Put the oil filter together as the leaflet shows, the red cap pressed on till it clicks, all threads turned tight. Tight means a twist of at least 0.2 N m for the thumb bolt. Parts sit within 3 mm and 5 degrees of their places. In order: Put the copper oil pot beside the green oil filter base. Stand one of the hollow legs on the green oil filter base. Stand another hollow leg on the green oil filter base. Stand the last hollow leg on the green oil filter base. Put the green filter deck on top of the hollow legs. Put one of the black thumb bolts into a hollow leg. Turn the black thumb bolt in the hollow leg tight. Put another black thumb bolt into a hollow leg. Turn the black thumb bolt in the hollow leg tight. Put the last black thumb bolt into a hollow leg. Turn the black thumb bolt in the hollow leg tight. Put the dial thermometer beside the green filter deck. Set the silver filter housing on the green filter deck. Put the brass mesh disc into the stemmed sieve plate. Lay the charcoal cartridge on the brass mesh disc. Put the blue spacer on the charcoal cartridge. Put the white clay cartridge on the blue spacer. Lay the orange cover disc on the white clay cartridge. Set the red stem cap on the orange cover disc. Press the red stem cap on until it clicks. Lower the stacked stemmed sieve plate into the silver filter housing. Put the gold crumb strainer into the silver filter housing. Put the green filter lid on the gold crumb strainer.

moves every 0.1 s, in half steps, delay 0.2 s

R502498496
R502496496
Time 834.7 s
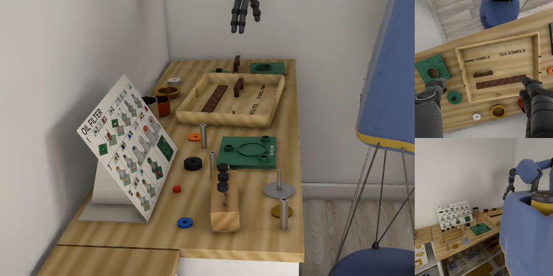C526 R532627761500600499452499412152t500408677i515590678m485590678e633520802

R501490498e498496504
R501480498e498486504
R500472496e498478504
R500466496e498472504
R502460496e498466504
R502452496e501462503
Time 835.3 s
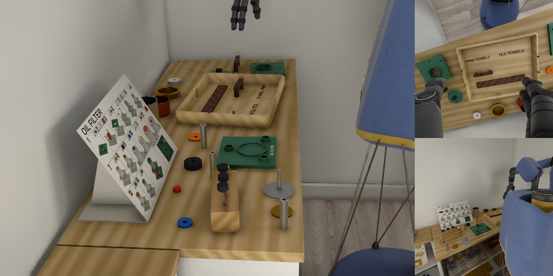C526 R532623761500600499452499412152t500408677i515590678m485590678e633517802

R501446498e502460501
R501448498e500460500
R502456496e499462502
R502460496e498464504
R499456497e498462504
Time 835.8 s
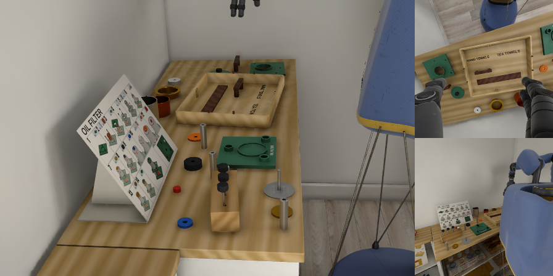C526 R532611761500600499452499412152t500408677i515590678m485590678e633505802

R500454496e498462504
R502456496e498462504
R502458496e498464504
R502458496e498464504
R502456496e498462504
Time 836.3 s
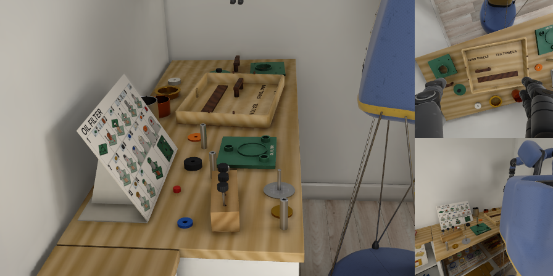C526 R532600761500600499452499412152t500408677i515590678m485590678e633494802

R501452498e499460502
R502454496e498462504
R502456496e498462504
R502454496e499460502
R500456496e498462504
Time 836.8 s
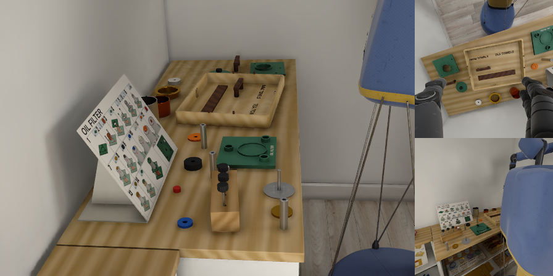C526 R532588761500600499452499412152t500408677i515590678m485590678e633482802

R500456496e498462504
R502456496e498462504
R502454496e498462504
R502454496e498462504
R502454496e499462502
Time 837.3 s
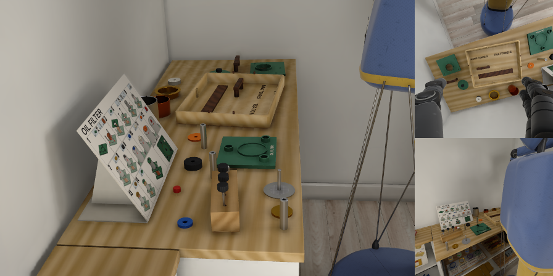C526 R532576761500600499452499412152t500408677i515590678m485590678e633470802

R502456496e499464502
R502460496e498466504
R500460496e498466504
R499458497e498466504
R502458496e498466504
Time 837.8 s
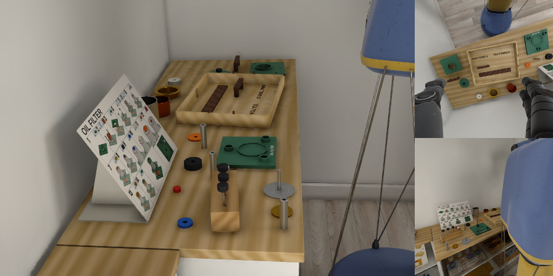C526 R532564761500600499452499412152t500408677i515590678m485590678e633459802

R502460496e498464504
R502460496e498464504
R502464496e498466505
R502472496e497472507
R500482496e498484505
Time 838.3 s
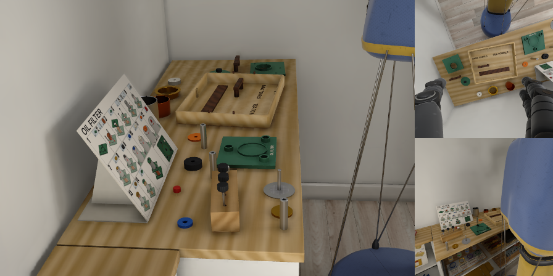C526 R532554761500600499452499412152t500408677i515590678m485590678e633448802

R500488496e498494504
hold
hold
hold
B499501503
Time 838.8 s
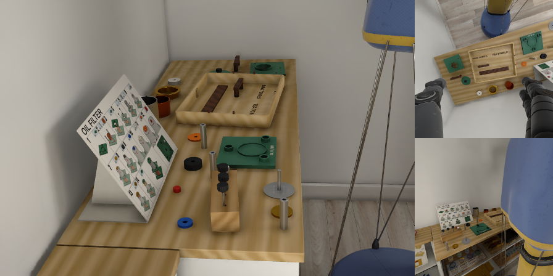C526 R532550761500600499452499412152t500408677i515590678m485590678e632443802

B497504512
B495507525
R500496491 B492510538
B490514549
B487517559
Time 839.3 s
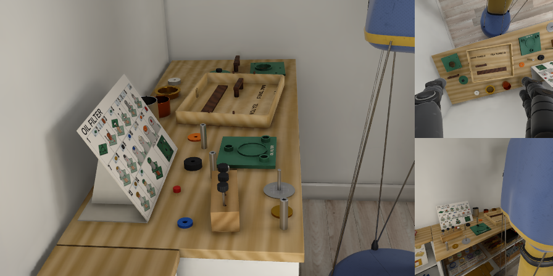C526 R529550757499600499454499411152t500408677i515590678m485590678e627443799

B485519566
B484520571
B484521574
B484521575
B484520572
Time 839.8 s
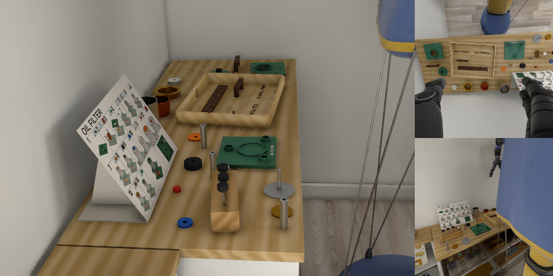C526 R508550709500600499477499403152t500408677i515590678m485590678e594443776

B485518567
B487517560
B489515551
B491511539
B494507527
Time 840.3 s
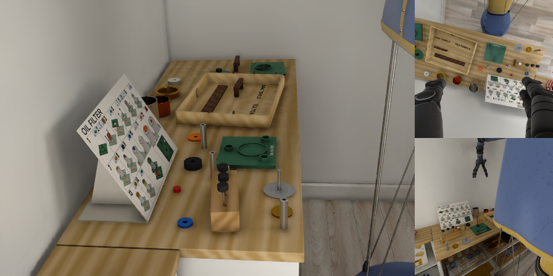C526 R499550654500600499504499400152t500408677i515590678m485590678e565443741

B497504514
hold
hold
hold
hold
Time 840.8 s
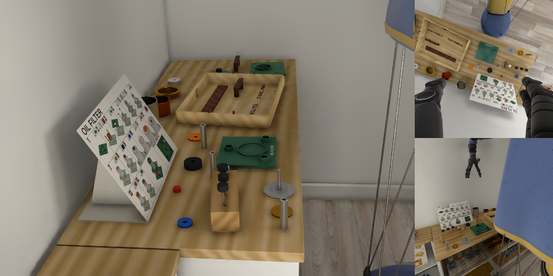C526 R500550636500600499512499401152t500408677i515590678m485590678e558443728

R505500494t500501500i500499500m500499500
R504516495t500509500i500491500m500491500
R503536499t500512500i500488500m500488500
R500566504t500511499i500489499m500489499
R496590509t500508499i500490499m500490499e466546511
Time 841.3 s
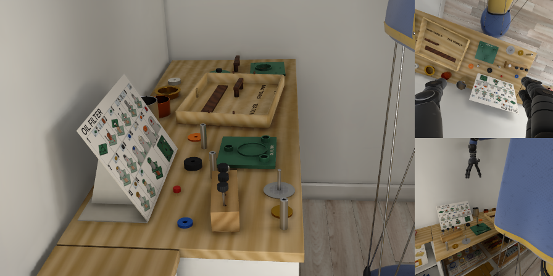C526 R500551636500600499512499401152t500411677i515587679m485587679e557444728

R491606516t500506500i500489500m500489500e464552512
R488614521t500506500i500488500m500488500e461562518
R483614534t500506500i500488500m500488500e464568526
R477608547t500507500i500495500m500495500e471566531
R469600560t500508500i500496500m500496500e477564536
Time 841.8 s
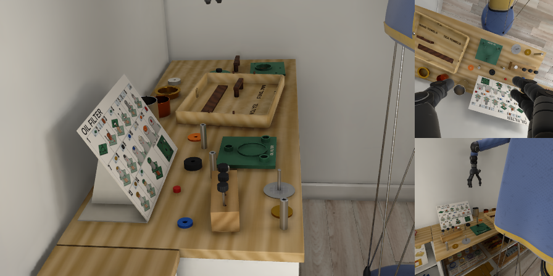C526 R497577640501600499512499401119t500426677i515568678m485568678e548456731

R462590571t500508500e485562539
R457578577t500503500i500493500m500493500e493558541
R453566582i500499500m500499500e496568549
R448558586t500503500i500497500m500497500e496600568
R446552592t500503500i500502500m500502500e501598566
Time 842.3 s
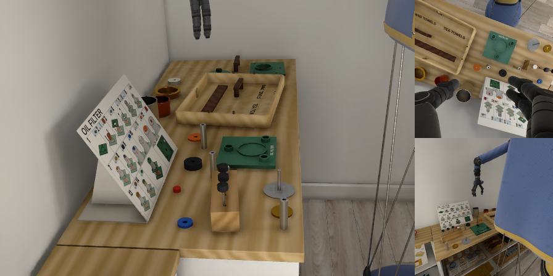C526 R487605658501600499512499401100t500437677i515559678m485559678e542473740

R445550600e506576551
R443544599e506572544
R443542597
R443546597
R442548595
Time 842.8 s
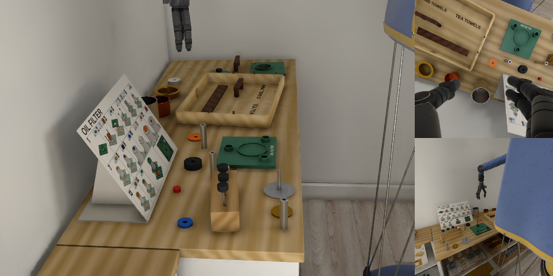C526 R471621684501600499512499401097t500439677i515559678m485559678e543495755

R443552593e492536503
R448564588e486538496
R451572581
R458584571
R464596561
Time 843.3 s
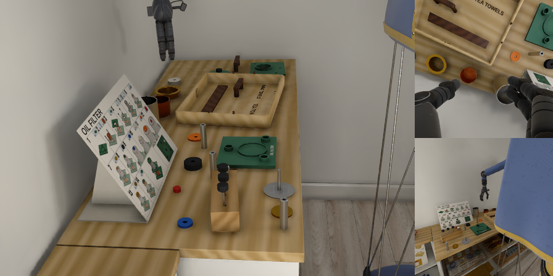C526 R456637711501600499512499401098t500439677i515559678m485559678e543505759

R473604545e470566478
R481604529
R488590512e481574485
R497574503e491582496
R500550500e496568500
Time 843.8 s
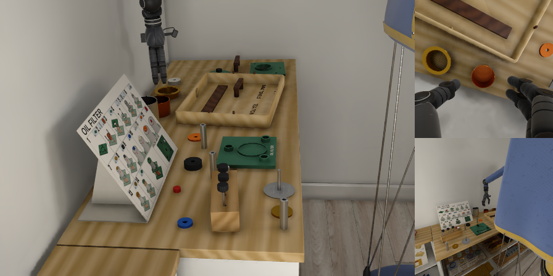C526 R446664727501600499512499401098t500439677i515559678m485559678e536521755

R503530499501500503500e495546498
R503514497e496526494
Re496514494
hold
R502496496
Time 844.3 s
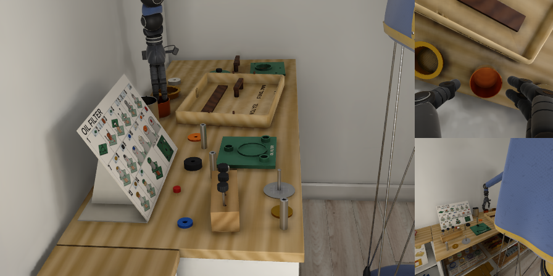C526 R446678728500600500512500401098t500439677i515559678m485559678e536534755

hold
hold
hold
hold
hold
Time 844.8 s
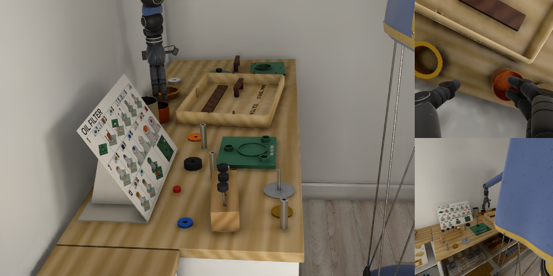C526 R446678728500600500512500401098t500439677i515559678m485559678e536534755

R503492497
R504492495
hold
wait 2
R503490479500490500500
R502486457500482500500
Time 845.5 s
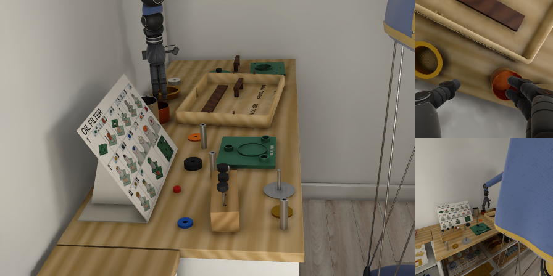C526 R446678727500600500512500401098t500439677i515559678m485559678e536534755

R500488436500478500500
R501496428500474500500
R503502440500474500500
R503506464500480500500
R503502484500490500500
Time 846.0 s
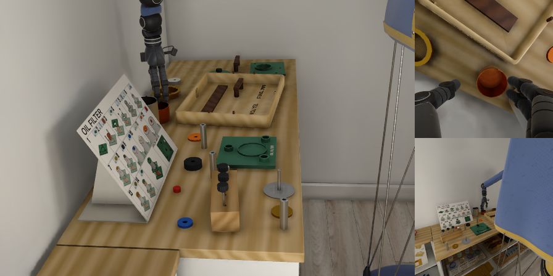C526 R446676715500600500528500404098t500439677i515559678m485559678e533533750

R502498495
hold
hold
hold
R501510498
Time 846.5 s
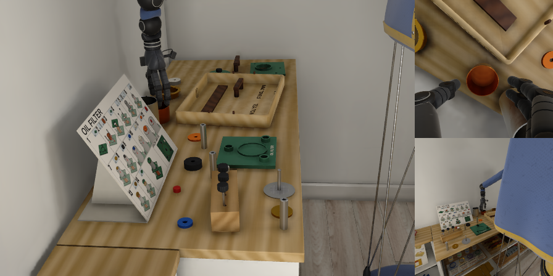C526 R446678711500600500537500407098t500439677i515559678m485559678e531533748

R500524500t500504500i500496500m500496500
R502536501t500512500i500488500m500488500
R503538499i500488500m500488500e497548492
R503532499t500508500i500495500m500495500
R503520499t500499500
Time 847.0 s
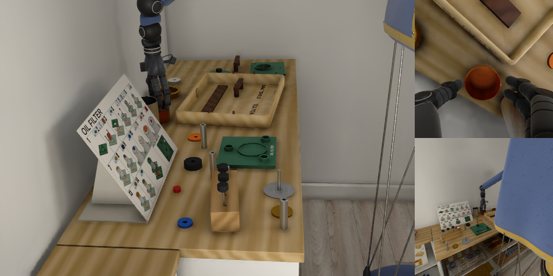C526 R445684711500600500537500407083t500446677i515552678m485552678e530536746

R503506499t500508499i500493499m500492499
Rt500519497i500485498m500483498
Rt500527495i500479497m500478497
Rt500524496i500482498
Rt500524496i500482498
Rt500522497i500484498m500482498
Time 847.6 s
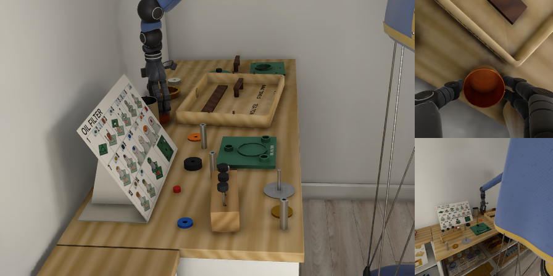C526 R445688711500600500537500407074t500450676i515546678m485548678e530542746

Rt500520497i500486498m500483498
Rt500518498i500487499m500484499
Rt500517498i500488499m500485499
Rm500486499
R502492496t500517498
R502484496
R503476499
R503470499
R503472499
R503478499
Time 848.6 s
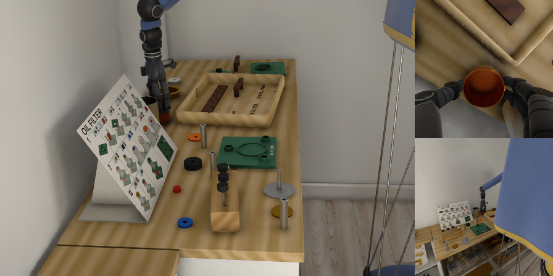C526 R445686711500600500537500407075t500450676i515546678m485548678e530540747

R503486499
hold
hold
hold
hold
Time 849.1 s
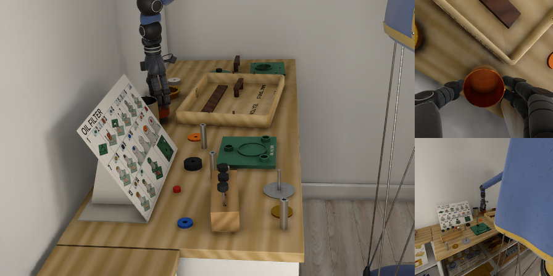C526 R445682711500600500537500407075t500450676i515546678m485548678e531538748

R503476499
R503454497
R513434490
R527424484e513460521
R553432469
R578448452
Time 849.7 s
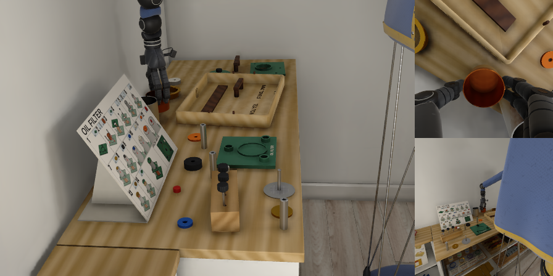C526 R446674710500600500537500407075t500450676i515546678m485548678e533534751

R596464438
R603476426e516492518
R604486419e509496510
R604490415e503502503
R603494412e498504499
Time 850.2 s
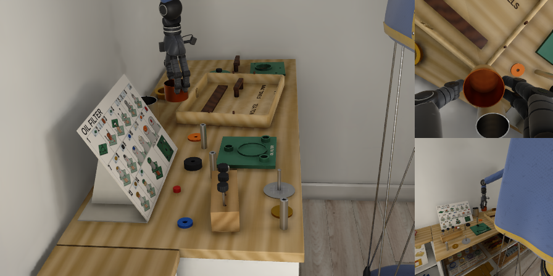C526 R464662699499600500537501407075t500450676i515546678m485548678e540526760

R602498409498498499500e491510490
R598496408e483510479
R597498405e474512469
R591502403e467514457
R590506402e460514447
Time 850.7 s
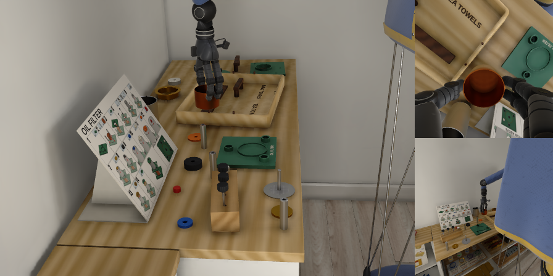C526 R492661675498600500538501407075t500450676i515546678m485548678e539527758

R586508400e456518437
R580512400e452522426
R570526411500500500500e456534428
R552532427
R535552452
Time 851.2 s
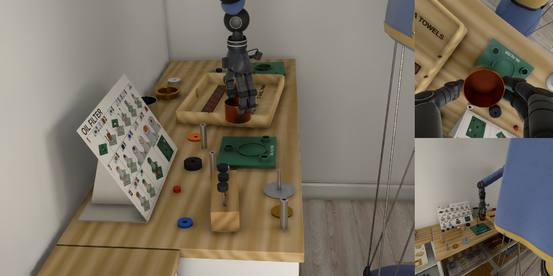C526 R518664646499600500538501407075t500450676i515546678m485548678e526531741

R518556473
R509548491e498536490
R503530497e501520503
R503512499e504512506
Re503502508
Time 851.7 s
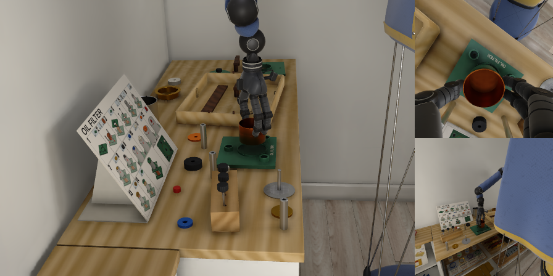C526 R526677634499600501537501407075t500450676i515546678m485548678e520541728

hold
hold
hold
hold
hold
hold
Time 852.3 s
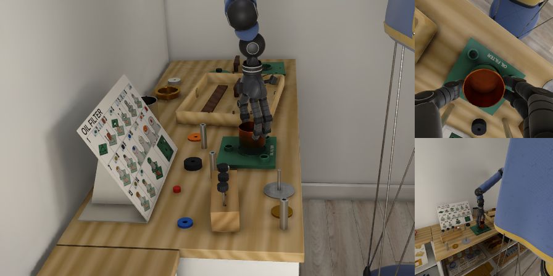C526 R526679634499600500538500407075t500450676i515546678m485548678e520542728

hold
R503498497
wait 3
R501504494
R501512487
R502516490
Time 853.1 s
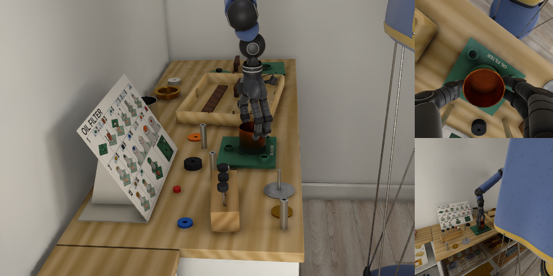C526 R526680634499600500538500407075t500450676i515546678m485548678e520542728

R502516495
R503514497
R503510497
hold
R503502499
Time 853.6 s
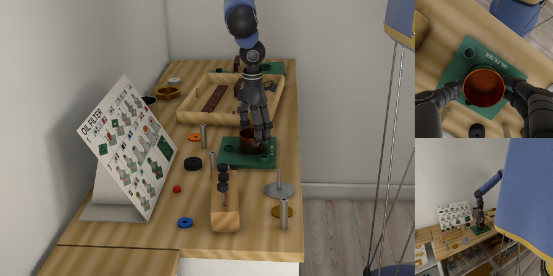C526 R526684633499600500538501407075t500450676i515546678m485548678e519546726

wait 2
R503500499t500508499i500494499m500493499
R503498499t500501500i500499500m500499500
Rt500499500i500501500m500501500
Rt500498500i500503500m500503500
R503492497t500497500i500504500m500504500
R503486497t500492500i500510500m500508500
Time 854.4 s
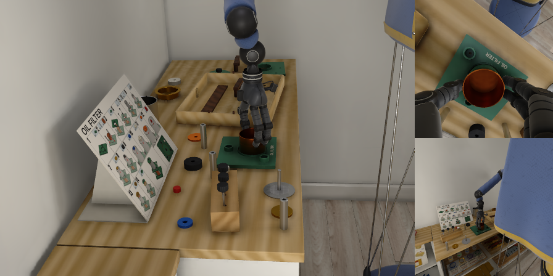C526 R526685633499600500538500407078t500448677i515547678m485549678e520547726

R501478498
R503474499t500506500i500494500m500495500
R500470500t500513500i500488500m500488500
R497468501i500488500m500488500
R489468504t500512500i500488500m500488500e504476511
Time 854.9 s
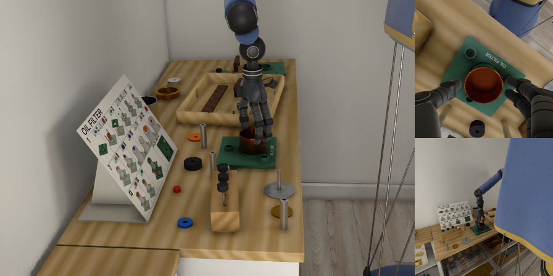C526 R526682633499600500538500407093t500441677i515556678m485556678e520544727

R482472505t500512500i500488500m500488500e504476511
R473476507t500512500i500488500m500488500e506480516
R464478512t500512500i500488500m500488500
R458482516i500493500m500493500
R454486519t500507498i500495499m500495499
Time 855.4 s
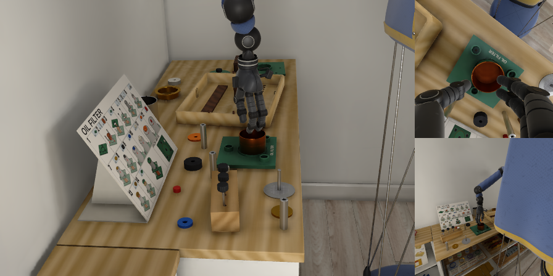C526 R522674635499600500538500407049t500463677i515535678m485536678e520538729

R449488521t500503500i500497500m500497500
R447490520500500500500t500505499i500496499m500496499
R448492518t500514496i500489497m500489497e505488513
R450494519t500501500i500499500m500498500
R455496517t500508498i500493499m500493499
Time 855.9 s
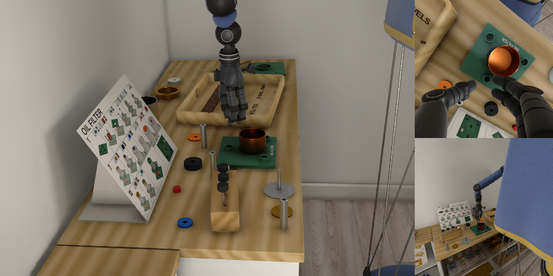C526 R508670640500600500538500407030t500474676i515526678m485527678e523535734

R459498514t500494503i500504502m500503502
R463498514t500495502
R468500512
R471500511500500500500
R476500509
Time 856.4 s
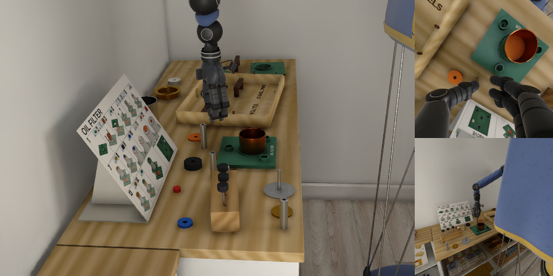C526 R495670645500600500538500407023t500477676i515522678m485523678e524534736

R482502505
R488502503
R492502503
R497502501e497496497
Re496498494
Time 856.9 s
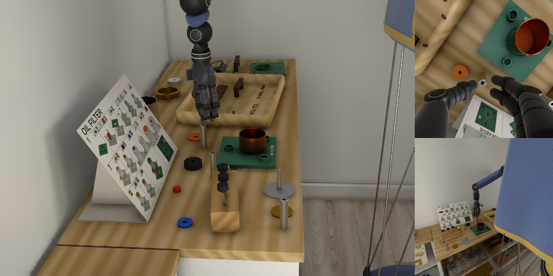C526 R488671648500600500538500407026t500475676i515524678m485524678e524534736

hold
hold
hold
hold
R501510498
R498524499t500504500i500496500m500496500
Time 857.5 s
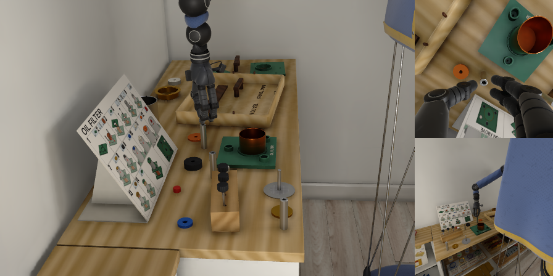C526 R488672648500600500538500407026t500475676i515524678m485524678e523533735

R498532499t500505500i500495500m500495500
R501534498i500495500m500495500
R503526497t500505500i500495500m500495500
R503518497t500501500i500499500m500499500
Rt500506498i500495498m500495498
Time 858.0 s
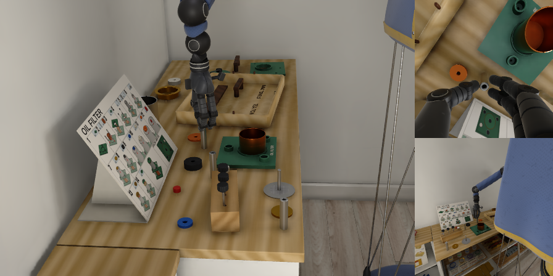C526 R487680648500600500538500407017t500480676i515519678m485519678e523538734

Rt500514494i500489496m500488496
Rt500521491i500484494m500483494
Rt500515493i500489496m500486494
Rt500511495i500493498m500487495
Rt500508497i500496499m500489496
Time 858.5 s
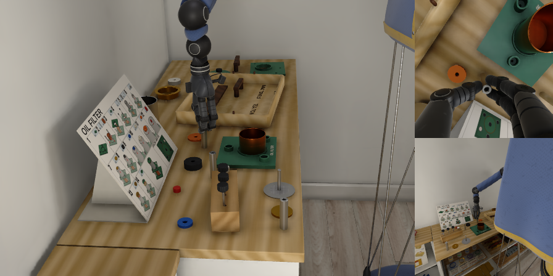C526 R487682648500600500538500407005t500486675i515512676m485516678e523540733

Rt500507497i500497499m500490496
R503496499t500506498i500497499m500491497
R503492499t500506498i500498499m500492497
R503484499t500505498
R501476498i500499500m500493498
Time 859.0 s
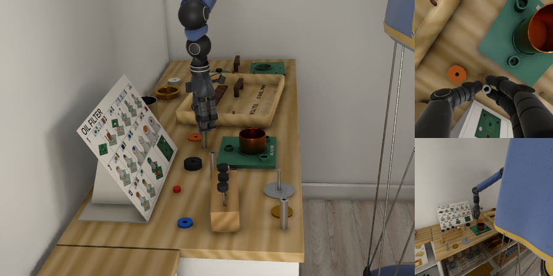C526 R487681648500600500538500407006t500485675i515512676m485515678e523540734

R501474498t500505498
R503476499
R503482499i500498499m500492497
R503488497t500507498i500497499m500491497
hold
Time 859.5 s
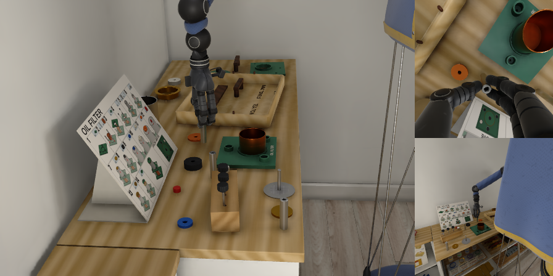C526 R487677648500600500538500407006t500485675i515513677m485516678e523537735

hold
Rt500505498i500498500m500493498
R503496497500502500500t500503499i500500501m500495498
R511484494500508500500t500502499i500501500m500496498
R525472487498514499500t500501500m500496499
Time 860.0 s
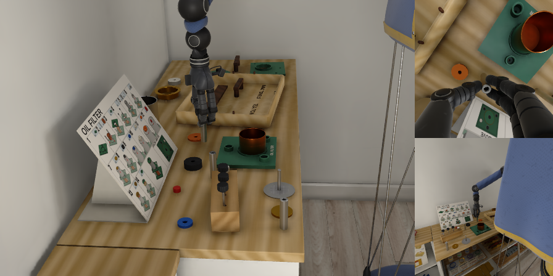C526 R487676648500600500537500407006t500485676i515513677m485516678e523536735

R549472474496522500500t500500499i500501500m500497499e506494511
R570480461494526499500t500501500e505502509
R572490457494528499500
R563498462494526499500t500504499i500499500m500495498
R545504472494522499500
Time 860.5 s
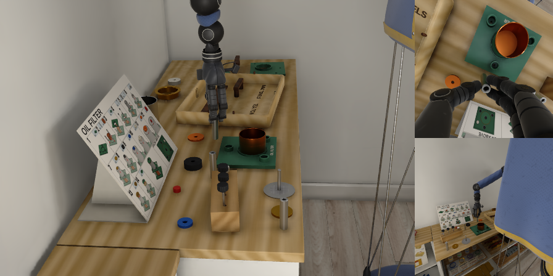C526 R499670642499600496520496402009t500484676i515514677m485516678e524535737

R530506483496518498500t500503499
R515502491498510499500t500502499m500496499
R506498496498504499500t500501500i500501500m500497499
hold
Rt500501500
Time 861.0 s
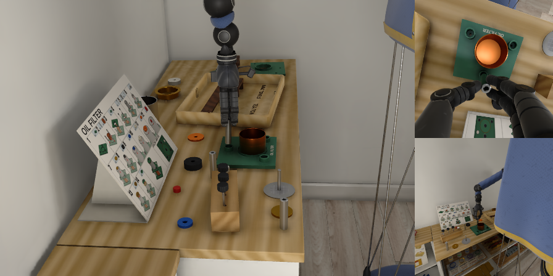C526 R507672637499600493504493400008t500484676i515514678m485516678e525540738

Rm500498499
hold
Rt500501499
hold
Rm500498500
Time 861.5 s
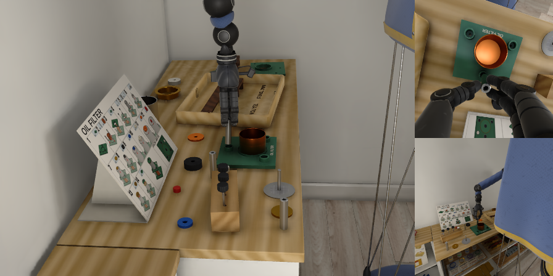C526 R507672637499600492503492400009t500483677i515515678m485516678e525540738

Rt500503499i500499500m500497499
R501498498t500506498i500497499m500494498
R498506495509500495500
R496514494514500489500t500504498m500495498
R497518492510500491500t500503499i500498500m500496499
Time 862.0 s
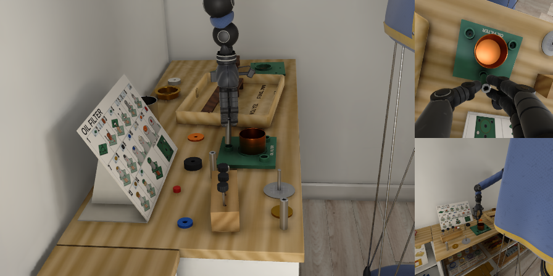C526 R507672637499600492503492400008t500484676i515514678m485515678e525540738

R502518496t500502499i500499500m500497499
R504516502e497506492
R504512502e498504495
R503506499e500510496
Rt500502499
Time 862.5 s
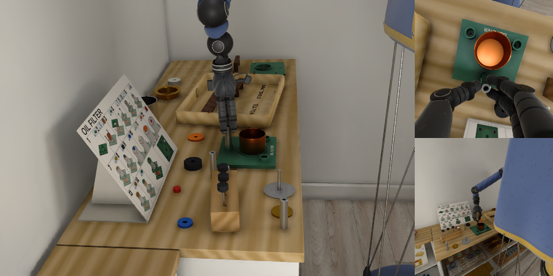C526 R506678636505600499503499400008t500484676i515514678m485515678e521542730

hold
hold
Rt500502500
R503498499t500501500m500499500
Rt500499500i500501500m500501500
Rt500498500i500503500m500502500
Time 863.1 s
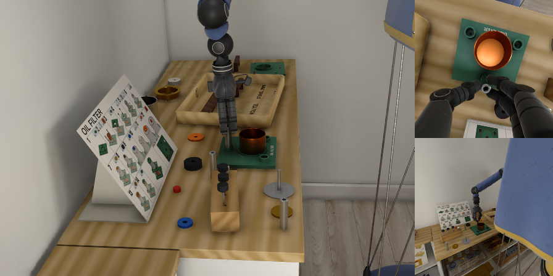C526 R507678636505600499503499400008t500484676i515514678m485515678e521542730

Rt500497500i500504500m500504500
Rt500496500i500505500m500505500
Rt500495500i500506500m500505500
hold
hold
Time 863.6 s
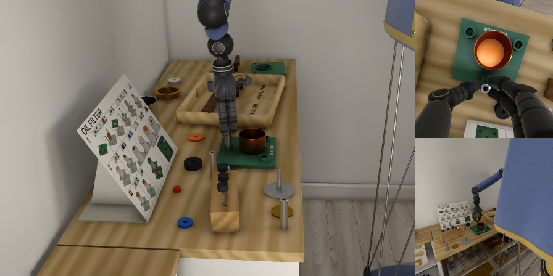C526 R507678636505600499503499400015t500480676i515517678m485519678e521542730

Rm500501500
Ri500501500
hold
R501494498
R503478499
R502460496t500498500i500502500m500502500
R497454481502500501500
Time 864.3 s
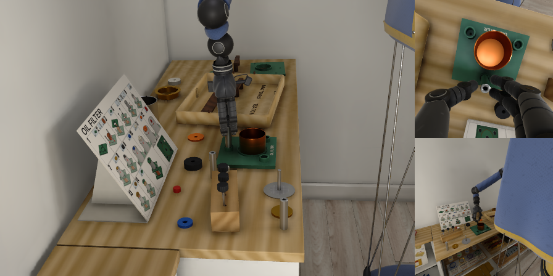C526 R507678636505600499503499400023t500476676i515522678m485522678e521542730

R491456461
R481466426501500503500e471482437
R470476399e461490406
R470490386501498503500e460504393
R469498388e468512396
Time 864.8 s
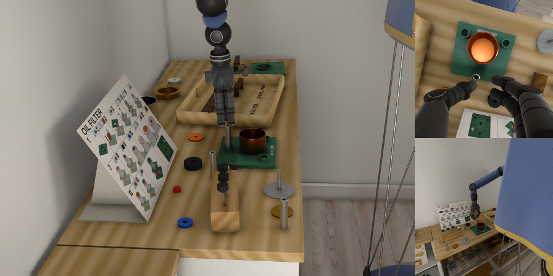C526 R505668630504600499503499400027t500475677i515524678m485524678e518536723

R474508405500500504500e477516413
R480514427e484520432
R491522457e492524455
R496518479500500504500e496518474
R500508491e500508496
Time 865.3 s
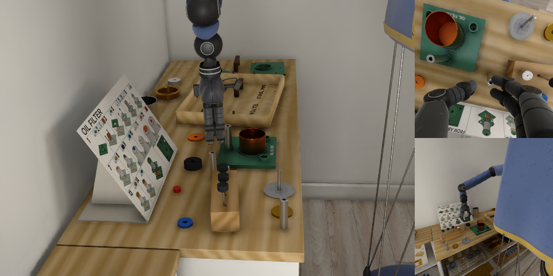C526 R496668602502600500503500400027t500475677i515524678m485524678e510539697

Re500510500
hold
hold
hold
R501510498
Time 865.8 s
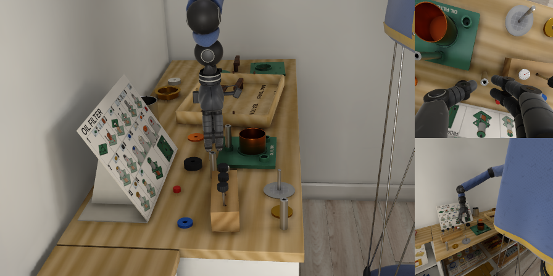C526 R495672598500600500503500400027t500475677i515524678m485524678e509540693

R499524497t500504500i500496500m500496500
R502534496t500505500m500495500
R502534496t500505500i500496500m500495500
R501526498500500500500t500505500i500496500m500495500
R503516499t500504500i500496500m500495500
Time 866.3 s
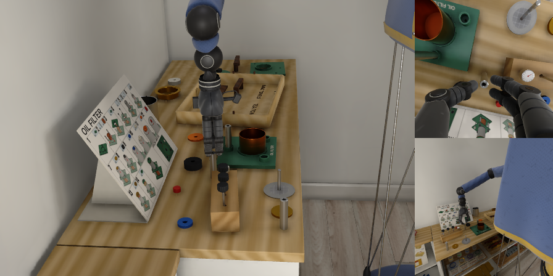C526 R494677598500600500504500400021t500478676i515522678m485521678e509544692

R503508499t500503500i500496500
Rt500504498i500497499m500497498
Rt500513495i500491497m500490496
hold
Rt500509497m500493498
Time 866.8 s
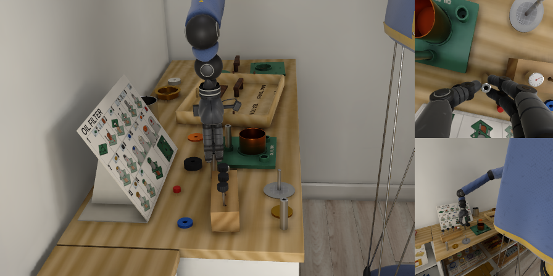C526 R494682598500600500504500400010t500483676i515517678m485515678e509547692

hold
Rt500507497m500495498
Rt500506498i500494498m500497499
R503490497t500505498i500495498
R503484497t500504498m500498499
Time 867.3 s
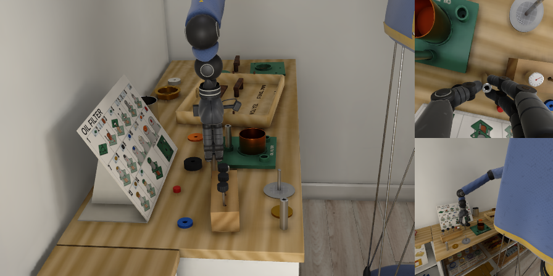C526 R494682598500600500504500400006t500486676i515516677m485513677e509547692

R501478498t500503499i500496499m500498500e499486502
R503474499m500499500e499484502
R503476499e499488502
R503482499m500498499e500492504
R501488498i500496498
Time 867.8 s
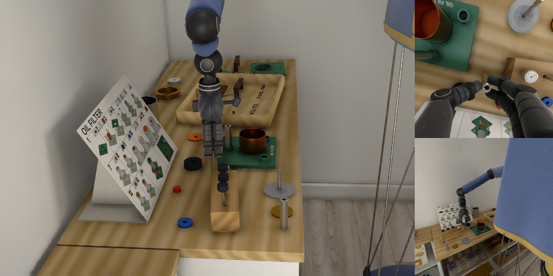C526 R494678598500600500504500400008t500485676i515516678m485514678e509544692

hold
hold
R512486503500504500500
R525474509498508499500t500505498
R546472520497514501500i500495498
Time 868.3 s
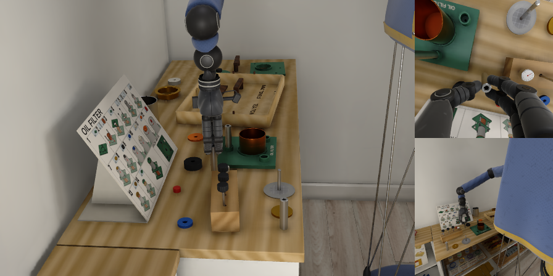C526 R494676597500600500504500400007t500485676i515516677m485514677e509543692

R567478532497516501500m500498499
R588484539497518501500m500497499e513502554
R599490544498518499500t500505498e515506555
R597494543498518499500e517514556
R588500539498518499500t500506497i500494498e516514553
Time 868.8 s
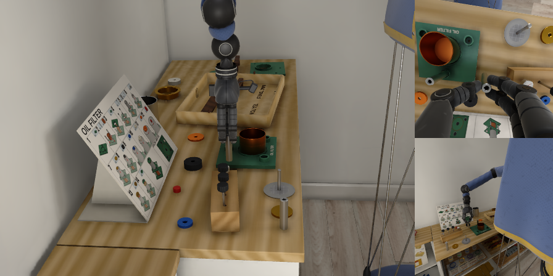C526 R506670603499600498492498400007t500485676i515516677m485514677e511541704

R573502533498518499500e514516541
R559504524499518497500t500506498m500496499e511514534
R541506516499514497500t500507498i500493498m500495499
R525508509498510499500t500508497i500492497m500495498
R512504503
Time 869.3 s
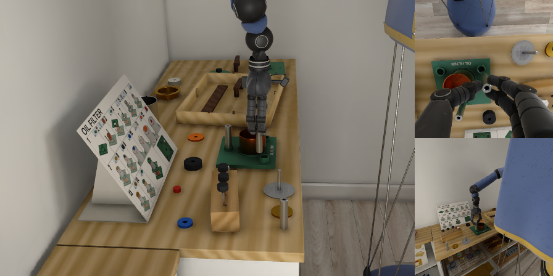C526 R529670614498600496475495403007t500485675i515516677m485514677e515545716

R504498500t500506498i500494498m500496499
Rt500505498i500495498m500498499
hold
Rt500504499i500496499m500498500
Ri500495499
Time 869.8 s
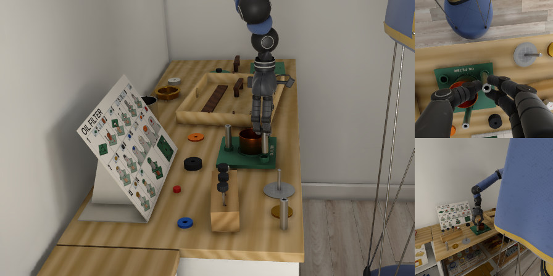C526 R533672616498600495469495405007t500485676i515516677m485513677e516546718

hold
Rt500503499i500496499m500499499
Rt500502499i500497499
Rt500501499i500498499m500501500
R502500496i500499499
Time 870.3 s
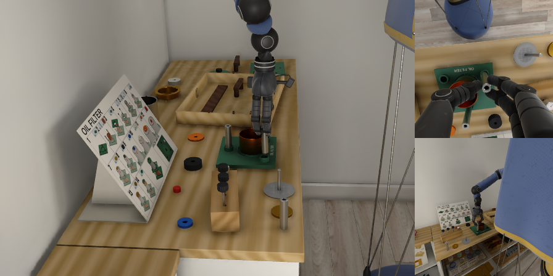C526 R533672616498600495469495405007t500485676i515516678m485514678e516546718

R502508496501500503500t500501500
R501518494502500505500t500502500i500497499m500499500
R501520494t500504499i500495499m500497499
R502520496
R503518499t500503499i500498500m500499500
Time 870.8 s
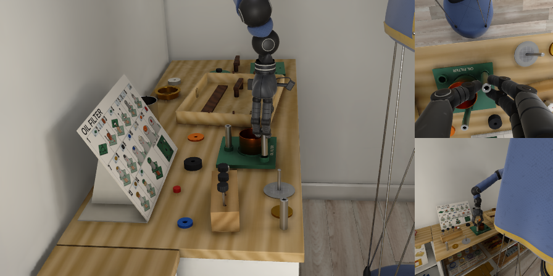C526 R533674616497600496469495405009t500484677i515517678m485514678e516548716

R502518501t500502499
R502512501t500501499m500501500
Ri500499500
Rt500501500
Rt500502500i500498499m500499500
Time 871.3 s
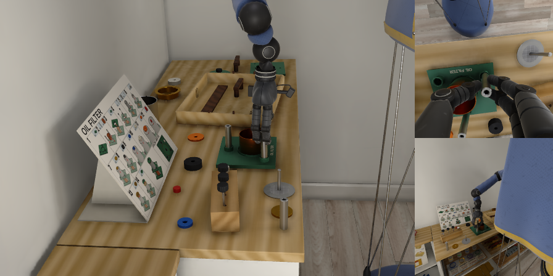C526 R533678615496600496469495405008t500484676i515516678m485514678e516551715

R503496499t500504498i500496498m500497499
R503486499t500504499i500497499m500498500
R503474499t500503499i500498499m500499500
R501468498e499476502
R501470498t500502499
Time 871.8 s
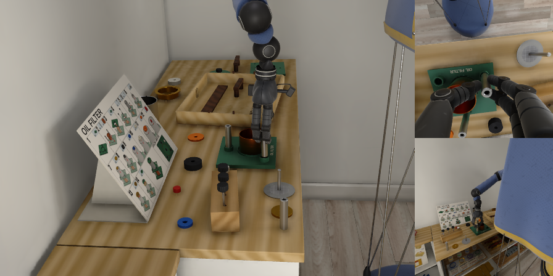C526 R533678615496600496469495405008t500484676i515516678m485514678e516551716

R503480497i500498499
Rt500501500
hold
Rt500502499
hold
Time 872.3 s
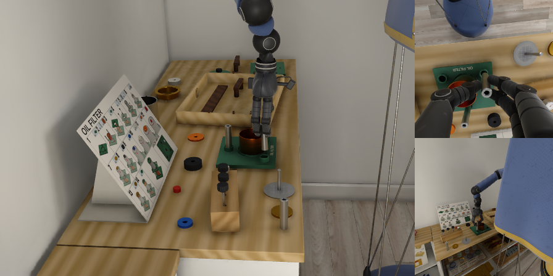C526 R533672615496600496469495405009t500484677i515516678m485514678e515547716

Rt500502499i500499500m500500499
Ri500498500
Rt500503499i500497499m500498499
Rt500504498i500495498m500497499
Rt500505498
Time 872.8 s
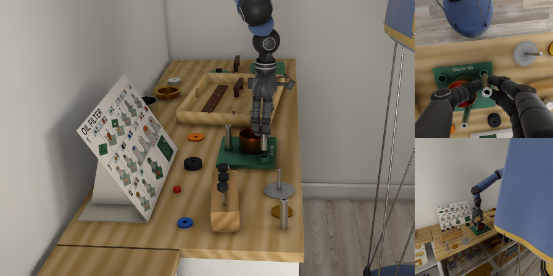C526 R533672615496600496469495405009t500484676i515516678m485515678e515547716

R503500499502500501500
R503510499504500500500t500505498i500495498m500496499
R501520498507500499500t500506498
R501526498
R503524497502500501500
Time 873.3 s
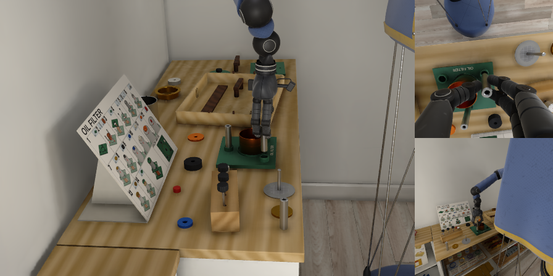C526 R533674616497600498469497405007t500485676i515516677m485514677e515547714

R504522500
R503518499t500504499m500497500
R503514499i500496499m500498500
R503512499t500503499i500497499
Rm500499499
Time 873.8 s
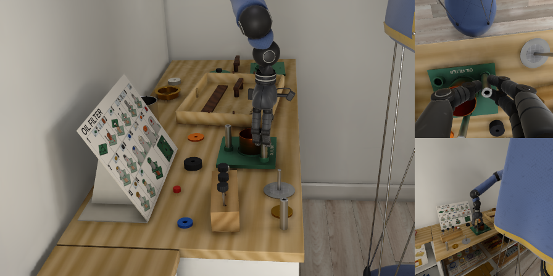C526 R533680616497600499469498405007t500485676i515516677m485514678e515552712

Rt500502499i500498499
Rt500501500m500501500
Ri500499500
hold
Rt500501500
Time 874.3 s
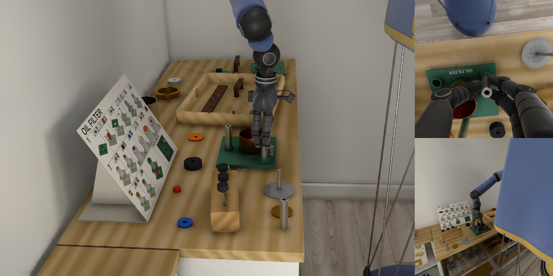C526 R533682616497600499469498405008t500484676i515516677m485515678e515553712

Rt500499500i500501500
Rt500498500i500502500m500502500
Rt500496500i500504500m500504500
Rt500496500i500505500m500505500
Rt500494500i500505500m500506500
Ri500502500
hold
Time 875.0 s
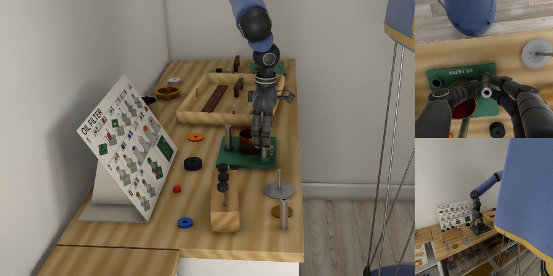C526 R533682616497600499469498405017t500480677i515521678m485519678e515553712

hold
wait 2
R502494496t500498500i500502500m500502500
R502478496e497478501
R502460495502498501500e495468498
R503448479502490501500e491466485
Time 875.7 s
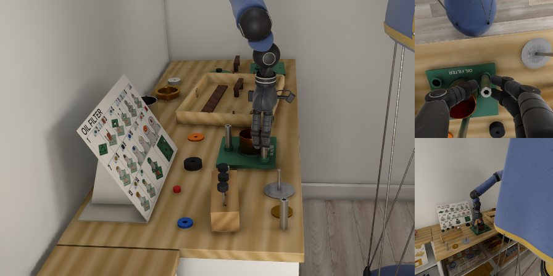C526 R533681615497600499469498405025t500475677i515523678m485523678e515553712

R504446456501478498500
R505452421503460499500
R506464389503446499500e473474387
R509476372503440499500e477482376
R507482367503436499500e483486370
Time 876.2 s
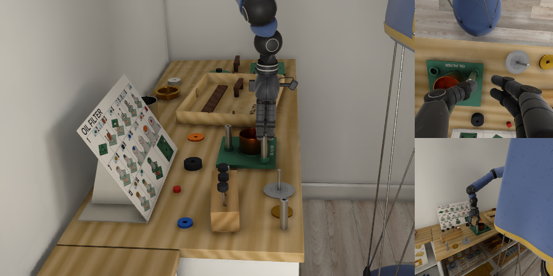C526 R533669603497600499492499400027t500474677i515524678m485524678e511544701

R508488370501434498500e492488371
R508492368500434500500e498490372
R508496368500436500500e504496377
R508500368500436500500e511496376
R507504372500434500500e516492380
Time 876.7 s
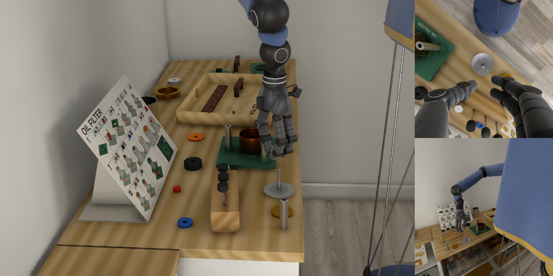C526 R535666566498600500551501414027t500474677i515524678m485524678e507539664

R508512379498434499500e523496385
R506512398498438499500
R505514421498444499500
R505524450498456499500
R502516475497470501500
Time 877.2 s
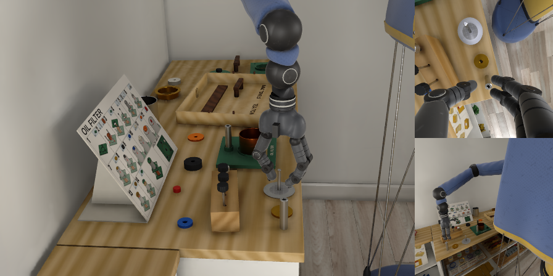C526 R536668534500600500591500459027t500474677i515524678m485524678e512537631

R501510492499484502500
hold
R502498501
hold
hold
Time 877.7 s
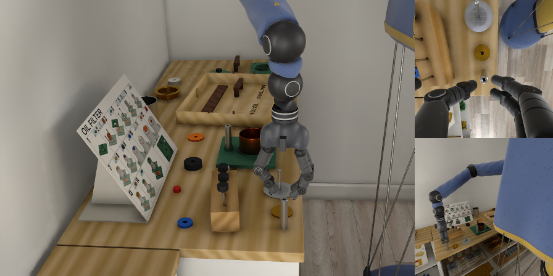C526 R536672529500600500598500478027t500474677i515524678m485524678e515538623

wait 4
R502498501
hold
hold
hold
R503510503
R503524508t500505500i500496500m500496500
R503532508i500495500m500495500
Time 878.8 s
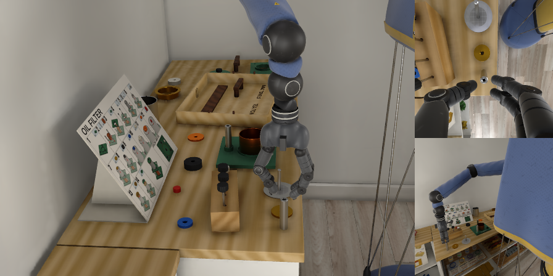C526 R536672529500600500597500478027t500474677i515524678m485524678e515538623

R500534504t500506500m500495500
R502530501t500506500i500495500m500495500
R503520499t500504500i500495500m500495500
Rt500503499i500498500m500498500
Rt500509496i500494497m500493497
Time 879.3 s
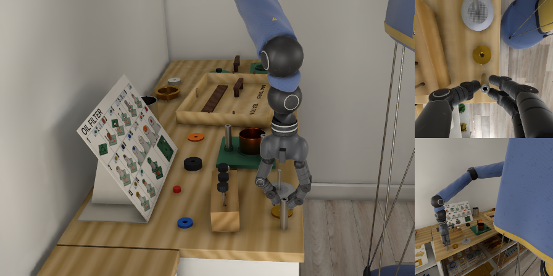C526 R536681531500600500597500478013t500482677i515518678m485518678e515544623

Rt500509496
Rt500504498i500498499m500496498
R502498501t500504498m500495498
Rt500506498i500498500m500493498
Rt500508497i500496499m500492497
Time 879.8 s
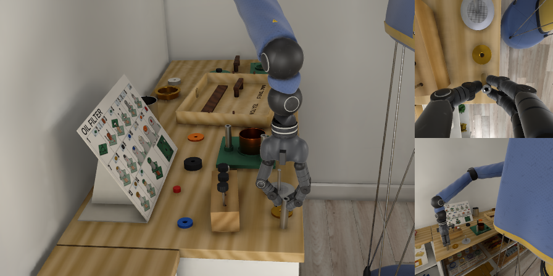C526 R536682531500600500597500478007t500485675i515514676m485517678e515545623

Ri500495499m500491497
R503492499
R503486499t500507498i500497499
R503478499t500506498m500492497e498484505
R502474501i500498499m500493498e497480507
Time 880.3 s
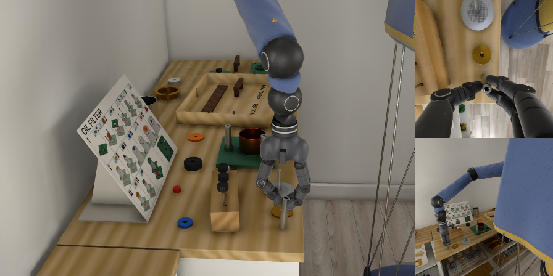C526 R536681531500600500597500478006t500486675i515513677m485516678e515545623

R502476501500500500500t500505498i500499499e497486507
R503482499i500499500m500494498e498494504
Rm500493498e500496500
Ri500497499
Rm500492497
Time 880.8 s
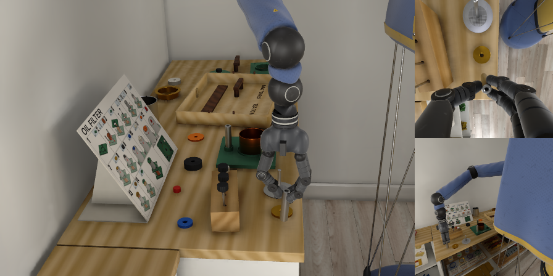C526 R537676531500600499597500478007t500486676i515514677m485516678e515541624

Ri500498499m500493497
R502494501t500504499i500499500m500494498
R506484505500494500500
R515474515500484500500
R535472540502472501500t500504499m500495499
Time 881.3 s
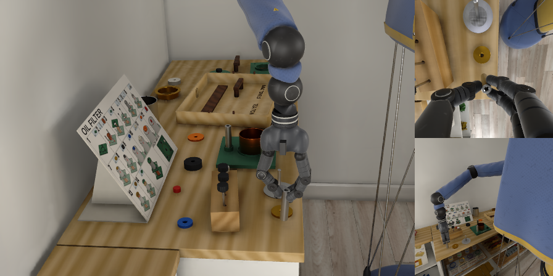C526 R537675531500600499598500478007t500485676i515514677m485516678e515540624

R551478567502462501500t500502499i500499500m500496499
R558486591503454499500i500501500e484468552
R558490611503448499500t500501499m500497498e485464559
R552494619503446499500t500501500m500497499
R545496625503446497500
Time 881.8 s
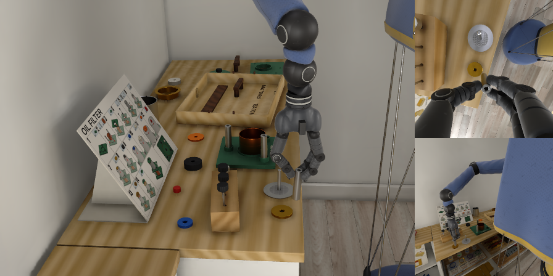C526 R548670548499600500599501512008t500485676i515514677m485517678e512532632

R535496627505446498500t500504499i500499500m500495499
R524496629505444498500m500495498e490470581
R512498630505444498500e492470593
R504498629503446497500t500502499m500496499e495476605
R493496628503446497500i500499500m500497499e499476616
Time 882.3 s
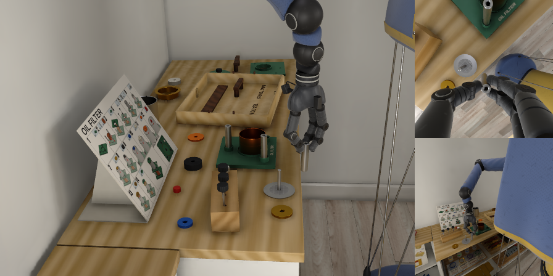C526 R557669580499600502583500556008t500485677i515514677m485516678e508524652

R484498629505444498500t500501499i500501500e504476620
R474498626505444498500t500501500m500498499e511476623
R466498621503446497500e519478629
R457500617503446497500t500502499m500497499e526476634
R451500605503446497500i500499500e531480623
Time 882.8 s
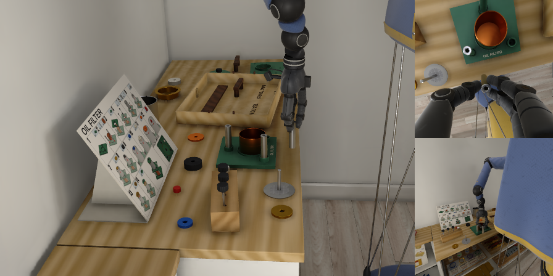C526 R554669616499600504543497590009t500484677i515515677m485516678e509517683

R453502586505450498500t500502499e532512626
R459502563503458499500e533538613
R469506541503470499500t500504499i500498500m500496499e526544584
R482510520503480499500e515536546
R493506506502490501500t500503499e506522516
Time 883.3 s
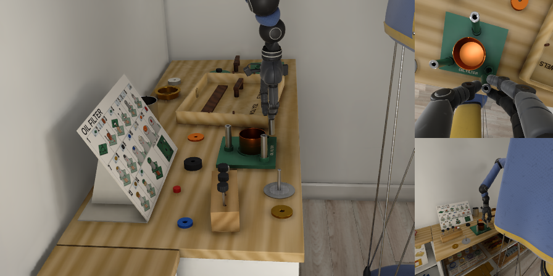C526 R540670644499600505494495600009t500484676i515515678m485516678e517517718

Rt500502499i500499499m500497499
R503498497t500501499i500500499
Rt500501500
Rm500498499
Rt500503499i500499500m500496499
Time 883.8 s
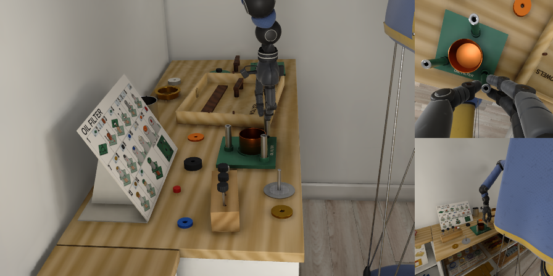C526 R538672646498600506488494599009t500484676i515515677m485516678e518521723

hold
Rm500497499
Rt500502499
Rt500501500i500500501m500498499
hold
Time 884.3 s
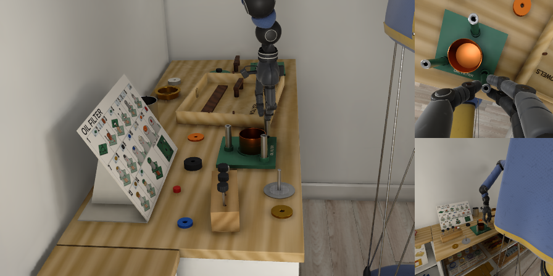C526 R538672646498600506488494599008t500484677i515515677m485516678e518521723

hold
R502496496i500500499
Rm500499499
hold
Ri500501500
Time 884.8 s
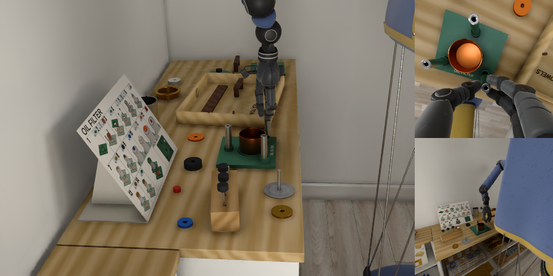C526 R538672645498600506488494599009t500484677i515515678m485516678e518521723

Rm500498500
hold
R502502501497500503500t500502499i500499500m500497499e511518529
R497510507489500504500e533548578
R496516514489500506500t500501499m500498499e541558590
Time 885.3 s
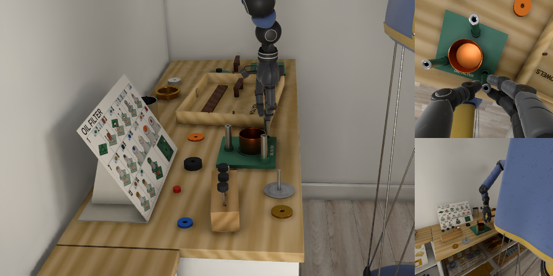C526 R538672645498600506488494599010t500484677i515516678m485517678e518521723

R500520509
R501520498497500501500e512540527
R501518494t500503499i500499500m500497499e510546526
R503512497t500505499i500498500m500496499e514536522
Ri500498499e509516515
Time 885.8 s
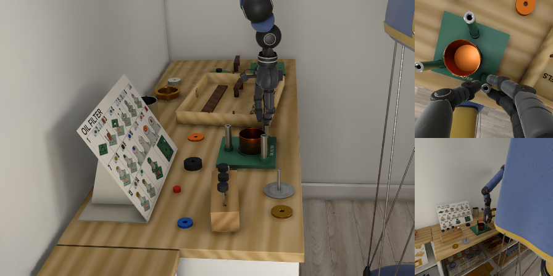C526 R537677647496600500488500599009t500484677i515515678m485516678e524533736

hold
Rt500502499m500497499
Rt500501499i500499499
Rt500501500i500499500m500499500
R501498498t500501500i500500501m500500501
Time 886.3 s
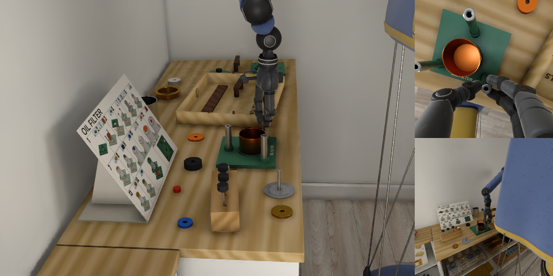C526 R537679647496600499488500599008t500485677i515515677m485516678e525537738

Rt500499500i500502500m500502500
Rt500498500i500503500m500503500
Rt500496500i500505500m500504500
Rt500493500i500507500m500506500
Ri500505501m500503500
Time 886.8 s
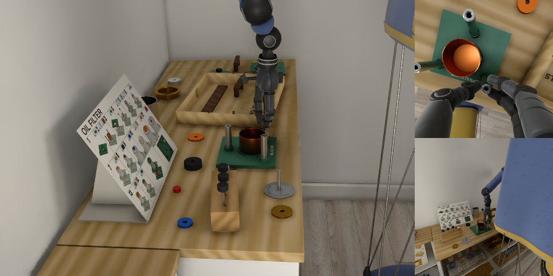C526 R537679647496600499488500599012t500483677i515517678m485519678e525537738

hold
Ri500501500
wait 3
R503486499
R503470499
R503458508500504500500t500492500i500508500m500508500
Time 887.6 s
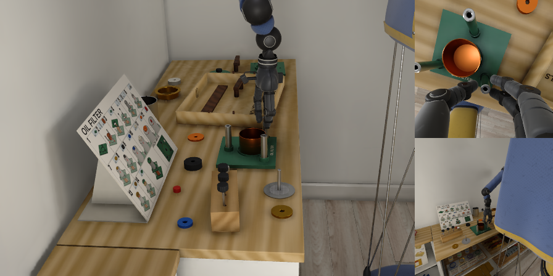C526 R537679647496600499488500599023t500476677i515522678m485522678e525537738

R505456522500512500500t500483500i500516500m500516500
R508460552500522500500t500480500i500520501m500520500
R511466584500530500500i500514500e567476595
R513474604498540499500e588482616
R512480610498548499500e604490621
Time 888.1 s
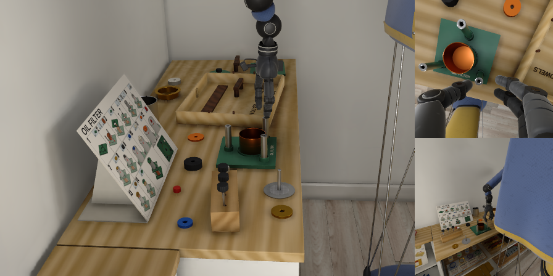C526 R538669653495600500497500600052t500461677i515536678m485536679e530531747

R511484612498554499500e615498619
R514490611499558497500e621506611
R512486610499562497500e624502599
R514494611499564497500e630512591
R511492612500564500500e639516586
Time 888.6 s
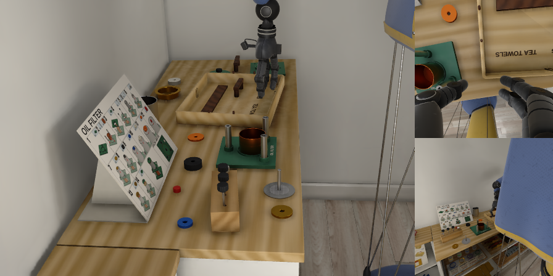C526 R540664681496600499537503593066t500455677i515543678m485544678e559528778

R512494615500566500500e638520574
R513496618500568500500e638520564
R513498619501568498500
R512498621501568498500
R511500623500570500500
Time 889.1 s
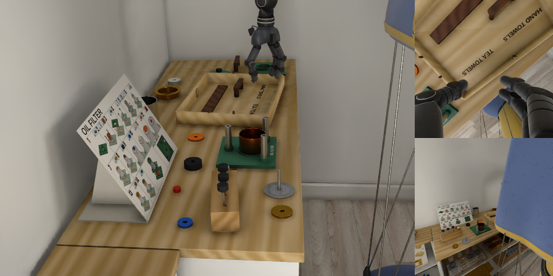C526 R544663716497600499588503548066t500455677i515543678m485544678e596532800

R513502624500572500500
R513502624501570498500
R513504624501570498500e596528510
R514506622501570498500e585532505
R514508622501570498500
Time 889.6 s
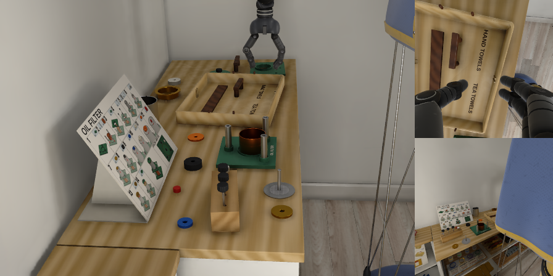C526 R547664751498600499598502482066t500455677i515543678m485544678e630539809

R511512623503570499500
R511516623503572499500e542514499
R512518621503572499500e536516498
R512524621503570499500e522508499
R510532614503566499500e504502500
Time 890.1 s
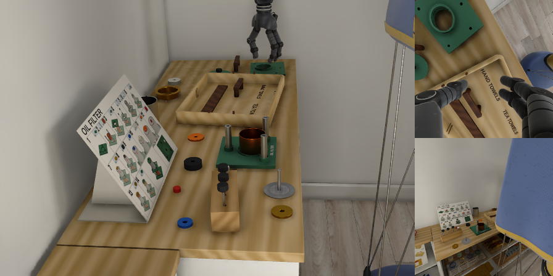C526 R550668786499600498565499424066t500455677i515543678m485544678e649545810

R511540603503560499500e491500500
R507544582503552499500e478488501
R503548556502542501500e462474503
R502542529504532502500e457470503
R502530510502524501500e464478502
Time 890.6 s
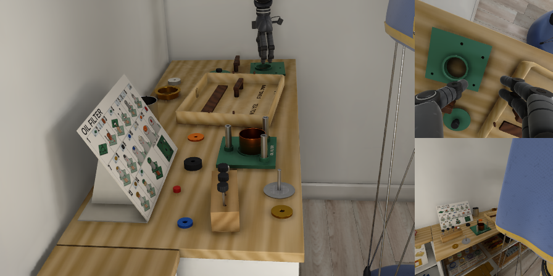C526 R553678816500600498509498400066t500455677i515543678m485544678e651546810

R501514498502514501500
hold
hold
hold
hold
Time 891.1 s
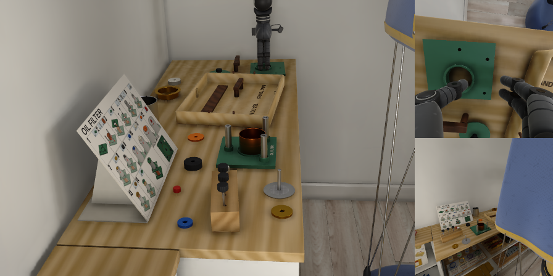C526 R553686820500600499490499401066t500455677i515543678m485544678e645542810

hold
hold
R502496496
hold
R501496498
R501496498
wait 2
R503510497
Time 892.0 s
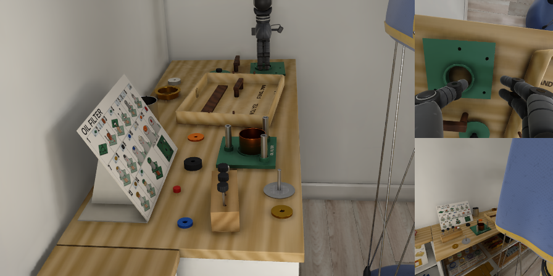C526 R553686820500600499490499400066t500455677i515543678m485544678e645542810

R507526499500498500500e467486501
R504536500e457484498
R503540499t500503500i500498500m500497500e452488499
R503532499t500511500i500489500m500489500e461492498
R503522497t500502500i500499500m500498500e470498498
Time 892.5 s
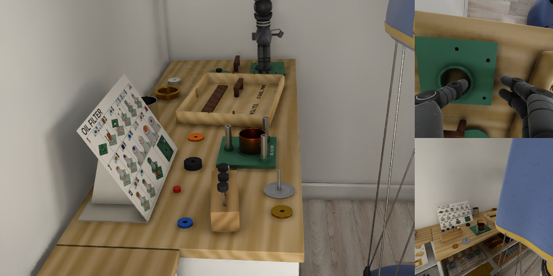C526 R553692820500600499491499400066t500455677i515543678m485544678e640540810

R503508497t500509498i500493499m500493498
Rt500517495i500489497m500489497
Rt500526492i500481495m500482495
R501500498i500484496m500483496
Rt500525493i500481496m500480496
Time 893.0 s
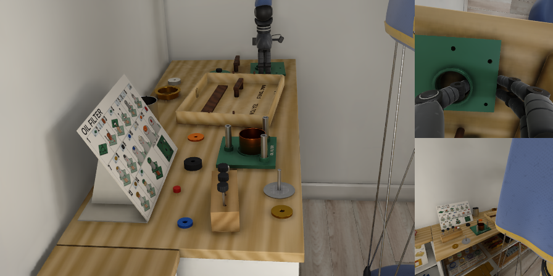C526 R554697820500600500491500400049t500463676i515535677m485535677e636539810

hold
Rt500525493
Rm500480495
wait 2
R501494498
R501488498
R501478498
R502468496
R503466497
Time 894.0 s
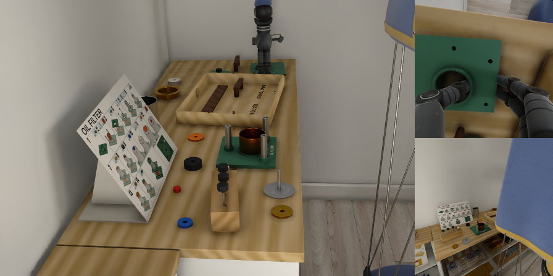C526 R554696820500600499491499400048t500464676i515535677m485535677e636539810

R503468497
hold
hold
hold
hold
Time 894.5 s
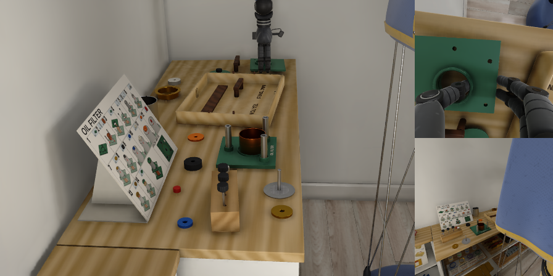C526 R554690820500600499491499400048t500464676i515534678m485534677e640538810

R503492499
hold
hold
R503492499
hold
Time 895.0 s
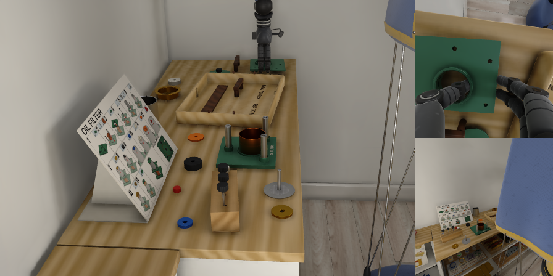C526 R554691820500600498491498400048t500464676i515534678m485534677e640538810

R503492499504500500500
hold
hold
R502478496503492499500
R502462490503484499500
R500446476503476499500
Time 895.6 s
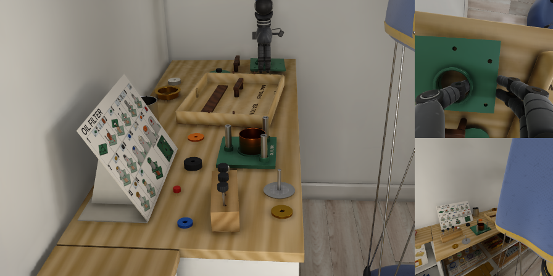C526 R554690820500600499492499400048t500463676i515534678m485534677e641538810

R496436455502470501500
R489434427502462501500
R486438404502452501500
R482446387503446499500
R482456378501442498500
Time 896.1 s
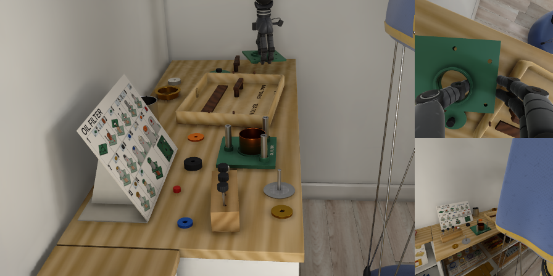C526 R552676808499600500521500402048t500463676i515534678m485534677e647536810

R482466374500440500500
R484472374502440501500e462508496
R483476372502438501500
R483476372501440503500
R483480370499440502500
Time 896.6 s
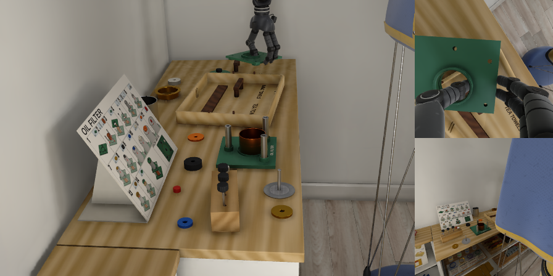C526 R547667775499600500570501429048t500463676i515534678m485534677e640536810

R483484372501438503500
R481486371501438503500
R483488372501440503500
R483488372501440503500t500526491m500482496
R483488372501440503500e397506472
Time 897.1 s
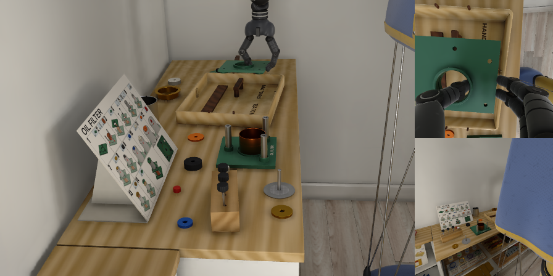C526 R541664740498600499598502480048t500463676i515534678m485534677e619538807

R483490372501440503500e391504465
R482492374503440503500
R483494372503440503500
R483494372500440504500e392508443
R484496373498440505500e395502431
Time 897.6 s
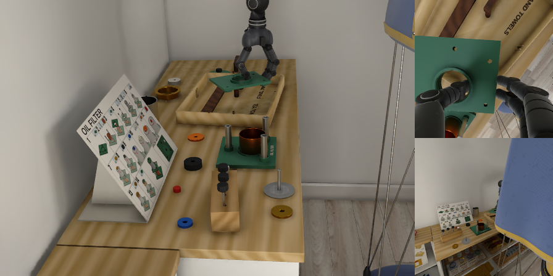C526 R535663705498600500593502537048t500463676i515534678m485534677e586541796

R484498373499440506500e396508428
R485500377500440504500e401514419
R484500383500442504500e409512414
R487502396500446504500e425512423
R490504410500450504500e441510436
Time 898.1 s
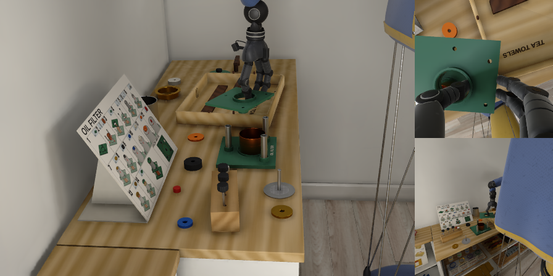C526 R530664670496600499557503582048t500463676i515534678m485534677e553544773

R492506431500458504500e457510448
R494506445498468504500e472510464
R497508463499476502500
R499506478499482502500
R502502490497490503500
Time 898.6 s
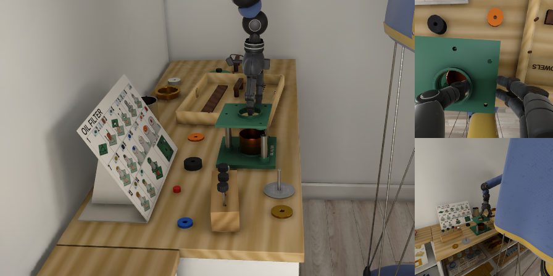C526 R527667650495600499520502598048t500463676i515534678m485534677e534546752

hold
hold
hold
hold
hold
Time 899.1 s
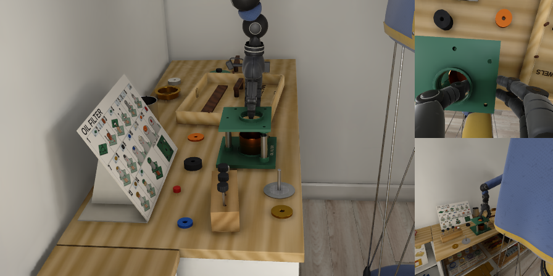C526 R527669648494600498513502599048t500463676i515534678m485534677e533547749

hold
R503494497496500500500
R503496497
R503504499
R501512498
R501512498
R501508498
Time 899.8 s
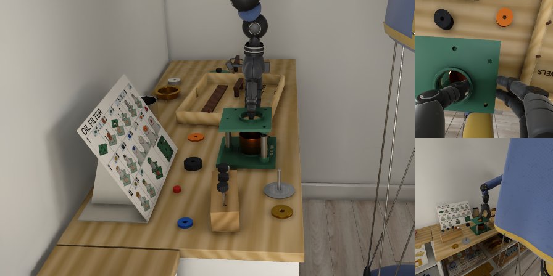C526 R527670648495600497513503599048t500463676i515534678m485534677e533548750

R503508497497502503500
R503506497
R503502499
hold
hold
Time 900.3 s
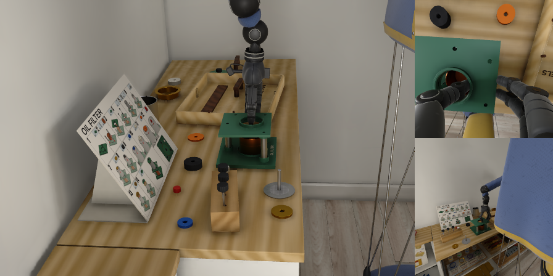C526 R526674648494600497514504599048t500464676i515534678m485534677e534551750

hold
R503498497500500500500t500513497i500490498m500491499
R503496497t500499500i500499500m500499500
Rt500499500i500501500m500501500
R503494499t500498500i500503500m500503500
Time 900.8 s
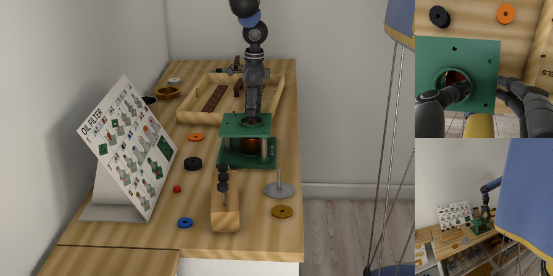C526 R526674648494600497514504599048t500463676i515535678m485534677e534551750

R503480499t500498500i500504500m500504500
R502464496500498500500t500504499i500497499m500498500
R499456487500496500500t500515497i500488498m500489499
R495458472502492501500t500524493i500481496m500481496e481468478
R486466443503484499500t500500501i500500501m500499501e455446438
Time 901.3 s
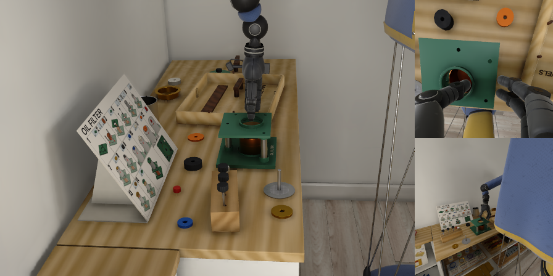C526 R526669647494600497513504599051t500463676i515536677m485536677e534549751

R478474416503476499500t500495503i500503502m500503502e443452411
R472480396503468499500t500503501i500497500m500496500e444474400
R471484384503464499500t500500502i500498501m500498501e446486391
R469486379503464499500t500506499i500495499m500495499
R470490380503464499500t500496501i500502501m500502501
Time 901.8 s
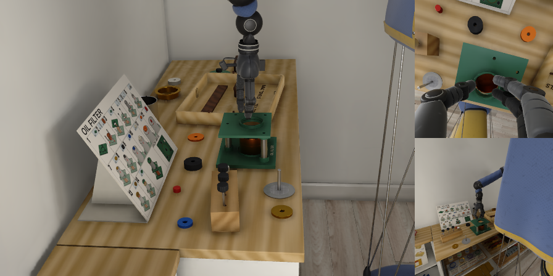C526 R520662627495600497491502600029t500475675i515526677m485526677e522539732

R470494381503464499500
R470494381500464500500t500496501
R469496379500464500500e477496389
R469498379500464500500e481494384
R471500382500464500500
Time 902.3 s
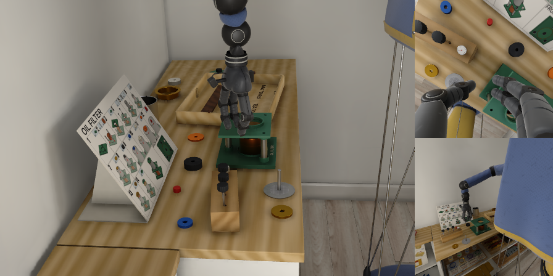C526 R511660594498600498458501591033t500471676i515527678m485527678e510537698

R474500392500464500500
R477498409500464500500
R483504429500468500500
R488506453500476500500
R493506471499484502500
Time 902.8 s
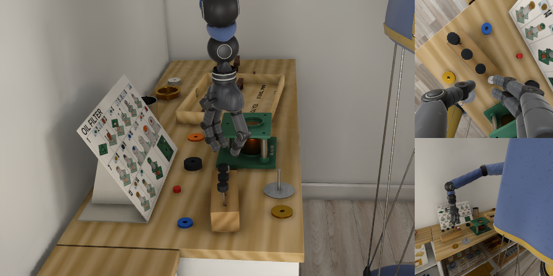C526 R503661565500600499429501571033t500471676i515527678m485527678e507536667

R499504487
hold
R503498499
R501498498500500500500
hold
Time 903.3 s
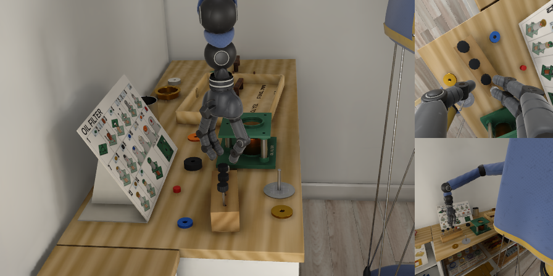C526 R502662560500600499423500564033t500471676i515527678m485527678e507536660

hold
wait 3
R504500500
hold
hold
hold
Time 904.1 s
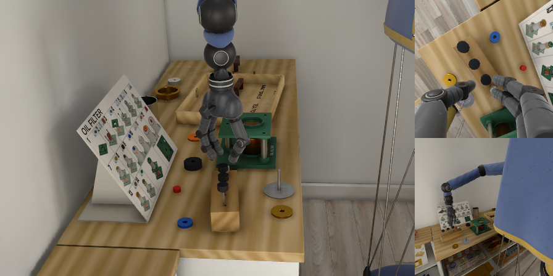C526 R502663560500600499423500564033t500471676i515527678m485527678e507536660

R497508497
R493518497t500504500i500497500m500496500
R495526498t500511500i500489500m500489500
R498528499t500506498i500496499m500496499
R501522498t500502500i500498500m500498500
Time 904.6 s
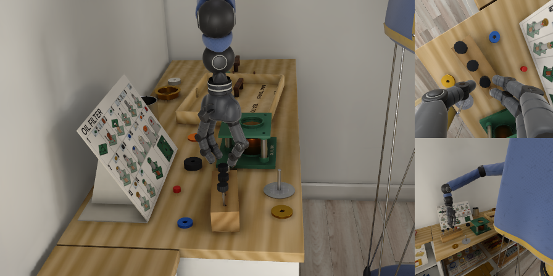C526 R501665560500600499423500564032t500472676i515527678m485526678e507537659

R501514498t500504500i500496500m500496500
Rt500498501i500497501m500501501
Ri500496500
R503500499t500507498i500496499m500494498
Rt500518493i500489495m500485495
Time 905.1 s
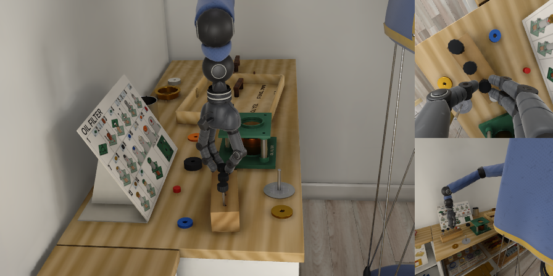C526 R500670560500600499423500564019t500478677i515518678m485521678e508541658

Rt500520492i500488495m500484494
Rt500516493
Rt500516494
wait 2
R503496499
R503486499
R501476498
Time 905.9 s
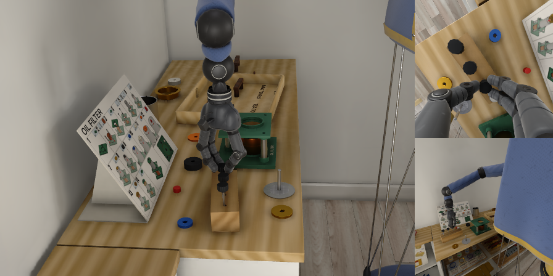C526 R500671560500600499423500564014t500481676i515516677m485520678e508541658

R501460498
R503450499
R503444499
R503448499e500450496
R502458496e501444492
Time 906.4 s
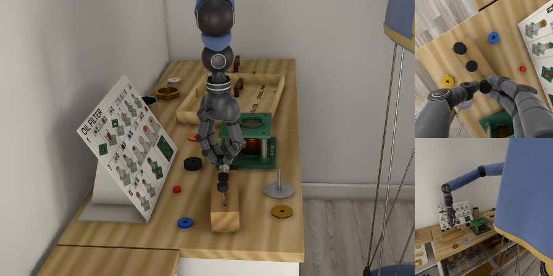C526 R500663560500600499423500564014t500481676i515516677m485520678e507536660

R503472497t500517493i500488496m500483494e503458488
R504486500t500516494i500489496m500484495
Rt500517493m500483494
Rt500516493m500484494
Ri500490496
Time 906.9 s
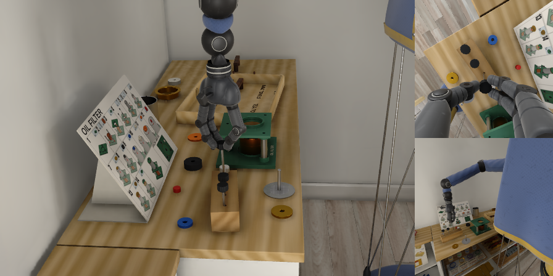C526 R500653560500600499423500563014t500481676i515516677m485520678e508525659

R503496497t500515494m500485494
R506480501500496500500
R510462511500492500500
R525450537501486503500
R544448563501480503500
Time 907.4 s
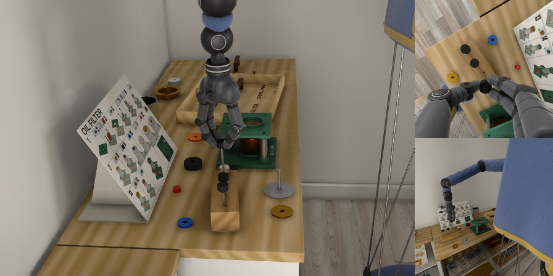C526 R501652560500600499422501563014t500481676i515516677m485520678e508524660

R558456587501478503500t500517493i500489496m500484494
R564468603502478501500t500519492i500487495m500482493
R568480607502478501500t500521490i500485494m500480492
R568488607502478501500t500522490m500479492
R567494604503478499500e516488592
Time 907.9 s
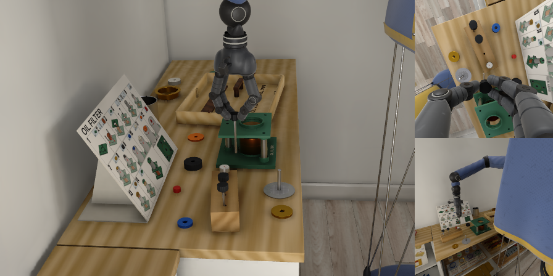C526 R510641576497600499413498550014t500481676i515516677m485520678e509513679

R564500598503478499500e518490582
R556502582504478502500
R545506566504480502500
R529508543502484501500
R519508526503488499500t500517493i500489495m500483493
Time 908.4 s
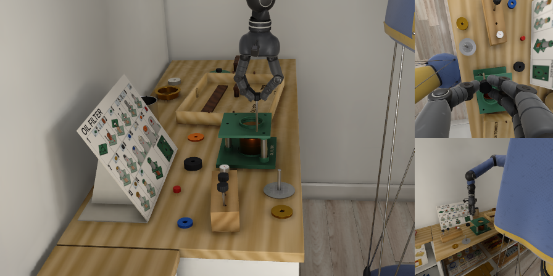C526 R529640607495600499404496528014t500481676i515516677m485520678e513509702

R510504511t500515494i500491496m500485494
hold
Ri500490496
hold
hold
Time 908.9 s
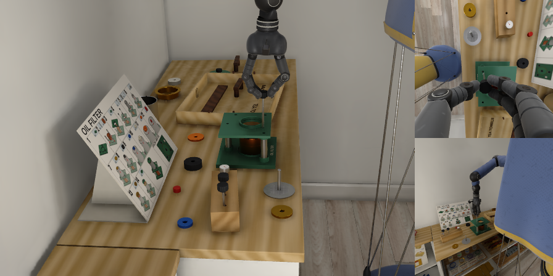C526 R533642614495600500402495520014t500481676i515516677m485520678e514510707

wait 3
R502498496
hold
R502498496
hold
hold
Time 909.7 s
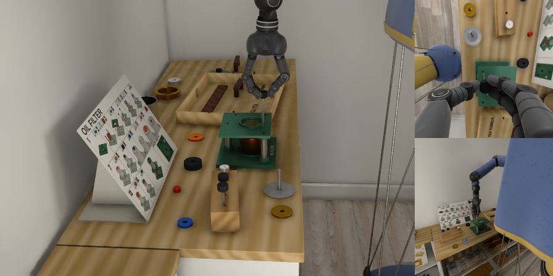C526 R533642614495600500402495520014t500481676i515516677m485520678e514510707

hold
R505502494
R509508491
R508510492m500484494
R503510497
R502510501
R502508501
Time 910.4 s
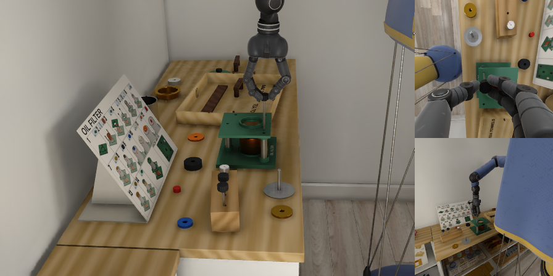C526 R534643613495600500402495520014t500481676i515516677m485520678e513512705

R503506499
R503506499499500502500
hold
R503500497
hold
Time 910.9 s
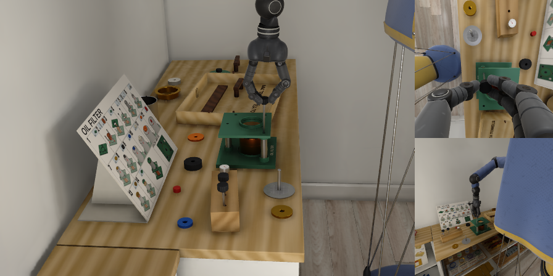C526 R534646613495600500402495520014t500481676i515516677m485520678e513514706

hold
R501502498501500498500
R498508499
R498516499500500496500
R496524498500500496500
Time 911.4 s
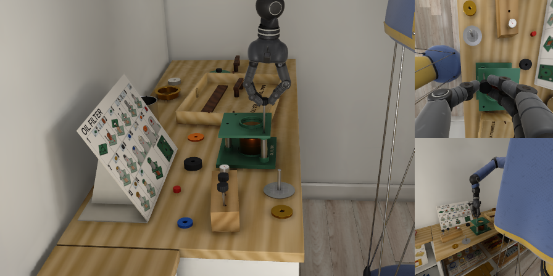C526 R534647613495600499402495520014t500481676i515516677m485520678e513515706

R499534497e497526501
R502542496e496530500
R503546497e496538498
R503546497e497538503
R503548499
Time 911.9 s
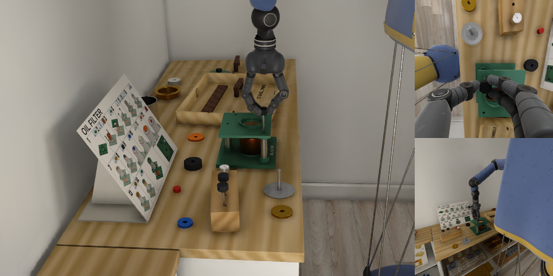C526 R533656613498600500402498520014t500481676i515516677m485520678e512521705

R503544499t500517493m500482493
R503534499t500516494i500491497m500483493
R501518498
R503508497
Rt500517493i500490496m500483493
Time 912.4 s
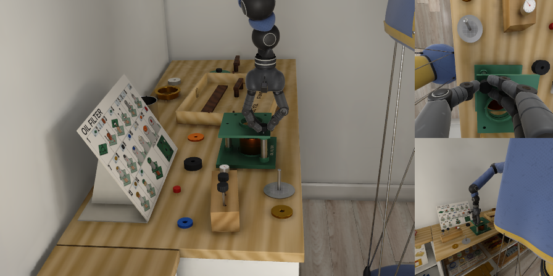C526 R533668613498600500402498520014t500481676i515516677m485520678e511530703

Rt500519491i500488495m500480492
Rt500522490i500486494m500478491
R501502498500502500500i500485494
R501502498500520500500t500522490m500477491
R502502496498540499500
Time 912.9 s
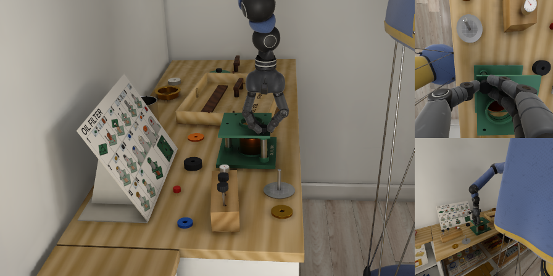C526 R533669613497600500402497520013t500482675i515516677m485520678e511531703

R500502496499566497500
R500502496501586498500e500518504
R500502496500596500500
R501502494500596500500
R500502496500596500500e502520510
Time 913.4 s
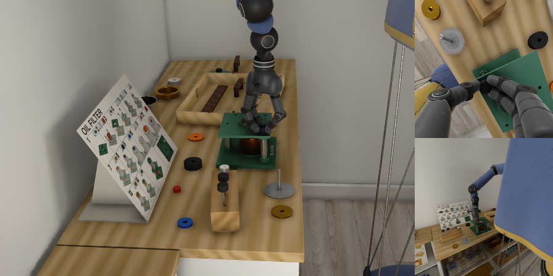C526 R532669612499600501428499569013t500482675i515516677m485520678e511534704

R499500497500596500500
R500496496500596500500
R500496496500596500500
R499496497499596502500e506522520
R499498497497596501500
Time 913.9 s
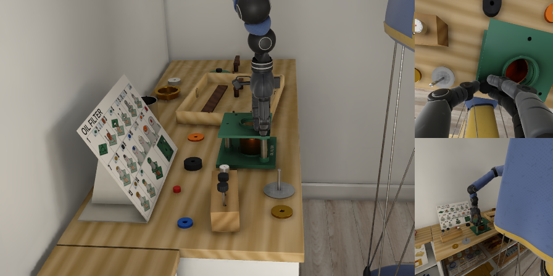C526 R532669612500600502511498599013t500481676i515515677m485519678e512540706

R498498499498596499500e508518526
R498496499500596500500
R500496500500594500500
R500498500497594501500
R502498501499596502500t500523489i500487495e509518524
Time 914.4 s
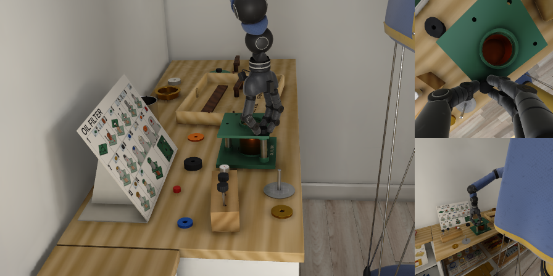C526 R531669613502600501581498559013t500481676i515515676m485519678e513545709

R502496501500596500500
R503498499500596500500
R502498501500596500500e510522522
R502496501499594502500
R504498502499596502500e509516519
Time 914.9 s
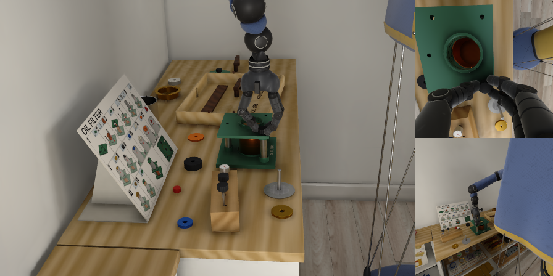C526 R531669613502600499593498464013t500481676i515515676m485519678e515550714

R506498501498596499500
R505498498498592499500
R505498498500592500500e507516514
R505498498500590500500
R506496496500588500500e505512509
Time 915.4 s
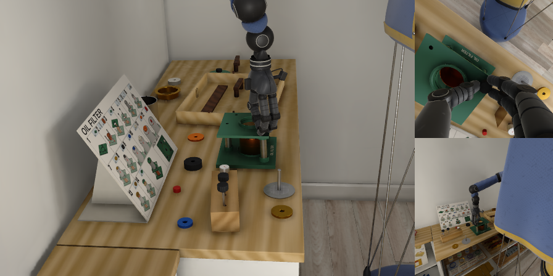C526 R531669614501600497529497404013t500482675i515516677m485520678e517555717

R505498498500586500500t500522490i500486495m500476489e496480498
R503498497500586500500e495474498
R504496495500586500500
R504496495499586502500e503512508
R503498497499590502500
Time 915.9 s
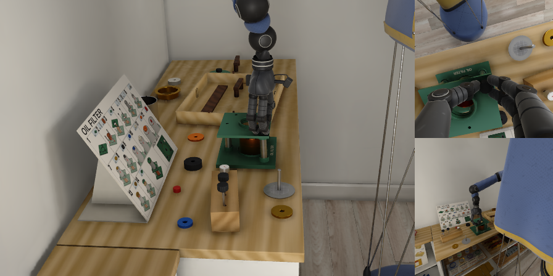C526 R532669614499600498448498414013t500482675i515516677m485520678e516554716

R503498497500574500500
R503498497500536500500
hold
Rt500520491i500488495m500478490
R503498499500500500500t500514494i500492497m500482492
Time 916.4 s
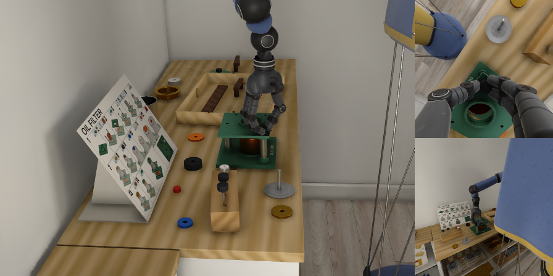C526 R533669613498600499410498457013t500482675i515516677m485520678e517557715

Rt500508497i500496498m500490496e500490504
R501498498499496502500t500501500i500499500m500499500e498482504
R502496496499492502500t500499500i500501500m500501500e497476503
R503496499500490500500t500498500i500502500m500502500e496474498
R501496498500474500500t500497500i500504500m500503500e497476501
R500494500500442500500t500497500i500504500m500503500
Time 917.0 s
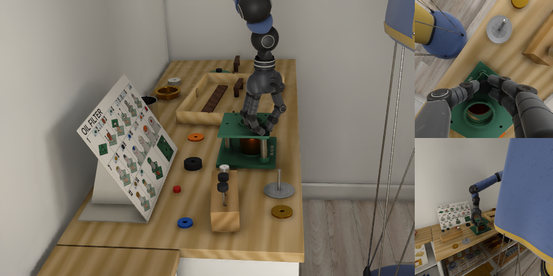C526 R533669613498600498411497455016t500480676i515517678m485521678e516553714

R498490499501418498500e499478506
R498490499503408499500t500499499e497476503
R499490497502406501500e497480497
R499492497502406501500e497480497
R499496497502406501500e497482497
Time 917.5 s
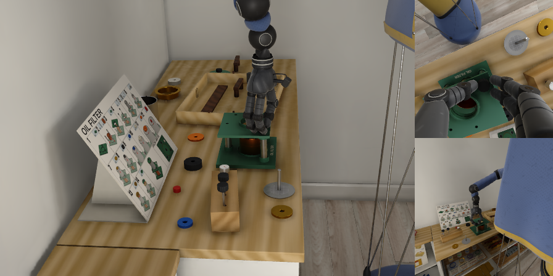C526 R532668614499600498450498413025t500476676i515521678m485525678e515546713

R500498496502406501500
R500498496502404501500e496482494
R499498497500404500500
R499498497500406500500
R501498498502406501500t500501501i500502500e496480494
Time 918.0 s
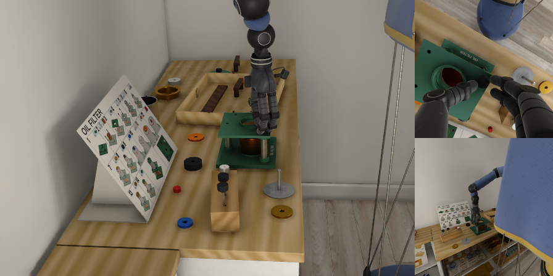C526 R531667613500600499537499407025t500475675i515522678m485525679e513541711

R502498496501404503500
R500496496499406502500
R502498496500406500500i500497499e497482497
R501498498500408500500
R502496496500410500500i500494498
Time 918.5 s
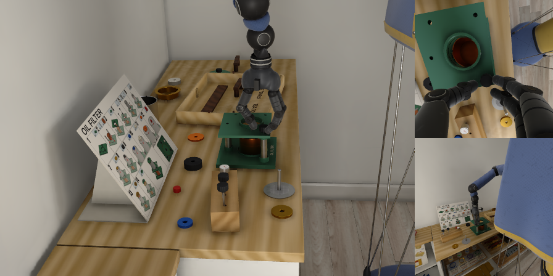C526 R531667612500600499596500472027t500476676i515527679m485525679e512536708

R502496496502412501500i500492498
R500498496501410503500i500491498e498502499
R501498494499406502500i500490498
R502498495499404502500i500489497
R502498495500404500500i500488497e498478490
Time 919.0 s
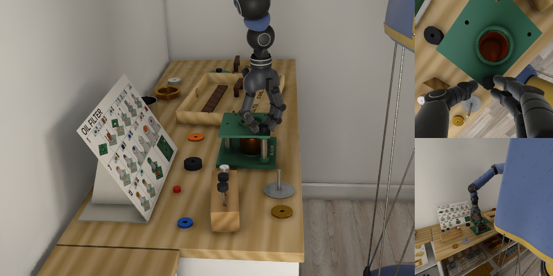C526 R531667612500600499583500555028t500476676i515529679m485525679e512533706

R501496494500406500500i500489496
R501496494499406502500i500489496m500499499
R502496496499404502500i500491497e500480491
R503496497499404502500m500496498
R503496497500404500500m500495499
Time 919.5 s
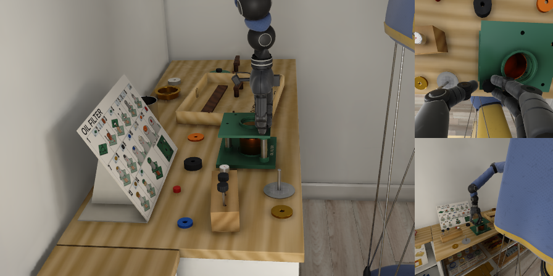C526 R532667612500600499508501600026t500476676i515522677m485528679e511528703

R503498497500406500500i500503502m500495499e500480491
R503498497500406500500i500506503m500495499
R505498498500404500500t500504501i500501503m500499500
R505502502500406500500m500501500e500478496
R504502502499410502500t500504500i500496500
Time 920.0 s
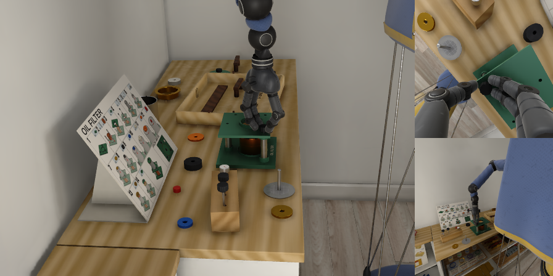C526 R532667612500600499426500567024t500476676i515519677m485526678e511522699

R503500499500440500500t500503499i500498500m500497500
Rt500510496i500494498m500490498
R501498503500498500500t500519492i500487495m500484495
Rt500525488i500483492m500481493
Ri500488494
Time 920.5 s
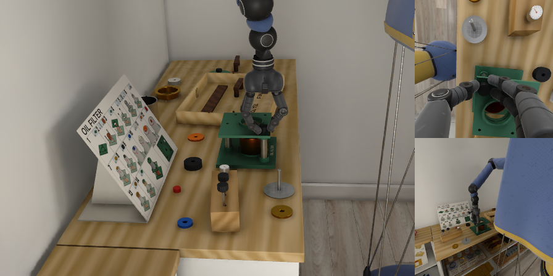C526 R533668612500600499401500510017t500480677i515516678m485523678e510518696

Rt500524489i500493497m500481493
Rt500519492i500499500m500485495
R497496501502498501500t500507497i500501501m500494498
R497496501502496501500t500499500i500503501m500501500
R499498502500492500500t500498500i500504501m500502500
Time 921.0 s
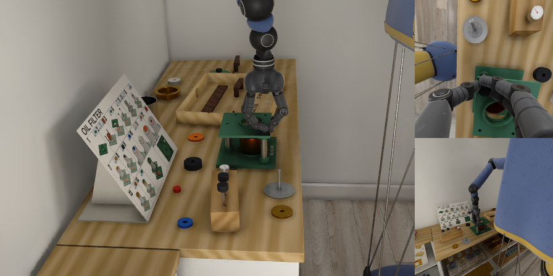C526 R533668612500600499401500511006t500482676i515500671m485522677e510518696

R501498503500490500500t500498500i500505501m500504500
R503492503t500498499i500506500m500505500
R503486503t500490499i500519503m500510500
R505486502t500489499i500521505m500506500
R506490501t500492500i500518505m500502500
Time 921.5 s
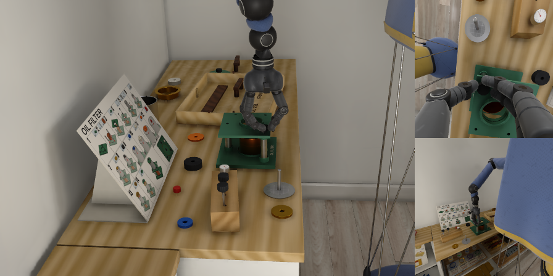C526 R532668612500600499400500504016t500477677i515505672m485526678e511517696

R504494500t500498500i500511503
R504496502t500501501
Rt500502501i500498501m500498501
Rt500504501m500496501
Rt500505500m500495500
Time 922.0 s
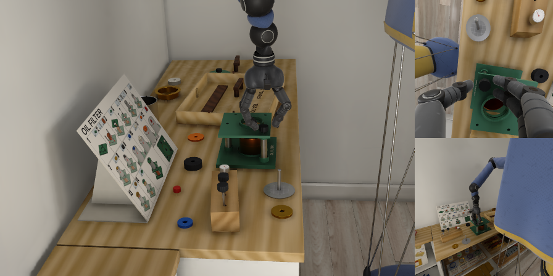C526 R533666613500600499400500504040t500467676i515529677m485531678e511516698

Rt500503499m500497499
Rt500510497i500493498m500493498
Rt500503499i500498499m500498499
Rt500506499i500495499m500495499
R503500499t500496501i500503501m500502501
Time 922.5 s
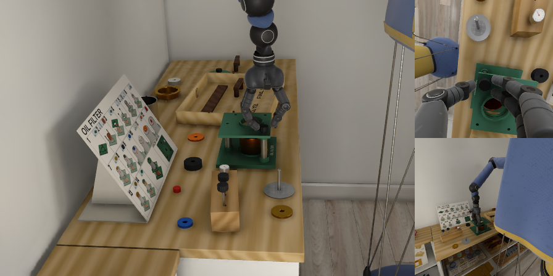C526 R533666613500600499400500504028t500474676i515524678m485525677e511516698

R503504499t500500501i500499501m500500501
R503508499t500502501i500497501m500497501
R503510497t500503501
Rt500504500i500495500m500495500
Rt500502499i500498499m500498499
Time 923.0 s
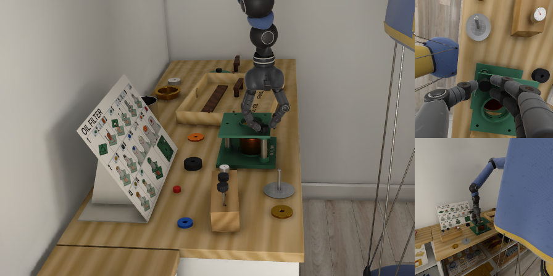C526 R533667614500600499400500504022t500477676i515521678m485523678e511517698

Rt500510496i500493497m500492497
Rt500513494i500491496m500489496
Rt500515494i500490496m500487495
Rt500515494i500490496m500486495
Rt500516494
R501498498500516500500i500490497m500486495
R502498496500538500500
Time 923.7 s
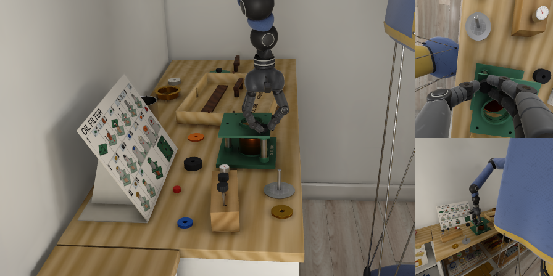C526 R533668613500600499400500504014t500481675i515515676m485520677e511518697

R502498496500564500500e501514512
R500498496500584500500t500516493i500489496m500484495
R501498494500592500500t500519492i500487495m500482494
R501498494500594500500t500521490i500485494m500480492e502526516
R501498494500594500500t500522490m500479492
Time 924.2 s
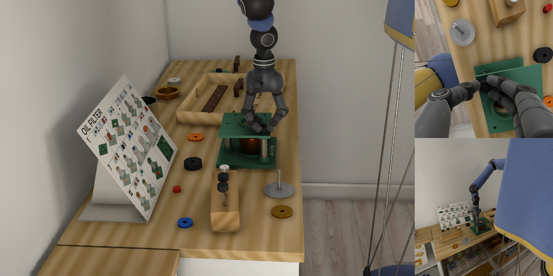C526 R533668613500600499412500548014t500481675i515515677m485520678e511521699

R501498494500594500500e502520521
R501496494498594499500
R501498494498594499500
R501498494500594500500e504522515
R501496494500594500500
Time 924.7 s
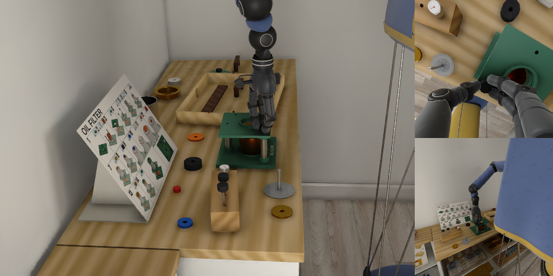C526 R532668613500600499482501598013t500483675i515516677m485521678e511527702

R502496495500594500500
R502498495497594501500e504524521
R503498493497594501500
R501498492498594499500
R501496492498594499500i500483493m500480492e506520516
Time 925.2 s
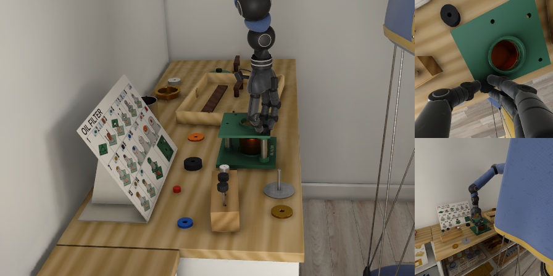C526 R531668614500600500566500575013t500483675i515516677m485521678e512532706

R501496492499594502500e504520515
R502498490499594502500e504522515
R502496490497596501500e506520516
R502496490497596501500
R500496489500594500500
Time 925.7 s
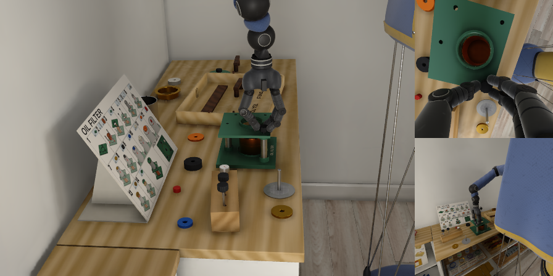C526 R532668615500600500600500496013t500482675i515516677m485520678e513538709

R500496489500594500500e504520511
R500496489499594502500e505520513
R500496491499594502500e505516513
R498496490497594501500e507518514
R498496490497594501500e507518514
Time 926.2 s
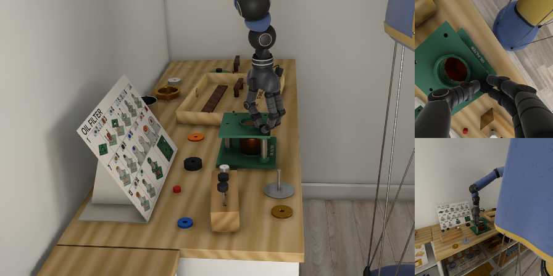C526 R532668615500600500565500424013t500482676i515515677m485520677e514543712

R498496490500596500500e504518511
R498496490500596500500e505520509
R499496493499594502500e506518511
R499496493499594502500
R499496493499594502500e505516513
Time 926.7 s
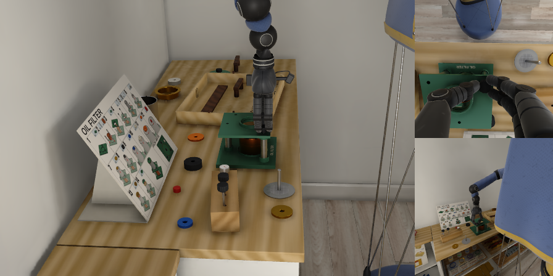C526 R533668615501600500473500404013t500481676i515514677m485519677e515548713

R499496493500594500500t500523489i500486494m500482493
R499496493500566500500
R500496496499526502500
R500496496
R500496496499500502500
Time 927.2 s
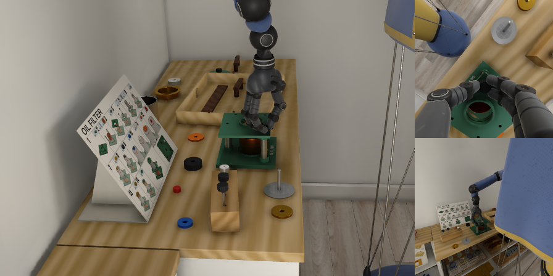C526 R533668614501600500413500451013t500481676i515514677m485519677e515552714

hold
Rt500521490i500488495m500484494
R500496496500496500500t500510496i500494498m500493498e498486504
R500496496500494500500t500499500i500501500m500501500e496476498
R500496496500492500500t500498500i500502500m500502500e496476498
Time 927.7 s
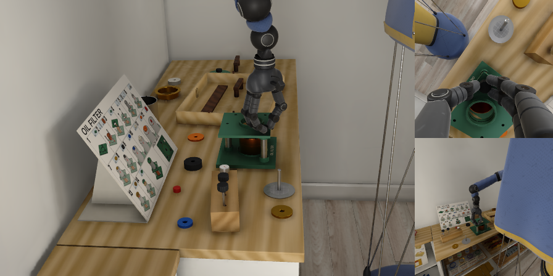C526 R533668614500600499410500456013t500481676i515514677m485519678e516552714

R499496497500488500500t500498500i500503500m500503500e496472498
R501496498499462502500t500498500i500504500m500504500
R500494500499428502500t500498500e499478502
R499496502500408500500t500499499m500501500
R500494500500404500500e499478502
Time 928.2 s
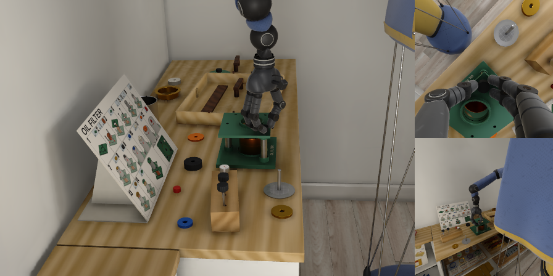C526 R533668614500600499422499437022t500476676i515518677m485523678e514546712

R500496500502404501500
R500496500502406501500
R501498498500406500500i500504500e500486500
R499498497500406500500t500500501
R498498499499406502500i500504501m500501500
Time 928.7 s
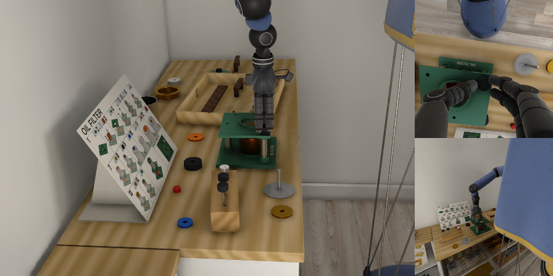C526 R532667614500600499502499400024t500475675i515519677m485524678e513540711

R499498497499406502500t500499501
R499496497500408500500i500502501
R500498496502412501500
R502498496502412501500
R502498495500408500500i500501500
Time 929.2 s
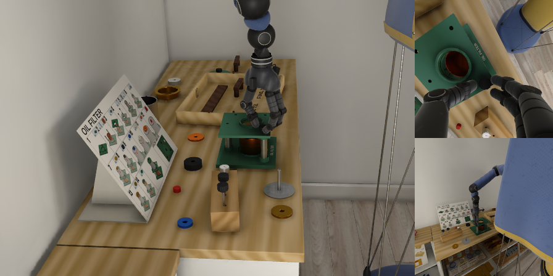C526 R531667614500600499579499439027t500474676i515524678m485525678e513537710

R502496495500406500500t500499500
R502496496499406502500e497480492
R502498496499404502500
R504498495500406500500
R504498495500406500500e498478490
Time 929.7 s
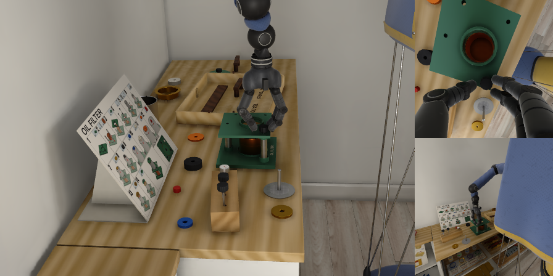C526 R531667613500600499597500522029t500474677i515525678m485525678e512532707

R503498497499406502500
R504496495499406502500
R503496497502406501500
R505498498502404501500e498478490
R505498498500404500500
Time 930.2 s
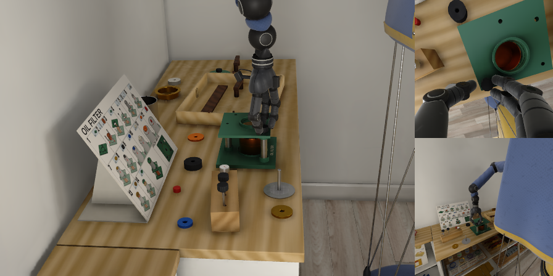C526 R532667613500600499543501590029t500473677i515526678m485525678e511527703

R505498498500406500500e500478491
R504498500500406500500
R506498501500406500500
R504498500500406500500e500480489
R504498500500406500500t500502500i500498500m500499500
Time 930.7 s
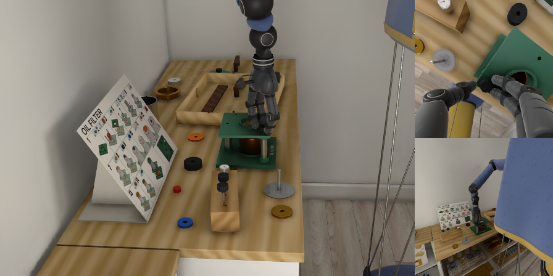C526 R533668613500600499455501589029t500473677i515525678m485525678e511521699

R504498500500406500500t500505500i500495500m500495500
R504500502499404502500i500495500e501482494
R502500501499420502500t500505500i500495500m500501500
R503500499500458500500t500505500i500495500m500502500
Rt500506497i500495498m500494498
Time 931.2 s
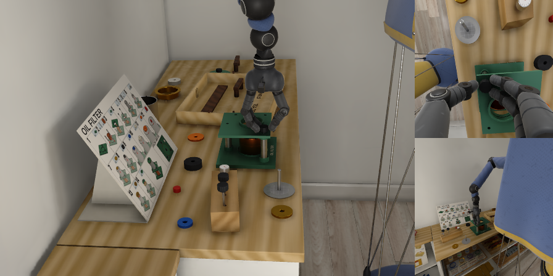C526 R533668613500600499402500520021t500478677i515521678m485522678e511515695

Rt500513494i500490496m500486496
Rt500516493i500489495m500484495
hold
Rt500516493i500492497
R501496498500506500500t500519492i500490497m500484495
R501496498500524500500t500516493i500492497m500486495
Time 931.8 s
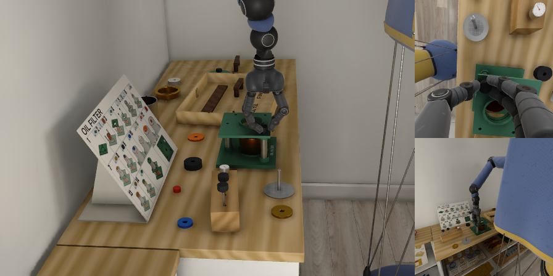C526 R533668613500600499400500510014t500481676i515515676m485521678e511514694

R501496498500548500500t500517493i500492497m500485495
R502496496500574500500t500518492i500491496m500484494e501518512
R500496496500590500500t500521490i500489495m500482493
R500496496500596500500t500523489i500487495m500479492
R502496496500598500500e501522518
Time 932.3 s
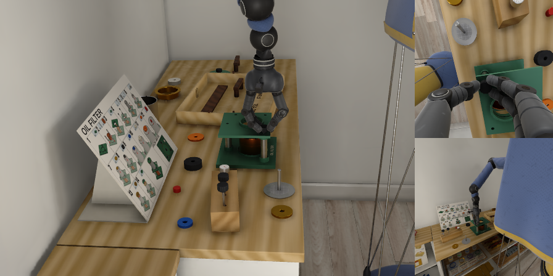C526 R533668613500600499410500543013t500482675i515514676m485521678e511517696

R502496496500598500500
R502496496500598500500
R502496495500598500500e502522521
R502496495498596499500
R502496495498596499500
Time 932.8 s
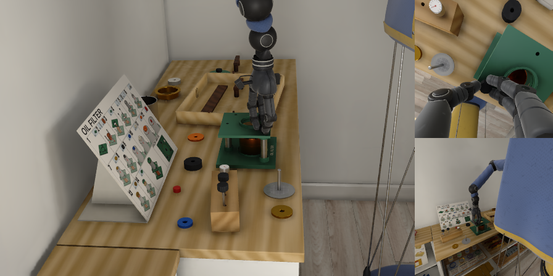C526 R532668613500600499481500598013t500482675i515514676m485521678e511523700

R502496495498596499500i500486494m500477491e504526519
R502496495500598500500
R503496493500598500500
R503496493498596499500e504522519
R503496493497596501500e503518517
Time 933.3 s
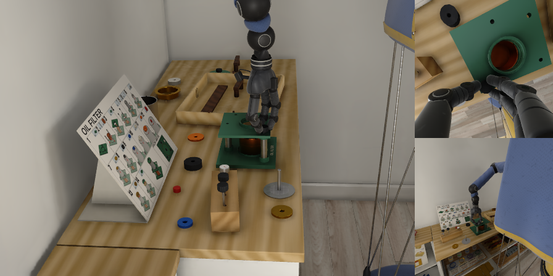C526 R531668614500600500567500574013t500483675i515514677m485522678e511529704

R502496490499598502500
R502496490499598502500
R502496490497596501500i500485493m500478492e506520516
R500496489497594501500e505518518
R500496489498594499500e506518511
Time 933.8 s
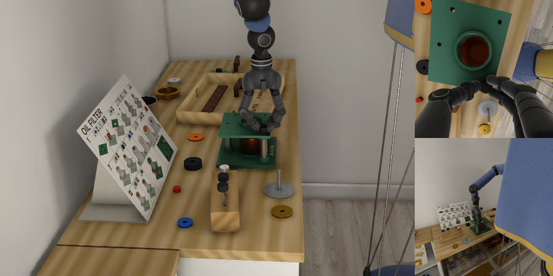C526 R532669615500600500600500491013t500483675i515514676m485521678e512535708

R500496489500594500500
R499496488499592502500
R499496488499594502500
R498496490499594502500e504518515
R498496490499594502500e503512508
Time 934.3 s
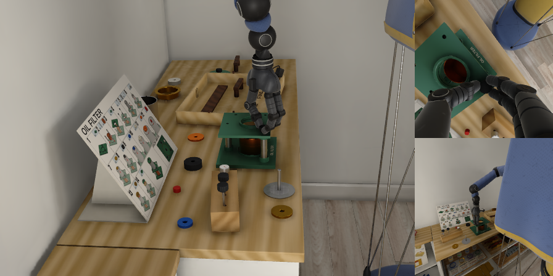C526 R533669615500600500556500417013t500482675i515514676m485520678e513540711

R497496492500594500500e504514511
R497496492498592499500
R497496492499592502500
R499496493499594502500e504514511
R498496495500594500500
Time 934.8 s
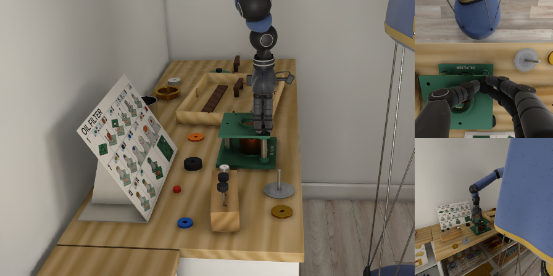C526 R533669615501600499471500404013t500481675i515513676m485520678e514545713

R498496495500592500500
R498496495500562500500e503506508
hold
R499496497499504502500
hold
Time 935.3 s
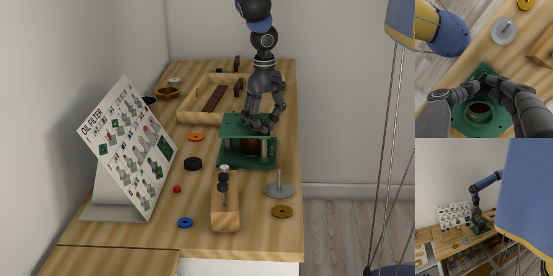C526 R534669614500600499411500454013t500481676i515513676m485520678e515549713

hold
R498496499500496500500t500521491i500489496m500483494e500490504
R498496499500492500500t500509497i500495499m500493498e498480499
R498496499500490500500t500499500i500501500m500501500e497474497
R498496499500482500500t500498500i500502500m500502500e497474497
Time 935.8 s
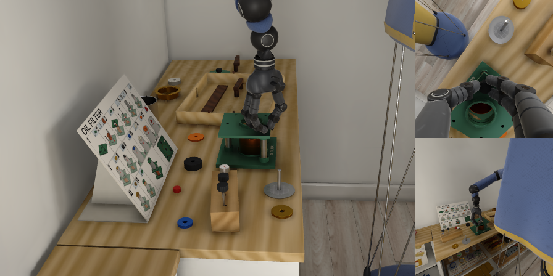C526 R534669614500600499411500455013t500481676i515513676m485520678e515548713

R498494499500452500500t500498500i500503500m500503500
R499494502499420502500t500498500i500504500m500504500e499474502
R499494502499406502500t500499499m500502500
R500494500502404501500t500499499i500502499
R500496500502404501500e498484499
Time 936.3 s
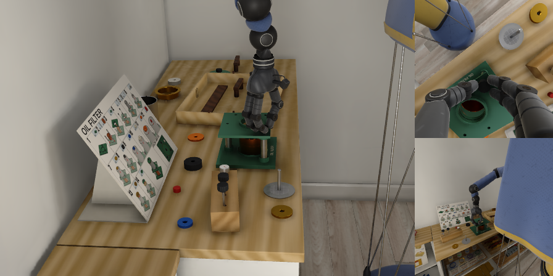C526 R533668614500600499432499427021t500477676i515517677m485523678e514541711

R499496497500404500500
R499498497500404500500
R501498498500408500500i500502501
R501498498499412502500
R499498497499412502500
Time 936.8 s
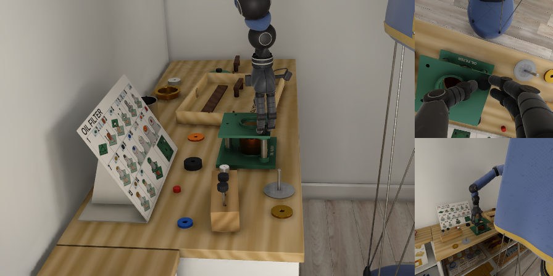C526 R532668614500600499517499401023t500476676i515519676m485524678e513537710

R499498497502408501500
R500496496502406501500
R501496494500406500500i500499499e497482492
R502498496500406500500
R502498496499406502500e499482493
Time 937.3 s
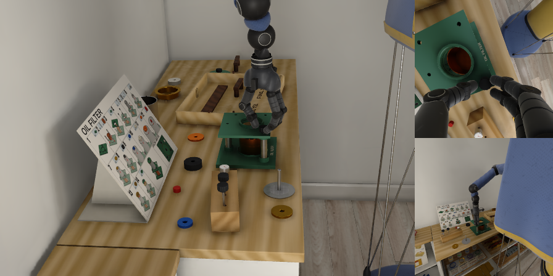C526 R532668614500600499587500450025t500476675i515522677m485524678e512534708

R502498496499406502500i500498499
R502496496500406500500i500497499e499480488
R502496495500406500500
R502498495499406502500i500496499e499480488
R504498495499404502500
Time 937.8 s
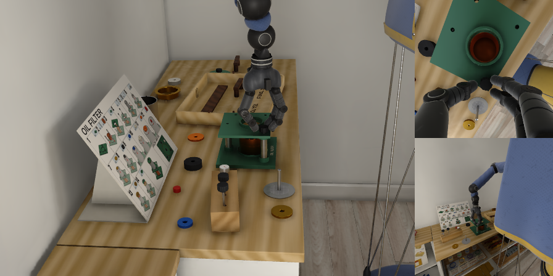C526 R532668613500600499593500537025t500476675i515523677m485524678e511528704

R503498497500404500500i500495499
R503498497500406500500e499480487
R505498498499406502500
R505498498499406502500i500496499
R505498498500406500500e500482489
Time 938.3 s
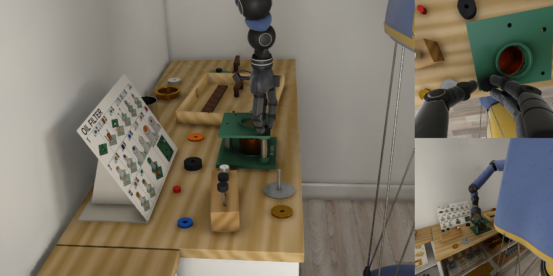C526 R532668613500600499528501596025t500476675i515521676m485524678e511522700

R507498499502404501500
R505498498500404500500
R504498500500406500500e500478489
R504498502500406500500t500502501i500503502
R504500502500404500500i500505502
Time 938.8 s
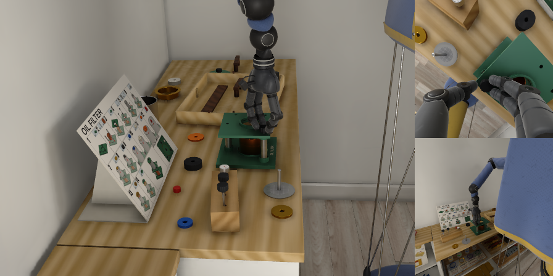C526 R533668613500600499442501581024t500476675i515519676m485524678e511516696

R504502502500404500500t500503501e501482487
R504500502500432500500t500504500
R503498499500470500500t500505500e501510513
Rt500503498i500497499m500497499
Rt500510495i500491497m500491497
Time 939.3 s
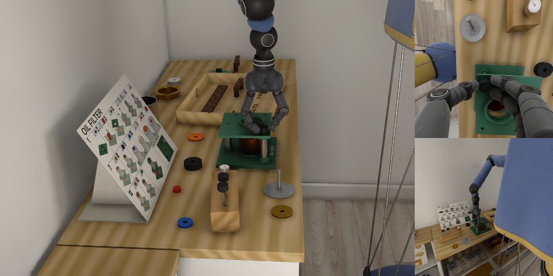C526 R533668613500600499401500512023t500478677i515523678m485524678e511510691

Rt500518492i500484495m500484495
Rt500523489i500483494m500482494
Ri500487496m500483494
R501496498501512503500t500524489m500482493
R501496498500530500500
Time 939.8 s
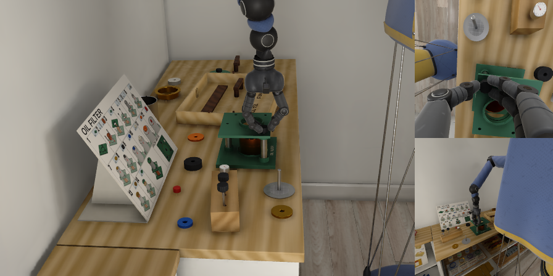C526 R533669613500600499400501509014t500481675i515516676m485520677e511512693

R499496497500556500500i500488495
R499496497500582500500t500523489
R500496496500594500500
R500496496500596500500e501524518
R500496496500598500500
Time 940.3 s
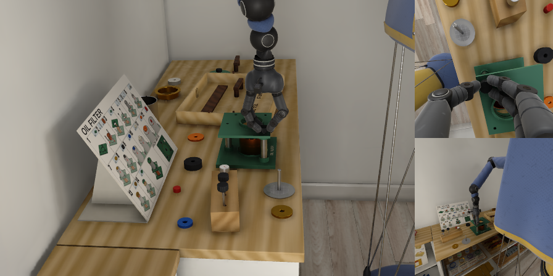C526 R533669613500600499412501548013t500482675i515515676m485521677e511516695

R500496496500598500500
R500496496500596500500e502520521
R500496496500596500500
R500496496500596500500
R502496496500598500500e503522523
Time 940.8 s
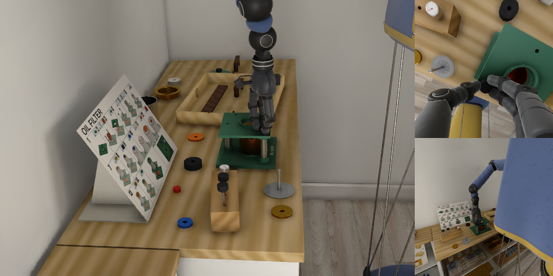C526 R532669613500600499486501599013t500483675i515516676m485521677e511522699

R502496496498598499500
R502496496498598499500
R502496495500598500500
R502496495500596500500
R503496493499598502500
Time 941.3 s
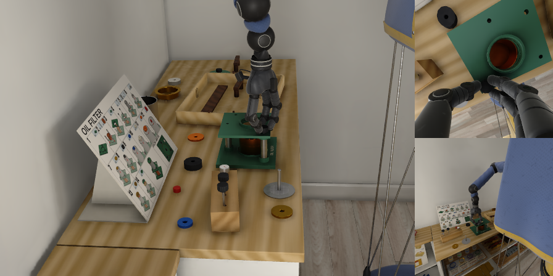C526 R531669613500600499564500577013t500483675i515516676m485522677e511529704

R503496493499598502500
R503496493498596499500e502508514
R501496492498594499500
R502496490499592502500
R502496490499594502500e504522515
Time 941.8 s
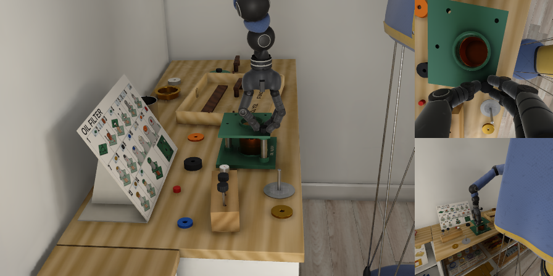C526 R531669615500600500599500486013t500483675i515516676m485521677e512535708

R500496489497594501500e506518511
R500496489498592499500i500486494e506518511
R500494489500594500500e504520515
R500496489499594502500e504518511
R498496490499594502500e504514511
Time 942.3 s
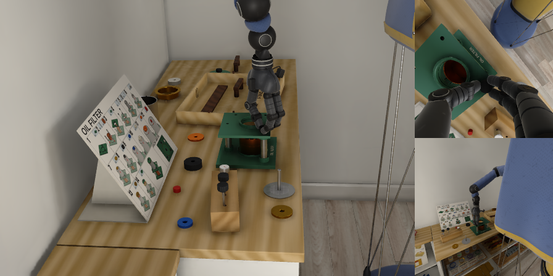C526 R532669615501600499552499415013t500482675i515516676m485521677e513540711

R498494490500594500500
R498494490500594500500
R497496492499594502500e505518513
R497496492499594502500
R497494492499592502500
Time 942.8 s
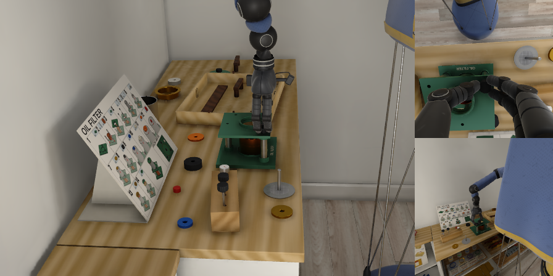C526 R533669615501600500466500406013t500482675i515515676m485520677e514545712

R499494493499584502500i500488496m500483494e504512511
R498496495499550502500
R498496495500516500500
hold
hold
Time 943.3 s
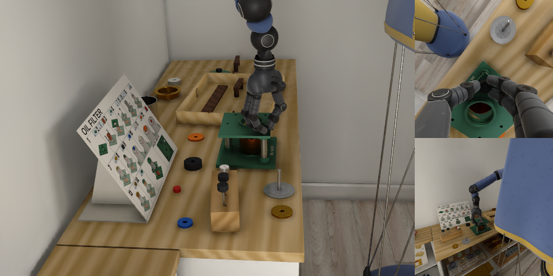C526 R534669614500600500412500453013t500482675i515515676m485520677e515549713

R497496497499496502500t500517493i500492497m500488496e499486506
R497496497499492502500t500505498i500497499m500496499e497476501
R497496497500490500500t500499500i500501500m500501500e496472494
R497496497500482500500t500498500i500502500m500502500e496472498
R498494499500452500500t500498500i500504500m500504500
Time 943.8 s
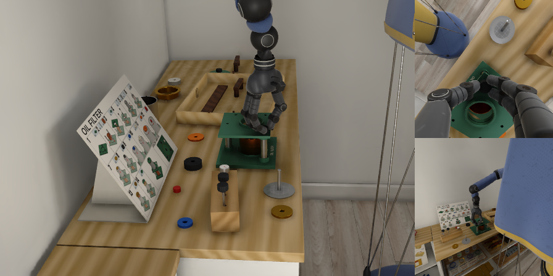C526 R533669614500600499412500453014t500481676i515515676m485520677e514546712

R499494502499420502500t500499499i500504500m500504500e500478504
R497494501499406502500m500501500
R497494501502404501500e497476497
R498496499502406501500
R497496497500410500500
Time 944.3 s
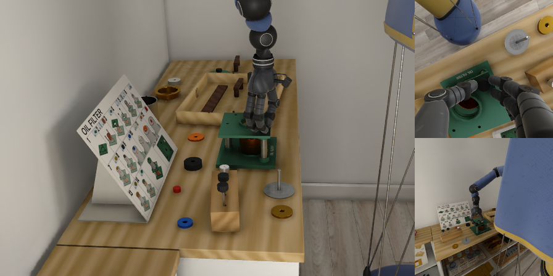C526 R532668614500600499448499415023t500476676i515519676m485524677e513540711

R499498497500412500500
R499498497500410500500t500501500
R500498496500408500500
R501498494499406502500i500498500
R501498494501406503500
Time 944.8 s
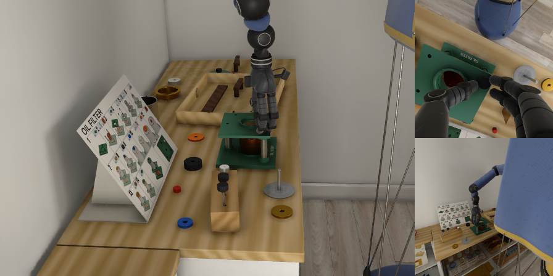C526 R531668614500600499523499403023t500476675i515520676m485523677e513536709

R502498496502406501500i500497499
R502498496500406500500i500496499e498480490
R502498496500406500500i500495498
R502496496499406502500i500494498
R503498497499404502500i500493498e499482493
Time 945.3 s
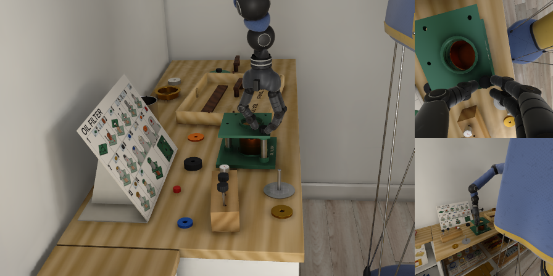C526 R531668613500600499594499466023t500477675i515523677m485523677e512532706

R503498497499404502500i500491497
R502498496502404501500i500491497e498480486
R502498496502406501500i500490497e498478486
R504496495499406502500
R504496495499406502500i500490497e500480491
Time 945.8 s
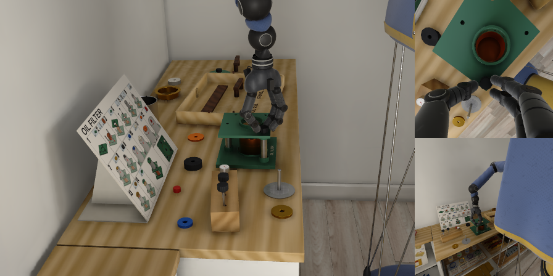C526 R532668613500600499585500553023t500477675i515523677m485523677e511526702

R504498495500406500500
R504496495500406500500i500490497e500476491
R505496498500406500500i500490497
R507498499500404500500e500478489
R507498499500404500500i500492497
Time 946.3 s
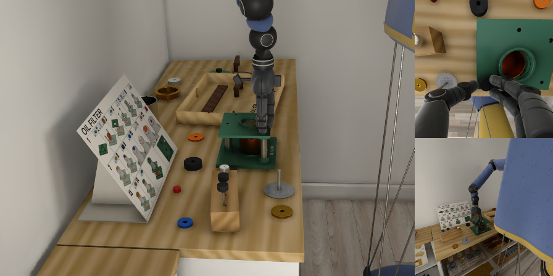C526 R532668613500600500511500599022t500477675i515520676m485523677e511520698

R507498499498406499500
R506498501498406499500e502482495
R506498501500406500500t500502501i500501501m500498501
R504500500500404500500t500507501i500504502m500491501e501478483
R504502500500404500500t500504499i500499501m500497499
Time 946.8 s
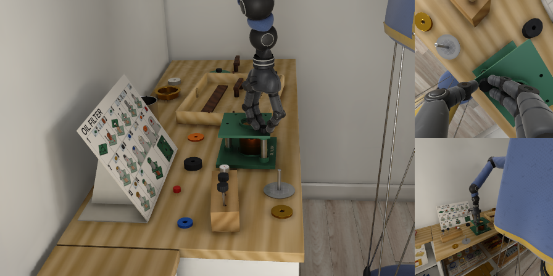C526 R533668613500600499429501570020t500477675i515517675m485523677e511514694

R502500501500430500500t500512494i500490497m500492496
R502500501500470500500t500521489i500483494m500486493e501512513
Rm500485494
Rt500517493i500487496m500488496
Rt500516493
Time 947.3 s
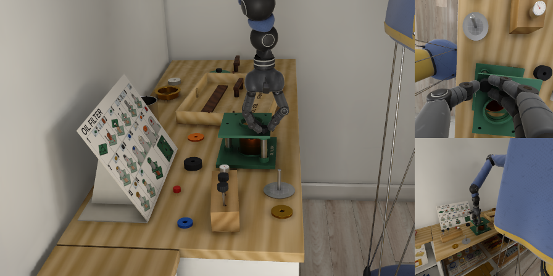C526 R533669614500600499400500509015t500481675i515518677m485519677e511510691

Rt500519492i500486495m500487495
Rt500522490i500483493m500484494e500508509
R501498498500512500500e500528530
R501498498500530500500e500548544
R502498496500556500500t500520492i500485495m500486495
R502498496500578500500t500516493i500488496m500489496
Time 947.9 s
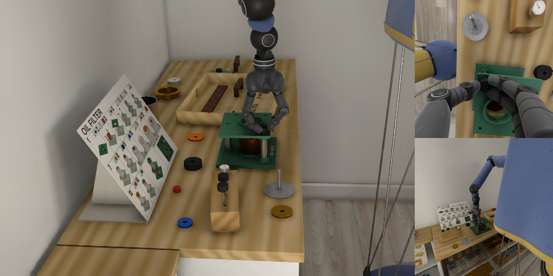C526 R533669614500600499401500513014t500481675i515517677m485518677e511513694

R502498495500590500500t500520492i500485495m500487496
R502498495500594500500t500522490i500483494m500484495
R502498495500594500500t500522490i500483493m500484494e501524512
R503498493500594500500i500482493
R501498492500594500500
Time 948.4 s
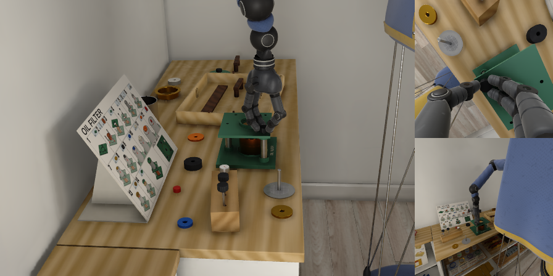C526 R533669613500600499434501575014t500481675i515517677m485519677e511522700

R501498492498596499500e502524514
R501498492498598499500e503522517
R501498492498598499500e503524517
R501498492498596499500e503526517
R501498492498596499500e503526517
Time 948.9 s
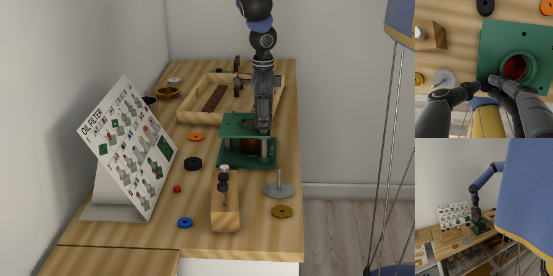C526 R532669613500600499520501598014t500482675i515518677m485519677e511528702

R501498492498598499500e504526519
R500498491498598499500e504524519
R500498491499598502500
R500498491499596502500
R500498491497594501500i500480492m500483493e505518518
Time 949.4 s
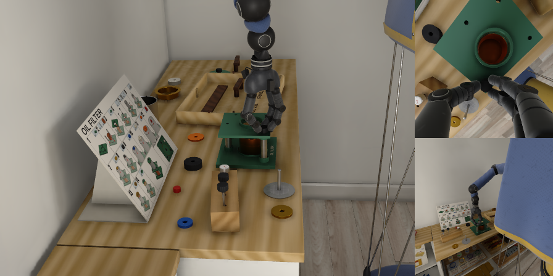C526 R532669614501600500590500543014t500482675i515518677m485519677e512533706

R500498491497592501500e502498510
R500498491498588499500e503502508
R498498490500588500500
R498496490499592502500i500482493
R498496490499592502500e505522518
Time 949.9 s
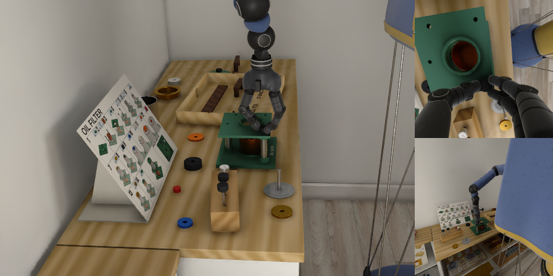C526 R532669615501600500591499458013t500482675i515518677m485518677e513536708

R497496492497592501500e507516518
R497498492499590502500
R497496492499558502500
R495496491499522502500
hold
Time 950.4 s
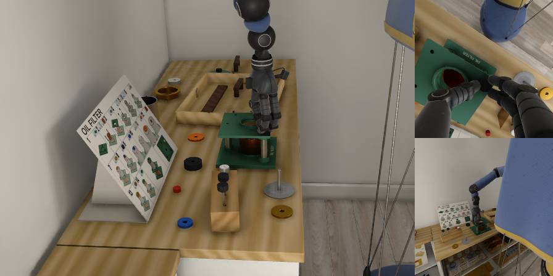C526 R532669615501600499534499406014t500481675i515517677m485518677e514542711

hold
R495496491499518502500
R496496494499540502500
R496496494499554502500e503506512
R496496494499556502500
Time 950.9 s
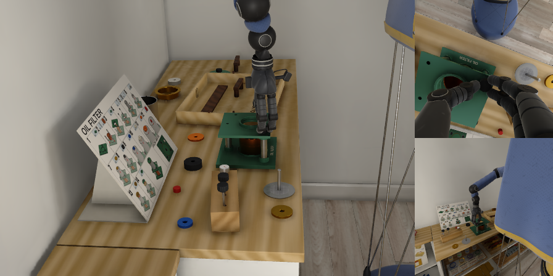C526 R532669615501600500511500401014t500481675i515517677m485517677e514543712

R496496494499536502500
hold
hold
R496496494500518500500
R496496494500540500500e501500507
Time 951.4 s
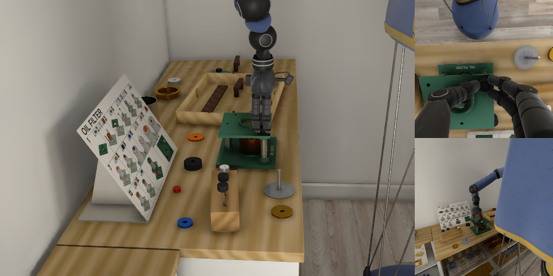C526 R533669615500600499475500403014t500481675i515517677m485517677e514545713

R498496495499554502500e495468496
R498496495499556502500
R498496495499536502500e500488500
R497496497
hold
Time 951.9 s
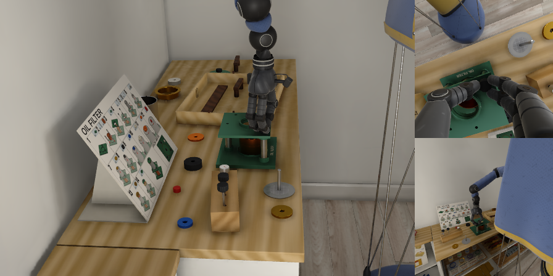C526 R533669615500600499442500418014t500481675i515517677m485517677e514542711

hold
R497496497500518500500
R498496495500538500500
R500496496499552502500
R500496496499556502500
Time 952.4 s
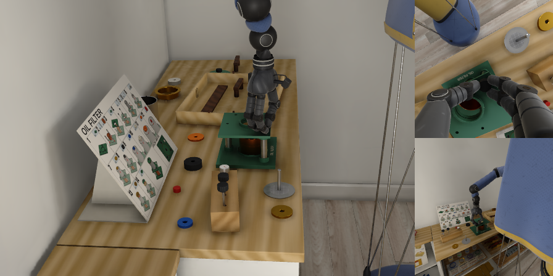C526 R533669615501600499433500425014t500481675i515517677m485517677e514542711

R500496496500536500500
hold
hold
R499496497501496503500t500518493i500488496m500489496
R499496497501494503500t500506498i500496499m500496499e499492497
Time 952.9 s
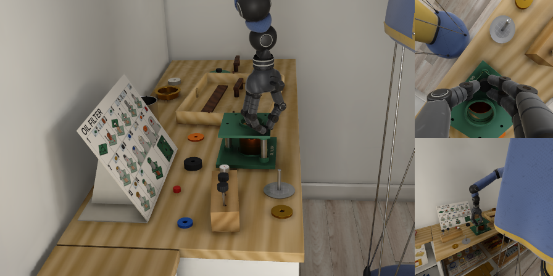C526 R533669614501600499411500454014t500481675i515517677m485517677e514545713

R499496497500490500500t500499500i500501500m500501500e501494503
R499498497500482500500t500498500i500502500m500502500e501496507
R499496497499452502500t500498500i500503500m500503500
R498494499499422502500t500498500i500503500m500503500e500482500
R498494499500408500500
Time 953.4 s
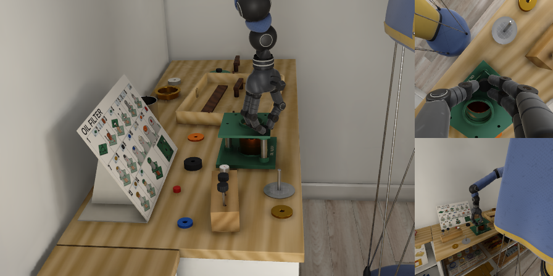C526 R533669614500600499415500447018t500478676i515518677m485519677e514543712

R499496497500406500500t500499499
R499498497502408501500t500499500i500497501m500497501e496480494
R497500497501408503500m500497501
R498500495499416502500t500499501i500496501m500497501
R503502499500450500500i500500499m500496500
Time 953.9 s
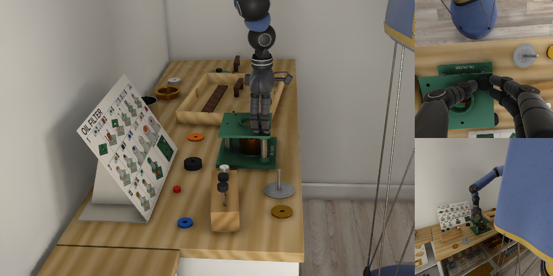C526 R532668614500600499473499404023t500475676i515521677m485521677e513538710

Ri500498499m500499500
R503498499t500511496i500490496m500493497
Rt500520492i500482493m500487494e499492502
Rt500524489i500478491m500483492
Rt500518492i500480492m500490496
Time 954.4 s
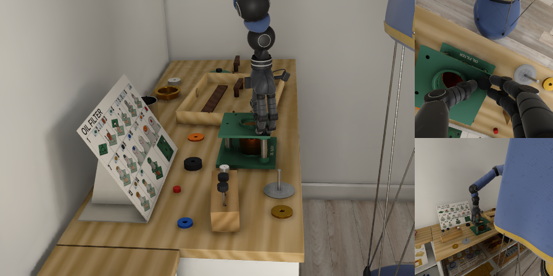C526 R531669614500600499521499402019t500477676i515520678m485516677e513537709

Rt500514495i500483494m500496499
Rm500497500
Rm500497499
R503494497
hold
Rt500516493i500481493m500496498
Rt500519492i500480492m500494497
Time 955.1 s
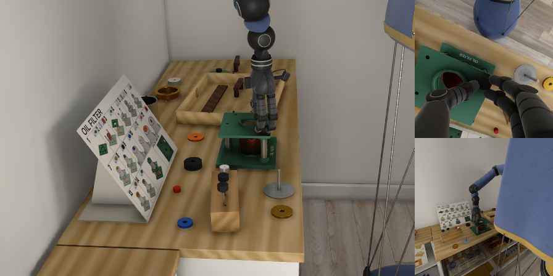C526 R531669614500600499521499402013t500479675i515519678m485510675e513536709

Rt500520491i500479492m500492497
R503494499500498500500t500510497i500490497m500496499
R503494497500494500500t500499500i500501500m500501500
R503496497500492500500t500498500i500502500m500502500
R503496497502490501500t500497500i500503500m500503500
R504492500502492501500t500497499i500503499m500505500
R504488500t500491500i500509499m500516501
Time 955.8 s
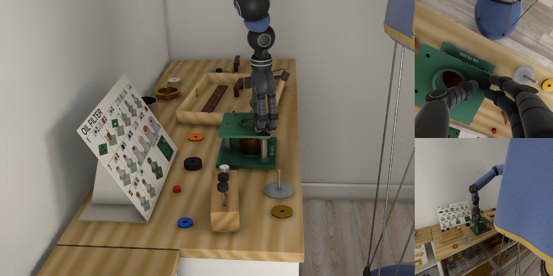C526 R531669614500600499524499403016t500477676i515521679m485510675e513536709

R504488500m500520502
R506490501t500496501m500515502
R507492499m500506502
Rm500501501
R505498498
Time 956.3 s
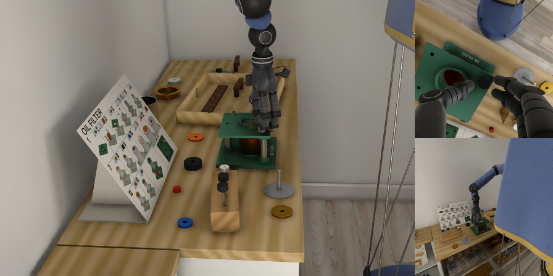C526 R532666614500600499528499404039t500468676i515530678m485529677e513534709

Rt500505500i500496500m500495500
R503498499
Ri500496500m500496500
Rt500503499m500497499
Rt500509497i500494498m500493498
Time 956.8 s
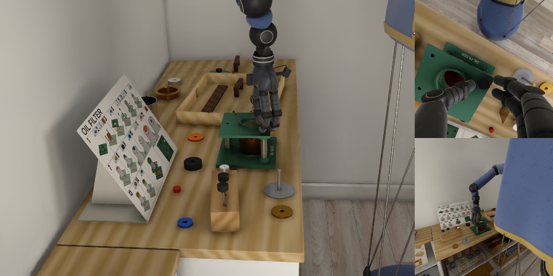C526 R533666614500600499528499404035t500471676i515528678m485528678e513534709

Rt500502500i500499500m500498500
Rt500505499i500496499m500496499
R503500499t500495502i500502501m500503501
R503504499t500502501i500498501m500497501
R503508499i500491501m500492501
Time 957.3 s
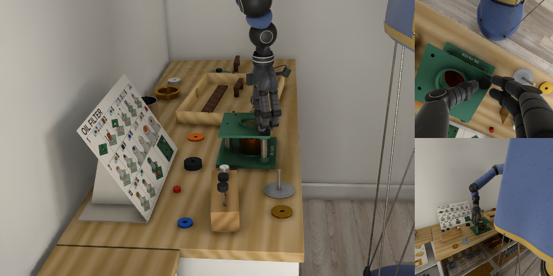C526 R533666614500600499528499404021t500479675i515523677m485522677e513534709

R503510497t500504500m500496500
Rt500499500i500495500m500495500
Rt500505499i500498499m500496499
Rt500515494i500491496m500489496
R501500498t500525489i500484493m500483492
Rt500526488i500483493m500481492
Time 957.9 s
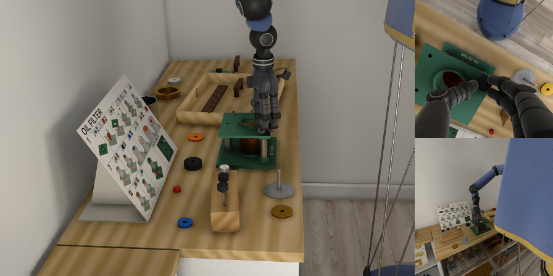C526 R533668614500600499528500404015t500479676i515516678m485517678e512535708

hold
R502498496500504500500
R503498497500520500500
R503498499500540500500
R504498500500554500500e504512511
R504498500500554500500t500522490i500486494m500483493
R504498500500534500500t500518492i500488495m500486494
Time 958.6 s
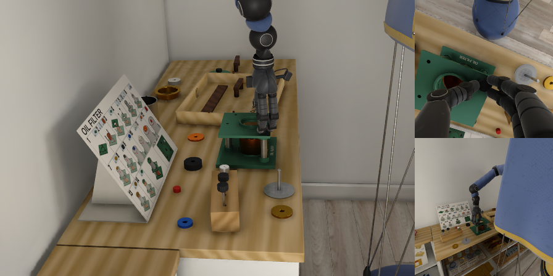C526 R533668615500600499513499401014t500480676i515515677m485517678e513537709

Rt500521491i500486494m500484493
Rt500523490i500484494m500481493
Rt500524489i500483493m500480492
R503498497500504500500
R505498498500520500500
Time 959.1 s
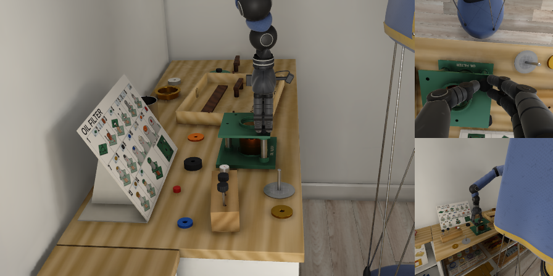C526 R533668615500600499486499401014t500480676i515516677m485517678e513538710

R505498498500538500500
R505498498500552500500e503512512
R507498499500554500500
R506498501500534500500
R506498501500512500500
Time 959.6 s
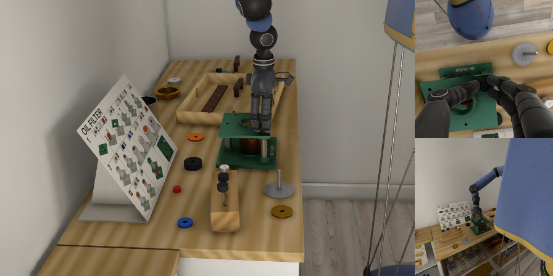C526 R533668615500600499461499408014t500480676i515516677m485517678e513540711

hold
hold
R507498499501518498500e501502507
R507498499501540498500
R507498499500552500500
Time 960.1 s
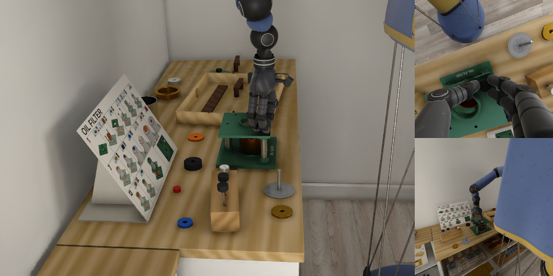C526 R533668615499600499447499415013t500481676i515516677m485517678e514541711

R509498500500556500500e504512506
R509498500501536498500e501502507
R507498499501512498500
hold
R507498499500500500500
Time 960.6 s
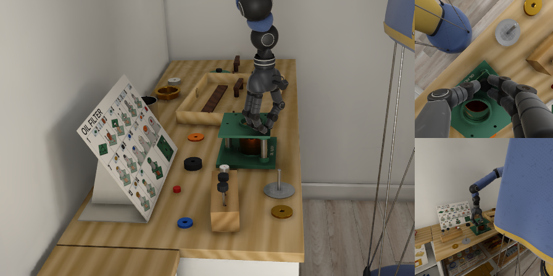C526 R533668615500600499418499443013t500481675i515517678m485518678e514542712

hold
Rt500517493i500486495m500484494
R507498499501496498500t500506498i500495498m500494498
R506498501501492498500t500499500i500501500m500501500
R506498501500490500500t500498500i500502500m500502500
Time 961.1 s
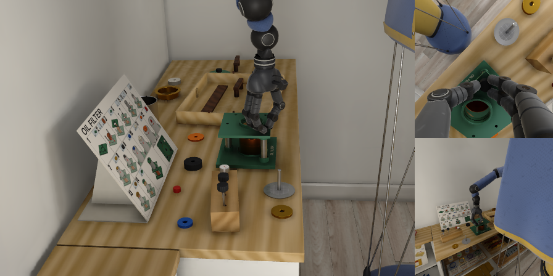C526 R533668614499600499417499444014t500481675i515517678m485518678e514542712

R505500498500484500500t500497500i500502500m500502500
R503498499500452500500t500496500i500502500m500503500
R501496498500420500500t500496500i500505499m500504499e501488498
R499496497500408500500t500497500
R499498497502406501500t500501501i500497500m500497500e496480498
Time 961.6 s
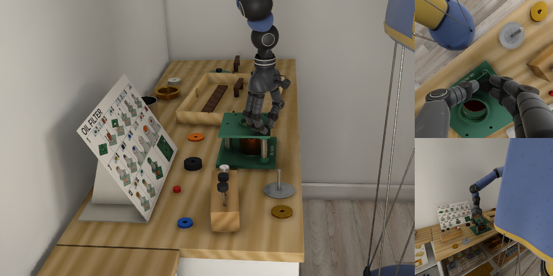C526 R534668615499600499430499429022t500478676i515521678m485523679e514542712

R499500497502406501500t500509501i500491501m500489501
R497500497500408500500t500503499i500497499m500497499
R499500497500434500500t500499500i500497500m500497500e500490500
Rt500506498i500497499m500496499
R502498496500496500500t500516495i500489497m500488497
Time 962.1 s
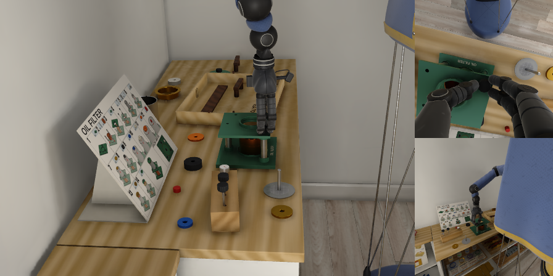C526 R533668615500600499511499401018t500478677i515518678m485519679e513537710

Rt500525490i500483493m500482493
Rt500527488i500481492m500480492
hold
hold
R503498497500514500500
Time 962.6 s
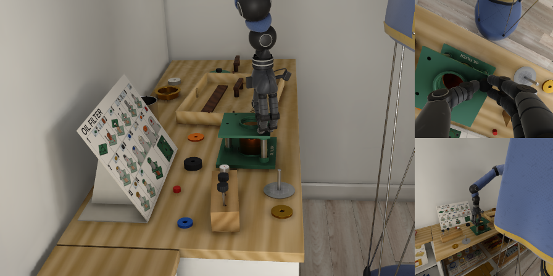C526 R533669615500600499523499403014t500480676i515516677m485517678e513536709

R503498497500532500500
R505498498500548500500
R505498498500560500500e504512506
R505498498500546500500
R505498498500520500500
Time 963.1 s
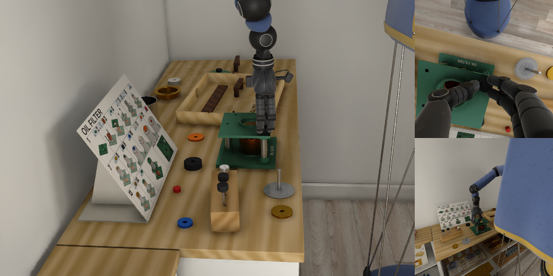C526 R533669615500600499496499400014t500480676i515516677m485517678e513538710

hold
hold
R505498498500520500500
R505498498500540500500
R507498499500554500500e504512506
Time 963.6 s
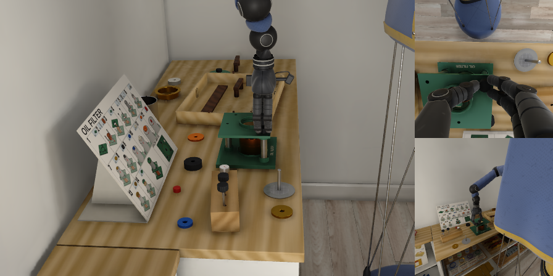C526 R533669615500600499480499402014t500480676i515516677m485517678e513539710

R507498499500556500500
R507498499501536498500
R507498499501514498500
hold
hold
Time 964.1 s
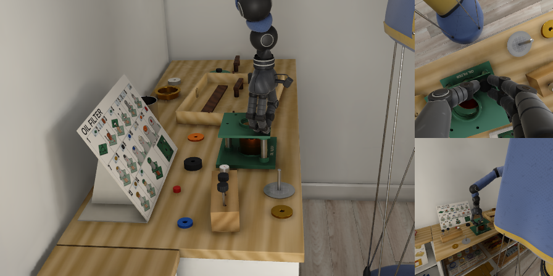C526 R533669615500600499444499417014t500481676i515516677m485518678e514541711

R507498499500520500500
R507498499500540500500
R507498499501554498500e503510508
R509498500501558498500
R507498499500538500500
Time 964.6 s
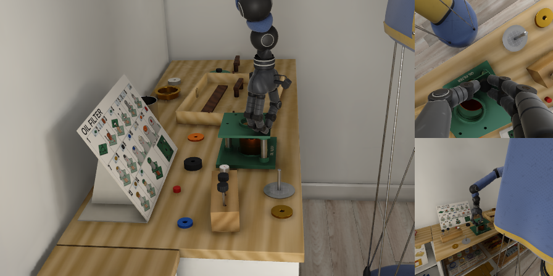C526 R533669615500600499428499430013t500481676i515516677m485518678e514542712

hold
hold
R507498499501498498500t500518492i500485494m500484494
R507498499501494498500t500506498i500495498m500494498
R507498499500492500500t500499500i500501500m500501500
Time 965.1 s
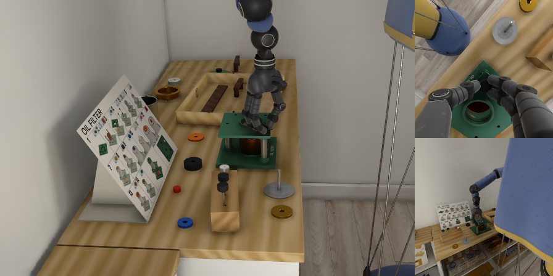C526 R533669615499600499415499448014t500481676i515517677m485518678e514544712

R506498501500484500500t500498500i500502500m500502500
R504496500500454500500t500497500i500502500m500502500e500486500
R501496498502422501500t500496500i500503500m500503500
R499496497502410501500t500495500i500504500m500504500
R500496500501408498500t500499500i500501500m500500499e500482500
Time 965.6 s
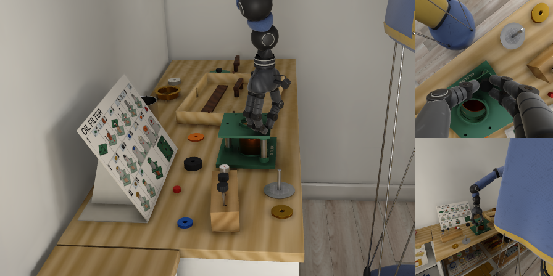C526 R534668615499600499432499427021t500478676i515521678m485522679e514542712

R498498499500408500500t500505500i500495500m500494499
R497500497499406502500t500505500i500495500m500494500
R501502498500424500500t500501500i500495500e495490496
R502498496500462500500t500499500i500495500m500501500
Rt500505499i500497499m500496499
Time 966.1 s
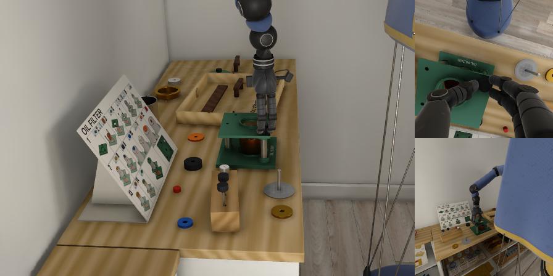C526 R533669615500600499513499401018t500478677i515519678m485520678e513538710

Rt500515494i500492496m500489496
Rt500519493i500491496m500488496
Rt500518492i500490496m500488495
Rt500520492i500489496m500486495
R502498496502510501500t500523489i500486494m500483493
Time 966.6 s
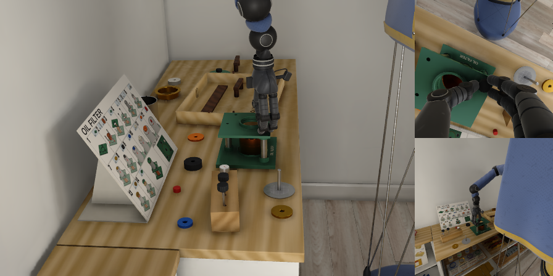C526 R533669615500600499522499402015t500479676i515516677m485518678e513536709

R503496497502528501500t500526488i500484493m500481492
R503496497500544500500t500525488
R503496497500556500500
R505496498500550500500e503512512
R503496499500528500500
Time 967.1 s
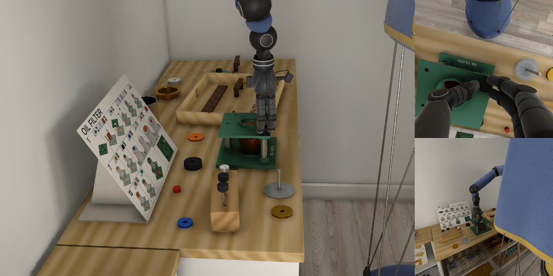C526 R533669615500600499504499400014t500480676i515515677m485518677e513538710

hold
Rt500523489i500486494m500482493
Rt500518493i500490496m500487495
R503496497500508500500t500517493
R505496498500526500500
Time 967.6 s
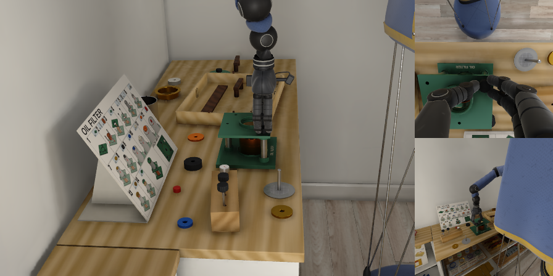C526 R533669615500600499480499402014t500480676i515515677m485518677e513539711

R505496498500544500500e503506503
R505496498500556500500t500520491i500488495m500484494
R505496498500550500500t500522490i500486495m500482493
R504496500501526498500t500525489i500484494m500480492
hold
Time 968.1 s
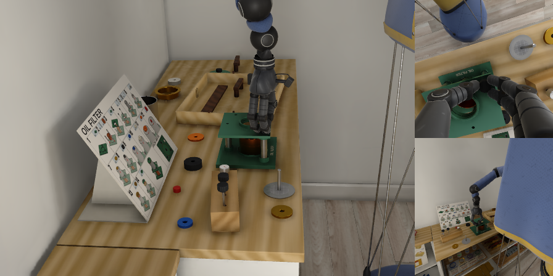C526 R533669615500600499448499415014t500480676i515516677m485518678e513541711

Rt500524489
hold
R504496500502510501500
R507496499500528500500
R507496499500544500500e503506508
R507496499500556500500
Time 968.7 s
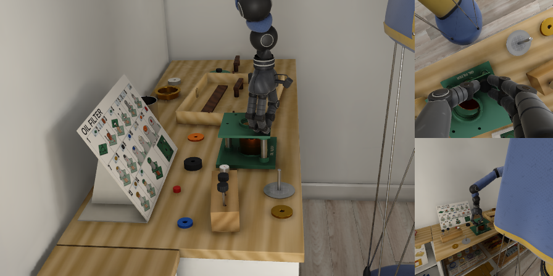C526 R533669615500600499440499420014t500481676i515516677m485519678e514542711

R507496499501550498500
R507496499501526498500
hold
hold
R506496501502496501500t500518491i500486494m500482493
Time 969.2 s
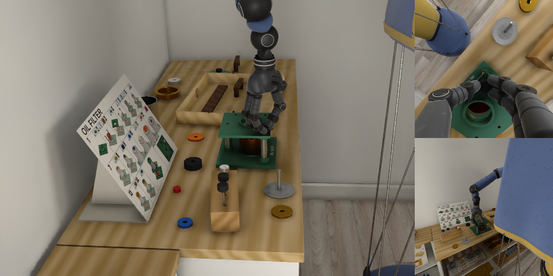C526 R534669614500600499414499449014t500482676i515516677m485519678e514544713

R506496501502494501500t500507497i500494498m500493498
R506496501501492498500t500499500i500501500m500501500
R504496500501484498500t500498500i500502500m500502500
R503496499500452500500t500497500i500502500m500502500e499484497
R500496500500420500500t500496500i500502500m500503500
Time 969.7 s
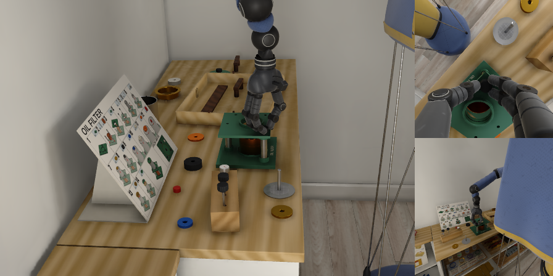C526 R534669615499600499416499446016t500481676i515518678m485521678e514544712

R499494497502408501500t500495500i500504499m500503499
R499496497502406501500t500499501i500501500m500499500e497482497
R499500497500406500500t500504500i500496500m500493500
R497500497500406500500t500504500i500496500m500489500
R499500497500424500500t500501500i500495500m500494500e495488496
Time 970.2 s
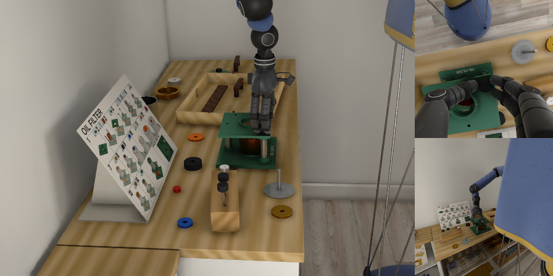C526 R534668615500600499461499408025t500476676i515522678m485525678e513539710

R501498498500462500500t500499500i500496500m500500499
R502498496500490500500i500496500m500501499
Rt500509497i500495498m500492498
R503498499t500518493i500491496m500485495
Ri500491496m500487496
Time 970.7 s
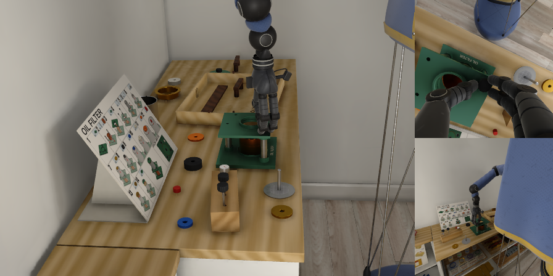C526 R533669614500600499522499403019t500476677i515517678m485519678e513536709

Rt500518493i500489496m500486495
Rm500485495
R503498497502502501500
R503498497502518501500i500490496
R503496499500536500500t500519492i500489495m500484494
R504498500500550500500t500522491i500487495m500483493
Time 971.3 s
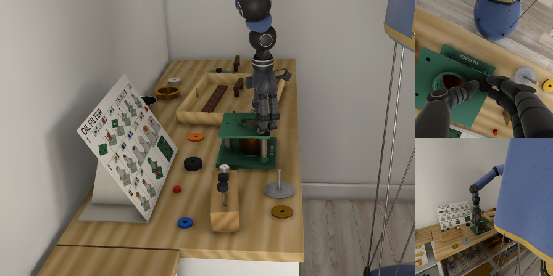C526 R533669615500600499522499402014t500479676i515515677m485517678e513537709

R504498500500556500500t500518493i500490496m500485494e503510512
R504496500500538500500t500519492i500489495m500484494
R504498500500514500500t500521491i500487495m500482493
Rt500523489i500485493m500480491
Rt500524489i500484493m500479491
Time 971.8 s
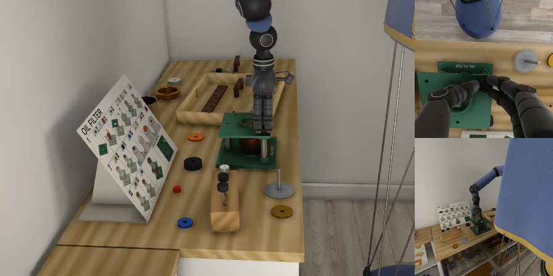C526 R533669615500600499482499402014t500480676i515515677m485517678e513539710

R504496500502502501500
R504496500502518501500
R504496500501536498500
R506496501501550498500
R506496501500556500500e504510506
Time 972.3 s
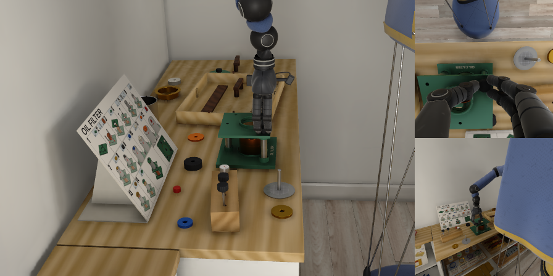C526 R533669615499600499475499403014t500480676i515515677m485517678e513539710

R506496501500538500500
R506496501501514498500
hold
hold
R506496501500518500500
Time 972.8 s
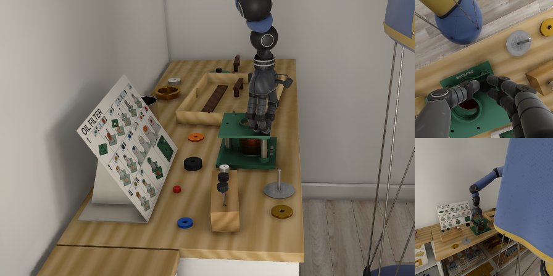C526 R533669614500600499442499418013t500480676i515515677m485517678e514541711

R508496501500540500500
R509496500501552498500
R509496500501556498500e503510503
R509496500501536498500m500477490e502502501
R509496500501512498500
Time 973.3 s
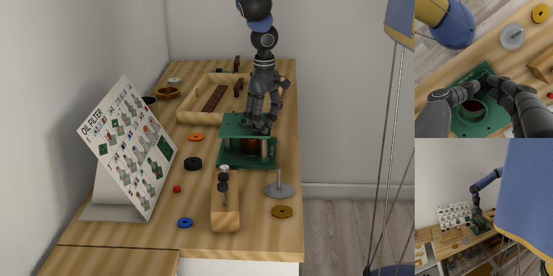C526 R533669615499600499427499431013t500481676i515516677m485518678e514543712

hold
hold
R508496501500496500500t500517493i500487495m500482493
R506496501500492500500t500506498i500495499m500494498
R506496501503490499500t500499500i500501500m500501500
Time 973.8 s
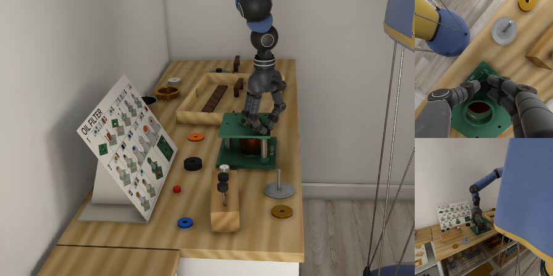C526 R533669614500600499414499449013t500481676i515516677m485518678e514544712

R506498501503482499500t500498500i500502500m500502500
R504496500501452498500t500496500i500502500m500502500
R503494499500422500500t500495500i500502500m500502500e500484500
R499496497500408500500i500504499m500503499
R499496497500404500500t500500501i500501499m500499499
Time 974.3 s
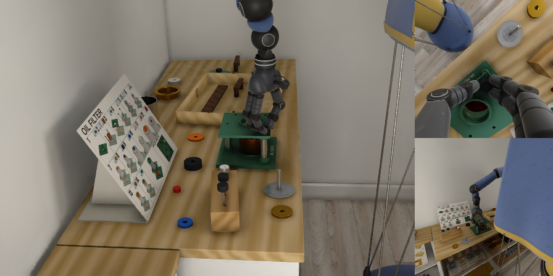C526 R534669615500600499426499433020t500479676i515520678m485522679e514543712

R498498499502404501500t500505500i500496500e497480497
R499500497502404501500t500504500m500501500
R500500496500424500500t500505500m500501500
R502500496500462500500t500499500i500496500
Rt500502499i500499500m500499500
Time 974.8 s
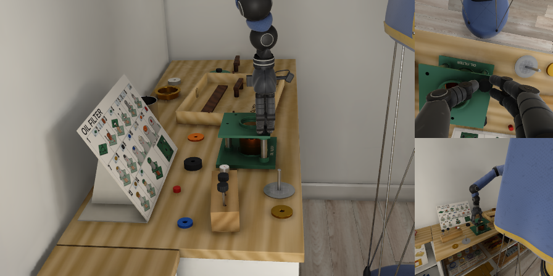C526 R533668615500600499506499400021t500478677i515519678m485523678e513537709

Rt500510496i500494498m500493498
Rt500518493i500489495m500487496
Rt500521491i500486494m500485495
Rt500523490i500486494m500486495
R502496496499508502500t500524488i500485493m500485494
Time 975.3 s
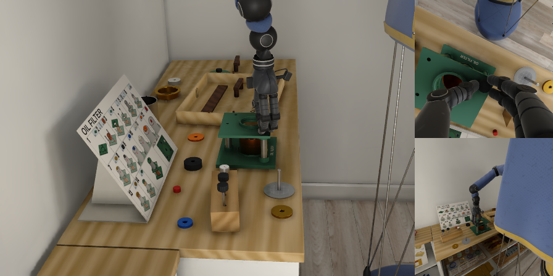C526 R533669615500600499523499403015t500480676i515515677m485520677e513537709

R502496496500526500500t500524489i500485494e502504510
R502496496500546500500
R502496496500558500500e503508508
R503496497500550500500
R503496497500528500500
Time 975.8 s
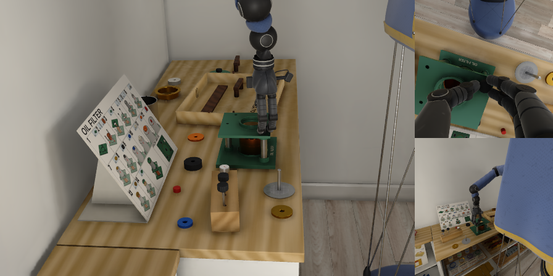C526 R533669615500600499505499400013t500481676i515514676m485519677e513538710

R501496498
hold
hold
R503496499500520500500
R503496497500540500500
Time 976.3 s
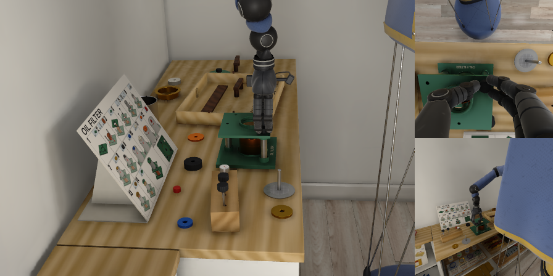C526 R533669615500600499481499402013t500481676i515514677m485520677e513539710

R503496497500552500500
R504496500500556500500e504506506
R504496500502536501500
R503496499502512501500m500483493
hold
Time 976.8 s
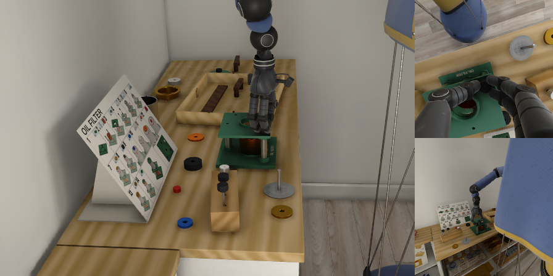C526 R534669615500600499447499415013t500482676i515515677m485520677e514541712

hold
R504496500500520500500
R504496500500540500500
R504496500501552498500
R504496500501556498500
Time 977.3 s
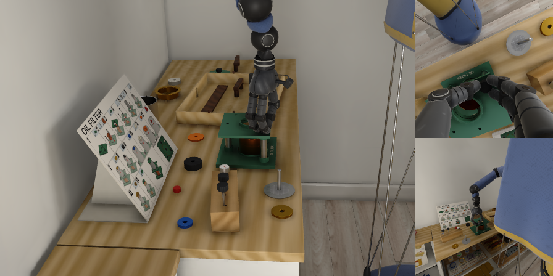C526 R534669615500600499438499422013t500482676i515515677m485520677e514542712

R504496500500538500500
hold
hold
R505496502503496499500t500516493i500488495m500486495e499494497
R504496502503494499500t500506498i500496499m500495499e499494497
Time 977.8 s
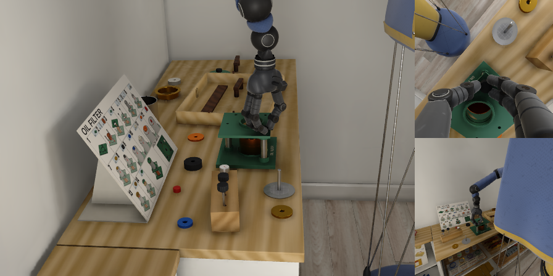C526 R534669614500600498414499448013t500482675i515515677m485521677e514545713

R504496502502492501500t500499500i500501500m500501500e499492502
R504496502500484500500t500498500i500502500m500502500
R502496501500452500500t500497500i500502500m500503500
R500494500502422501500t500496500i500502500m500503500
R499494497502408501500i500501499e496480494
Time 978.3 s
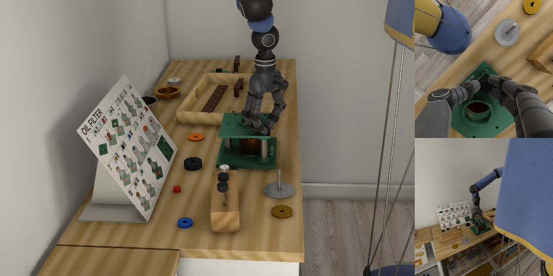C526 R534669615500600499418499442018t500481676i515519678m485523677e514543712

R499496497500406500500t500499501i500500499m500501501
R499498497500408500500t500503501i500501501m500492501e499480497
R499500497500408500500i500502501m500489501
R500500496502424501500t500502500m500489500
R500498496500462500500t500507497i500495498m500499498
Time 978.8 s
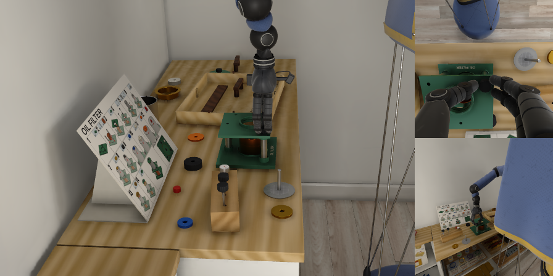C526 R533668615500600499487499401022t500478677i515521678m485525678e513538710

R503498497500490500500t500517493i500488496m500494495
R503498499t500521491i500485495m500490495
Rt500521490i500488495m500487494
Rt500522489i500487495m500485494
Rt500523489i500486495m500484494
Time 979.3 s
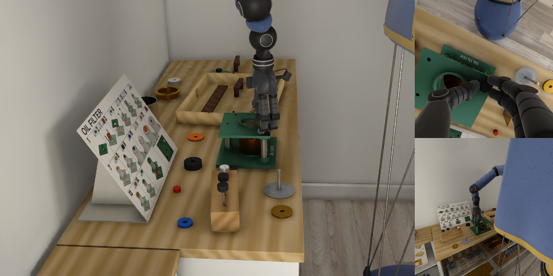C526 R533669615500600499522499402015t500481676i515516676m485519677e513537710

R502496495500510500500
R504496495500528500500
R504496495500544500500
R504496495500556500500
R504496495500552500500e503510508
R503496497499528502500
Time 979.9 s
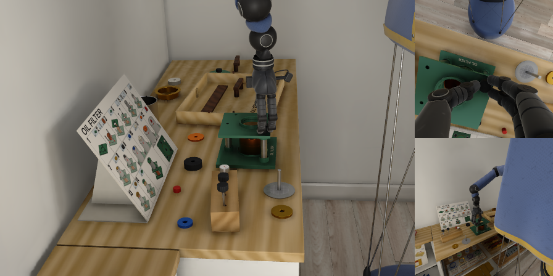C526 R533669615500600499504499400014t500481676i515516676m485519677e513539710

hold
R503496497500502500500
Rt500520490i500488495m500486494
Rt500523489i500486494m500484493
R503496497500510500500
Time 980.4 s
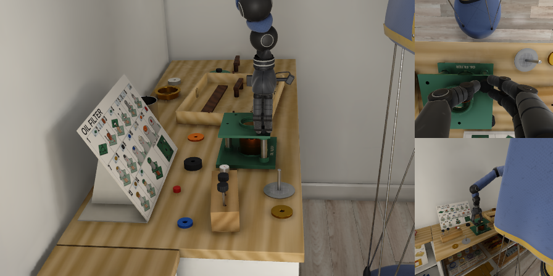C526 R533669615500600499481499402014t500481676i515516676m485519677e513540711

R503494497500528500500
R505494498500546500500
R505496498500556500500e503508508
R505496498502550501500
R505494498502528501500t500520491i500487495m500485495
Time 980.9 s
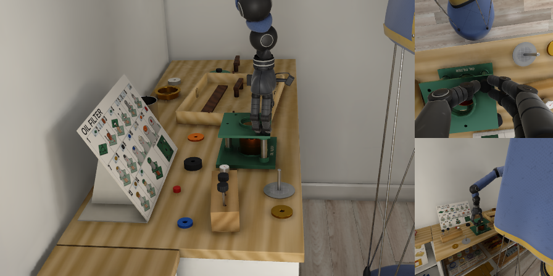C526 R533669615500600499462499407014t500482676i515516676m485519677e514541712

Rt500521490m500484494
Rt500522490i500485494m500483494
hold
R504496500500508500500
R505496498500526500500
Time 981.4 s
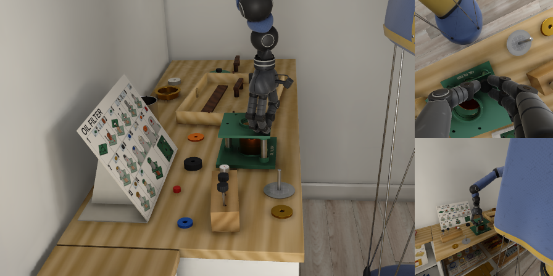C526 R533669615500600499442499419014t500482676i515516676m485520677e513542711

R505496498501544498500
R505496498501556498500e503510508
R507496499500550500500
R507496499500526500500
hold
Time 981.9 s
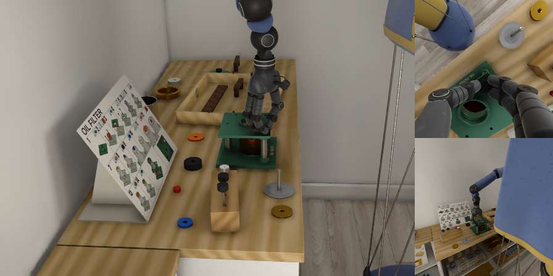C526 R534669615500600499421499439013t500482676i515517676m485520677e514544712

hold
R504496500501498498500t500517493i500487495m500485495
R504496500501494498500t500506497i500495498m500494498
R504496500502492501500t500499500i500501500m500501500
R504496500502484501500t500498500i500502500m500502500
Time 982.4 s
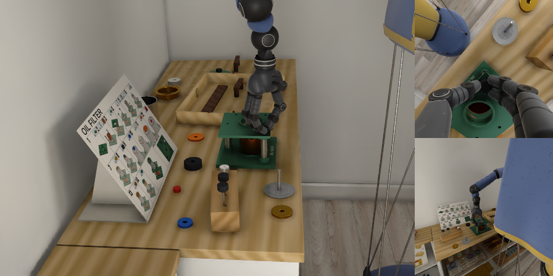C526 R534669614500600499414499448014t500482676i515517676m485520678e514545713

R503494499500452500500t500497500i500502500m500503500e501490503
R500494500500422500500t500497500i500502500m500503500
R500494500502408501500i500502500e498482499
R499496497502406501500t500499501i500502501m500499500e496476494
R497498497500406500500t500504501i500498501m500491500
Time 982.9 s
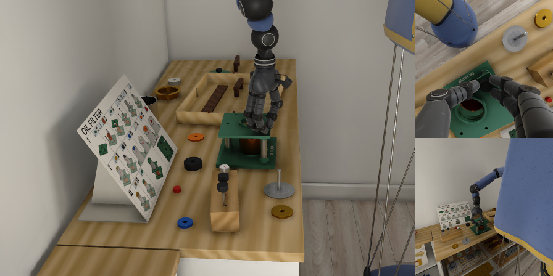C526 R534668615500600499438499421021t500479676i515521677m485524678e514542712

R497500497500404500500m500489500
R501502498500424500500t500500499i500496500m500495500
R502500496500462500500t500500499i500495500m500501500e499490497
R503500497
Ri500501500m500499499
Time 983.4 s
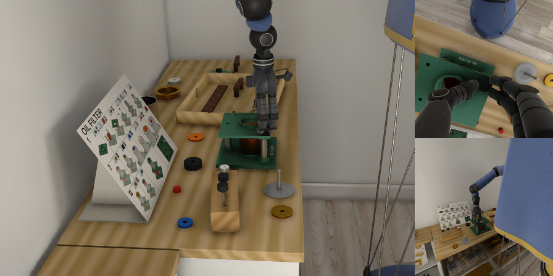C526 R533668615500600499518499402018t500478678i515519678m485518678e513538710

Rt500510497i500495498m500491497
Rt500520492i500488495m500484495
Rt500527487i500482492m500479492
R503496497500508500500t500525488i500484493
R503496497500526500500t500525488
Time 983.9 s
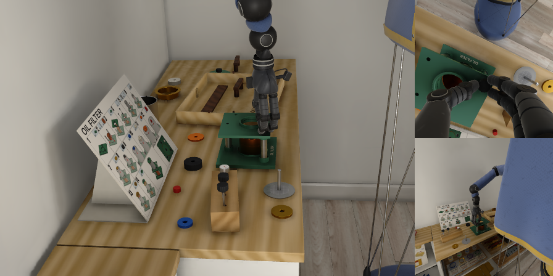C526 R533669615500600499523499403015t500479677i515515677m485518678e513537709

R503496497500544500500
R505496498500558500500
R504496500502552501500
R504496500502528501500
hold
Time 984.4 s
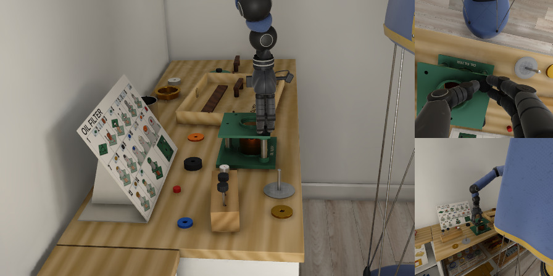C526 R533669615500600499493499400013t500480676i515514677m485518678e513539711

hold
R504496500500518500500e501496507
R504496500500532500500
R504496500501524498500
Rm500479491
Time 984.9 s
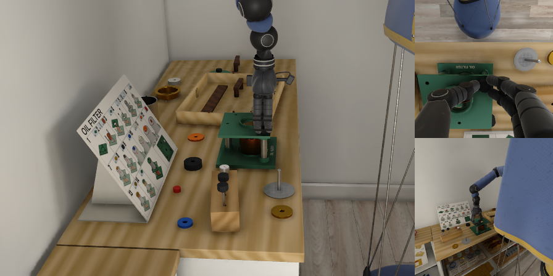C526 R533669615500600499477499403013t500480676i515514677m485518678e513540711

R504496500500504500500
hold
hold
R504496500503520499500
R504496500503534499500
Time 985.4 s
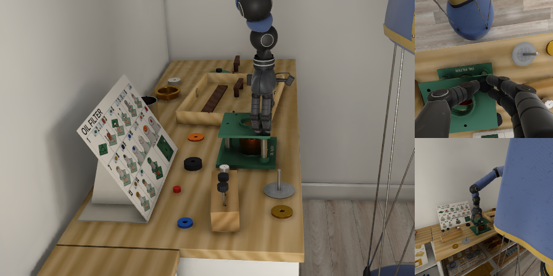C526 R533669615500600498467498406013t500480676i515514677m485518678e513540711

R504496500500524500500
R506496501500510500500
hold
hold
R506496501501522498500
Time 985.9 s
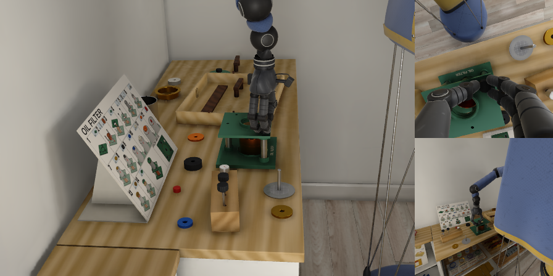C526 R533669615500600499453499412013t500481676i515514677m485518678e514542712

R506496501501542498500
R506496501500554500500e504508506
R509496500502558501500t500524489m500477491
R506496501501540498500t500522490i500485494m500475490
R504496502501516498500m500473489
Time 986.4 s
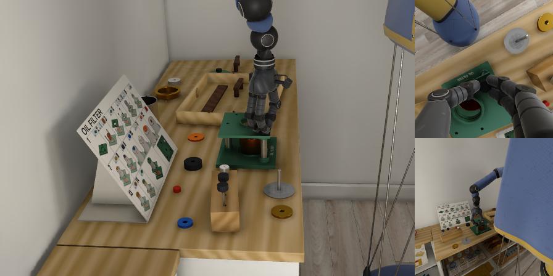C526 R534669614500600498432499427013t500482675i515514677m485520678e514543712

hold
Rm500471488
Rt500516494i500490496m500478492
R503498503500500500500t500505498i500496499m500492498
R503498503500496500500t500499500i500501500m500501500
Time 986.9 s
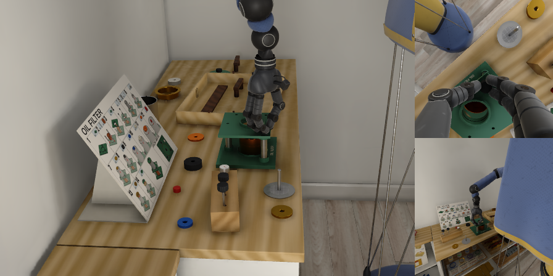C526 R534669614500600499421499439012t500483675i515513677m485521679e514544712

R503498503500494500500t500498500i500502500m500502500
R501498503502486501500t500497500i500503500m500502500
R497494501502454501500t500496500i500503499m500503499e498484499
R494488499502422501500t500489501i500514500m500508499
R494486499500408500500i500516500m500507499
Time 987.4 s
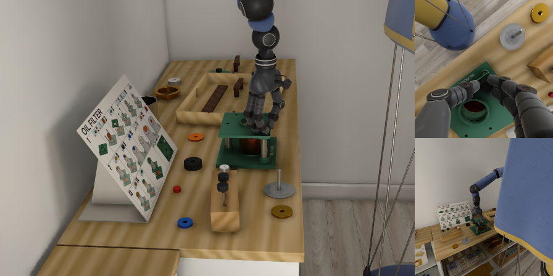C526 R534669615500600499429499430019t500480676i515517678m485526679e514543712

R496490498500404500500t500493500i500512500m500503499
R497494497502404501500t500496500i500504500e496478494
R498496495502404501500i500499500m500499500
R499496493500406500500e497478492
R501498494500406500500
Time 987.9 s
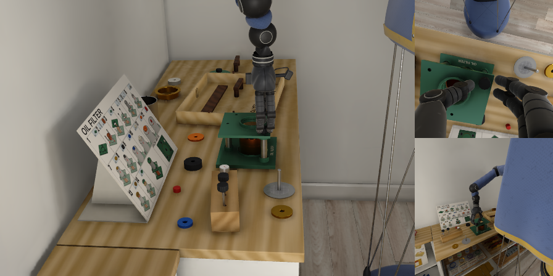C526 R532666614500600499510499400040t500469676i515532678m485531678e513538710

R502496496499404502500
R502498495499404502500e498482490
R502498495502404501500
R502496495502404501500
R504498495500404500500e500486496
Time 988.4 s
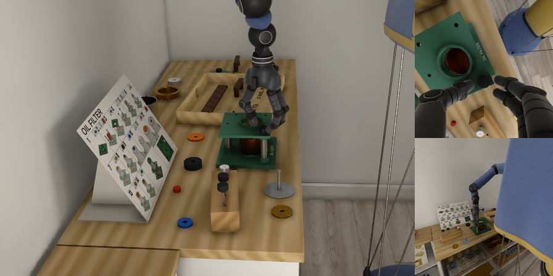C526 R532666613500600499585500447040t500468676i515530678m485531678e512532707

R504498495500406500500
R504496495500406500500e499478493
R506496496500404500500
R505498498499404502500e500478491
R505498498499404502500
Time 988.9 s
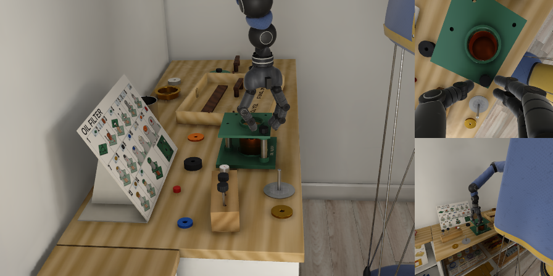C526 R532666612500600499594500534040t500468676i515530678m485531678e511526703

R505498498500404500500
R505498498500406500500e501484494
R504496500500406500500t500504501i500496501m500495500
R506496501500404500500e501480492
R506498501499404502500t500505500i500496500m500495500
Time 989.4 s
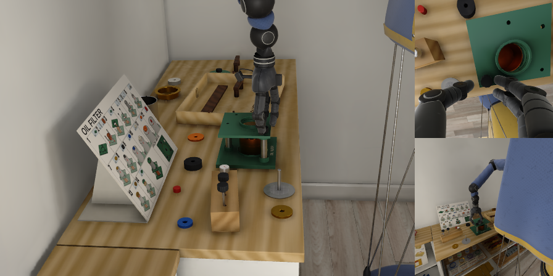C526 R533667612500600499539501592040t500468676i515530678m485531678e511521699

R504498502499406502500t500506498i500495499m500495499e501480492
R504498502502404501500t500501500i500498500m500499500
R504500502502404501500
R504502502500404500500e502484490
R503504503500406500500t500507500i500493500m500493500
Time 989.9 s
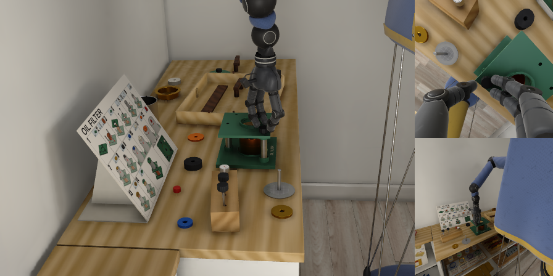C526 R534666613500600499450501587027t500475676i515524678m485524678e511514695

R501506503500408500500t500503499i500498499m500499499
R502506501500414500500t500510497i500492498m500493498
R503504499500446500500t500516493i500486495m500488496
Rt500522490i500481493m500482494e500514511
Ri500482493m500484494
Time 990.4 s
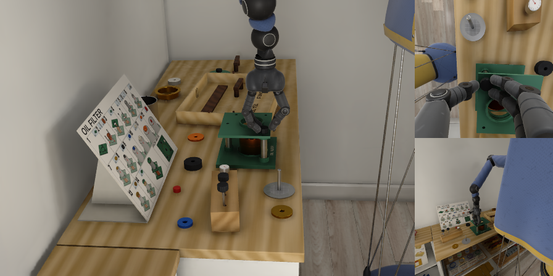C526 R534668614500600499401500512017t500481675i515521678m485520677e511511692

Rt500520491i500481493m500483494
hold
hold
R504498495500518500500e500524520
R504498495500532500500e500550539
R504498495500524500500
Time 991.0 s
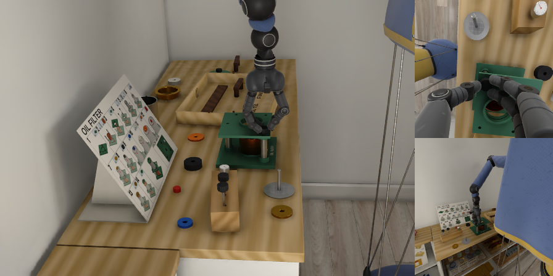C526 R534669614500600499400500509013t500483674i515520677m485518677e511512692

Rm500481493
R505500498500504500500
hold
R505500498500506500500
R503500497500522500500
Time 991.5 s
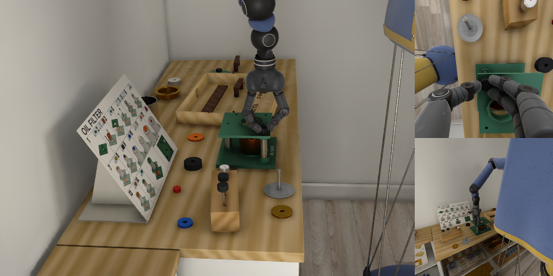C526 R534668614500600499403500523013t500484674i515519677m485519677e511517697

R504500495500538500500
R506500496500536500500
R505500498500526500500
R505500498500516500500t500517492m500479491
hold
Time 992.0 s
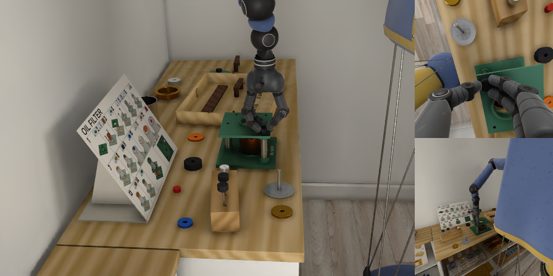C526 R534668613500600499409500541012t500484674i515519677m485520678e511519697

hold
R505500498500522500500
R505500498500536500500
R507500499500526500500
R506500501500512500500
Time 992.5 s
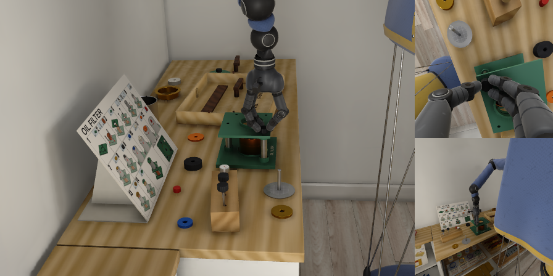C526 R534668613500600499414501550012t500485674i515518677m485520678e511520698

hold
Rt500516493i500485493m500477490
Rt500512495i500488495m500482493
R508498501t500504499i500496499m500494498
Rt500499500i500501500m500501500
R508498501t500498500i500502500m500502500
R506494501t500496500i500503500m500502500
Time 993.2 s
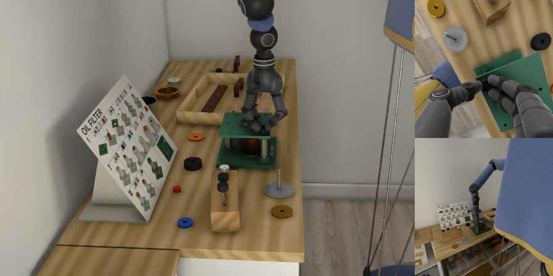C526 R533668613500600499419501559012t500485673i515518678m485522678e511521699

R505482502t500495500i500503499m500503499
R504466500t500495501i500504499
R497460488t500493502i500506500m500502500
R488460473t500493503i500505501
R475468447502500501500t500494502
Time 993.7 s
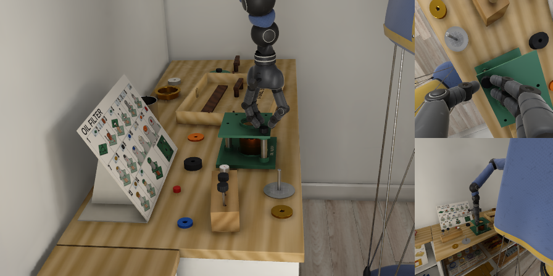C526 R534664613500600499420501560022t500480674i515523677m485526677e512518700

R462476422502498501500t500496501e490484434
R453482400500496500500e489488421
R449486392
R448492391499498502500
R446494391499498502500
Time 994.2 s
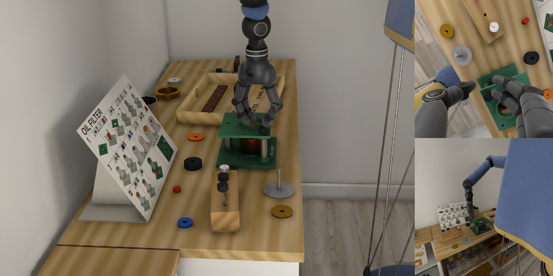C526 R526657597500600499419501559033t500472676i515527678m485527678e510512686

R448500391499496502500
R449502392
R452506396499498502500
R454510403499496502500e507516411
R461514419
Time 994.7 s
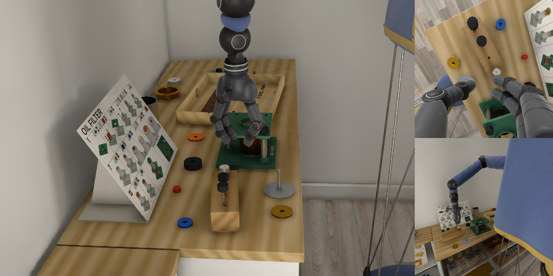C526 R512656570501600499418501557033t500471676i515527678m485527678e509515660

R472518439499498502500
R483520464499498502500
R493516482
R498508495
R503502499
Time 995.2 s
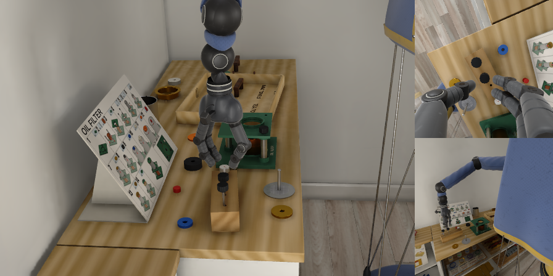C526 R501661547501600500416501555033t500471676i515527678m485527678e511520641

hold
hold
hold
hold
hold
R503500499
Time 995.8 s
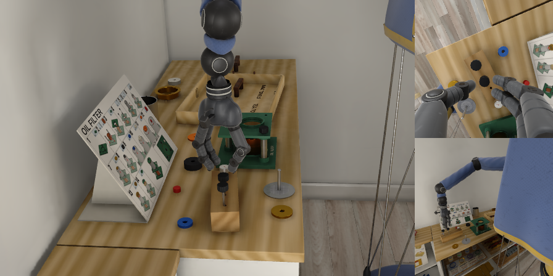C526 R500662547500600499416501555033t500471676i515527678m485527678e511521640

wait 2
R501498498
hold
R503500499
R503508499
R502518501t500504500i500496500m500496500
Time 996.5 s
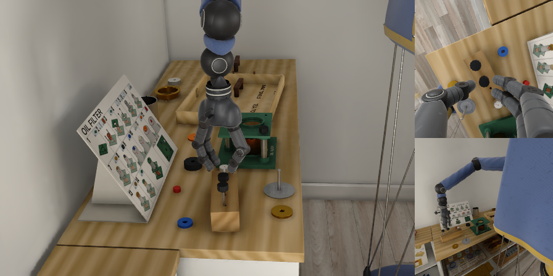C526 R500663547500600499416501555033t500471676i515527678m485527678e511521640

R502526501t500511500i500489500m500489500
R501530498t500506499i500495499m500496499
R501524498t500502500i500498500m500498500
R503514499t500501500i500499500m500499500
Rt500506498i500495499m500495499
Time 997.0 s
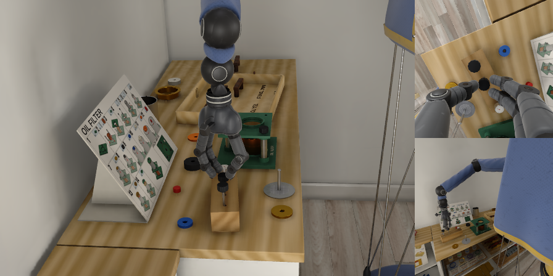C526 R500669547500600499416501555019t500479676i515520678m485520678e511525639

R503500499t500507498m500494499
Rt500507498i500495499
Ri500497499m500493498
Rt500507498i500496499m500491497
Rt500508497m500490497
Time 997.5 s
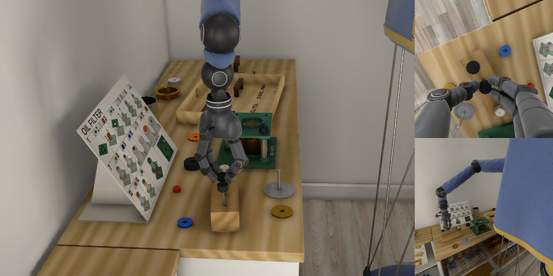C526 R500671547500600499416501555016t500480676i515516677m485521678e511527639

Rt500509497i500496499
Rt500510497i500496499m500489497
hold
Rt500511496i500494498m500487496
R503490499t500512495m500486495
R503476499t500513495i500493497
R503460499t500514495i500493497m500485495
R503450499t500515494i500492497
R501444498m500484494
R501446498
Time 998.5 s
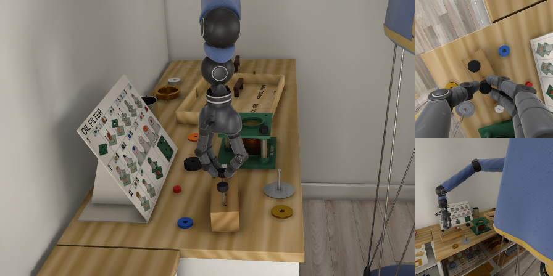C526 R500666547500600499416501555014t500481676i515515677m485521678e511524640

R501456498
R503472499
R503486499
hold
hold
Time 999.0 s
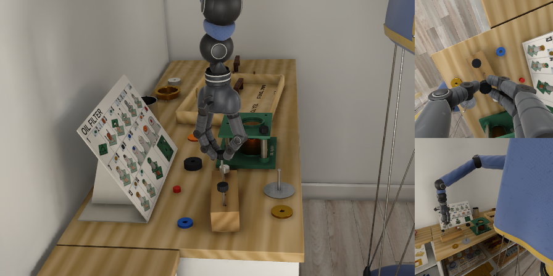C526 R500654547500600499416501555014t500481676i515514677m485521678e511516642

R504480502
R504460511
R504444535500498500500
R509440563502496501500
R509446594m500483494
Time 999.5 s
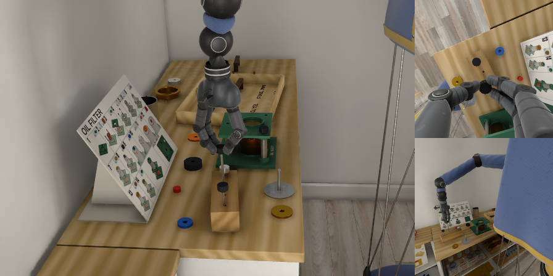C526 R500650548500600499416501555014t500481676i515514677m485521678e511512644

R510458614t500517493i500491497m500482493
R511470623501498498500t500519492i500490496m500480493
R510480625t500520491i500489496m500479492e509474613
R513488624503498499500
R514492622503496499500t500519492i500490496m500480492
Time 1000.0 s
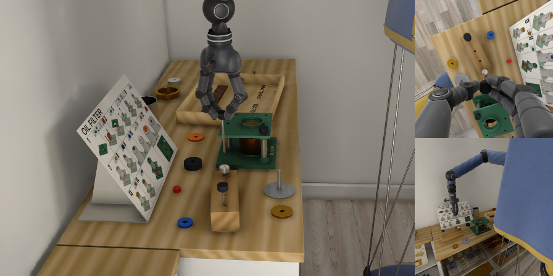C526 R502637574499600499415500552013t500482676i515514677m485521678e511501670

R513496624
R511500623502498501500t500516493i500492497m500482493
R511504619502498501500t500514494i500494498m500483494e528496604
R512508610503498499500t500512495i500495498m500485494
R509512592503498499500t500514494i500493497m500483493
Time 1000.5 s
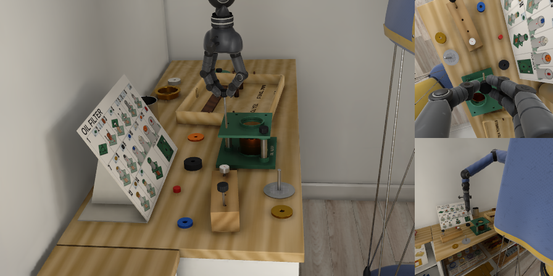C526 R505636609499600499414499550013t500482676i515514677m485521678e517497703

R508516569t500513495i500495498m500485494
R505518542502498501500
R504516521i500494498m500484494
R504508506
hold
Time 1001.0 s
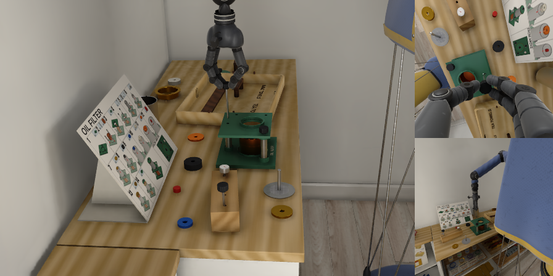C526 R507640632499600500413499549014t500481676i515514677m485521678e523499723

hold
hold
hold
R501498498
R501498498
hold
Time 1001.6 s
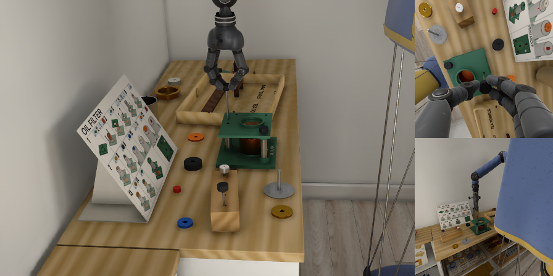C526 R507642633498600500413498549014t500481676i515514677m485521678e523499723

hold
R501502498
R499508497
R498510499
R502508501
R504508502
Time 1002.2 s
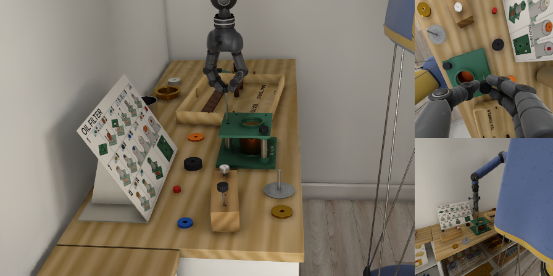C526 R506643633498600500413498549014t500481676i515514677m485521678e522500723

R504508502
R503506499
R503506497
hold
hold
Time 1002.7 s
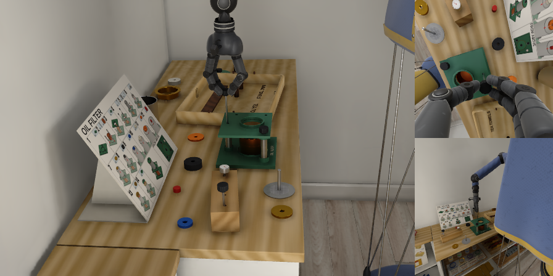C526 R506646634498600500413498549014t500481676i515514677m485521678e522502723

hold
R503502499
R503508499
R504516500499500502500
R504524500
R503534499499500502500e491522496
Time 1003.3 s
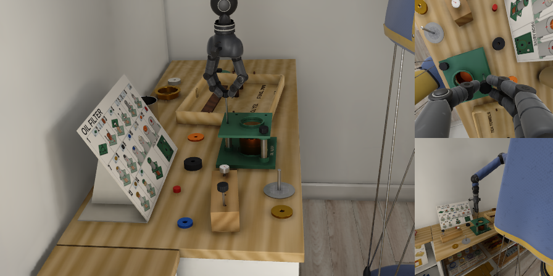C526 R506648634498600500413498549014t500481676i515514677m485521678e521504723

R503544497e488530492
R503546497t500514494m500482493
R503548499t500513495i500495498m500483494
R501544498
R503544499
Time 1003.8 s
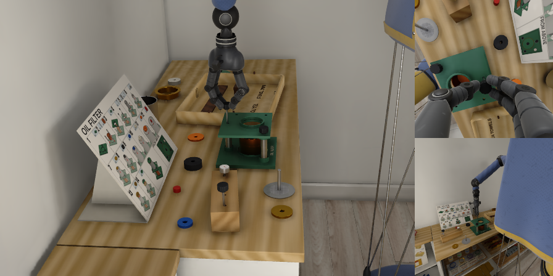C526 R507659634498600500413498549014t500481676i515514677m485521678e519511721

R503532499
R503518497
R501506498
Rt500517493i500494498m500483493
Rt500519492i500492497m500481492
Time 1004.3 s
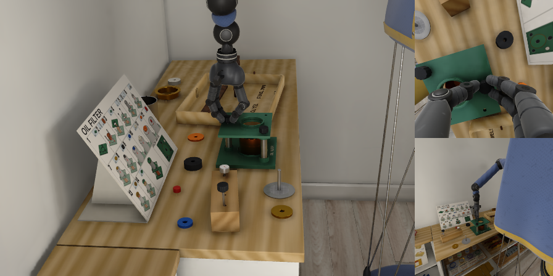C526 R507669634498600500413498549014t500481676i515514676m485520678e517518720

Rt500521491i500490497m500479492
R501504498500502500500t500522490i500490496
R501504498500520500500m500478491
R500504500500540500500
R498504499500566500500e501520512
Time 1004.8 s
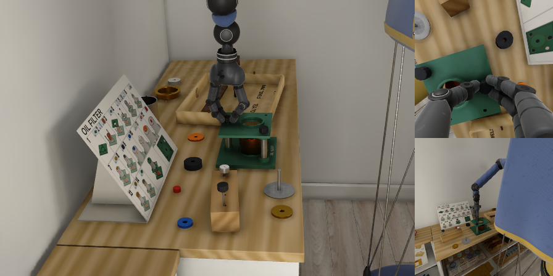C526 R507669634497600500414498551013t500481676i515513676m485520677e517518720

R497504501500586500500
R499504502500594500500
R499502502500596500500e503528512
R499502502500598500500
R501502503500598500500
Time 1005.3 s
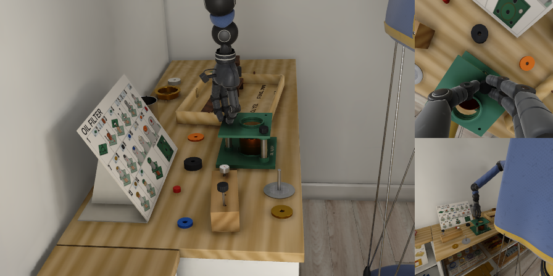C526 R506669634499600501468498595013t500481676i515513676m485520677e518523722

R501502503500600500500e505528513
R503502503500602500500
R503502503500602500500
R505502504501600498500
R505502502501600498500e506524516
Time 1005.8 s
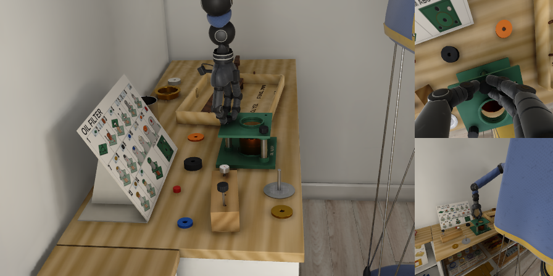C526 R505669635501600501558499582013t500481676i515513676m485520677e519529726

R507502503500600500500
R508502501500598500500
R508502501501596498500
R509502500501596498500e509526515
R510502498500596500500e509522515
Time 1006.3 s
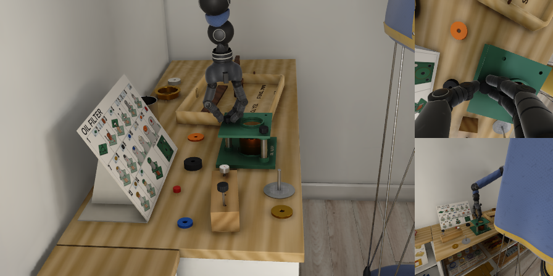C526 R506669636502600499600498502013t500481676i515513676m485520677e521536731

R510502498500596500500e509522515
R510500498501596498500
R509500495501596498500t500523490
R509500495500596500500i500491497
R507500494498596499500e510520513
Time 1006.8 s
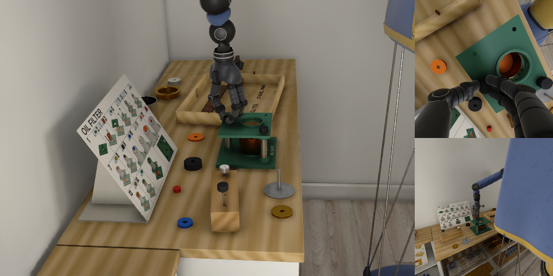C526 R507669636502600498564497423013t500481676i515513676m485520677e523542735

R508500492498596499500
R506500492500596500500
R506500492501594498500
R504500491499592497500e505518504
R504500491498592499500e505514504
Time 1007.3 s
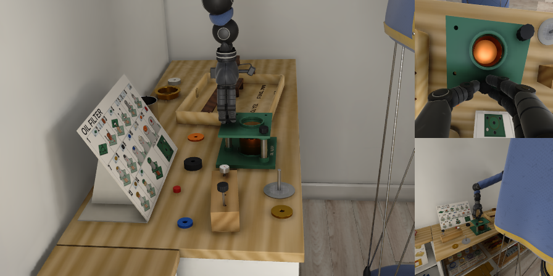C526 R507669636500600497478497402013t500481676i515513676m485520677e525548737

R504500491500592500500e504520502
R501500492500592500500t500522490i500492497e503522499
R501500492500592500500e502516501
R501500492500582500500
R501500494500548500500
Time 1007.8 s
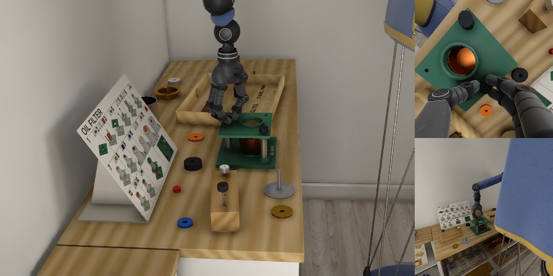C526 R508669635498600498411497454013t500481676i515513676m485520677e526552737

R502500495500518500500
hold
hold
R502500496500496500500t500515494i500494498m500484494e500492504
R502500496500494500500t500505499i500498500m500495499e497482501
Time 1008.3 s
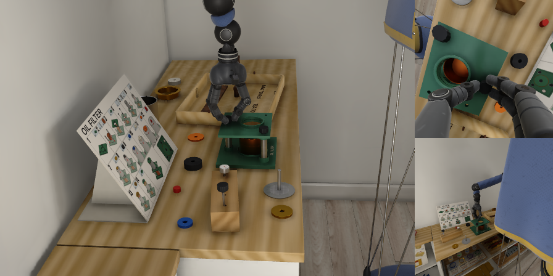C526 R507669635497600499402497483013t500481676i515513676m485520677e525554736

R502500495500492500500t500499500i500501500m500501500e497482501
R502500496500484500500t500498500i500502500m500502500e497480501
R503496497500452500500t500497500i500504500m500503500
R504492500500420500500t500496500i500506500m500504500e499478502
R503488503501408498500t500496500i500508501m500504500e499478502
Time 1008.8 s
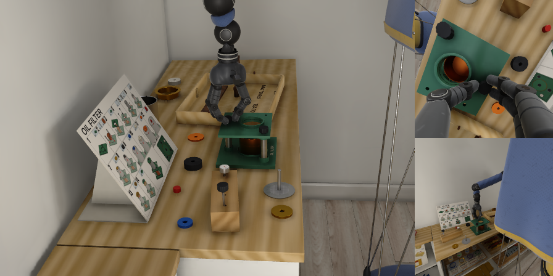C526 R507669635498600498404497471018t500478676i515515677m485522678e524549735

R505490504503406499500i500507501m500502500e498482499
R503490503502406501500m500499500e498480499
R502494501502406501500m500499500e496482494
R502496501503406499500
R499498502502406501500e496480494
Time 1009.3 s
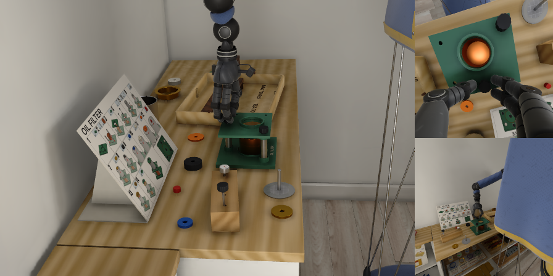C526 R508667636499600498462498408028t500474677i515524678m485525678e523543735

R499498502502406501500
R500496500500406500500i500501500
R500498500500406500500
R500498500499408502500e499482497
R501498498500410500500
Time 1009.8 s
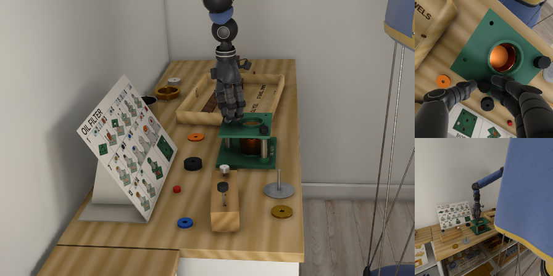C526 R507667636500600499549499413028t500474677i515524678m485525678e522538733

R501496498500410500500
R498496499499412502500e500498500
R498498499501410503500
R499498497502406501500
R500496496500406500500
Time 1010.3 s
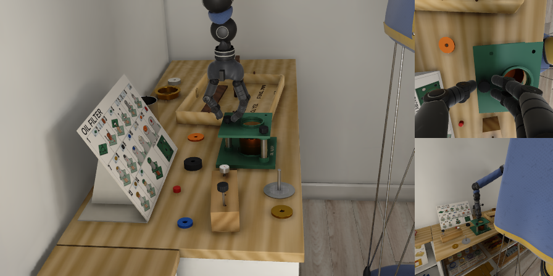C526 R506667636500600499598500480028t500474677i515525678m485525678e522534732

R499496497500406500500e497480492
R502498496500406500500
R502496495499406502500e497480492
R500496496499406502500
R502498496500406500500
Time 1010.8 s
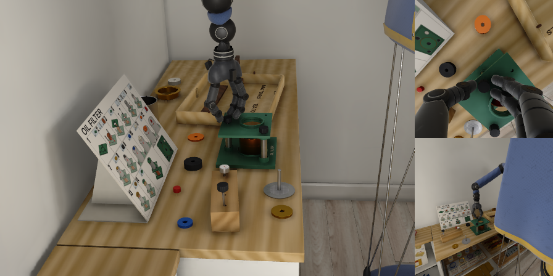C526 R506668636500600499576500564028t500474677i515525678m485525678e520529729

R503500497500406500500e496482485
R502496495499404502500
R504496495500402500500
R504498495500402500500e495476482
R504498495500402500500
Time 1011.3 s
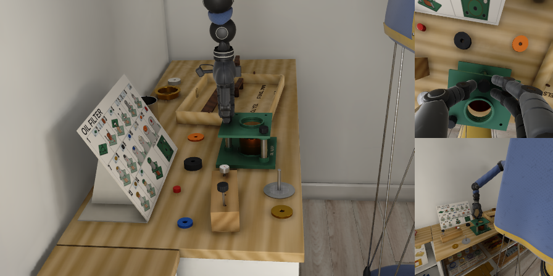C526 R506667635500600499496501600028t500474677i515525678m485525678e519523725

R506498496500402500500t500505500i500496500m500496500
R505500498499402502500e498480486
R504500500499406502500t500505500i500496500m500495500
R504500500500440500500t500501500i500496500m500495500
R501498498500478500500t500499500i500496500m500495500e501514507
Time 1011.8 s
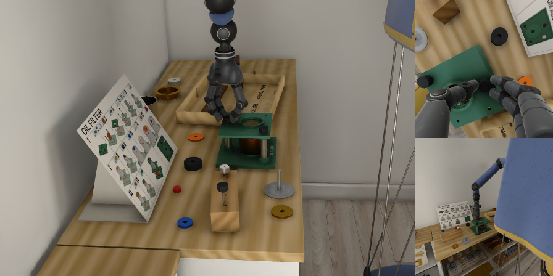C526 R507668634500600499417500556022t500478677i515522678m485522678e518516720

R501498498t500499500i500496500m500501500
Rt500510497i500496499m500495498
Rt500520492i500490495m500488495
Rt500524490i500486494m500484494
R501496498500502500500t500525488i500484493m500481492
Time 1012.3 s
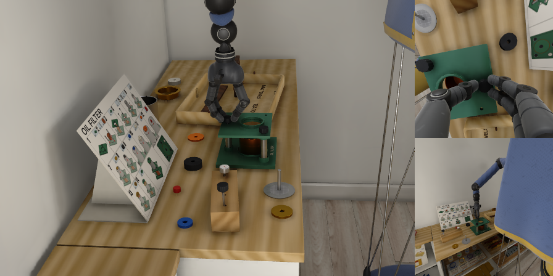C526 R507668634500600499408501540017t500479677i515517677m485519678e518516720

R501496498500518500500i500485494
R499496497500540500500
R499496497500564500500i500486494
R498496499500586500500
R498496499500596500500
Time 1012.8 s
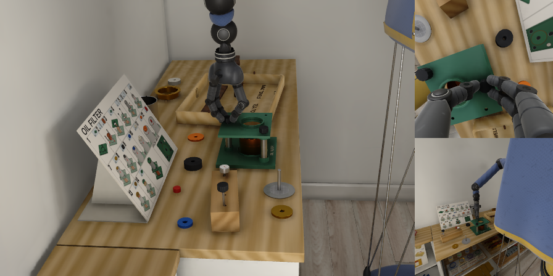C526 R507668634500600499418501558014t500481676i515515676m485519677e518517720

R498496499502598501500e503522517
R497496501500598500500
R499496502500596500500
R499496502500598500500e507526518
R501496503500598500500
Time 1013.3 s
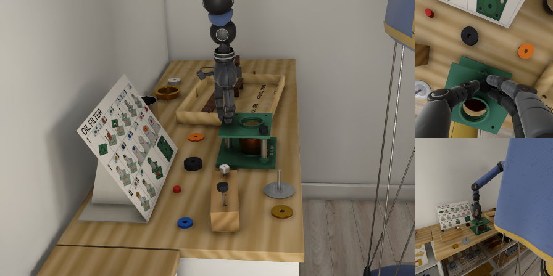C526 R506668635500600499495501600014t500481676i515515676m485519677e519524725

R501496503500596500500
R503496503500598500500e507522514
R503496503500598500500
R505496504501596498500
R505496502501598498500
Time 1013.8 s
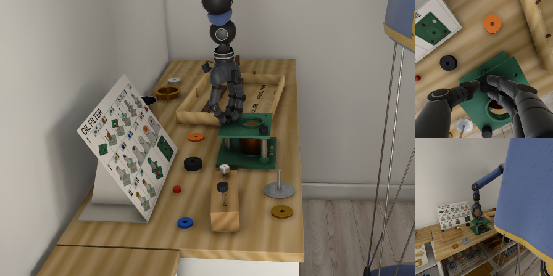C526 R506668635500600499571501571014t500481676i515515676m485519677e520531729

R507496503502598501500
R508496501502594501500e504516506
R508496501500592500500e505512509
R509496500500594500500e506518511
R509494500501594498500e507522514
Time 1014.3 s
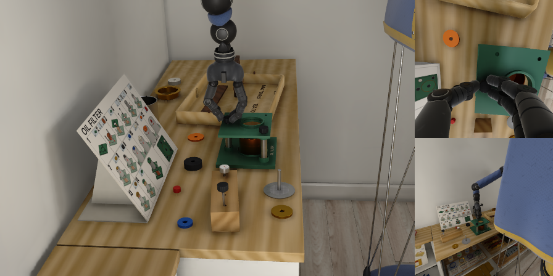C526 R506668636500600499598500478014t500481676i515515676m485519677e522537732

R510496498501592498500e505520509
R511496496500592500500e505518509
R511494496500592500500
R509494495501592498500
R510496493501592498500
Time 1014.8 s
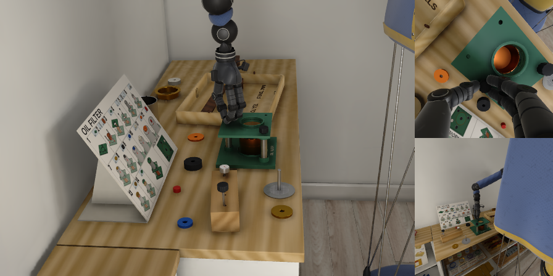C526 R507669636499600499552500414013t500481676i515515676m485519677e523541734

R508496492500592500500e505520504
R508494492498592499500i500488495m500480492e505512504
R506494492498592499500
R506494492500592500500
R504494491500592500500
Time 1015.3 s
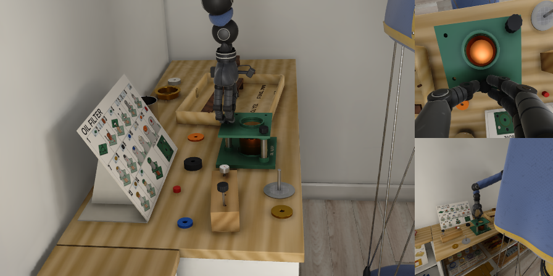C526 R507669636500600499458499409013t500481676i515515676m485519677e524546735

R502494490498594499500e504514502
R502494490498596499500e504514502
R501494492500578500500e503512503
R501494492500540500500
hold
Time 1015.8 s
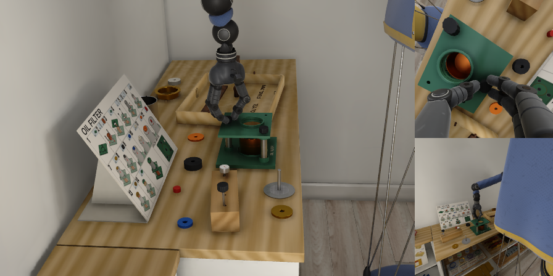C526 R507669635500600499403500474013t500481676i515515676m485519677e525551735

hold
R502494495498496499500t500519492i500490497m500483494e500492500
R502494495498492499500t500507497i500496499m500494498e498484499
R503494493500490500500t500499500i500501500m500501500e495480496
R502494495500482500500t500498500i500502500m500502500e495478496
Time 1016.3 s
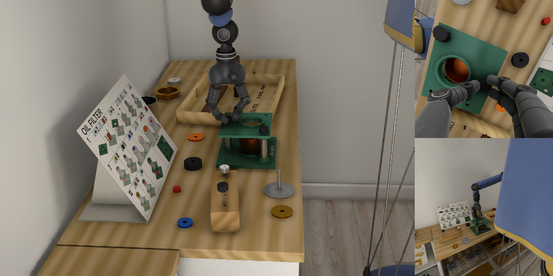C526 R507669635500600499401500483014t500481676i515515677m485519678e524551735

R504494495500452500500t500498500i500503500m500503500
R505494498500420500500t500497500i500504500m500503500e497476501
R505494502500406500500
R503492503500404500500
R503496503500406500500t500499500i500503500e500482504
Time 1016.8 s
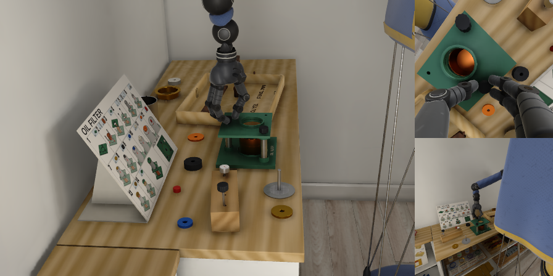C526 R508668635500600499418500442022t500476676i515519677m485523678e523545733

R501496503500406500500t500499500i500504501
R502496501500406500500t500498500m500501500
R502498501499406502500i500503501e500482500
R500498500499406502500
R499496502502406501500
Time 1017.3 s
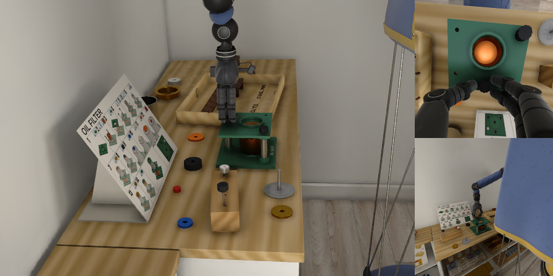C526 R508667636500600499486499401027t500475676i515523677m485524678e522540733

R502498501502412501500
R500498500500416500500
R500496500500412500500
R498496499500408500500
R498496499499406502500
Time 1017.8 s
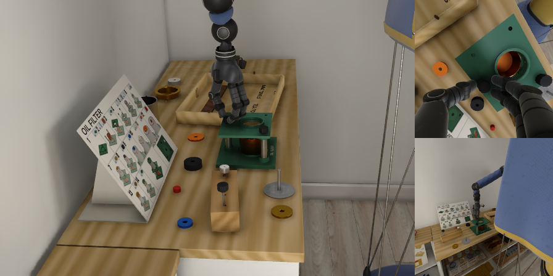C526 R507668636500600499572499431029t500474676i515525678m485525678e522536732

R499498497499406502500
R499498497500406500500e496484489
R499496497502406501500
R500496496499406502500e496476489
R500496496499406502500
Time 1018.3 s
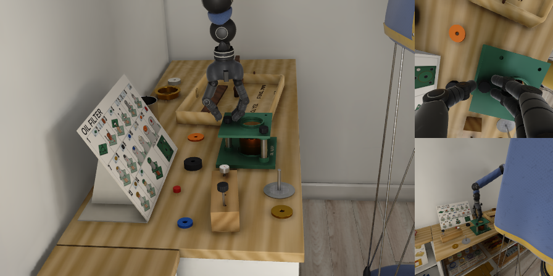C526 R506668636500600499599500514029t500474676i515525678m485525678e521532730

R502498496500406500500
R503500497502406501500
R502496496499406502500e497480488
R502496495500406500500
R502496495500404500500
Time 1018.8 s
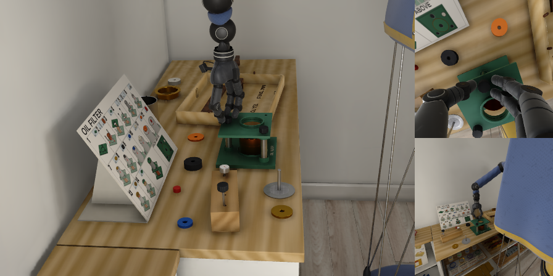C526 R506668636500600499558501581029t500473676i515525678m485525678e519526727

R504496495500402500500e496476485
R503496497500400500500
R504498495500402500500
R506500496499402502500t500504500i500496500m500495500e497478483
R505500498499402502500
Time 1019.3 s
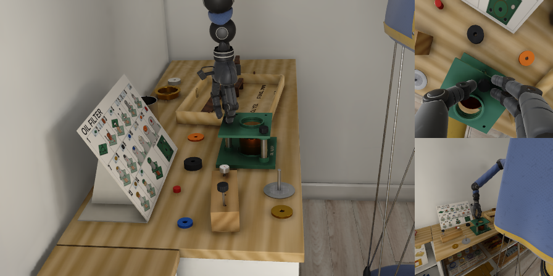C526 R506668635500600499461501592029t500474676i515525678m485525678e518518722

R504500500500404500500t500504500i500496500m500495500
R503500497500436500500t500504500i500496500m500495500
R503498499500476500500t500499500i500496500e501510507
Rt500502499i500499499m500498499
R503498499500500500500t500512495i500493497m500491496
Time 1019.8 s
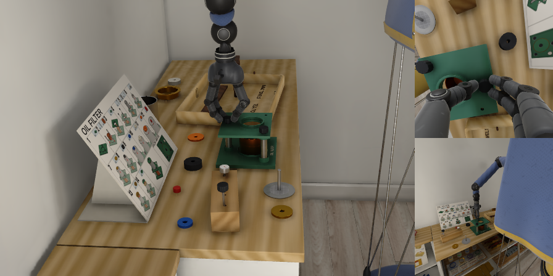C526 R507668634500600499408500540019t500478677i515519678m485520678e517513717

Rt500519492i500488495m500486494
Rt500517493i500490496m500487495
Ri500491497m500487495
Rt500516494m500486495
hold
R501494498
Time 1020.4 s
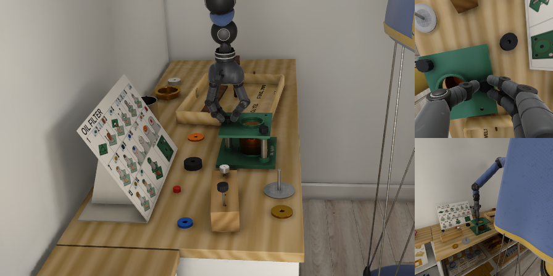C526 R507668634500600499408501539015t500480676i515515676m485518678e517514718

hold
Rt500517493i500491497
Rt500520492i500489496m500483494
Rt500522490i500487495m500482493
R499494497500508500500t500523489i500486494m500481492
R499494497500526500500e504530519
R499494497500548500500e509552539
R498494499500572500500
R496494498500590500500
R496494498502598501500
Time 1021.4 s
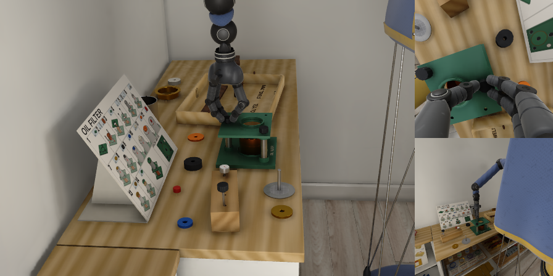C526 R507668634501600499417501556014t500480676i515515676m485518678e518520722

R496494498502598501500
R497494501500598500500e507524518
R497494501499598502500
R499494502500598500500
R498494504500598500500
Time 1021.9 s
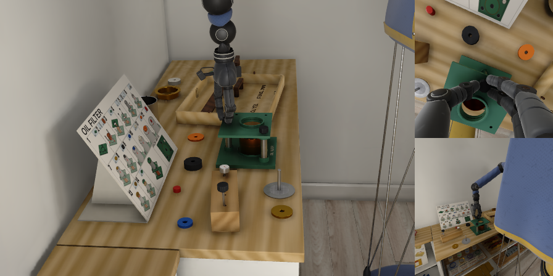C526 R506668635501600499492501600014t500480676i515514676m485518678e519528727

R498494504502598501500
R501494503502598501500e504514511
R501494503500598500500
R503494503500594500500
R503494503500590500500e506512511
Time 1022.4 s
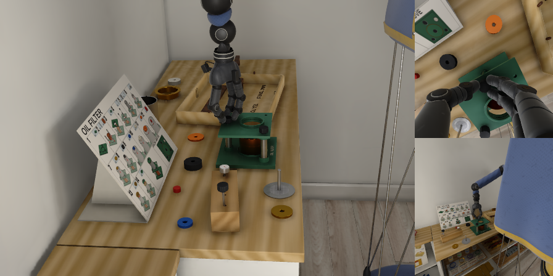C526 R506668635500600499575500566013t500480675i515514676m485518678e521534730

R505494504500588500500e503500503
R505494502500590500500
R505494502500594500500e506516507
R506494501501594498500
R506494501501594498500i500488495m500480491e505518509
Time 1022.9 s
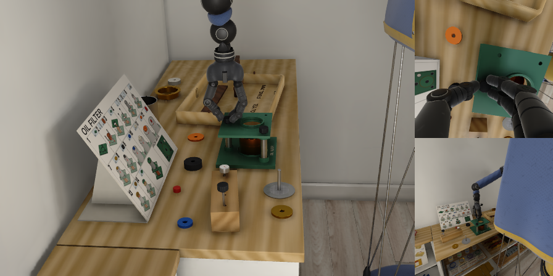C526 R506668636500600499599500486013t500480675i515514676m485518678e522537733

R507494499500594500500
R507494499500594500500
R508494497501592498500e504514506
R508494497501592498500
R507494494500594500500
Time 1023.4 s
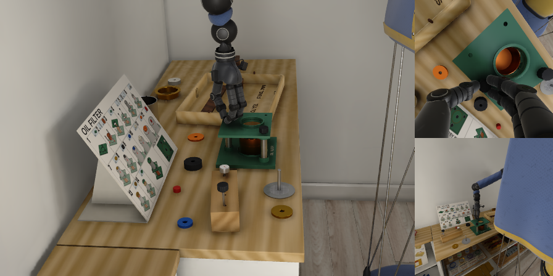C526 R507668636500600499551499414013t500480675i515514676m485518678e523543735

R507494494500594500500e505520504
R507494494500594500500e503512503
R505494494500592500500
R503494493501592498500
R503494493501592498500
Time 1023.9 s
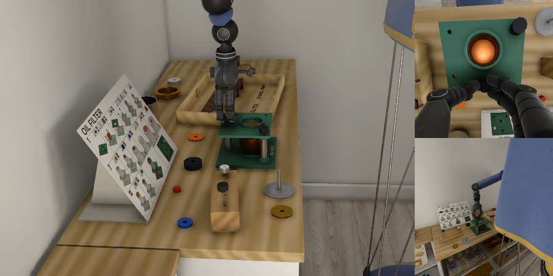C526 R507668636500600499466499406013t500480675i515514676m485518678e524547735

R503494493500594500500e505516504
R501494492500598500500e504510506
R501494492500576500500
R501494494500536500500
hold
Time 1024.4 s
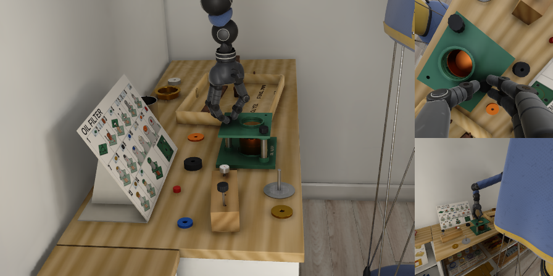C526 R507669635500600500405500468013t500480675i515514676m485518678e524551735

R502494495
hold
Rt500512496i500494498m500489496
R502494495499496502500t500499500i500499500m500499500e499486502
R502494495499492502500t500499500i500501500m500501500e496478498
R502494495500488500500t500498500i500503500m500503500e496474500
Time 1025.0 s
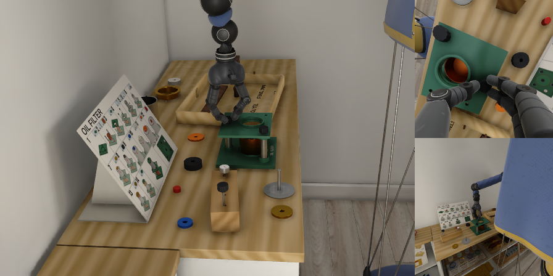C526 R507669635500600500401500483014t500480676i515514676m485518678e525552735

R503494497500468500500t500498500i500504500m500504500
R504494500500436500500e499480502
R505496502500414500500t500499499
R505494502500406500500t500499500i500504501m500502500e500480504
R504496502500404500500i500505501
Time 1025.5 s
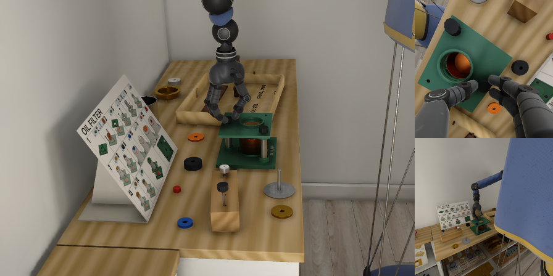C526 R507668635500600499410499457022t500476676i515518677m485523678e523546734

R502496501500404500500t500499501
R501496503500406500500t500499501i500503501m500501500e498478499
R501496503502406501500
R502496501502406501500t500499500
R500496500500406500500i500501500
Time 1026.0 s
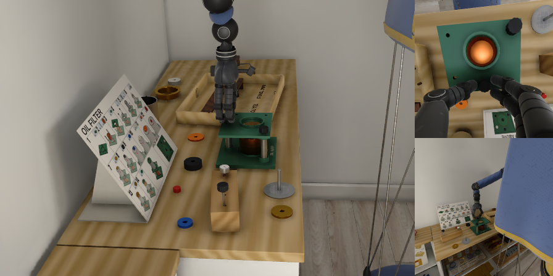C526 R507667636500600499478499402027t500474677i515523678m485524678e523540734

R500498500500410500500
R500498500500412500500
R500498500500412500500
R498496499499410502500
R498496499499406502500
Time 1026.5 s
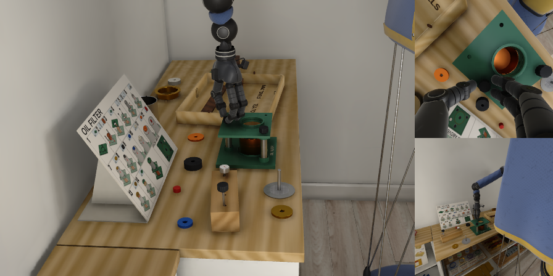C526 R507667636500600499561499421029t500474677i515525678m485525678e522537733

R500498500500406500500e496482494
R501498498502406501500
R500496496499406502500
R500500496499406502500e497482492
R499496497499406502500
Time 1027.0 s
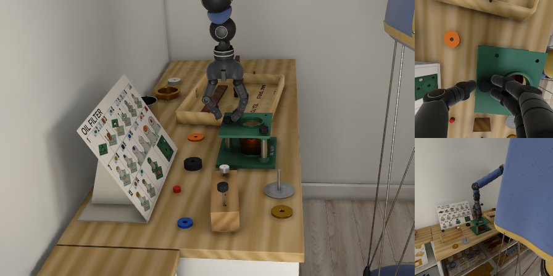C526 R506667636500600499600500498029t500473677i515525678m485525678e521532730

R502496496500406500500
R501496494500406500500e495478487
R502496496502406501500
R502496496499406502500
R502496495500406500500e496480485
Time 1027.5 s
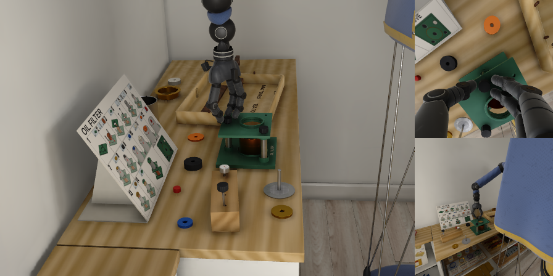C526 R505668636500600499564501577029t500473677i515525678m485525678e520526727

R504498495500404500500
R504498495500402500500e496476485
R505498498500402500500
R504498495499402502500t500502500i500498500m500498500
R503500497499402502500t500505500i500495500m500495500e497478483
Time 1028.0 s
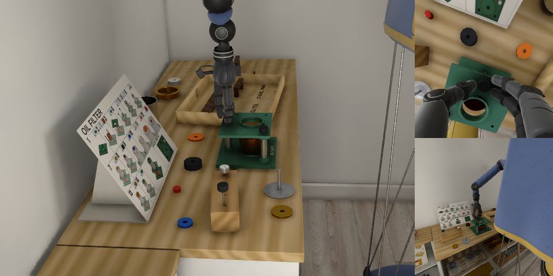C526 R506667635500600499478501597029t500473677i515525678m485525678e518519722

R505500498500402500500t500505500m500495500
R505500498500420500500t500505500i500495500m500495500
R503498499500460500500t500499500i500495500m500495500e501506503
Rt500508497i500494498m500494498
Rt500517493i500490495m500489495
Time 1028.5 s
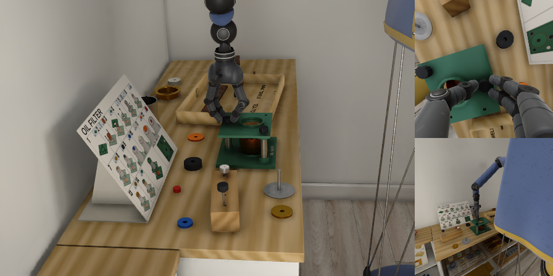C526 R506668634500600499410501544020t500478677i515520678m485520678e517513718

Rt500514495i500494497m500492497e500510504
Rt500514494m500492496
Rt500516494i500494498m500489496
R501496498502508501500t500520492i500491497m500486495
R501496498502526501500t500522491i500489496m500484494e504532521
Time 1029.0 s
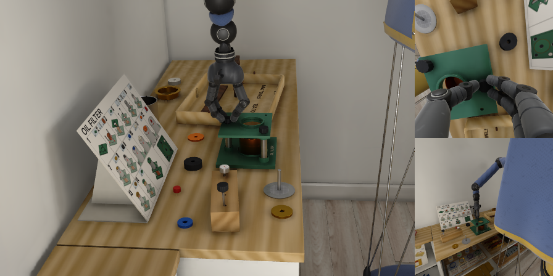C526 R507668634500600499408501540015t500479676i515514676m485518678e517515719

R499496497500552500500t500524489i500487495m500482493e508552536
R498496499499578502500t500523489m500481492
R498496499500592500500
R498496499500596500500i500488495
R498496499500598500500
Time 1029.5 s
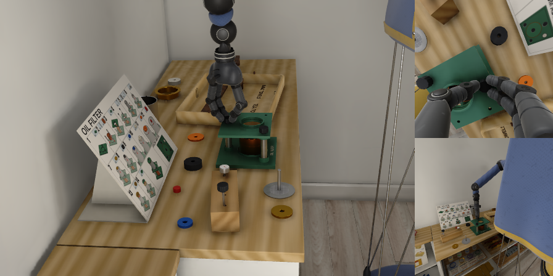C526 R506668634500600499429501570013t500480676i515514676m485519678e518522723

R498496499502598501500e504524511
R499496502502600501500
R499496502500598500500
R499496502500598500500
R501496503500598500500e504520515
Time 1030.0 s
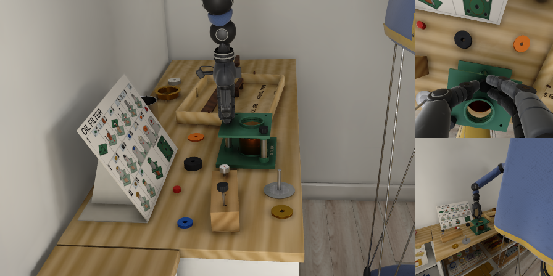C526 R506668635500600499513501599013t500480676i515514676m485518678e520529727

R501496503500598500500
R504496502500598500500
R504496502500594500500e507520514
R504496502500590500500
R506496501500588500500e502504501
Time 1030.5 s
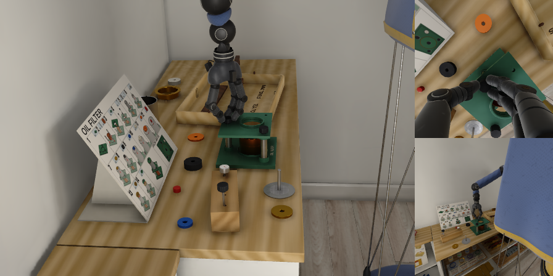C526 R506668636500600499587500549013t500481676i515514676m485519678e521536732

R506496501501590498500
R507496499501592498500e503512503
R507496499500592500500
R507496499500592500500
R508496497500592500500e505518509
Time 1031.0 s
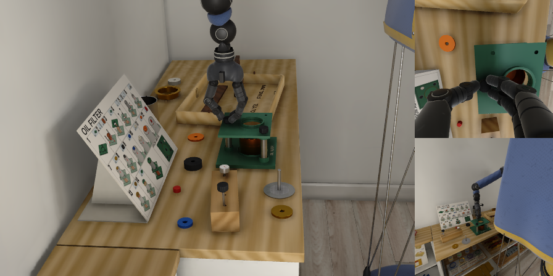C526 R506668636500600499594499466013t500481676i515514676m485519678e522538733

R508496497500592500500
R507496494501592498500
R507496494501592498500e504518506
R507496494500592500500e504514506
R506496492500594500500e504516506
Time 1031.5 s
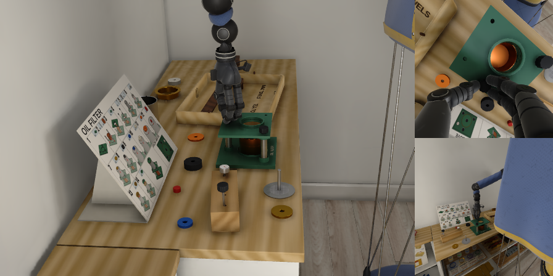C526 R507668636500600499533499406013t500481676i515514676m485519678e523544734

R506496492500592500500
R504496491500592500500
R504496491498592499500
R503496493498592499500e505514504
R501496492500594500500
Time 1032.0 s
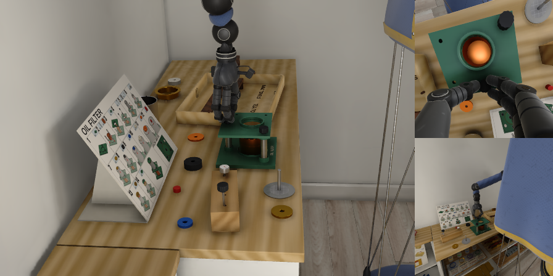C526 R507668636500600500448500415013t500481676i515514676m485519678e524548735

R500496491500596500500
R501496492500572500500
R501496494500530500500
hold
hold
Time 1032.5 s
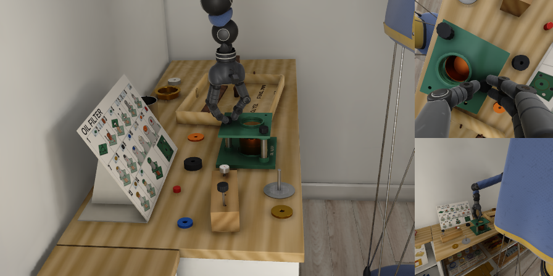C526 R507668635500600499402500481013t500481676i515514676m485519678e525553735

R502496495500496500500t500516493i500492497m500486494e498488499
R502496495500494500500t500505498i500498499m500496498e496474500
R502496495500490500500t500499500i500501500m500501500e495472498
R502496495499482502500t500498500i500502500m500502500e496476498
R503494497499452502500t500497500i500503500m500503500
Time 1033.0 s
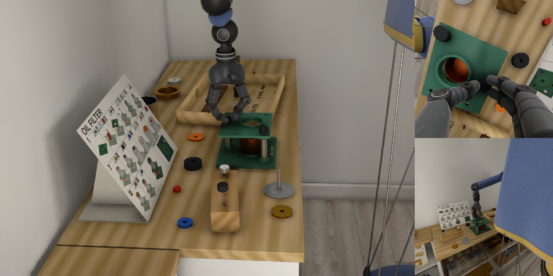C526 R507669635500600500402500482014t500480676i515514676m485519678e524550735

R504494500500420500500t500497500i500504500m500503500
R503496503500408500500i500503500e499480502
R501496503500406500500i500503500
R501494503500404500500t500499500i500504501m500501500
R499496502500406500500t500499500i500505501m500501500e500486500
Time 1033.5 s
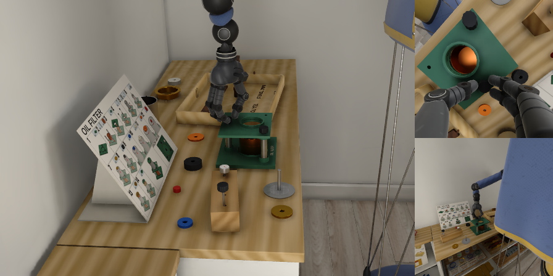C526 R507668635500600499424499435023t500476676i515519676m485523678e523544734

R497496501500406500500t500499500i500504501
R500496500499406502500t500499500i500503501e498482495
R503498499499406502500
R501496498502406501500e495478496
R501498498502410501500
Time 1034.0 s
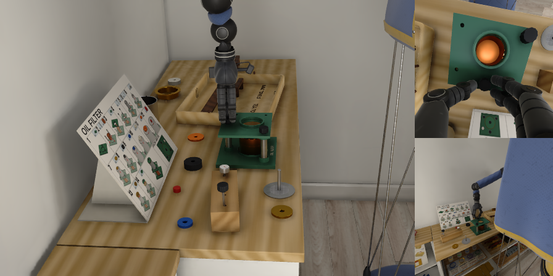C526 R507668636500600499504499400027t500474676i515524677m485524678e522539733

R501496498500412500500
R499494497500412500500
R501498498500408500500
R501498498499406502500
R501498498499406502500
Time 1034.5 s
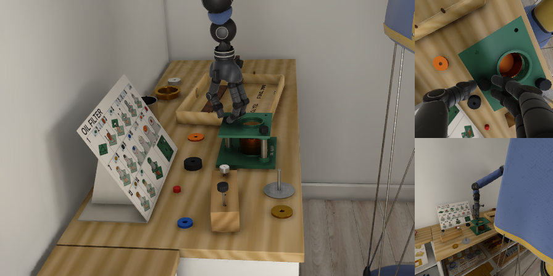C526 R506667636500600499579499439028t500474676i515525678m485525678e521534731

R501498498502406501500
R502498496502406501500e495482491
R502496495500406500500
R503496497500406500500e497480492
R503498499500406500500
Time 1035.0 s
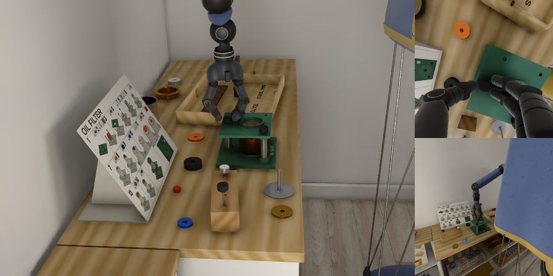C526 R506668636500600500599500515028t500474676i515525678m485525678e520530729

R502496496499406502500e498478495
R503498497499406502500
R503498497500406500500e496478485
R503498497500404500500
R503496497500406500500
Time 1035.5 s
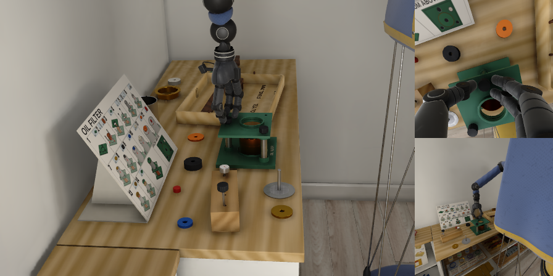C526 R506668635500600499541501591028t500474676i515525678m485525678e519524726

R503496499500406500500e497478488
R504498500500406500500
R503498497499406502500t500503500i500496500m500496500
R503500497499406502500t500510500i500489500m500489500e498478486
R503500499500406500500t500505499i500496499m500496499
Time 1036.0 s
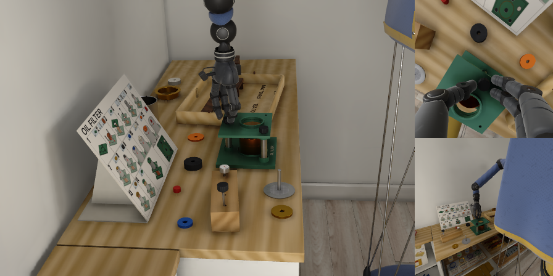C526 R506668635500600499462501592028t500474676i515525678m485525678e518518721

R503500499500432500500t500499500i500498500m500498500
R502500501500470500500t500503499i500498499m500497499e501510507
Rt500514495i500490497m500490497
Rt500522491i500484494m500484494
Rt500520492i500486495m500486495
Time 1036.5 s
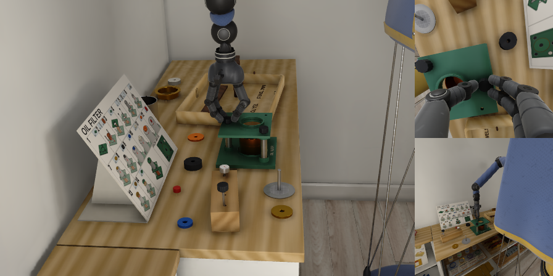C526 R507668635500600499408501540019t500477676i515518678m485519678e517514719

R501496498502500501500t500522490i500485494m500485494
Rt500524489i500483493m500483493
Rt500525489m500482493
R501496498500512500500e502516510
R501496498500532500500e507542534
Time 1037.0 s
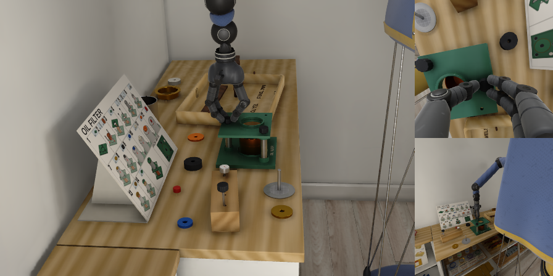C526 R507669635500600499408501540014t500480676i515516677m485516677e517514718

R501496498500558500500e509552539
R500496500500580500500
R499496497502594501500
R499496497502598501500
R499496497500598500500
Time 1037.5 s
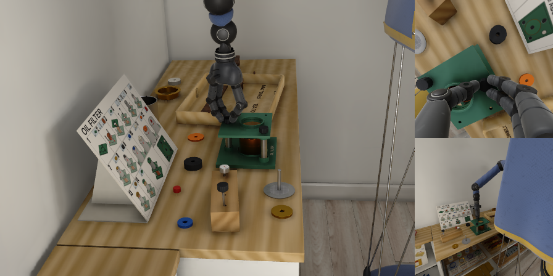C526 R507669635501600499425501567014t500480676i515516677m485516677e519523724

R498498499500598500500e505524513
R500496500502598501500
R500496500502598501500
R500496500500598500500
R501496503500598500500e506522516
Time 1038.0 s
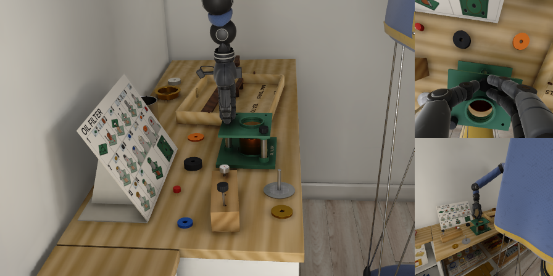C526 R506668635501600499507501600014t500480676i515516677m485517678e520529727

R502496501500596500500
R502496501502598501500
R502496501502596501500e504520506
R502496501500590500500e503508503
R504498502500586500500e503500508
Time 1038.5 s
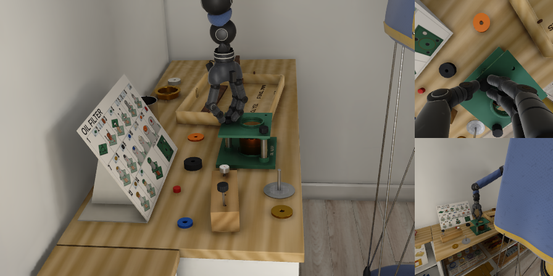C526 R506669635500600499589500546014t500480676i515516677m485517678e521536731

R504496502500590500500
R504496500501596498500
R504496500501596498500e506520511
R504496500500596500500
R505496498500596500500e506520507
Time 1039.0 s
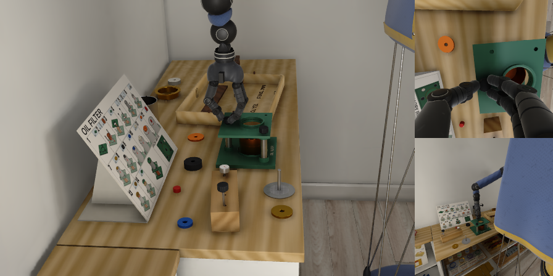C526 R506669636500600499592500461014t500480676i515516677m485517678e522539733

R505496498500594500500
R505496498500592500500e504514506
R506496496501594498500
R504496495501594498500
R504498495500584500500
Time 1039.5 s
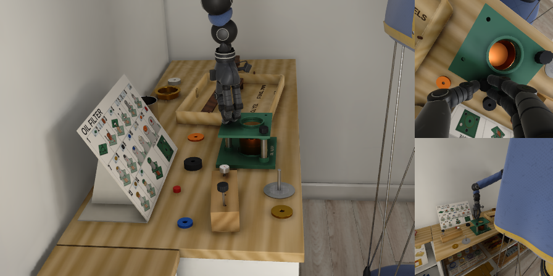C526 R506669636499600499527499404013t500480676i515516677m485517678e523544734

R504496495500550500500
hold
hold
R503496497500504500500e501494503
R503496497500520500500e496472498
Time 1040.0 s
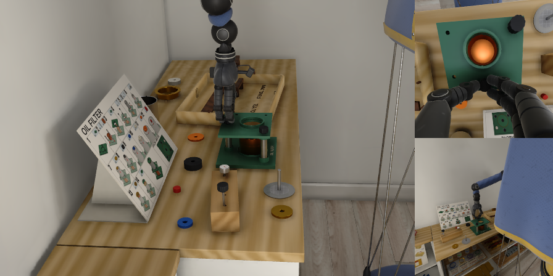C526 R507669636500600500471500404013t500480676i515515677m485517678e524548735

R503498497500532500500e495472496
R502496496500524500500
R502496496m500480491
hold
hold
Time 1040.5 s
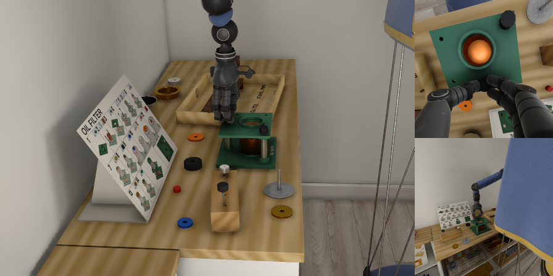C526 R507669636500600500457500410013t500481676i515515677m485518678e523543733

R503496497498520499500
R503496497498534499500
R502498496500526500500
R502498496
hold
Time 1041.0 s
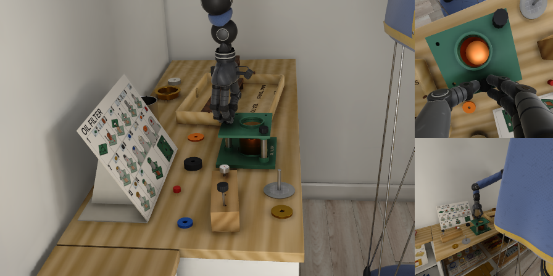C526 R507669636500600499449500414013t500481676i515515677m485518678e523544734

hold
R501498498499520502500e502498505
R501498498499534502500
R501496498500524500500
R499496497500510500500
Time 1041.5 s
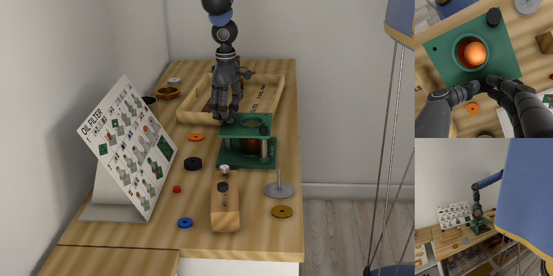C526 R507669635500600499438500421013t500481676i515513677m485518678e523544734

Ri500487494m500477490
hold
Rt500518493i500491496m500483494
Rt500506498i500497499m500494498
Rt500499500i500501500m500501500
Rt500498500i500502500m500502500
Rt500498500i500503500m500503500
Rt500497500i500504500m500504500
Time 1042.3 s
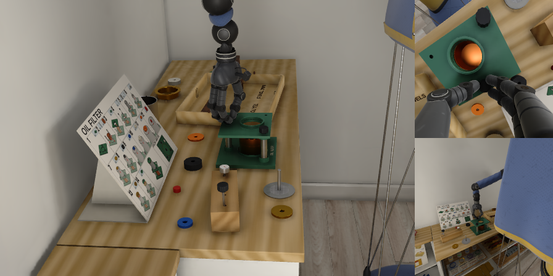C526 R507668635500600500431500428015t500479676i515513677m485520678e523544734

Rt500491500i500515501m500508500
Rt500489500i500517501
Rt500495500i500512501
Ri500503500
hold
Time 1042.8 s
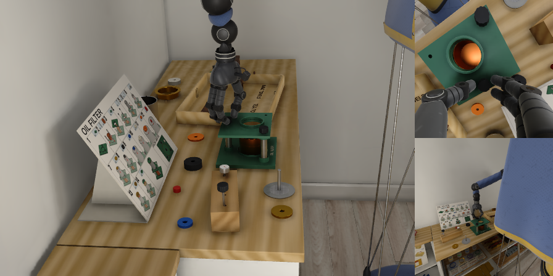C526 R507668635500600499430499428035t500469676i515526678m485527678e523544734

Ri500499500
R503494499
R503480499
R503466497t500502500i500498500m500499500
R501460487500492500500t500504499i500497500m500496499e494462493
R500462471500482500500t500502500i500498500m500499500e483442470
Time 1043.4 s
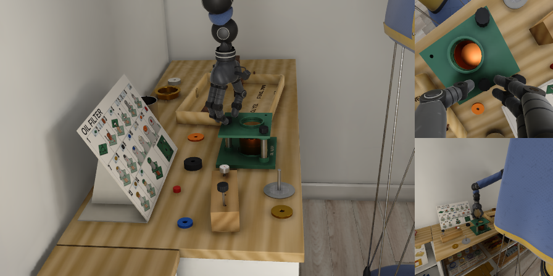C526 R507667635500600499430499428038t500469676i515530678m485529678e523544734

R499468443500464500500t500505499i500496499m500495499e472454446
R498474416500446500500t500500501i500500501m500501500e467474422
R494480395500432500500i500501500m500501500
R495486384502424501500
R495488379500420500500t500499500e465482386
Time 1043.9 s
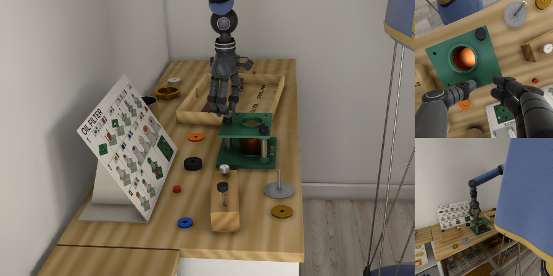C526 R506658624500600499452499413030t500473676i515526678m485526678e517532722

R496492380499418502500
R496492382499418502500
R496496382499418502500e484490383
R494498381499418502500e489484381
R492500380499416502500e495484378
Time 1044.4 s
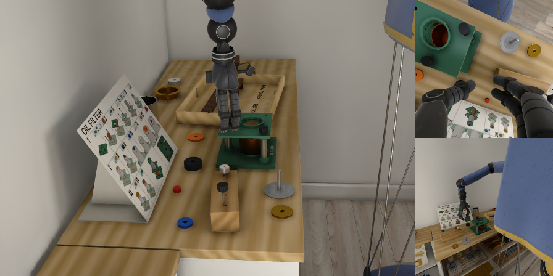C526 R504656591500600499526499403034t500471677i515528678m485527678e509528690

R492500380499416502500e502482378
R493504383500416500500
R492506389499418502500
R492508396499418502500
R493512413499422502500e517508409
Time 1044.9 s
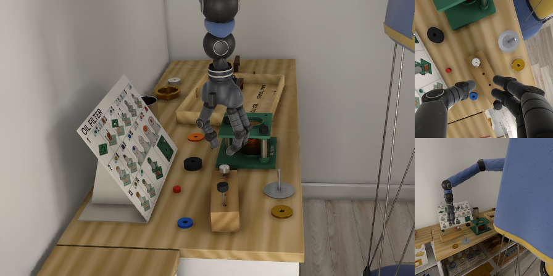C526 R502657559501600500587499451034t500471677i515528678m485527678e508523655

R495514432497432501500e514506434
R498518460497450501500e511504457
R498514479499468502500e507506475
R499508493499486502500
hold
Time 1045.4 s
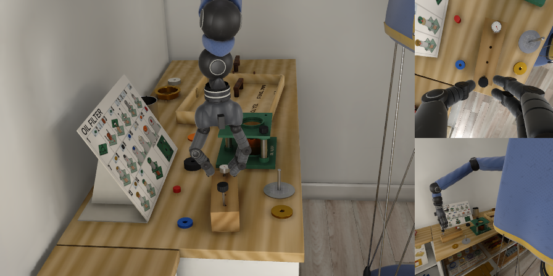C526 R500661537501600500599499515034t500471677i515528678m485527678e513522632

hold
hold
hold
hold
hold
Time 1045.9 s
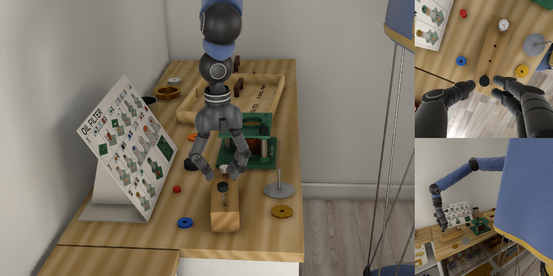C526 R499662536500600499598500522034t500471677i515528678m485527678e513523631

R503498499
R504500500
hold
R503498499
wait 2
R503508499
R503520499t500504500i500497500m500496500
R503528499t500511500i500489500m500489500
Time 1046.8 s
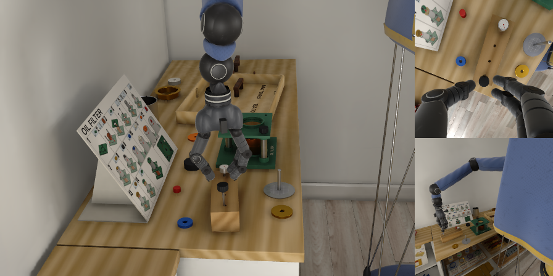C526 R499663536500600499598500522034t500471677i515528678m485527678e513523631

R503528499
R503522499t500504499i500498500m500497500
R503514499t500505498i500497499m500496499
Rt500506498m500495498
Rt500507498i500495499m500493498
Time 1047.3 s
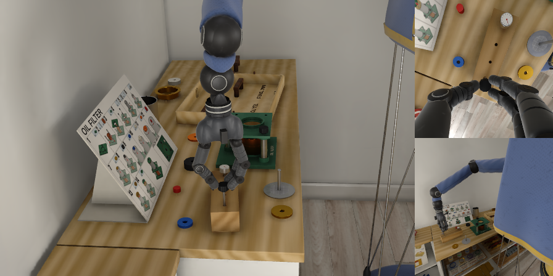C526 R499670536500600499598500521018t500479676i515520678m485520678e513528630

Rt500507498i500495499m500492498
Rt500508497i500494498m500492497
Rt500509497m500491497
Ri500494498
Rt500510497i500493498m500491497
Rt500511496m500490497
hold
Rt500512495i500492497m500489496
R503490499
R503478499t500513495i500490497m500487496
R500460500t500514494i500490496m500487495
R502448501t500515494m500486495
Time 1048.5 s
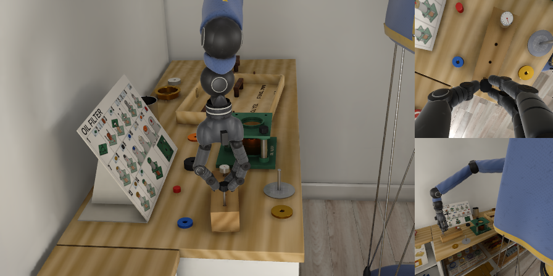C526 R500670536500600499598500522015t500481676i515518677m485519678e513528630

R504444500i500489496
R503448499t500516494m500485495e503466499
R501458498
R501470498
R503486499
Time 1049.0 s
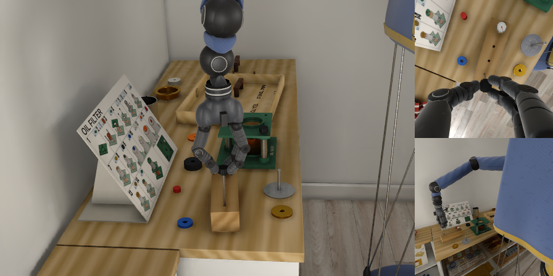C526 R500659537500600499598500522014t500481676i515518677m485519678e513520632

hold
R503498499
hold
R503494499500498500500t500514494i500490496m500486494
R503478503500490500500
R506460511500480500500
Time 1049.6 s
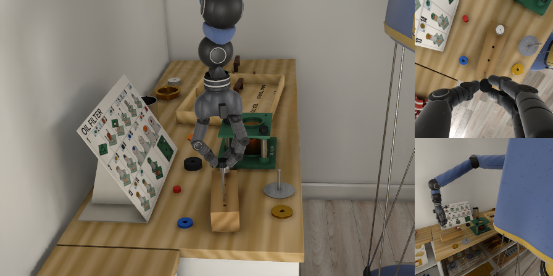C526 R499654536500600499598500522014t500481676i515518677m485519678e513517632

R514440537499464502500t500515494
R523430563499450502500
R532436591500438500500t500517493i500488496m500484494e503420578
R538450611502432501500t500519492i500486495m500482493e506420590
R541462619502428501500t500521490i500485494m500481492e507430597
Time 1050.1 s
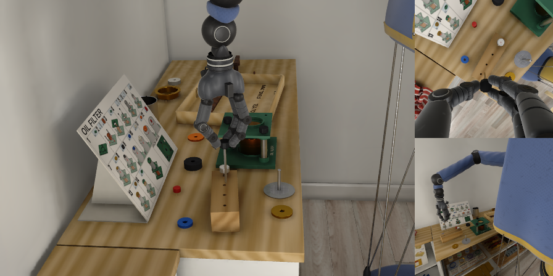C526 R502642544499600498589502546014t500481676i515518677m485519678e513505641

R542472622502426501500t500522490i500484494m500480492e510440601
R544480622502426501500e513448598
R544484622503426499500e517456595
R545490621503426499500e519462594
R545494621502426501500e522466597
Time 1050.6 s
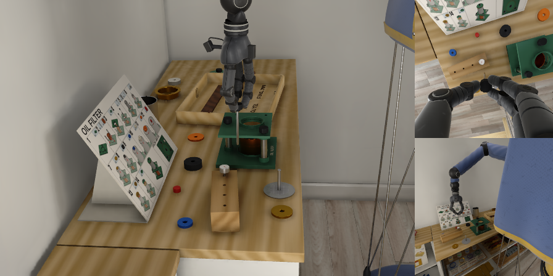C526 R513632576497600497539503592014t500482676i515517677m485519678e516485668

R547496621504426502500
R545498621504426502500
R545504621504426502500e529486603
R546506619504428502500e532490604
R545512614504428502500e531502602
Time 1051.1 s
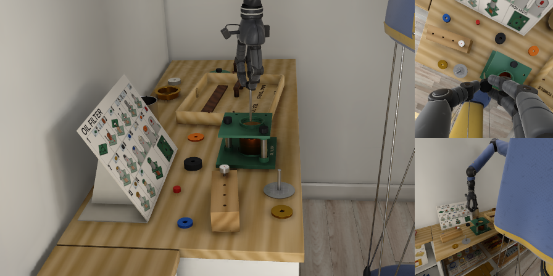C526 R523631607497600497477502597014t500482676i515517677m485519678e522475695

R542518606504430502500e530516605
R536524586504436502500e519558614
R530528566504442502500e513596618
R517528540504458502500e508596591
R510524517502474501500e503576556
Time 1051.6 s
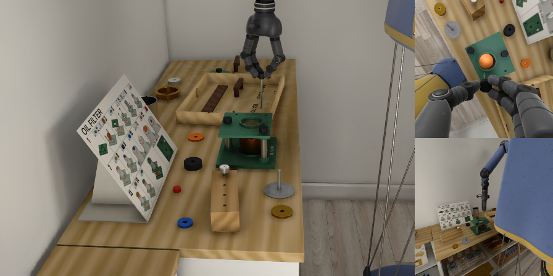C526 R535636641496600496417499556014t500482676i515517677m485519678e530479725

R504512502502486501500e500542524
R504502495t500519492i500486495m500482493
Rt500514494i500490496m500485494
hold
hold
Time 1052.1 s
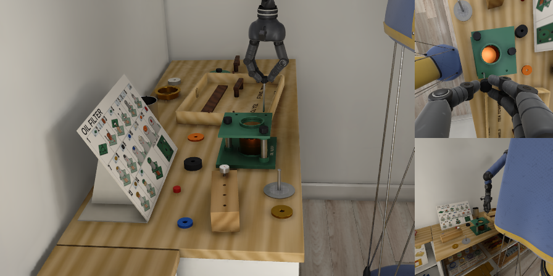C526 R538642647496600496406497535014t500482676i515517677m485519678e531495737

Rt500515494
hold
hold
hold
hold
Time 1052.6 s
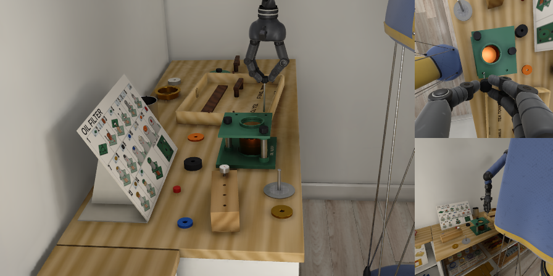C526 R538642647496600496407497535014t500481676i515518677m485519678e531495737

hold
hold
R502496496
hold
hold
hold
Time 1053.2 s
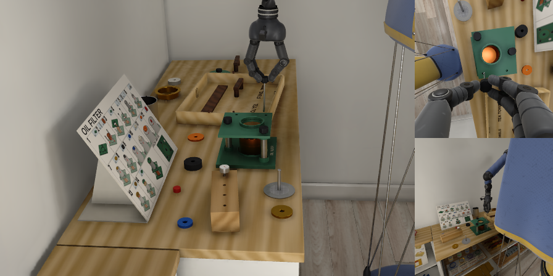C526 R538641647496600496407497535014t500481676i515518677m485519678e531495737

R509504500e502520514
R513508499e501532518
R509506500e502524516
hold
R503498497
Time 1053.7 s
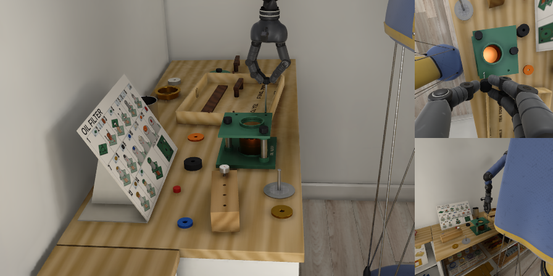C526 R539643647496600496407497535014t500481676i515518677m485519678e530498738

hold
hold
hold
hold
R503502499e504518515
R504506502e504532519
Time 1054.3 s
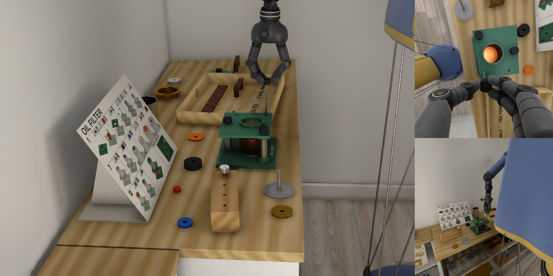C526 R539643647496600497407497535014t500481676i515518677m485519678e530498738

R504508502e505536524
R504508500e505536524
R503508499e504536519
R503506497e503532517
R502502496
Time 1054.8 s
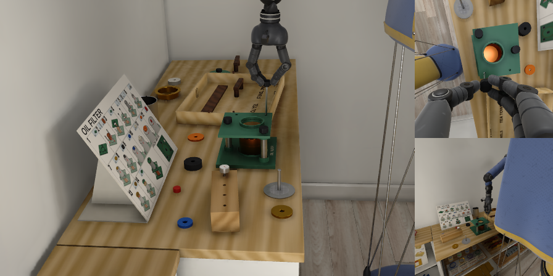C526 R539645647496600496407497535014t500481676i515518677m485519678e530505742

hold
hold
hold
R503502497501500498500
R502508496
R495516496502500496500
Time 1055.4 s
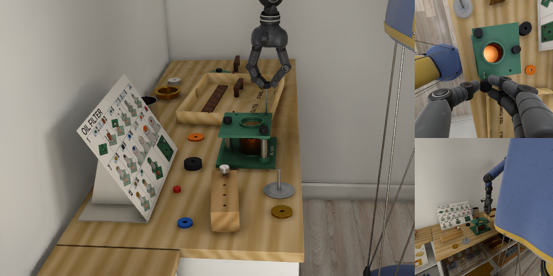C526 R539646647496600497407497535014t500481676i515518677m485519678e530509743

R494524495504500495500
R498536495
R503544497501500498500
R503546499
R503546499i500489496m500484494e496536500
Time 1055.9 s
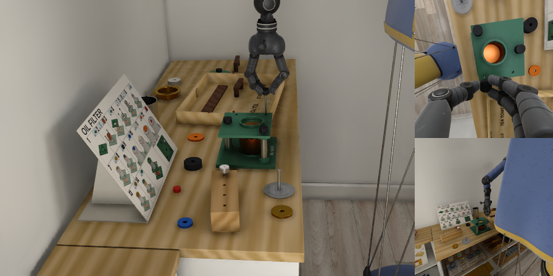C526 R538653647499600499406500535014t500481676i515518677m485519678e527513739

R503544497t500516494i500488495m500483493e496532500
R503542497t500518492i500486494m500481492e496536498
R503532497t500521491i500484493m500479491e498526504
R501520498t500516494i500489496m500484494e502522505
R501508498e505512509
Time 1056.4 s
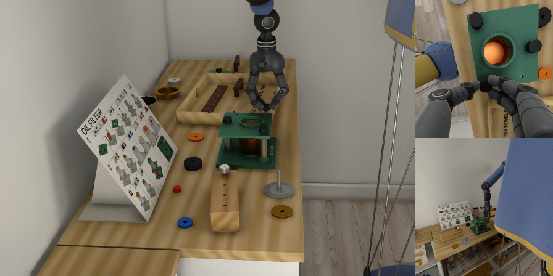C526 R538666647500600499406500535014t500481676i515517677m485519678e525523737

Rt500520491i500487495e504510506
Rt500523489i500484494m500481493
Ri500483493m500480492
R502504496500504500500t500523489
R500504496500520500500e505518513
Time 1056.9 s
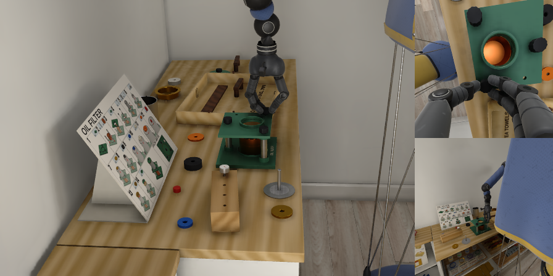C526 R538668647499600499407500536013t500482676i515517677m485519677e525525737

R500504496498540499500e515542531
R498504495498566499500
R497504497500586500500
R495504498500594500500
R494504499500598500500
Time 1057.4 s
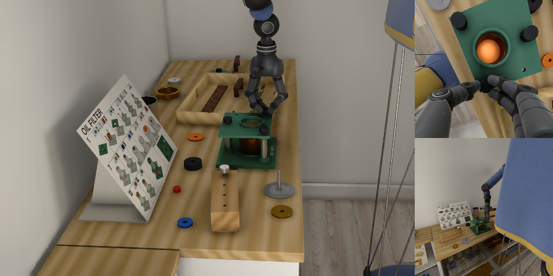C526 R538668647499600499421500561013t500482676i515517676m485519677e526530740

R496504500500598500500e507516514
R495502502500598500500
R497502503500596500500
R498502504502596501500e506516511
R499502506502598501500
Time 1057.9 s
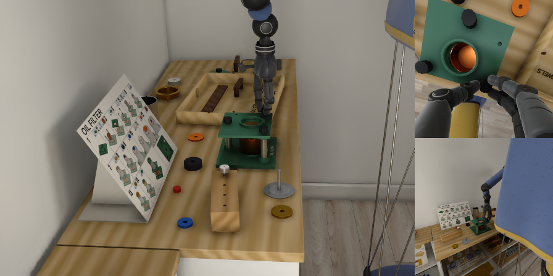C526 R537668647500600499500501600013t500482676i515517676m485519677e527533742

R500502504502598501500e506512511
R502502505500598500500
R504502506500596500500e511512516
R504502506502596501500
R506502505503596499500e505510509
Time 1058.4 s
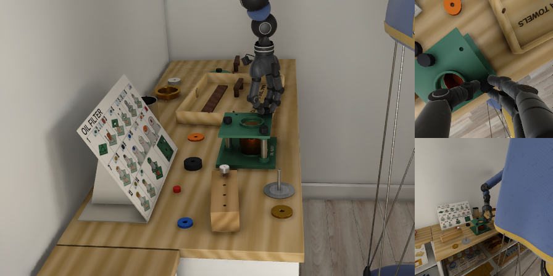C526 R537668648500600500579500561013t500482676i515516676m485519677e528537744

R507502503501598498500e509512515
R509502504500598500500e510510513
R510500502500594500500e505498509
R511502500501590498500e503500503
R511500500501590498500e506506507
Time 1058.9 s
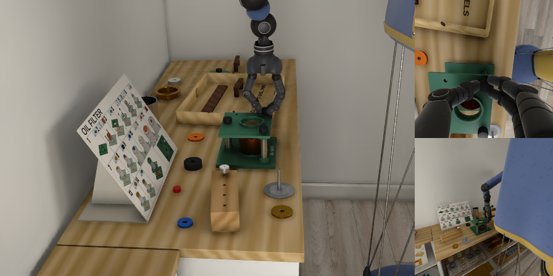C526 R537669648500600500597500474013t500482676i515516676m485519677e529539746

R512500499501592498500e508514508
R512500497501596498500e507516510
R511500496501598498500e508518512
R511500494500596500500i500485495m500481493e507514514
R510500493500594500500e507514510
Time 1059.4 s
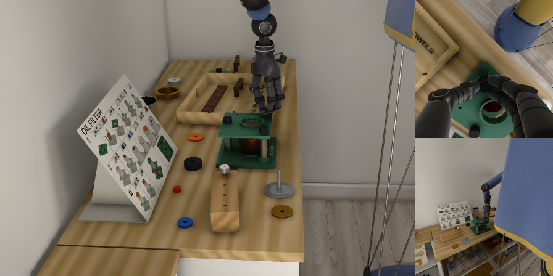C526 R537669649501600499542499409013t500482676i515516676m485519677e530539746

R508500492499594497500e509514510
R509500491499594497500e508514512
R507500490500592500500e505514509
R505500489500592500500e505514509
R505500489498592499500e508512508
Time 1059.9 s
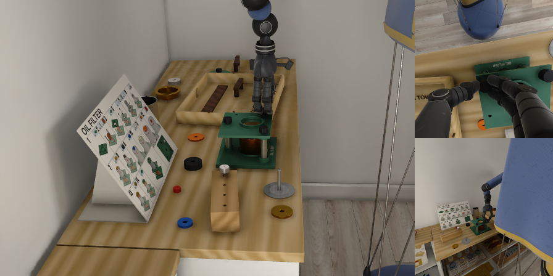C526 R538669649501600499463499407013t500482676i515516677m485518677e531542747

R502500490498592499500e508510508
R502500490500568500500e505512509
R502498490500532500500e504510506
R501498492e504502506
hold
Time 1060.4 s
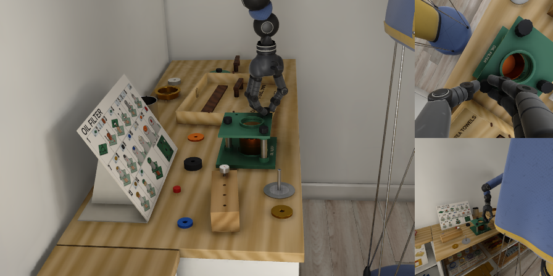C526 R538669648500600499405499470013t500482676i515516677m485519677e531544748

Rt500522490i500486494m500482493
R501500492500498500500t500511496i500493497m500491497
R501500492500496500500t500499500i500500501m500500501
R501498492498492499500t500499500i500502500m500502500
R503500493498488499500t500498500i500503500m500503500
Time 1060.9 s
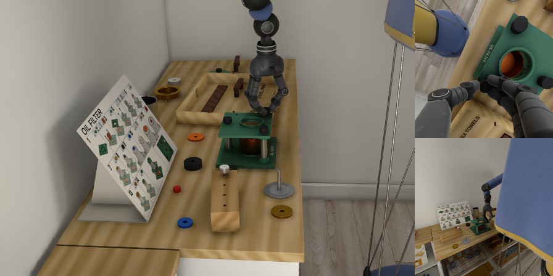C526 R538669648500600499404500473014t500481676i515516677m485519678e531544747

R504498495500466500500t500498500i500504500m500504500
R504492500499432502500t500497499i500504500
R504490502499410502500m500502499e505484509
R503490503502406501500
R504492502502404501500t500499501i500502501m500501500
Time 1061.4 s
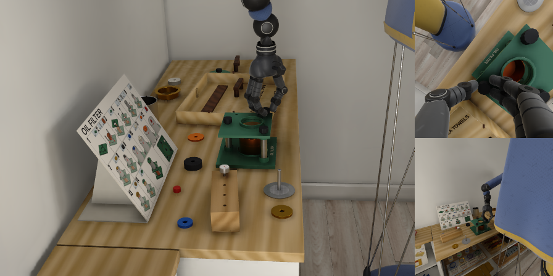C526 R538668647500600498416499446023t500476676i515520677m485523678e531544748

R502494501502404501500t500499501i500503501e501492507
R501496503502406501500t500499501
R500496500499406502500e504486506
R500498500499408502500t500499500
R501498503502408501500i500501500
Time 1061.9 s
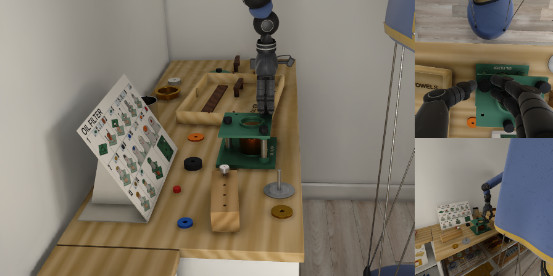C526 R538667648500600499491499400027t500474676i515524678m485525678e530541747

R500498500502408501500e501496503
R498496499500408500500
R498498499500408500500e502490505
R500498500500408500500
R501498498500410500500e501490503
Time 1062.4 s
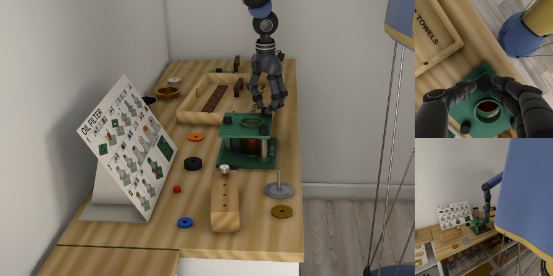C526 R538667649500600499571499430029t500473676i515525678m485525678e530538746

R499496497499408502500
R499496497499406502500
R502498496500404500500e498490499
R500498496502404501500
R500498496502404501500
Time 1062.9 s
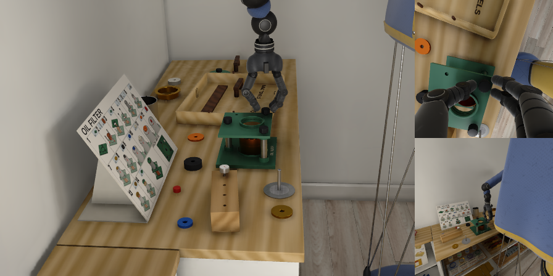C526 R537667649500600499600500502029t500473676i515525678m485525678e530536746

R500496496499404502500e499490502
R502498495499406502500
R502498496500406500500e500490500
R502498495500404500500
R502496495500406500500e499492497
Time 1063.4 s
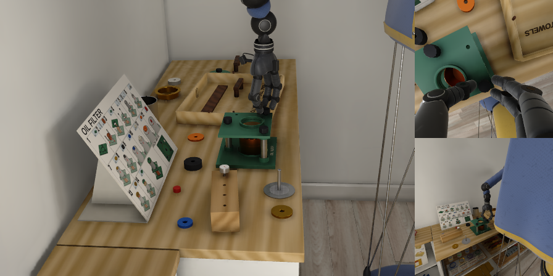C526 R536667648500600499552501585029t500473676i515525678m485525678e528532743

R504498495500406500500
R504498495500404500500e501488503
R505496498500404500500
R506498496500404500500e499492497
R506502496499406502500t500505500i500495500m500495500
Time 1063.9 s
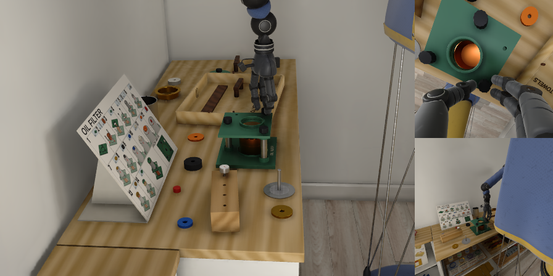C526 R537667647500600499465501593029t500473676i515525678m485525678e527529741

R505500498499406502500e500488500
R504500500500414500500i500495500m500495500
R503500497500448500500t500505500i500495500m500495500
Rt500501500i500499500m500499500
Rt500510496i500493497m500492497
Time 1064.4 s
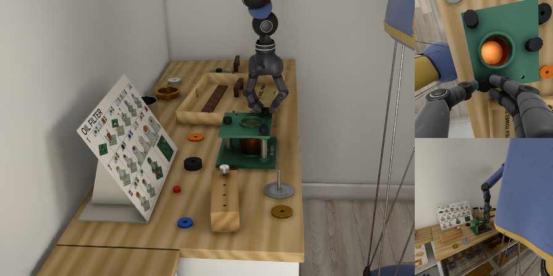C526 R537667647500600499405500532021t500477677i515520678m485521678e525526739

Rt500519491i500487494m500485493
Rt500524489i500484493m500480492
Rt500521491i500490496m500483493
R501496498500504500500t500516493i500494498m500486495
R501496498500522500500t500519492i500492498m500483494
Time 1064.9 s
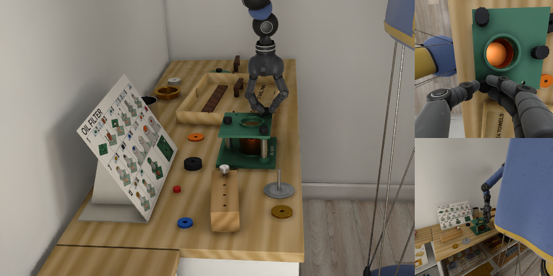C526 R538668647500600499403500525013t500480676i515513675m485519677e525527739

R501496498500542500500t500521491i500490497m500481493
R498496499500566500500t500524489i500488495m500479492
R498496499500586500500t500521491i500490496m500481493e502508510
R498496499500594500500t500523489i500489495m500480492
R498496499500594500500t500524489
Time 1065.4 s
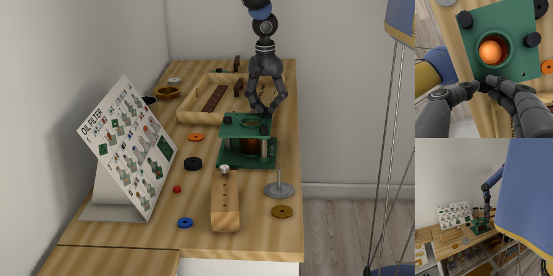C526 R537668647500600499415501553013t500480676i515513676m485519678e526528740

R499496502501594498500e506512511
R499496502501594498500
R499496502500594500500
R501496503502592501500
R501496503502594501500e505508509
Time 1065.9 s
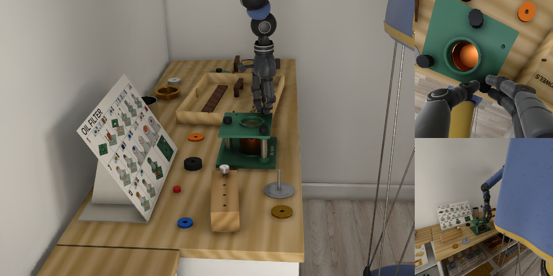C526 R537668647501600499480501598013t500480676i515512676m485519678e527531741

R501496503500594500500
R503496503500594500500e508506517
R503496503500594500500
R504496502500592500500
R504496502500594500500e509510515
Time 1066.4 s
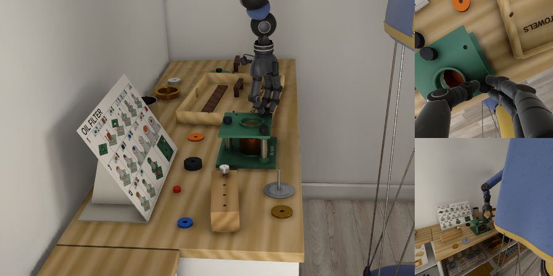C526 R536668648500600499571501571013t500481676i515512676m485519678e528534744

R506496501500594500500i500490496m500479491
R506496501501594498500
R506496501501594498500e507508510
R507496499500594500500
R507496499500594500500
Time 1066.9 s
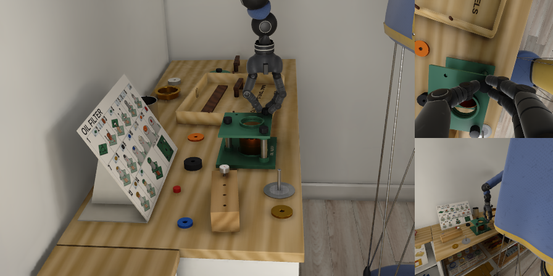C526 R537668649500600499599500489013t500481676i515513676m485519678e530537746

R506496496500594500500e505506504
R506496496501594498500
R506496496501594498500
R506496496500592500500e508512508
R505496494500594500500
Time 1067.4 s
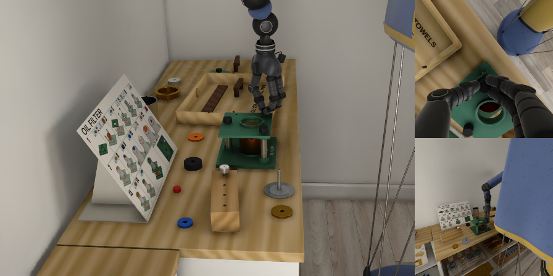C526 R538668649500600499553499415013t500481676i515513676m485519678e530539747

R505496494500594500500e504506506
R505496494500594500500
R503496493500592500500
R502496495500594500500e506510507
R501496494500594500500
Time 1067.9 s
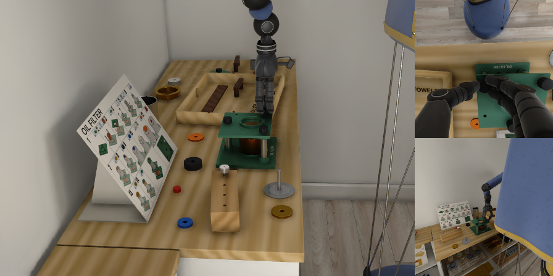C526 R538668648500600499467499406013t500481676i515513676m485519678e530542747

R501496494501594498500
R501496494500590500500e505508509
R500496496500558500500
hold
R502496496500502500500
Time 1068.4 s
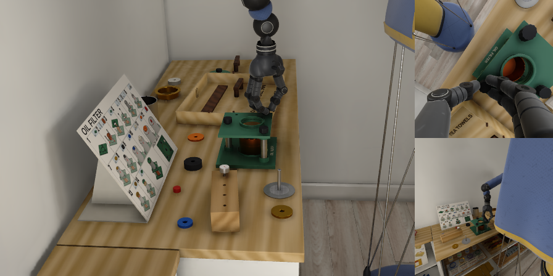C526 R538668647500600499406500466013t500481676i515513676m485519678e531545747

hold
Rt500519492i500492497m500482493
R502496496500498500500t500507498i500497499m500493498
R502496496500494500500t500499500i500501500m500501500
R502496496500490500500t500498500i500502500m500502500
R503496497500484500500t500498500i500503500m500503500
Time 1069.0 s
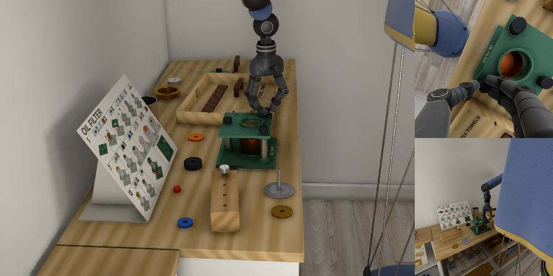C526 R538668647500600499404500474014t500480676i515513676m485520678e531545747

R503496499500456500500t500497500i500504500m500503500
R504494502499424502500t500498499m500503500e506488507
R504494502499408502500m500501500
R504494502500406500500t500499500i500505501m500501500
R503496503502408501500t500499501i500506502e503492508
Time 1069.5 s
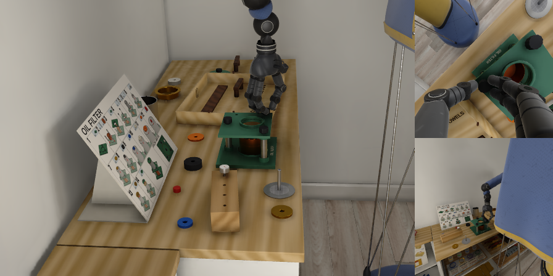C526 R538667647500600499424499435022t500476676i515517676m485524678e531544747

R501496503502408501500t500499501
R502498501500408500500t500499501i500504501e504492506
R502498501500408500500t500499500
R500498500500408500500e503492508
R500498500500408500500
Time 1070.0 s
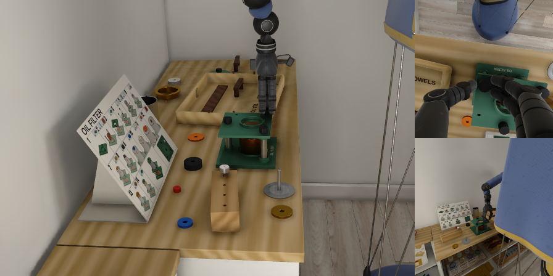C526 R538667648500600499502499400028t500474677i515524678m485525678e530541747

R500496500499408502500e504488506
R500496500499408502500
R498496499502410501500
R500498500502410501500e499492502
R501498498500408500500
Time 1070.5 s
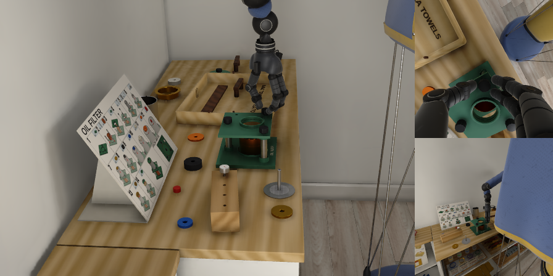C526 R538667649500600499578499437029t500474676i515525678m485525678e530538747

R499498497500406500500
R499498497499404502500e501486503
R500496496499406502500
R500496496500406500500
R500500496500404500500e498492499
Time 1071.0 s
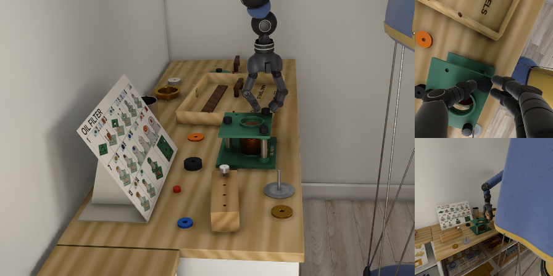C526 R537667649500600499598500522029t500474676i515525678m485525678e529536746

R500498496499404502500
R502496495499404502500
R502496495500404500500e497490497
R504498495502406501500
R502496495499406502500
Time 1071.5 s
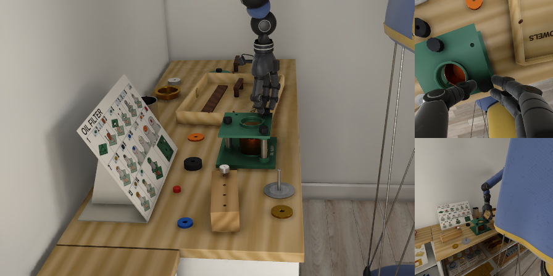C526 R536667648500600499542501591029t500474676i515525678m485525678e528533744

R504498495500404500500e499490497
R503498497500404500500
R504498495500404500500
R504498495500404500500i500499500m500499500e499490497
R505500498499404502500t500505500i500495500m500495500
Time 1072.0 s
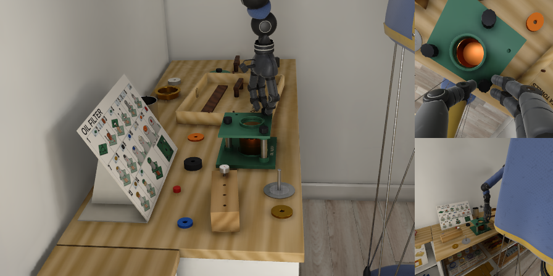C526 R537667647500600499454501589029t500474676i515525678m485525678e527530741

R507500499499406502500e499490497
R505498498500418500500t500505500i500495500m500495500
R503500497500452500500t500505500i500495500m500495500
Rt500506498i500496498m500495498
Rt500514494i500490496m500488495
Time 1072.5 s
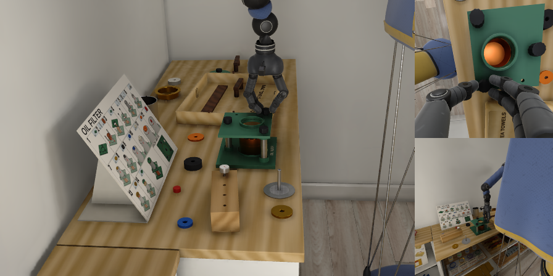C526 R537667647500600499405500531020t500478677i515520678m485521678e525527739

Rt500523489i500485493m500481492
Rt500523489i500486494m500480492
Rt500524489m500478492
Rt500516494i500493498m500486495
R500496500502496501500t500504499i500499500m500497499
R501496498502492501500t500499500i500502500m500501500
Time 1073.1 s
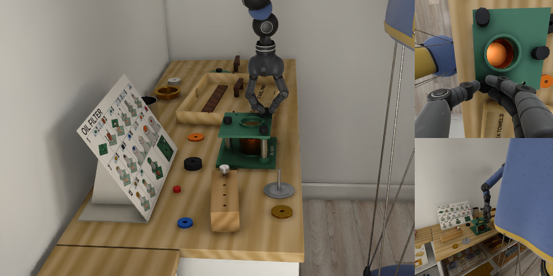C526 R538668647500600499403500524013t500481676i515512675m485520678e525527739

R503498499500492500500t500498500i500503500m500503500
R503496499500492500500t500497500i500504500m500504500
R503490499t500495500i500508501m500505500
R503486499500498500500t500490500i500515502m500508500
R503488499t500492500
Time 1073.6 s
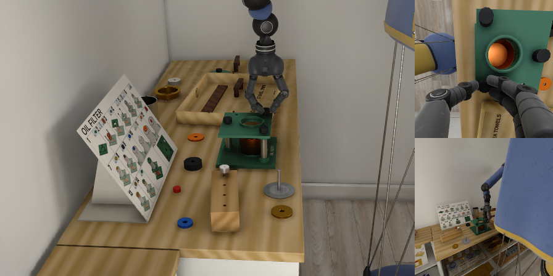C526 R538668647500600499402500518019t500477676i515515675m485523678e525527738

R501490498
Rt500499500
hold
Rt500501500i500500501m500498500
Rt500505500i500496501m500495500
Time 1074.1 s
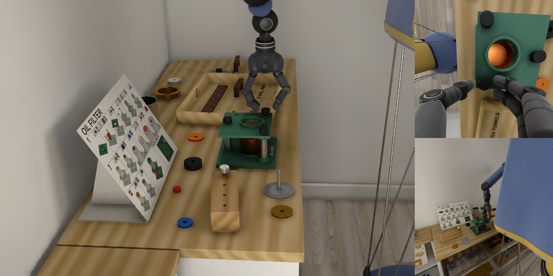C526 R538666647500600499402500517039t500468676i515529677m485530678e526525739

Rm500495500
R503498497t500501500i500499500m500499500
Rt500508498i500494498m500494498
Rt500502500i500498500m500498500
Rt500506499i500494499m500495499
R503500499t500497501i500501501m500502501
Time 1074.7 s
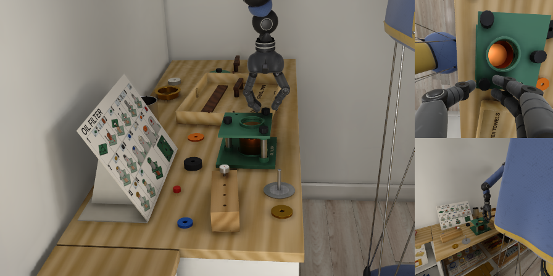C526 R538666647500600499402500518030t500473676i515526678m485525678e526525739

R503502499t500500501i500499501m500500501
R503506499t500503501i500496501m500497501
R501508498i500495500m500495500
R502506496t500505500i500494500m500494500
Rt500502499i500498499m500498499
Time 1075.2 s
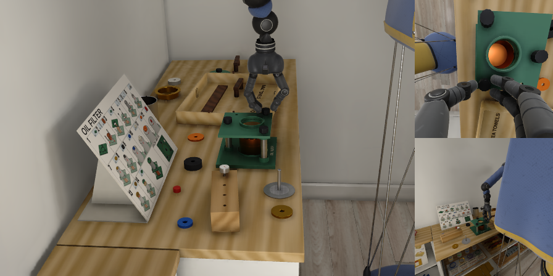C526 R538667647500600499402500518023t500476677i515522679m485523678e526526739

Rt500512496i500492497m500492497
Rt500520491i500486494m500485494
Rt500525488i500484493m500481492
Rt500523489i500487494
R501498498t500521490i500488495m500482493
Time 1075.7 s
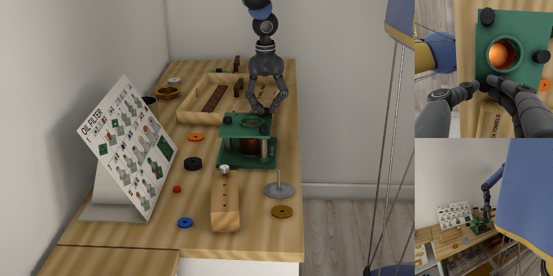C526 R538668647500600499402500517014t500480676i515514676m485520678e525527739

R501498498500498500500t500510496i500495498m500492497
R501498498500494500500t500499500i500501500m500501500
R502500495499492502500t500498500i500502500m500502500e491462476
R503500497499490502500t500497500i500503500m500503500e480414443
R502492501t500497500i500504500m500503500e489426460
R500486500t500490500i500514501m500509500e503474497
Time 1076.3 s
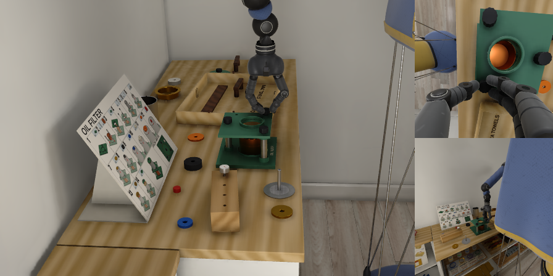C526 R538668647500600499401500514016t500479676i515514676m485521678e524523736

R504488502t500490500m500508500e510506522
R504490502t500494500i500510501e510520522
R502492501i500505501e507516514
Re504506506
hold
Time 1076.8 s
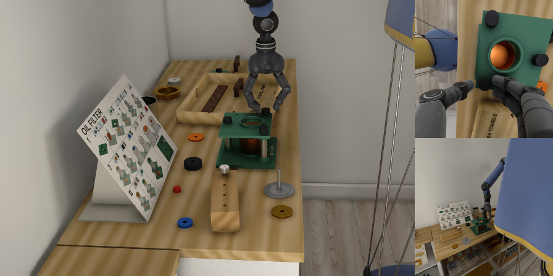C526 R538666647500600499401500511038t500468676i515528677m485530678e523515733

hold
R503498497i500499500m500499500
R503498499500498500500t500504500i500496500m500496500
hold
Rt500504500i500496500m500496500
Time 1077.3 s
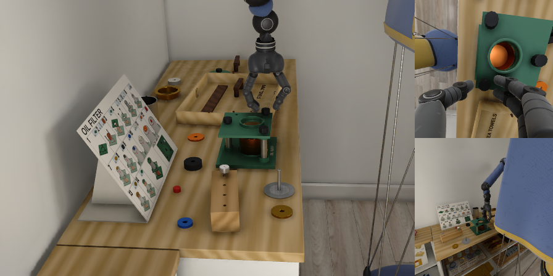C526 R538666647500600499401500511040t500468676i515530678m485531678e523515733

hold
Rt500500501i500500501m500500501
Rt500504499i500497499m500497499
Rt500500501i500499500m500499500
Rt500501500
R503500499i500501501
R503502499t500502500i500499500m500499500e500498500
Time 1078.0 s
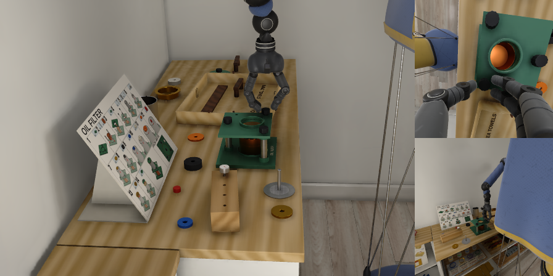C526 R538666647500600499401500510028t500474676i515524678m485525678e523515733

R503506499t500505500i500495500m500495500e497492488
R502508496e495488482
R503506497t500505500i500495500m500495500e497494488
Rt500499500i500495500m500495500
Rt500502500i500499500m500499500
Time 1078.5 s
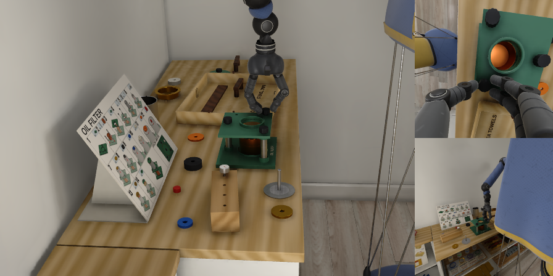C526 R538668647500600499401500510021t500477677i515521678m485522678e522514730

R503500499t500512496i500493497m500492497
Rt500520492i500488495m500487495
Rm500486494
R501498498502502501500t500520490i500488495m500483493
R499498497502514501500t500523489i500486494m500481492e505524518
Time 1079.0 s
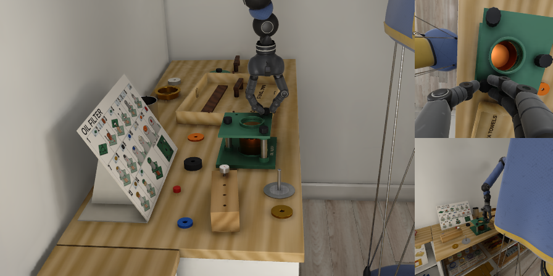C526 R538668647500600499401500510015t500480676i515515677m485520678e522513729

R499498497500532500500e515554544
R499496497500556500500e520568557
R498496499500574500500
R497498497500584500500i500487495
R496496498500590500500
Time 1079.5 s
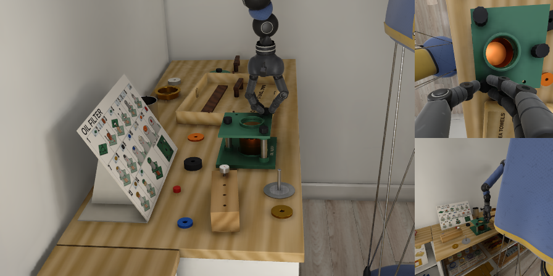C526 R538668647500600499406501534013t500481676i515514676m485519677e524522735

R498496499502596501500e508510517
R497496501502598501500
R497496501500596500500
R499496502499596502500e510512517
R498496504502596501500
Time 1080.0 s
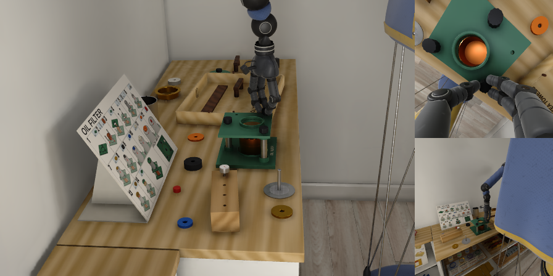C526 R537668647501600499464501593013t500481676i515514676m485519677e525527739

R501496503502596501500
R501496503500596500500e509510515
R503496503500596500500
R503496503500596500500
R503496503500596500500e511512516
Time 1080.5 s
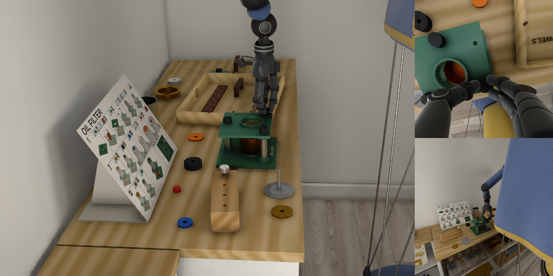C526 R537668648500600499544501590013t500481676i515514676m485519677e527530742

R505496502501596498500
R505496502501596498500
R506496501500594500500e508508512
R508496501500592500500
R509496500501592498500
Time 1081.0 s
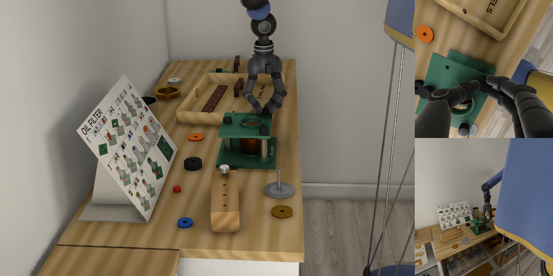C526 R537668648500600499599500511013t500481676i515514676m485519677e529534744

R507496499501592498500e507512510
R507496499500592500500
R508496497500592500500e507510510
R508496497501592498500
R507496494501592498500e503508503
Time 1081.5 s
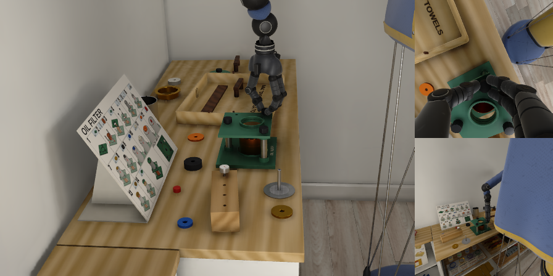C526 R537668649500600499572499430013t500481676i515514676m485519677e529537746

R507496494500592500500e504506506
R507496494500590500500e506510507
R505496494500590500500e503504503
R505496494500588500500e499492502
R503496493500590500500e500496504
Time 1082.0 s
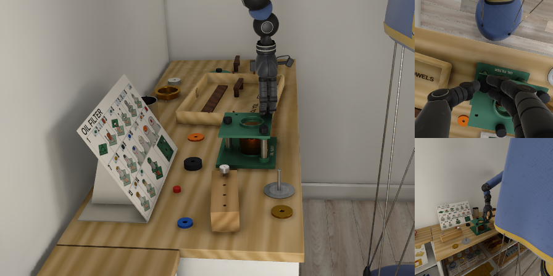C526 R538668648500600499492499400013t500481676i515514676m485519677e529539746

R503496493500592500500e504508506
R501496492500592500500e505514509
R501496492498592499500e508510512
R501496494498574499500
R501496494500536500500
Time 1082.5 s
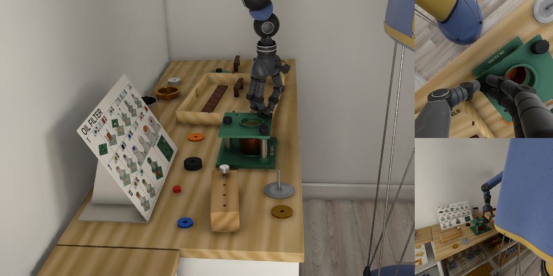C526 R538668648500600500419500442013t500481676i515514676m485519677e529539745

hold
hold
Rt500519492i500491496m500484494
R502496496500494500500t500507497i500496499m500494498
R502496496500490500500t500499500i500501500m500501500
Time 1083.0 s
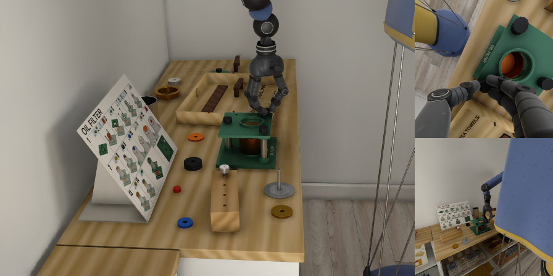C526 R538668647500600499404500472013t500481676i515514676m485519677e529540745

R502496496499482502500t500498500i500502500m500502500
R503496497499452502500t500497500i500503500m500503500
R504494500500420500500t500497500i500504500m500504500e503488503
R504494502500408500500
R502494501500406500500i500504500m500501500
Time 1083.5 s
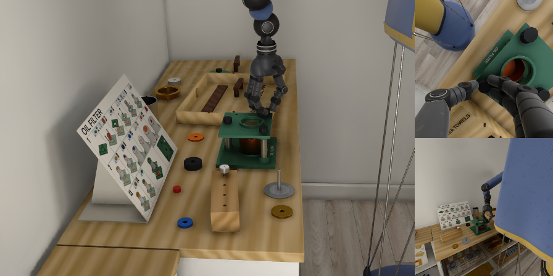C526 R538668647500600499411499454019t500477676i515516677m485522678e529540745

R504496502502406501500t500499500i500504501e500490504
R502496501499406502500t500499500i500504501
R502498501500406500500t500499500i500504501e502488505
R503500503502406501500t500499500m500501500
R500496500500406500500
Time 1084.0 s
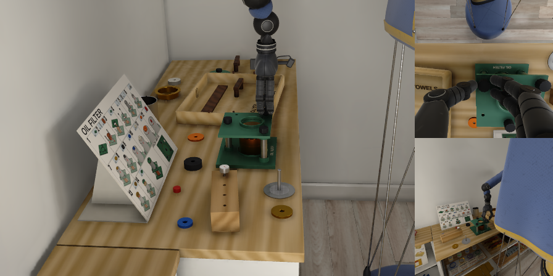C526 R538668648500600499488499401026t500475676i515523677m485524678e529537745

R500496500500406500500e502490505
R500498500499406502500
R498496499499406502500
R498496499502406501500
R500498500502408501500e496484494
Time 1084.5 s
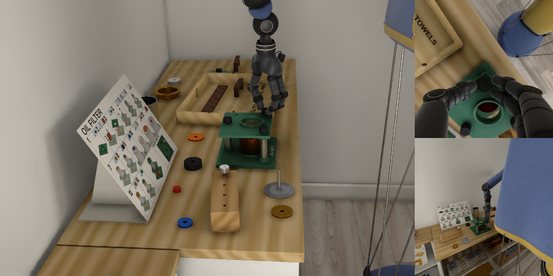C526 R538668649500600499571499429028t500474676i515525678m485525678e529534745

R499498497500406500500
R499496497500406500500e500488500
R501498498500406500500
R500498496499406502500e499488497
R500498496499406502500
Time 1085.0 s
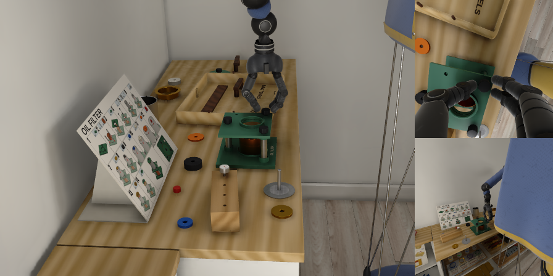C526 R537667649500600499599500511028t500474676i515525678m485525678e528531743

R500496496500406500500
R502498496500408500500e499490497
R502498495500406500500
R502496495499406502500
R502498495499408502500e499488497
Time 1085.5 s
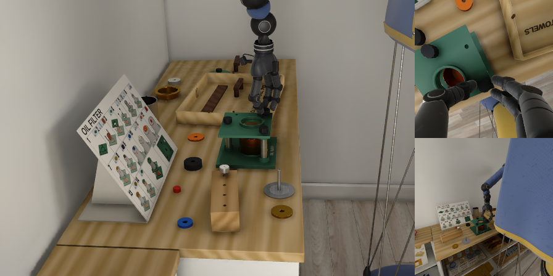C526 R537668648500600499553501585028t500474676i515525678m485525678e526528741

R502498496500406500500
R504496495502406501500
R504498495500406500500e499490497
R504498495500406500500
R505498498500406500500t500504500i500496500m500496500
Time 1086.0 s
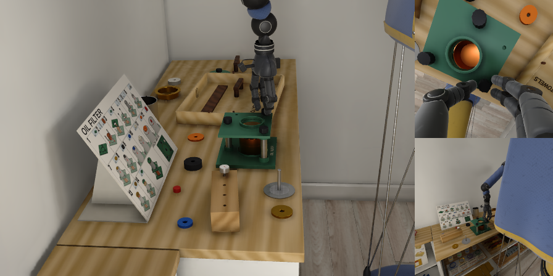C526 R537668647500600499467501594028t500474676i515525678m485525678e525524737

R505500498499408502500e500490496
R505502498499410502500t500504500i500496500m500496500
R505500498500438500500t500504500i500496500m500496500
R503498497500476500500t500499500i500496500m500496500e506514516
Rt500502500i500499500m500499500
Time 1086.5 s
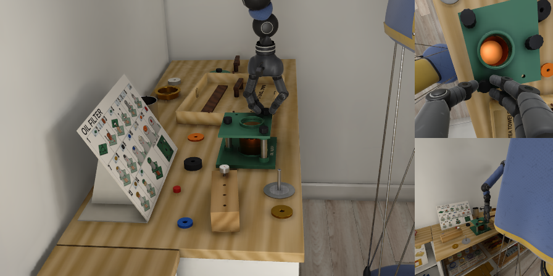C526 R538668647500600499407500537021t500478676i515521678m485522678e524521735

Rt500512496i500493498m500492497
Rt500519492i500488495m500486494
Rt500517493
R501496498500502500500t500519492i500490496m500484494e506506511
R501496498500516500500t500522490i500489495m500482493e513532525
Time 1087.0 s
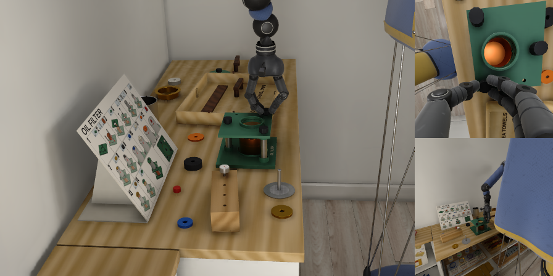C526 R538669647500600499405500532014t500480676i515514676m485520678e524523736

R501496498500536500500t500523489i500488495m500481492e515546531
R498496499500562500500
R498496499500584500500
R498496499500594500500
R498496499500598500500
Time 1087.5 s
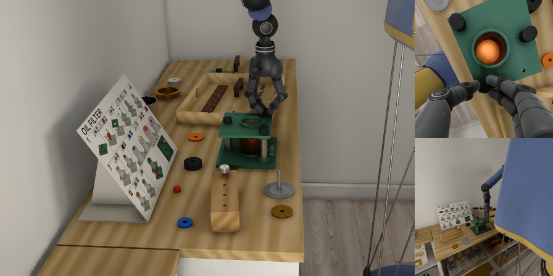C526 R537669647500600499422501562013t500481676i515513676m485520677e526529740

R499496502500598500500e506506511
R499496502500596500500
R501496503500596500500
R501496503500598500500
R503496503501596498500
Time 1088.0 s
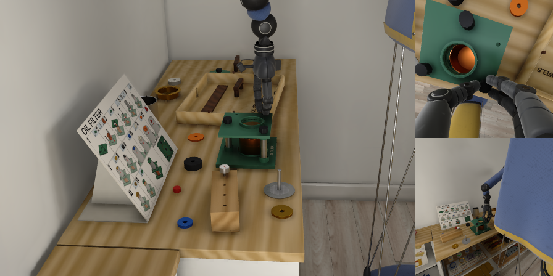C526 R537669647500600499503501600013t500481676i515513676m485520677e527533742

R503496503501596498500e507502510
R504496502502596501500
R505496502502596501500
R505496502500594500500e511512516
R506496501500594500500
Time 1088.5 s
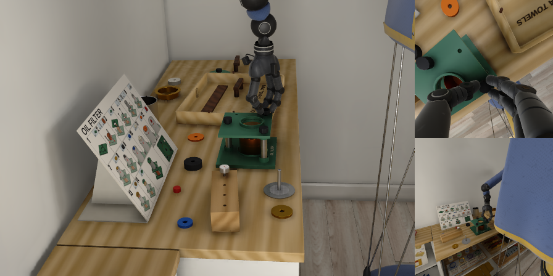C526 R536669648500600499581500558013t500481676i515513676m485520677e528536744

R508496501500592500500
R509496500500592500500e508510512
R507496499501592498500e504502511
R508496497501590498500e502500505
R508496497500588500500e502494501
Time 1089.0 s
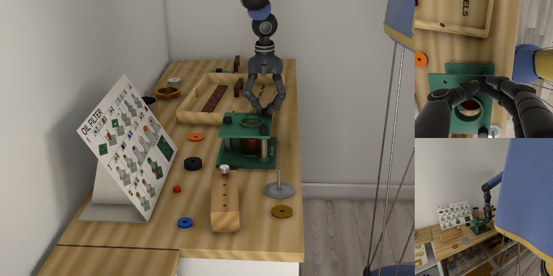C526 R537669649500600499596500473013t500481676i515513676m485520677e530539746

R508496497500590500500
R509496495500592500500e504504511
R507494494500592500500e504506506
R507496494500590500500e504508506
R507496494498592499500e509508510
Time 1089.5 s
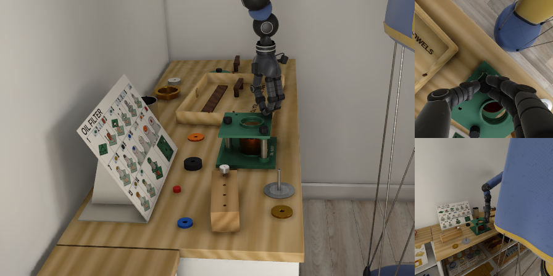C526 R538669649500600499549500413013t500481676i515513676m485520677e530539746

R505496494498592499500
R503496493501592498500
R503494493501594498500
R503496493500592500500e504506506
R501496492500592500500e503504503
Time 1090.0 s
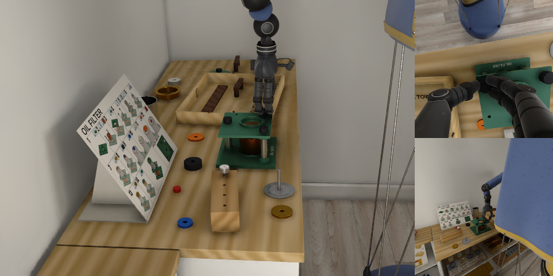C526 R538669648500600500456500410013t500481676i515513676m485520677e530542746

R501494492500592500500i500490496m500480492e504506506
R501494494500586500500e507510510
R501496494500554500500
hold
hold
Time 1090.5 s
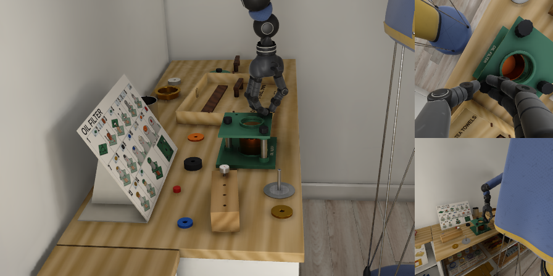C526 R538669647500600500404500471013t500481676i515513676m485520677e530544746

hold
R502494496500496500500t500512495i500495498m500490496
R502494496500494500500t500499500i500499500m500499500
R502496496499490502500t500499500i500501500m500501500
R503496497499482502500t500498500i500503500m500503500
R504494500500452500500t500498500i500504500m500504500
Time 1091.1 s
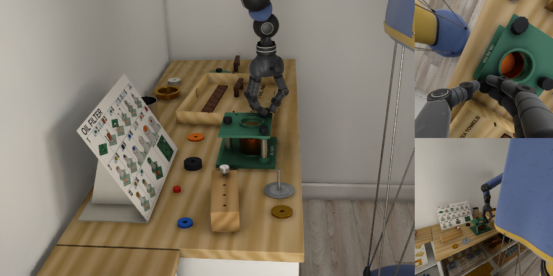C526 R538669647500600500404500473015t500480676i515514676m485521677e530544746

R504494502500422500500e505488509
R501494503500408500500m500501500
R501496503500406500500t500499500i500504501
R502496501500406500500t500498500i500505501e503490503
R500496500500406500500t500498500i500505501
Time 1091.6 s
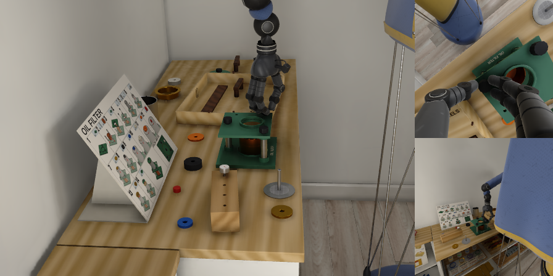C526 R538668648500600499431499427022t500477676i515518676m485524678e530542747

R500496500499404502500t500498500i500504501e504488502
R502498501501406503500i500503501
R500496500502406501500
R499496497500406500500m500501500e501488503
R499498497500406500500
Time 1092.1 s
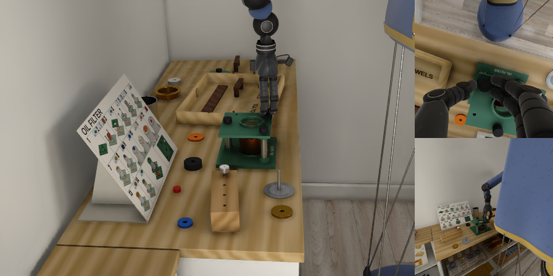C526 R538668648500600499514499401027t500474676i515524678m485524678e530539746

R501498498500406500500
R503498499500406500500e502494505
R501498498499406502500
R502496496499404502500
R502496496500406500500e498486499
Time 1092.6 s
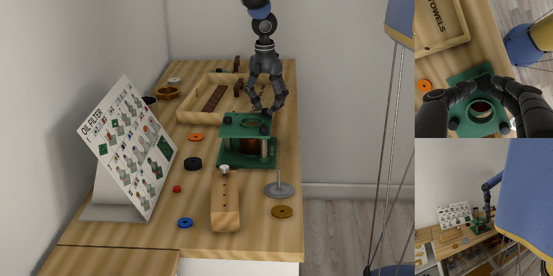C526 R537668648501600499586499450028t500474676i515524678m485525678e529537745

R502498496502406501500
R502498496501406503500
R503498497499406502500e501490503
R501496498500406500500
R502496496500406500500
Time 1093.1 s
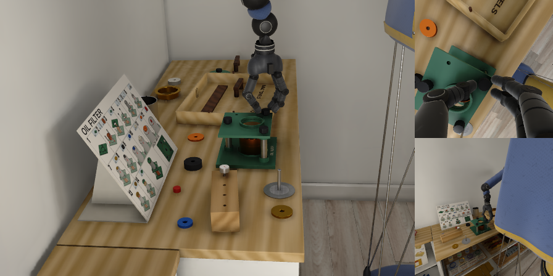C526 R537668648500600500593500537028t500474676i515524678m485525678e528534743

R504498495500406500500e500492500
R503498497500406500500
R503498497500406500500e500490500
R505498498500406500500
R503496497499406502500e499490497
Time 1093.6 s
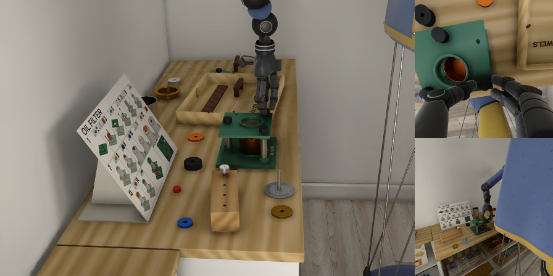C526 R537668647500600499529501596028t500474676i515524678m485525678e527531741

R503498497499406502500
R503498499500406500500
R504500500500406500500t500505500i500494500m500495500e501494498
R503500499500406500500t500508500i500493500m500492500
R505500498500408500500t500507498i500494498m500495499e500488500
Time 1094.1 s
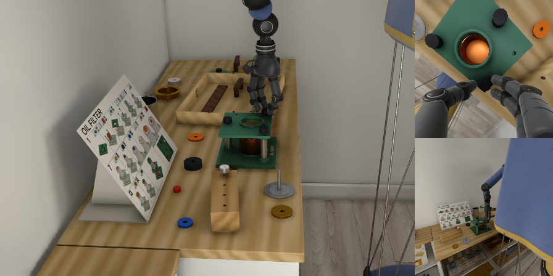C526 R538668647500600499443501582028t500474676i515524678m485525678e526528740

R503498499500438500500t500499500i500496500m500497500
Rt500504499i500496499m500497499
R503498499500496500500t500514495i500490497m500490497
Rt500523490i500484493m500483494
Rt500525489i500482493m500482493
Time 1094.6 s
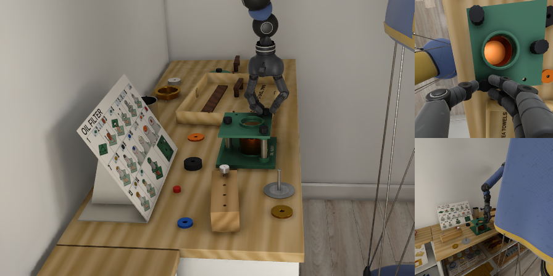C526 R538668647500600499405501531018t500478676i515518678m485519678e525526738

Ri500482493m500482493
hold
R501498498500516500500
R501498498500536500500
R501498498502560501500
R501498498502582501500e505514509
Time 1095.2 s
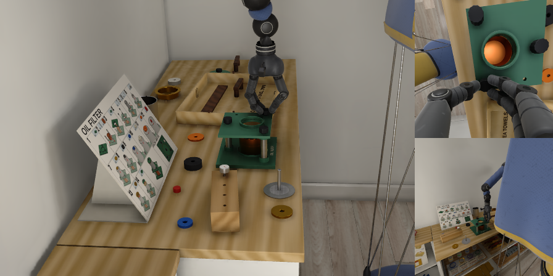C526 R538669647500600499406501533013t500481676i515517677m485518677e525526738

R501498498500592500500
R500498500500594500500e510510517
R500498500500594500500
R500498500502594501500
R502498501502596501500
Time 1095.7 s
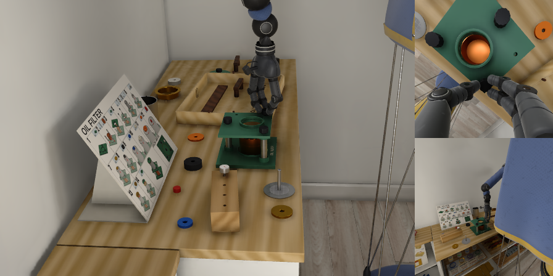C526 R538669647500600499456501590013t500481676i515516677m485518677e526529740

R502498501500594500500e506508511
R502498501500594500500
R502498501500594500500
R504498502500594500500e507510514
R504498502501594498500
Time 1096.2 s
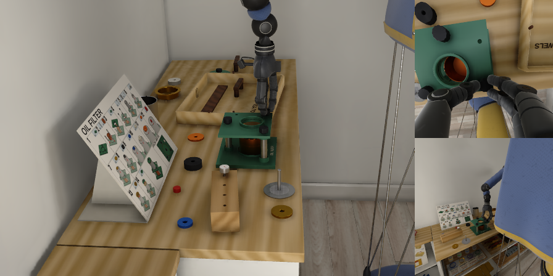C526 R537669647500600499543501590013t500481676i515516677m485518677e527532742

R504498502501594498500
R504498502500594500500e506512511
R506498501500594500500
R506496501501594498500
R506498501501594498500e506508507
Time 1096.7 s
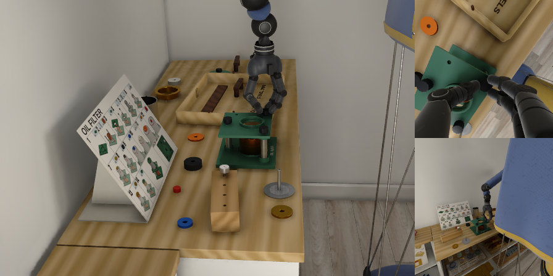C526 R537669648500600499597501522013t500481676i515516677m485518677e528535744

R507498499501594498500
R507498499501594498500
R507498499501596498500e508516512
R507498499500594500500
R508498497500594500500e507512510
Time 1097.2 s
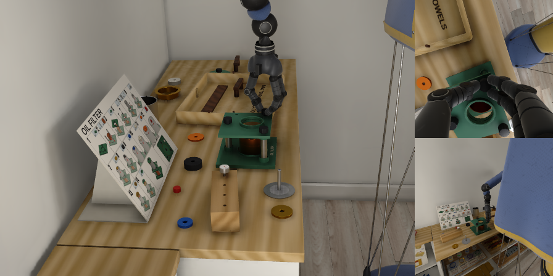C526 R537669648500600499578500438013t500481676i515516677m485518677e529538746

R506498496500592500500
R506498496501564498500
hold
R504498495498506499500
hold
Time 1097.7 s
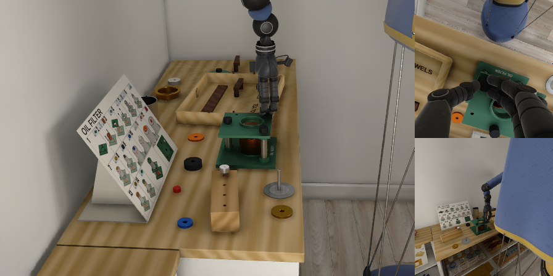C526 R538669649500600500510500400013t500481676i515515677m485518678e530541746

R505498498500502500500
R504498495500514500500e501494503
R504498495500530500500
R504498495500526500500
R504498495498512499500
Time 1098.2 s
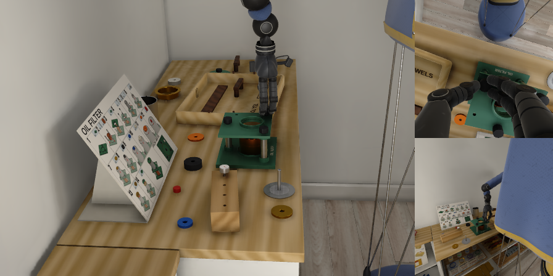C526 R538669649500600500504500400013t500481676i515515677m485518678e530540746

Ri500485494m500481492
R503498497500502500500
hold
R502498495500502500500
R502498495498518499500
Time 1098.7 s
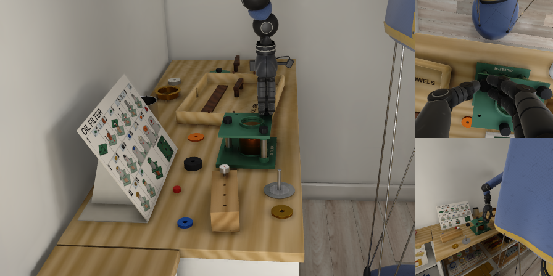C526 R538669649500600499492499400013t500481676i515515677m485519678e530541746

R504498495498536499500
R503498497500550500500
R502498496500558500500i500488494m500479491
R500498496500544500500e505502509
Ri500490495m500476490
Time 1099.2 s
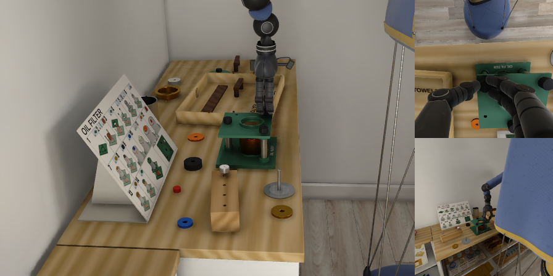C526 R538669648500600499475499403012t500481676i515513677m485520678e530542747

hold
hold
Rt500514495i500495498m500485495
R497498497499498502500t500502499i500499499m500497499
R497498497499492502500t500499500i500501500m500501500
R497496497500484500500t500498500i500503500m500502500
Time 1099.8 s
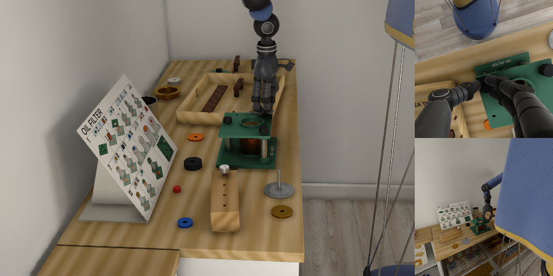C526 R539669648500600500453500412012t500482675i515511676m485521678e530542746

R498492499500454500500t500497500i500504500m500503500
R497488501500420500500t500494500i500510500m500506500e504484511
R498488499500406500500t500488500i500517501m500508500e501480507
R501490498500406500500t500491500i500517501m500505500e502486505
R501492498499408502500i500509501e505490509
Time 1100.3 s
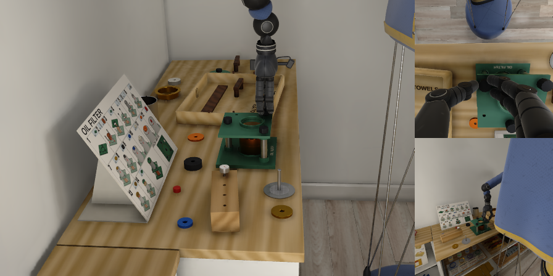C526 R538668648500600500487500401022t500477676i515517677m485525678e530540746

R501494498499408502500t500499501e503488508
R501496498500408500500
R501496498500408500500i500499500
R499498497500408500500
R501498498502406501500e497490497
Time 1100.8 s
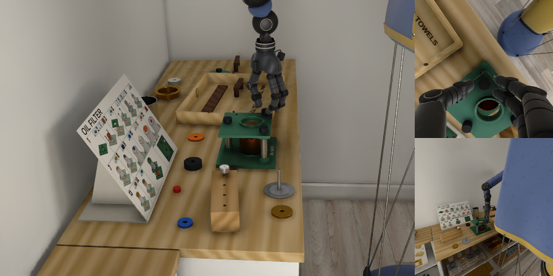C526 R538666648500600499569499428040t500468677i515531678m485530678e530537746

R502498496501406503500
R502496495499408502500
R503498497500408500500e499490502
R501498498500408500500
R502498496500408500500e498490499
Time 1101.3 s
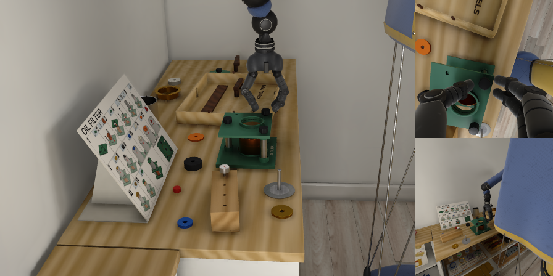C526 R537666648500600499600500500040t500468677i515531678m485530678e529535745

R502496496500408500500
R502496496499408502500t500502500m500499500e500488500
R503498497499406502500t500506500i500496501m500495500
R503498497500406500500
R503498497500408500500i500495500e499492497
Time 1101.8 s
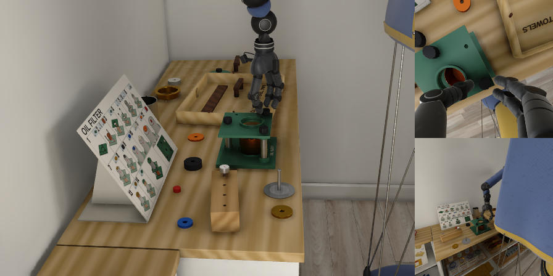C526 R537666648500600499557501582039t500468677i515531678m485530678e528531743

R503498497499408502500t500504499i500497499m500497499
R503496497499406502500t500500499m500499500
R505498498500408500500t500499500i500499500e498490495
R505502498502408501500
R503504497500408500500t500504500i500496500m500495500
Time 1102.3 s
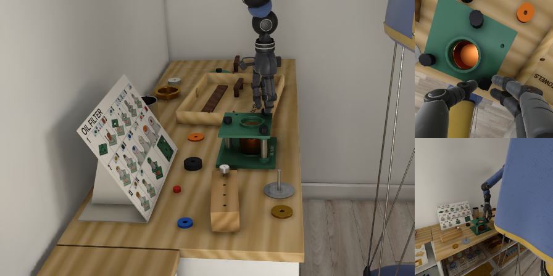C526 R537666647500600499471501596027t500475676i515525678m485525678e527529742

R504506500500408500500t500511500i500489500m500489500e503500503
R504506502500408500500t500507498i500495499m500495499
R503504499500432500500t500500501i500498500m500497500
R501500498500470500500t500506498i500496499m500495499
Rt500516494i500488496m500489496
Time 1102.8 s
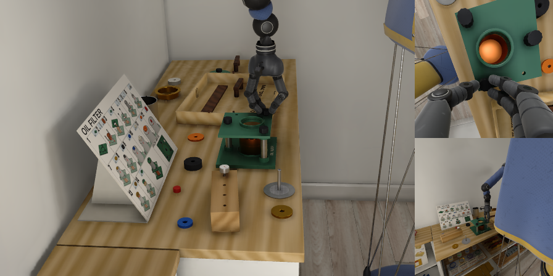C526 R538668647500600499408501538017t500479677i515519678m485518678e526527739

Rt500524489i500482493m500483493
Rt500526487i500481492m500481492
Rt500526488
hold
R501498498499512502500
R501498498499528502500
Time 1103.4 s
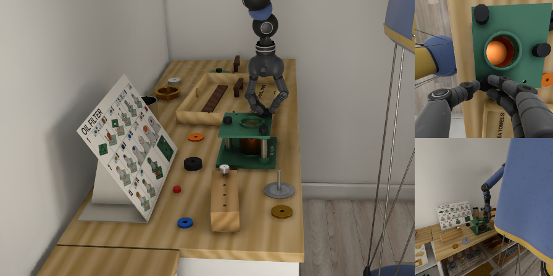C526 R538669648501600499403501526014t500481676i515517677m485517678e526527739

R501498498500528500500
hold
R499498497
hold
hold
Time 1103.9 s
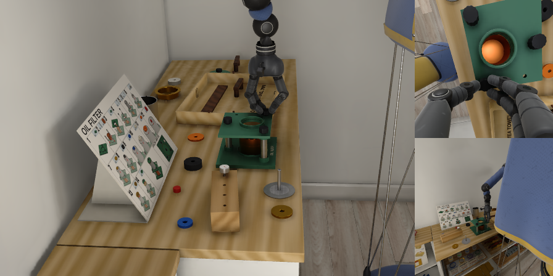C526 R538669648500600499408501539013t500481676i515517677m485517677e526528740

R499498497500516500500
R499498497500534500500
R499498497501534503500
Ri500484494m500480492
R501498498500506500500
R500498500500504500500
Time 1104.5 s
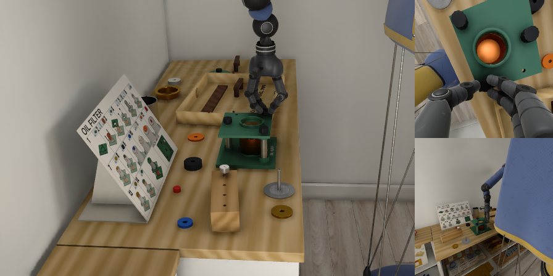C526 R538669647500600499415501553013t500481676i515515677m485518678e526529740

Rt500523489i500486494m500480492
Rt500512496i500493498m500490497
Rt500500499i500501500m500500501
Rt500499500i500502500m500502500
Rt500498500i500503500m500503500
R503498499t500497500i500504500m500504500
Rt500492500i500511500m500509500
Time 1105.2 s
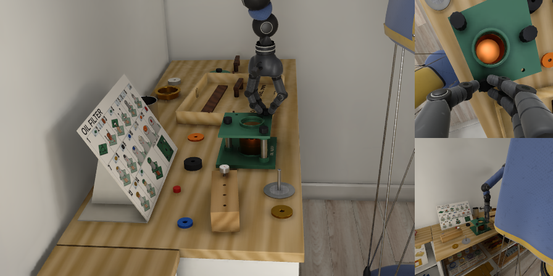C526 R538668647500600499416501555016t500479676i515516677m485519679e526529740

Rt500489500i500513500
Rt500494500i500509500
hold
hold
hold
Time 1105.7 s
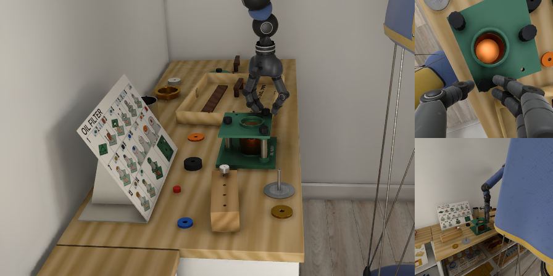C526 R538668647500600499417500556038t500468676i515529678m485528678e526529740

hold
R503488499
R503472499m500498499e507478510
R502464490t500502500i500499500m500497499
R499464478500498500500t500508498i500495499m500493498
R496472455500494500500t500503500i500498500m500498500
R490482428500490500500t500509498i500493499m500494499
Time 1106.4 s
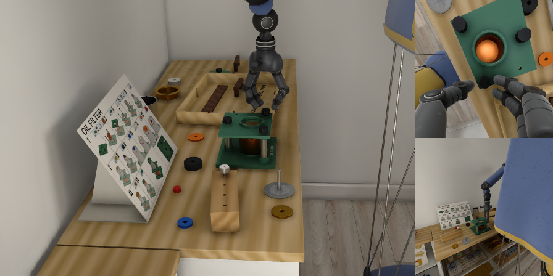C526 R538665647500600499417500556037t500469676i515530678m485528678e526525740

R487490407502488501500t500497501i500501501m500503501e456494408
R485496397502488501500e455496399
R487498402500488500500e465500412
R492502420500490500500
R496504446499490502500
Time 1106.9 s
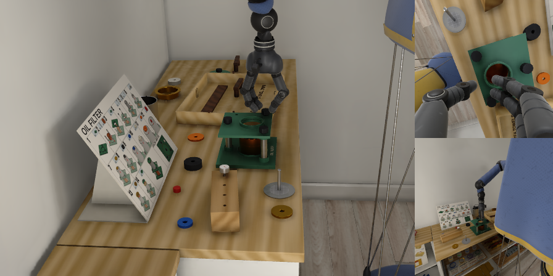C526 R534660627500600500412500548030t500473676i515526678m485525678e516523719

R498506466497492501500
R499504482498496499500
R501502492500498500500
hold
hold
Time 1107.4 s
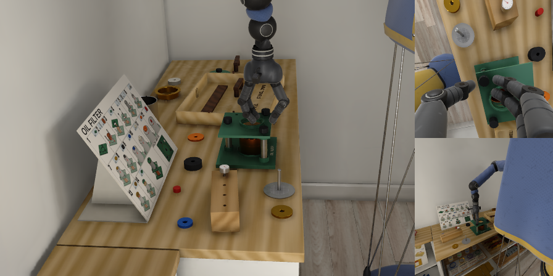C526 R532662613500600499409501541033t500471676i515527678m485527678e512524705

hold
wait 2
R503500499
R505514502
R506528505
R505530504
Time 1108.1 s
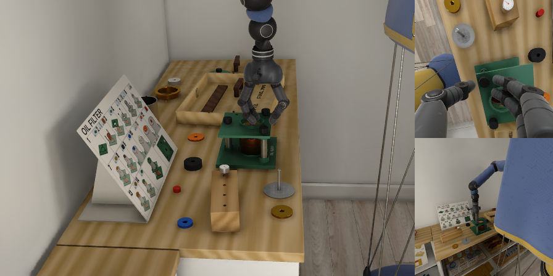C526 R532662613500600499409500541033t500471676i515527678m485527678e512524705

R504526502
R503514499
hold
hold
Rt500508500i500492500m500492500
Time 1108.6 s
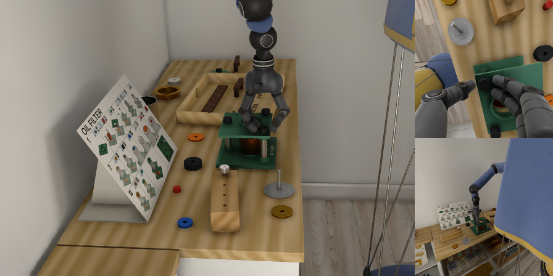C526 R533669614500600500409500541033t500471676i515527678m485527678e512530705

Rt500511500i500488500m500488500
Rt500512500i500488500m500489500
Rt500505498i500496498m500496498
Rt500513494i500492496m500492496
Rt500522489i500485493m500485493
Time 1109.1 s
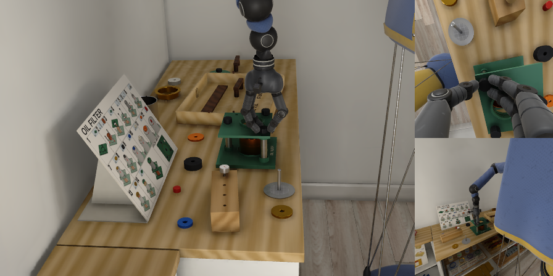C526 R533669614500600499409500541017t500479677i515519679m485518679e512530705

Rt500523489i500483493m500484493
Rt500524489i500482493m500483493
hold
hold
Rm500484494
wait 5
R501496498500522500500
R501496498500542500500e502504510
R499496497500532500500
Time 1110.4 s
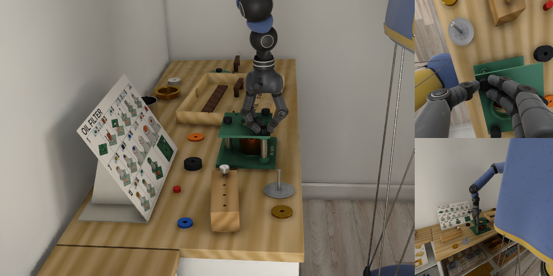C526 R533669614500600499410500543014t500480676i515517677m485516677e512530705

hold
hold
R500496500500520500500
R498496499500536500500
R500496500500526500500
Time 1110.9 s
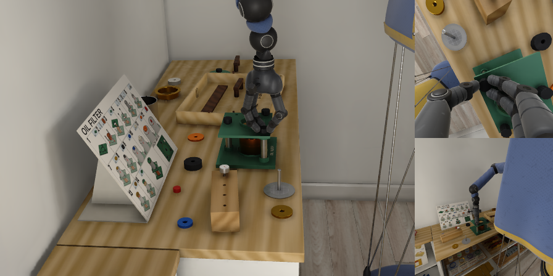C526 R533669614500600499419501559014t500480676i515516677m485516677e512531705

hold
hold
R500496500500520500500t500524489i500486494m500483493
R500496500500532500500
R500496500501524503500
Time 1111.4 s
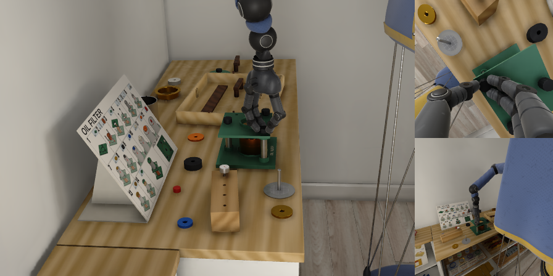C526 R533669614501600499429501570013t500480676i515515677m485517677e512532706

hold
R502496501500506500500
hold
Rt500519492i500489496m500486495
Rt500506498i500496499m500495499
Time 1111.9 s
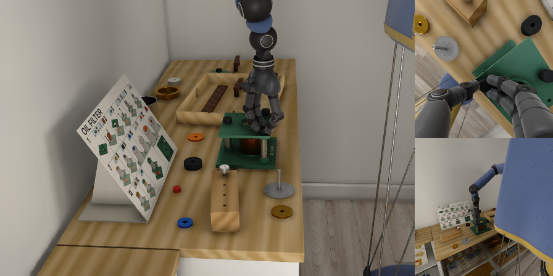C526 R533669614500600499439501579013t500480676i515515677m485517677e512533706

Rt500499500i500501500m500501500
R502496501t500498500i500502500m500502500
Rt500497500i500504500m500503500
Rt500497500i500504500m500504500
Rt500492500i500512500m500509500
Rt500492500i500510500
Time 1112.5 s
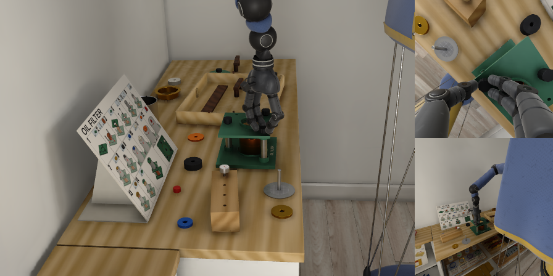C526 R533669614500600499440501580021t500476676i515518677m485520678e512533707

Rt500496500
Rt500499500
hold
Ri500501500m500501500
R503494499
R503478499
R500462496i500501500
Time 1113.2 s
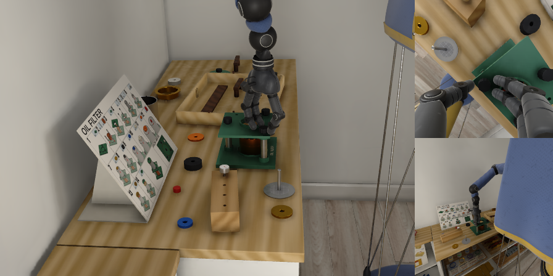C526 R533669614500600499440501580037t500469676i515529677m485529678e512533707

R490454483t500504499i500498500m500498500
R478456466t500501500i500499500m500499500e496464481
R457466439t500505499i500497500m500497500
R437478415t500499501i500500501m500500501
R427492399
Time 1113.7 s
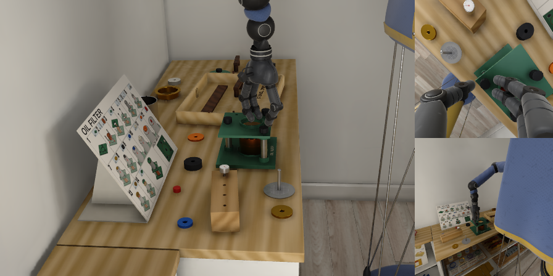C526 R530660611500600499440501580035t500471676i515529677m485528678e512526705

R422502395m500501500
R427516399t500499500
R432528406
R449540427
R466548450
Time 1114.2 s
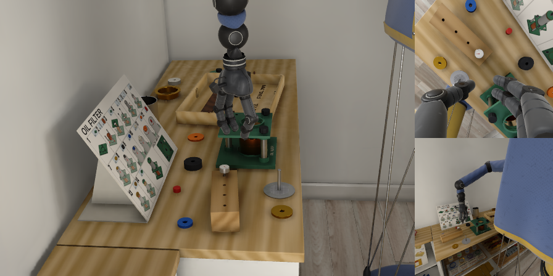C526 R510659585501600500440501580036t500470677i515529678m485528678e508527681

R483544475e498530471
R495532491
R501516498
hold
hold
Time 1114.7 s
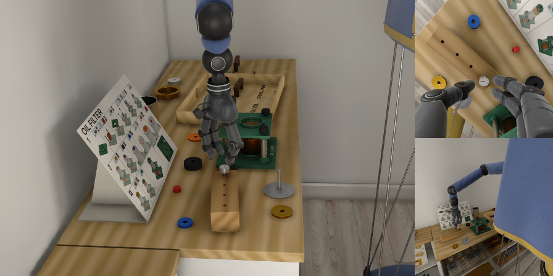C526 R501671573501600499440501580036t500470677i515529678m485528678e507534668

hold
hold
R504516500t500509500i500491500m500492500
R505532502t500503499i500498499m500498499
R504534502t500510497i500491498m500492498
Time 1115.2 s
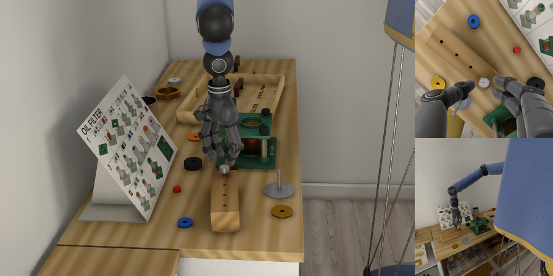C526 R501672573500600499440501580035t500470677i515528678m485528678e507535668

R503524499t500505500i500495500m500496500
R503512497t500503501i500497501m500497501
Rt500496501i500497501m500498501
Ri500501500m500500501
Rt500510497i500493498m500494498
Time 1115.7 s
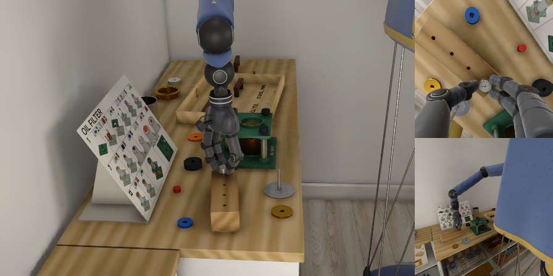C526 R501679573500600499440501580020t500478676i515521678m485521678e507540668

Rt500521492i500486494m500487494
Rt500526489i500481492m500481492
Ri500481492
hold
hold
hold
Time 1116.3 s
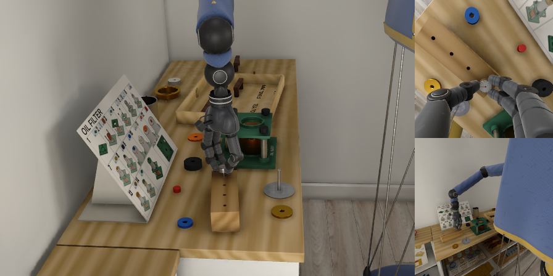C526 R501679573500600499440501580015t500481675i515518677m485519677e507540668

R502488501
R502476501
R501460498
R503450497
R503444497
R503446499
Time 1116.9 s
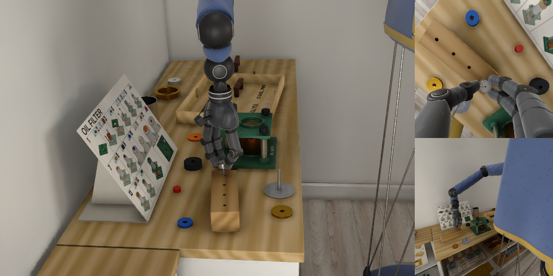C526 R501674574500600499440501580014t500481675i515518677m485519677e507537669

R503458499
R503470497
R501484498
hold
hold
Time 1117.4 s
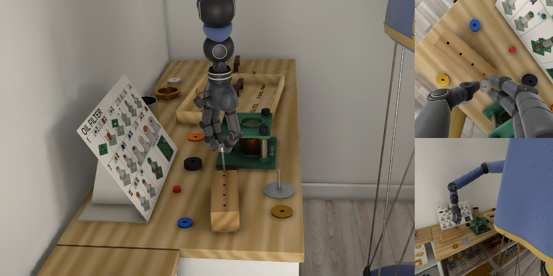C526 R501662573500600499440501580014t500481675i515518677m485519677e507529671

hold
R506482501
R510464507502500501500
R517448525
R529440548501500503500
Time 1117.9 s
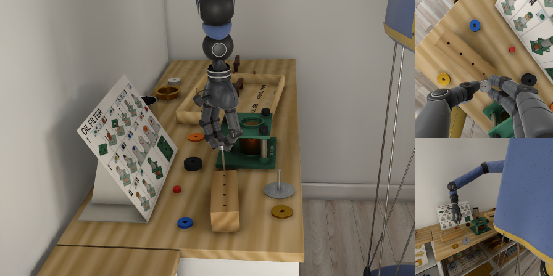C526 R501661574500600499440501580014t500481675i515518677m485519677e507528671

R539444574e510456572
R544456594502500501500
R541468606504500502500
R536478610
R529486612
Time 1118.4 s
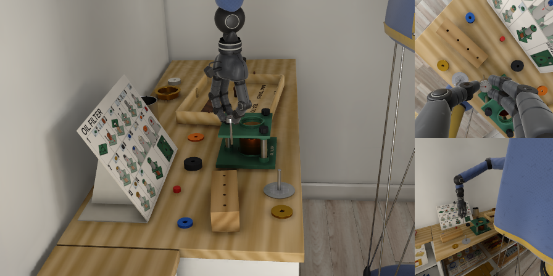C526 R509647590498600500440499580014t500481675i515518677m485519677e509517687

R523490615504500502500e531492612
R516496617e537488608
R510500614
R501504610504500502500
R495508599
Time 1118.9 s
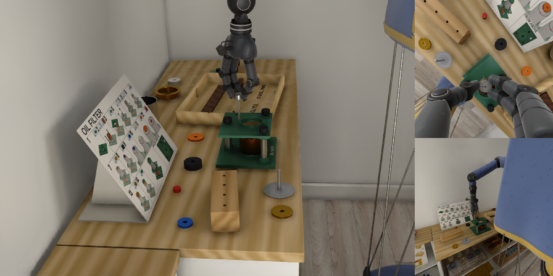C526 R516644622495600501440496580014t500481675i515518677m485519677e517513717

R493514580
R490516561504500502500e527510552
R494518537e515508526
R497514516
R500508504
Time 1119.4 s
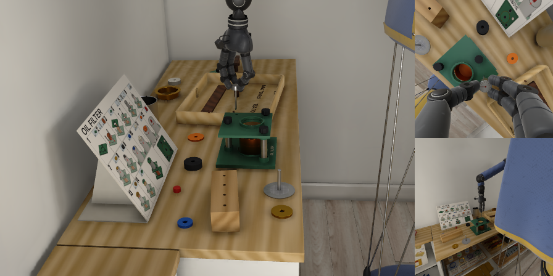C526 R515647646495600502440495580014t500481675i515518677m485519677e528515740

hold
hold
hold
hold
hold
hold
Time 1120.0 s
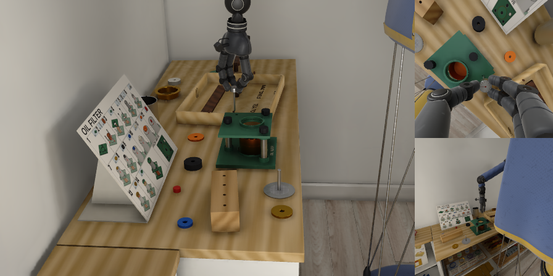C526 R514650650494600503440494580014t500481675i515518677m485519677e528516742

R507502499
R513508501
hold
R504500500
hold
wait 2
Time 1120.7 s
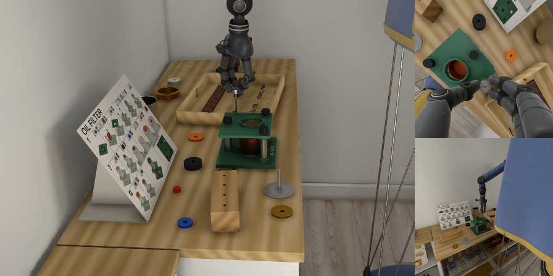C526 R515651650494600503440494580014t500481675i515518677m485519677e528517742

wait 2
R503502499
R504506500
R504508500
R504508500
R504508500
R503506499
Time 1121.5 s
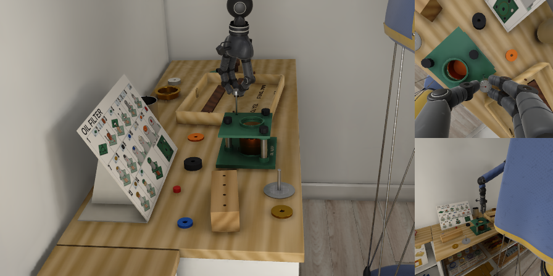C526 R515653650494600503440494580014t500481675i515518677m485519677e528518742

R501502498499500502500
hold
hold
R503502497
R501508498499500497500
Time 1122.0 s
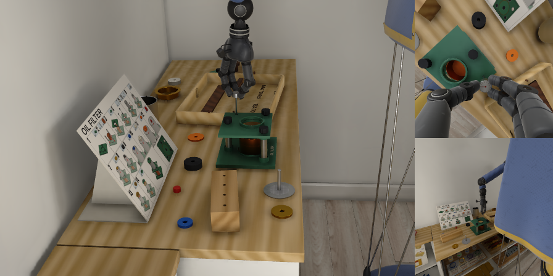C526 R515655651493600503440494580014t500481675i515518677m485519677e528520742

R498516499500500496500
R498524499498500495500
R498532499
R501534498
R503536499e494520493
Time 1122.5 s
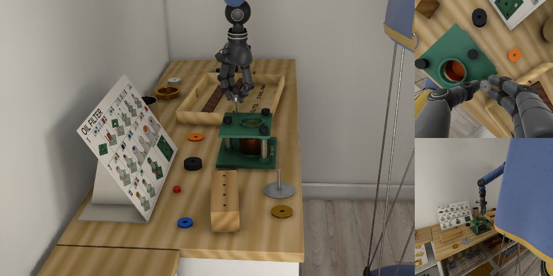C526 R515659651496600502440496580014t500481675i515518677m485519677e528523742

R503536497e493522490
R503528497
R503518499
R503506499
R503500499
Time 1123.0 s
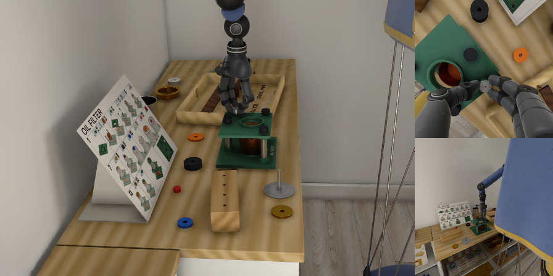C526 R515669651497600502440496580014t500481675i515518677m485519677e526528741

hold
hold
Rt500512495i500490496m500491497
Rt500499500i500499500m500499500
Rt500498500i500501500m500501500
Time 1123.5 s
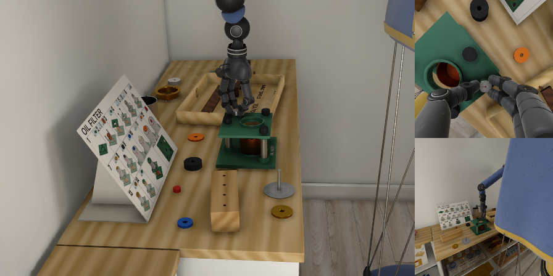C526 R515670651497600502440497580015t500481675i515518677m485519677e527529741

Rt500497500i500502500m500502500
Rt500497500i500503500m500503500
Rt500494501i500506500m500505500
Rt500492501i500507500m500506500
Rt500492502i500505500m500504500
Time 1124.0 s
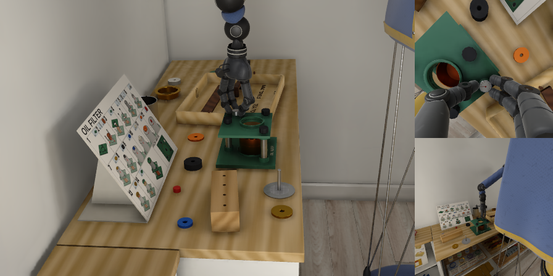C526 R515670651497600502440497580021t500478675i515522678m485522678e527529741

Rt500492501i500502500
Rt500493502
R503498497
hold
R503494499
R501486498
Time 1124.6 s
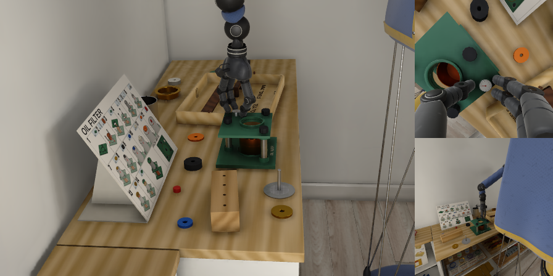C526 R515670651497600502440497580035t500470676i515527678m485527678e527529741

R501474498t500491500i500510500m500510500
R503466499t500485499i500518500m500518500
R497468501t500479499i500524500m500525500
R483474503t500477499i500526500m500526500
R467478510501504498500t500480500i500522500m500522500
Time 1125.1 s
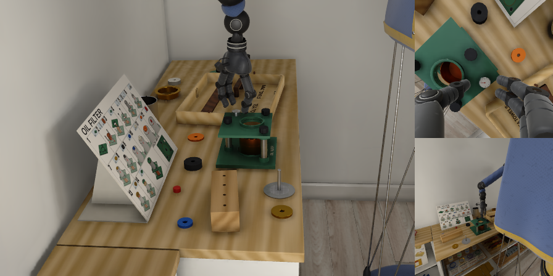C526 R514664651497600502440497580060t500456677i515539678m485539678e527526742

R454482515501506498500
R441484520500506500500
R433486523500506500500e507490510
R426488524500506500500e503490503
R424490523499506502500e502496501
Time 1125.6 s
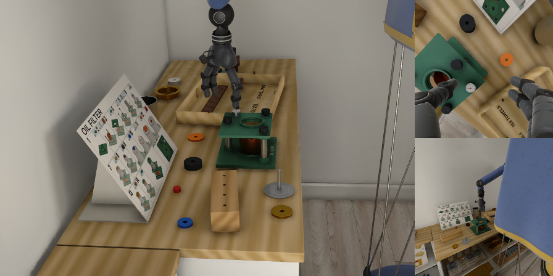C526 R502660655498600502443497582109t500433677i515565678m485565678e529523744

R424492523499506502500
R423492525500506500500
R423492525500508500500
R423496525499508502500
R423496525499506502500
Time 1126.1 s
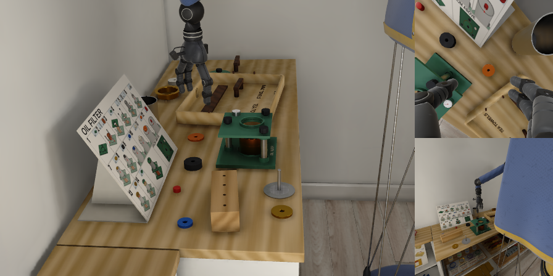C526 R480658663499600501448498585109t500433677i515565678m485565678e529521744

R423496525500506500500
R423496525500506500500e484504473
R423498525499506502500e483504470
R426498524499508502500
R431498522499508502500
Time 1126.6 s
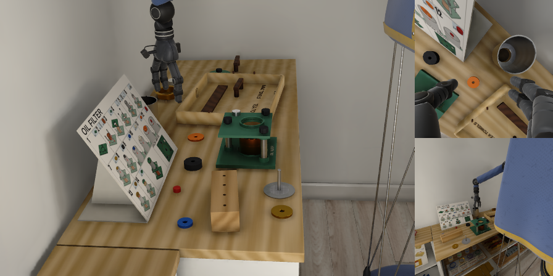C526 R458658670500600500454500589109t500433677i515565678m485565678e526522740

R438498521501506503500
R448500518502506501500
R457502514500506500500
R467502510499506502500
R477502507
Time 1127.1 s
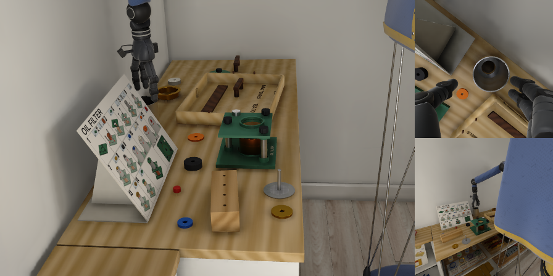C526 R440659676500600499459501591109t500433677i515565678m485565678e522524732

R486502502502502501500
R493500501500502500500
hold
hold
hold
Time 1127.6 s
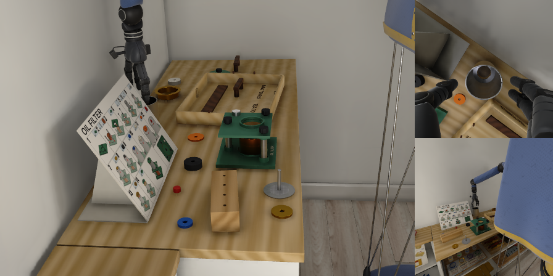C526 R435660678500600499462501593109t500433677i515565678m485565678e520526728

hold
hold
R504510500
R506526501t500506500i500496500m500496500
R506538501t500513500i500488500m500488500
R504540500i500488500m500488500
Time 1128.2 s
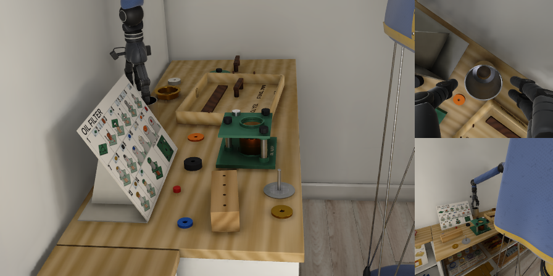C526 R435662679500600499462501593109t500433677i515565678m485565678e520527729

R504530500t500501500i500499500m500499500
R504520500t500508500i500496500m500495500
Rt500519499i500488500m500487500
Rt500525497i500482499m500482499
Ri500484499m500482499
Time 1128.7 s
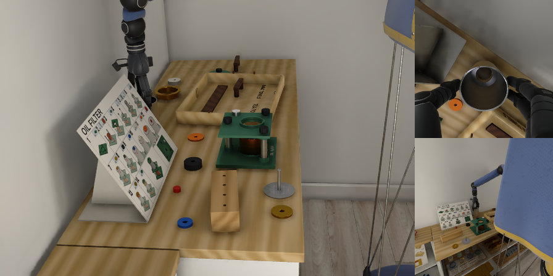C526 R436671679500600499462501593089t500444677i515555678m485556678e520533728

Rt500528496i500479498m500476498
Rt500525496i500480498m500478498
Rt500523497i500482498m500480498
Rt500521498i500483499m500481499
R503496499t500519498i500485499m500482499
Rm500483499
Rt500518498i500486499
R503490499m500484499
R503484499
R501476498
R503470497
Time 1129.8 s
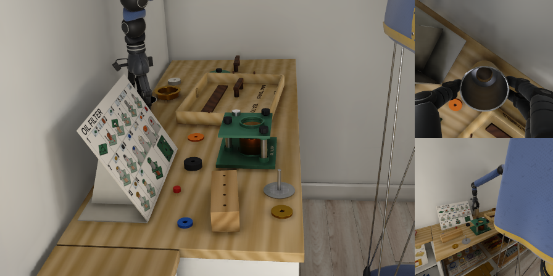C526 R436671679500600499462501593087t500445677i515554678m485555678e520533728

R503472497
R503480497
R503486497
hold
hold
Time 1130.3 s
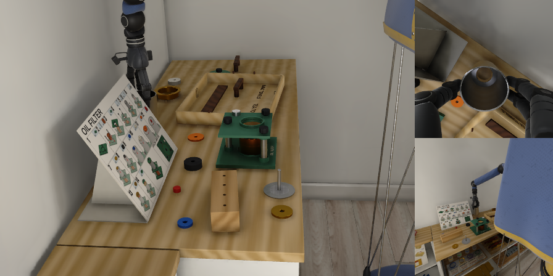C526 R436666679500600499462501593087t500445677i515554678m485555678e520530729

hold
R503476497
R506454496
R515428491
R531412485
R551404474
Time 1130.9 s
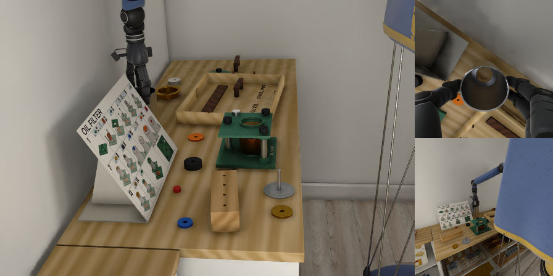C526 R436661679500600499462501593087t500445677i515554678m485555678e521527730

R573408465
R588422454e520458524
R598438447e519466522
R606454444e517478521
R611464442e512488516
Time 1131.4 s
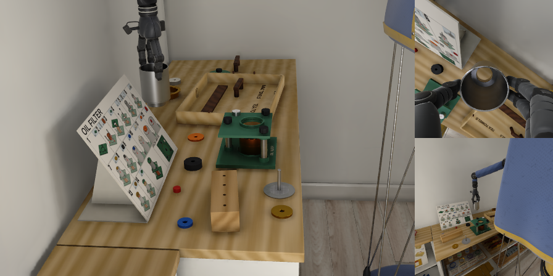C526 R451638671499600499462501593087t500445677i515554678m485555678e527513739

R613474439e509490510
R613482439e503496503
R615488438
R615492439
R615500439e491502485
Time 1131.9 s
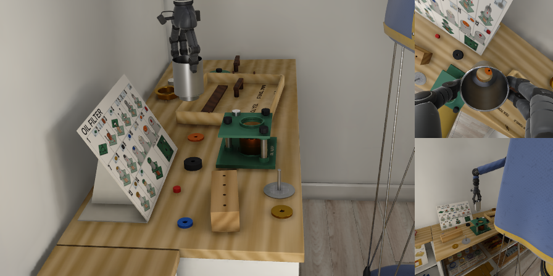C526 R480630655499600499462500593087t500445677i515554678m485555678e531508744

R613506439e487504481
R610512440e482512477
R601518446e479520473
R583526456e479522473
R563530467499500497500e483524475
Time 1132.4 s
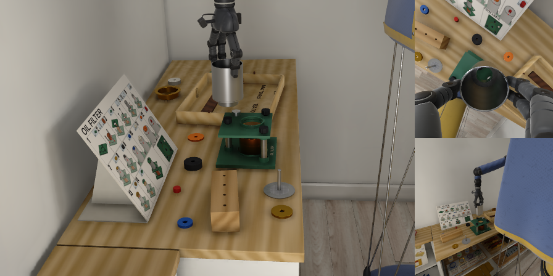C526 R510631639499600499462501593087t500445677i515554678m485555678e528508739

R538528480e490524489
R517522490e496520500
R508510497e500512504
R505500498e502506505
R503496497e503504508
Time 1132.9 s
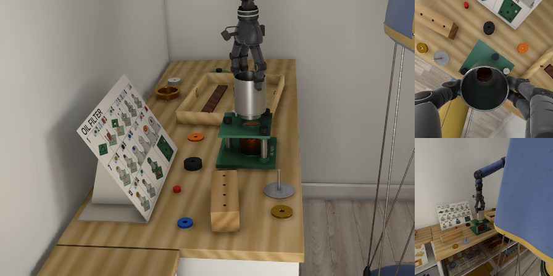C526 R524639632500600499462501593087t500445677i515554678m485555678e523513732

Re503504508
hold
hold
hold
R503506499
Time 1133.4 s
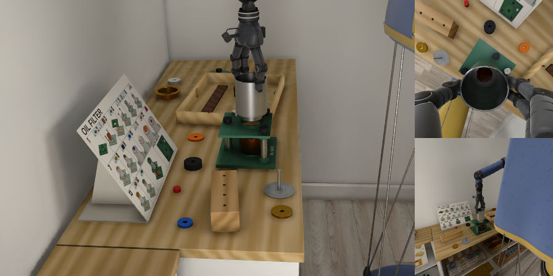C526 R525639632500600498462502593087t500445677i515554678m485555678e523514732

R503516499
R503518499
R503516499
R503514497
R503514497
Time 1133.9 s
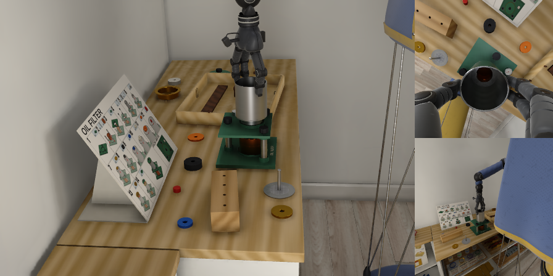C526 R525643632500600499462502593087t500445677i515554678m485555678e523516732

R501512498
R501510498
R503504499
hold
Ri500487499
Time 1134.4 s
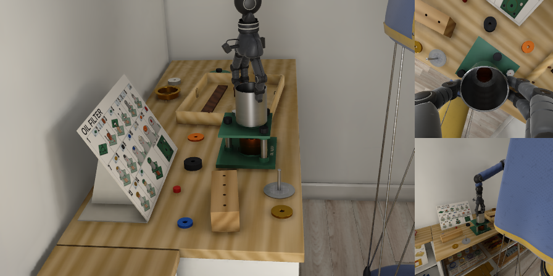C526 R524647632500600499462502593087t500445677i515554678m485555678e522520731

hold
R503502499t500517499m500486499
Rt500510501i500494501m500492501
Rt500493505i500505503m500503503
Rt500478504i500525503m500523503
Rt500468499i500530500m500529500
Ri500523498m500523498
Rt500487497i500513497m500513498
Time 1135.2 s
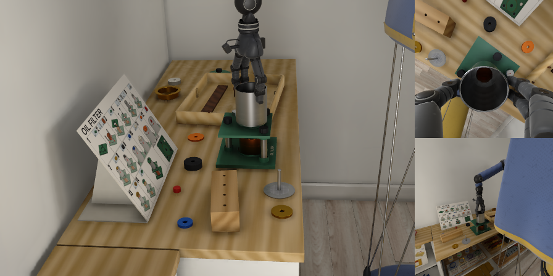C526 R524648632500600499462501593105t500435681i515563681m485563681e522520731

Rt500493498i500508498m500508498
hold
R503496497t500497499i500503499
R503488499
R503478499t500501500m500501500e506484511
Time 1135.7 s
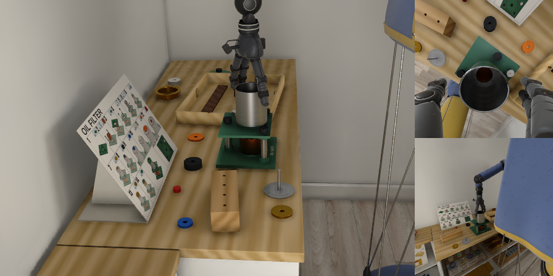C526 R524648632500600499462501593152t500408677i515589678m485589678e522520731

R503466497t500501500e507476510
R502458496t500505500i500496500m500496500e508474508
R501458492t500512500i500488500m500488500e505476502
R505462483t500512500i500488500m500489500
R507464466t500510500i500489500m500489500
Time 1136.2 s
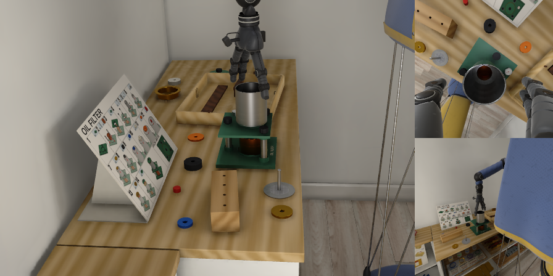C526 R525641632500600498462502593152t500409677i515589678m485589678e523515732

R509470451t500507500i500489500m500489500
R511476435t500506500i500489500m500489500
R514480425t500505500i500489500m500489500e475488434
R514486419t500506500i500489500m500489500e473492427
R513490416t500507500i500489500m500489500e478474418
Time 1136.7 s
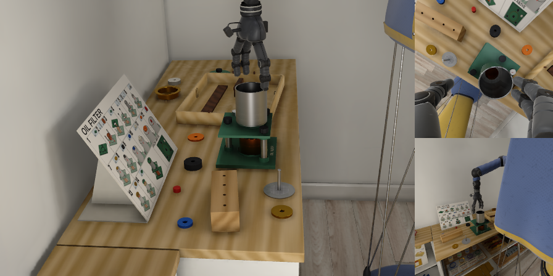C526 R526633622500600498462502593121t500426677i515569678m485570679e520510722

R515496417t500508500i500489500m500489500e482460407
R514498419t500509500i500488500m500489500e484478412
R514504419t500509499i500488496m500489497e483504425
R512510418t500509499i500488491m500488492e484514423
R512516420t500509499m500489488
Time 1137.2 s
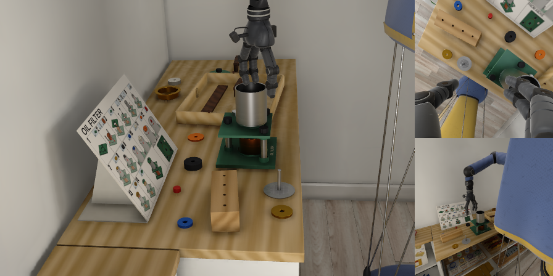C526 R529631599500600499462501593093t500437677i515552678m485553678e513502697

R513520421t500509500i500495492m500495492
R514524423t500512493m500498496
R514528423t500512488
R513536427t500507499i500496498m500496498
R511542431499500502500t500499502i500501500m500500499
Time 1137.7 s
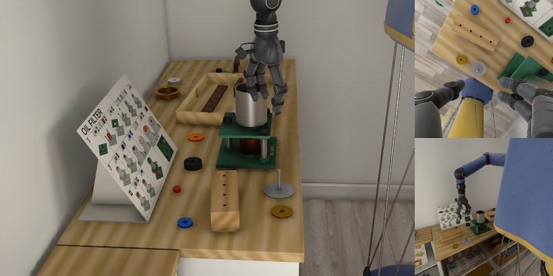C526 R532636578501600499462501593064t500452675i515538667m485539667e510507673

R512550438t500501497i500501500m500501500e499536434
R511554441t500507495i500497499m500497499e501540439
R510560448t500501496i500501500m500501500
R510564454t500499497
R509570460e499578467
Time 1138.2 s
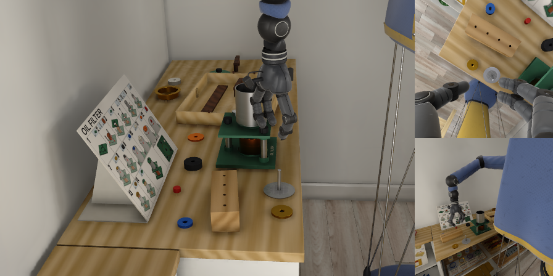C526 R535649559501600499462501593053t500461667i515537666m485537666e509517653

R506574468
R505576474
R505574478
R507572484
R503566488
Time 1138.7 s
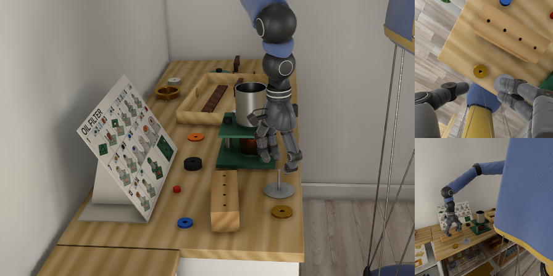C526 R536669549501600499462501593055t500460664i515538666m485538666e510535642

R503558493
R502548495
R502540496
R503532499
R503520499
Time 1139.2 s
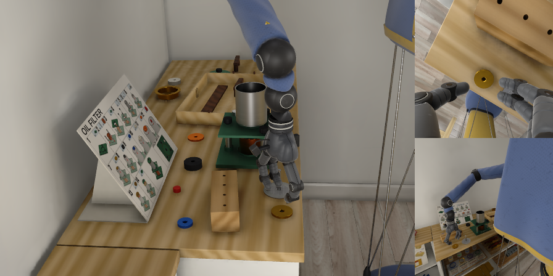C526 R536687546500600499462501593055t500460664i515538666m485538666e511548637

R501512498
hold
R503500499
hold
hold
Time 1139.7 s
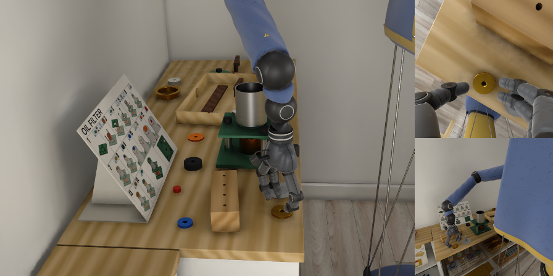C526 R536693546500600499463501593055t500460664i515538666m485538666e512553636

hold
hold
hold
R502500501
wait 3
R502512501502500501500
R503524503
R504524502
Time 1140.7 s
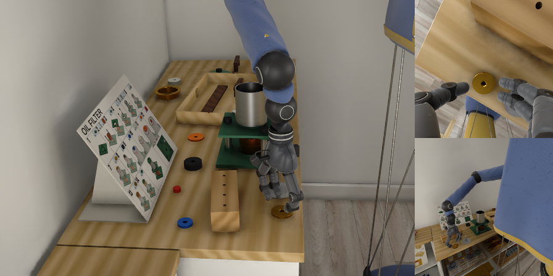C526 R537693547500600499462501593055t500460664i515538666m485538666e512553637

R503518499t500502497i500496494m500496494
R503510499t500505494i500495494m500495494
R503504499i500495496m500495496
R501502498i500496499m500496499
R503504499
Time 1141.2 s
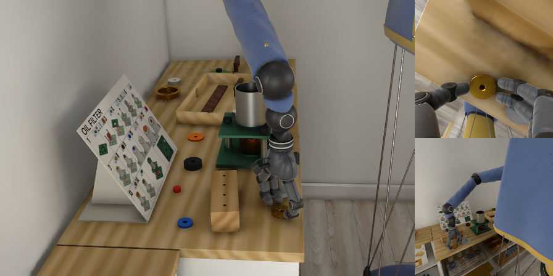C526 R537699547500600500462500593049t500463661i515535661m485534661e513557636

R503502499t500501500
Rt500502501i500499500
Rt500503501i500499500
hold
Rt500502500
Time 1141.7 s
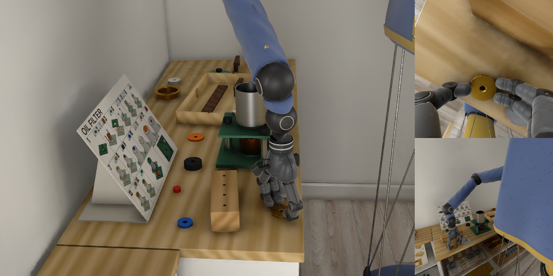C526 R537700547500600499462500593042t500466658i515531660m485531660e513557636

hold
R503494499t500501500
R503486499
R501478498
R501476498
R503478499
R503482499
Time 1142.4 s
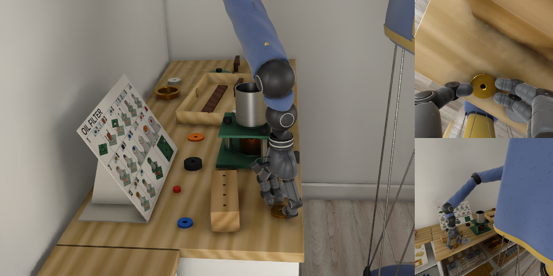C526 R537698547500600500463500593039t500469659i515530660m485531660e512556636

Rt500499500
hold
hold
R502478501
R504454506
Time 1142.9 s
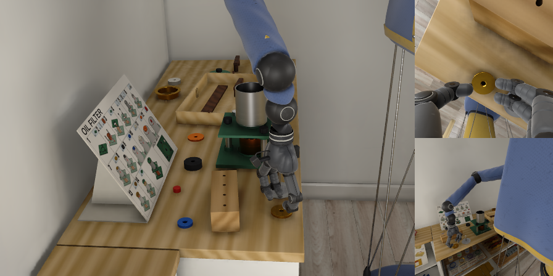C526 R537694547500600499462500593039t500468659i515530660m485531660e512553636

R505434522
R507424543
R510434570e485448568
R513458593501500498500e486462586
R514484592e489482583
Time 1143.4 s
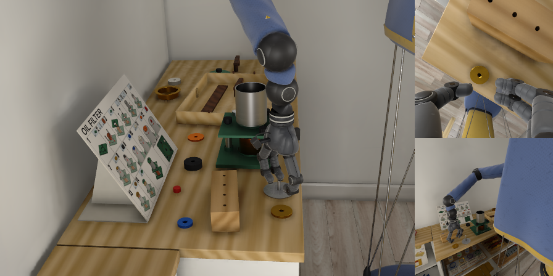C526 R537682552500600499462501593040t500468659i515530660m485530660e510544643

R513504578
R509514550
R505518524
R504512506
R502502501
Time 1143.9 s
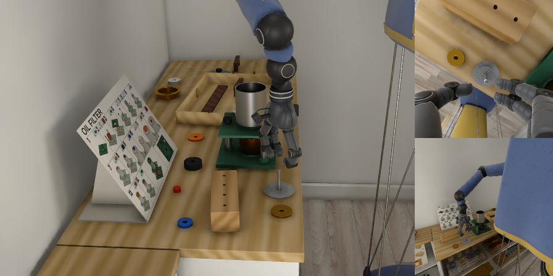C526 R540677573500600499462501593040t500468659i515530660m485530660e507539662

hold
hold
R503498499
hold
hold
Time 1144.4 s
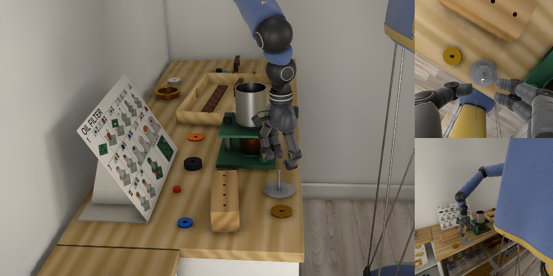C526 R540680575500600499462501593040t500468659i515530660m485530660e507541663

R500486485t500494503i500508506m500508506
R498476466t500493505
R494480434
R491496406
R490522399
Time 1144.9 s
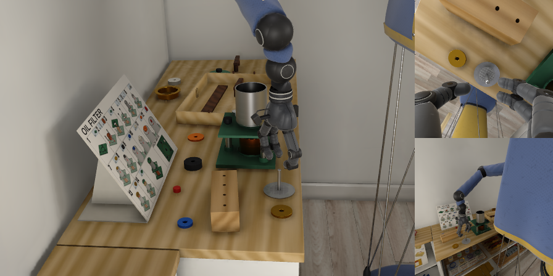C526 R540677570500600499462501593052t500462662i515537665m485537665e507539660

R490544410i500501500
R494558436t500500499
R498562466t500499500
R501550487t500499501
R502534496
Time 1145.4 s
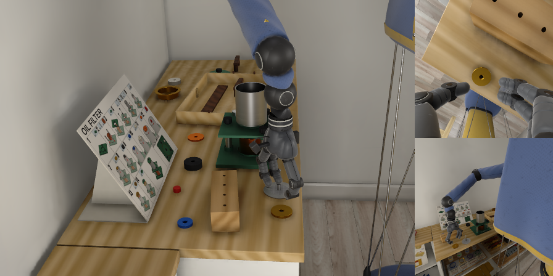C526 R537685549501600500462500593054t500461664i515538666m485538666e511547639

R501516498
R503504499499500502500
hold
hold
hold
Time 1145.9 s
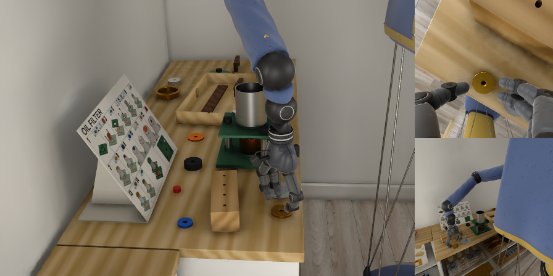C526 R537694547500600500462501593056t500460665i515538666m485538666e512553637

R502512501e502506501
R502528501e504516495
R502528501
R501520498
R501510498
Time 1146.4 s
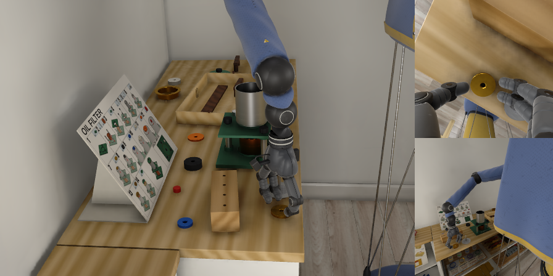C526 R537698547500600500462500593056t500460665i515538666m485538666e513555636

hold
hold
R503500499t500502498i500496494m500496494
R503502499t500505494i500495494m500495494
R503502499i500495496m500496496
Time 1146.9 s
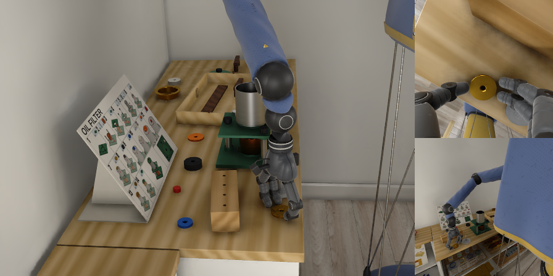C526 R537700547500600499463501593055t500460664i515538666m485538666e513557636

R503502499i500496499m500496499
hold
R501500498t500501501
Rt500502501i500499500
Rt500499501i500499499
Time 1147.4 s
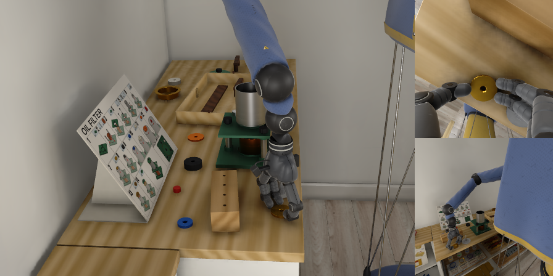C526 R537701547500600500462501593044t500465658i515531660m485531660e513557636

R503498499t500501500i500497499m500497499
Rt500502500i500497499m500496499
R503492499t500502500m500497499
R503486499t500503498m500497499
R503478499t500504497i500498499m500497499
R503474499i500497499m500496499
R501478498t500505498
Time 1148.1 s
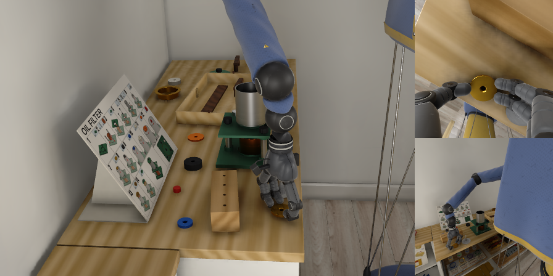C526 R537700547500600499462501593042t500465660i515529660m485530660e513557636

R501484498
R501490498
hold
hold
R502478501
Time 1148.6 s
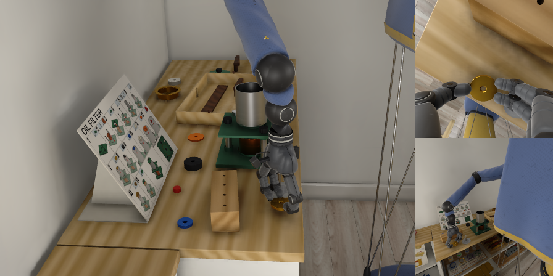C526 R537695547500600499462501593043t500465659i515529660m485530660e512553636

R502456505
R504436521
R506426540
R506434566
R506456590
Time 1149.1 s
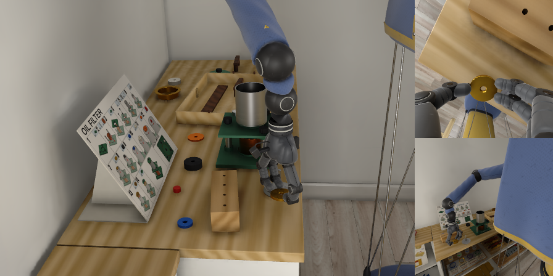C526 R537687550500600499462501593043t500465659i515529660m485530660e511548640

R507484593
R507504578e494496567
R505514548503500497500e497506540
R504518521e498508519
R504512506
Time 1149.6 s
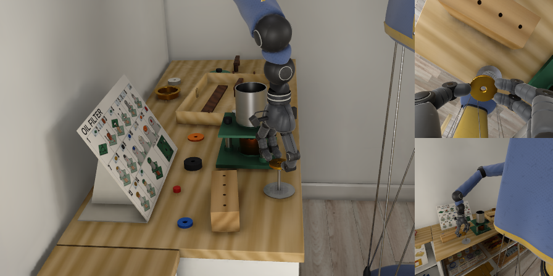C526 R538678571500600499462501593043t500465659i515529660m485530660e507540660

R502502501
hold
hold
hold
hold
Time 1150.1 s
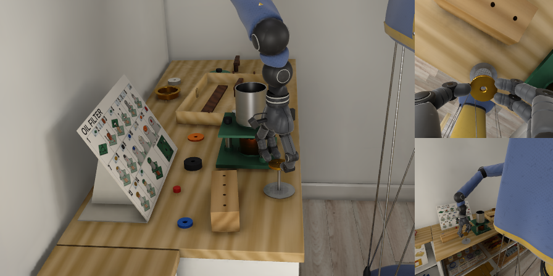C526 R538680574501600500462500593043t500465659i515529660m485530660e507541662

hold
hold
R503504497
R503512497502500501500
R503514499
R503512499
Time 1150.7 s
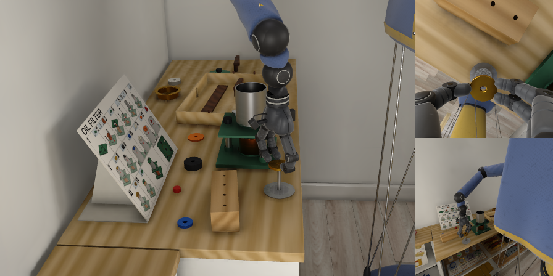C526 R538681574501600500462500593043t500465659i515529660m485530660e507541662

R503510499
R503512499
R503522499
R503534497
R501538498
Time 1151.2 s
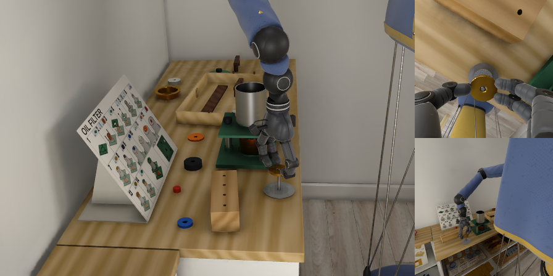C526 R538685574501600501462499593042t500465659i515529660m485530660e508544660

R501538498
R503538499
R503536499
R503526499
R501512498
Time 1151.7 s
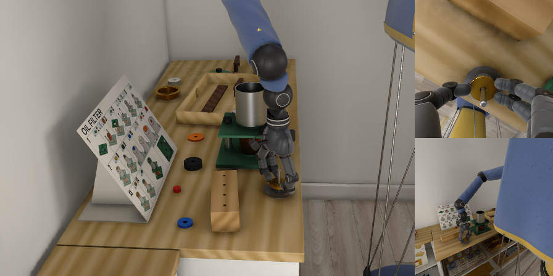C526 R538697574501600501462499593042t500465659i515529659m485531661e509552659

R503504499
R503500499
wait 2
R503498499t500503499i500499500m500498500
R503494499t500499500i500499500m500499500
R503492499t500499502i500502500m500502500
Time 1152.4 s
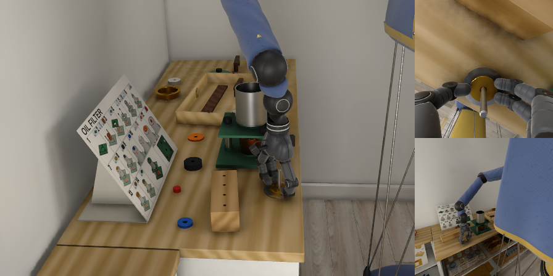C526 R538700574501600501462499593042t500465659i515528659m485531660e509555659

R503488499t500497505i500503500m500503500
R503476499t500496506i500508504m500507504
R501460498t500499500m500505503
R501438498
R501424498t500499501i500505506m500504505
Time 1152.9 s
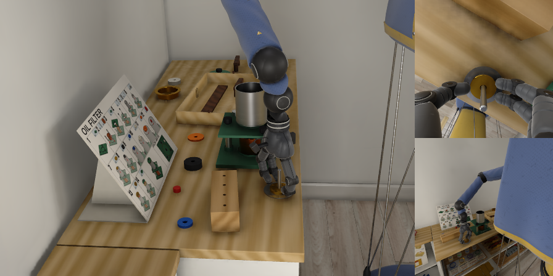C526 R539698574501600501462499593046t500463662i515531660m485533661e509553659

R498430499t500496507i500505507m500505507e495446506
R490446498t500496506i500504506
R463460494
R435470493
R410480501
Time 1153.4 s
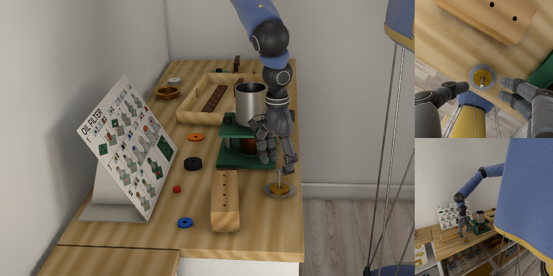C526 R537680574500600501463500593060t500459668i515541670m485542670e507540661

R391484513
R385488528t500499500
R385494541499500502500
R393500558e500490555
R403504571499500502500e501488557
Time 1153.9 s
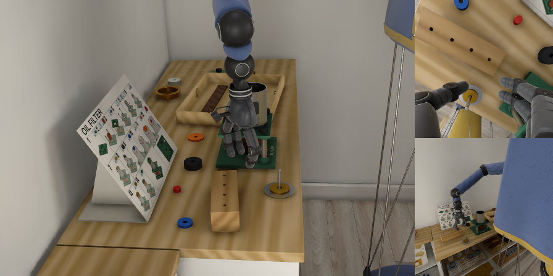C526 R511675577501600501462500593061t500458669i515542671m485542670e507534669

R413508582
R425514589499500502500
R441526594
R454532589
R470538572499500502500
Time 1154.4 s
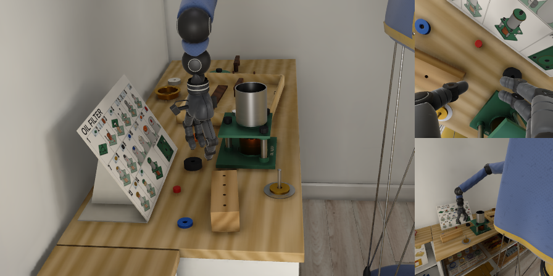C526 R485678598501600500462500593062t500457669i515541671m485542670e508532685

R484540552
R494534528
R500524509
R504512502
hold
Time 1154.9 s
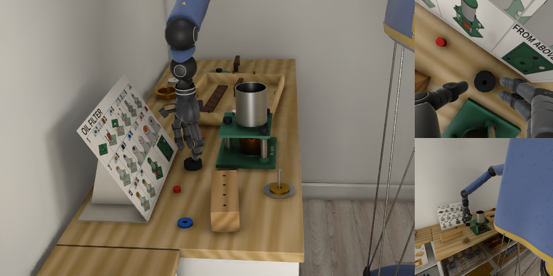C526 R477688615501600499462501593062t500457669i515542671m485542671e510538697

R503498499
hold
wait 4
R502496496
hold
hold
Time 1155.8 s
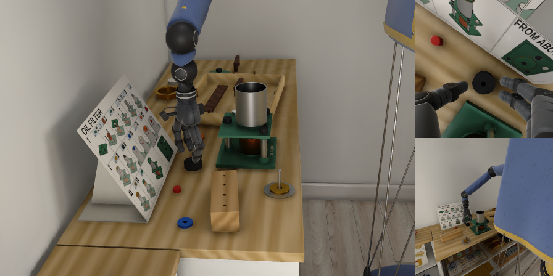C526 R477690616500600499462501593062t500457669i515542671m485542671e510539697

hold
R504508500
R506520501
R504528500
R503528499e503536499
R503522499e505540509
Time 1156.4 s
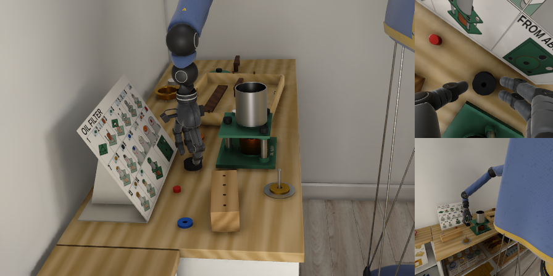C526 R477692616500600499462501593062t500457669i515542671m485542671e510541696

R503516499t500502498i500496494m500496494e505536509
R501508498t500505492i500495492m500495492
R501504498i500496493m500495493
R503506499i500496494m500496494
R503506499t500501498i500496497m500496497
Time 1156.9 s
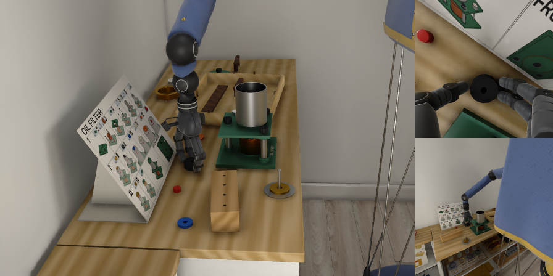C526 R477698616500600499462501593055t500460666i515537666m485537665e510548697

R501504498t500500501i500501500m500500501
R501502498t500504505i500497501m500496501
R503500499t500512502i500491498m500491498
Rt500518498i500487496m500487495
Rt500515497i500491497
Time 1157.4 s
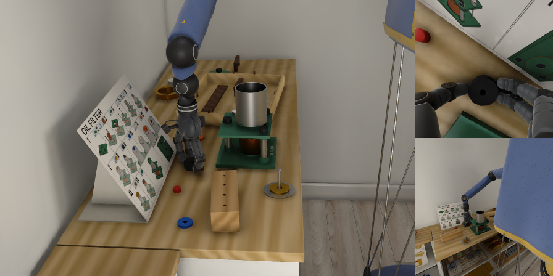C526 R477700616500600499462501593049t500463663i515534661m485535662e510549697

Rt500514492i500490495m500485494
R502494501t500513490i500491496m500487495
R503488499t500512491i500492496
R501478498t500509494i500495498m500490497
R503472499t500507496i500496498m500492497
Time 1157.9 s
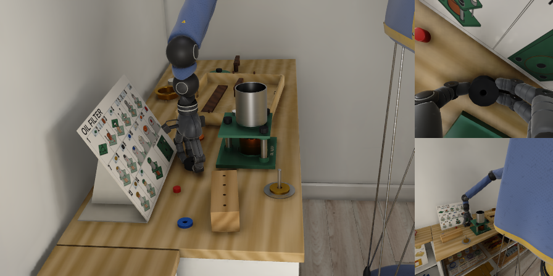C526 R477700616500600499462501593043t500465663i515530660m485533661e511549697

R503474499t500506497i500497499m500493498
R503482499t500506498i500498499
R503490499t500505498m500494498
Ri500499500
hold
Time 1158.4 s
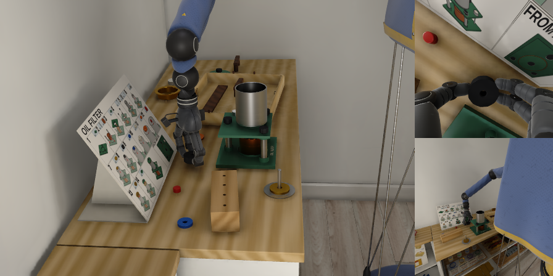C526 R477695616500600499462501593044t500464660i515529660m485533661e510546698

hold
R503478497
R506458492
R513438480
R525426463
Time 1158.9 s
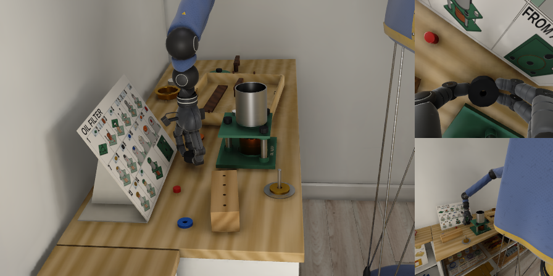C526 R477694616500600499462501593045t500464660i515530660m485533661e510545699

R543426443
R562436425503500499500
R578452419
R588464416
R596478422
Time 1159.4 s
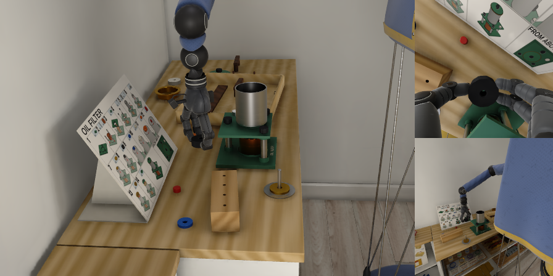C526 R487675604500600500462500593045t500464660i515530660m485533661e509535694

R599488430502500501500e492504435
R606496433e493508431
R607504441e496514435
R607514451501500498500e498528445
R598518462
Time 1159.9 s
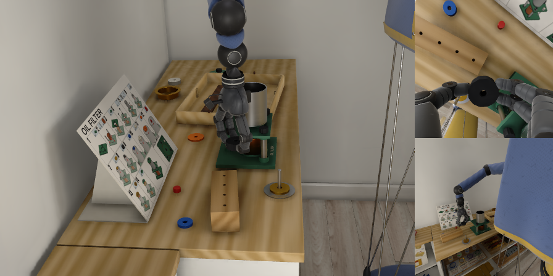C526 R512670584499600501462499593045t500464660i515530660m485533661e507534677

R581528475501500498500
R562534484
R537530490
R518522495
R505510498
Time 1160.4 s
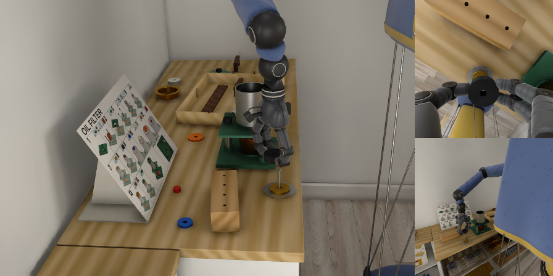C526 R535676575500600502463498593045t500464660i515530660m485533661e507543664

R503502499
hold
R503498499502500501500
hold
hold
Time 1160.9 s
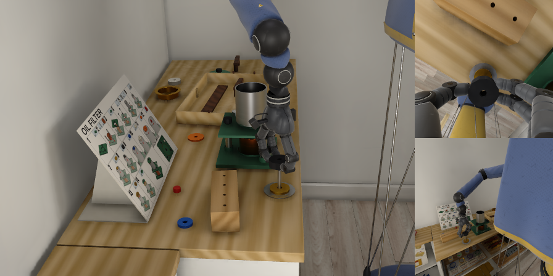C526 R538681574500600502462499593045t500464660i515530660m485533661e508546663

hold
hold
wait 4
R502506501
R502512501i500499500m500495499
R503514499
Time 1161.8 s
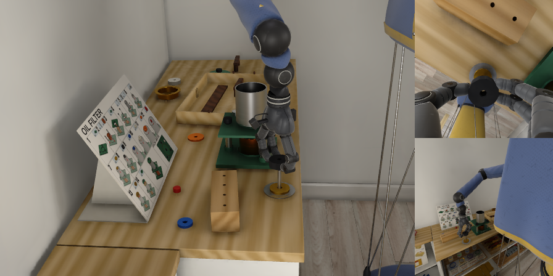C526 R538681574500600502463498593045t500464660i515530660m485533661e508546662

R503512499
R503510499t500506498i500498499m500494498
R503512499t500509497i500496498m500491497
R503520499i500495498
R503528499
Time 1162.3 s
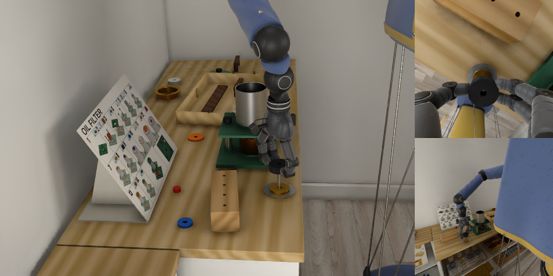C526 R538684575500600502463498593045t500464660i515530660m485534661e508548662

R503532499
R501534498
R501534498t500507497i500497499m500492498
R503530499i500498500m500493498
R503522499t500506498
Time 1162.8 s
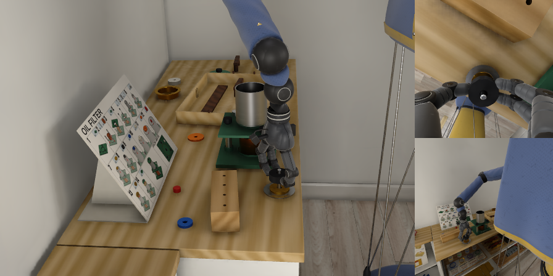C526 R538693575500600503463498593044t500465660i515529660m485533661e509554661

R503512499t500508497i500496499m500491497
Rt500509497
hold
Rt500507497i500497499m500492498
R501500498i500498499m500493498
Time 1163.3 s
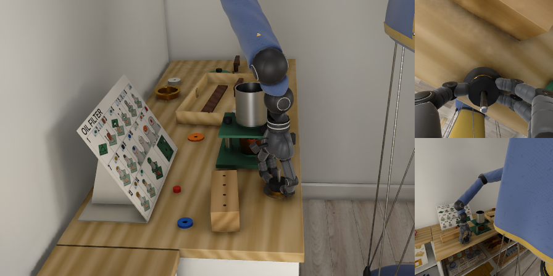C526 R538698575500600502463498593044t500465660i515529660m485533661e509558660

Rt500505499i500498500m500495499
R503496499t500502500i500499500m500498500
R503494499t500499501i500501500m500501500
R501492498t500498503i500502500m500502500
R501488498t500498504i500503500m500503502
R503474499t500494508i500504501m500504505e497478497
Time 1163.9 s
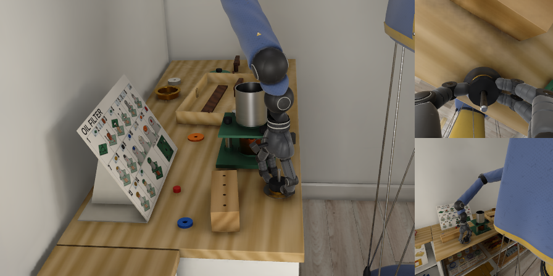C526 R538698575500600502463498593047t500463661i515531660m485535661e509558660

R503458499t500496505i500508507m500504506e496468500
R503436499502500501500t500499500
R501420498t500504496i500496497m500494494
R489422491500500500500t500509491i500495494m500494493
R473436482i500495495m500495494
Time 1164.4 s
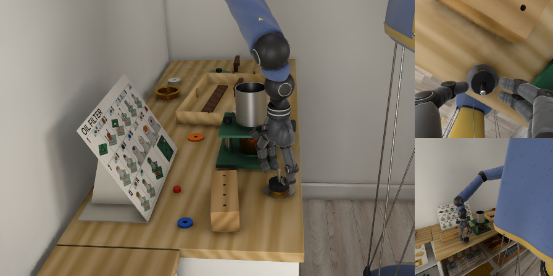C526 R538686575499600503462497593058t500459667i515539666m485540667e508551661

R441452465t500503495i500497499m500496498
R414462448t500499499
R398474439500500500500t500499500m500498500
R391484436497500501500t500501500e500484461
R388496437t500498501
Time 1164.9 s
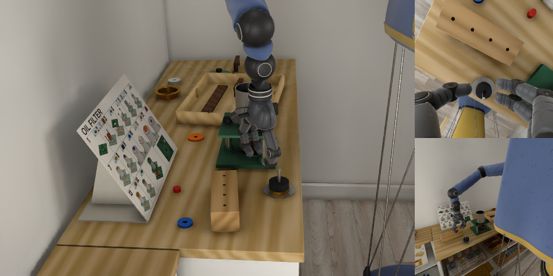C526 R526673568499600503462497593043t500466658i515531660m485531660e507539659

R389504435497500501500t500503499i500497499m500497499
R391516436t500502500i500499500m500499500
R392526439i500501500
R401542443497500503500i500501500
R414556448m500501500
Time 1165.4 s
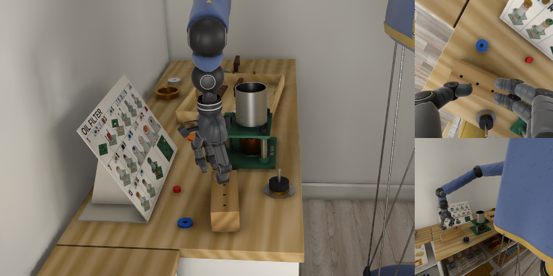C526 R492674549501600501462499593039t500468658i515529660m485529660e509539645

R441566465
R466564478
R486552492498500504500
R497534497
R500516500
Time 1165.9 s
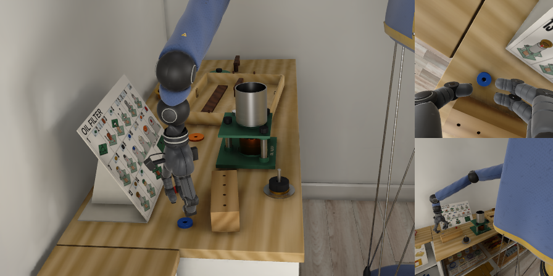C526 R473689539501600500462500593040t500468659i515530660m485530660e515551626

hold
R504500500
hold
hold
R502498501
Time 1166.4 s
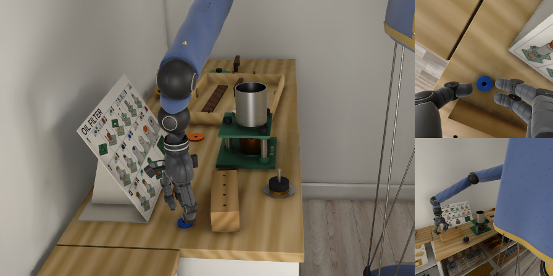C526 R473693539500600500462500593040t500468659i515530660m485530660e516555625

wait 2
R504508502
R505518504
R503526503
R502526501
R503520499
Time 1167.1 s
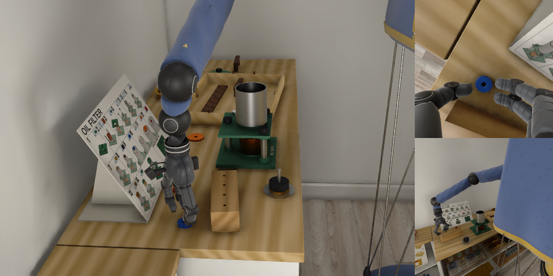C526 R474695539500600500462500593040t500468659i515530660m485530660e516556625

R503512499
hold
hold
R502498501t500505500i500496500m500496500
Rt500506500i500495500m500495500
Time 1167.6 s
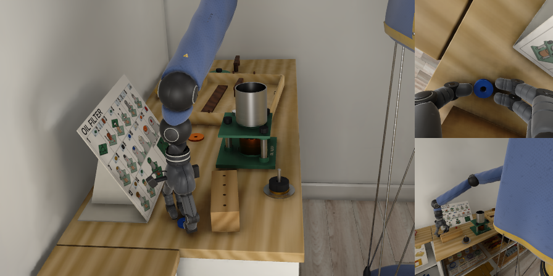C526 R474700539500600500462500593040t500468659i515530660m485530660e517560624

hold
R503498499t500503500i500495500m500495500
Rt500502500i500495500m500495500
Rt500498499i500499500m500500501
Rt500500498m500499499
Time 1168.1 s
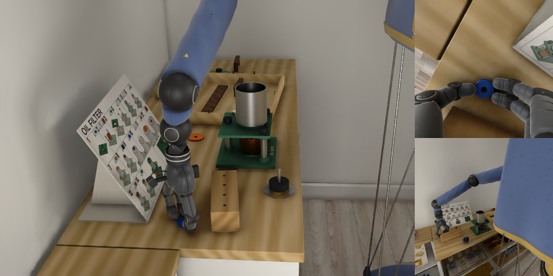C526 R473700540500600500462500593030t500473659i515526660m485526660e517560624

Rt500502498i500500499m500498498
Rt500505498i500496498m500495498
Ri500496499
hold
Rm500494498
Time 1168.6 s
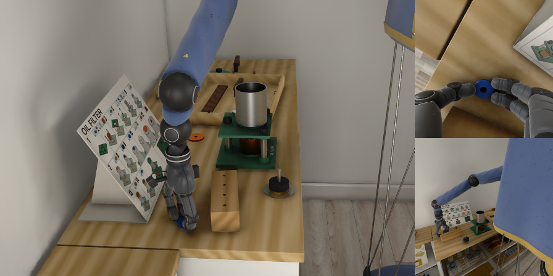C526 R473701539500600500462500593028t500473658i515522659m485525660e517560624

Rt500505499
Rt500504499
Rt500503499i500499500m500495498
hold
hold
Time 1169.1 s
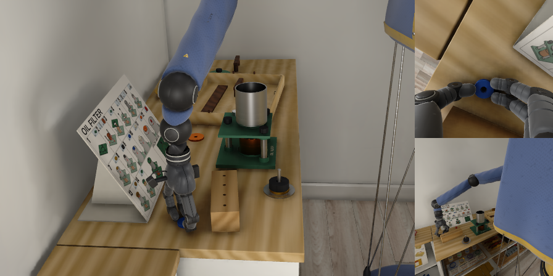C526 R474700539500600500462500593027t500474658i515521659m485525660e517560624

R503494499
R503486499
R502478501
R502474501
R503476499498500499500
R501480498
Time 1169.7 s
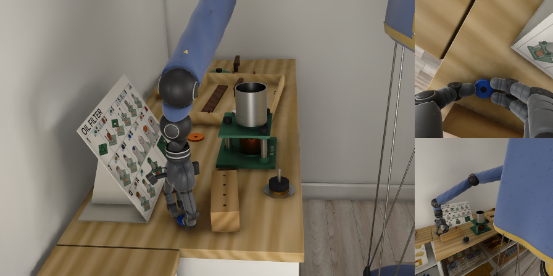C526 R474698540500600500462500593027t500474658i515521659m485525660e516558625

hold
R503496499
hold
hold
R504478500
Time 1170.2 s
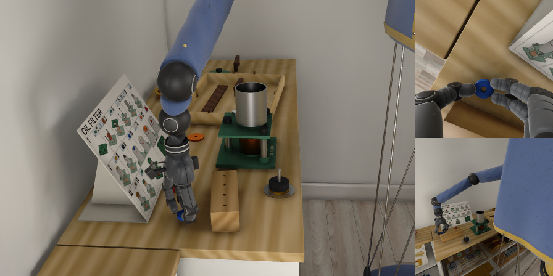C526 R474695540500600499462501593027t500474658i515521659m485525660e516556626

R511458505
R532438516
R555430529
R582436543
R603450554t500504498
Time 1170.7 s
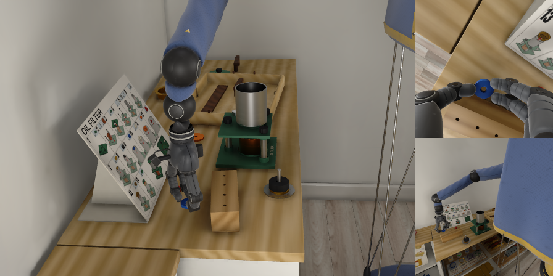C526 R478685542500600499462501593027t500474658i515521659m485525660e513550632

R613466561t500505498i500498499
R615478562m500494498
R618488559i500497499
R618494559
R616504558
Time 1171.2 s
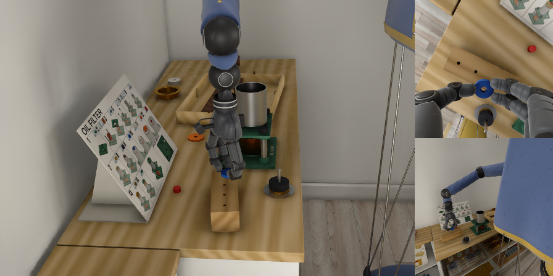C526 R506674557499600498462501593027t500474659i515521659m485525660e508541653

R608510557e498510539
R591516547
R571518536
R548522521i500498499
R526520510t500504498i500499499m500495498
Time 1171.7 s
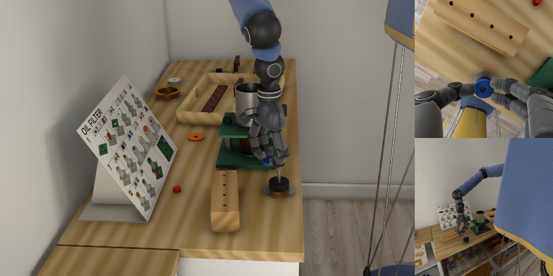C526 R534677572499600498462502593026t500474659i515521659m485525661e507542665

R512510503501500498500
R504502500
Rm500495499
hold
hold
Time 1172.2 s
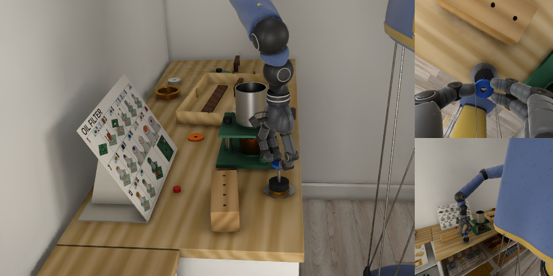C526 R538680574500600499462502593027t500474659i515521659m485525661e508546666

hold
hold
R501504498500500496500
R500512500501500494500
R500514500500500496500
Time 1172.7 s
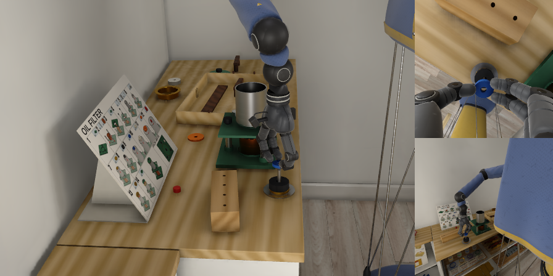C526 R539680574501600499462502593026t500474658i515521659m485525661e508546666

R501510498
R501510498
R503512499
R503518499
R503524499
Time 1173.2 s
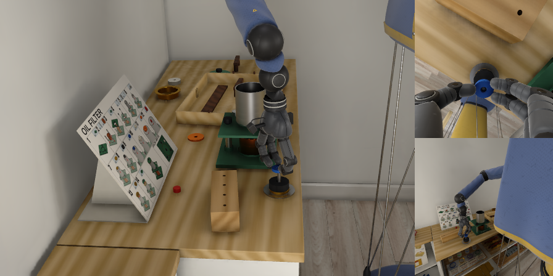C526 R538684575504600498462503593026t500474659i515521659m485525661e508549667

R503528499
R503528499
R501520498
R503512499
hold
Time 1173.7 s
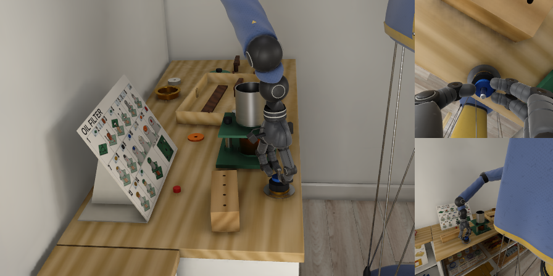C526 R538692575504600499462503593026t500474659i515521659m485525661e508554666

hold
Rm500494497
Rt500505498
Rt500504499i500499500m500495498
Rt500501500m500498500
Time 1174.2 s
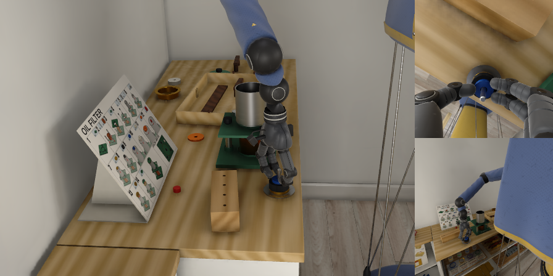C526 R538693575504600498462503593026t500474659i515521659m485525661e509555666

Rt500499500i500501500m500501500
Rt500498500i500503500m500502500
Rt500496500i500504500m500504500
Ri500506500m500504500
Ri500505501
Rm500501499
Ri500502501
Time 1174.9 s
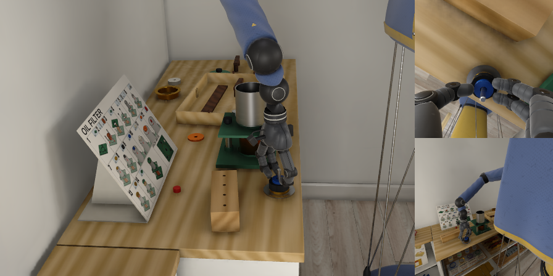C526 R538693575504600498462503593034t500470659i515525659m485529661e509556666

hold
Rt500501500
hold
R501494498
R501478498
R503458499t500496500i500505500m500504500
R500440500t500491505i500513510m500512510
R492428503502502501500t500488510m500511510
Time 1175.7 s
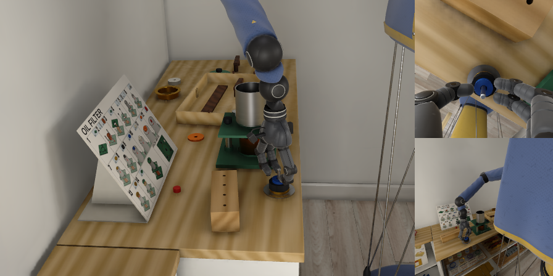C526 R538690575504600498462503593036t500470659i515528660m485529660e508554667

R470426517502504501500e494440532
R443434536500506500500t500495505m500502502
R422446557501506498500t500498502i500501501m500501501
R412456575503508499500t500500501
R410464585502512501500
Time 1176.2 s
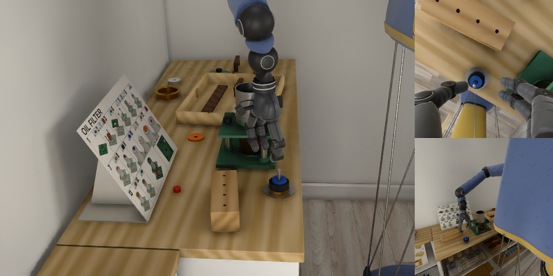C526 R529672581503600498466503594061t500457669i515541670m485541670e507540674

R414472589502516501500t500502498
R420478596502516501500t500500499e518474593
R427484601502516501500e521478590
R430486607502518501500e526486595
R438490610502518501500e529490596
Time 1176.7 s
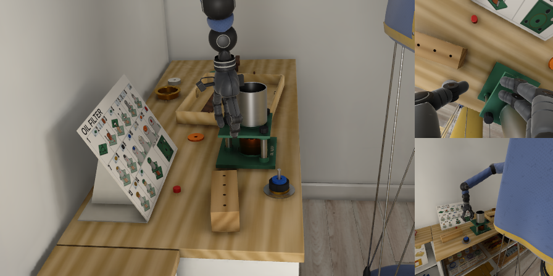C526 R507665603504600499476502597061t500458669i515542670m485542671e510531700

R443494613502518501500e532494591
R446494616502520501500e535496588
R450496618502520501500e538496587
R458500619502518501500
R462500619502518501500
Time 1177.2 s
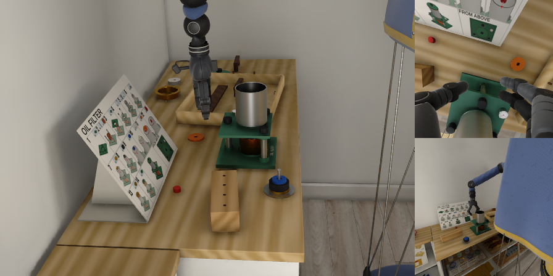C526 R488663638503600498496502600062t500457669i515542670m485542671e519528726

R466504621502518501500
R467504623501520503500e545502570
R470506622501520503500
R474506622502518501500
R477506625502518501500
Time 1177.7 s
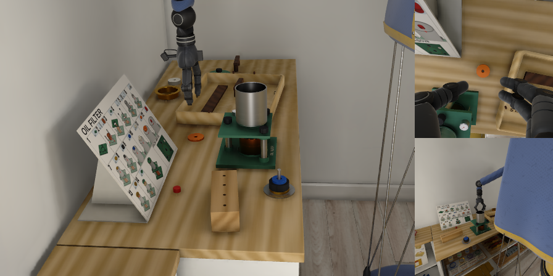C526 R477664672502600498514502599062t500457669i515542670m485542671e531528748

R479508626502520501500e543508552
R481510627502520501500e541506547
R483512626501518503500
R486514625502518501500
R486514625502520501500
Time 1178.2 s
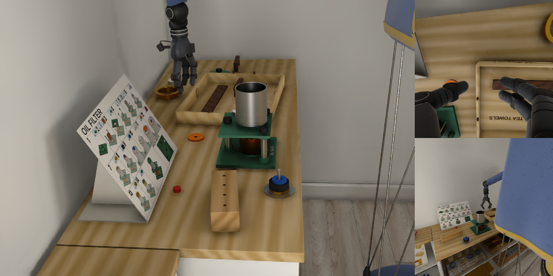C526 R471668708502600498531501595062t500457669i515542670m485542671e544529764

R487516623504520502500e528516530
R487516623503518503500e526512525
R485514622501518503500e520514520
R490518627502520501500e511518514
R488520626502520501500
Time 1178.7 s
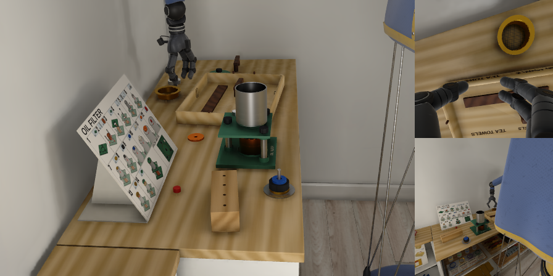C526 R466673743501600498548501588062t500457669i515542670m485542671e554532775

R486522625502518501500
R485524622501518503500
R483524622503518503500
R481526621504516502500
R479528616502514501500
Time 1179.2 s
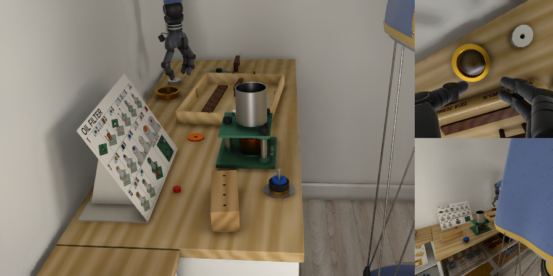C526 R462679775501600498562501579062t500457669i515542670m485542671e557538777

R476530608502514501500
R476528588504512502500
R478524565503508503500
R486518542503506503500
R492512523502504501500
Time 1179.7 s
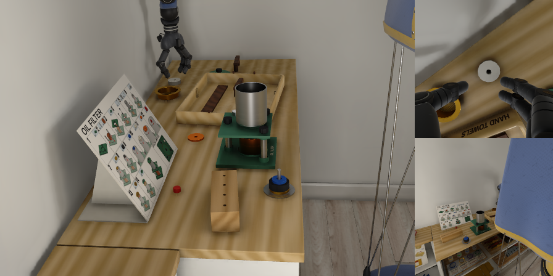C526 R455689808501600498573501569062t500457669i515542670m485542671e548550767

R498504505502502501500
R502500496
hold
hold
hold
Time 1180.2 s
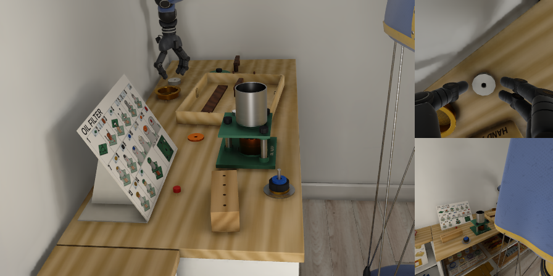C526 R453692813500600499574501567062t500457669i515542670m485542671e542559759

hold
R509494495
R510492493
hold
hold
R507496494
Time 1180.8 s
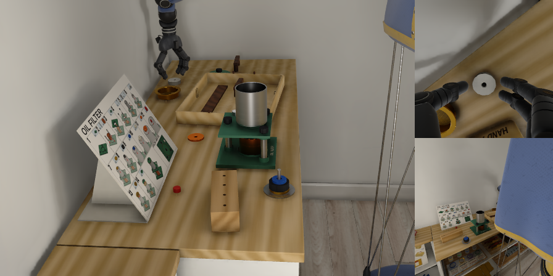C526 R453691813500600499574501567062t500457669i515542670m485542671e543558760

hold
hold
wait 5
R509512495
R511528496
R511528496e481562459
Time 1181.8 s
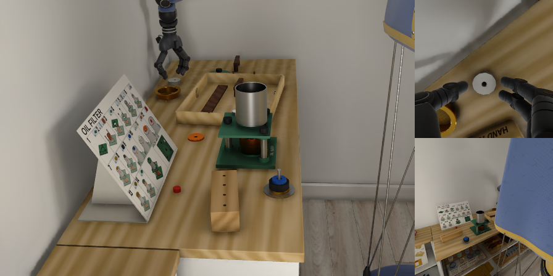C526 R453692813500600499574501567062t500457669i515542670m485542671e543558760

R510520498t500502498i500495494m500496494
R510514498t500505492i500495492m500495492
R507506494i500495493m500495493
R509504495i500496495m500496495
R511504496t500501498i500496497m500496497
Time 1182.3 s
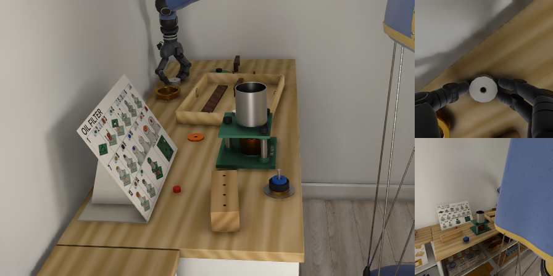C526 R454699813500600499574501567055t500460666i515537665m485538665e541566756

R511504496t500503501i500499500m500499500
R508502497t500507504i500495500m500495500
Rt500514501i500490498m500489498
Rt500516499i500488496m500486496
Rt500515496i500487493m500484493
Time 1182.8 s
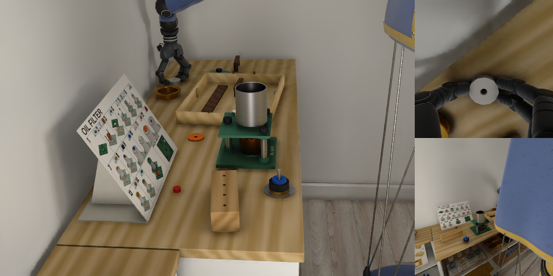C526 R454700813500600499574501567047t500464662i515533661m485535662e540568754

Rt500515490i500488494m500486494
R512496497t500514491i500490495m500488495
R511486496t500511493i500492497m500491497
R509474495t500509496i500494498m500492498
R510468493t500508497i500495498m500493498
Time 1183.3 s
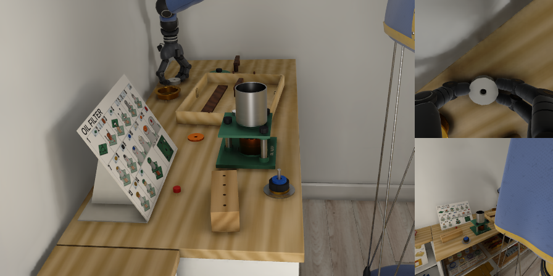C526 R454700813500600499574501567045t500464661i515531660m485533661e541568754

R511470494t500507497
R509478495i500496498m500494498
R508488497
Rt500506498
Ri500496499
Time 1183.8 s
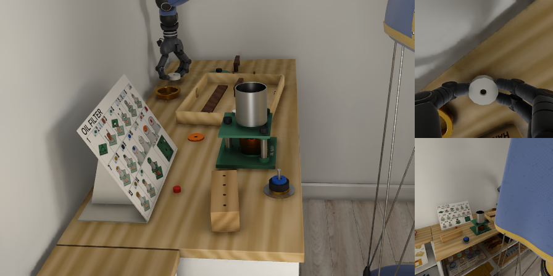C526 R454695813500600499574501567046t500464661i515531660m485533661e543562759

hold
R509494495
R514484484
R519472467
R526462437e538470548
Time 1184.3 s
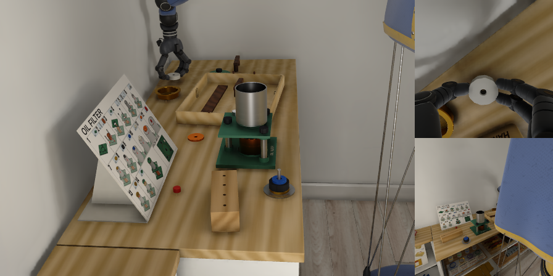C526 R454694812500600499574501567046t500464661i515531660m485533661e543561759

R527456409e543472550
R526454391
R521458378
R518462370
R517466369
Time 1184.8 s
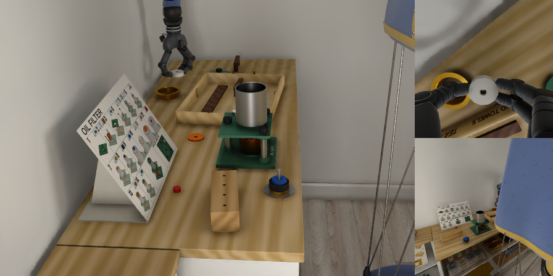C526 R459684791499600500574501567046t500464661i515531660m485533661e557549776

R514468370e488484492
R516472371497500497500e477482483
R515472369e476492480
R514474370e475496478
R515476369e470496474
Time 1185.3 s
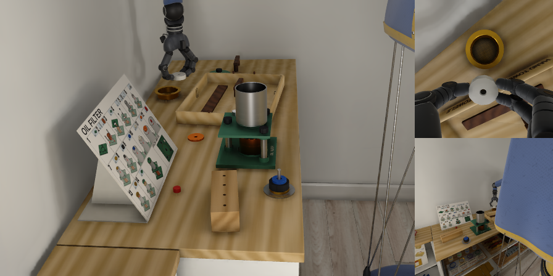C526 R463676755500600499574501567046t500464661i515531660m485533661e559542778

R515478369
R517480369499500497500
R517480369
R517482369
R518482370e453502453
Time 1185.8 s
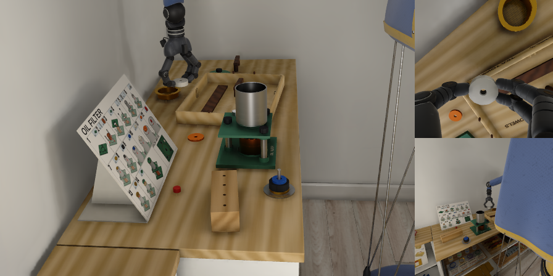C526 R467671720501600499574500567046t500464661i515531660m485533661e552541772

R518482370e449500447
R520484371e452502446
R523486370
R525488371
R528488372
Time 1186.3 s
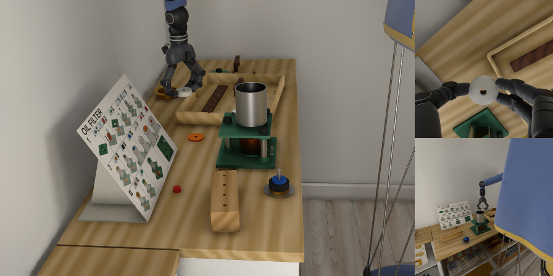C526 R471667688501600499574500567046t500464661i515531660m485533661e540541759

R530490373499500497500t500507497m500495499
R534492370e453508424
R537494372e454508421
R542496376t500508497i500494498m500493498e457500420
R546498378t500511496i500492497m500491497e459498416
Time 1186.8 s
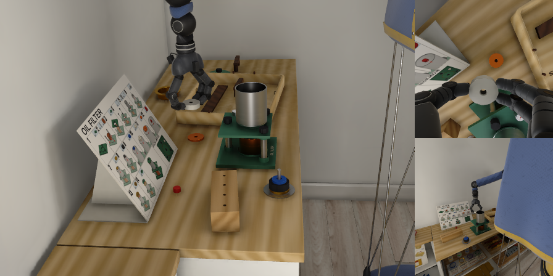C526 R479665649502600499574500567046t500464660i515531660m485533661e527543740

R550498378e464508418
R556500380498500499500e465496412
R560502384e466482408
R566504387e471498404
R576510394e478520411
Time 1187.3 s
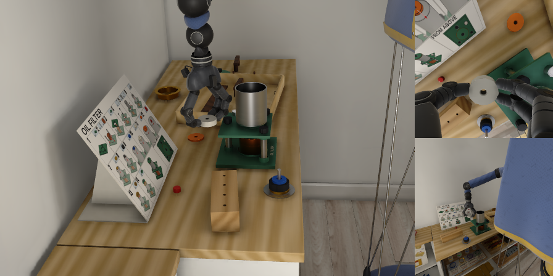C526 R492666615502600498575500567045t500464660i515531660m485533661e515542716

R583512397
R592518407
R597518416
R602526429
R600528444
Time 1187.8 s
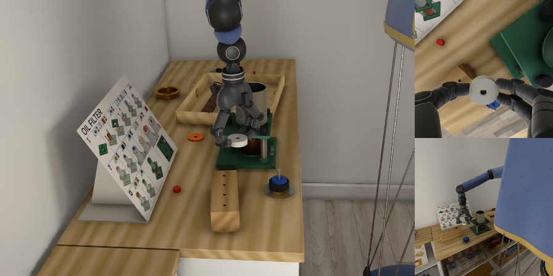C526 R514670587502600498575499567045t500464660i515531660m485533661e509546691

R589530463e501536459
R573530478e502530470
R547526488499500497500
R527520494
R512510497
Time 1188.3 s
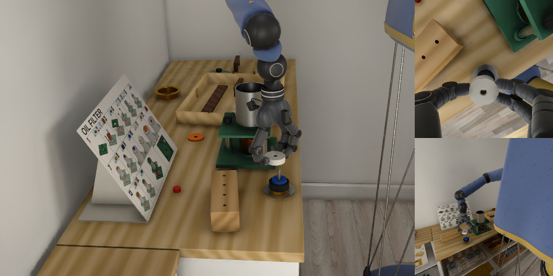C526 R537678576503600498574500567045t500464660i515531660m485533661e509556675

hold
hold
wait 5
R501498498
R499500502
R499500502
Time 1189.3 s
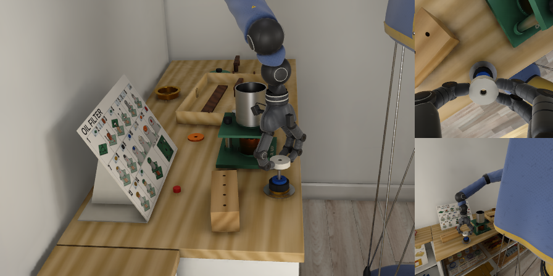C526 R539681575503600497574499567045t500464660i515531660m485533661e509558674

hold
hold
R501504498
R501512498501500498500
R503514499
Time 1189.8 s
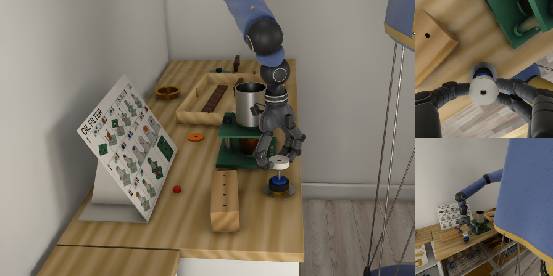C526 R539681576503600497574499567045t500464660i515531660m485533661e509559674

R501512498
R501510498
R503512499
R503524499t500510497m500492498
R503534499t500508498i500493497m500493499
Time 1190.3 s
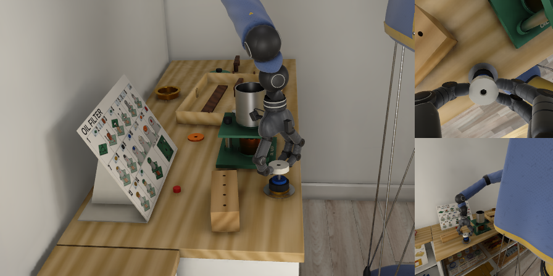C526 R539685576504600498574498567045t500464660i515531660m485533661e510561674

R503526499i500494497
R501512498t500509497i500493497
R503504499t500511497i500492497m500491498
R503500499t500511496
hold
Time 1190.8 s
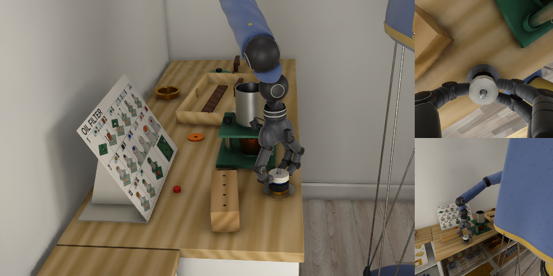C526 R539691576504600498574498567045t500464660i515531660m485533661e511566674

hold
R503496499t500506498i500496498m500495499
R503494499t500500501i500499500m500499500
R501492498t500499502i500501500m500501503
R501488498t500497505i500503500m500503505
R503476499t500496506i500504502m500504507
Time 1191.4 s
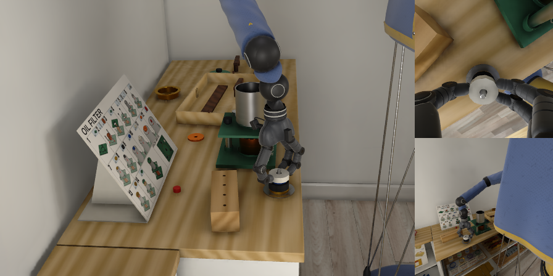C526 R539691576504600498574498567046t500463661i515531660m485534662e511566674

R501460498t500499503i500499500m500499500
R496444500t500501498i500505505m500500499
R488434503t500501498i500504505m500501499e492454514
R458434510t500500498i500504504e492446523
R426442519t500499500e494446537
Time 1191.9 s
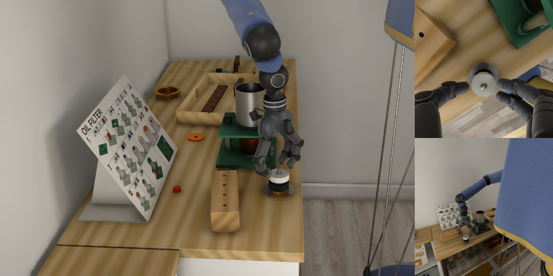C526 R538683576504600498574499567052t500461666i515534662m485536666e510560675

R405456532500500500500m500501500
R393466544
R393474558501500503500
R396478567
R403484575
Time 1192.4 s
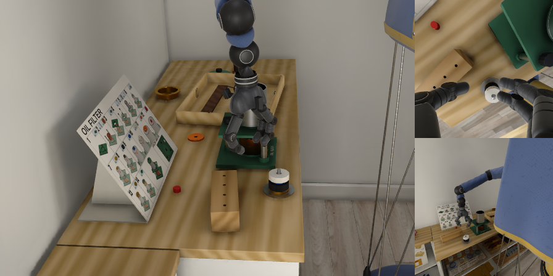C526 R517669584504600497574499567055t500460665i515538666m485538666e509547686

R411490583
R421496594501500503500e515480570
R430500603
R440504609501500503500
R451508614501500503500
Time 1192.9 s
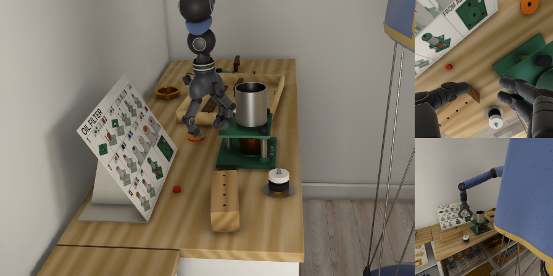C526 R491666606503600498574499567056t500460665i515538666m485538666e512541705

R463518617
R475524620e533504578
R487532617501500503500e535506575
R495540614
R507554606
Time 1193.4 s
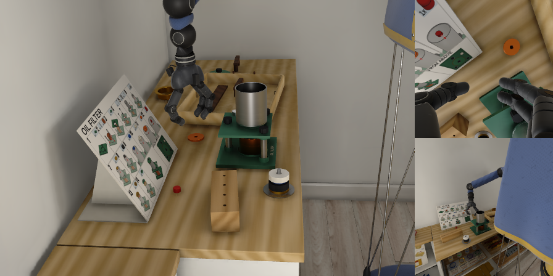C526 R478670639502600498574500567056t500460665i515538666m485538666e520540727

R509558592501500503500
R510562566
R511560540
R508544517
R505528504
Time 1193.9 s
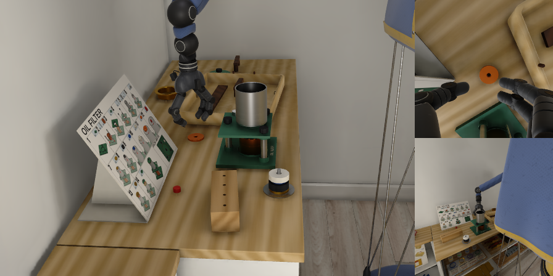C526 R478686665501600498574500567056t500460665i515538666m485538666e529546744

R501512498501500503500
hold
hold
hold
hold
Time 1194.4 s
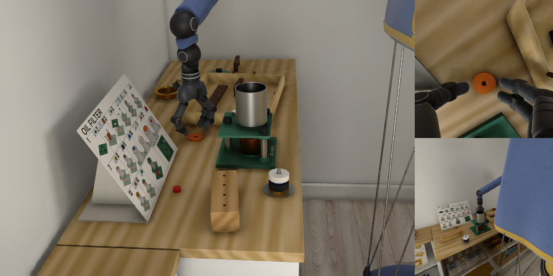C526 R479694668500600499574501567056t500460665i515538666m485538666e530551745

hold
hold
R503496497
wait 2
R501496498
hold
R503498499
R504512500e496506494
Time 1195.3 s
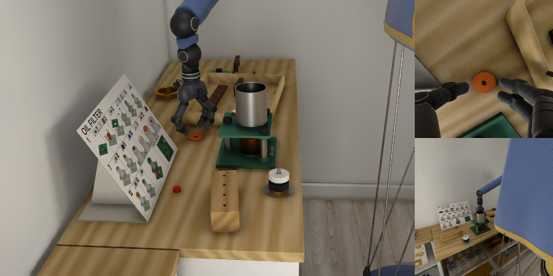C526 R479693668500600499574501567056t500460665i515538666m485538666e530550745

R504524500
R503526499
R501520498t500502497i500496494m500496494
R502512501t500505494i500495495m500495494
R502502501i500495496
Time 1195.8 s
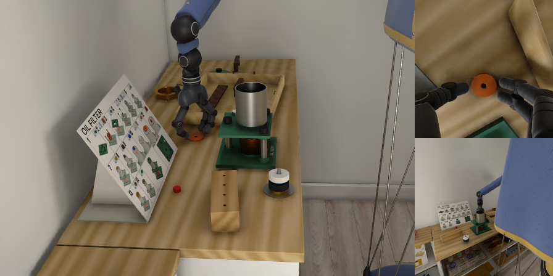C526 R479698668500600499574501567056t500460665i515538666m485538666e529552744

R503500499i500496499m500496499
Rt500501499
R501500498t500501500
R501500498t500502500
Rt500499501
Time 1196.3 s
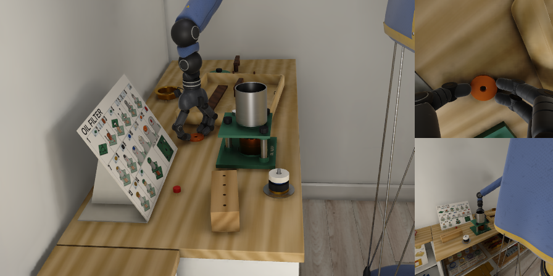C526 R479700668500600499574501567044t500465658i515531660m485532660e529554743

Rt500500501i500498499m500498499
Rt500502500i500497499m500497499
R503496499
R503492499t500503499i500497499m500497499
R503486499
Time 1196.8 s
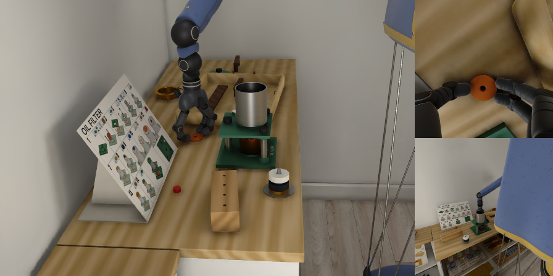C526 R479701668500600499574501567043t500465659i515530660m485530660e529554743

R503478499t500504498i500496499m500497499
R503472499m500496499
R501474498
R502482496
R503490497
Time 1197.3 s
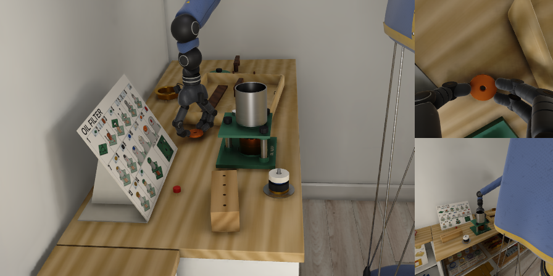C526 R479696668500600499574501567043t500465659i515530660m485530660e530552744

hold
hold
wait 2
R502478496
R500456489
R496434470
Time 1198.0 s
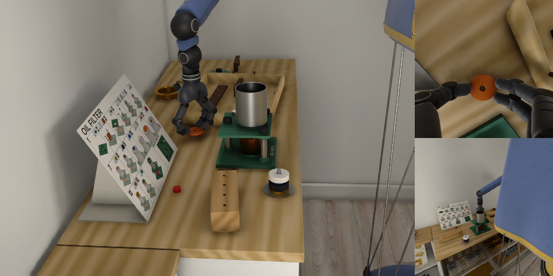C526 R479695668500600499574501567043t500464659i515530660m485530660e530551745

R491420446e479460473
R491420417
R494428395
R504442383
R512454380
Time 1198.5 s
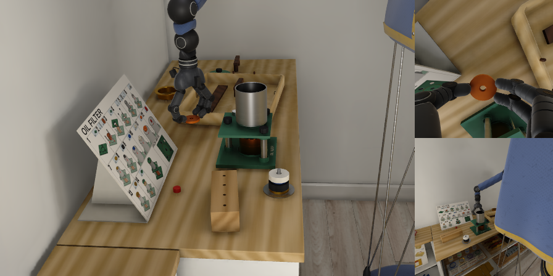C526 R477678657499600499574501567043t500464659i515530660m485530660e526542740

R524464377e464494418
R535472378e467494417
R547480379e469502416
R560488384498500499500e474512421
R568486390497500501500e479510425
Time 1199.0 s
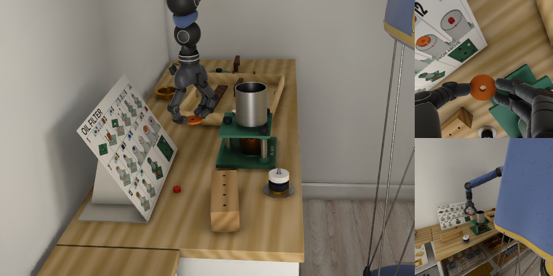C526 R481666624500600499574501567043t500464659i515530660m485530660e516538718

R579494397e481514424
R590504406e485522430
R597508414e488522433
R605512426
R610516435
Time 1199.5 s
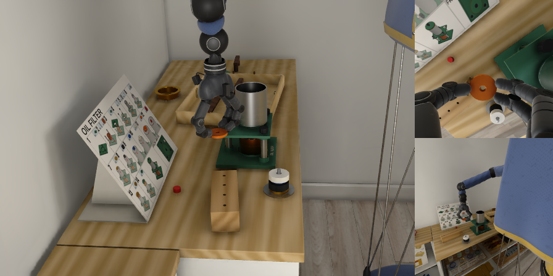C526 R501665595499600498574502567043t500464659i515530660m485530660e510541696

R609526446498500499500e494508436
R605534457e495500432
R586538470e499520453
R565542483e502536470
R536536492e502532490
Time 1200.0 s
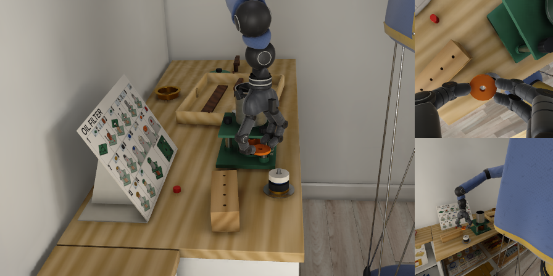C526 R530672578499600497574502567043t500464659i515530660m485530660e508545676

R517524497
R507512499
hold
hold
hold
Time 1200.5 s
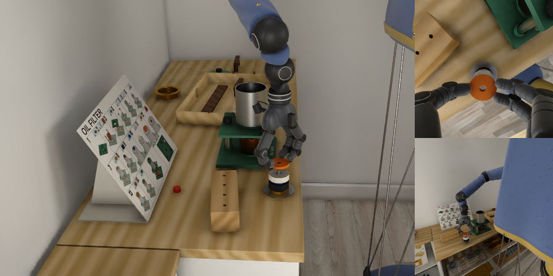C526 R539680576500600497574502567043t500464659i515530660m485530660e508552671

Rt500505498
hold
R501498498499500502500
hold
R503498499
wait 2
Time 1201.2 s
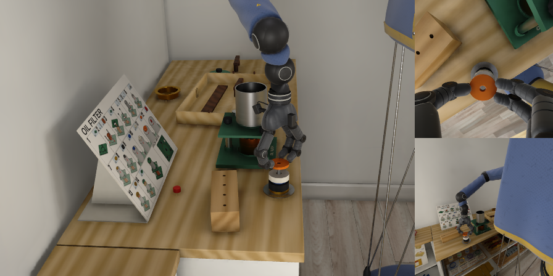C526 R539680576499600497574503567043t500465659i515530660m485530660e508552671

hold
hold
R502498501
hold
R503498499
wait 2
R503506499
R504512500
R504514500
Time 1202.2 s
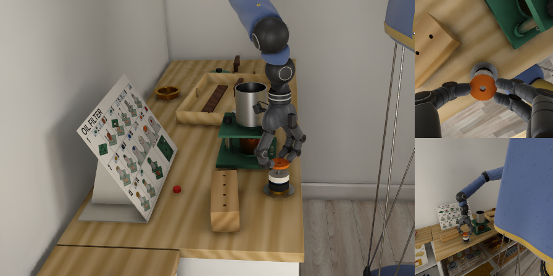C526 R539680576499600497574503567043t500465659i515530660m485530660e508552671

R503512499
R503512499
R503512499
R503512499
R503512497
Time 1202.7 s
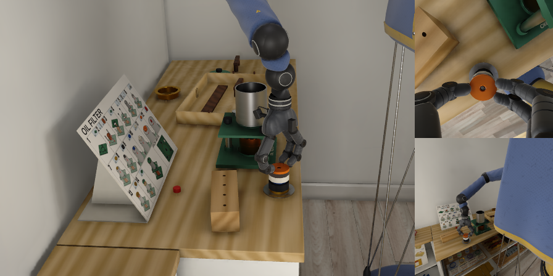C526 R539685576499600497574503567043t500465659i515530660m485530660e509555671

R503508497
hold
R501498498
hold
Rt500504498i500497499m500497499
R503496499t500501500i500499500m500499500
R503494499t500499501i500501500m500501500
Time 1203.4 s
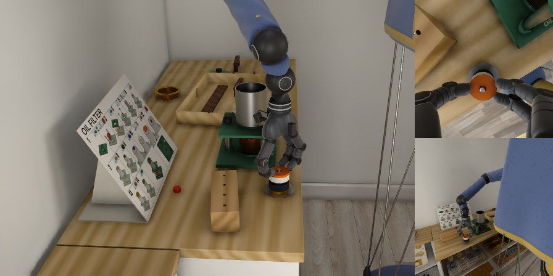C526 R539687576499600497574503567043t500465659i515530660m485530660e509557671

R501492498t500498504i500502500m500502500
R501490498t500497505i500504500m500504500
R503478499503500499500t500498503i500507504m500506504
R501464498t500505496i500495500m500495500
R485460500t500512495i500491499m500491499
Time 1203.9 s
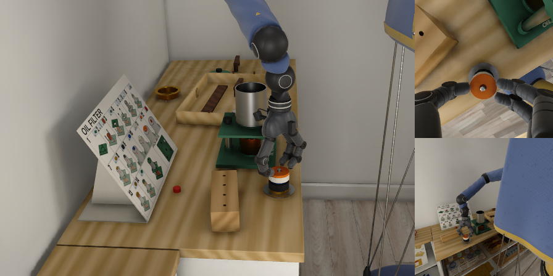C526 R539685576499600497574503567048t500462664i515533661m485533661e509556671

R464464502t500502497i500501499m500501499
R433470503t500506497i500497498m500497498
R405478506t500501499i500498499m500498499e498468525
R390488506t500504499i500495499m500495499
R381492506t500504499i500496499m500496499
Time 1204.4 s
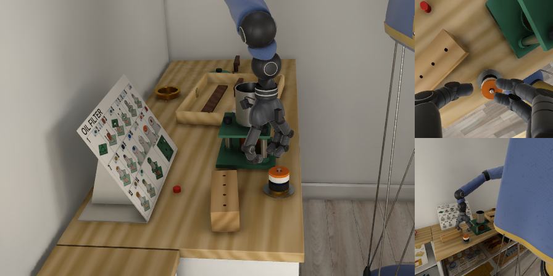C526 R528676577500600498574502567036t500470658i515529660m485529660e508549674

R380498508t500504499i500496499m500496499
R378502509t500501500i500499500m500499500
R379510507502500501500t500498500e499496487
R381516506t500501500i500498500m500498500
R391526504t500500501i500499500m500499500
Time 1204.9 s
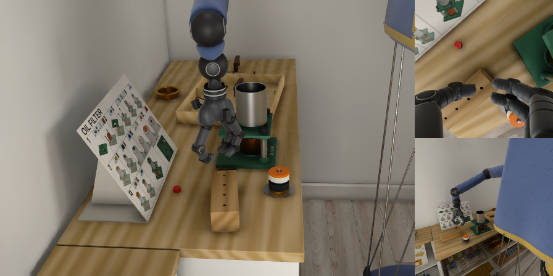C526 R494676580501600498574501567027t500474658i515524659m485524659e508545677

R404538505i500500501m500501501
R430546504
R455548502
R478540499
R495528498501500503500
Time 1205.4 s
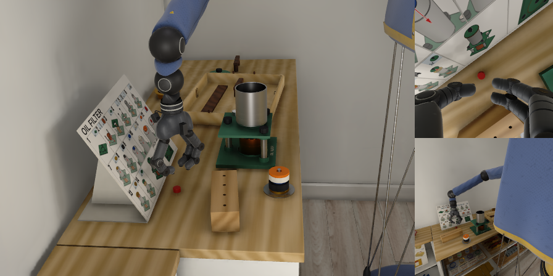C526 R468686582501600499574500567028t500474659i515524660m485524660e508549670

R501514498
hold
hold
hold
hold
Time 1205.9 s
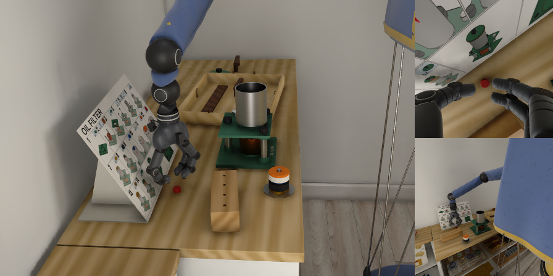C526 R466692582500600499574500567028t500474659i515524660m485525660e508553667

R504510500
R506522501
R505532498
R503532497
R503526499
R503516499
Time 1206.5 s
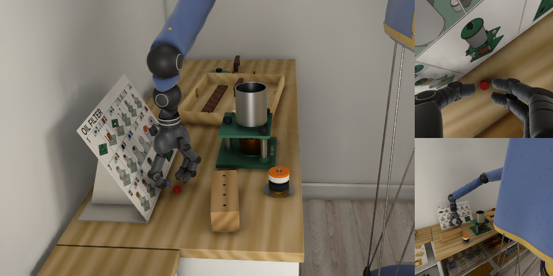C526 R466696582500600499574500567028t500474659i515524660m485525660e509556666

hold
hold
Rt500504500i500495500m500495500
Rt500511500m500489500
Ri500494500m500495500
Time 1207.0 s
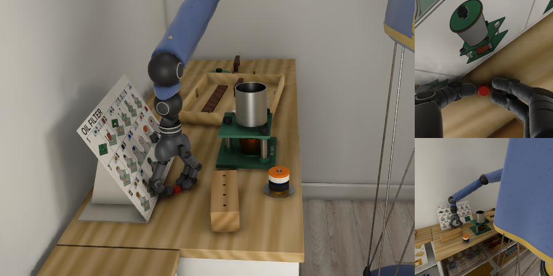C526 R467701582500600499574500567028t500474659i515524660m485525660e509559665

Rt500503500i500494500m500494500
Rt500497499i500498499m500499499
R503500499t500502497i500497498m500493497
Rt500510493i500493495m500490494
Rt500514492i500490494m500487493
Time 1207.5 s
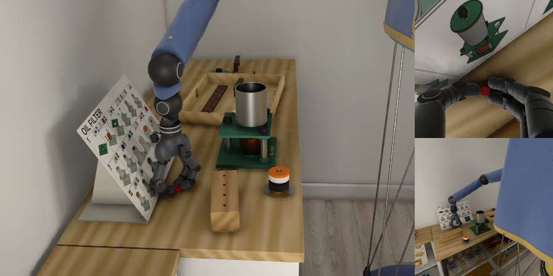C526 R467701582500600499574500567014t500481659i515516660m485518661e509559665

hold
Rt500513493i500494498m500484492
Rt500513493i500497500
Rt500512494i500499502m500483492
Rt500510495i500501503m500485493
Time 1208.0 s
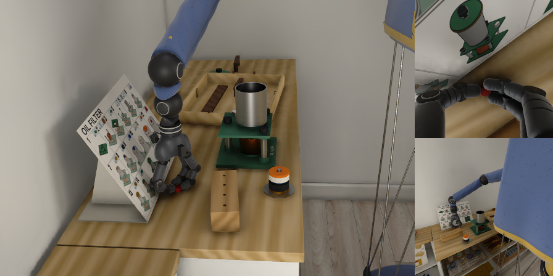C526 R467701582500600499574500567007t500483657i515508654m485518661e509559665

Rt500508496i500503503m500486494
Rt500506497i500504504m500488495
Rt500504498i500506504m500489495
Rt500503498i500507504m500490495
R501496498t500502499i500507504m500491496
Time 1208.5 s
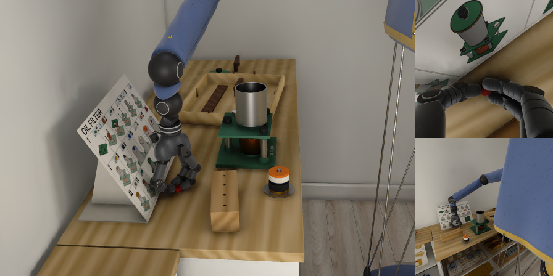C526 R467701582500600499574500567006t500484658i515507655m485518662e509559665

R503488499
R503478499i500501501
R503474499i500499499
R503476499i500498499m500491495
R501480498t500504498i500498499
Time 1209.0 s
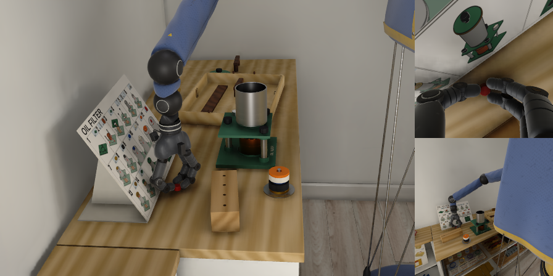C526 R467699582500600499574500567010t500483658i515514659m485517661e509558666

Rt500505497i500498499m500490494
Ri500498499
Rt500506497i500498499m500489494
hold
R504494500t500506498
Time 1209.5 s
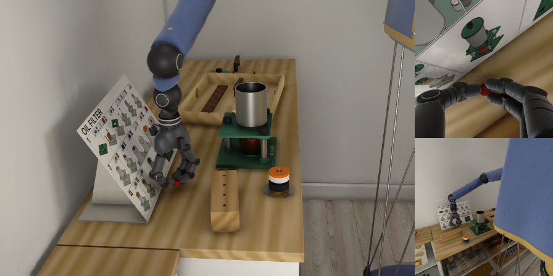C526 R467695582500600499574500567009t500482658i515511658m485517661e509556667

R507478499e498486499
R512458499
R537440497
R565430492
R595438488t500505498i500500501m500490494
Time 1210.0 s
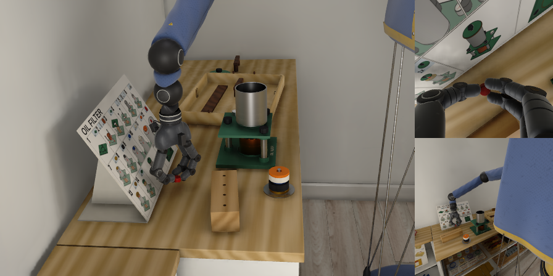C526 R468691582500600499574501567009t500483658i515510658m485517661e508552668

R617452484t500504498
R628468483e500490511
R631480482i500501500e500496500
R632490484t500504499e500508489
R632496484m500491495e500512485
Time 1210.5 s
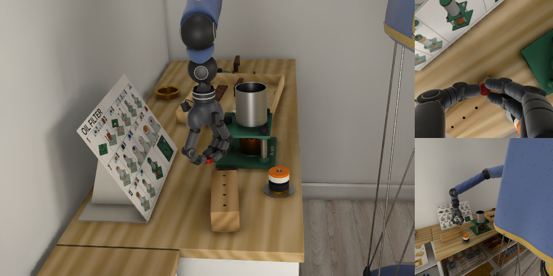C526 R494677579499600499574501567009t500482658i515511658m485517661e507544675

R629502485e502524477
R623508485503500499500e501528472
R602514486e502530470
R579518489e502526475
R552520492
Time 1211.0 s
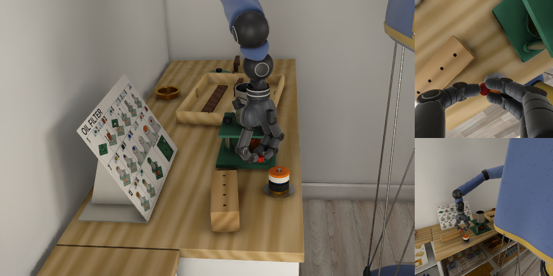C526 R528676575499600499574501567009t500482659i515511658m485517661e508548670

R528520495
R512512497
hold
hold
hold
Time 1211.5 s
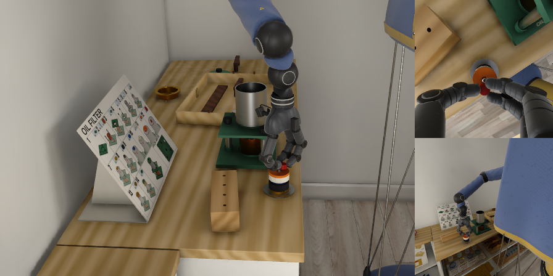C526 R541682573500600500574500567009t500482659i515511658m485517661e508553665

hold
hold
R503498499
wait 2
R498500505
R493500510
R491502509
R495504506
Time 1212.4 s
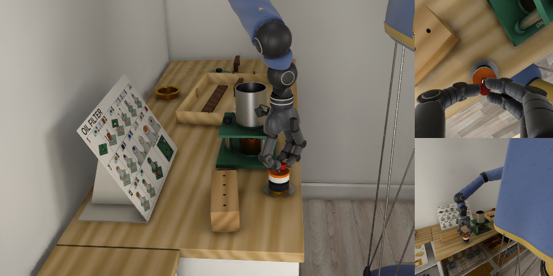C526 R540682574500600500574500567009t500482659i515511658m485517661e508553666

R499506502
R503506499
R503506499
R503508499
R501506498499500502500
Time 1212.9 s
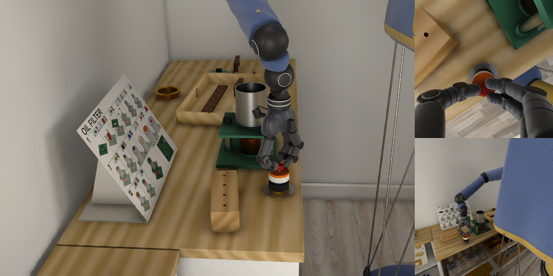C526 R539684576500600500574500567009t500482659i515511658m485517661e508554668

R501506498
hold
R501506498t500505498i500499500m500491496
hold
hold
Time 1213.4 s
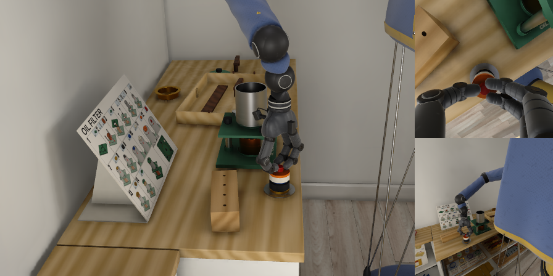C526 R539685576499600500574501567008t500482659i515511658m485515660e509555668

R501502498t500504498m500493497
R503498499t500501499m500498499
Rt500499500i500501500m500501500
R501498498t500498500i500502500m500502500
R501490498t500497500i500504500m500504500
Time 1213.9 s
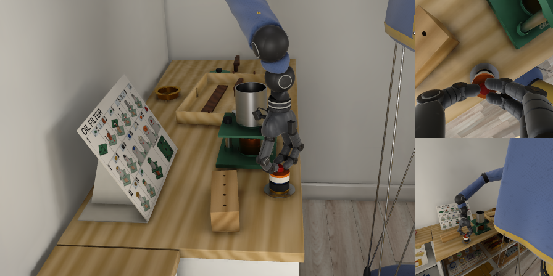C526 R539685576499600500574501567009t500482659i515511657m485515660e509555668

R503480499t500496500i500505500m500505500
R503476499i500507501
R503476499i500506502
hold
R501494498i500503502
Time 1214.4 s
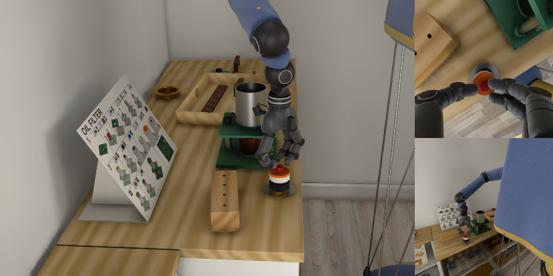C526 R539681576499600500574501567019t500477659i515518658m485521660e508553668

hold
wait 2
Rt500493507i500508507m500508507
Rt500474517i500529518m500529518
Rt500448519i500547519m500547519
Rt500444510i500553510m500553510
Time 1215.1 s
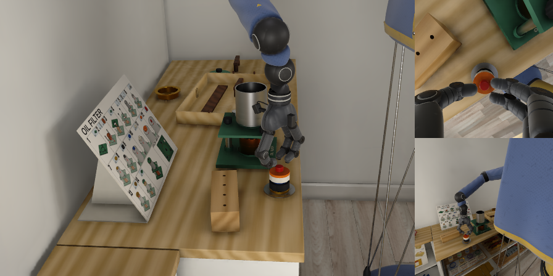C526 R539680576499600500574501567026t500475661i515523662m485523662e508552669

Rt500464501
Rt500481496i500518498m500518498
Ri500510498m500510498
Rt500495498
R503496499t500504500i500498499m500498499
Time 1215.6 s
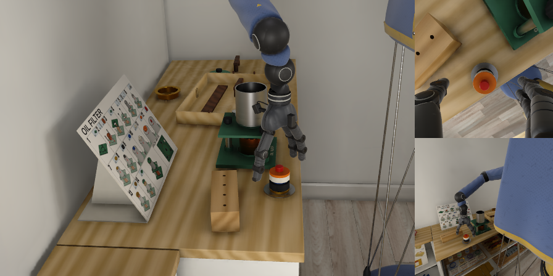C526 R539680576499600500574501567149t500412678i515584680m485584680e508552669

R503492499i500496499m500496499
R503490499t500506500i500497499m500496499
R503488499t500504500i500496500m500496500
R503488499i500495500m500495500
R503488499t500503500i500495500m500495500
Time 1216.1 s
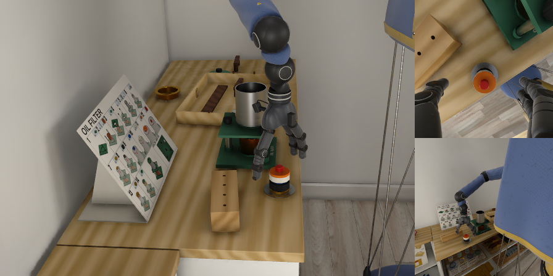C526 R539679576499600500574501567148t500414677i515585678m485585678e508551669

R503488499i500496500m500496500
R503488499t500503500i500496500m500496500
R503488499499500497500t500503500i500496500m500496500
Rt500503500i500496500m500496500
R503496499500500500500t500503500i500496500m500496500
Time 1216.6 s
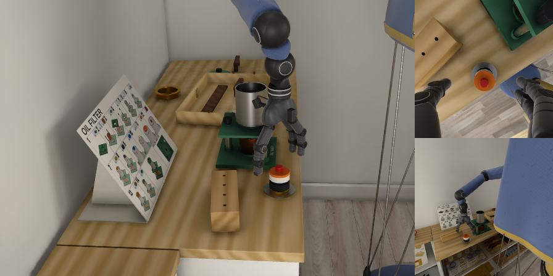C526 R539676576499600500574501567136t500419677i515578678m485577678e508549669

R503498499t500503500i500496500m500496500
Rt500503500i500496500m500495500
Rt500503500i500496500m500495500
Rt500503499i500496500m500495500
Rt500503499i500496500m500495500
Rt500504500i500495500m500495500
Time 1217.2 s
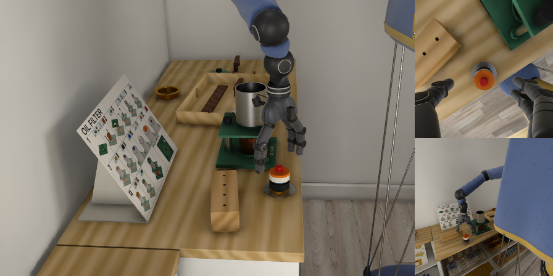C526 R539675576500600499574501567120t500426677i515570678m485569678e508549670

Rt500504500i500495500m500495500
Rt500504500i500495500m500495500
Rt500504500i500495500m500495500
Rt500504500i500495500m500495500
Rt500504500i500495500m500495500
Rt500504500i500495500m500495500
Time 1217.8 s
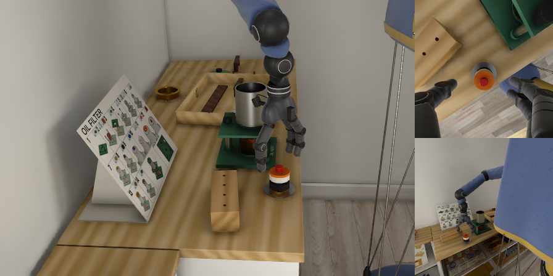C526 R539675576500600499574501567107t500432677i515563678m485561678e508549670

Rt500505500i500495500m500495500
Rt500505500i500495500m500495500
Rt500505500i500495500m500495500
Rt500504500i500495500m500495500
Rt500504500i500495500m500495500
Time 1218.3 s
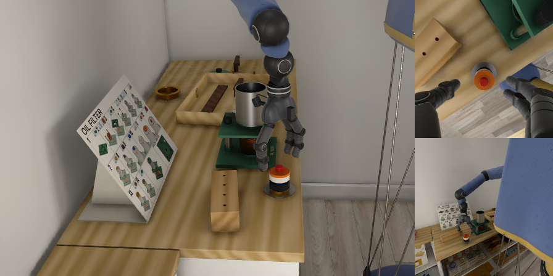C526 R539675576500600499574501567092t500439677i515554678m485553678e508549670

Rt500504500i500495500m500495500
Rt500505500i500495500m500495500
Rt500505500i500495500m500495500
Rt500505500i500495500m500495500
Rt500505500i500495500m500495500
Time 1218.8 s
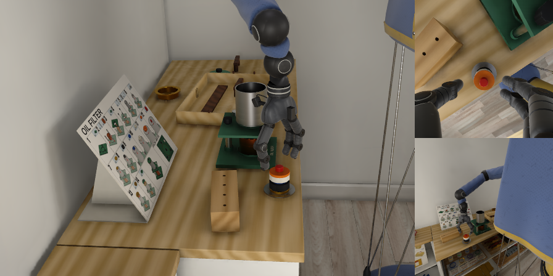C526 R539675576500600499574501567080t500445677i515548678m485547678e508549670

Rt500505500i500495500m500495500
Rt500505500i500495500m500495500
Rt500505500i500495500m500495500
Rt500505500i500495500m500495500
Rt500505500i500495500m500495500
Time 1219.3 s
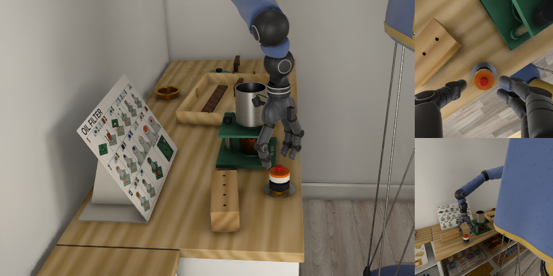C526 R539675576500600499574501567063t500453677i515540678m485539678e508549670

Rt500505500i500495500m500495500
Rt500505500i500495500m500495500
Rt500505500i500495500m500495500
Rt500505500i500495500m500495500
Rt500505500i500495500m500495500
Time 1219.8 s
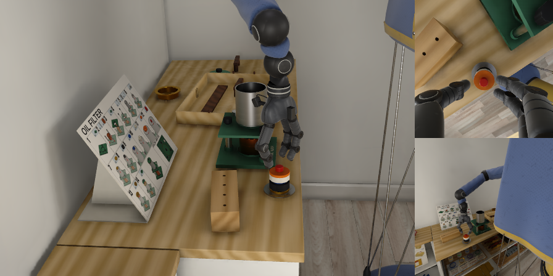C526 R539675576500600499574501567048t500461677i515533678m485531678e508549670

Rt500505500i500495500m500495500
Rt500505500i500495500m500495500
Rt500505500i500495500m500495500
Rt500505500i500495500m500495500
Rt500505500i500495500m500495500
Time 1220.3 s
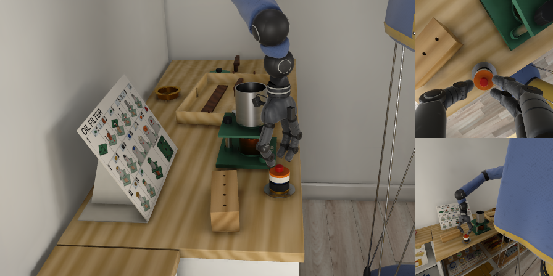C526 R539675576500600499574501567033t500469677i515525678m485524678e508549670

Rt500505500i500495500m500495500
Rt500505500i500495500m500495500
Rt500505500i500495500m500495500
Rt500505500i500495500m500495500
Rt500505500i500495500m500495500
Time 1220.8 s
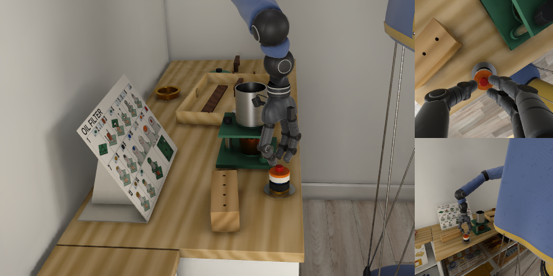C526 R539675576500600499574501567020t500476677i515519678m485517678e508549670

Rt500505500i500495500m500495500
Rt500505500i500495500m500495500
Rt500505500i500495500m500496500
Rt500505500
Rt500505500
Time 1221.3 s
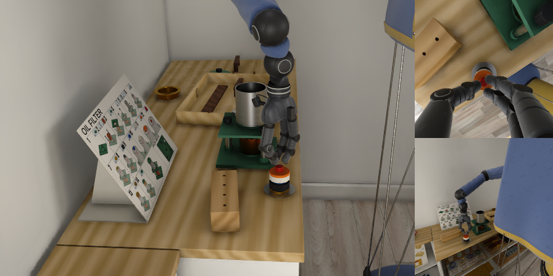C526 R539675576500600499574501567004t500484677i515511678m485510678e508549670

Rt500501500
Rt500506498i500494498m500495498
R501502498t500514493i500488494m500488494
R501506498t500522488i500482491m500483491
R503510499t500518490i500486493m500485493
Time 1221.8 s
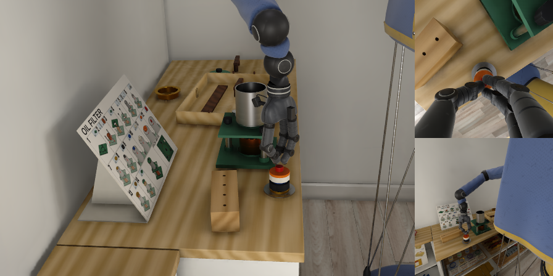C526 R539675576500600499574501567000t500490676i515506678m485506678e508549670

R503510497t500513493i500490495m500490495
R503512497t500506497i500495498m500495498e500506500
R503512499t500500499i500499500m500499500e500504500
R503512499t500501499
R501518498t500511495i500491496m500492497
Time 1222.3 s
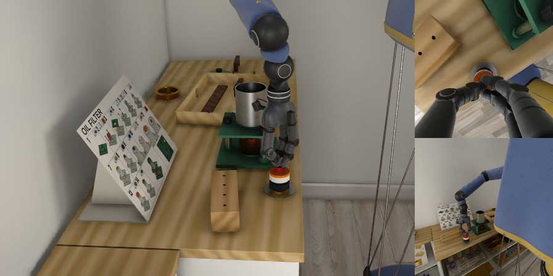C526 R539678576500600499574501567000t500494674i515503677m485503676e508551670

R500522500t500520490i500484492m500485493
R502526501t500521489i500484491m500484492
R504530502
R504532502t500519490i500485492m500485493
hold
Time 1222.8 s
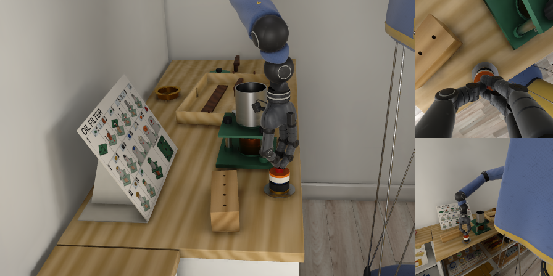C526 R538679575500600498574502567000t500495673i515502676m485502675e508551670

hold
R505526504
R505518504
R505506502
R505494502
R504486502
R504482502i500486493m500486493
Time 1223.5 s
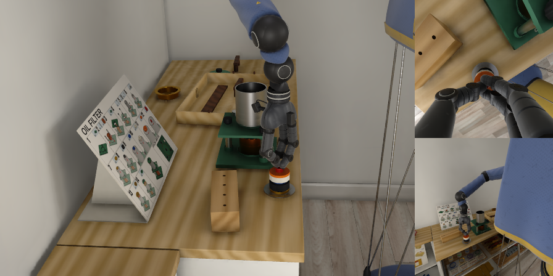C526 R539679575500600498574501567000t500494673i515502676m485502675e508551670

R504486500t500510494i500494496m500494496
Rt500493500i500510500m500510500
Rt500481503i500515501m500520502
R502498496t500481503i500517502m500517502
Rt500487503i500515502m500513502
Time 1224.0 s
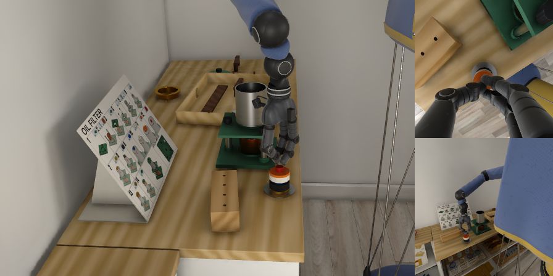C526 R539676576500600499574501567000t500494673i515503676m485503676e508549670

Rt500495501m500506501
R503498499
Ri500501500
hold
hold
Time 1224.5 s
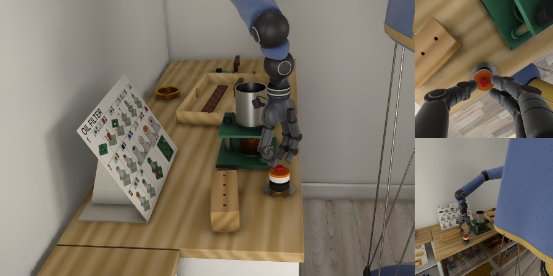C526 R539676576500600499574501567026t500475677i515524678m485523678e508549670

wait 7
R503512499504500495500
R503526499509500491500
R501528498
R501520498503500499500
R501510498
hold
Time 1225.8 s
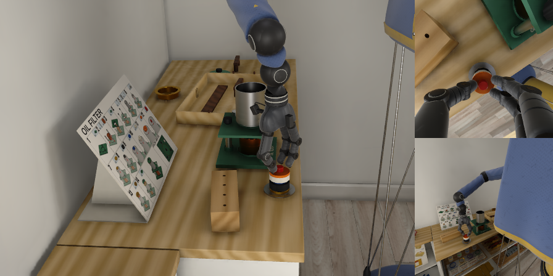C526 R539681576505600503574495567026t500475677i515524678m485523678e508553667

hold
R503504499t500504500i500495500m500495500
hold
Rt500504500m500495500
Rt500499500i500495500m500495500
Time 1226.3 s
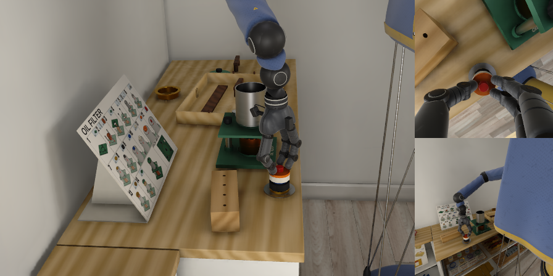C526 R539682576504600503574495567025t500476676i515523678m485523678e508553667

Rm500495500
Ri500496500
Ri500496500m500496500
Ri500496500m500501500
hold
Ri500496500
Ri500497501
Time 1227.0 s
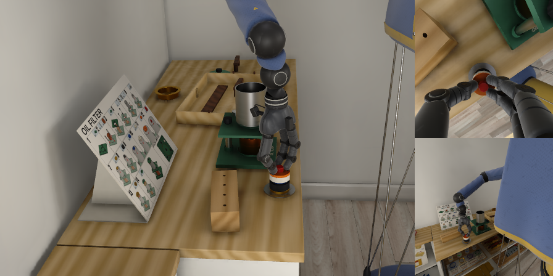C526 R539682576504600503574495567016t500476676i515513677m485516678e508553667

Rt500508497i500495498m500494498
Rt500518493i500489495m500487495
Rt500525489i500484492m500482492
Rm500482493
hold
hold
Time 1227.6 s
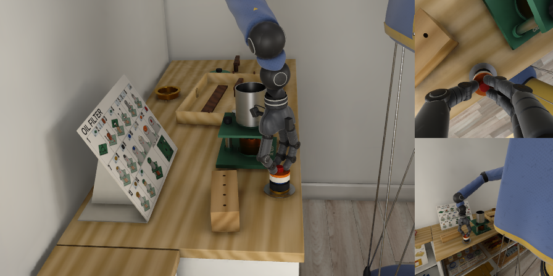C526 R539682576504600503574495567011t500478675i515507676m485515677e508553667

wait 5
R504500500
R504496500
R503486499
R503476499
R502474501
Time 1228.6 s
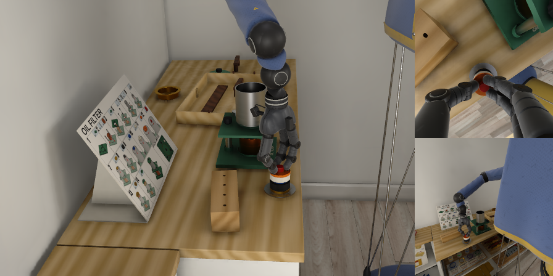C526 R539681576504600503574495567010t500478675i515507675m485515677e508553667

R501474498t500520491i500492497m500479491
R501480498t500512495i500494498m500487495
Rt500512495i500491497m500492497
R503498499t500492506i500507506m500507506
Rt500494505i500506505m500505505
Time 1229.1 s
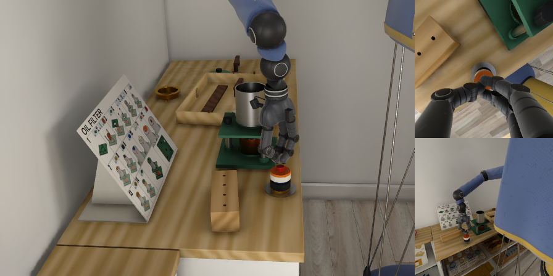C526 R539676576504600503574495567000t500491671i515501673m485502673e508549668

Rt500497504i500505504m500503504
Rt500502501m500500501
Rt500494500i500513500m500511500
R504498500499500502500t500487500i500518500m500517500
R507498499497500503500t500488500
hold
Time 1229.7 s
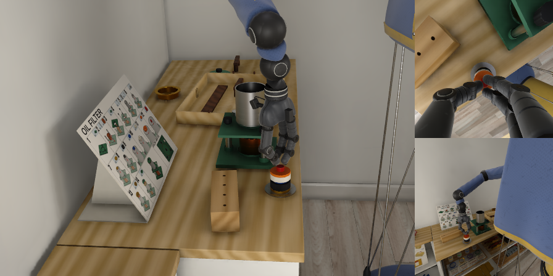C526 R539676576504600503574495567000t500486677i515509678m485509678e508549668

R504498500
hold
R503500497
R503504497
R503508499
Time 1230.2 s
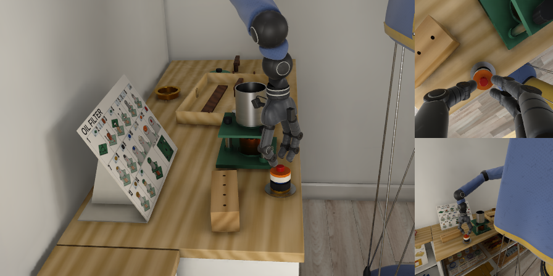C526 R540676576503600502574497567027t500474677i515524678m485524678e508550669

R503512499
R503514499
R503516499
R501514498
R501510498
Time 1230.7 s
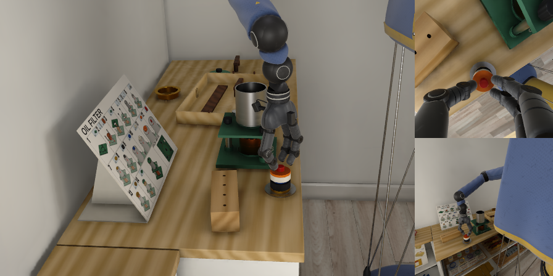C526 R540679576503600502574496567027t500474677i515524678m485524678e508552668

R503506499
R503504499
hold
hold
R502504496t500505500i500496500m500495500
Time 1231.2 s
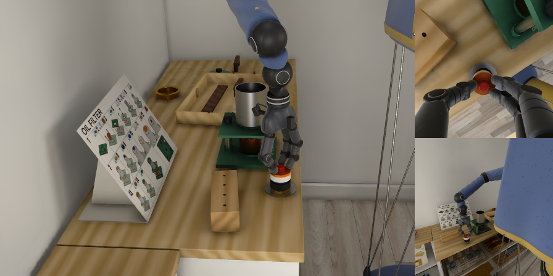C526 R540682576503600502574497567027t500474677i515524678m485524678e508554668

hold
R503506499t500499500i500496500
Ri500496500m500495500
Ri500501500
Rm500496500
Rm500496500
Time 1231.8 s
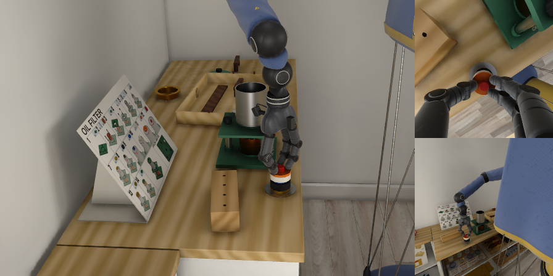C526 R540682576503600502574497567023t500474677i515520678m485519678e508554668

Rm500496501
Rt500501500i500501501m500501501
Rt500510497i500494498m500495498
Rt500519493i500486495m500489495
Rt500526489i500482493m500482492
Rm500483493
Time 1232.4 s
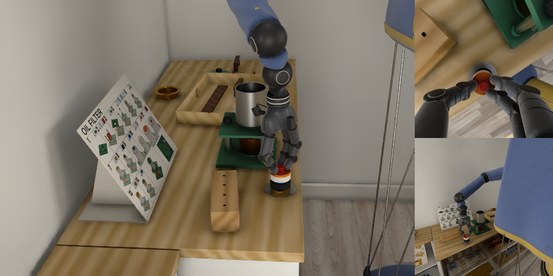C526 R540682576503600502574497567020t500475676i515520677m485515677e508554668

Rt500523490
Ri500491497
R504502500500500500500
R504500500498500504500
R504500502498500504500
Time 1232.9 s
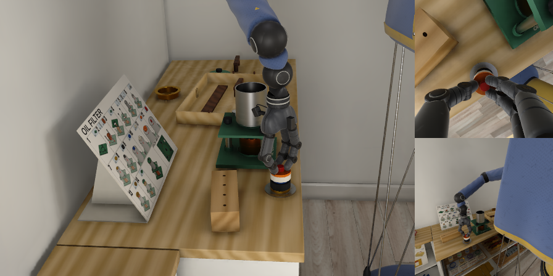C526 R540682576503600501574497567013t500477676i515512674m485514676e508554669

R504500502498500504500
hold
Rt500524489i500490496m500482493
hold
hold
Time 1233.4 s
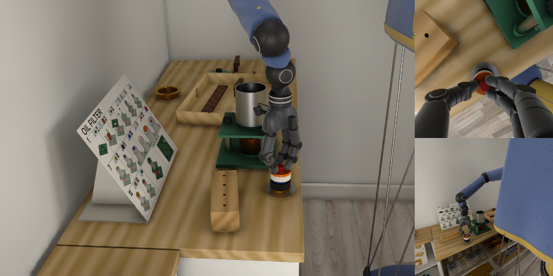C526 R540682576500600499574501567013t500477676i515511675m485514676e508554670

hold
R503498499t500522491i500492497m500485494
Rt500513496i500499500m500494498
Rt500503500i500508503m500505501
Rt500499501i500511503m500509502
R503498497t500498501i500511503m500509502
R505496498t500498500i500509502m500508502
R505494498t500504499i500499500m500499500
Rt500513495i500490497m500490497
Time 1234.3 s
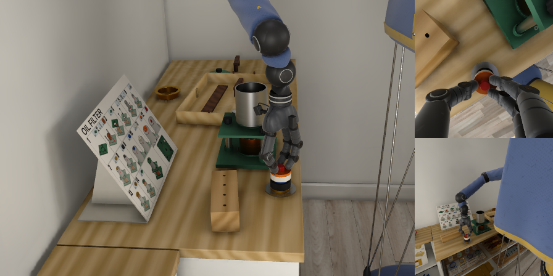C526 R540681576500600499574501567022t500477677i515521678m485521678e508554670

Rt500521491i500482494m500482494
Rt500521490i500482493m500482493
Rt500511495i500489496m500491497
Rt500506498i500493498m500496499
Rt500501501i500497500m500500501
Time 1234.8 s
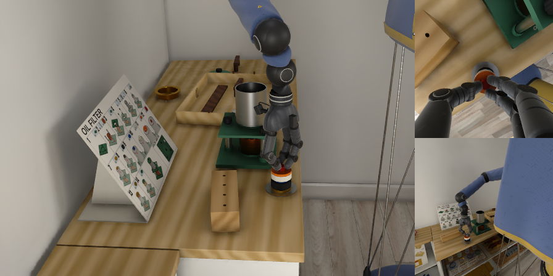C526 R540681576500600499574501567005t500487673i515515676m485512675e508554670

Rt500498502i500500501m500503502
Rt500498501
Rt500500501i500497499m500500501
R501504498501500498500i500497499
R501506498504500495500t500499501i500498500m500501501
R501508498505500494500t500498501i500499500
R501512498503500497500t500497501m500502500
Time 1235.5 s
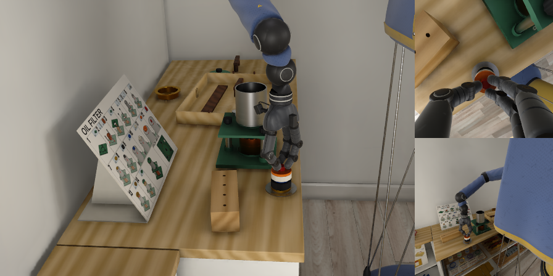C526 R540681576500600499574500567007t500486675i515516677m485513677e508553670

Ri500499500
Rm500503501
R501508498i500500501
Rt500499501
hold
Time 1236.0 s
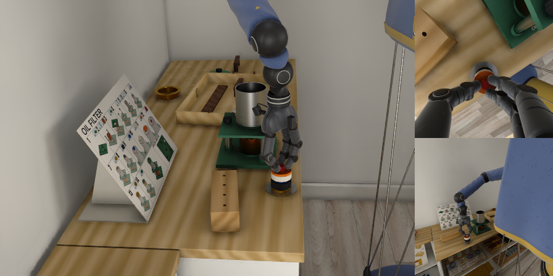C526 R540681576503600502574497567010t500483676i515517677m485514676e508554668

Rt500504499i500495499m500496500
Rt500507497i500493497m500493498
Rt500508497i500492497
Rt500508497i500492497m500493497
Rt500508497
R502504501t500509496i500491497m500492497
hold
R503504499t500511496i500490497m500491497
hold
Rt500512495i500489496
Rt500513495m500490496
R503502499
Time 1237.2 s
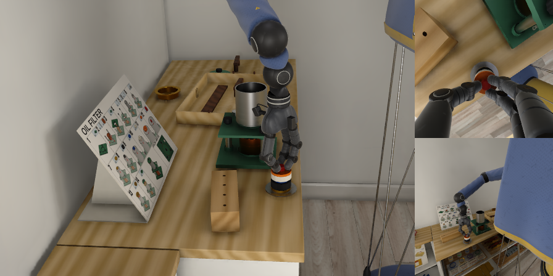C526 R540681576503600502574497567008t500485675i515516677m485514677e508554668

R503500499t500514494i500488496m500489496
R503498499
R502494501t500516493i500486495m500488495
R502492501
R503488499t500517492i500486495m500487495
R503484497
R503480497t500519491i500484494m500486494
R503478499
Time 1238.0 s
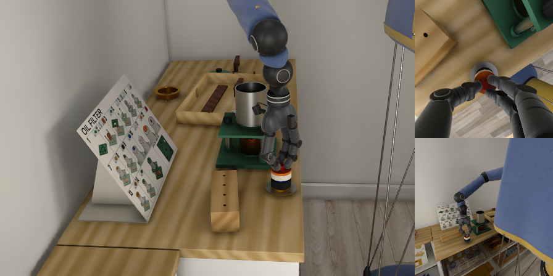C526 R540680576503600502574497567007t500485675i515516677m485514677e508553668

R500480500t500520490i500483493m500484493
R501484498
Rt500521489i500481492m500483493
hold
hold
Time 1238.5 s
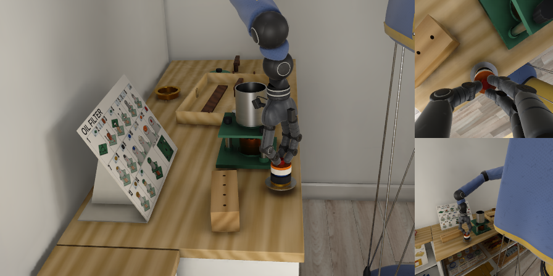C526 R540676576503600502574497567006t500486675i515516678m485513677e508550669

hold
R503482499e498480499
R503464499t500515493e495450496
R502444501i500485493m500487494e495422491
R501426503503500499500e496422498
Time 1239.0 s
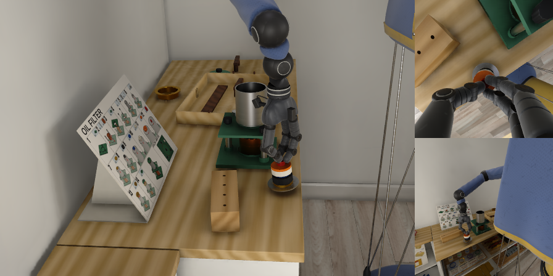C526 R540675576503600502574497567000t500492672i515511676m485509676e508549668

R499404506t500515492
R498388514
R493380525e505414542
R493380534e509412554
R490384548e514418572
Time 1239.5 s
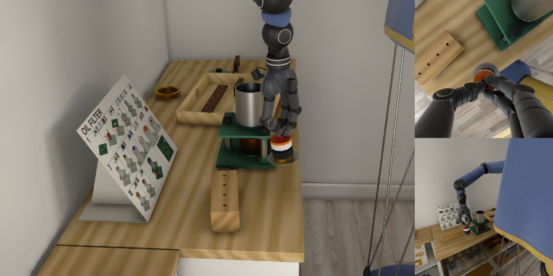C526 R539653578503600502574497567000t500492673i515511676m485509676e507528671

R485394563503500499500e518428587
R479408582e525438601
R477428597e530452614
R475450605e534470620
R475470605e537480613
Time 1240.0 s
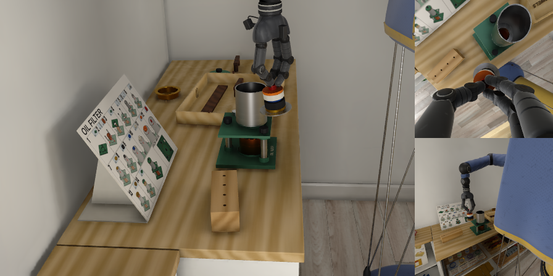C526 R535623594503600502574497567000t500492673i515511676m485508676e512506691

R477490595503500499500e539466594
R479500581e541448566
R486508562503500499500e533452548
R491514544e522482538
R494514528
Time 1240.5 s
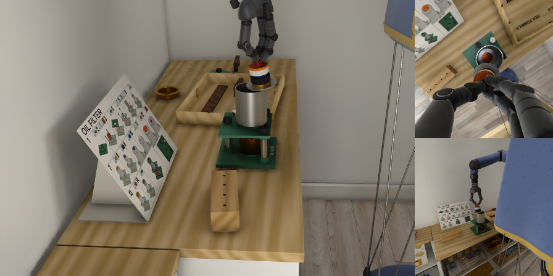C526 R529617619503600502574496567000t500492673i515511676m485508676e522495719

R498514514
R500508504
hold
hold
hold
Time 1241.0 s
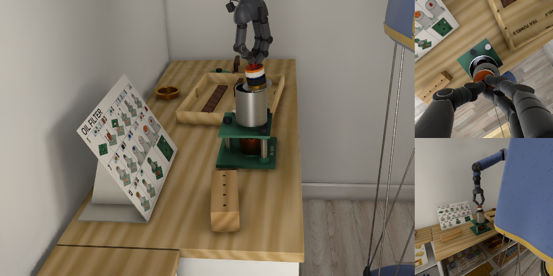C526 R527622629504600503574495567000t500492673i515511676m485508676e525494724

hold
hold
hold
R502496505495500517500
R501494512490500533500
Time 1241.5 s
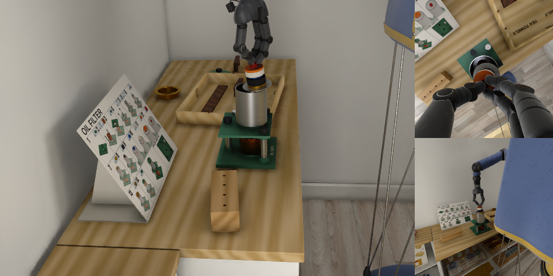C526 R527622629504600503574495567000t500492673i515511676m485508676e525494724

R502494514491500525500
R500494509
R498500504
R501504498
R502508496
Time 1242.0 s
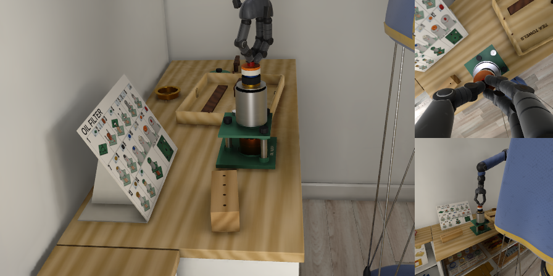C526 R526621632488599498574511567000t500492673i515511676m485508676e527494730

R503506497
R504506500
R504506500e500506500
R503508497e498508499
R502508496e499510506
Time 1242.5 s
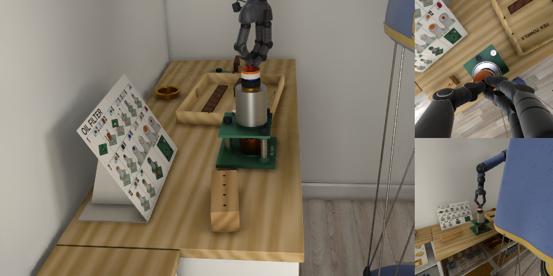C526 R525624632488599498574510567000t500492673i515511676m485508676e527496730

hold
hold
hold
hold
hold
R501510498
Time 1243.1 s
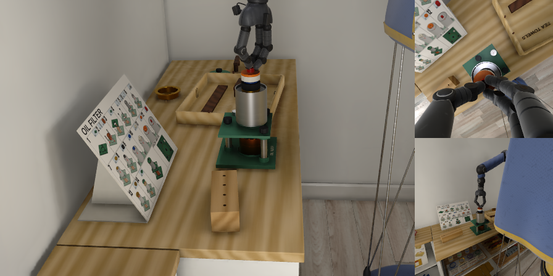C526 R525626632488599498574510567000t500492673i515511676m485508676e526497730

R501522498501500498500
R499530497500500496500
R499534497500500496500
R498538499500500496500
R498538499498500495500e498532510
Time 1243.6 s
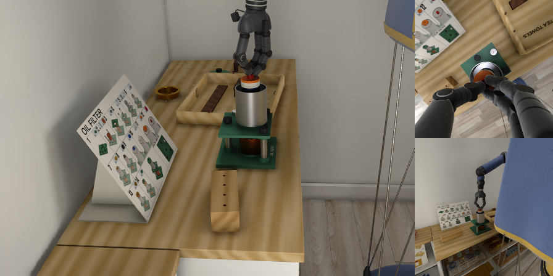C526 R525632632490600498574509567000t500492673i515511676m485508676e525501729

R498534499498500495500
R501532498
R503526499
R503520497
R502512496
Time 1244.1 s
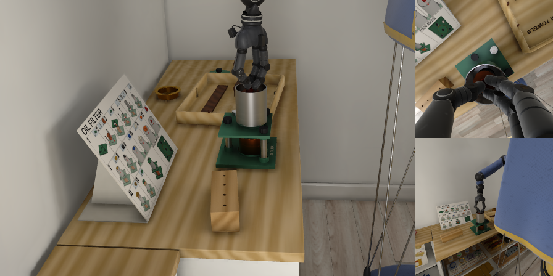C526 R524643632494600497574506567000t500492673i515511676m485508676e523509730

R501508498
Rt500509496i500491496m500493497
Rt500496501i500501500m500504500
Rt500488503i500509501m500511502
R503496497t500485504i500510502m500513503
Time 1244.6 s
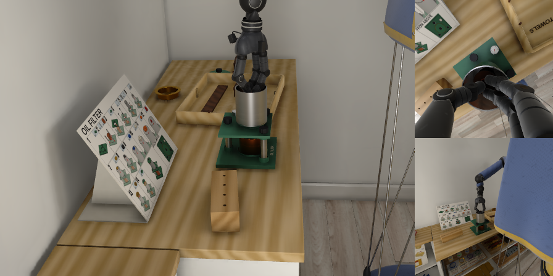C526 R524646632494600497574506567000t500492673i515511676m485509676e522512729

Rt500488503i500509501m500512502
Rt500495501i500506501m500509501
Rt500497501
Ri500506501
Rt500496502i500506502m500506502
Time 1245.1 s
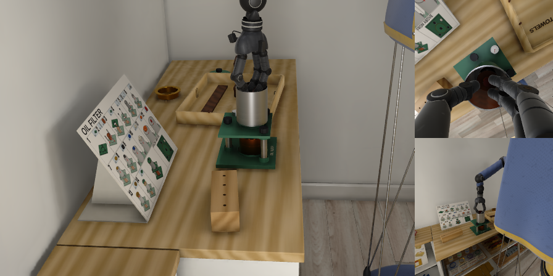C526 R524646632494600497574506567016t500480676i515519677m485519677e522512729

Rt500495502
Rt500494502
Ri500506501
Rt500493502
hold
Rt500492502
hold
Rt500491502m500506502
hold
Rt500491502
R503500497t500491502i500507502
R502502496
Ri500508502
Rt500491502
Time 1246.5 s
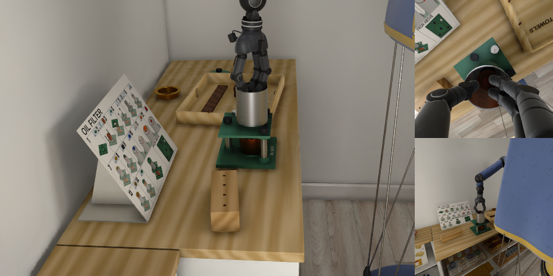C526 R524646631494600497574506567019t500479676i515519678m485520678e522512729

R503502499500500500500m500506501
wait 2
R503484499i500508502
R503468499t500486502i500512502m500510501
R503454499t500479500i500518500m500515499e512470512
R501450503t500473498i500517499m500517499e515466515
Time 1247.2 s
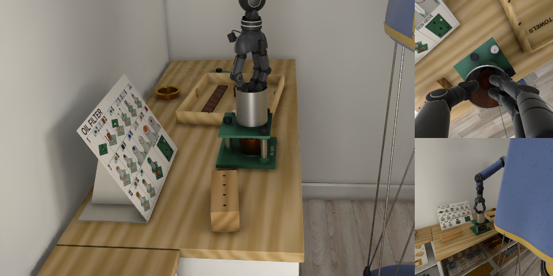C526 R524644631495600498574505567024t500476677i515523679m485523679e522511729

R492464518i500519498m500520499e521478531
R479480541t500483499i500520499m500522500
R465490568t500484500i500523499m500525499
R455492585t500485501i500520500m500521500
R451494596501500498500t500490500e557506589
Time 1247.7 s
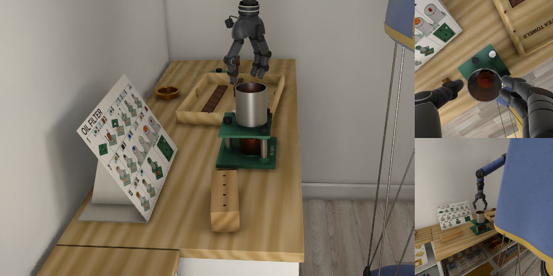C526 R522635635494600497574506567077t500446676i515546678m485545678e527504735

R449494600e558504581
R446496601e558512576
R447498599e558512572
R448500602502500501500e555512564
R448502602503500499500e548514554
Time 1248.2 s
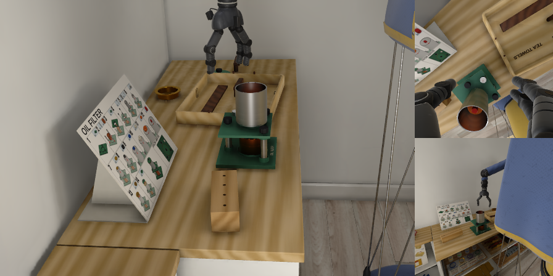C526 R507634663496600497574505567117t500429677i515569678m485569679e542506758

R447502604e543516546
R448504602e542512543
R448506602502500501500
R446506601
R448510602
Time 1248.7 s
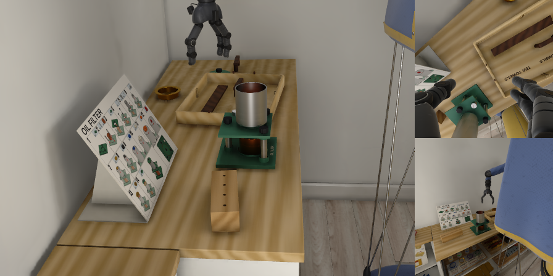C526 R492636692497600497574504567118t500429677i515569678m485569679e556509773

R449512600502500501500e514512513
R446516601503500499500e508506508
R447516599e499512502
R449522600e496518500
R448526597e489520495
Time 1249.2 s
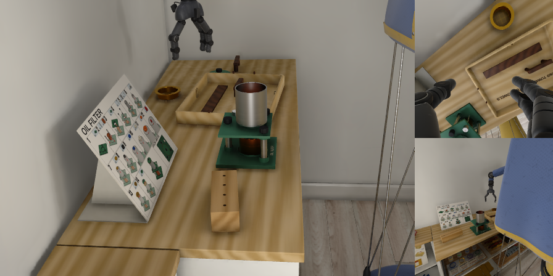C526 R477640721498600498574503567118t500429677i515569678m485569679e562512778

R449532595e483520490
R452540593502502501500
R452548588
R454556584502500501500
R459568578
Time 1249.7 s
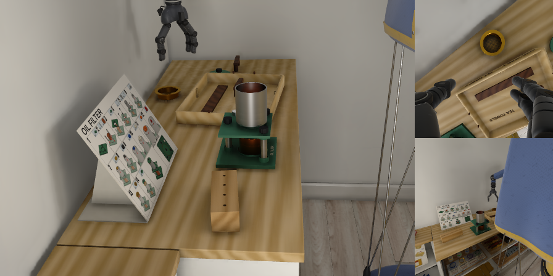C526 R462649749499600498574502567118t500429677i515569678m485569679e559517777

R464580567504500502500
R473588551
R481586533
R490576517
R495564506502500501500e477572472
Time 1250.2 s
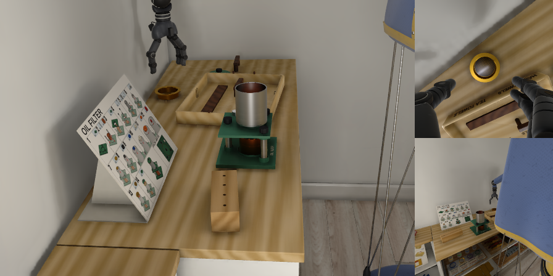C526 R451669770500600499574501567118t500429677i515569678m485569679e548529769

R499544497e484568482
R503528497e492548488
R503510497
hold
hold
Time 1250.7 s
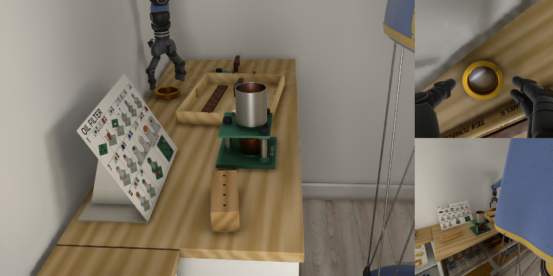C526 R449685774501600499574500567118t500429677i515569678m485569679e545543765

hold
hold
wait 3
R503494499
hold
hold
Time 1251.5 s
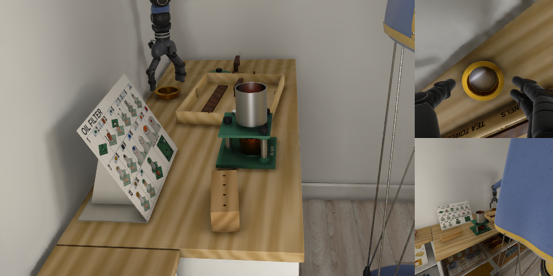C526 R449686774500600500574500567118t500429677i515569678m485569679e545543765

hold
R503512497t500509500i500493499m500493499
R505528498i500490500m500490500
R505532498t500506500i500495500m500496500
R503524497t500501500i500496500m500496500
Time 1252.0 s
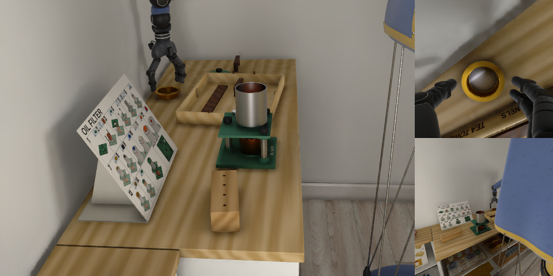C526 R449688773500600499574500567109t500434677i515565678m485565678e545544765

R502510496t500495500i500499500m500501500
Rt500499500i500498500m500498500
Rt500503500i500496500m500495500
Rt500508500i500493500m500492500
Rt500509501i500492500m500492500
Rt500509501i500492500m500491500
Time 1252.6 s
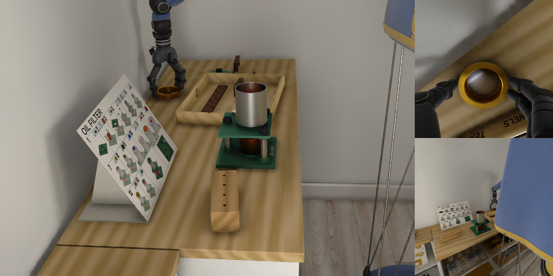C526 R449693774500600500574500567101t500435676i515559678m485560678e544548763

Rt500509500
Rt500509500
R503490499t500508500i500494500m500493500
R503484499t500506500i500495500m500494500
R503476497t500504500i500497500m500496500
R503472497t500502500
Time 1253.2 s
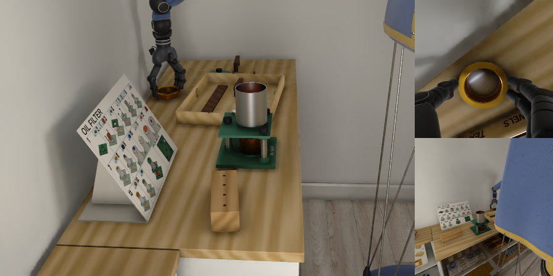C526 R449692774500600499574500567100t500436676i515557678m485559678e544547763

R503474499t500502500i500502500m500501500
R503480499t500499500i500505500m500504500
Rt500499500
R503494499t500499500
Ri500501500m500501500
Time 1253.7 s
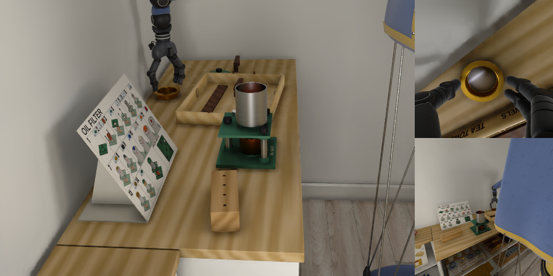C526 R449687773500600500574500567094t500440676i515557678m485557678e545544765

hold
Rt500497500i500504500m500504500
R503496497t500489500i500511500m500511500
R502496496
R502496496
R502496496
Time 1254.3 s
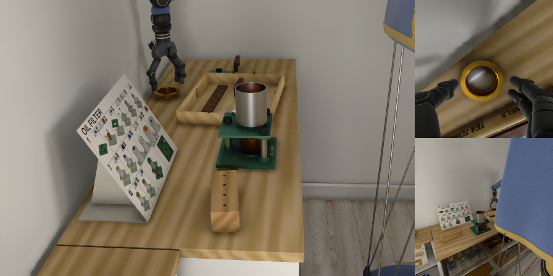C526 R449687773500600500574500567111t500432677i515566678m485566678e545544765

hold
R503498497
R503512497
R503524497t500506500i500496500m500496500
R503528497t500507500i500490500m500490500
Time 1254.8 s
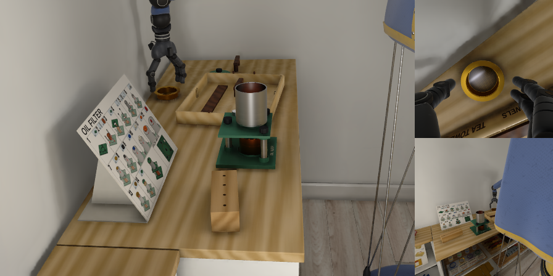C526 R449688773500600500574500567119t500429677i515570678m485570678e545544765

R502520496i500495500m500495500
R502510496t500499500i500495500m500495500
Ri500499500m500499500
Rt500503500i500496500m500496500
Rt500509500i500492500m500492500
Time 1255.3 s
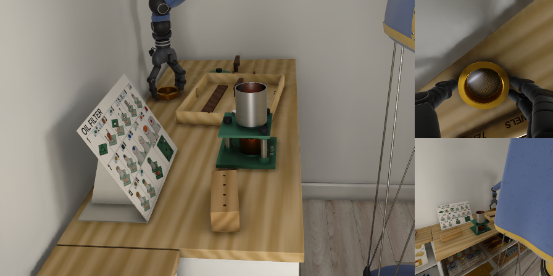C526 R449694773500600499574500567106t500434677i515563678m485563678e543548763

Rt500506500i500498500m500498500
Rt500503500i500498500m500498500
Rt500507500i500495500m500495500
Rt500510500i500492500m500491500
Rt500510501
Rt500511500i500491500m500490500
Rt500510500i500492500m500491500
Rt500509500i500493500m500493500
Rm500492500
Rt500511500i500491500m500490500
Rt500512500
hold
R503494499
R503488499
R503482499
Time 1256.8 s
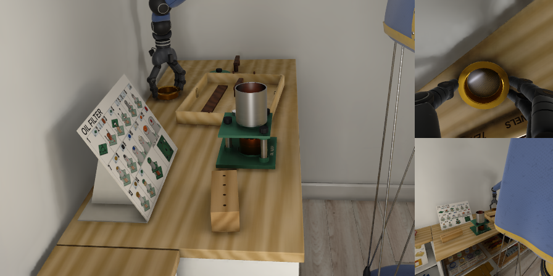C526 R449694773500600500574500567100t500437676i515559678m485560678e543548763

R503476497
R503472497
R503474497
R503480499
R503488499
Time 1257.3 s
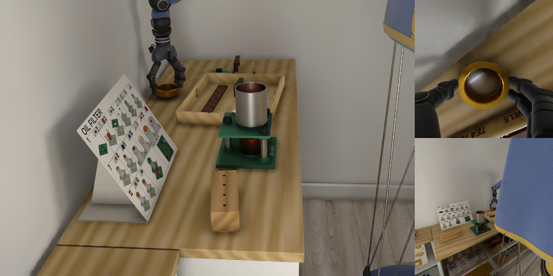C526 R449690773500600500574500567100t500437676i515559678m485560678e544546764

hold
hold
R504476500
R505454498
R509428491
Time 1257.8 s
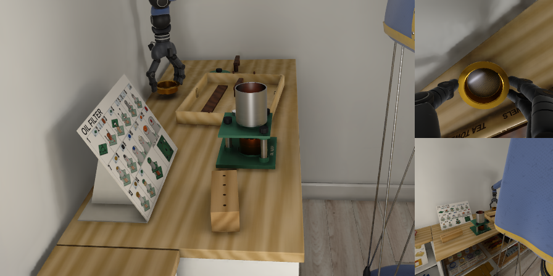C526 R449688773500600500574500567100t500437676i515559678m485560678e545545765

R512406479
R520392465
R529388449e526446525
R538396434e527452523
R544408421e526462520
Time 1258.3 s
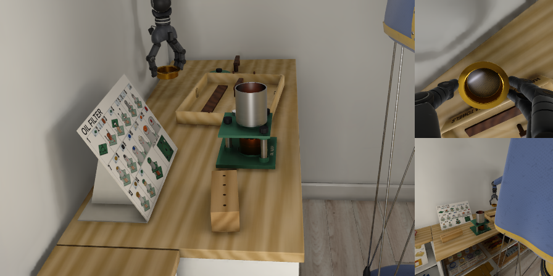C526 R451668769499600500574501567100t500437676i515559678m485560678e551533772

R549422410e523468517
R556434404e520474513
R556442398e514480508
R558450394498500499500e507484503
R561460392
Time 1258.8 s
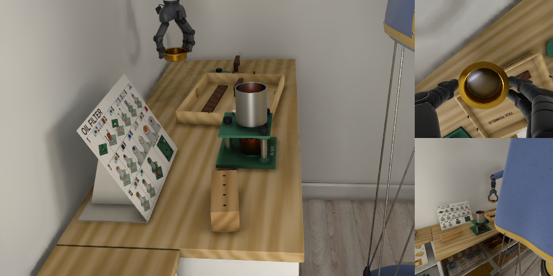C526 R463645747499600500574501567100t500437676i515559678m485560678e561521780

R562464390
R563472388
R561474387e480490482
R563478388e475488478
R564480386e473490477
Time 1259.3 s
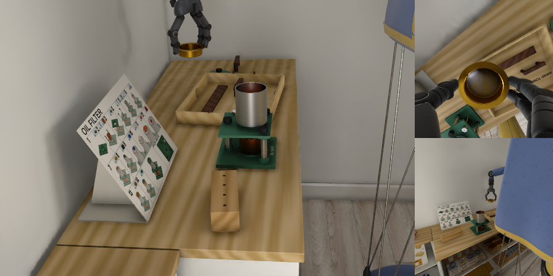C526 R479635718498600500574502567100t500437676i515559678m485560678e563518781

R564484386e468492473
R564488386e461496465
R564490386e455494458
R565490384e453464448
R565492384e447462437
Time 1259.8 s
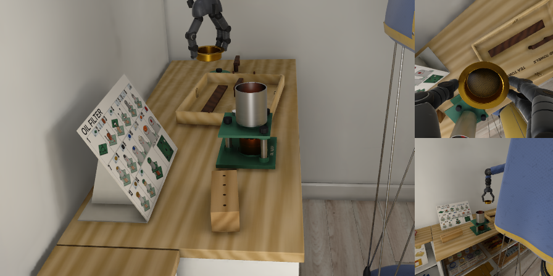C526 R496630688498600500574501567100t500437676i515559678m485560678e555514773

R564494386498500499500e447478437
R564496386e445490432
R563498388e443498426
R561500392e445498423
R556502398e448500424
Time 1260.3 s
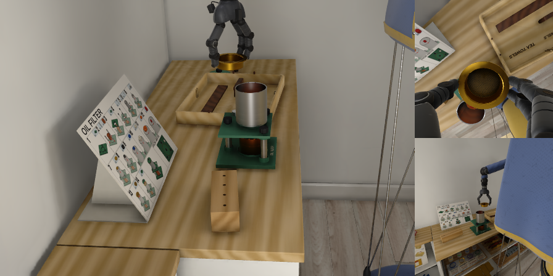C526 R513629658498600499574502567100t500437676i515559678m485560678e539506755

R549502415e458502433
R539502432
R528504456
R519504471
hold
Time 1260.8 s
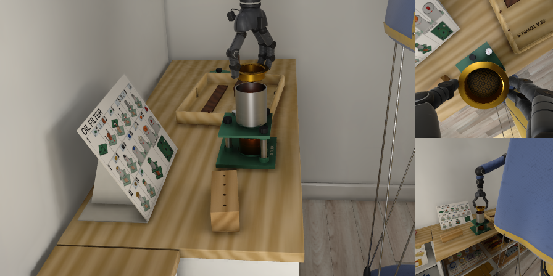C526 R525630634498600499574502567100t500437676i515559678m485560678e525505733

R504498495
hold
hold
hold
hold
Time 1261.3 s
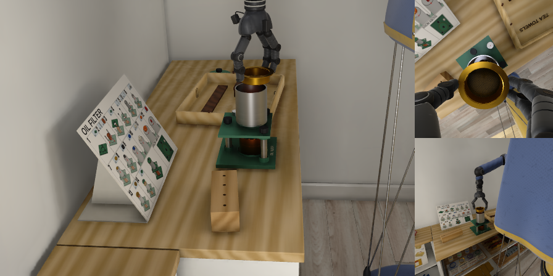C526 R528631629499600499574502567100t500437676i515559678m485560678e524506729

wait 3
R501498498
hold
hold
R503498497
hold
R501498498
R495498506
R490502513501500503500
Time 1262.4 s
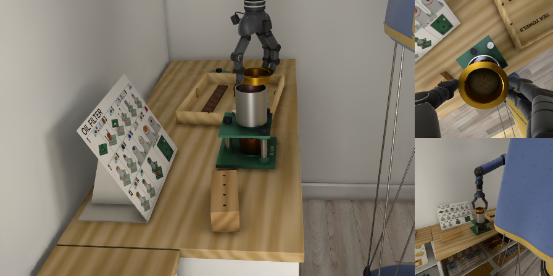C526 R528631629499600499574502567100t500437676i515559678m485560678e523506729

R490506513
R491510509
R496516505
R503520499
R503522497
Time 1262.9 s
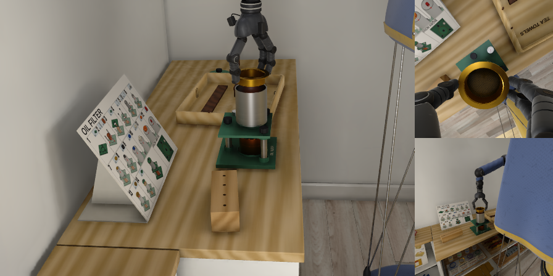C526 R525633632498600499574502567100t500437676i515559678m485560678e524507732

R503520497e498514504
R503520499e499512506
R503520499
R503518499
R503514497
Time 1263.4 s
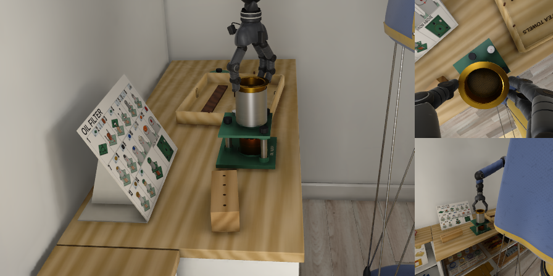C526 R525640633498600499574502567100t500437676i515559678m485560678e523511731

R503506497
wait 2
Rt500506500i500495500m500495500
Rt500501500i500500501m500500501
Rt500499500i500502500m500502500
Rt500497500i500503500m500503500
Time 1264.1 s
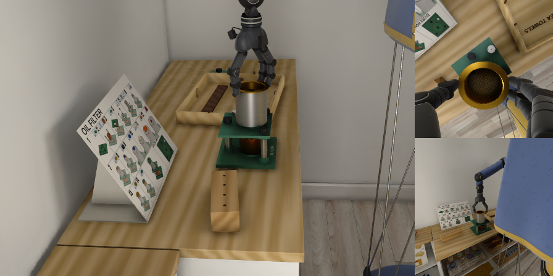C526 R525643633498600499574502567101t500436676i515559678m485560678e523514731

Rt500496500i500504500m500503500
Rt500493500i500507500m500507500
Rt500496500m500506500
Rt500499500
R501498498m500501500
hold
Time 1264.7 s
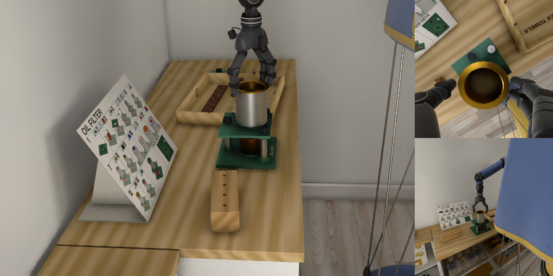C526 R525643633498600499574502567115t500429676i515567678m485567678e523514731

hold
hold
R503488497
R503470497
R499462506t500509500i500491500m500491500
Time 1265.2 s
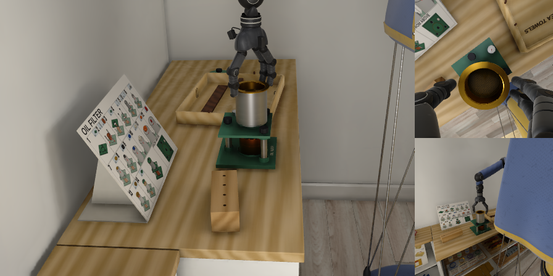C526 R525643633498600499574502567115t500430676i515568678m485568678e523514731

R490466522t500513500i500488500m500488500
R481474548i500488500m500488500e535486559
R468480576500498500500t500506500i500488500m500488500e550492584
R463484597t500504500i500488500m500488500e564498598
R459486611501498498500t500505500i500488500m500488500e571502602
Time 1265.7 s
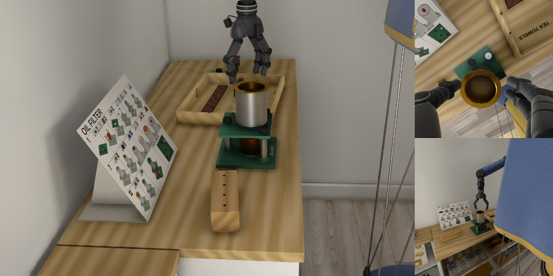C526 R522635640498600499574502567091t500442676i515556678m485556678e527509738

R462490615501498498500t500507500i500488500m500488500e573510596
R463492617502498501500t500511500i500488500m500488500e577514593
R467494619502498501500t500512500i500488500m500488500e578514585
R469496620502498501500t500512500i500490500m500489500e579514579
R471496619502496501500t500512500i500495500m500495500e578516572
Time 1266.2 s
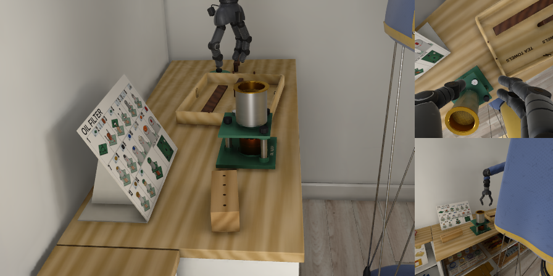C526 R510633672499600498572502569062t500453676i515537678m485537678e546510764

R474496622t500511500i500496500m500496500e576518565
R478500624502498501500t500502500i500497500m500497500e576520560
R479500622502496501500t500502500i500499500m500499500e572522554
R483502622t500502500i500499500m500499500e568526548
R483504622502498501500t500507499i500496499m500496499e560522538
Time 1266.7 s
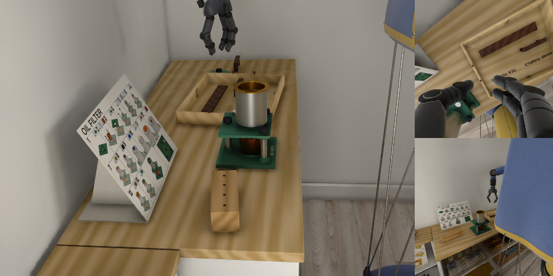C526 R503633707499600498570502571039t500466676i515528678m485528678e568514784

R485506622502498501500t500501500i500499500m500499500
R487506623502496501500t500501500i500501500m500501500
R491510623
R494512622504498502500e545520522
R496514623504496502500e537512516
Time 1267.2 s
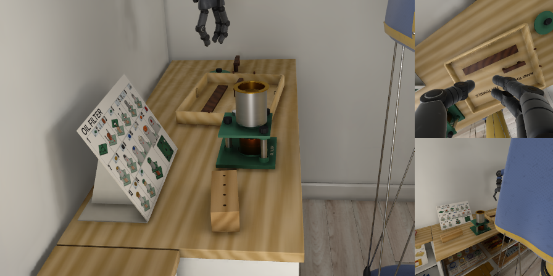C526 R498636742499600497568502573035t500470676i515527678m485527678e586520795

R498514622
R501518621502498501500
R503524622503498499500
R504528620504496500500
R507532617
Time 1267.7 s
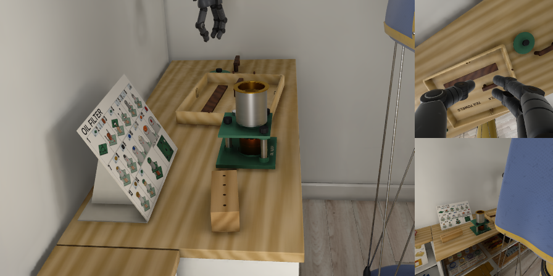C526 R497641776500600498566502575035t500470676i515528678m485528678e598526801

R510540614502498501500e504508502
R511546612502498501500e494506499
R512556606504496502500e486510496
R515568599e475512491
R515578585502498501500
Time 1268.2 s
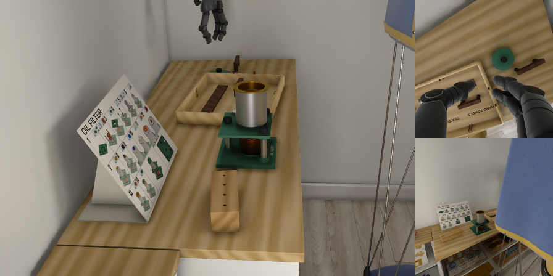C526 R500653809500600498564501577035t500470676i515528678m485528678e601529802

R511588568
R510588546504498502500
R506578525
R505560509501498503500
R503540499
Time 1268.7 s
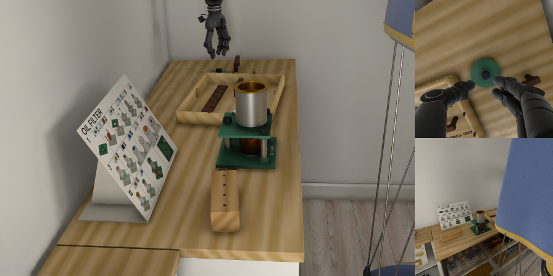C526 R503677829501600499562500578035t500470676i515528678m485528678e594534799

R502520495
R502506495
hold
hold
hold
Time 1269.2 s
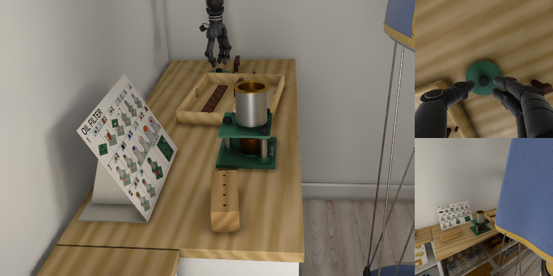C526 R503685830500600499562501579035t500470676i515528678m485528678e590537798

hold
hold
hold
R501492498
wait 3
R505508498
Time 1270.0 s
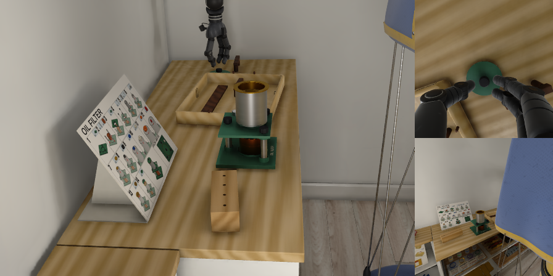C526 R503685830500600499562501579035t500470676i515528678m485528678e590537798

R505520498t500503500i500496500m500496500e478522490
R503526497t500511500i500489500m500488500e483534490
R503530497i500489500e482532487
R503524497t500502500i500498500m500498500e479526488
R502514496t500506498i500495498m500496498e483524490
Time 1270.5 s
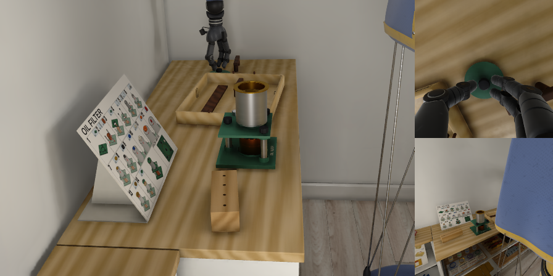C526 R503690830500600499562501579022t500477676i515522678m485521678e589540797

Rm500495498e488520492
Rt500508498i500494499m500493498
R504498500i500496499m500492498
Rt500508497m500491497
Rt500510497i500496499m500490498
Rt500510496m500490497
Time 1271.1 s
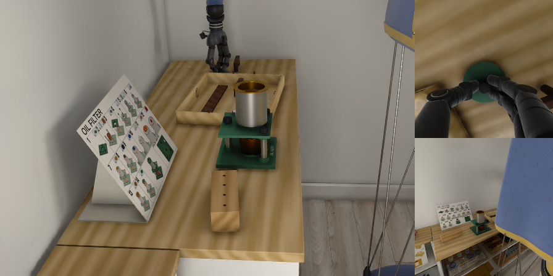C526 R503693830500600499562501579015t500480676i515515677m485520678e588544797

Rt500511496i500495498m500489497
Rt500512496
hold
Rt500513495i500494498m500488496
R503492499
R503486499t500515494m500486495
R503476497t500516494i500492497m500485495
R503470497
R503472497t500516493i500491496m500483494
R503476499
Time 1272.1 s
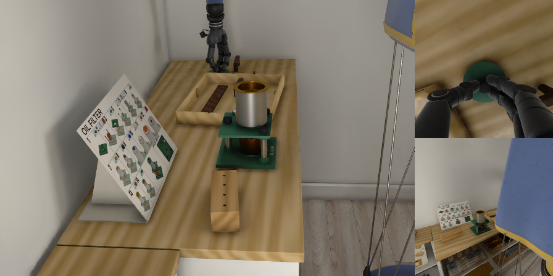C526 R503691830500600499562501579014t500481676i515514676m485520678e590543797

Rt500517493i500490496m500482493
R501494498t500518492i500490496m500481493
hold
Rt500519491i500488495m500480492
R503492497
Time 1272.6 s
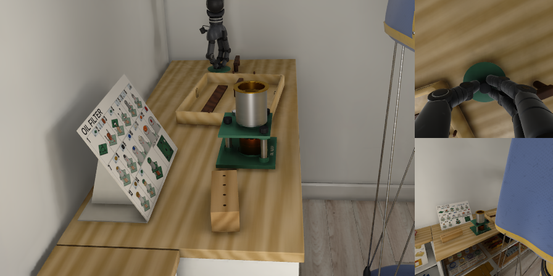C526 R503687830500600499562501579013t500481676i515514676m485520678e591541798

R503474497t500521491m500479492
R504454495t500521490i500487495m500478491
R505424485
R506402472
R509390451
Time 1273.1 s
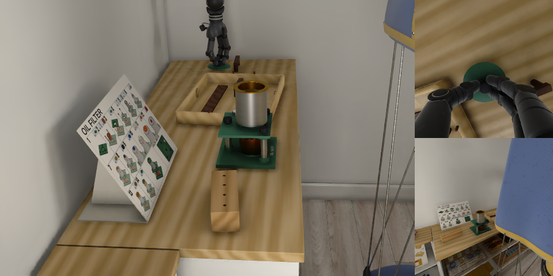C526 R503683830500600499562501579013t500482675i515514676m485520678e594540799

R510392432
R512402413499500497500
R514412399
R515426388
R515438382
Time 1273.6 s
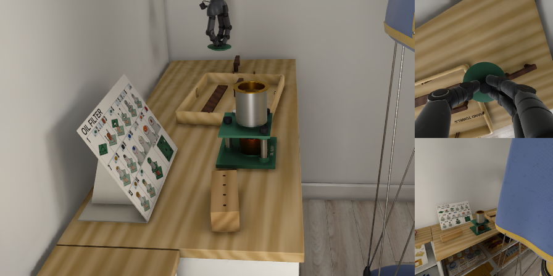C526 R505656815499600499562501579012t500482675i515513676m485520678e608535804

R517446378
R518454377498498495500
R518460372
R517466369
R519470368
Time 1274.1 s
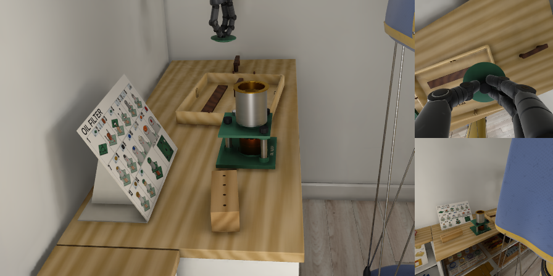C526 R509640784500600500561500579012t500482675i515513676m485520678e612534805

R519474368
R518478366
R518480366
R518482366e439468475
R519484368497500497500
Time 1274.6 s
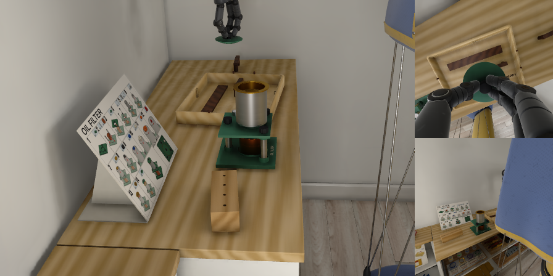C526 R513633749501600500561500579012t500482675i515513676m485520678e603532803

R520484356
R520486362
R519490368e420482458
R520492367e414478448
R519492368e412464441
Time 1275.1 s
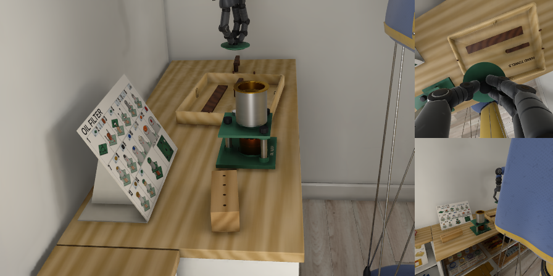C526 R517629713502600499561500579012t500482675i515513676m485520678e583525794

R518494372e407440424
R518494372497500497500e410438421
R518494370e411466414
R519496368t500521491m500477490e412484408
R520498367e413492405
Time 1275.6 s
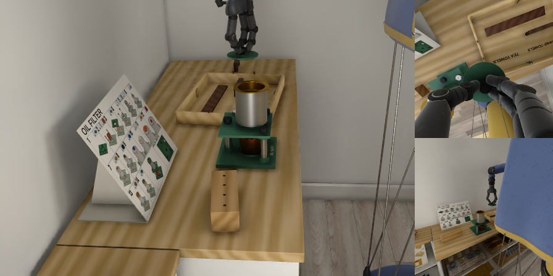C526 R522628678503600499561499579012t500482675i515513676m485520678e556512774

R519500373e420496403
R517500378e428498400
R516502395e442502413
R513502416e457508428
R510504443e474508456
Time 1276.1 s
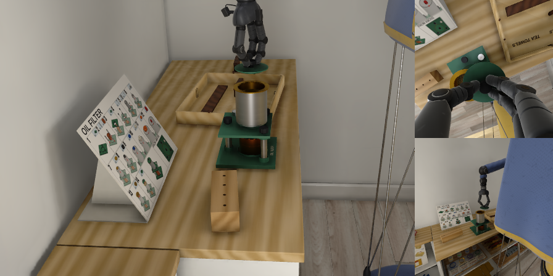C526 R526628644504600499561499579012t500481676i515513676m485520678e532508745

R507504464
R504500482
R503498493
hold
hold
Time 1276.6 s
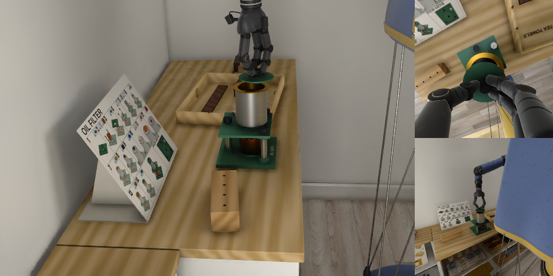C526 R528629630504600498561499579012t500481676i515513676m485520678e524508731

hold
Rt500520491i500489495
hold
R503498499
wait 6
R503498499
hold
hold
hold
R494500504e505490502
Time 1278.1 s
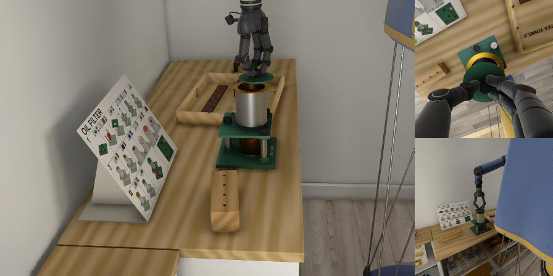C526 R528630629504600498561500579012t500481676i515513676m485520678e524509732

R486502511502500501500e507480503
R486504511e506486505
R490508509e506492507
R496514505e502502501
R502518501
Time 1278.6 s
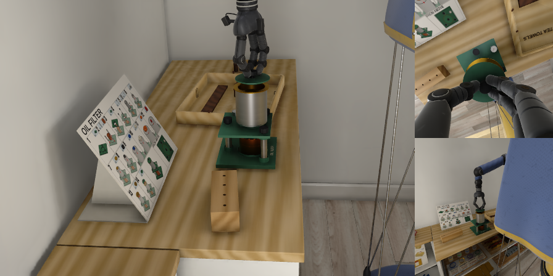C526 R525631632504600498561499579012t500481676i515513676m485520678e525505732

R503518497
R503514497
R502512496
R501510498
R503504499
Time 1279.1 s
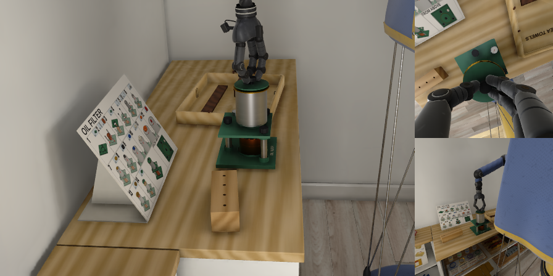C526 R524636632504600498561499579012t500481676i515513676m485520678e524507731

hold
Rt500521491i500488496m500476490
hold
Rt500516494i500491497m500482493
Rt500506498i500497499m500494498
Rt500499500i500501500m500501500
R503498499t500498500i500502500m500502500
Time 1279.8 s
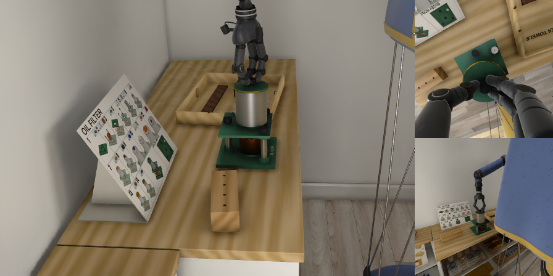C526 R524637632503600498561499579013t500481676i515513676m485520678e524508731

R503496499t500497500i500503500m500503500
R503480497t500496500i500504500m500503500
R502458496i500507501m500503500
R497438488t500489500i500515501m500510500
R487430475502500501500t500481500i500522501m500518499e504454482
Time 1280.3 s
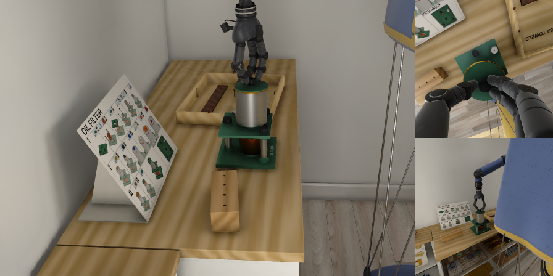C526 R524635632503600498561499579022t500476676i515517676m485524678e524507731

R467438446t500480500i500523501m500519500e489458456
R447452417501500503500m500513500e477470429
R436470402e469482412
R435484401501500503500e468492409
R445494417e473502422
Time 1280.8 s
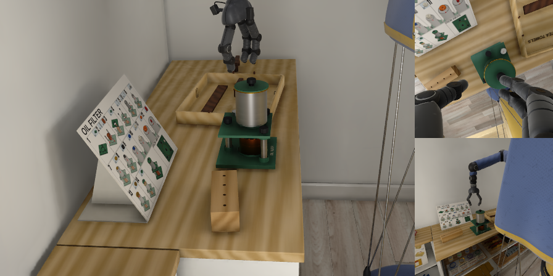C526 R515620619502600499561499579067t500454676i515544678m485544678e522497721

R458500433498500504500e480508441
R474506456
R487508475500500504500
R494504489
R501500494499500502500
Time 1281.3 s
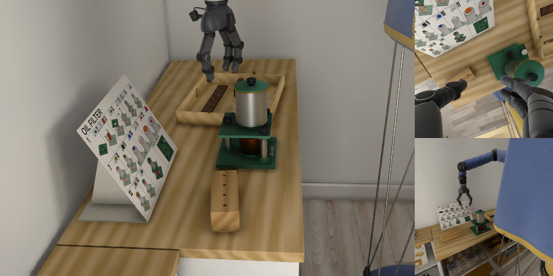C526 R502620600501600499561500579069t500453676i515545678m485545678e516496701

hold
hold
hold
hold
hold
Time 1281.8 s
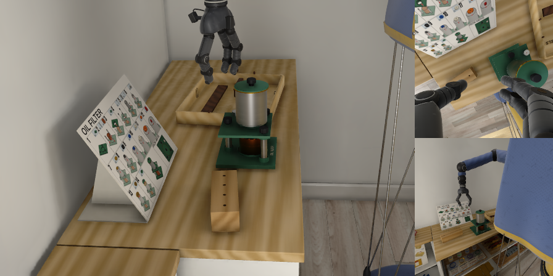C526 R501620599500600499561501579069t500453676i515545678m485545678e515496699

hold
hold
hold
hold
hold
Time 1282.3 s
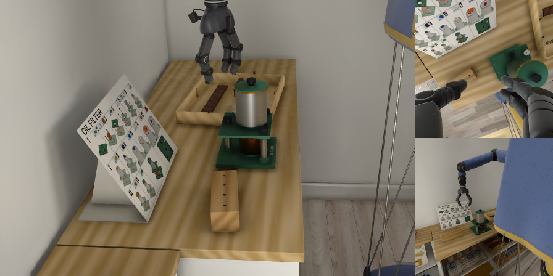C526 R501620599500600499561501579069t500453676i515545678m485545678e515496699

done
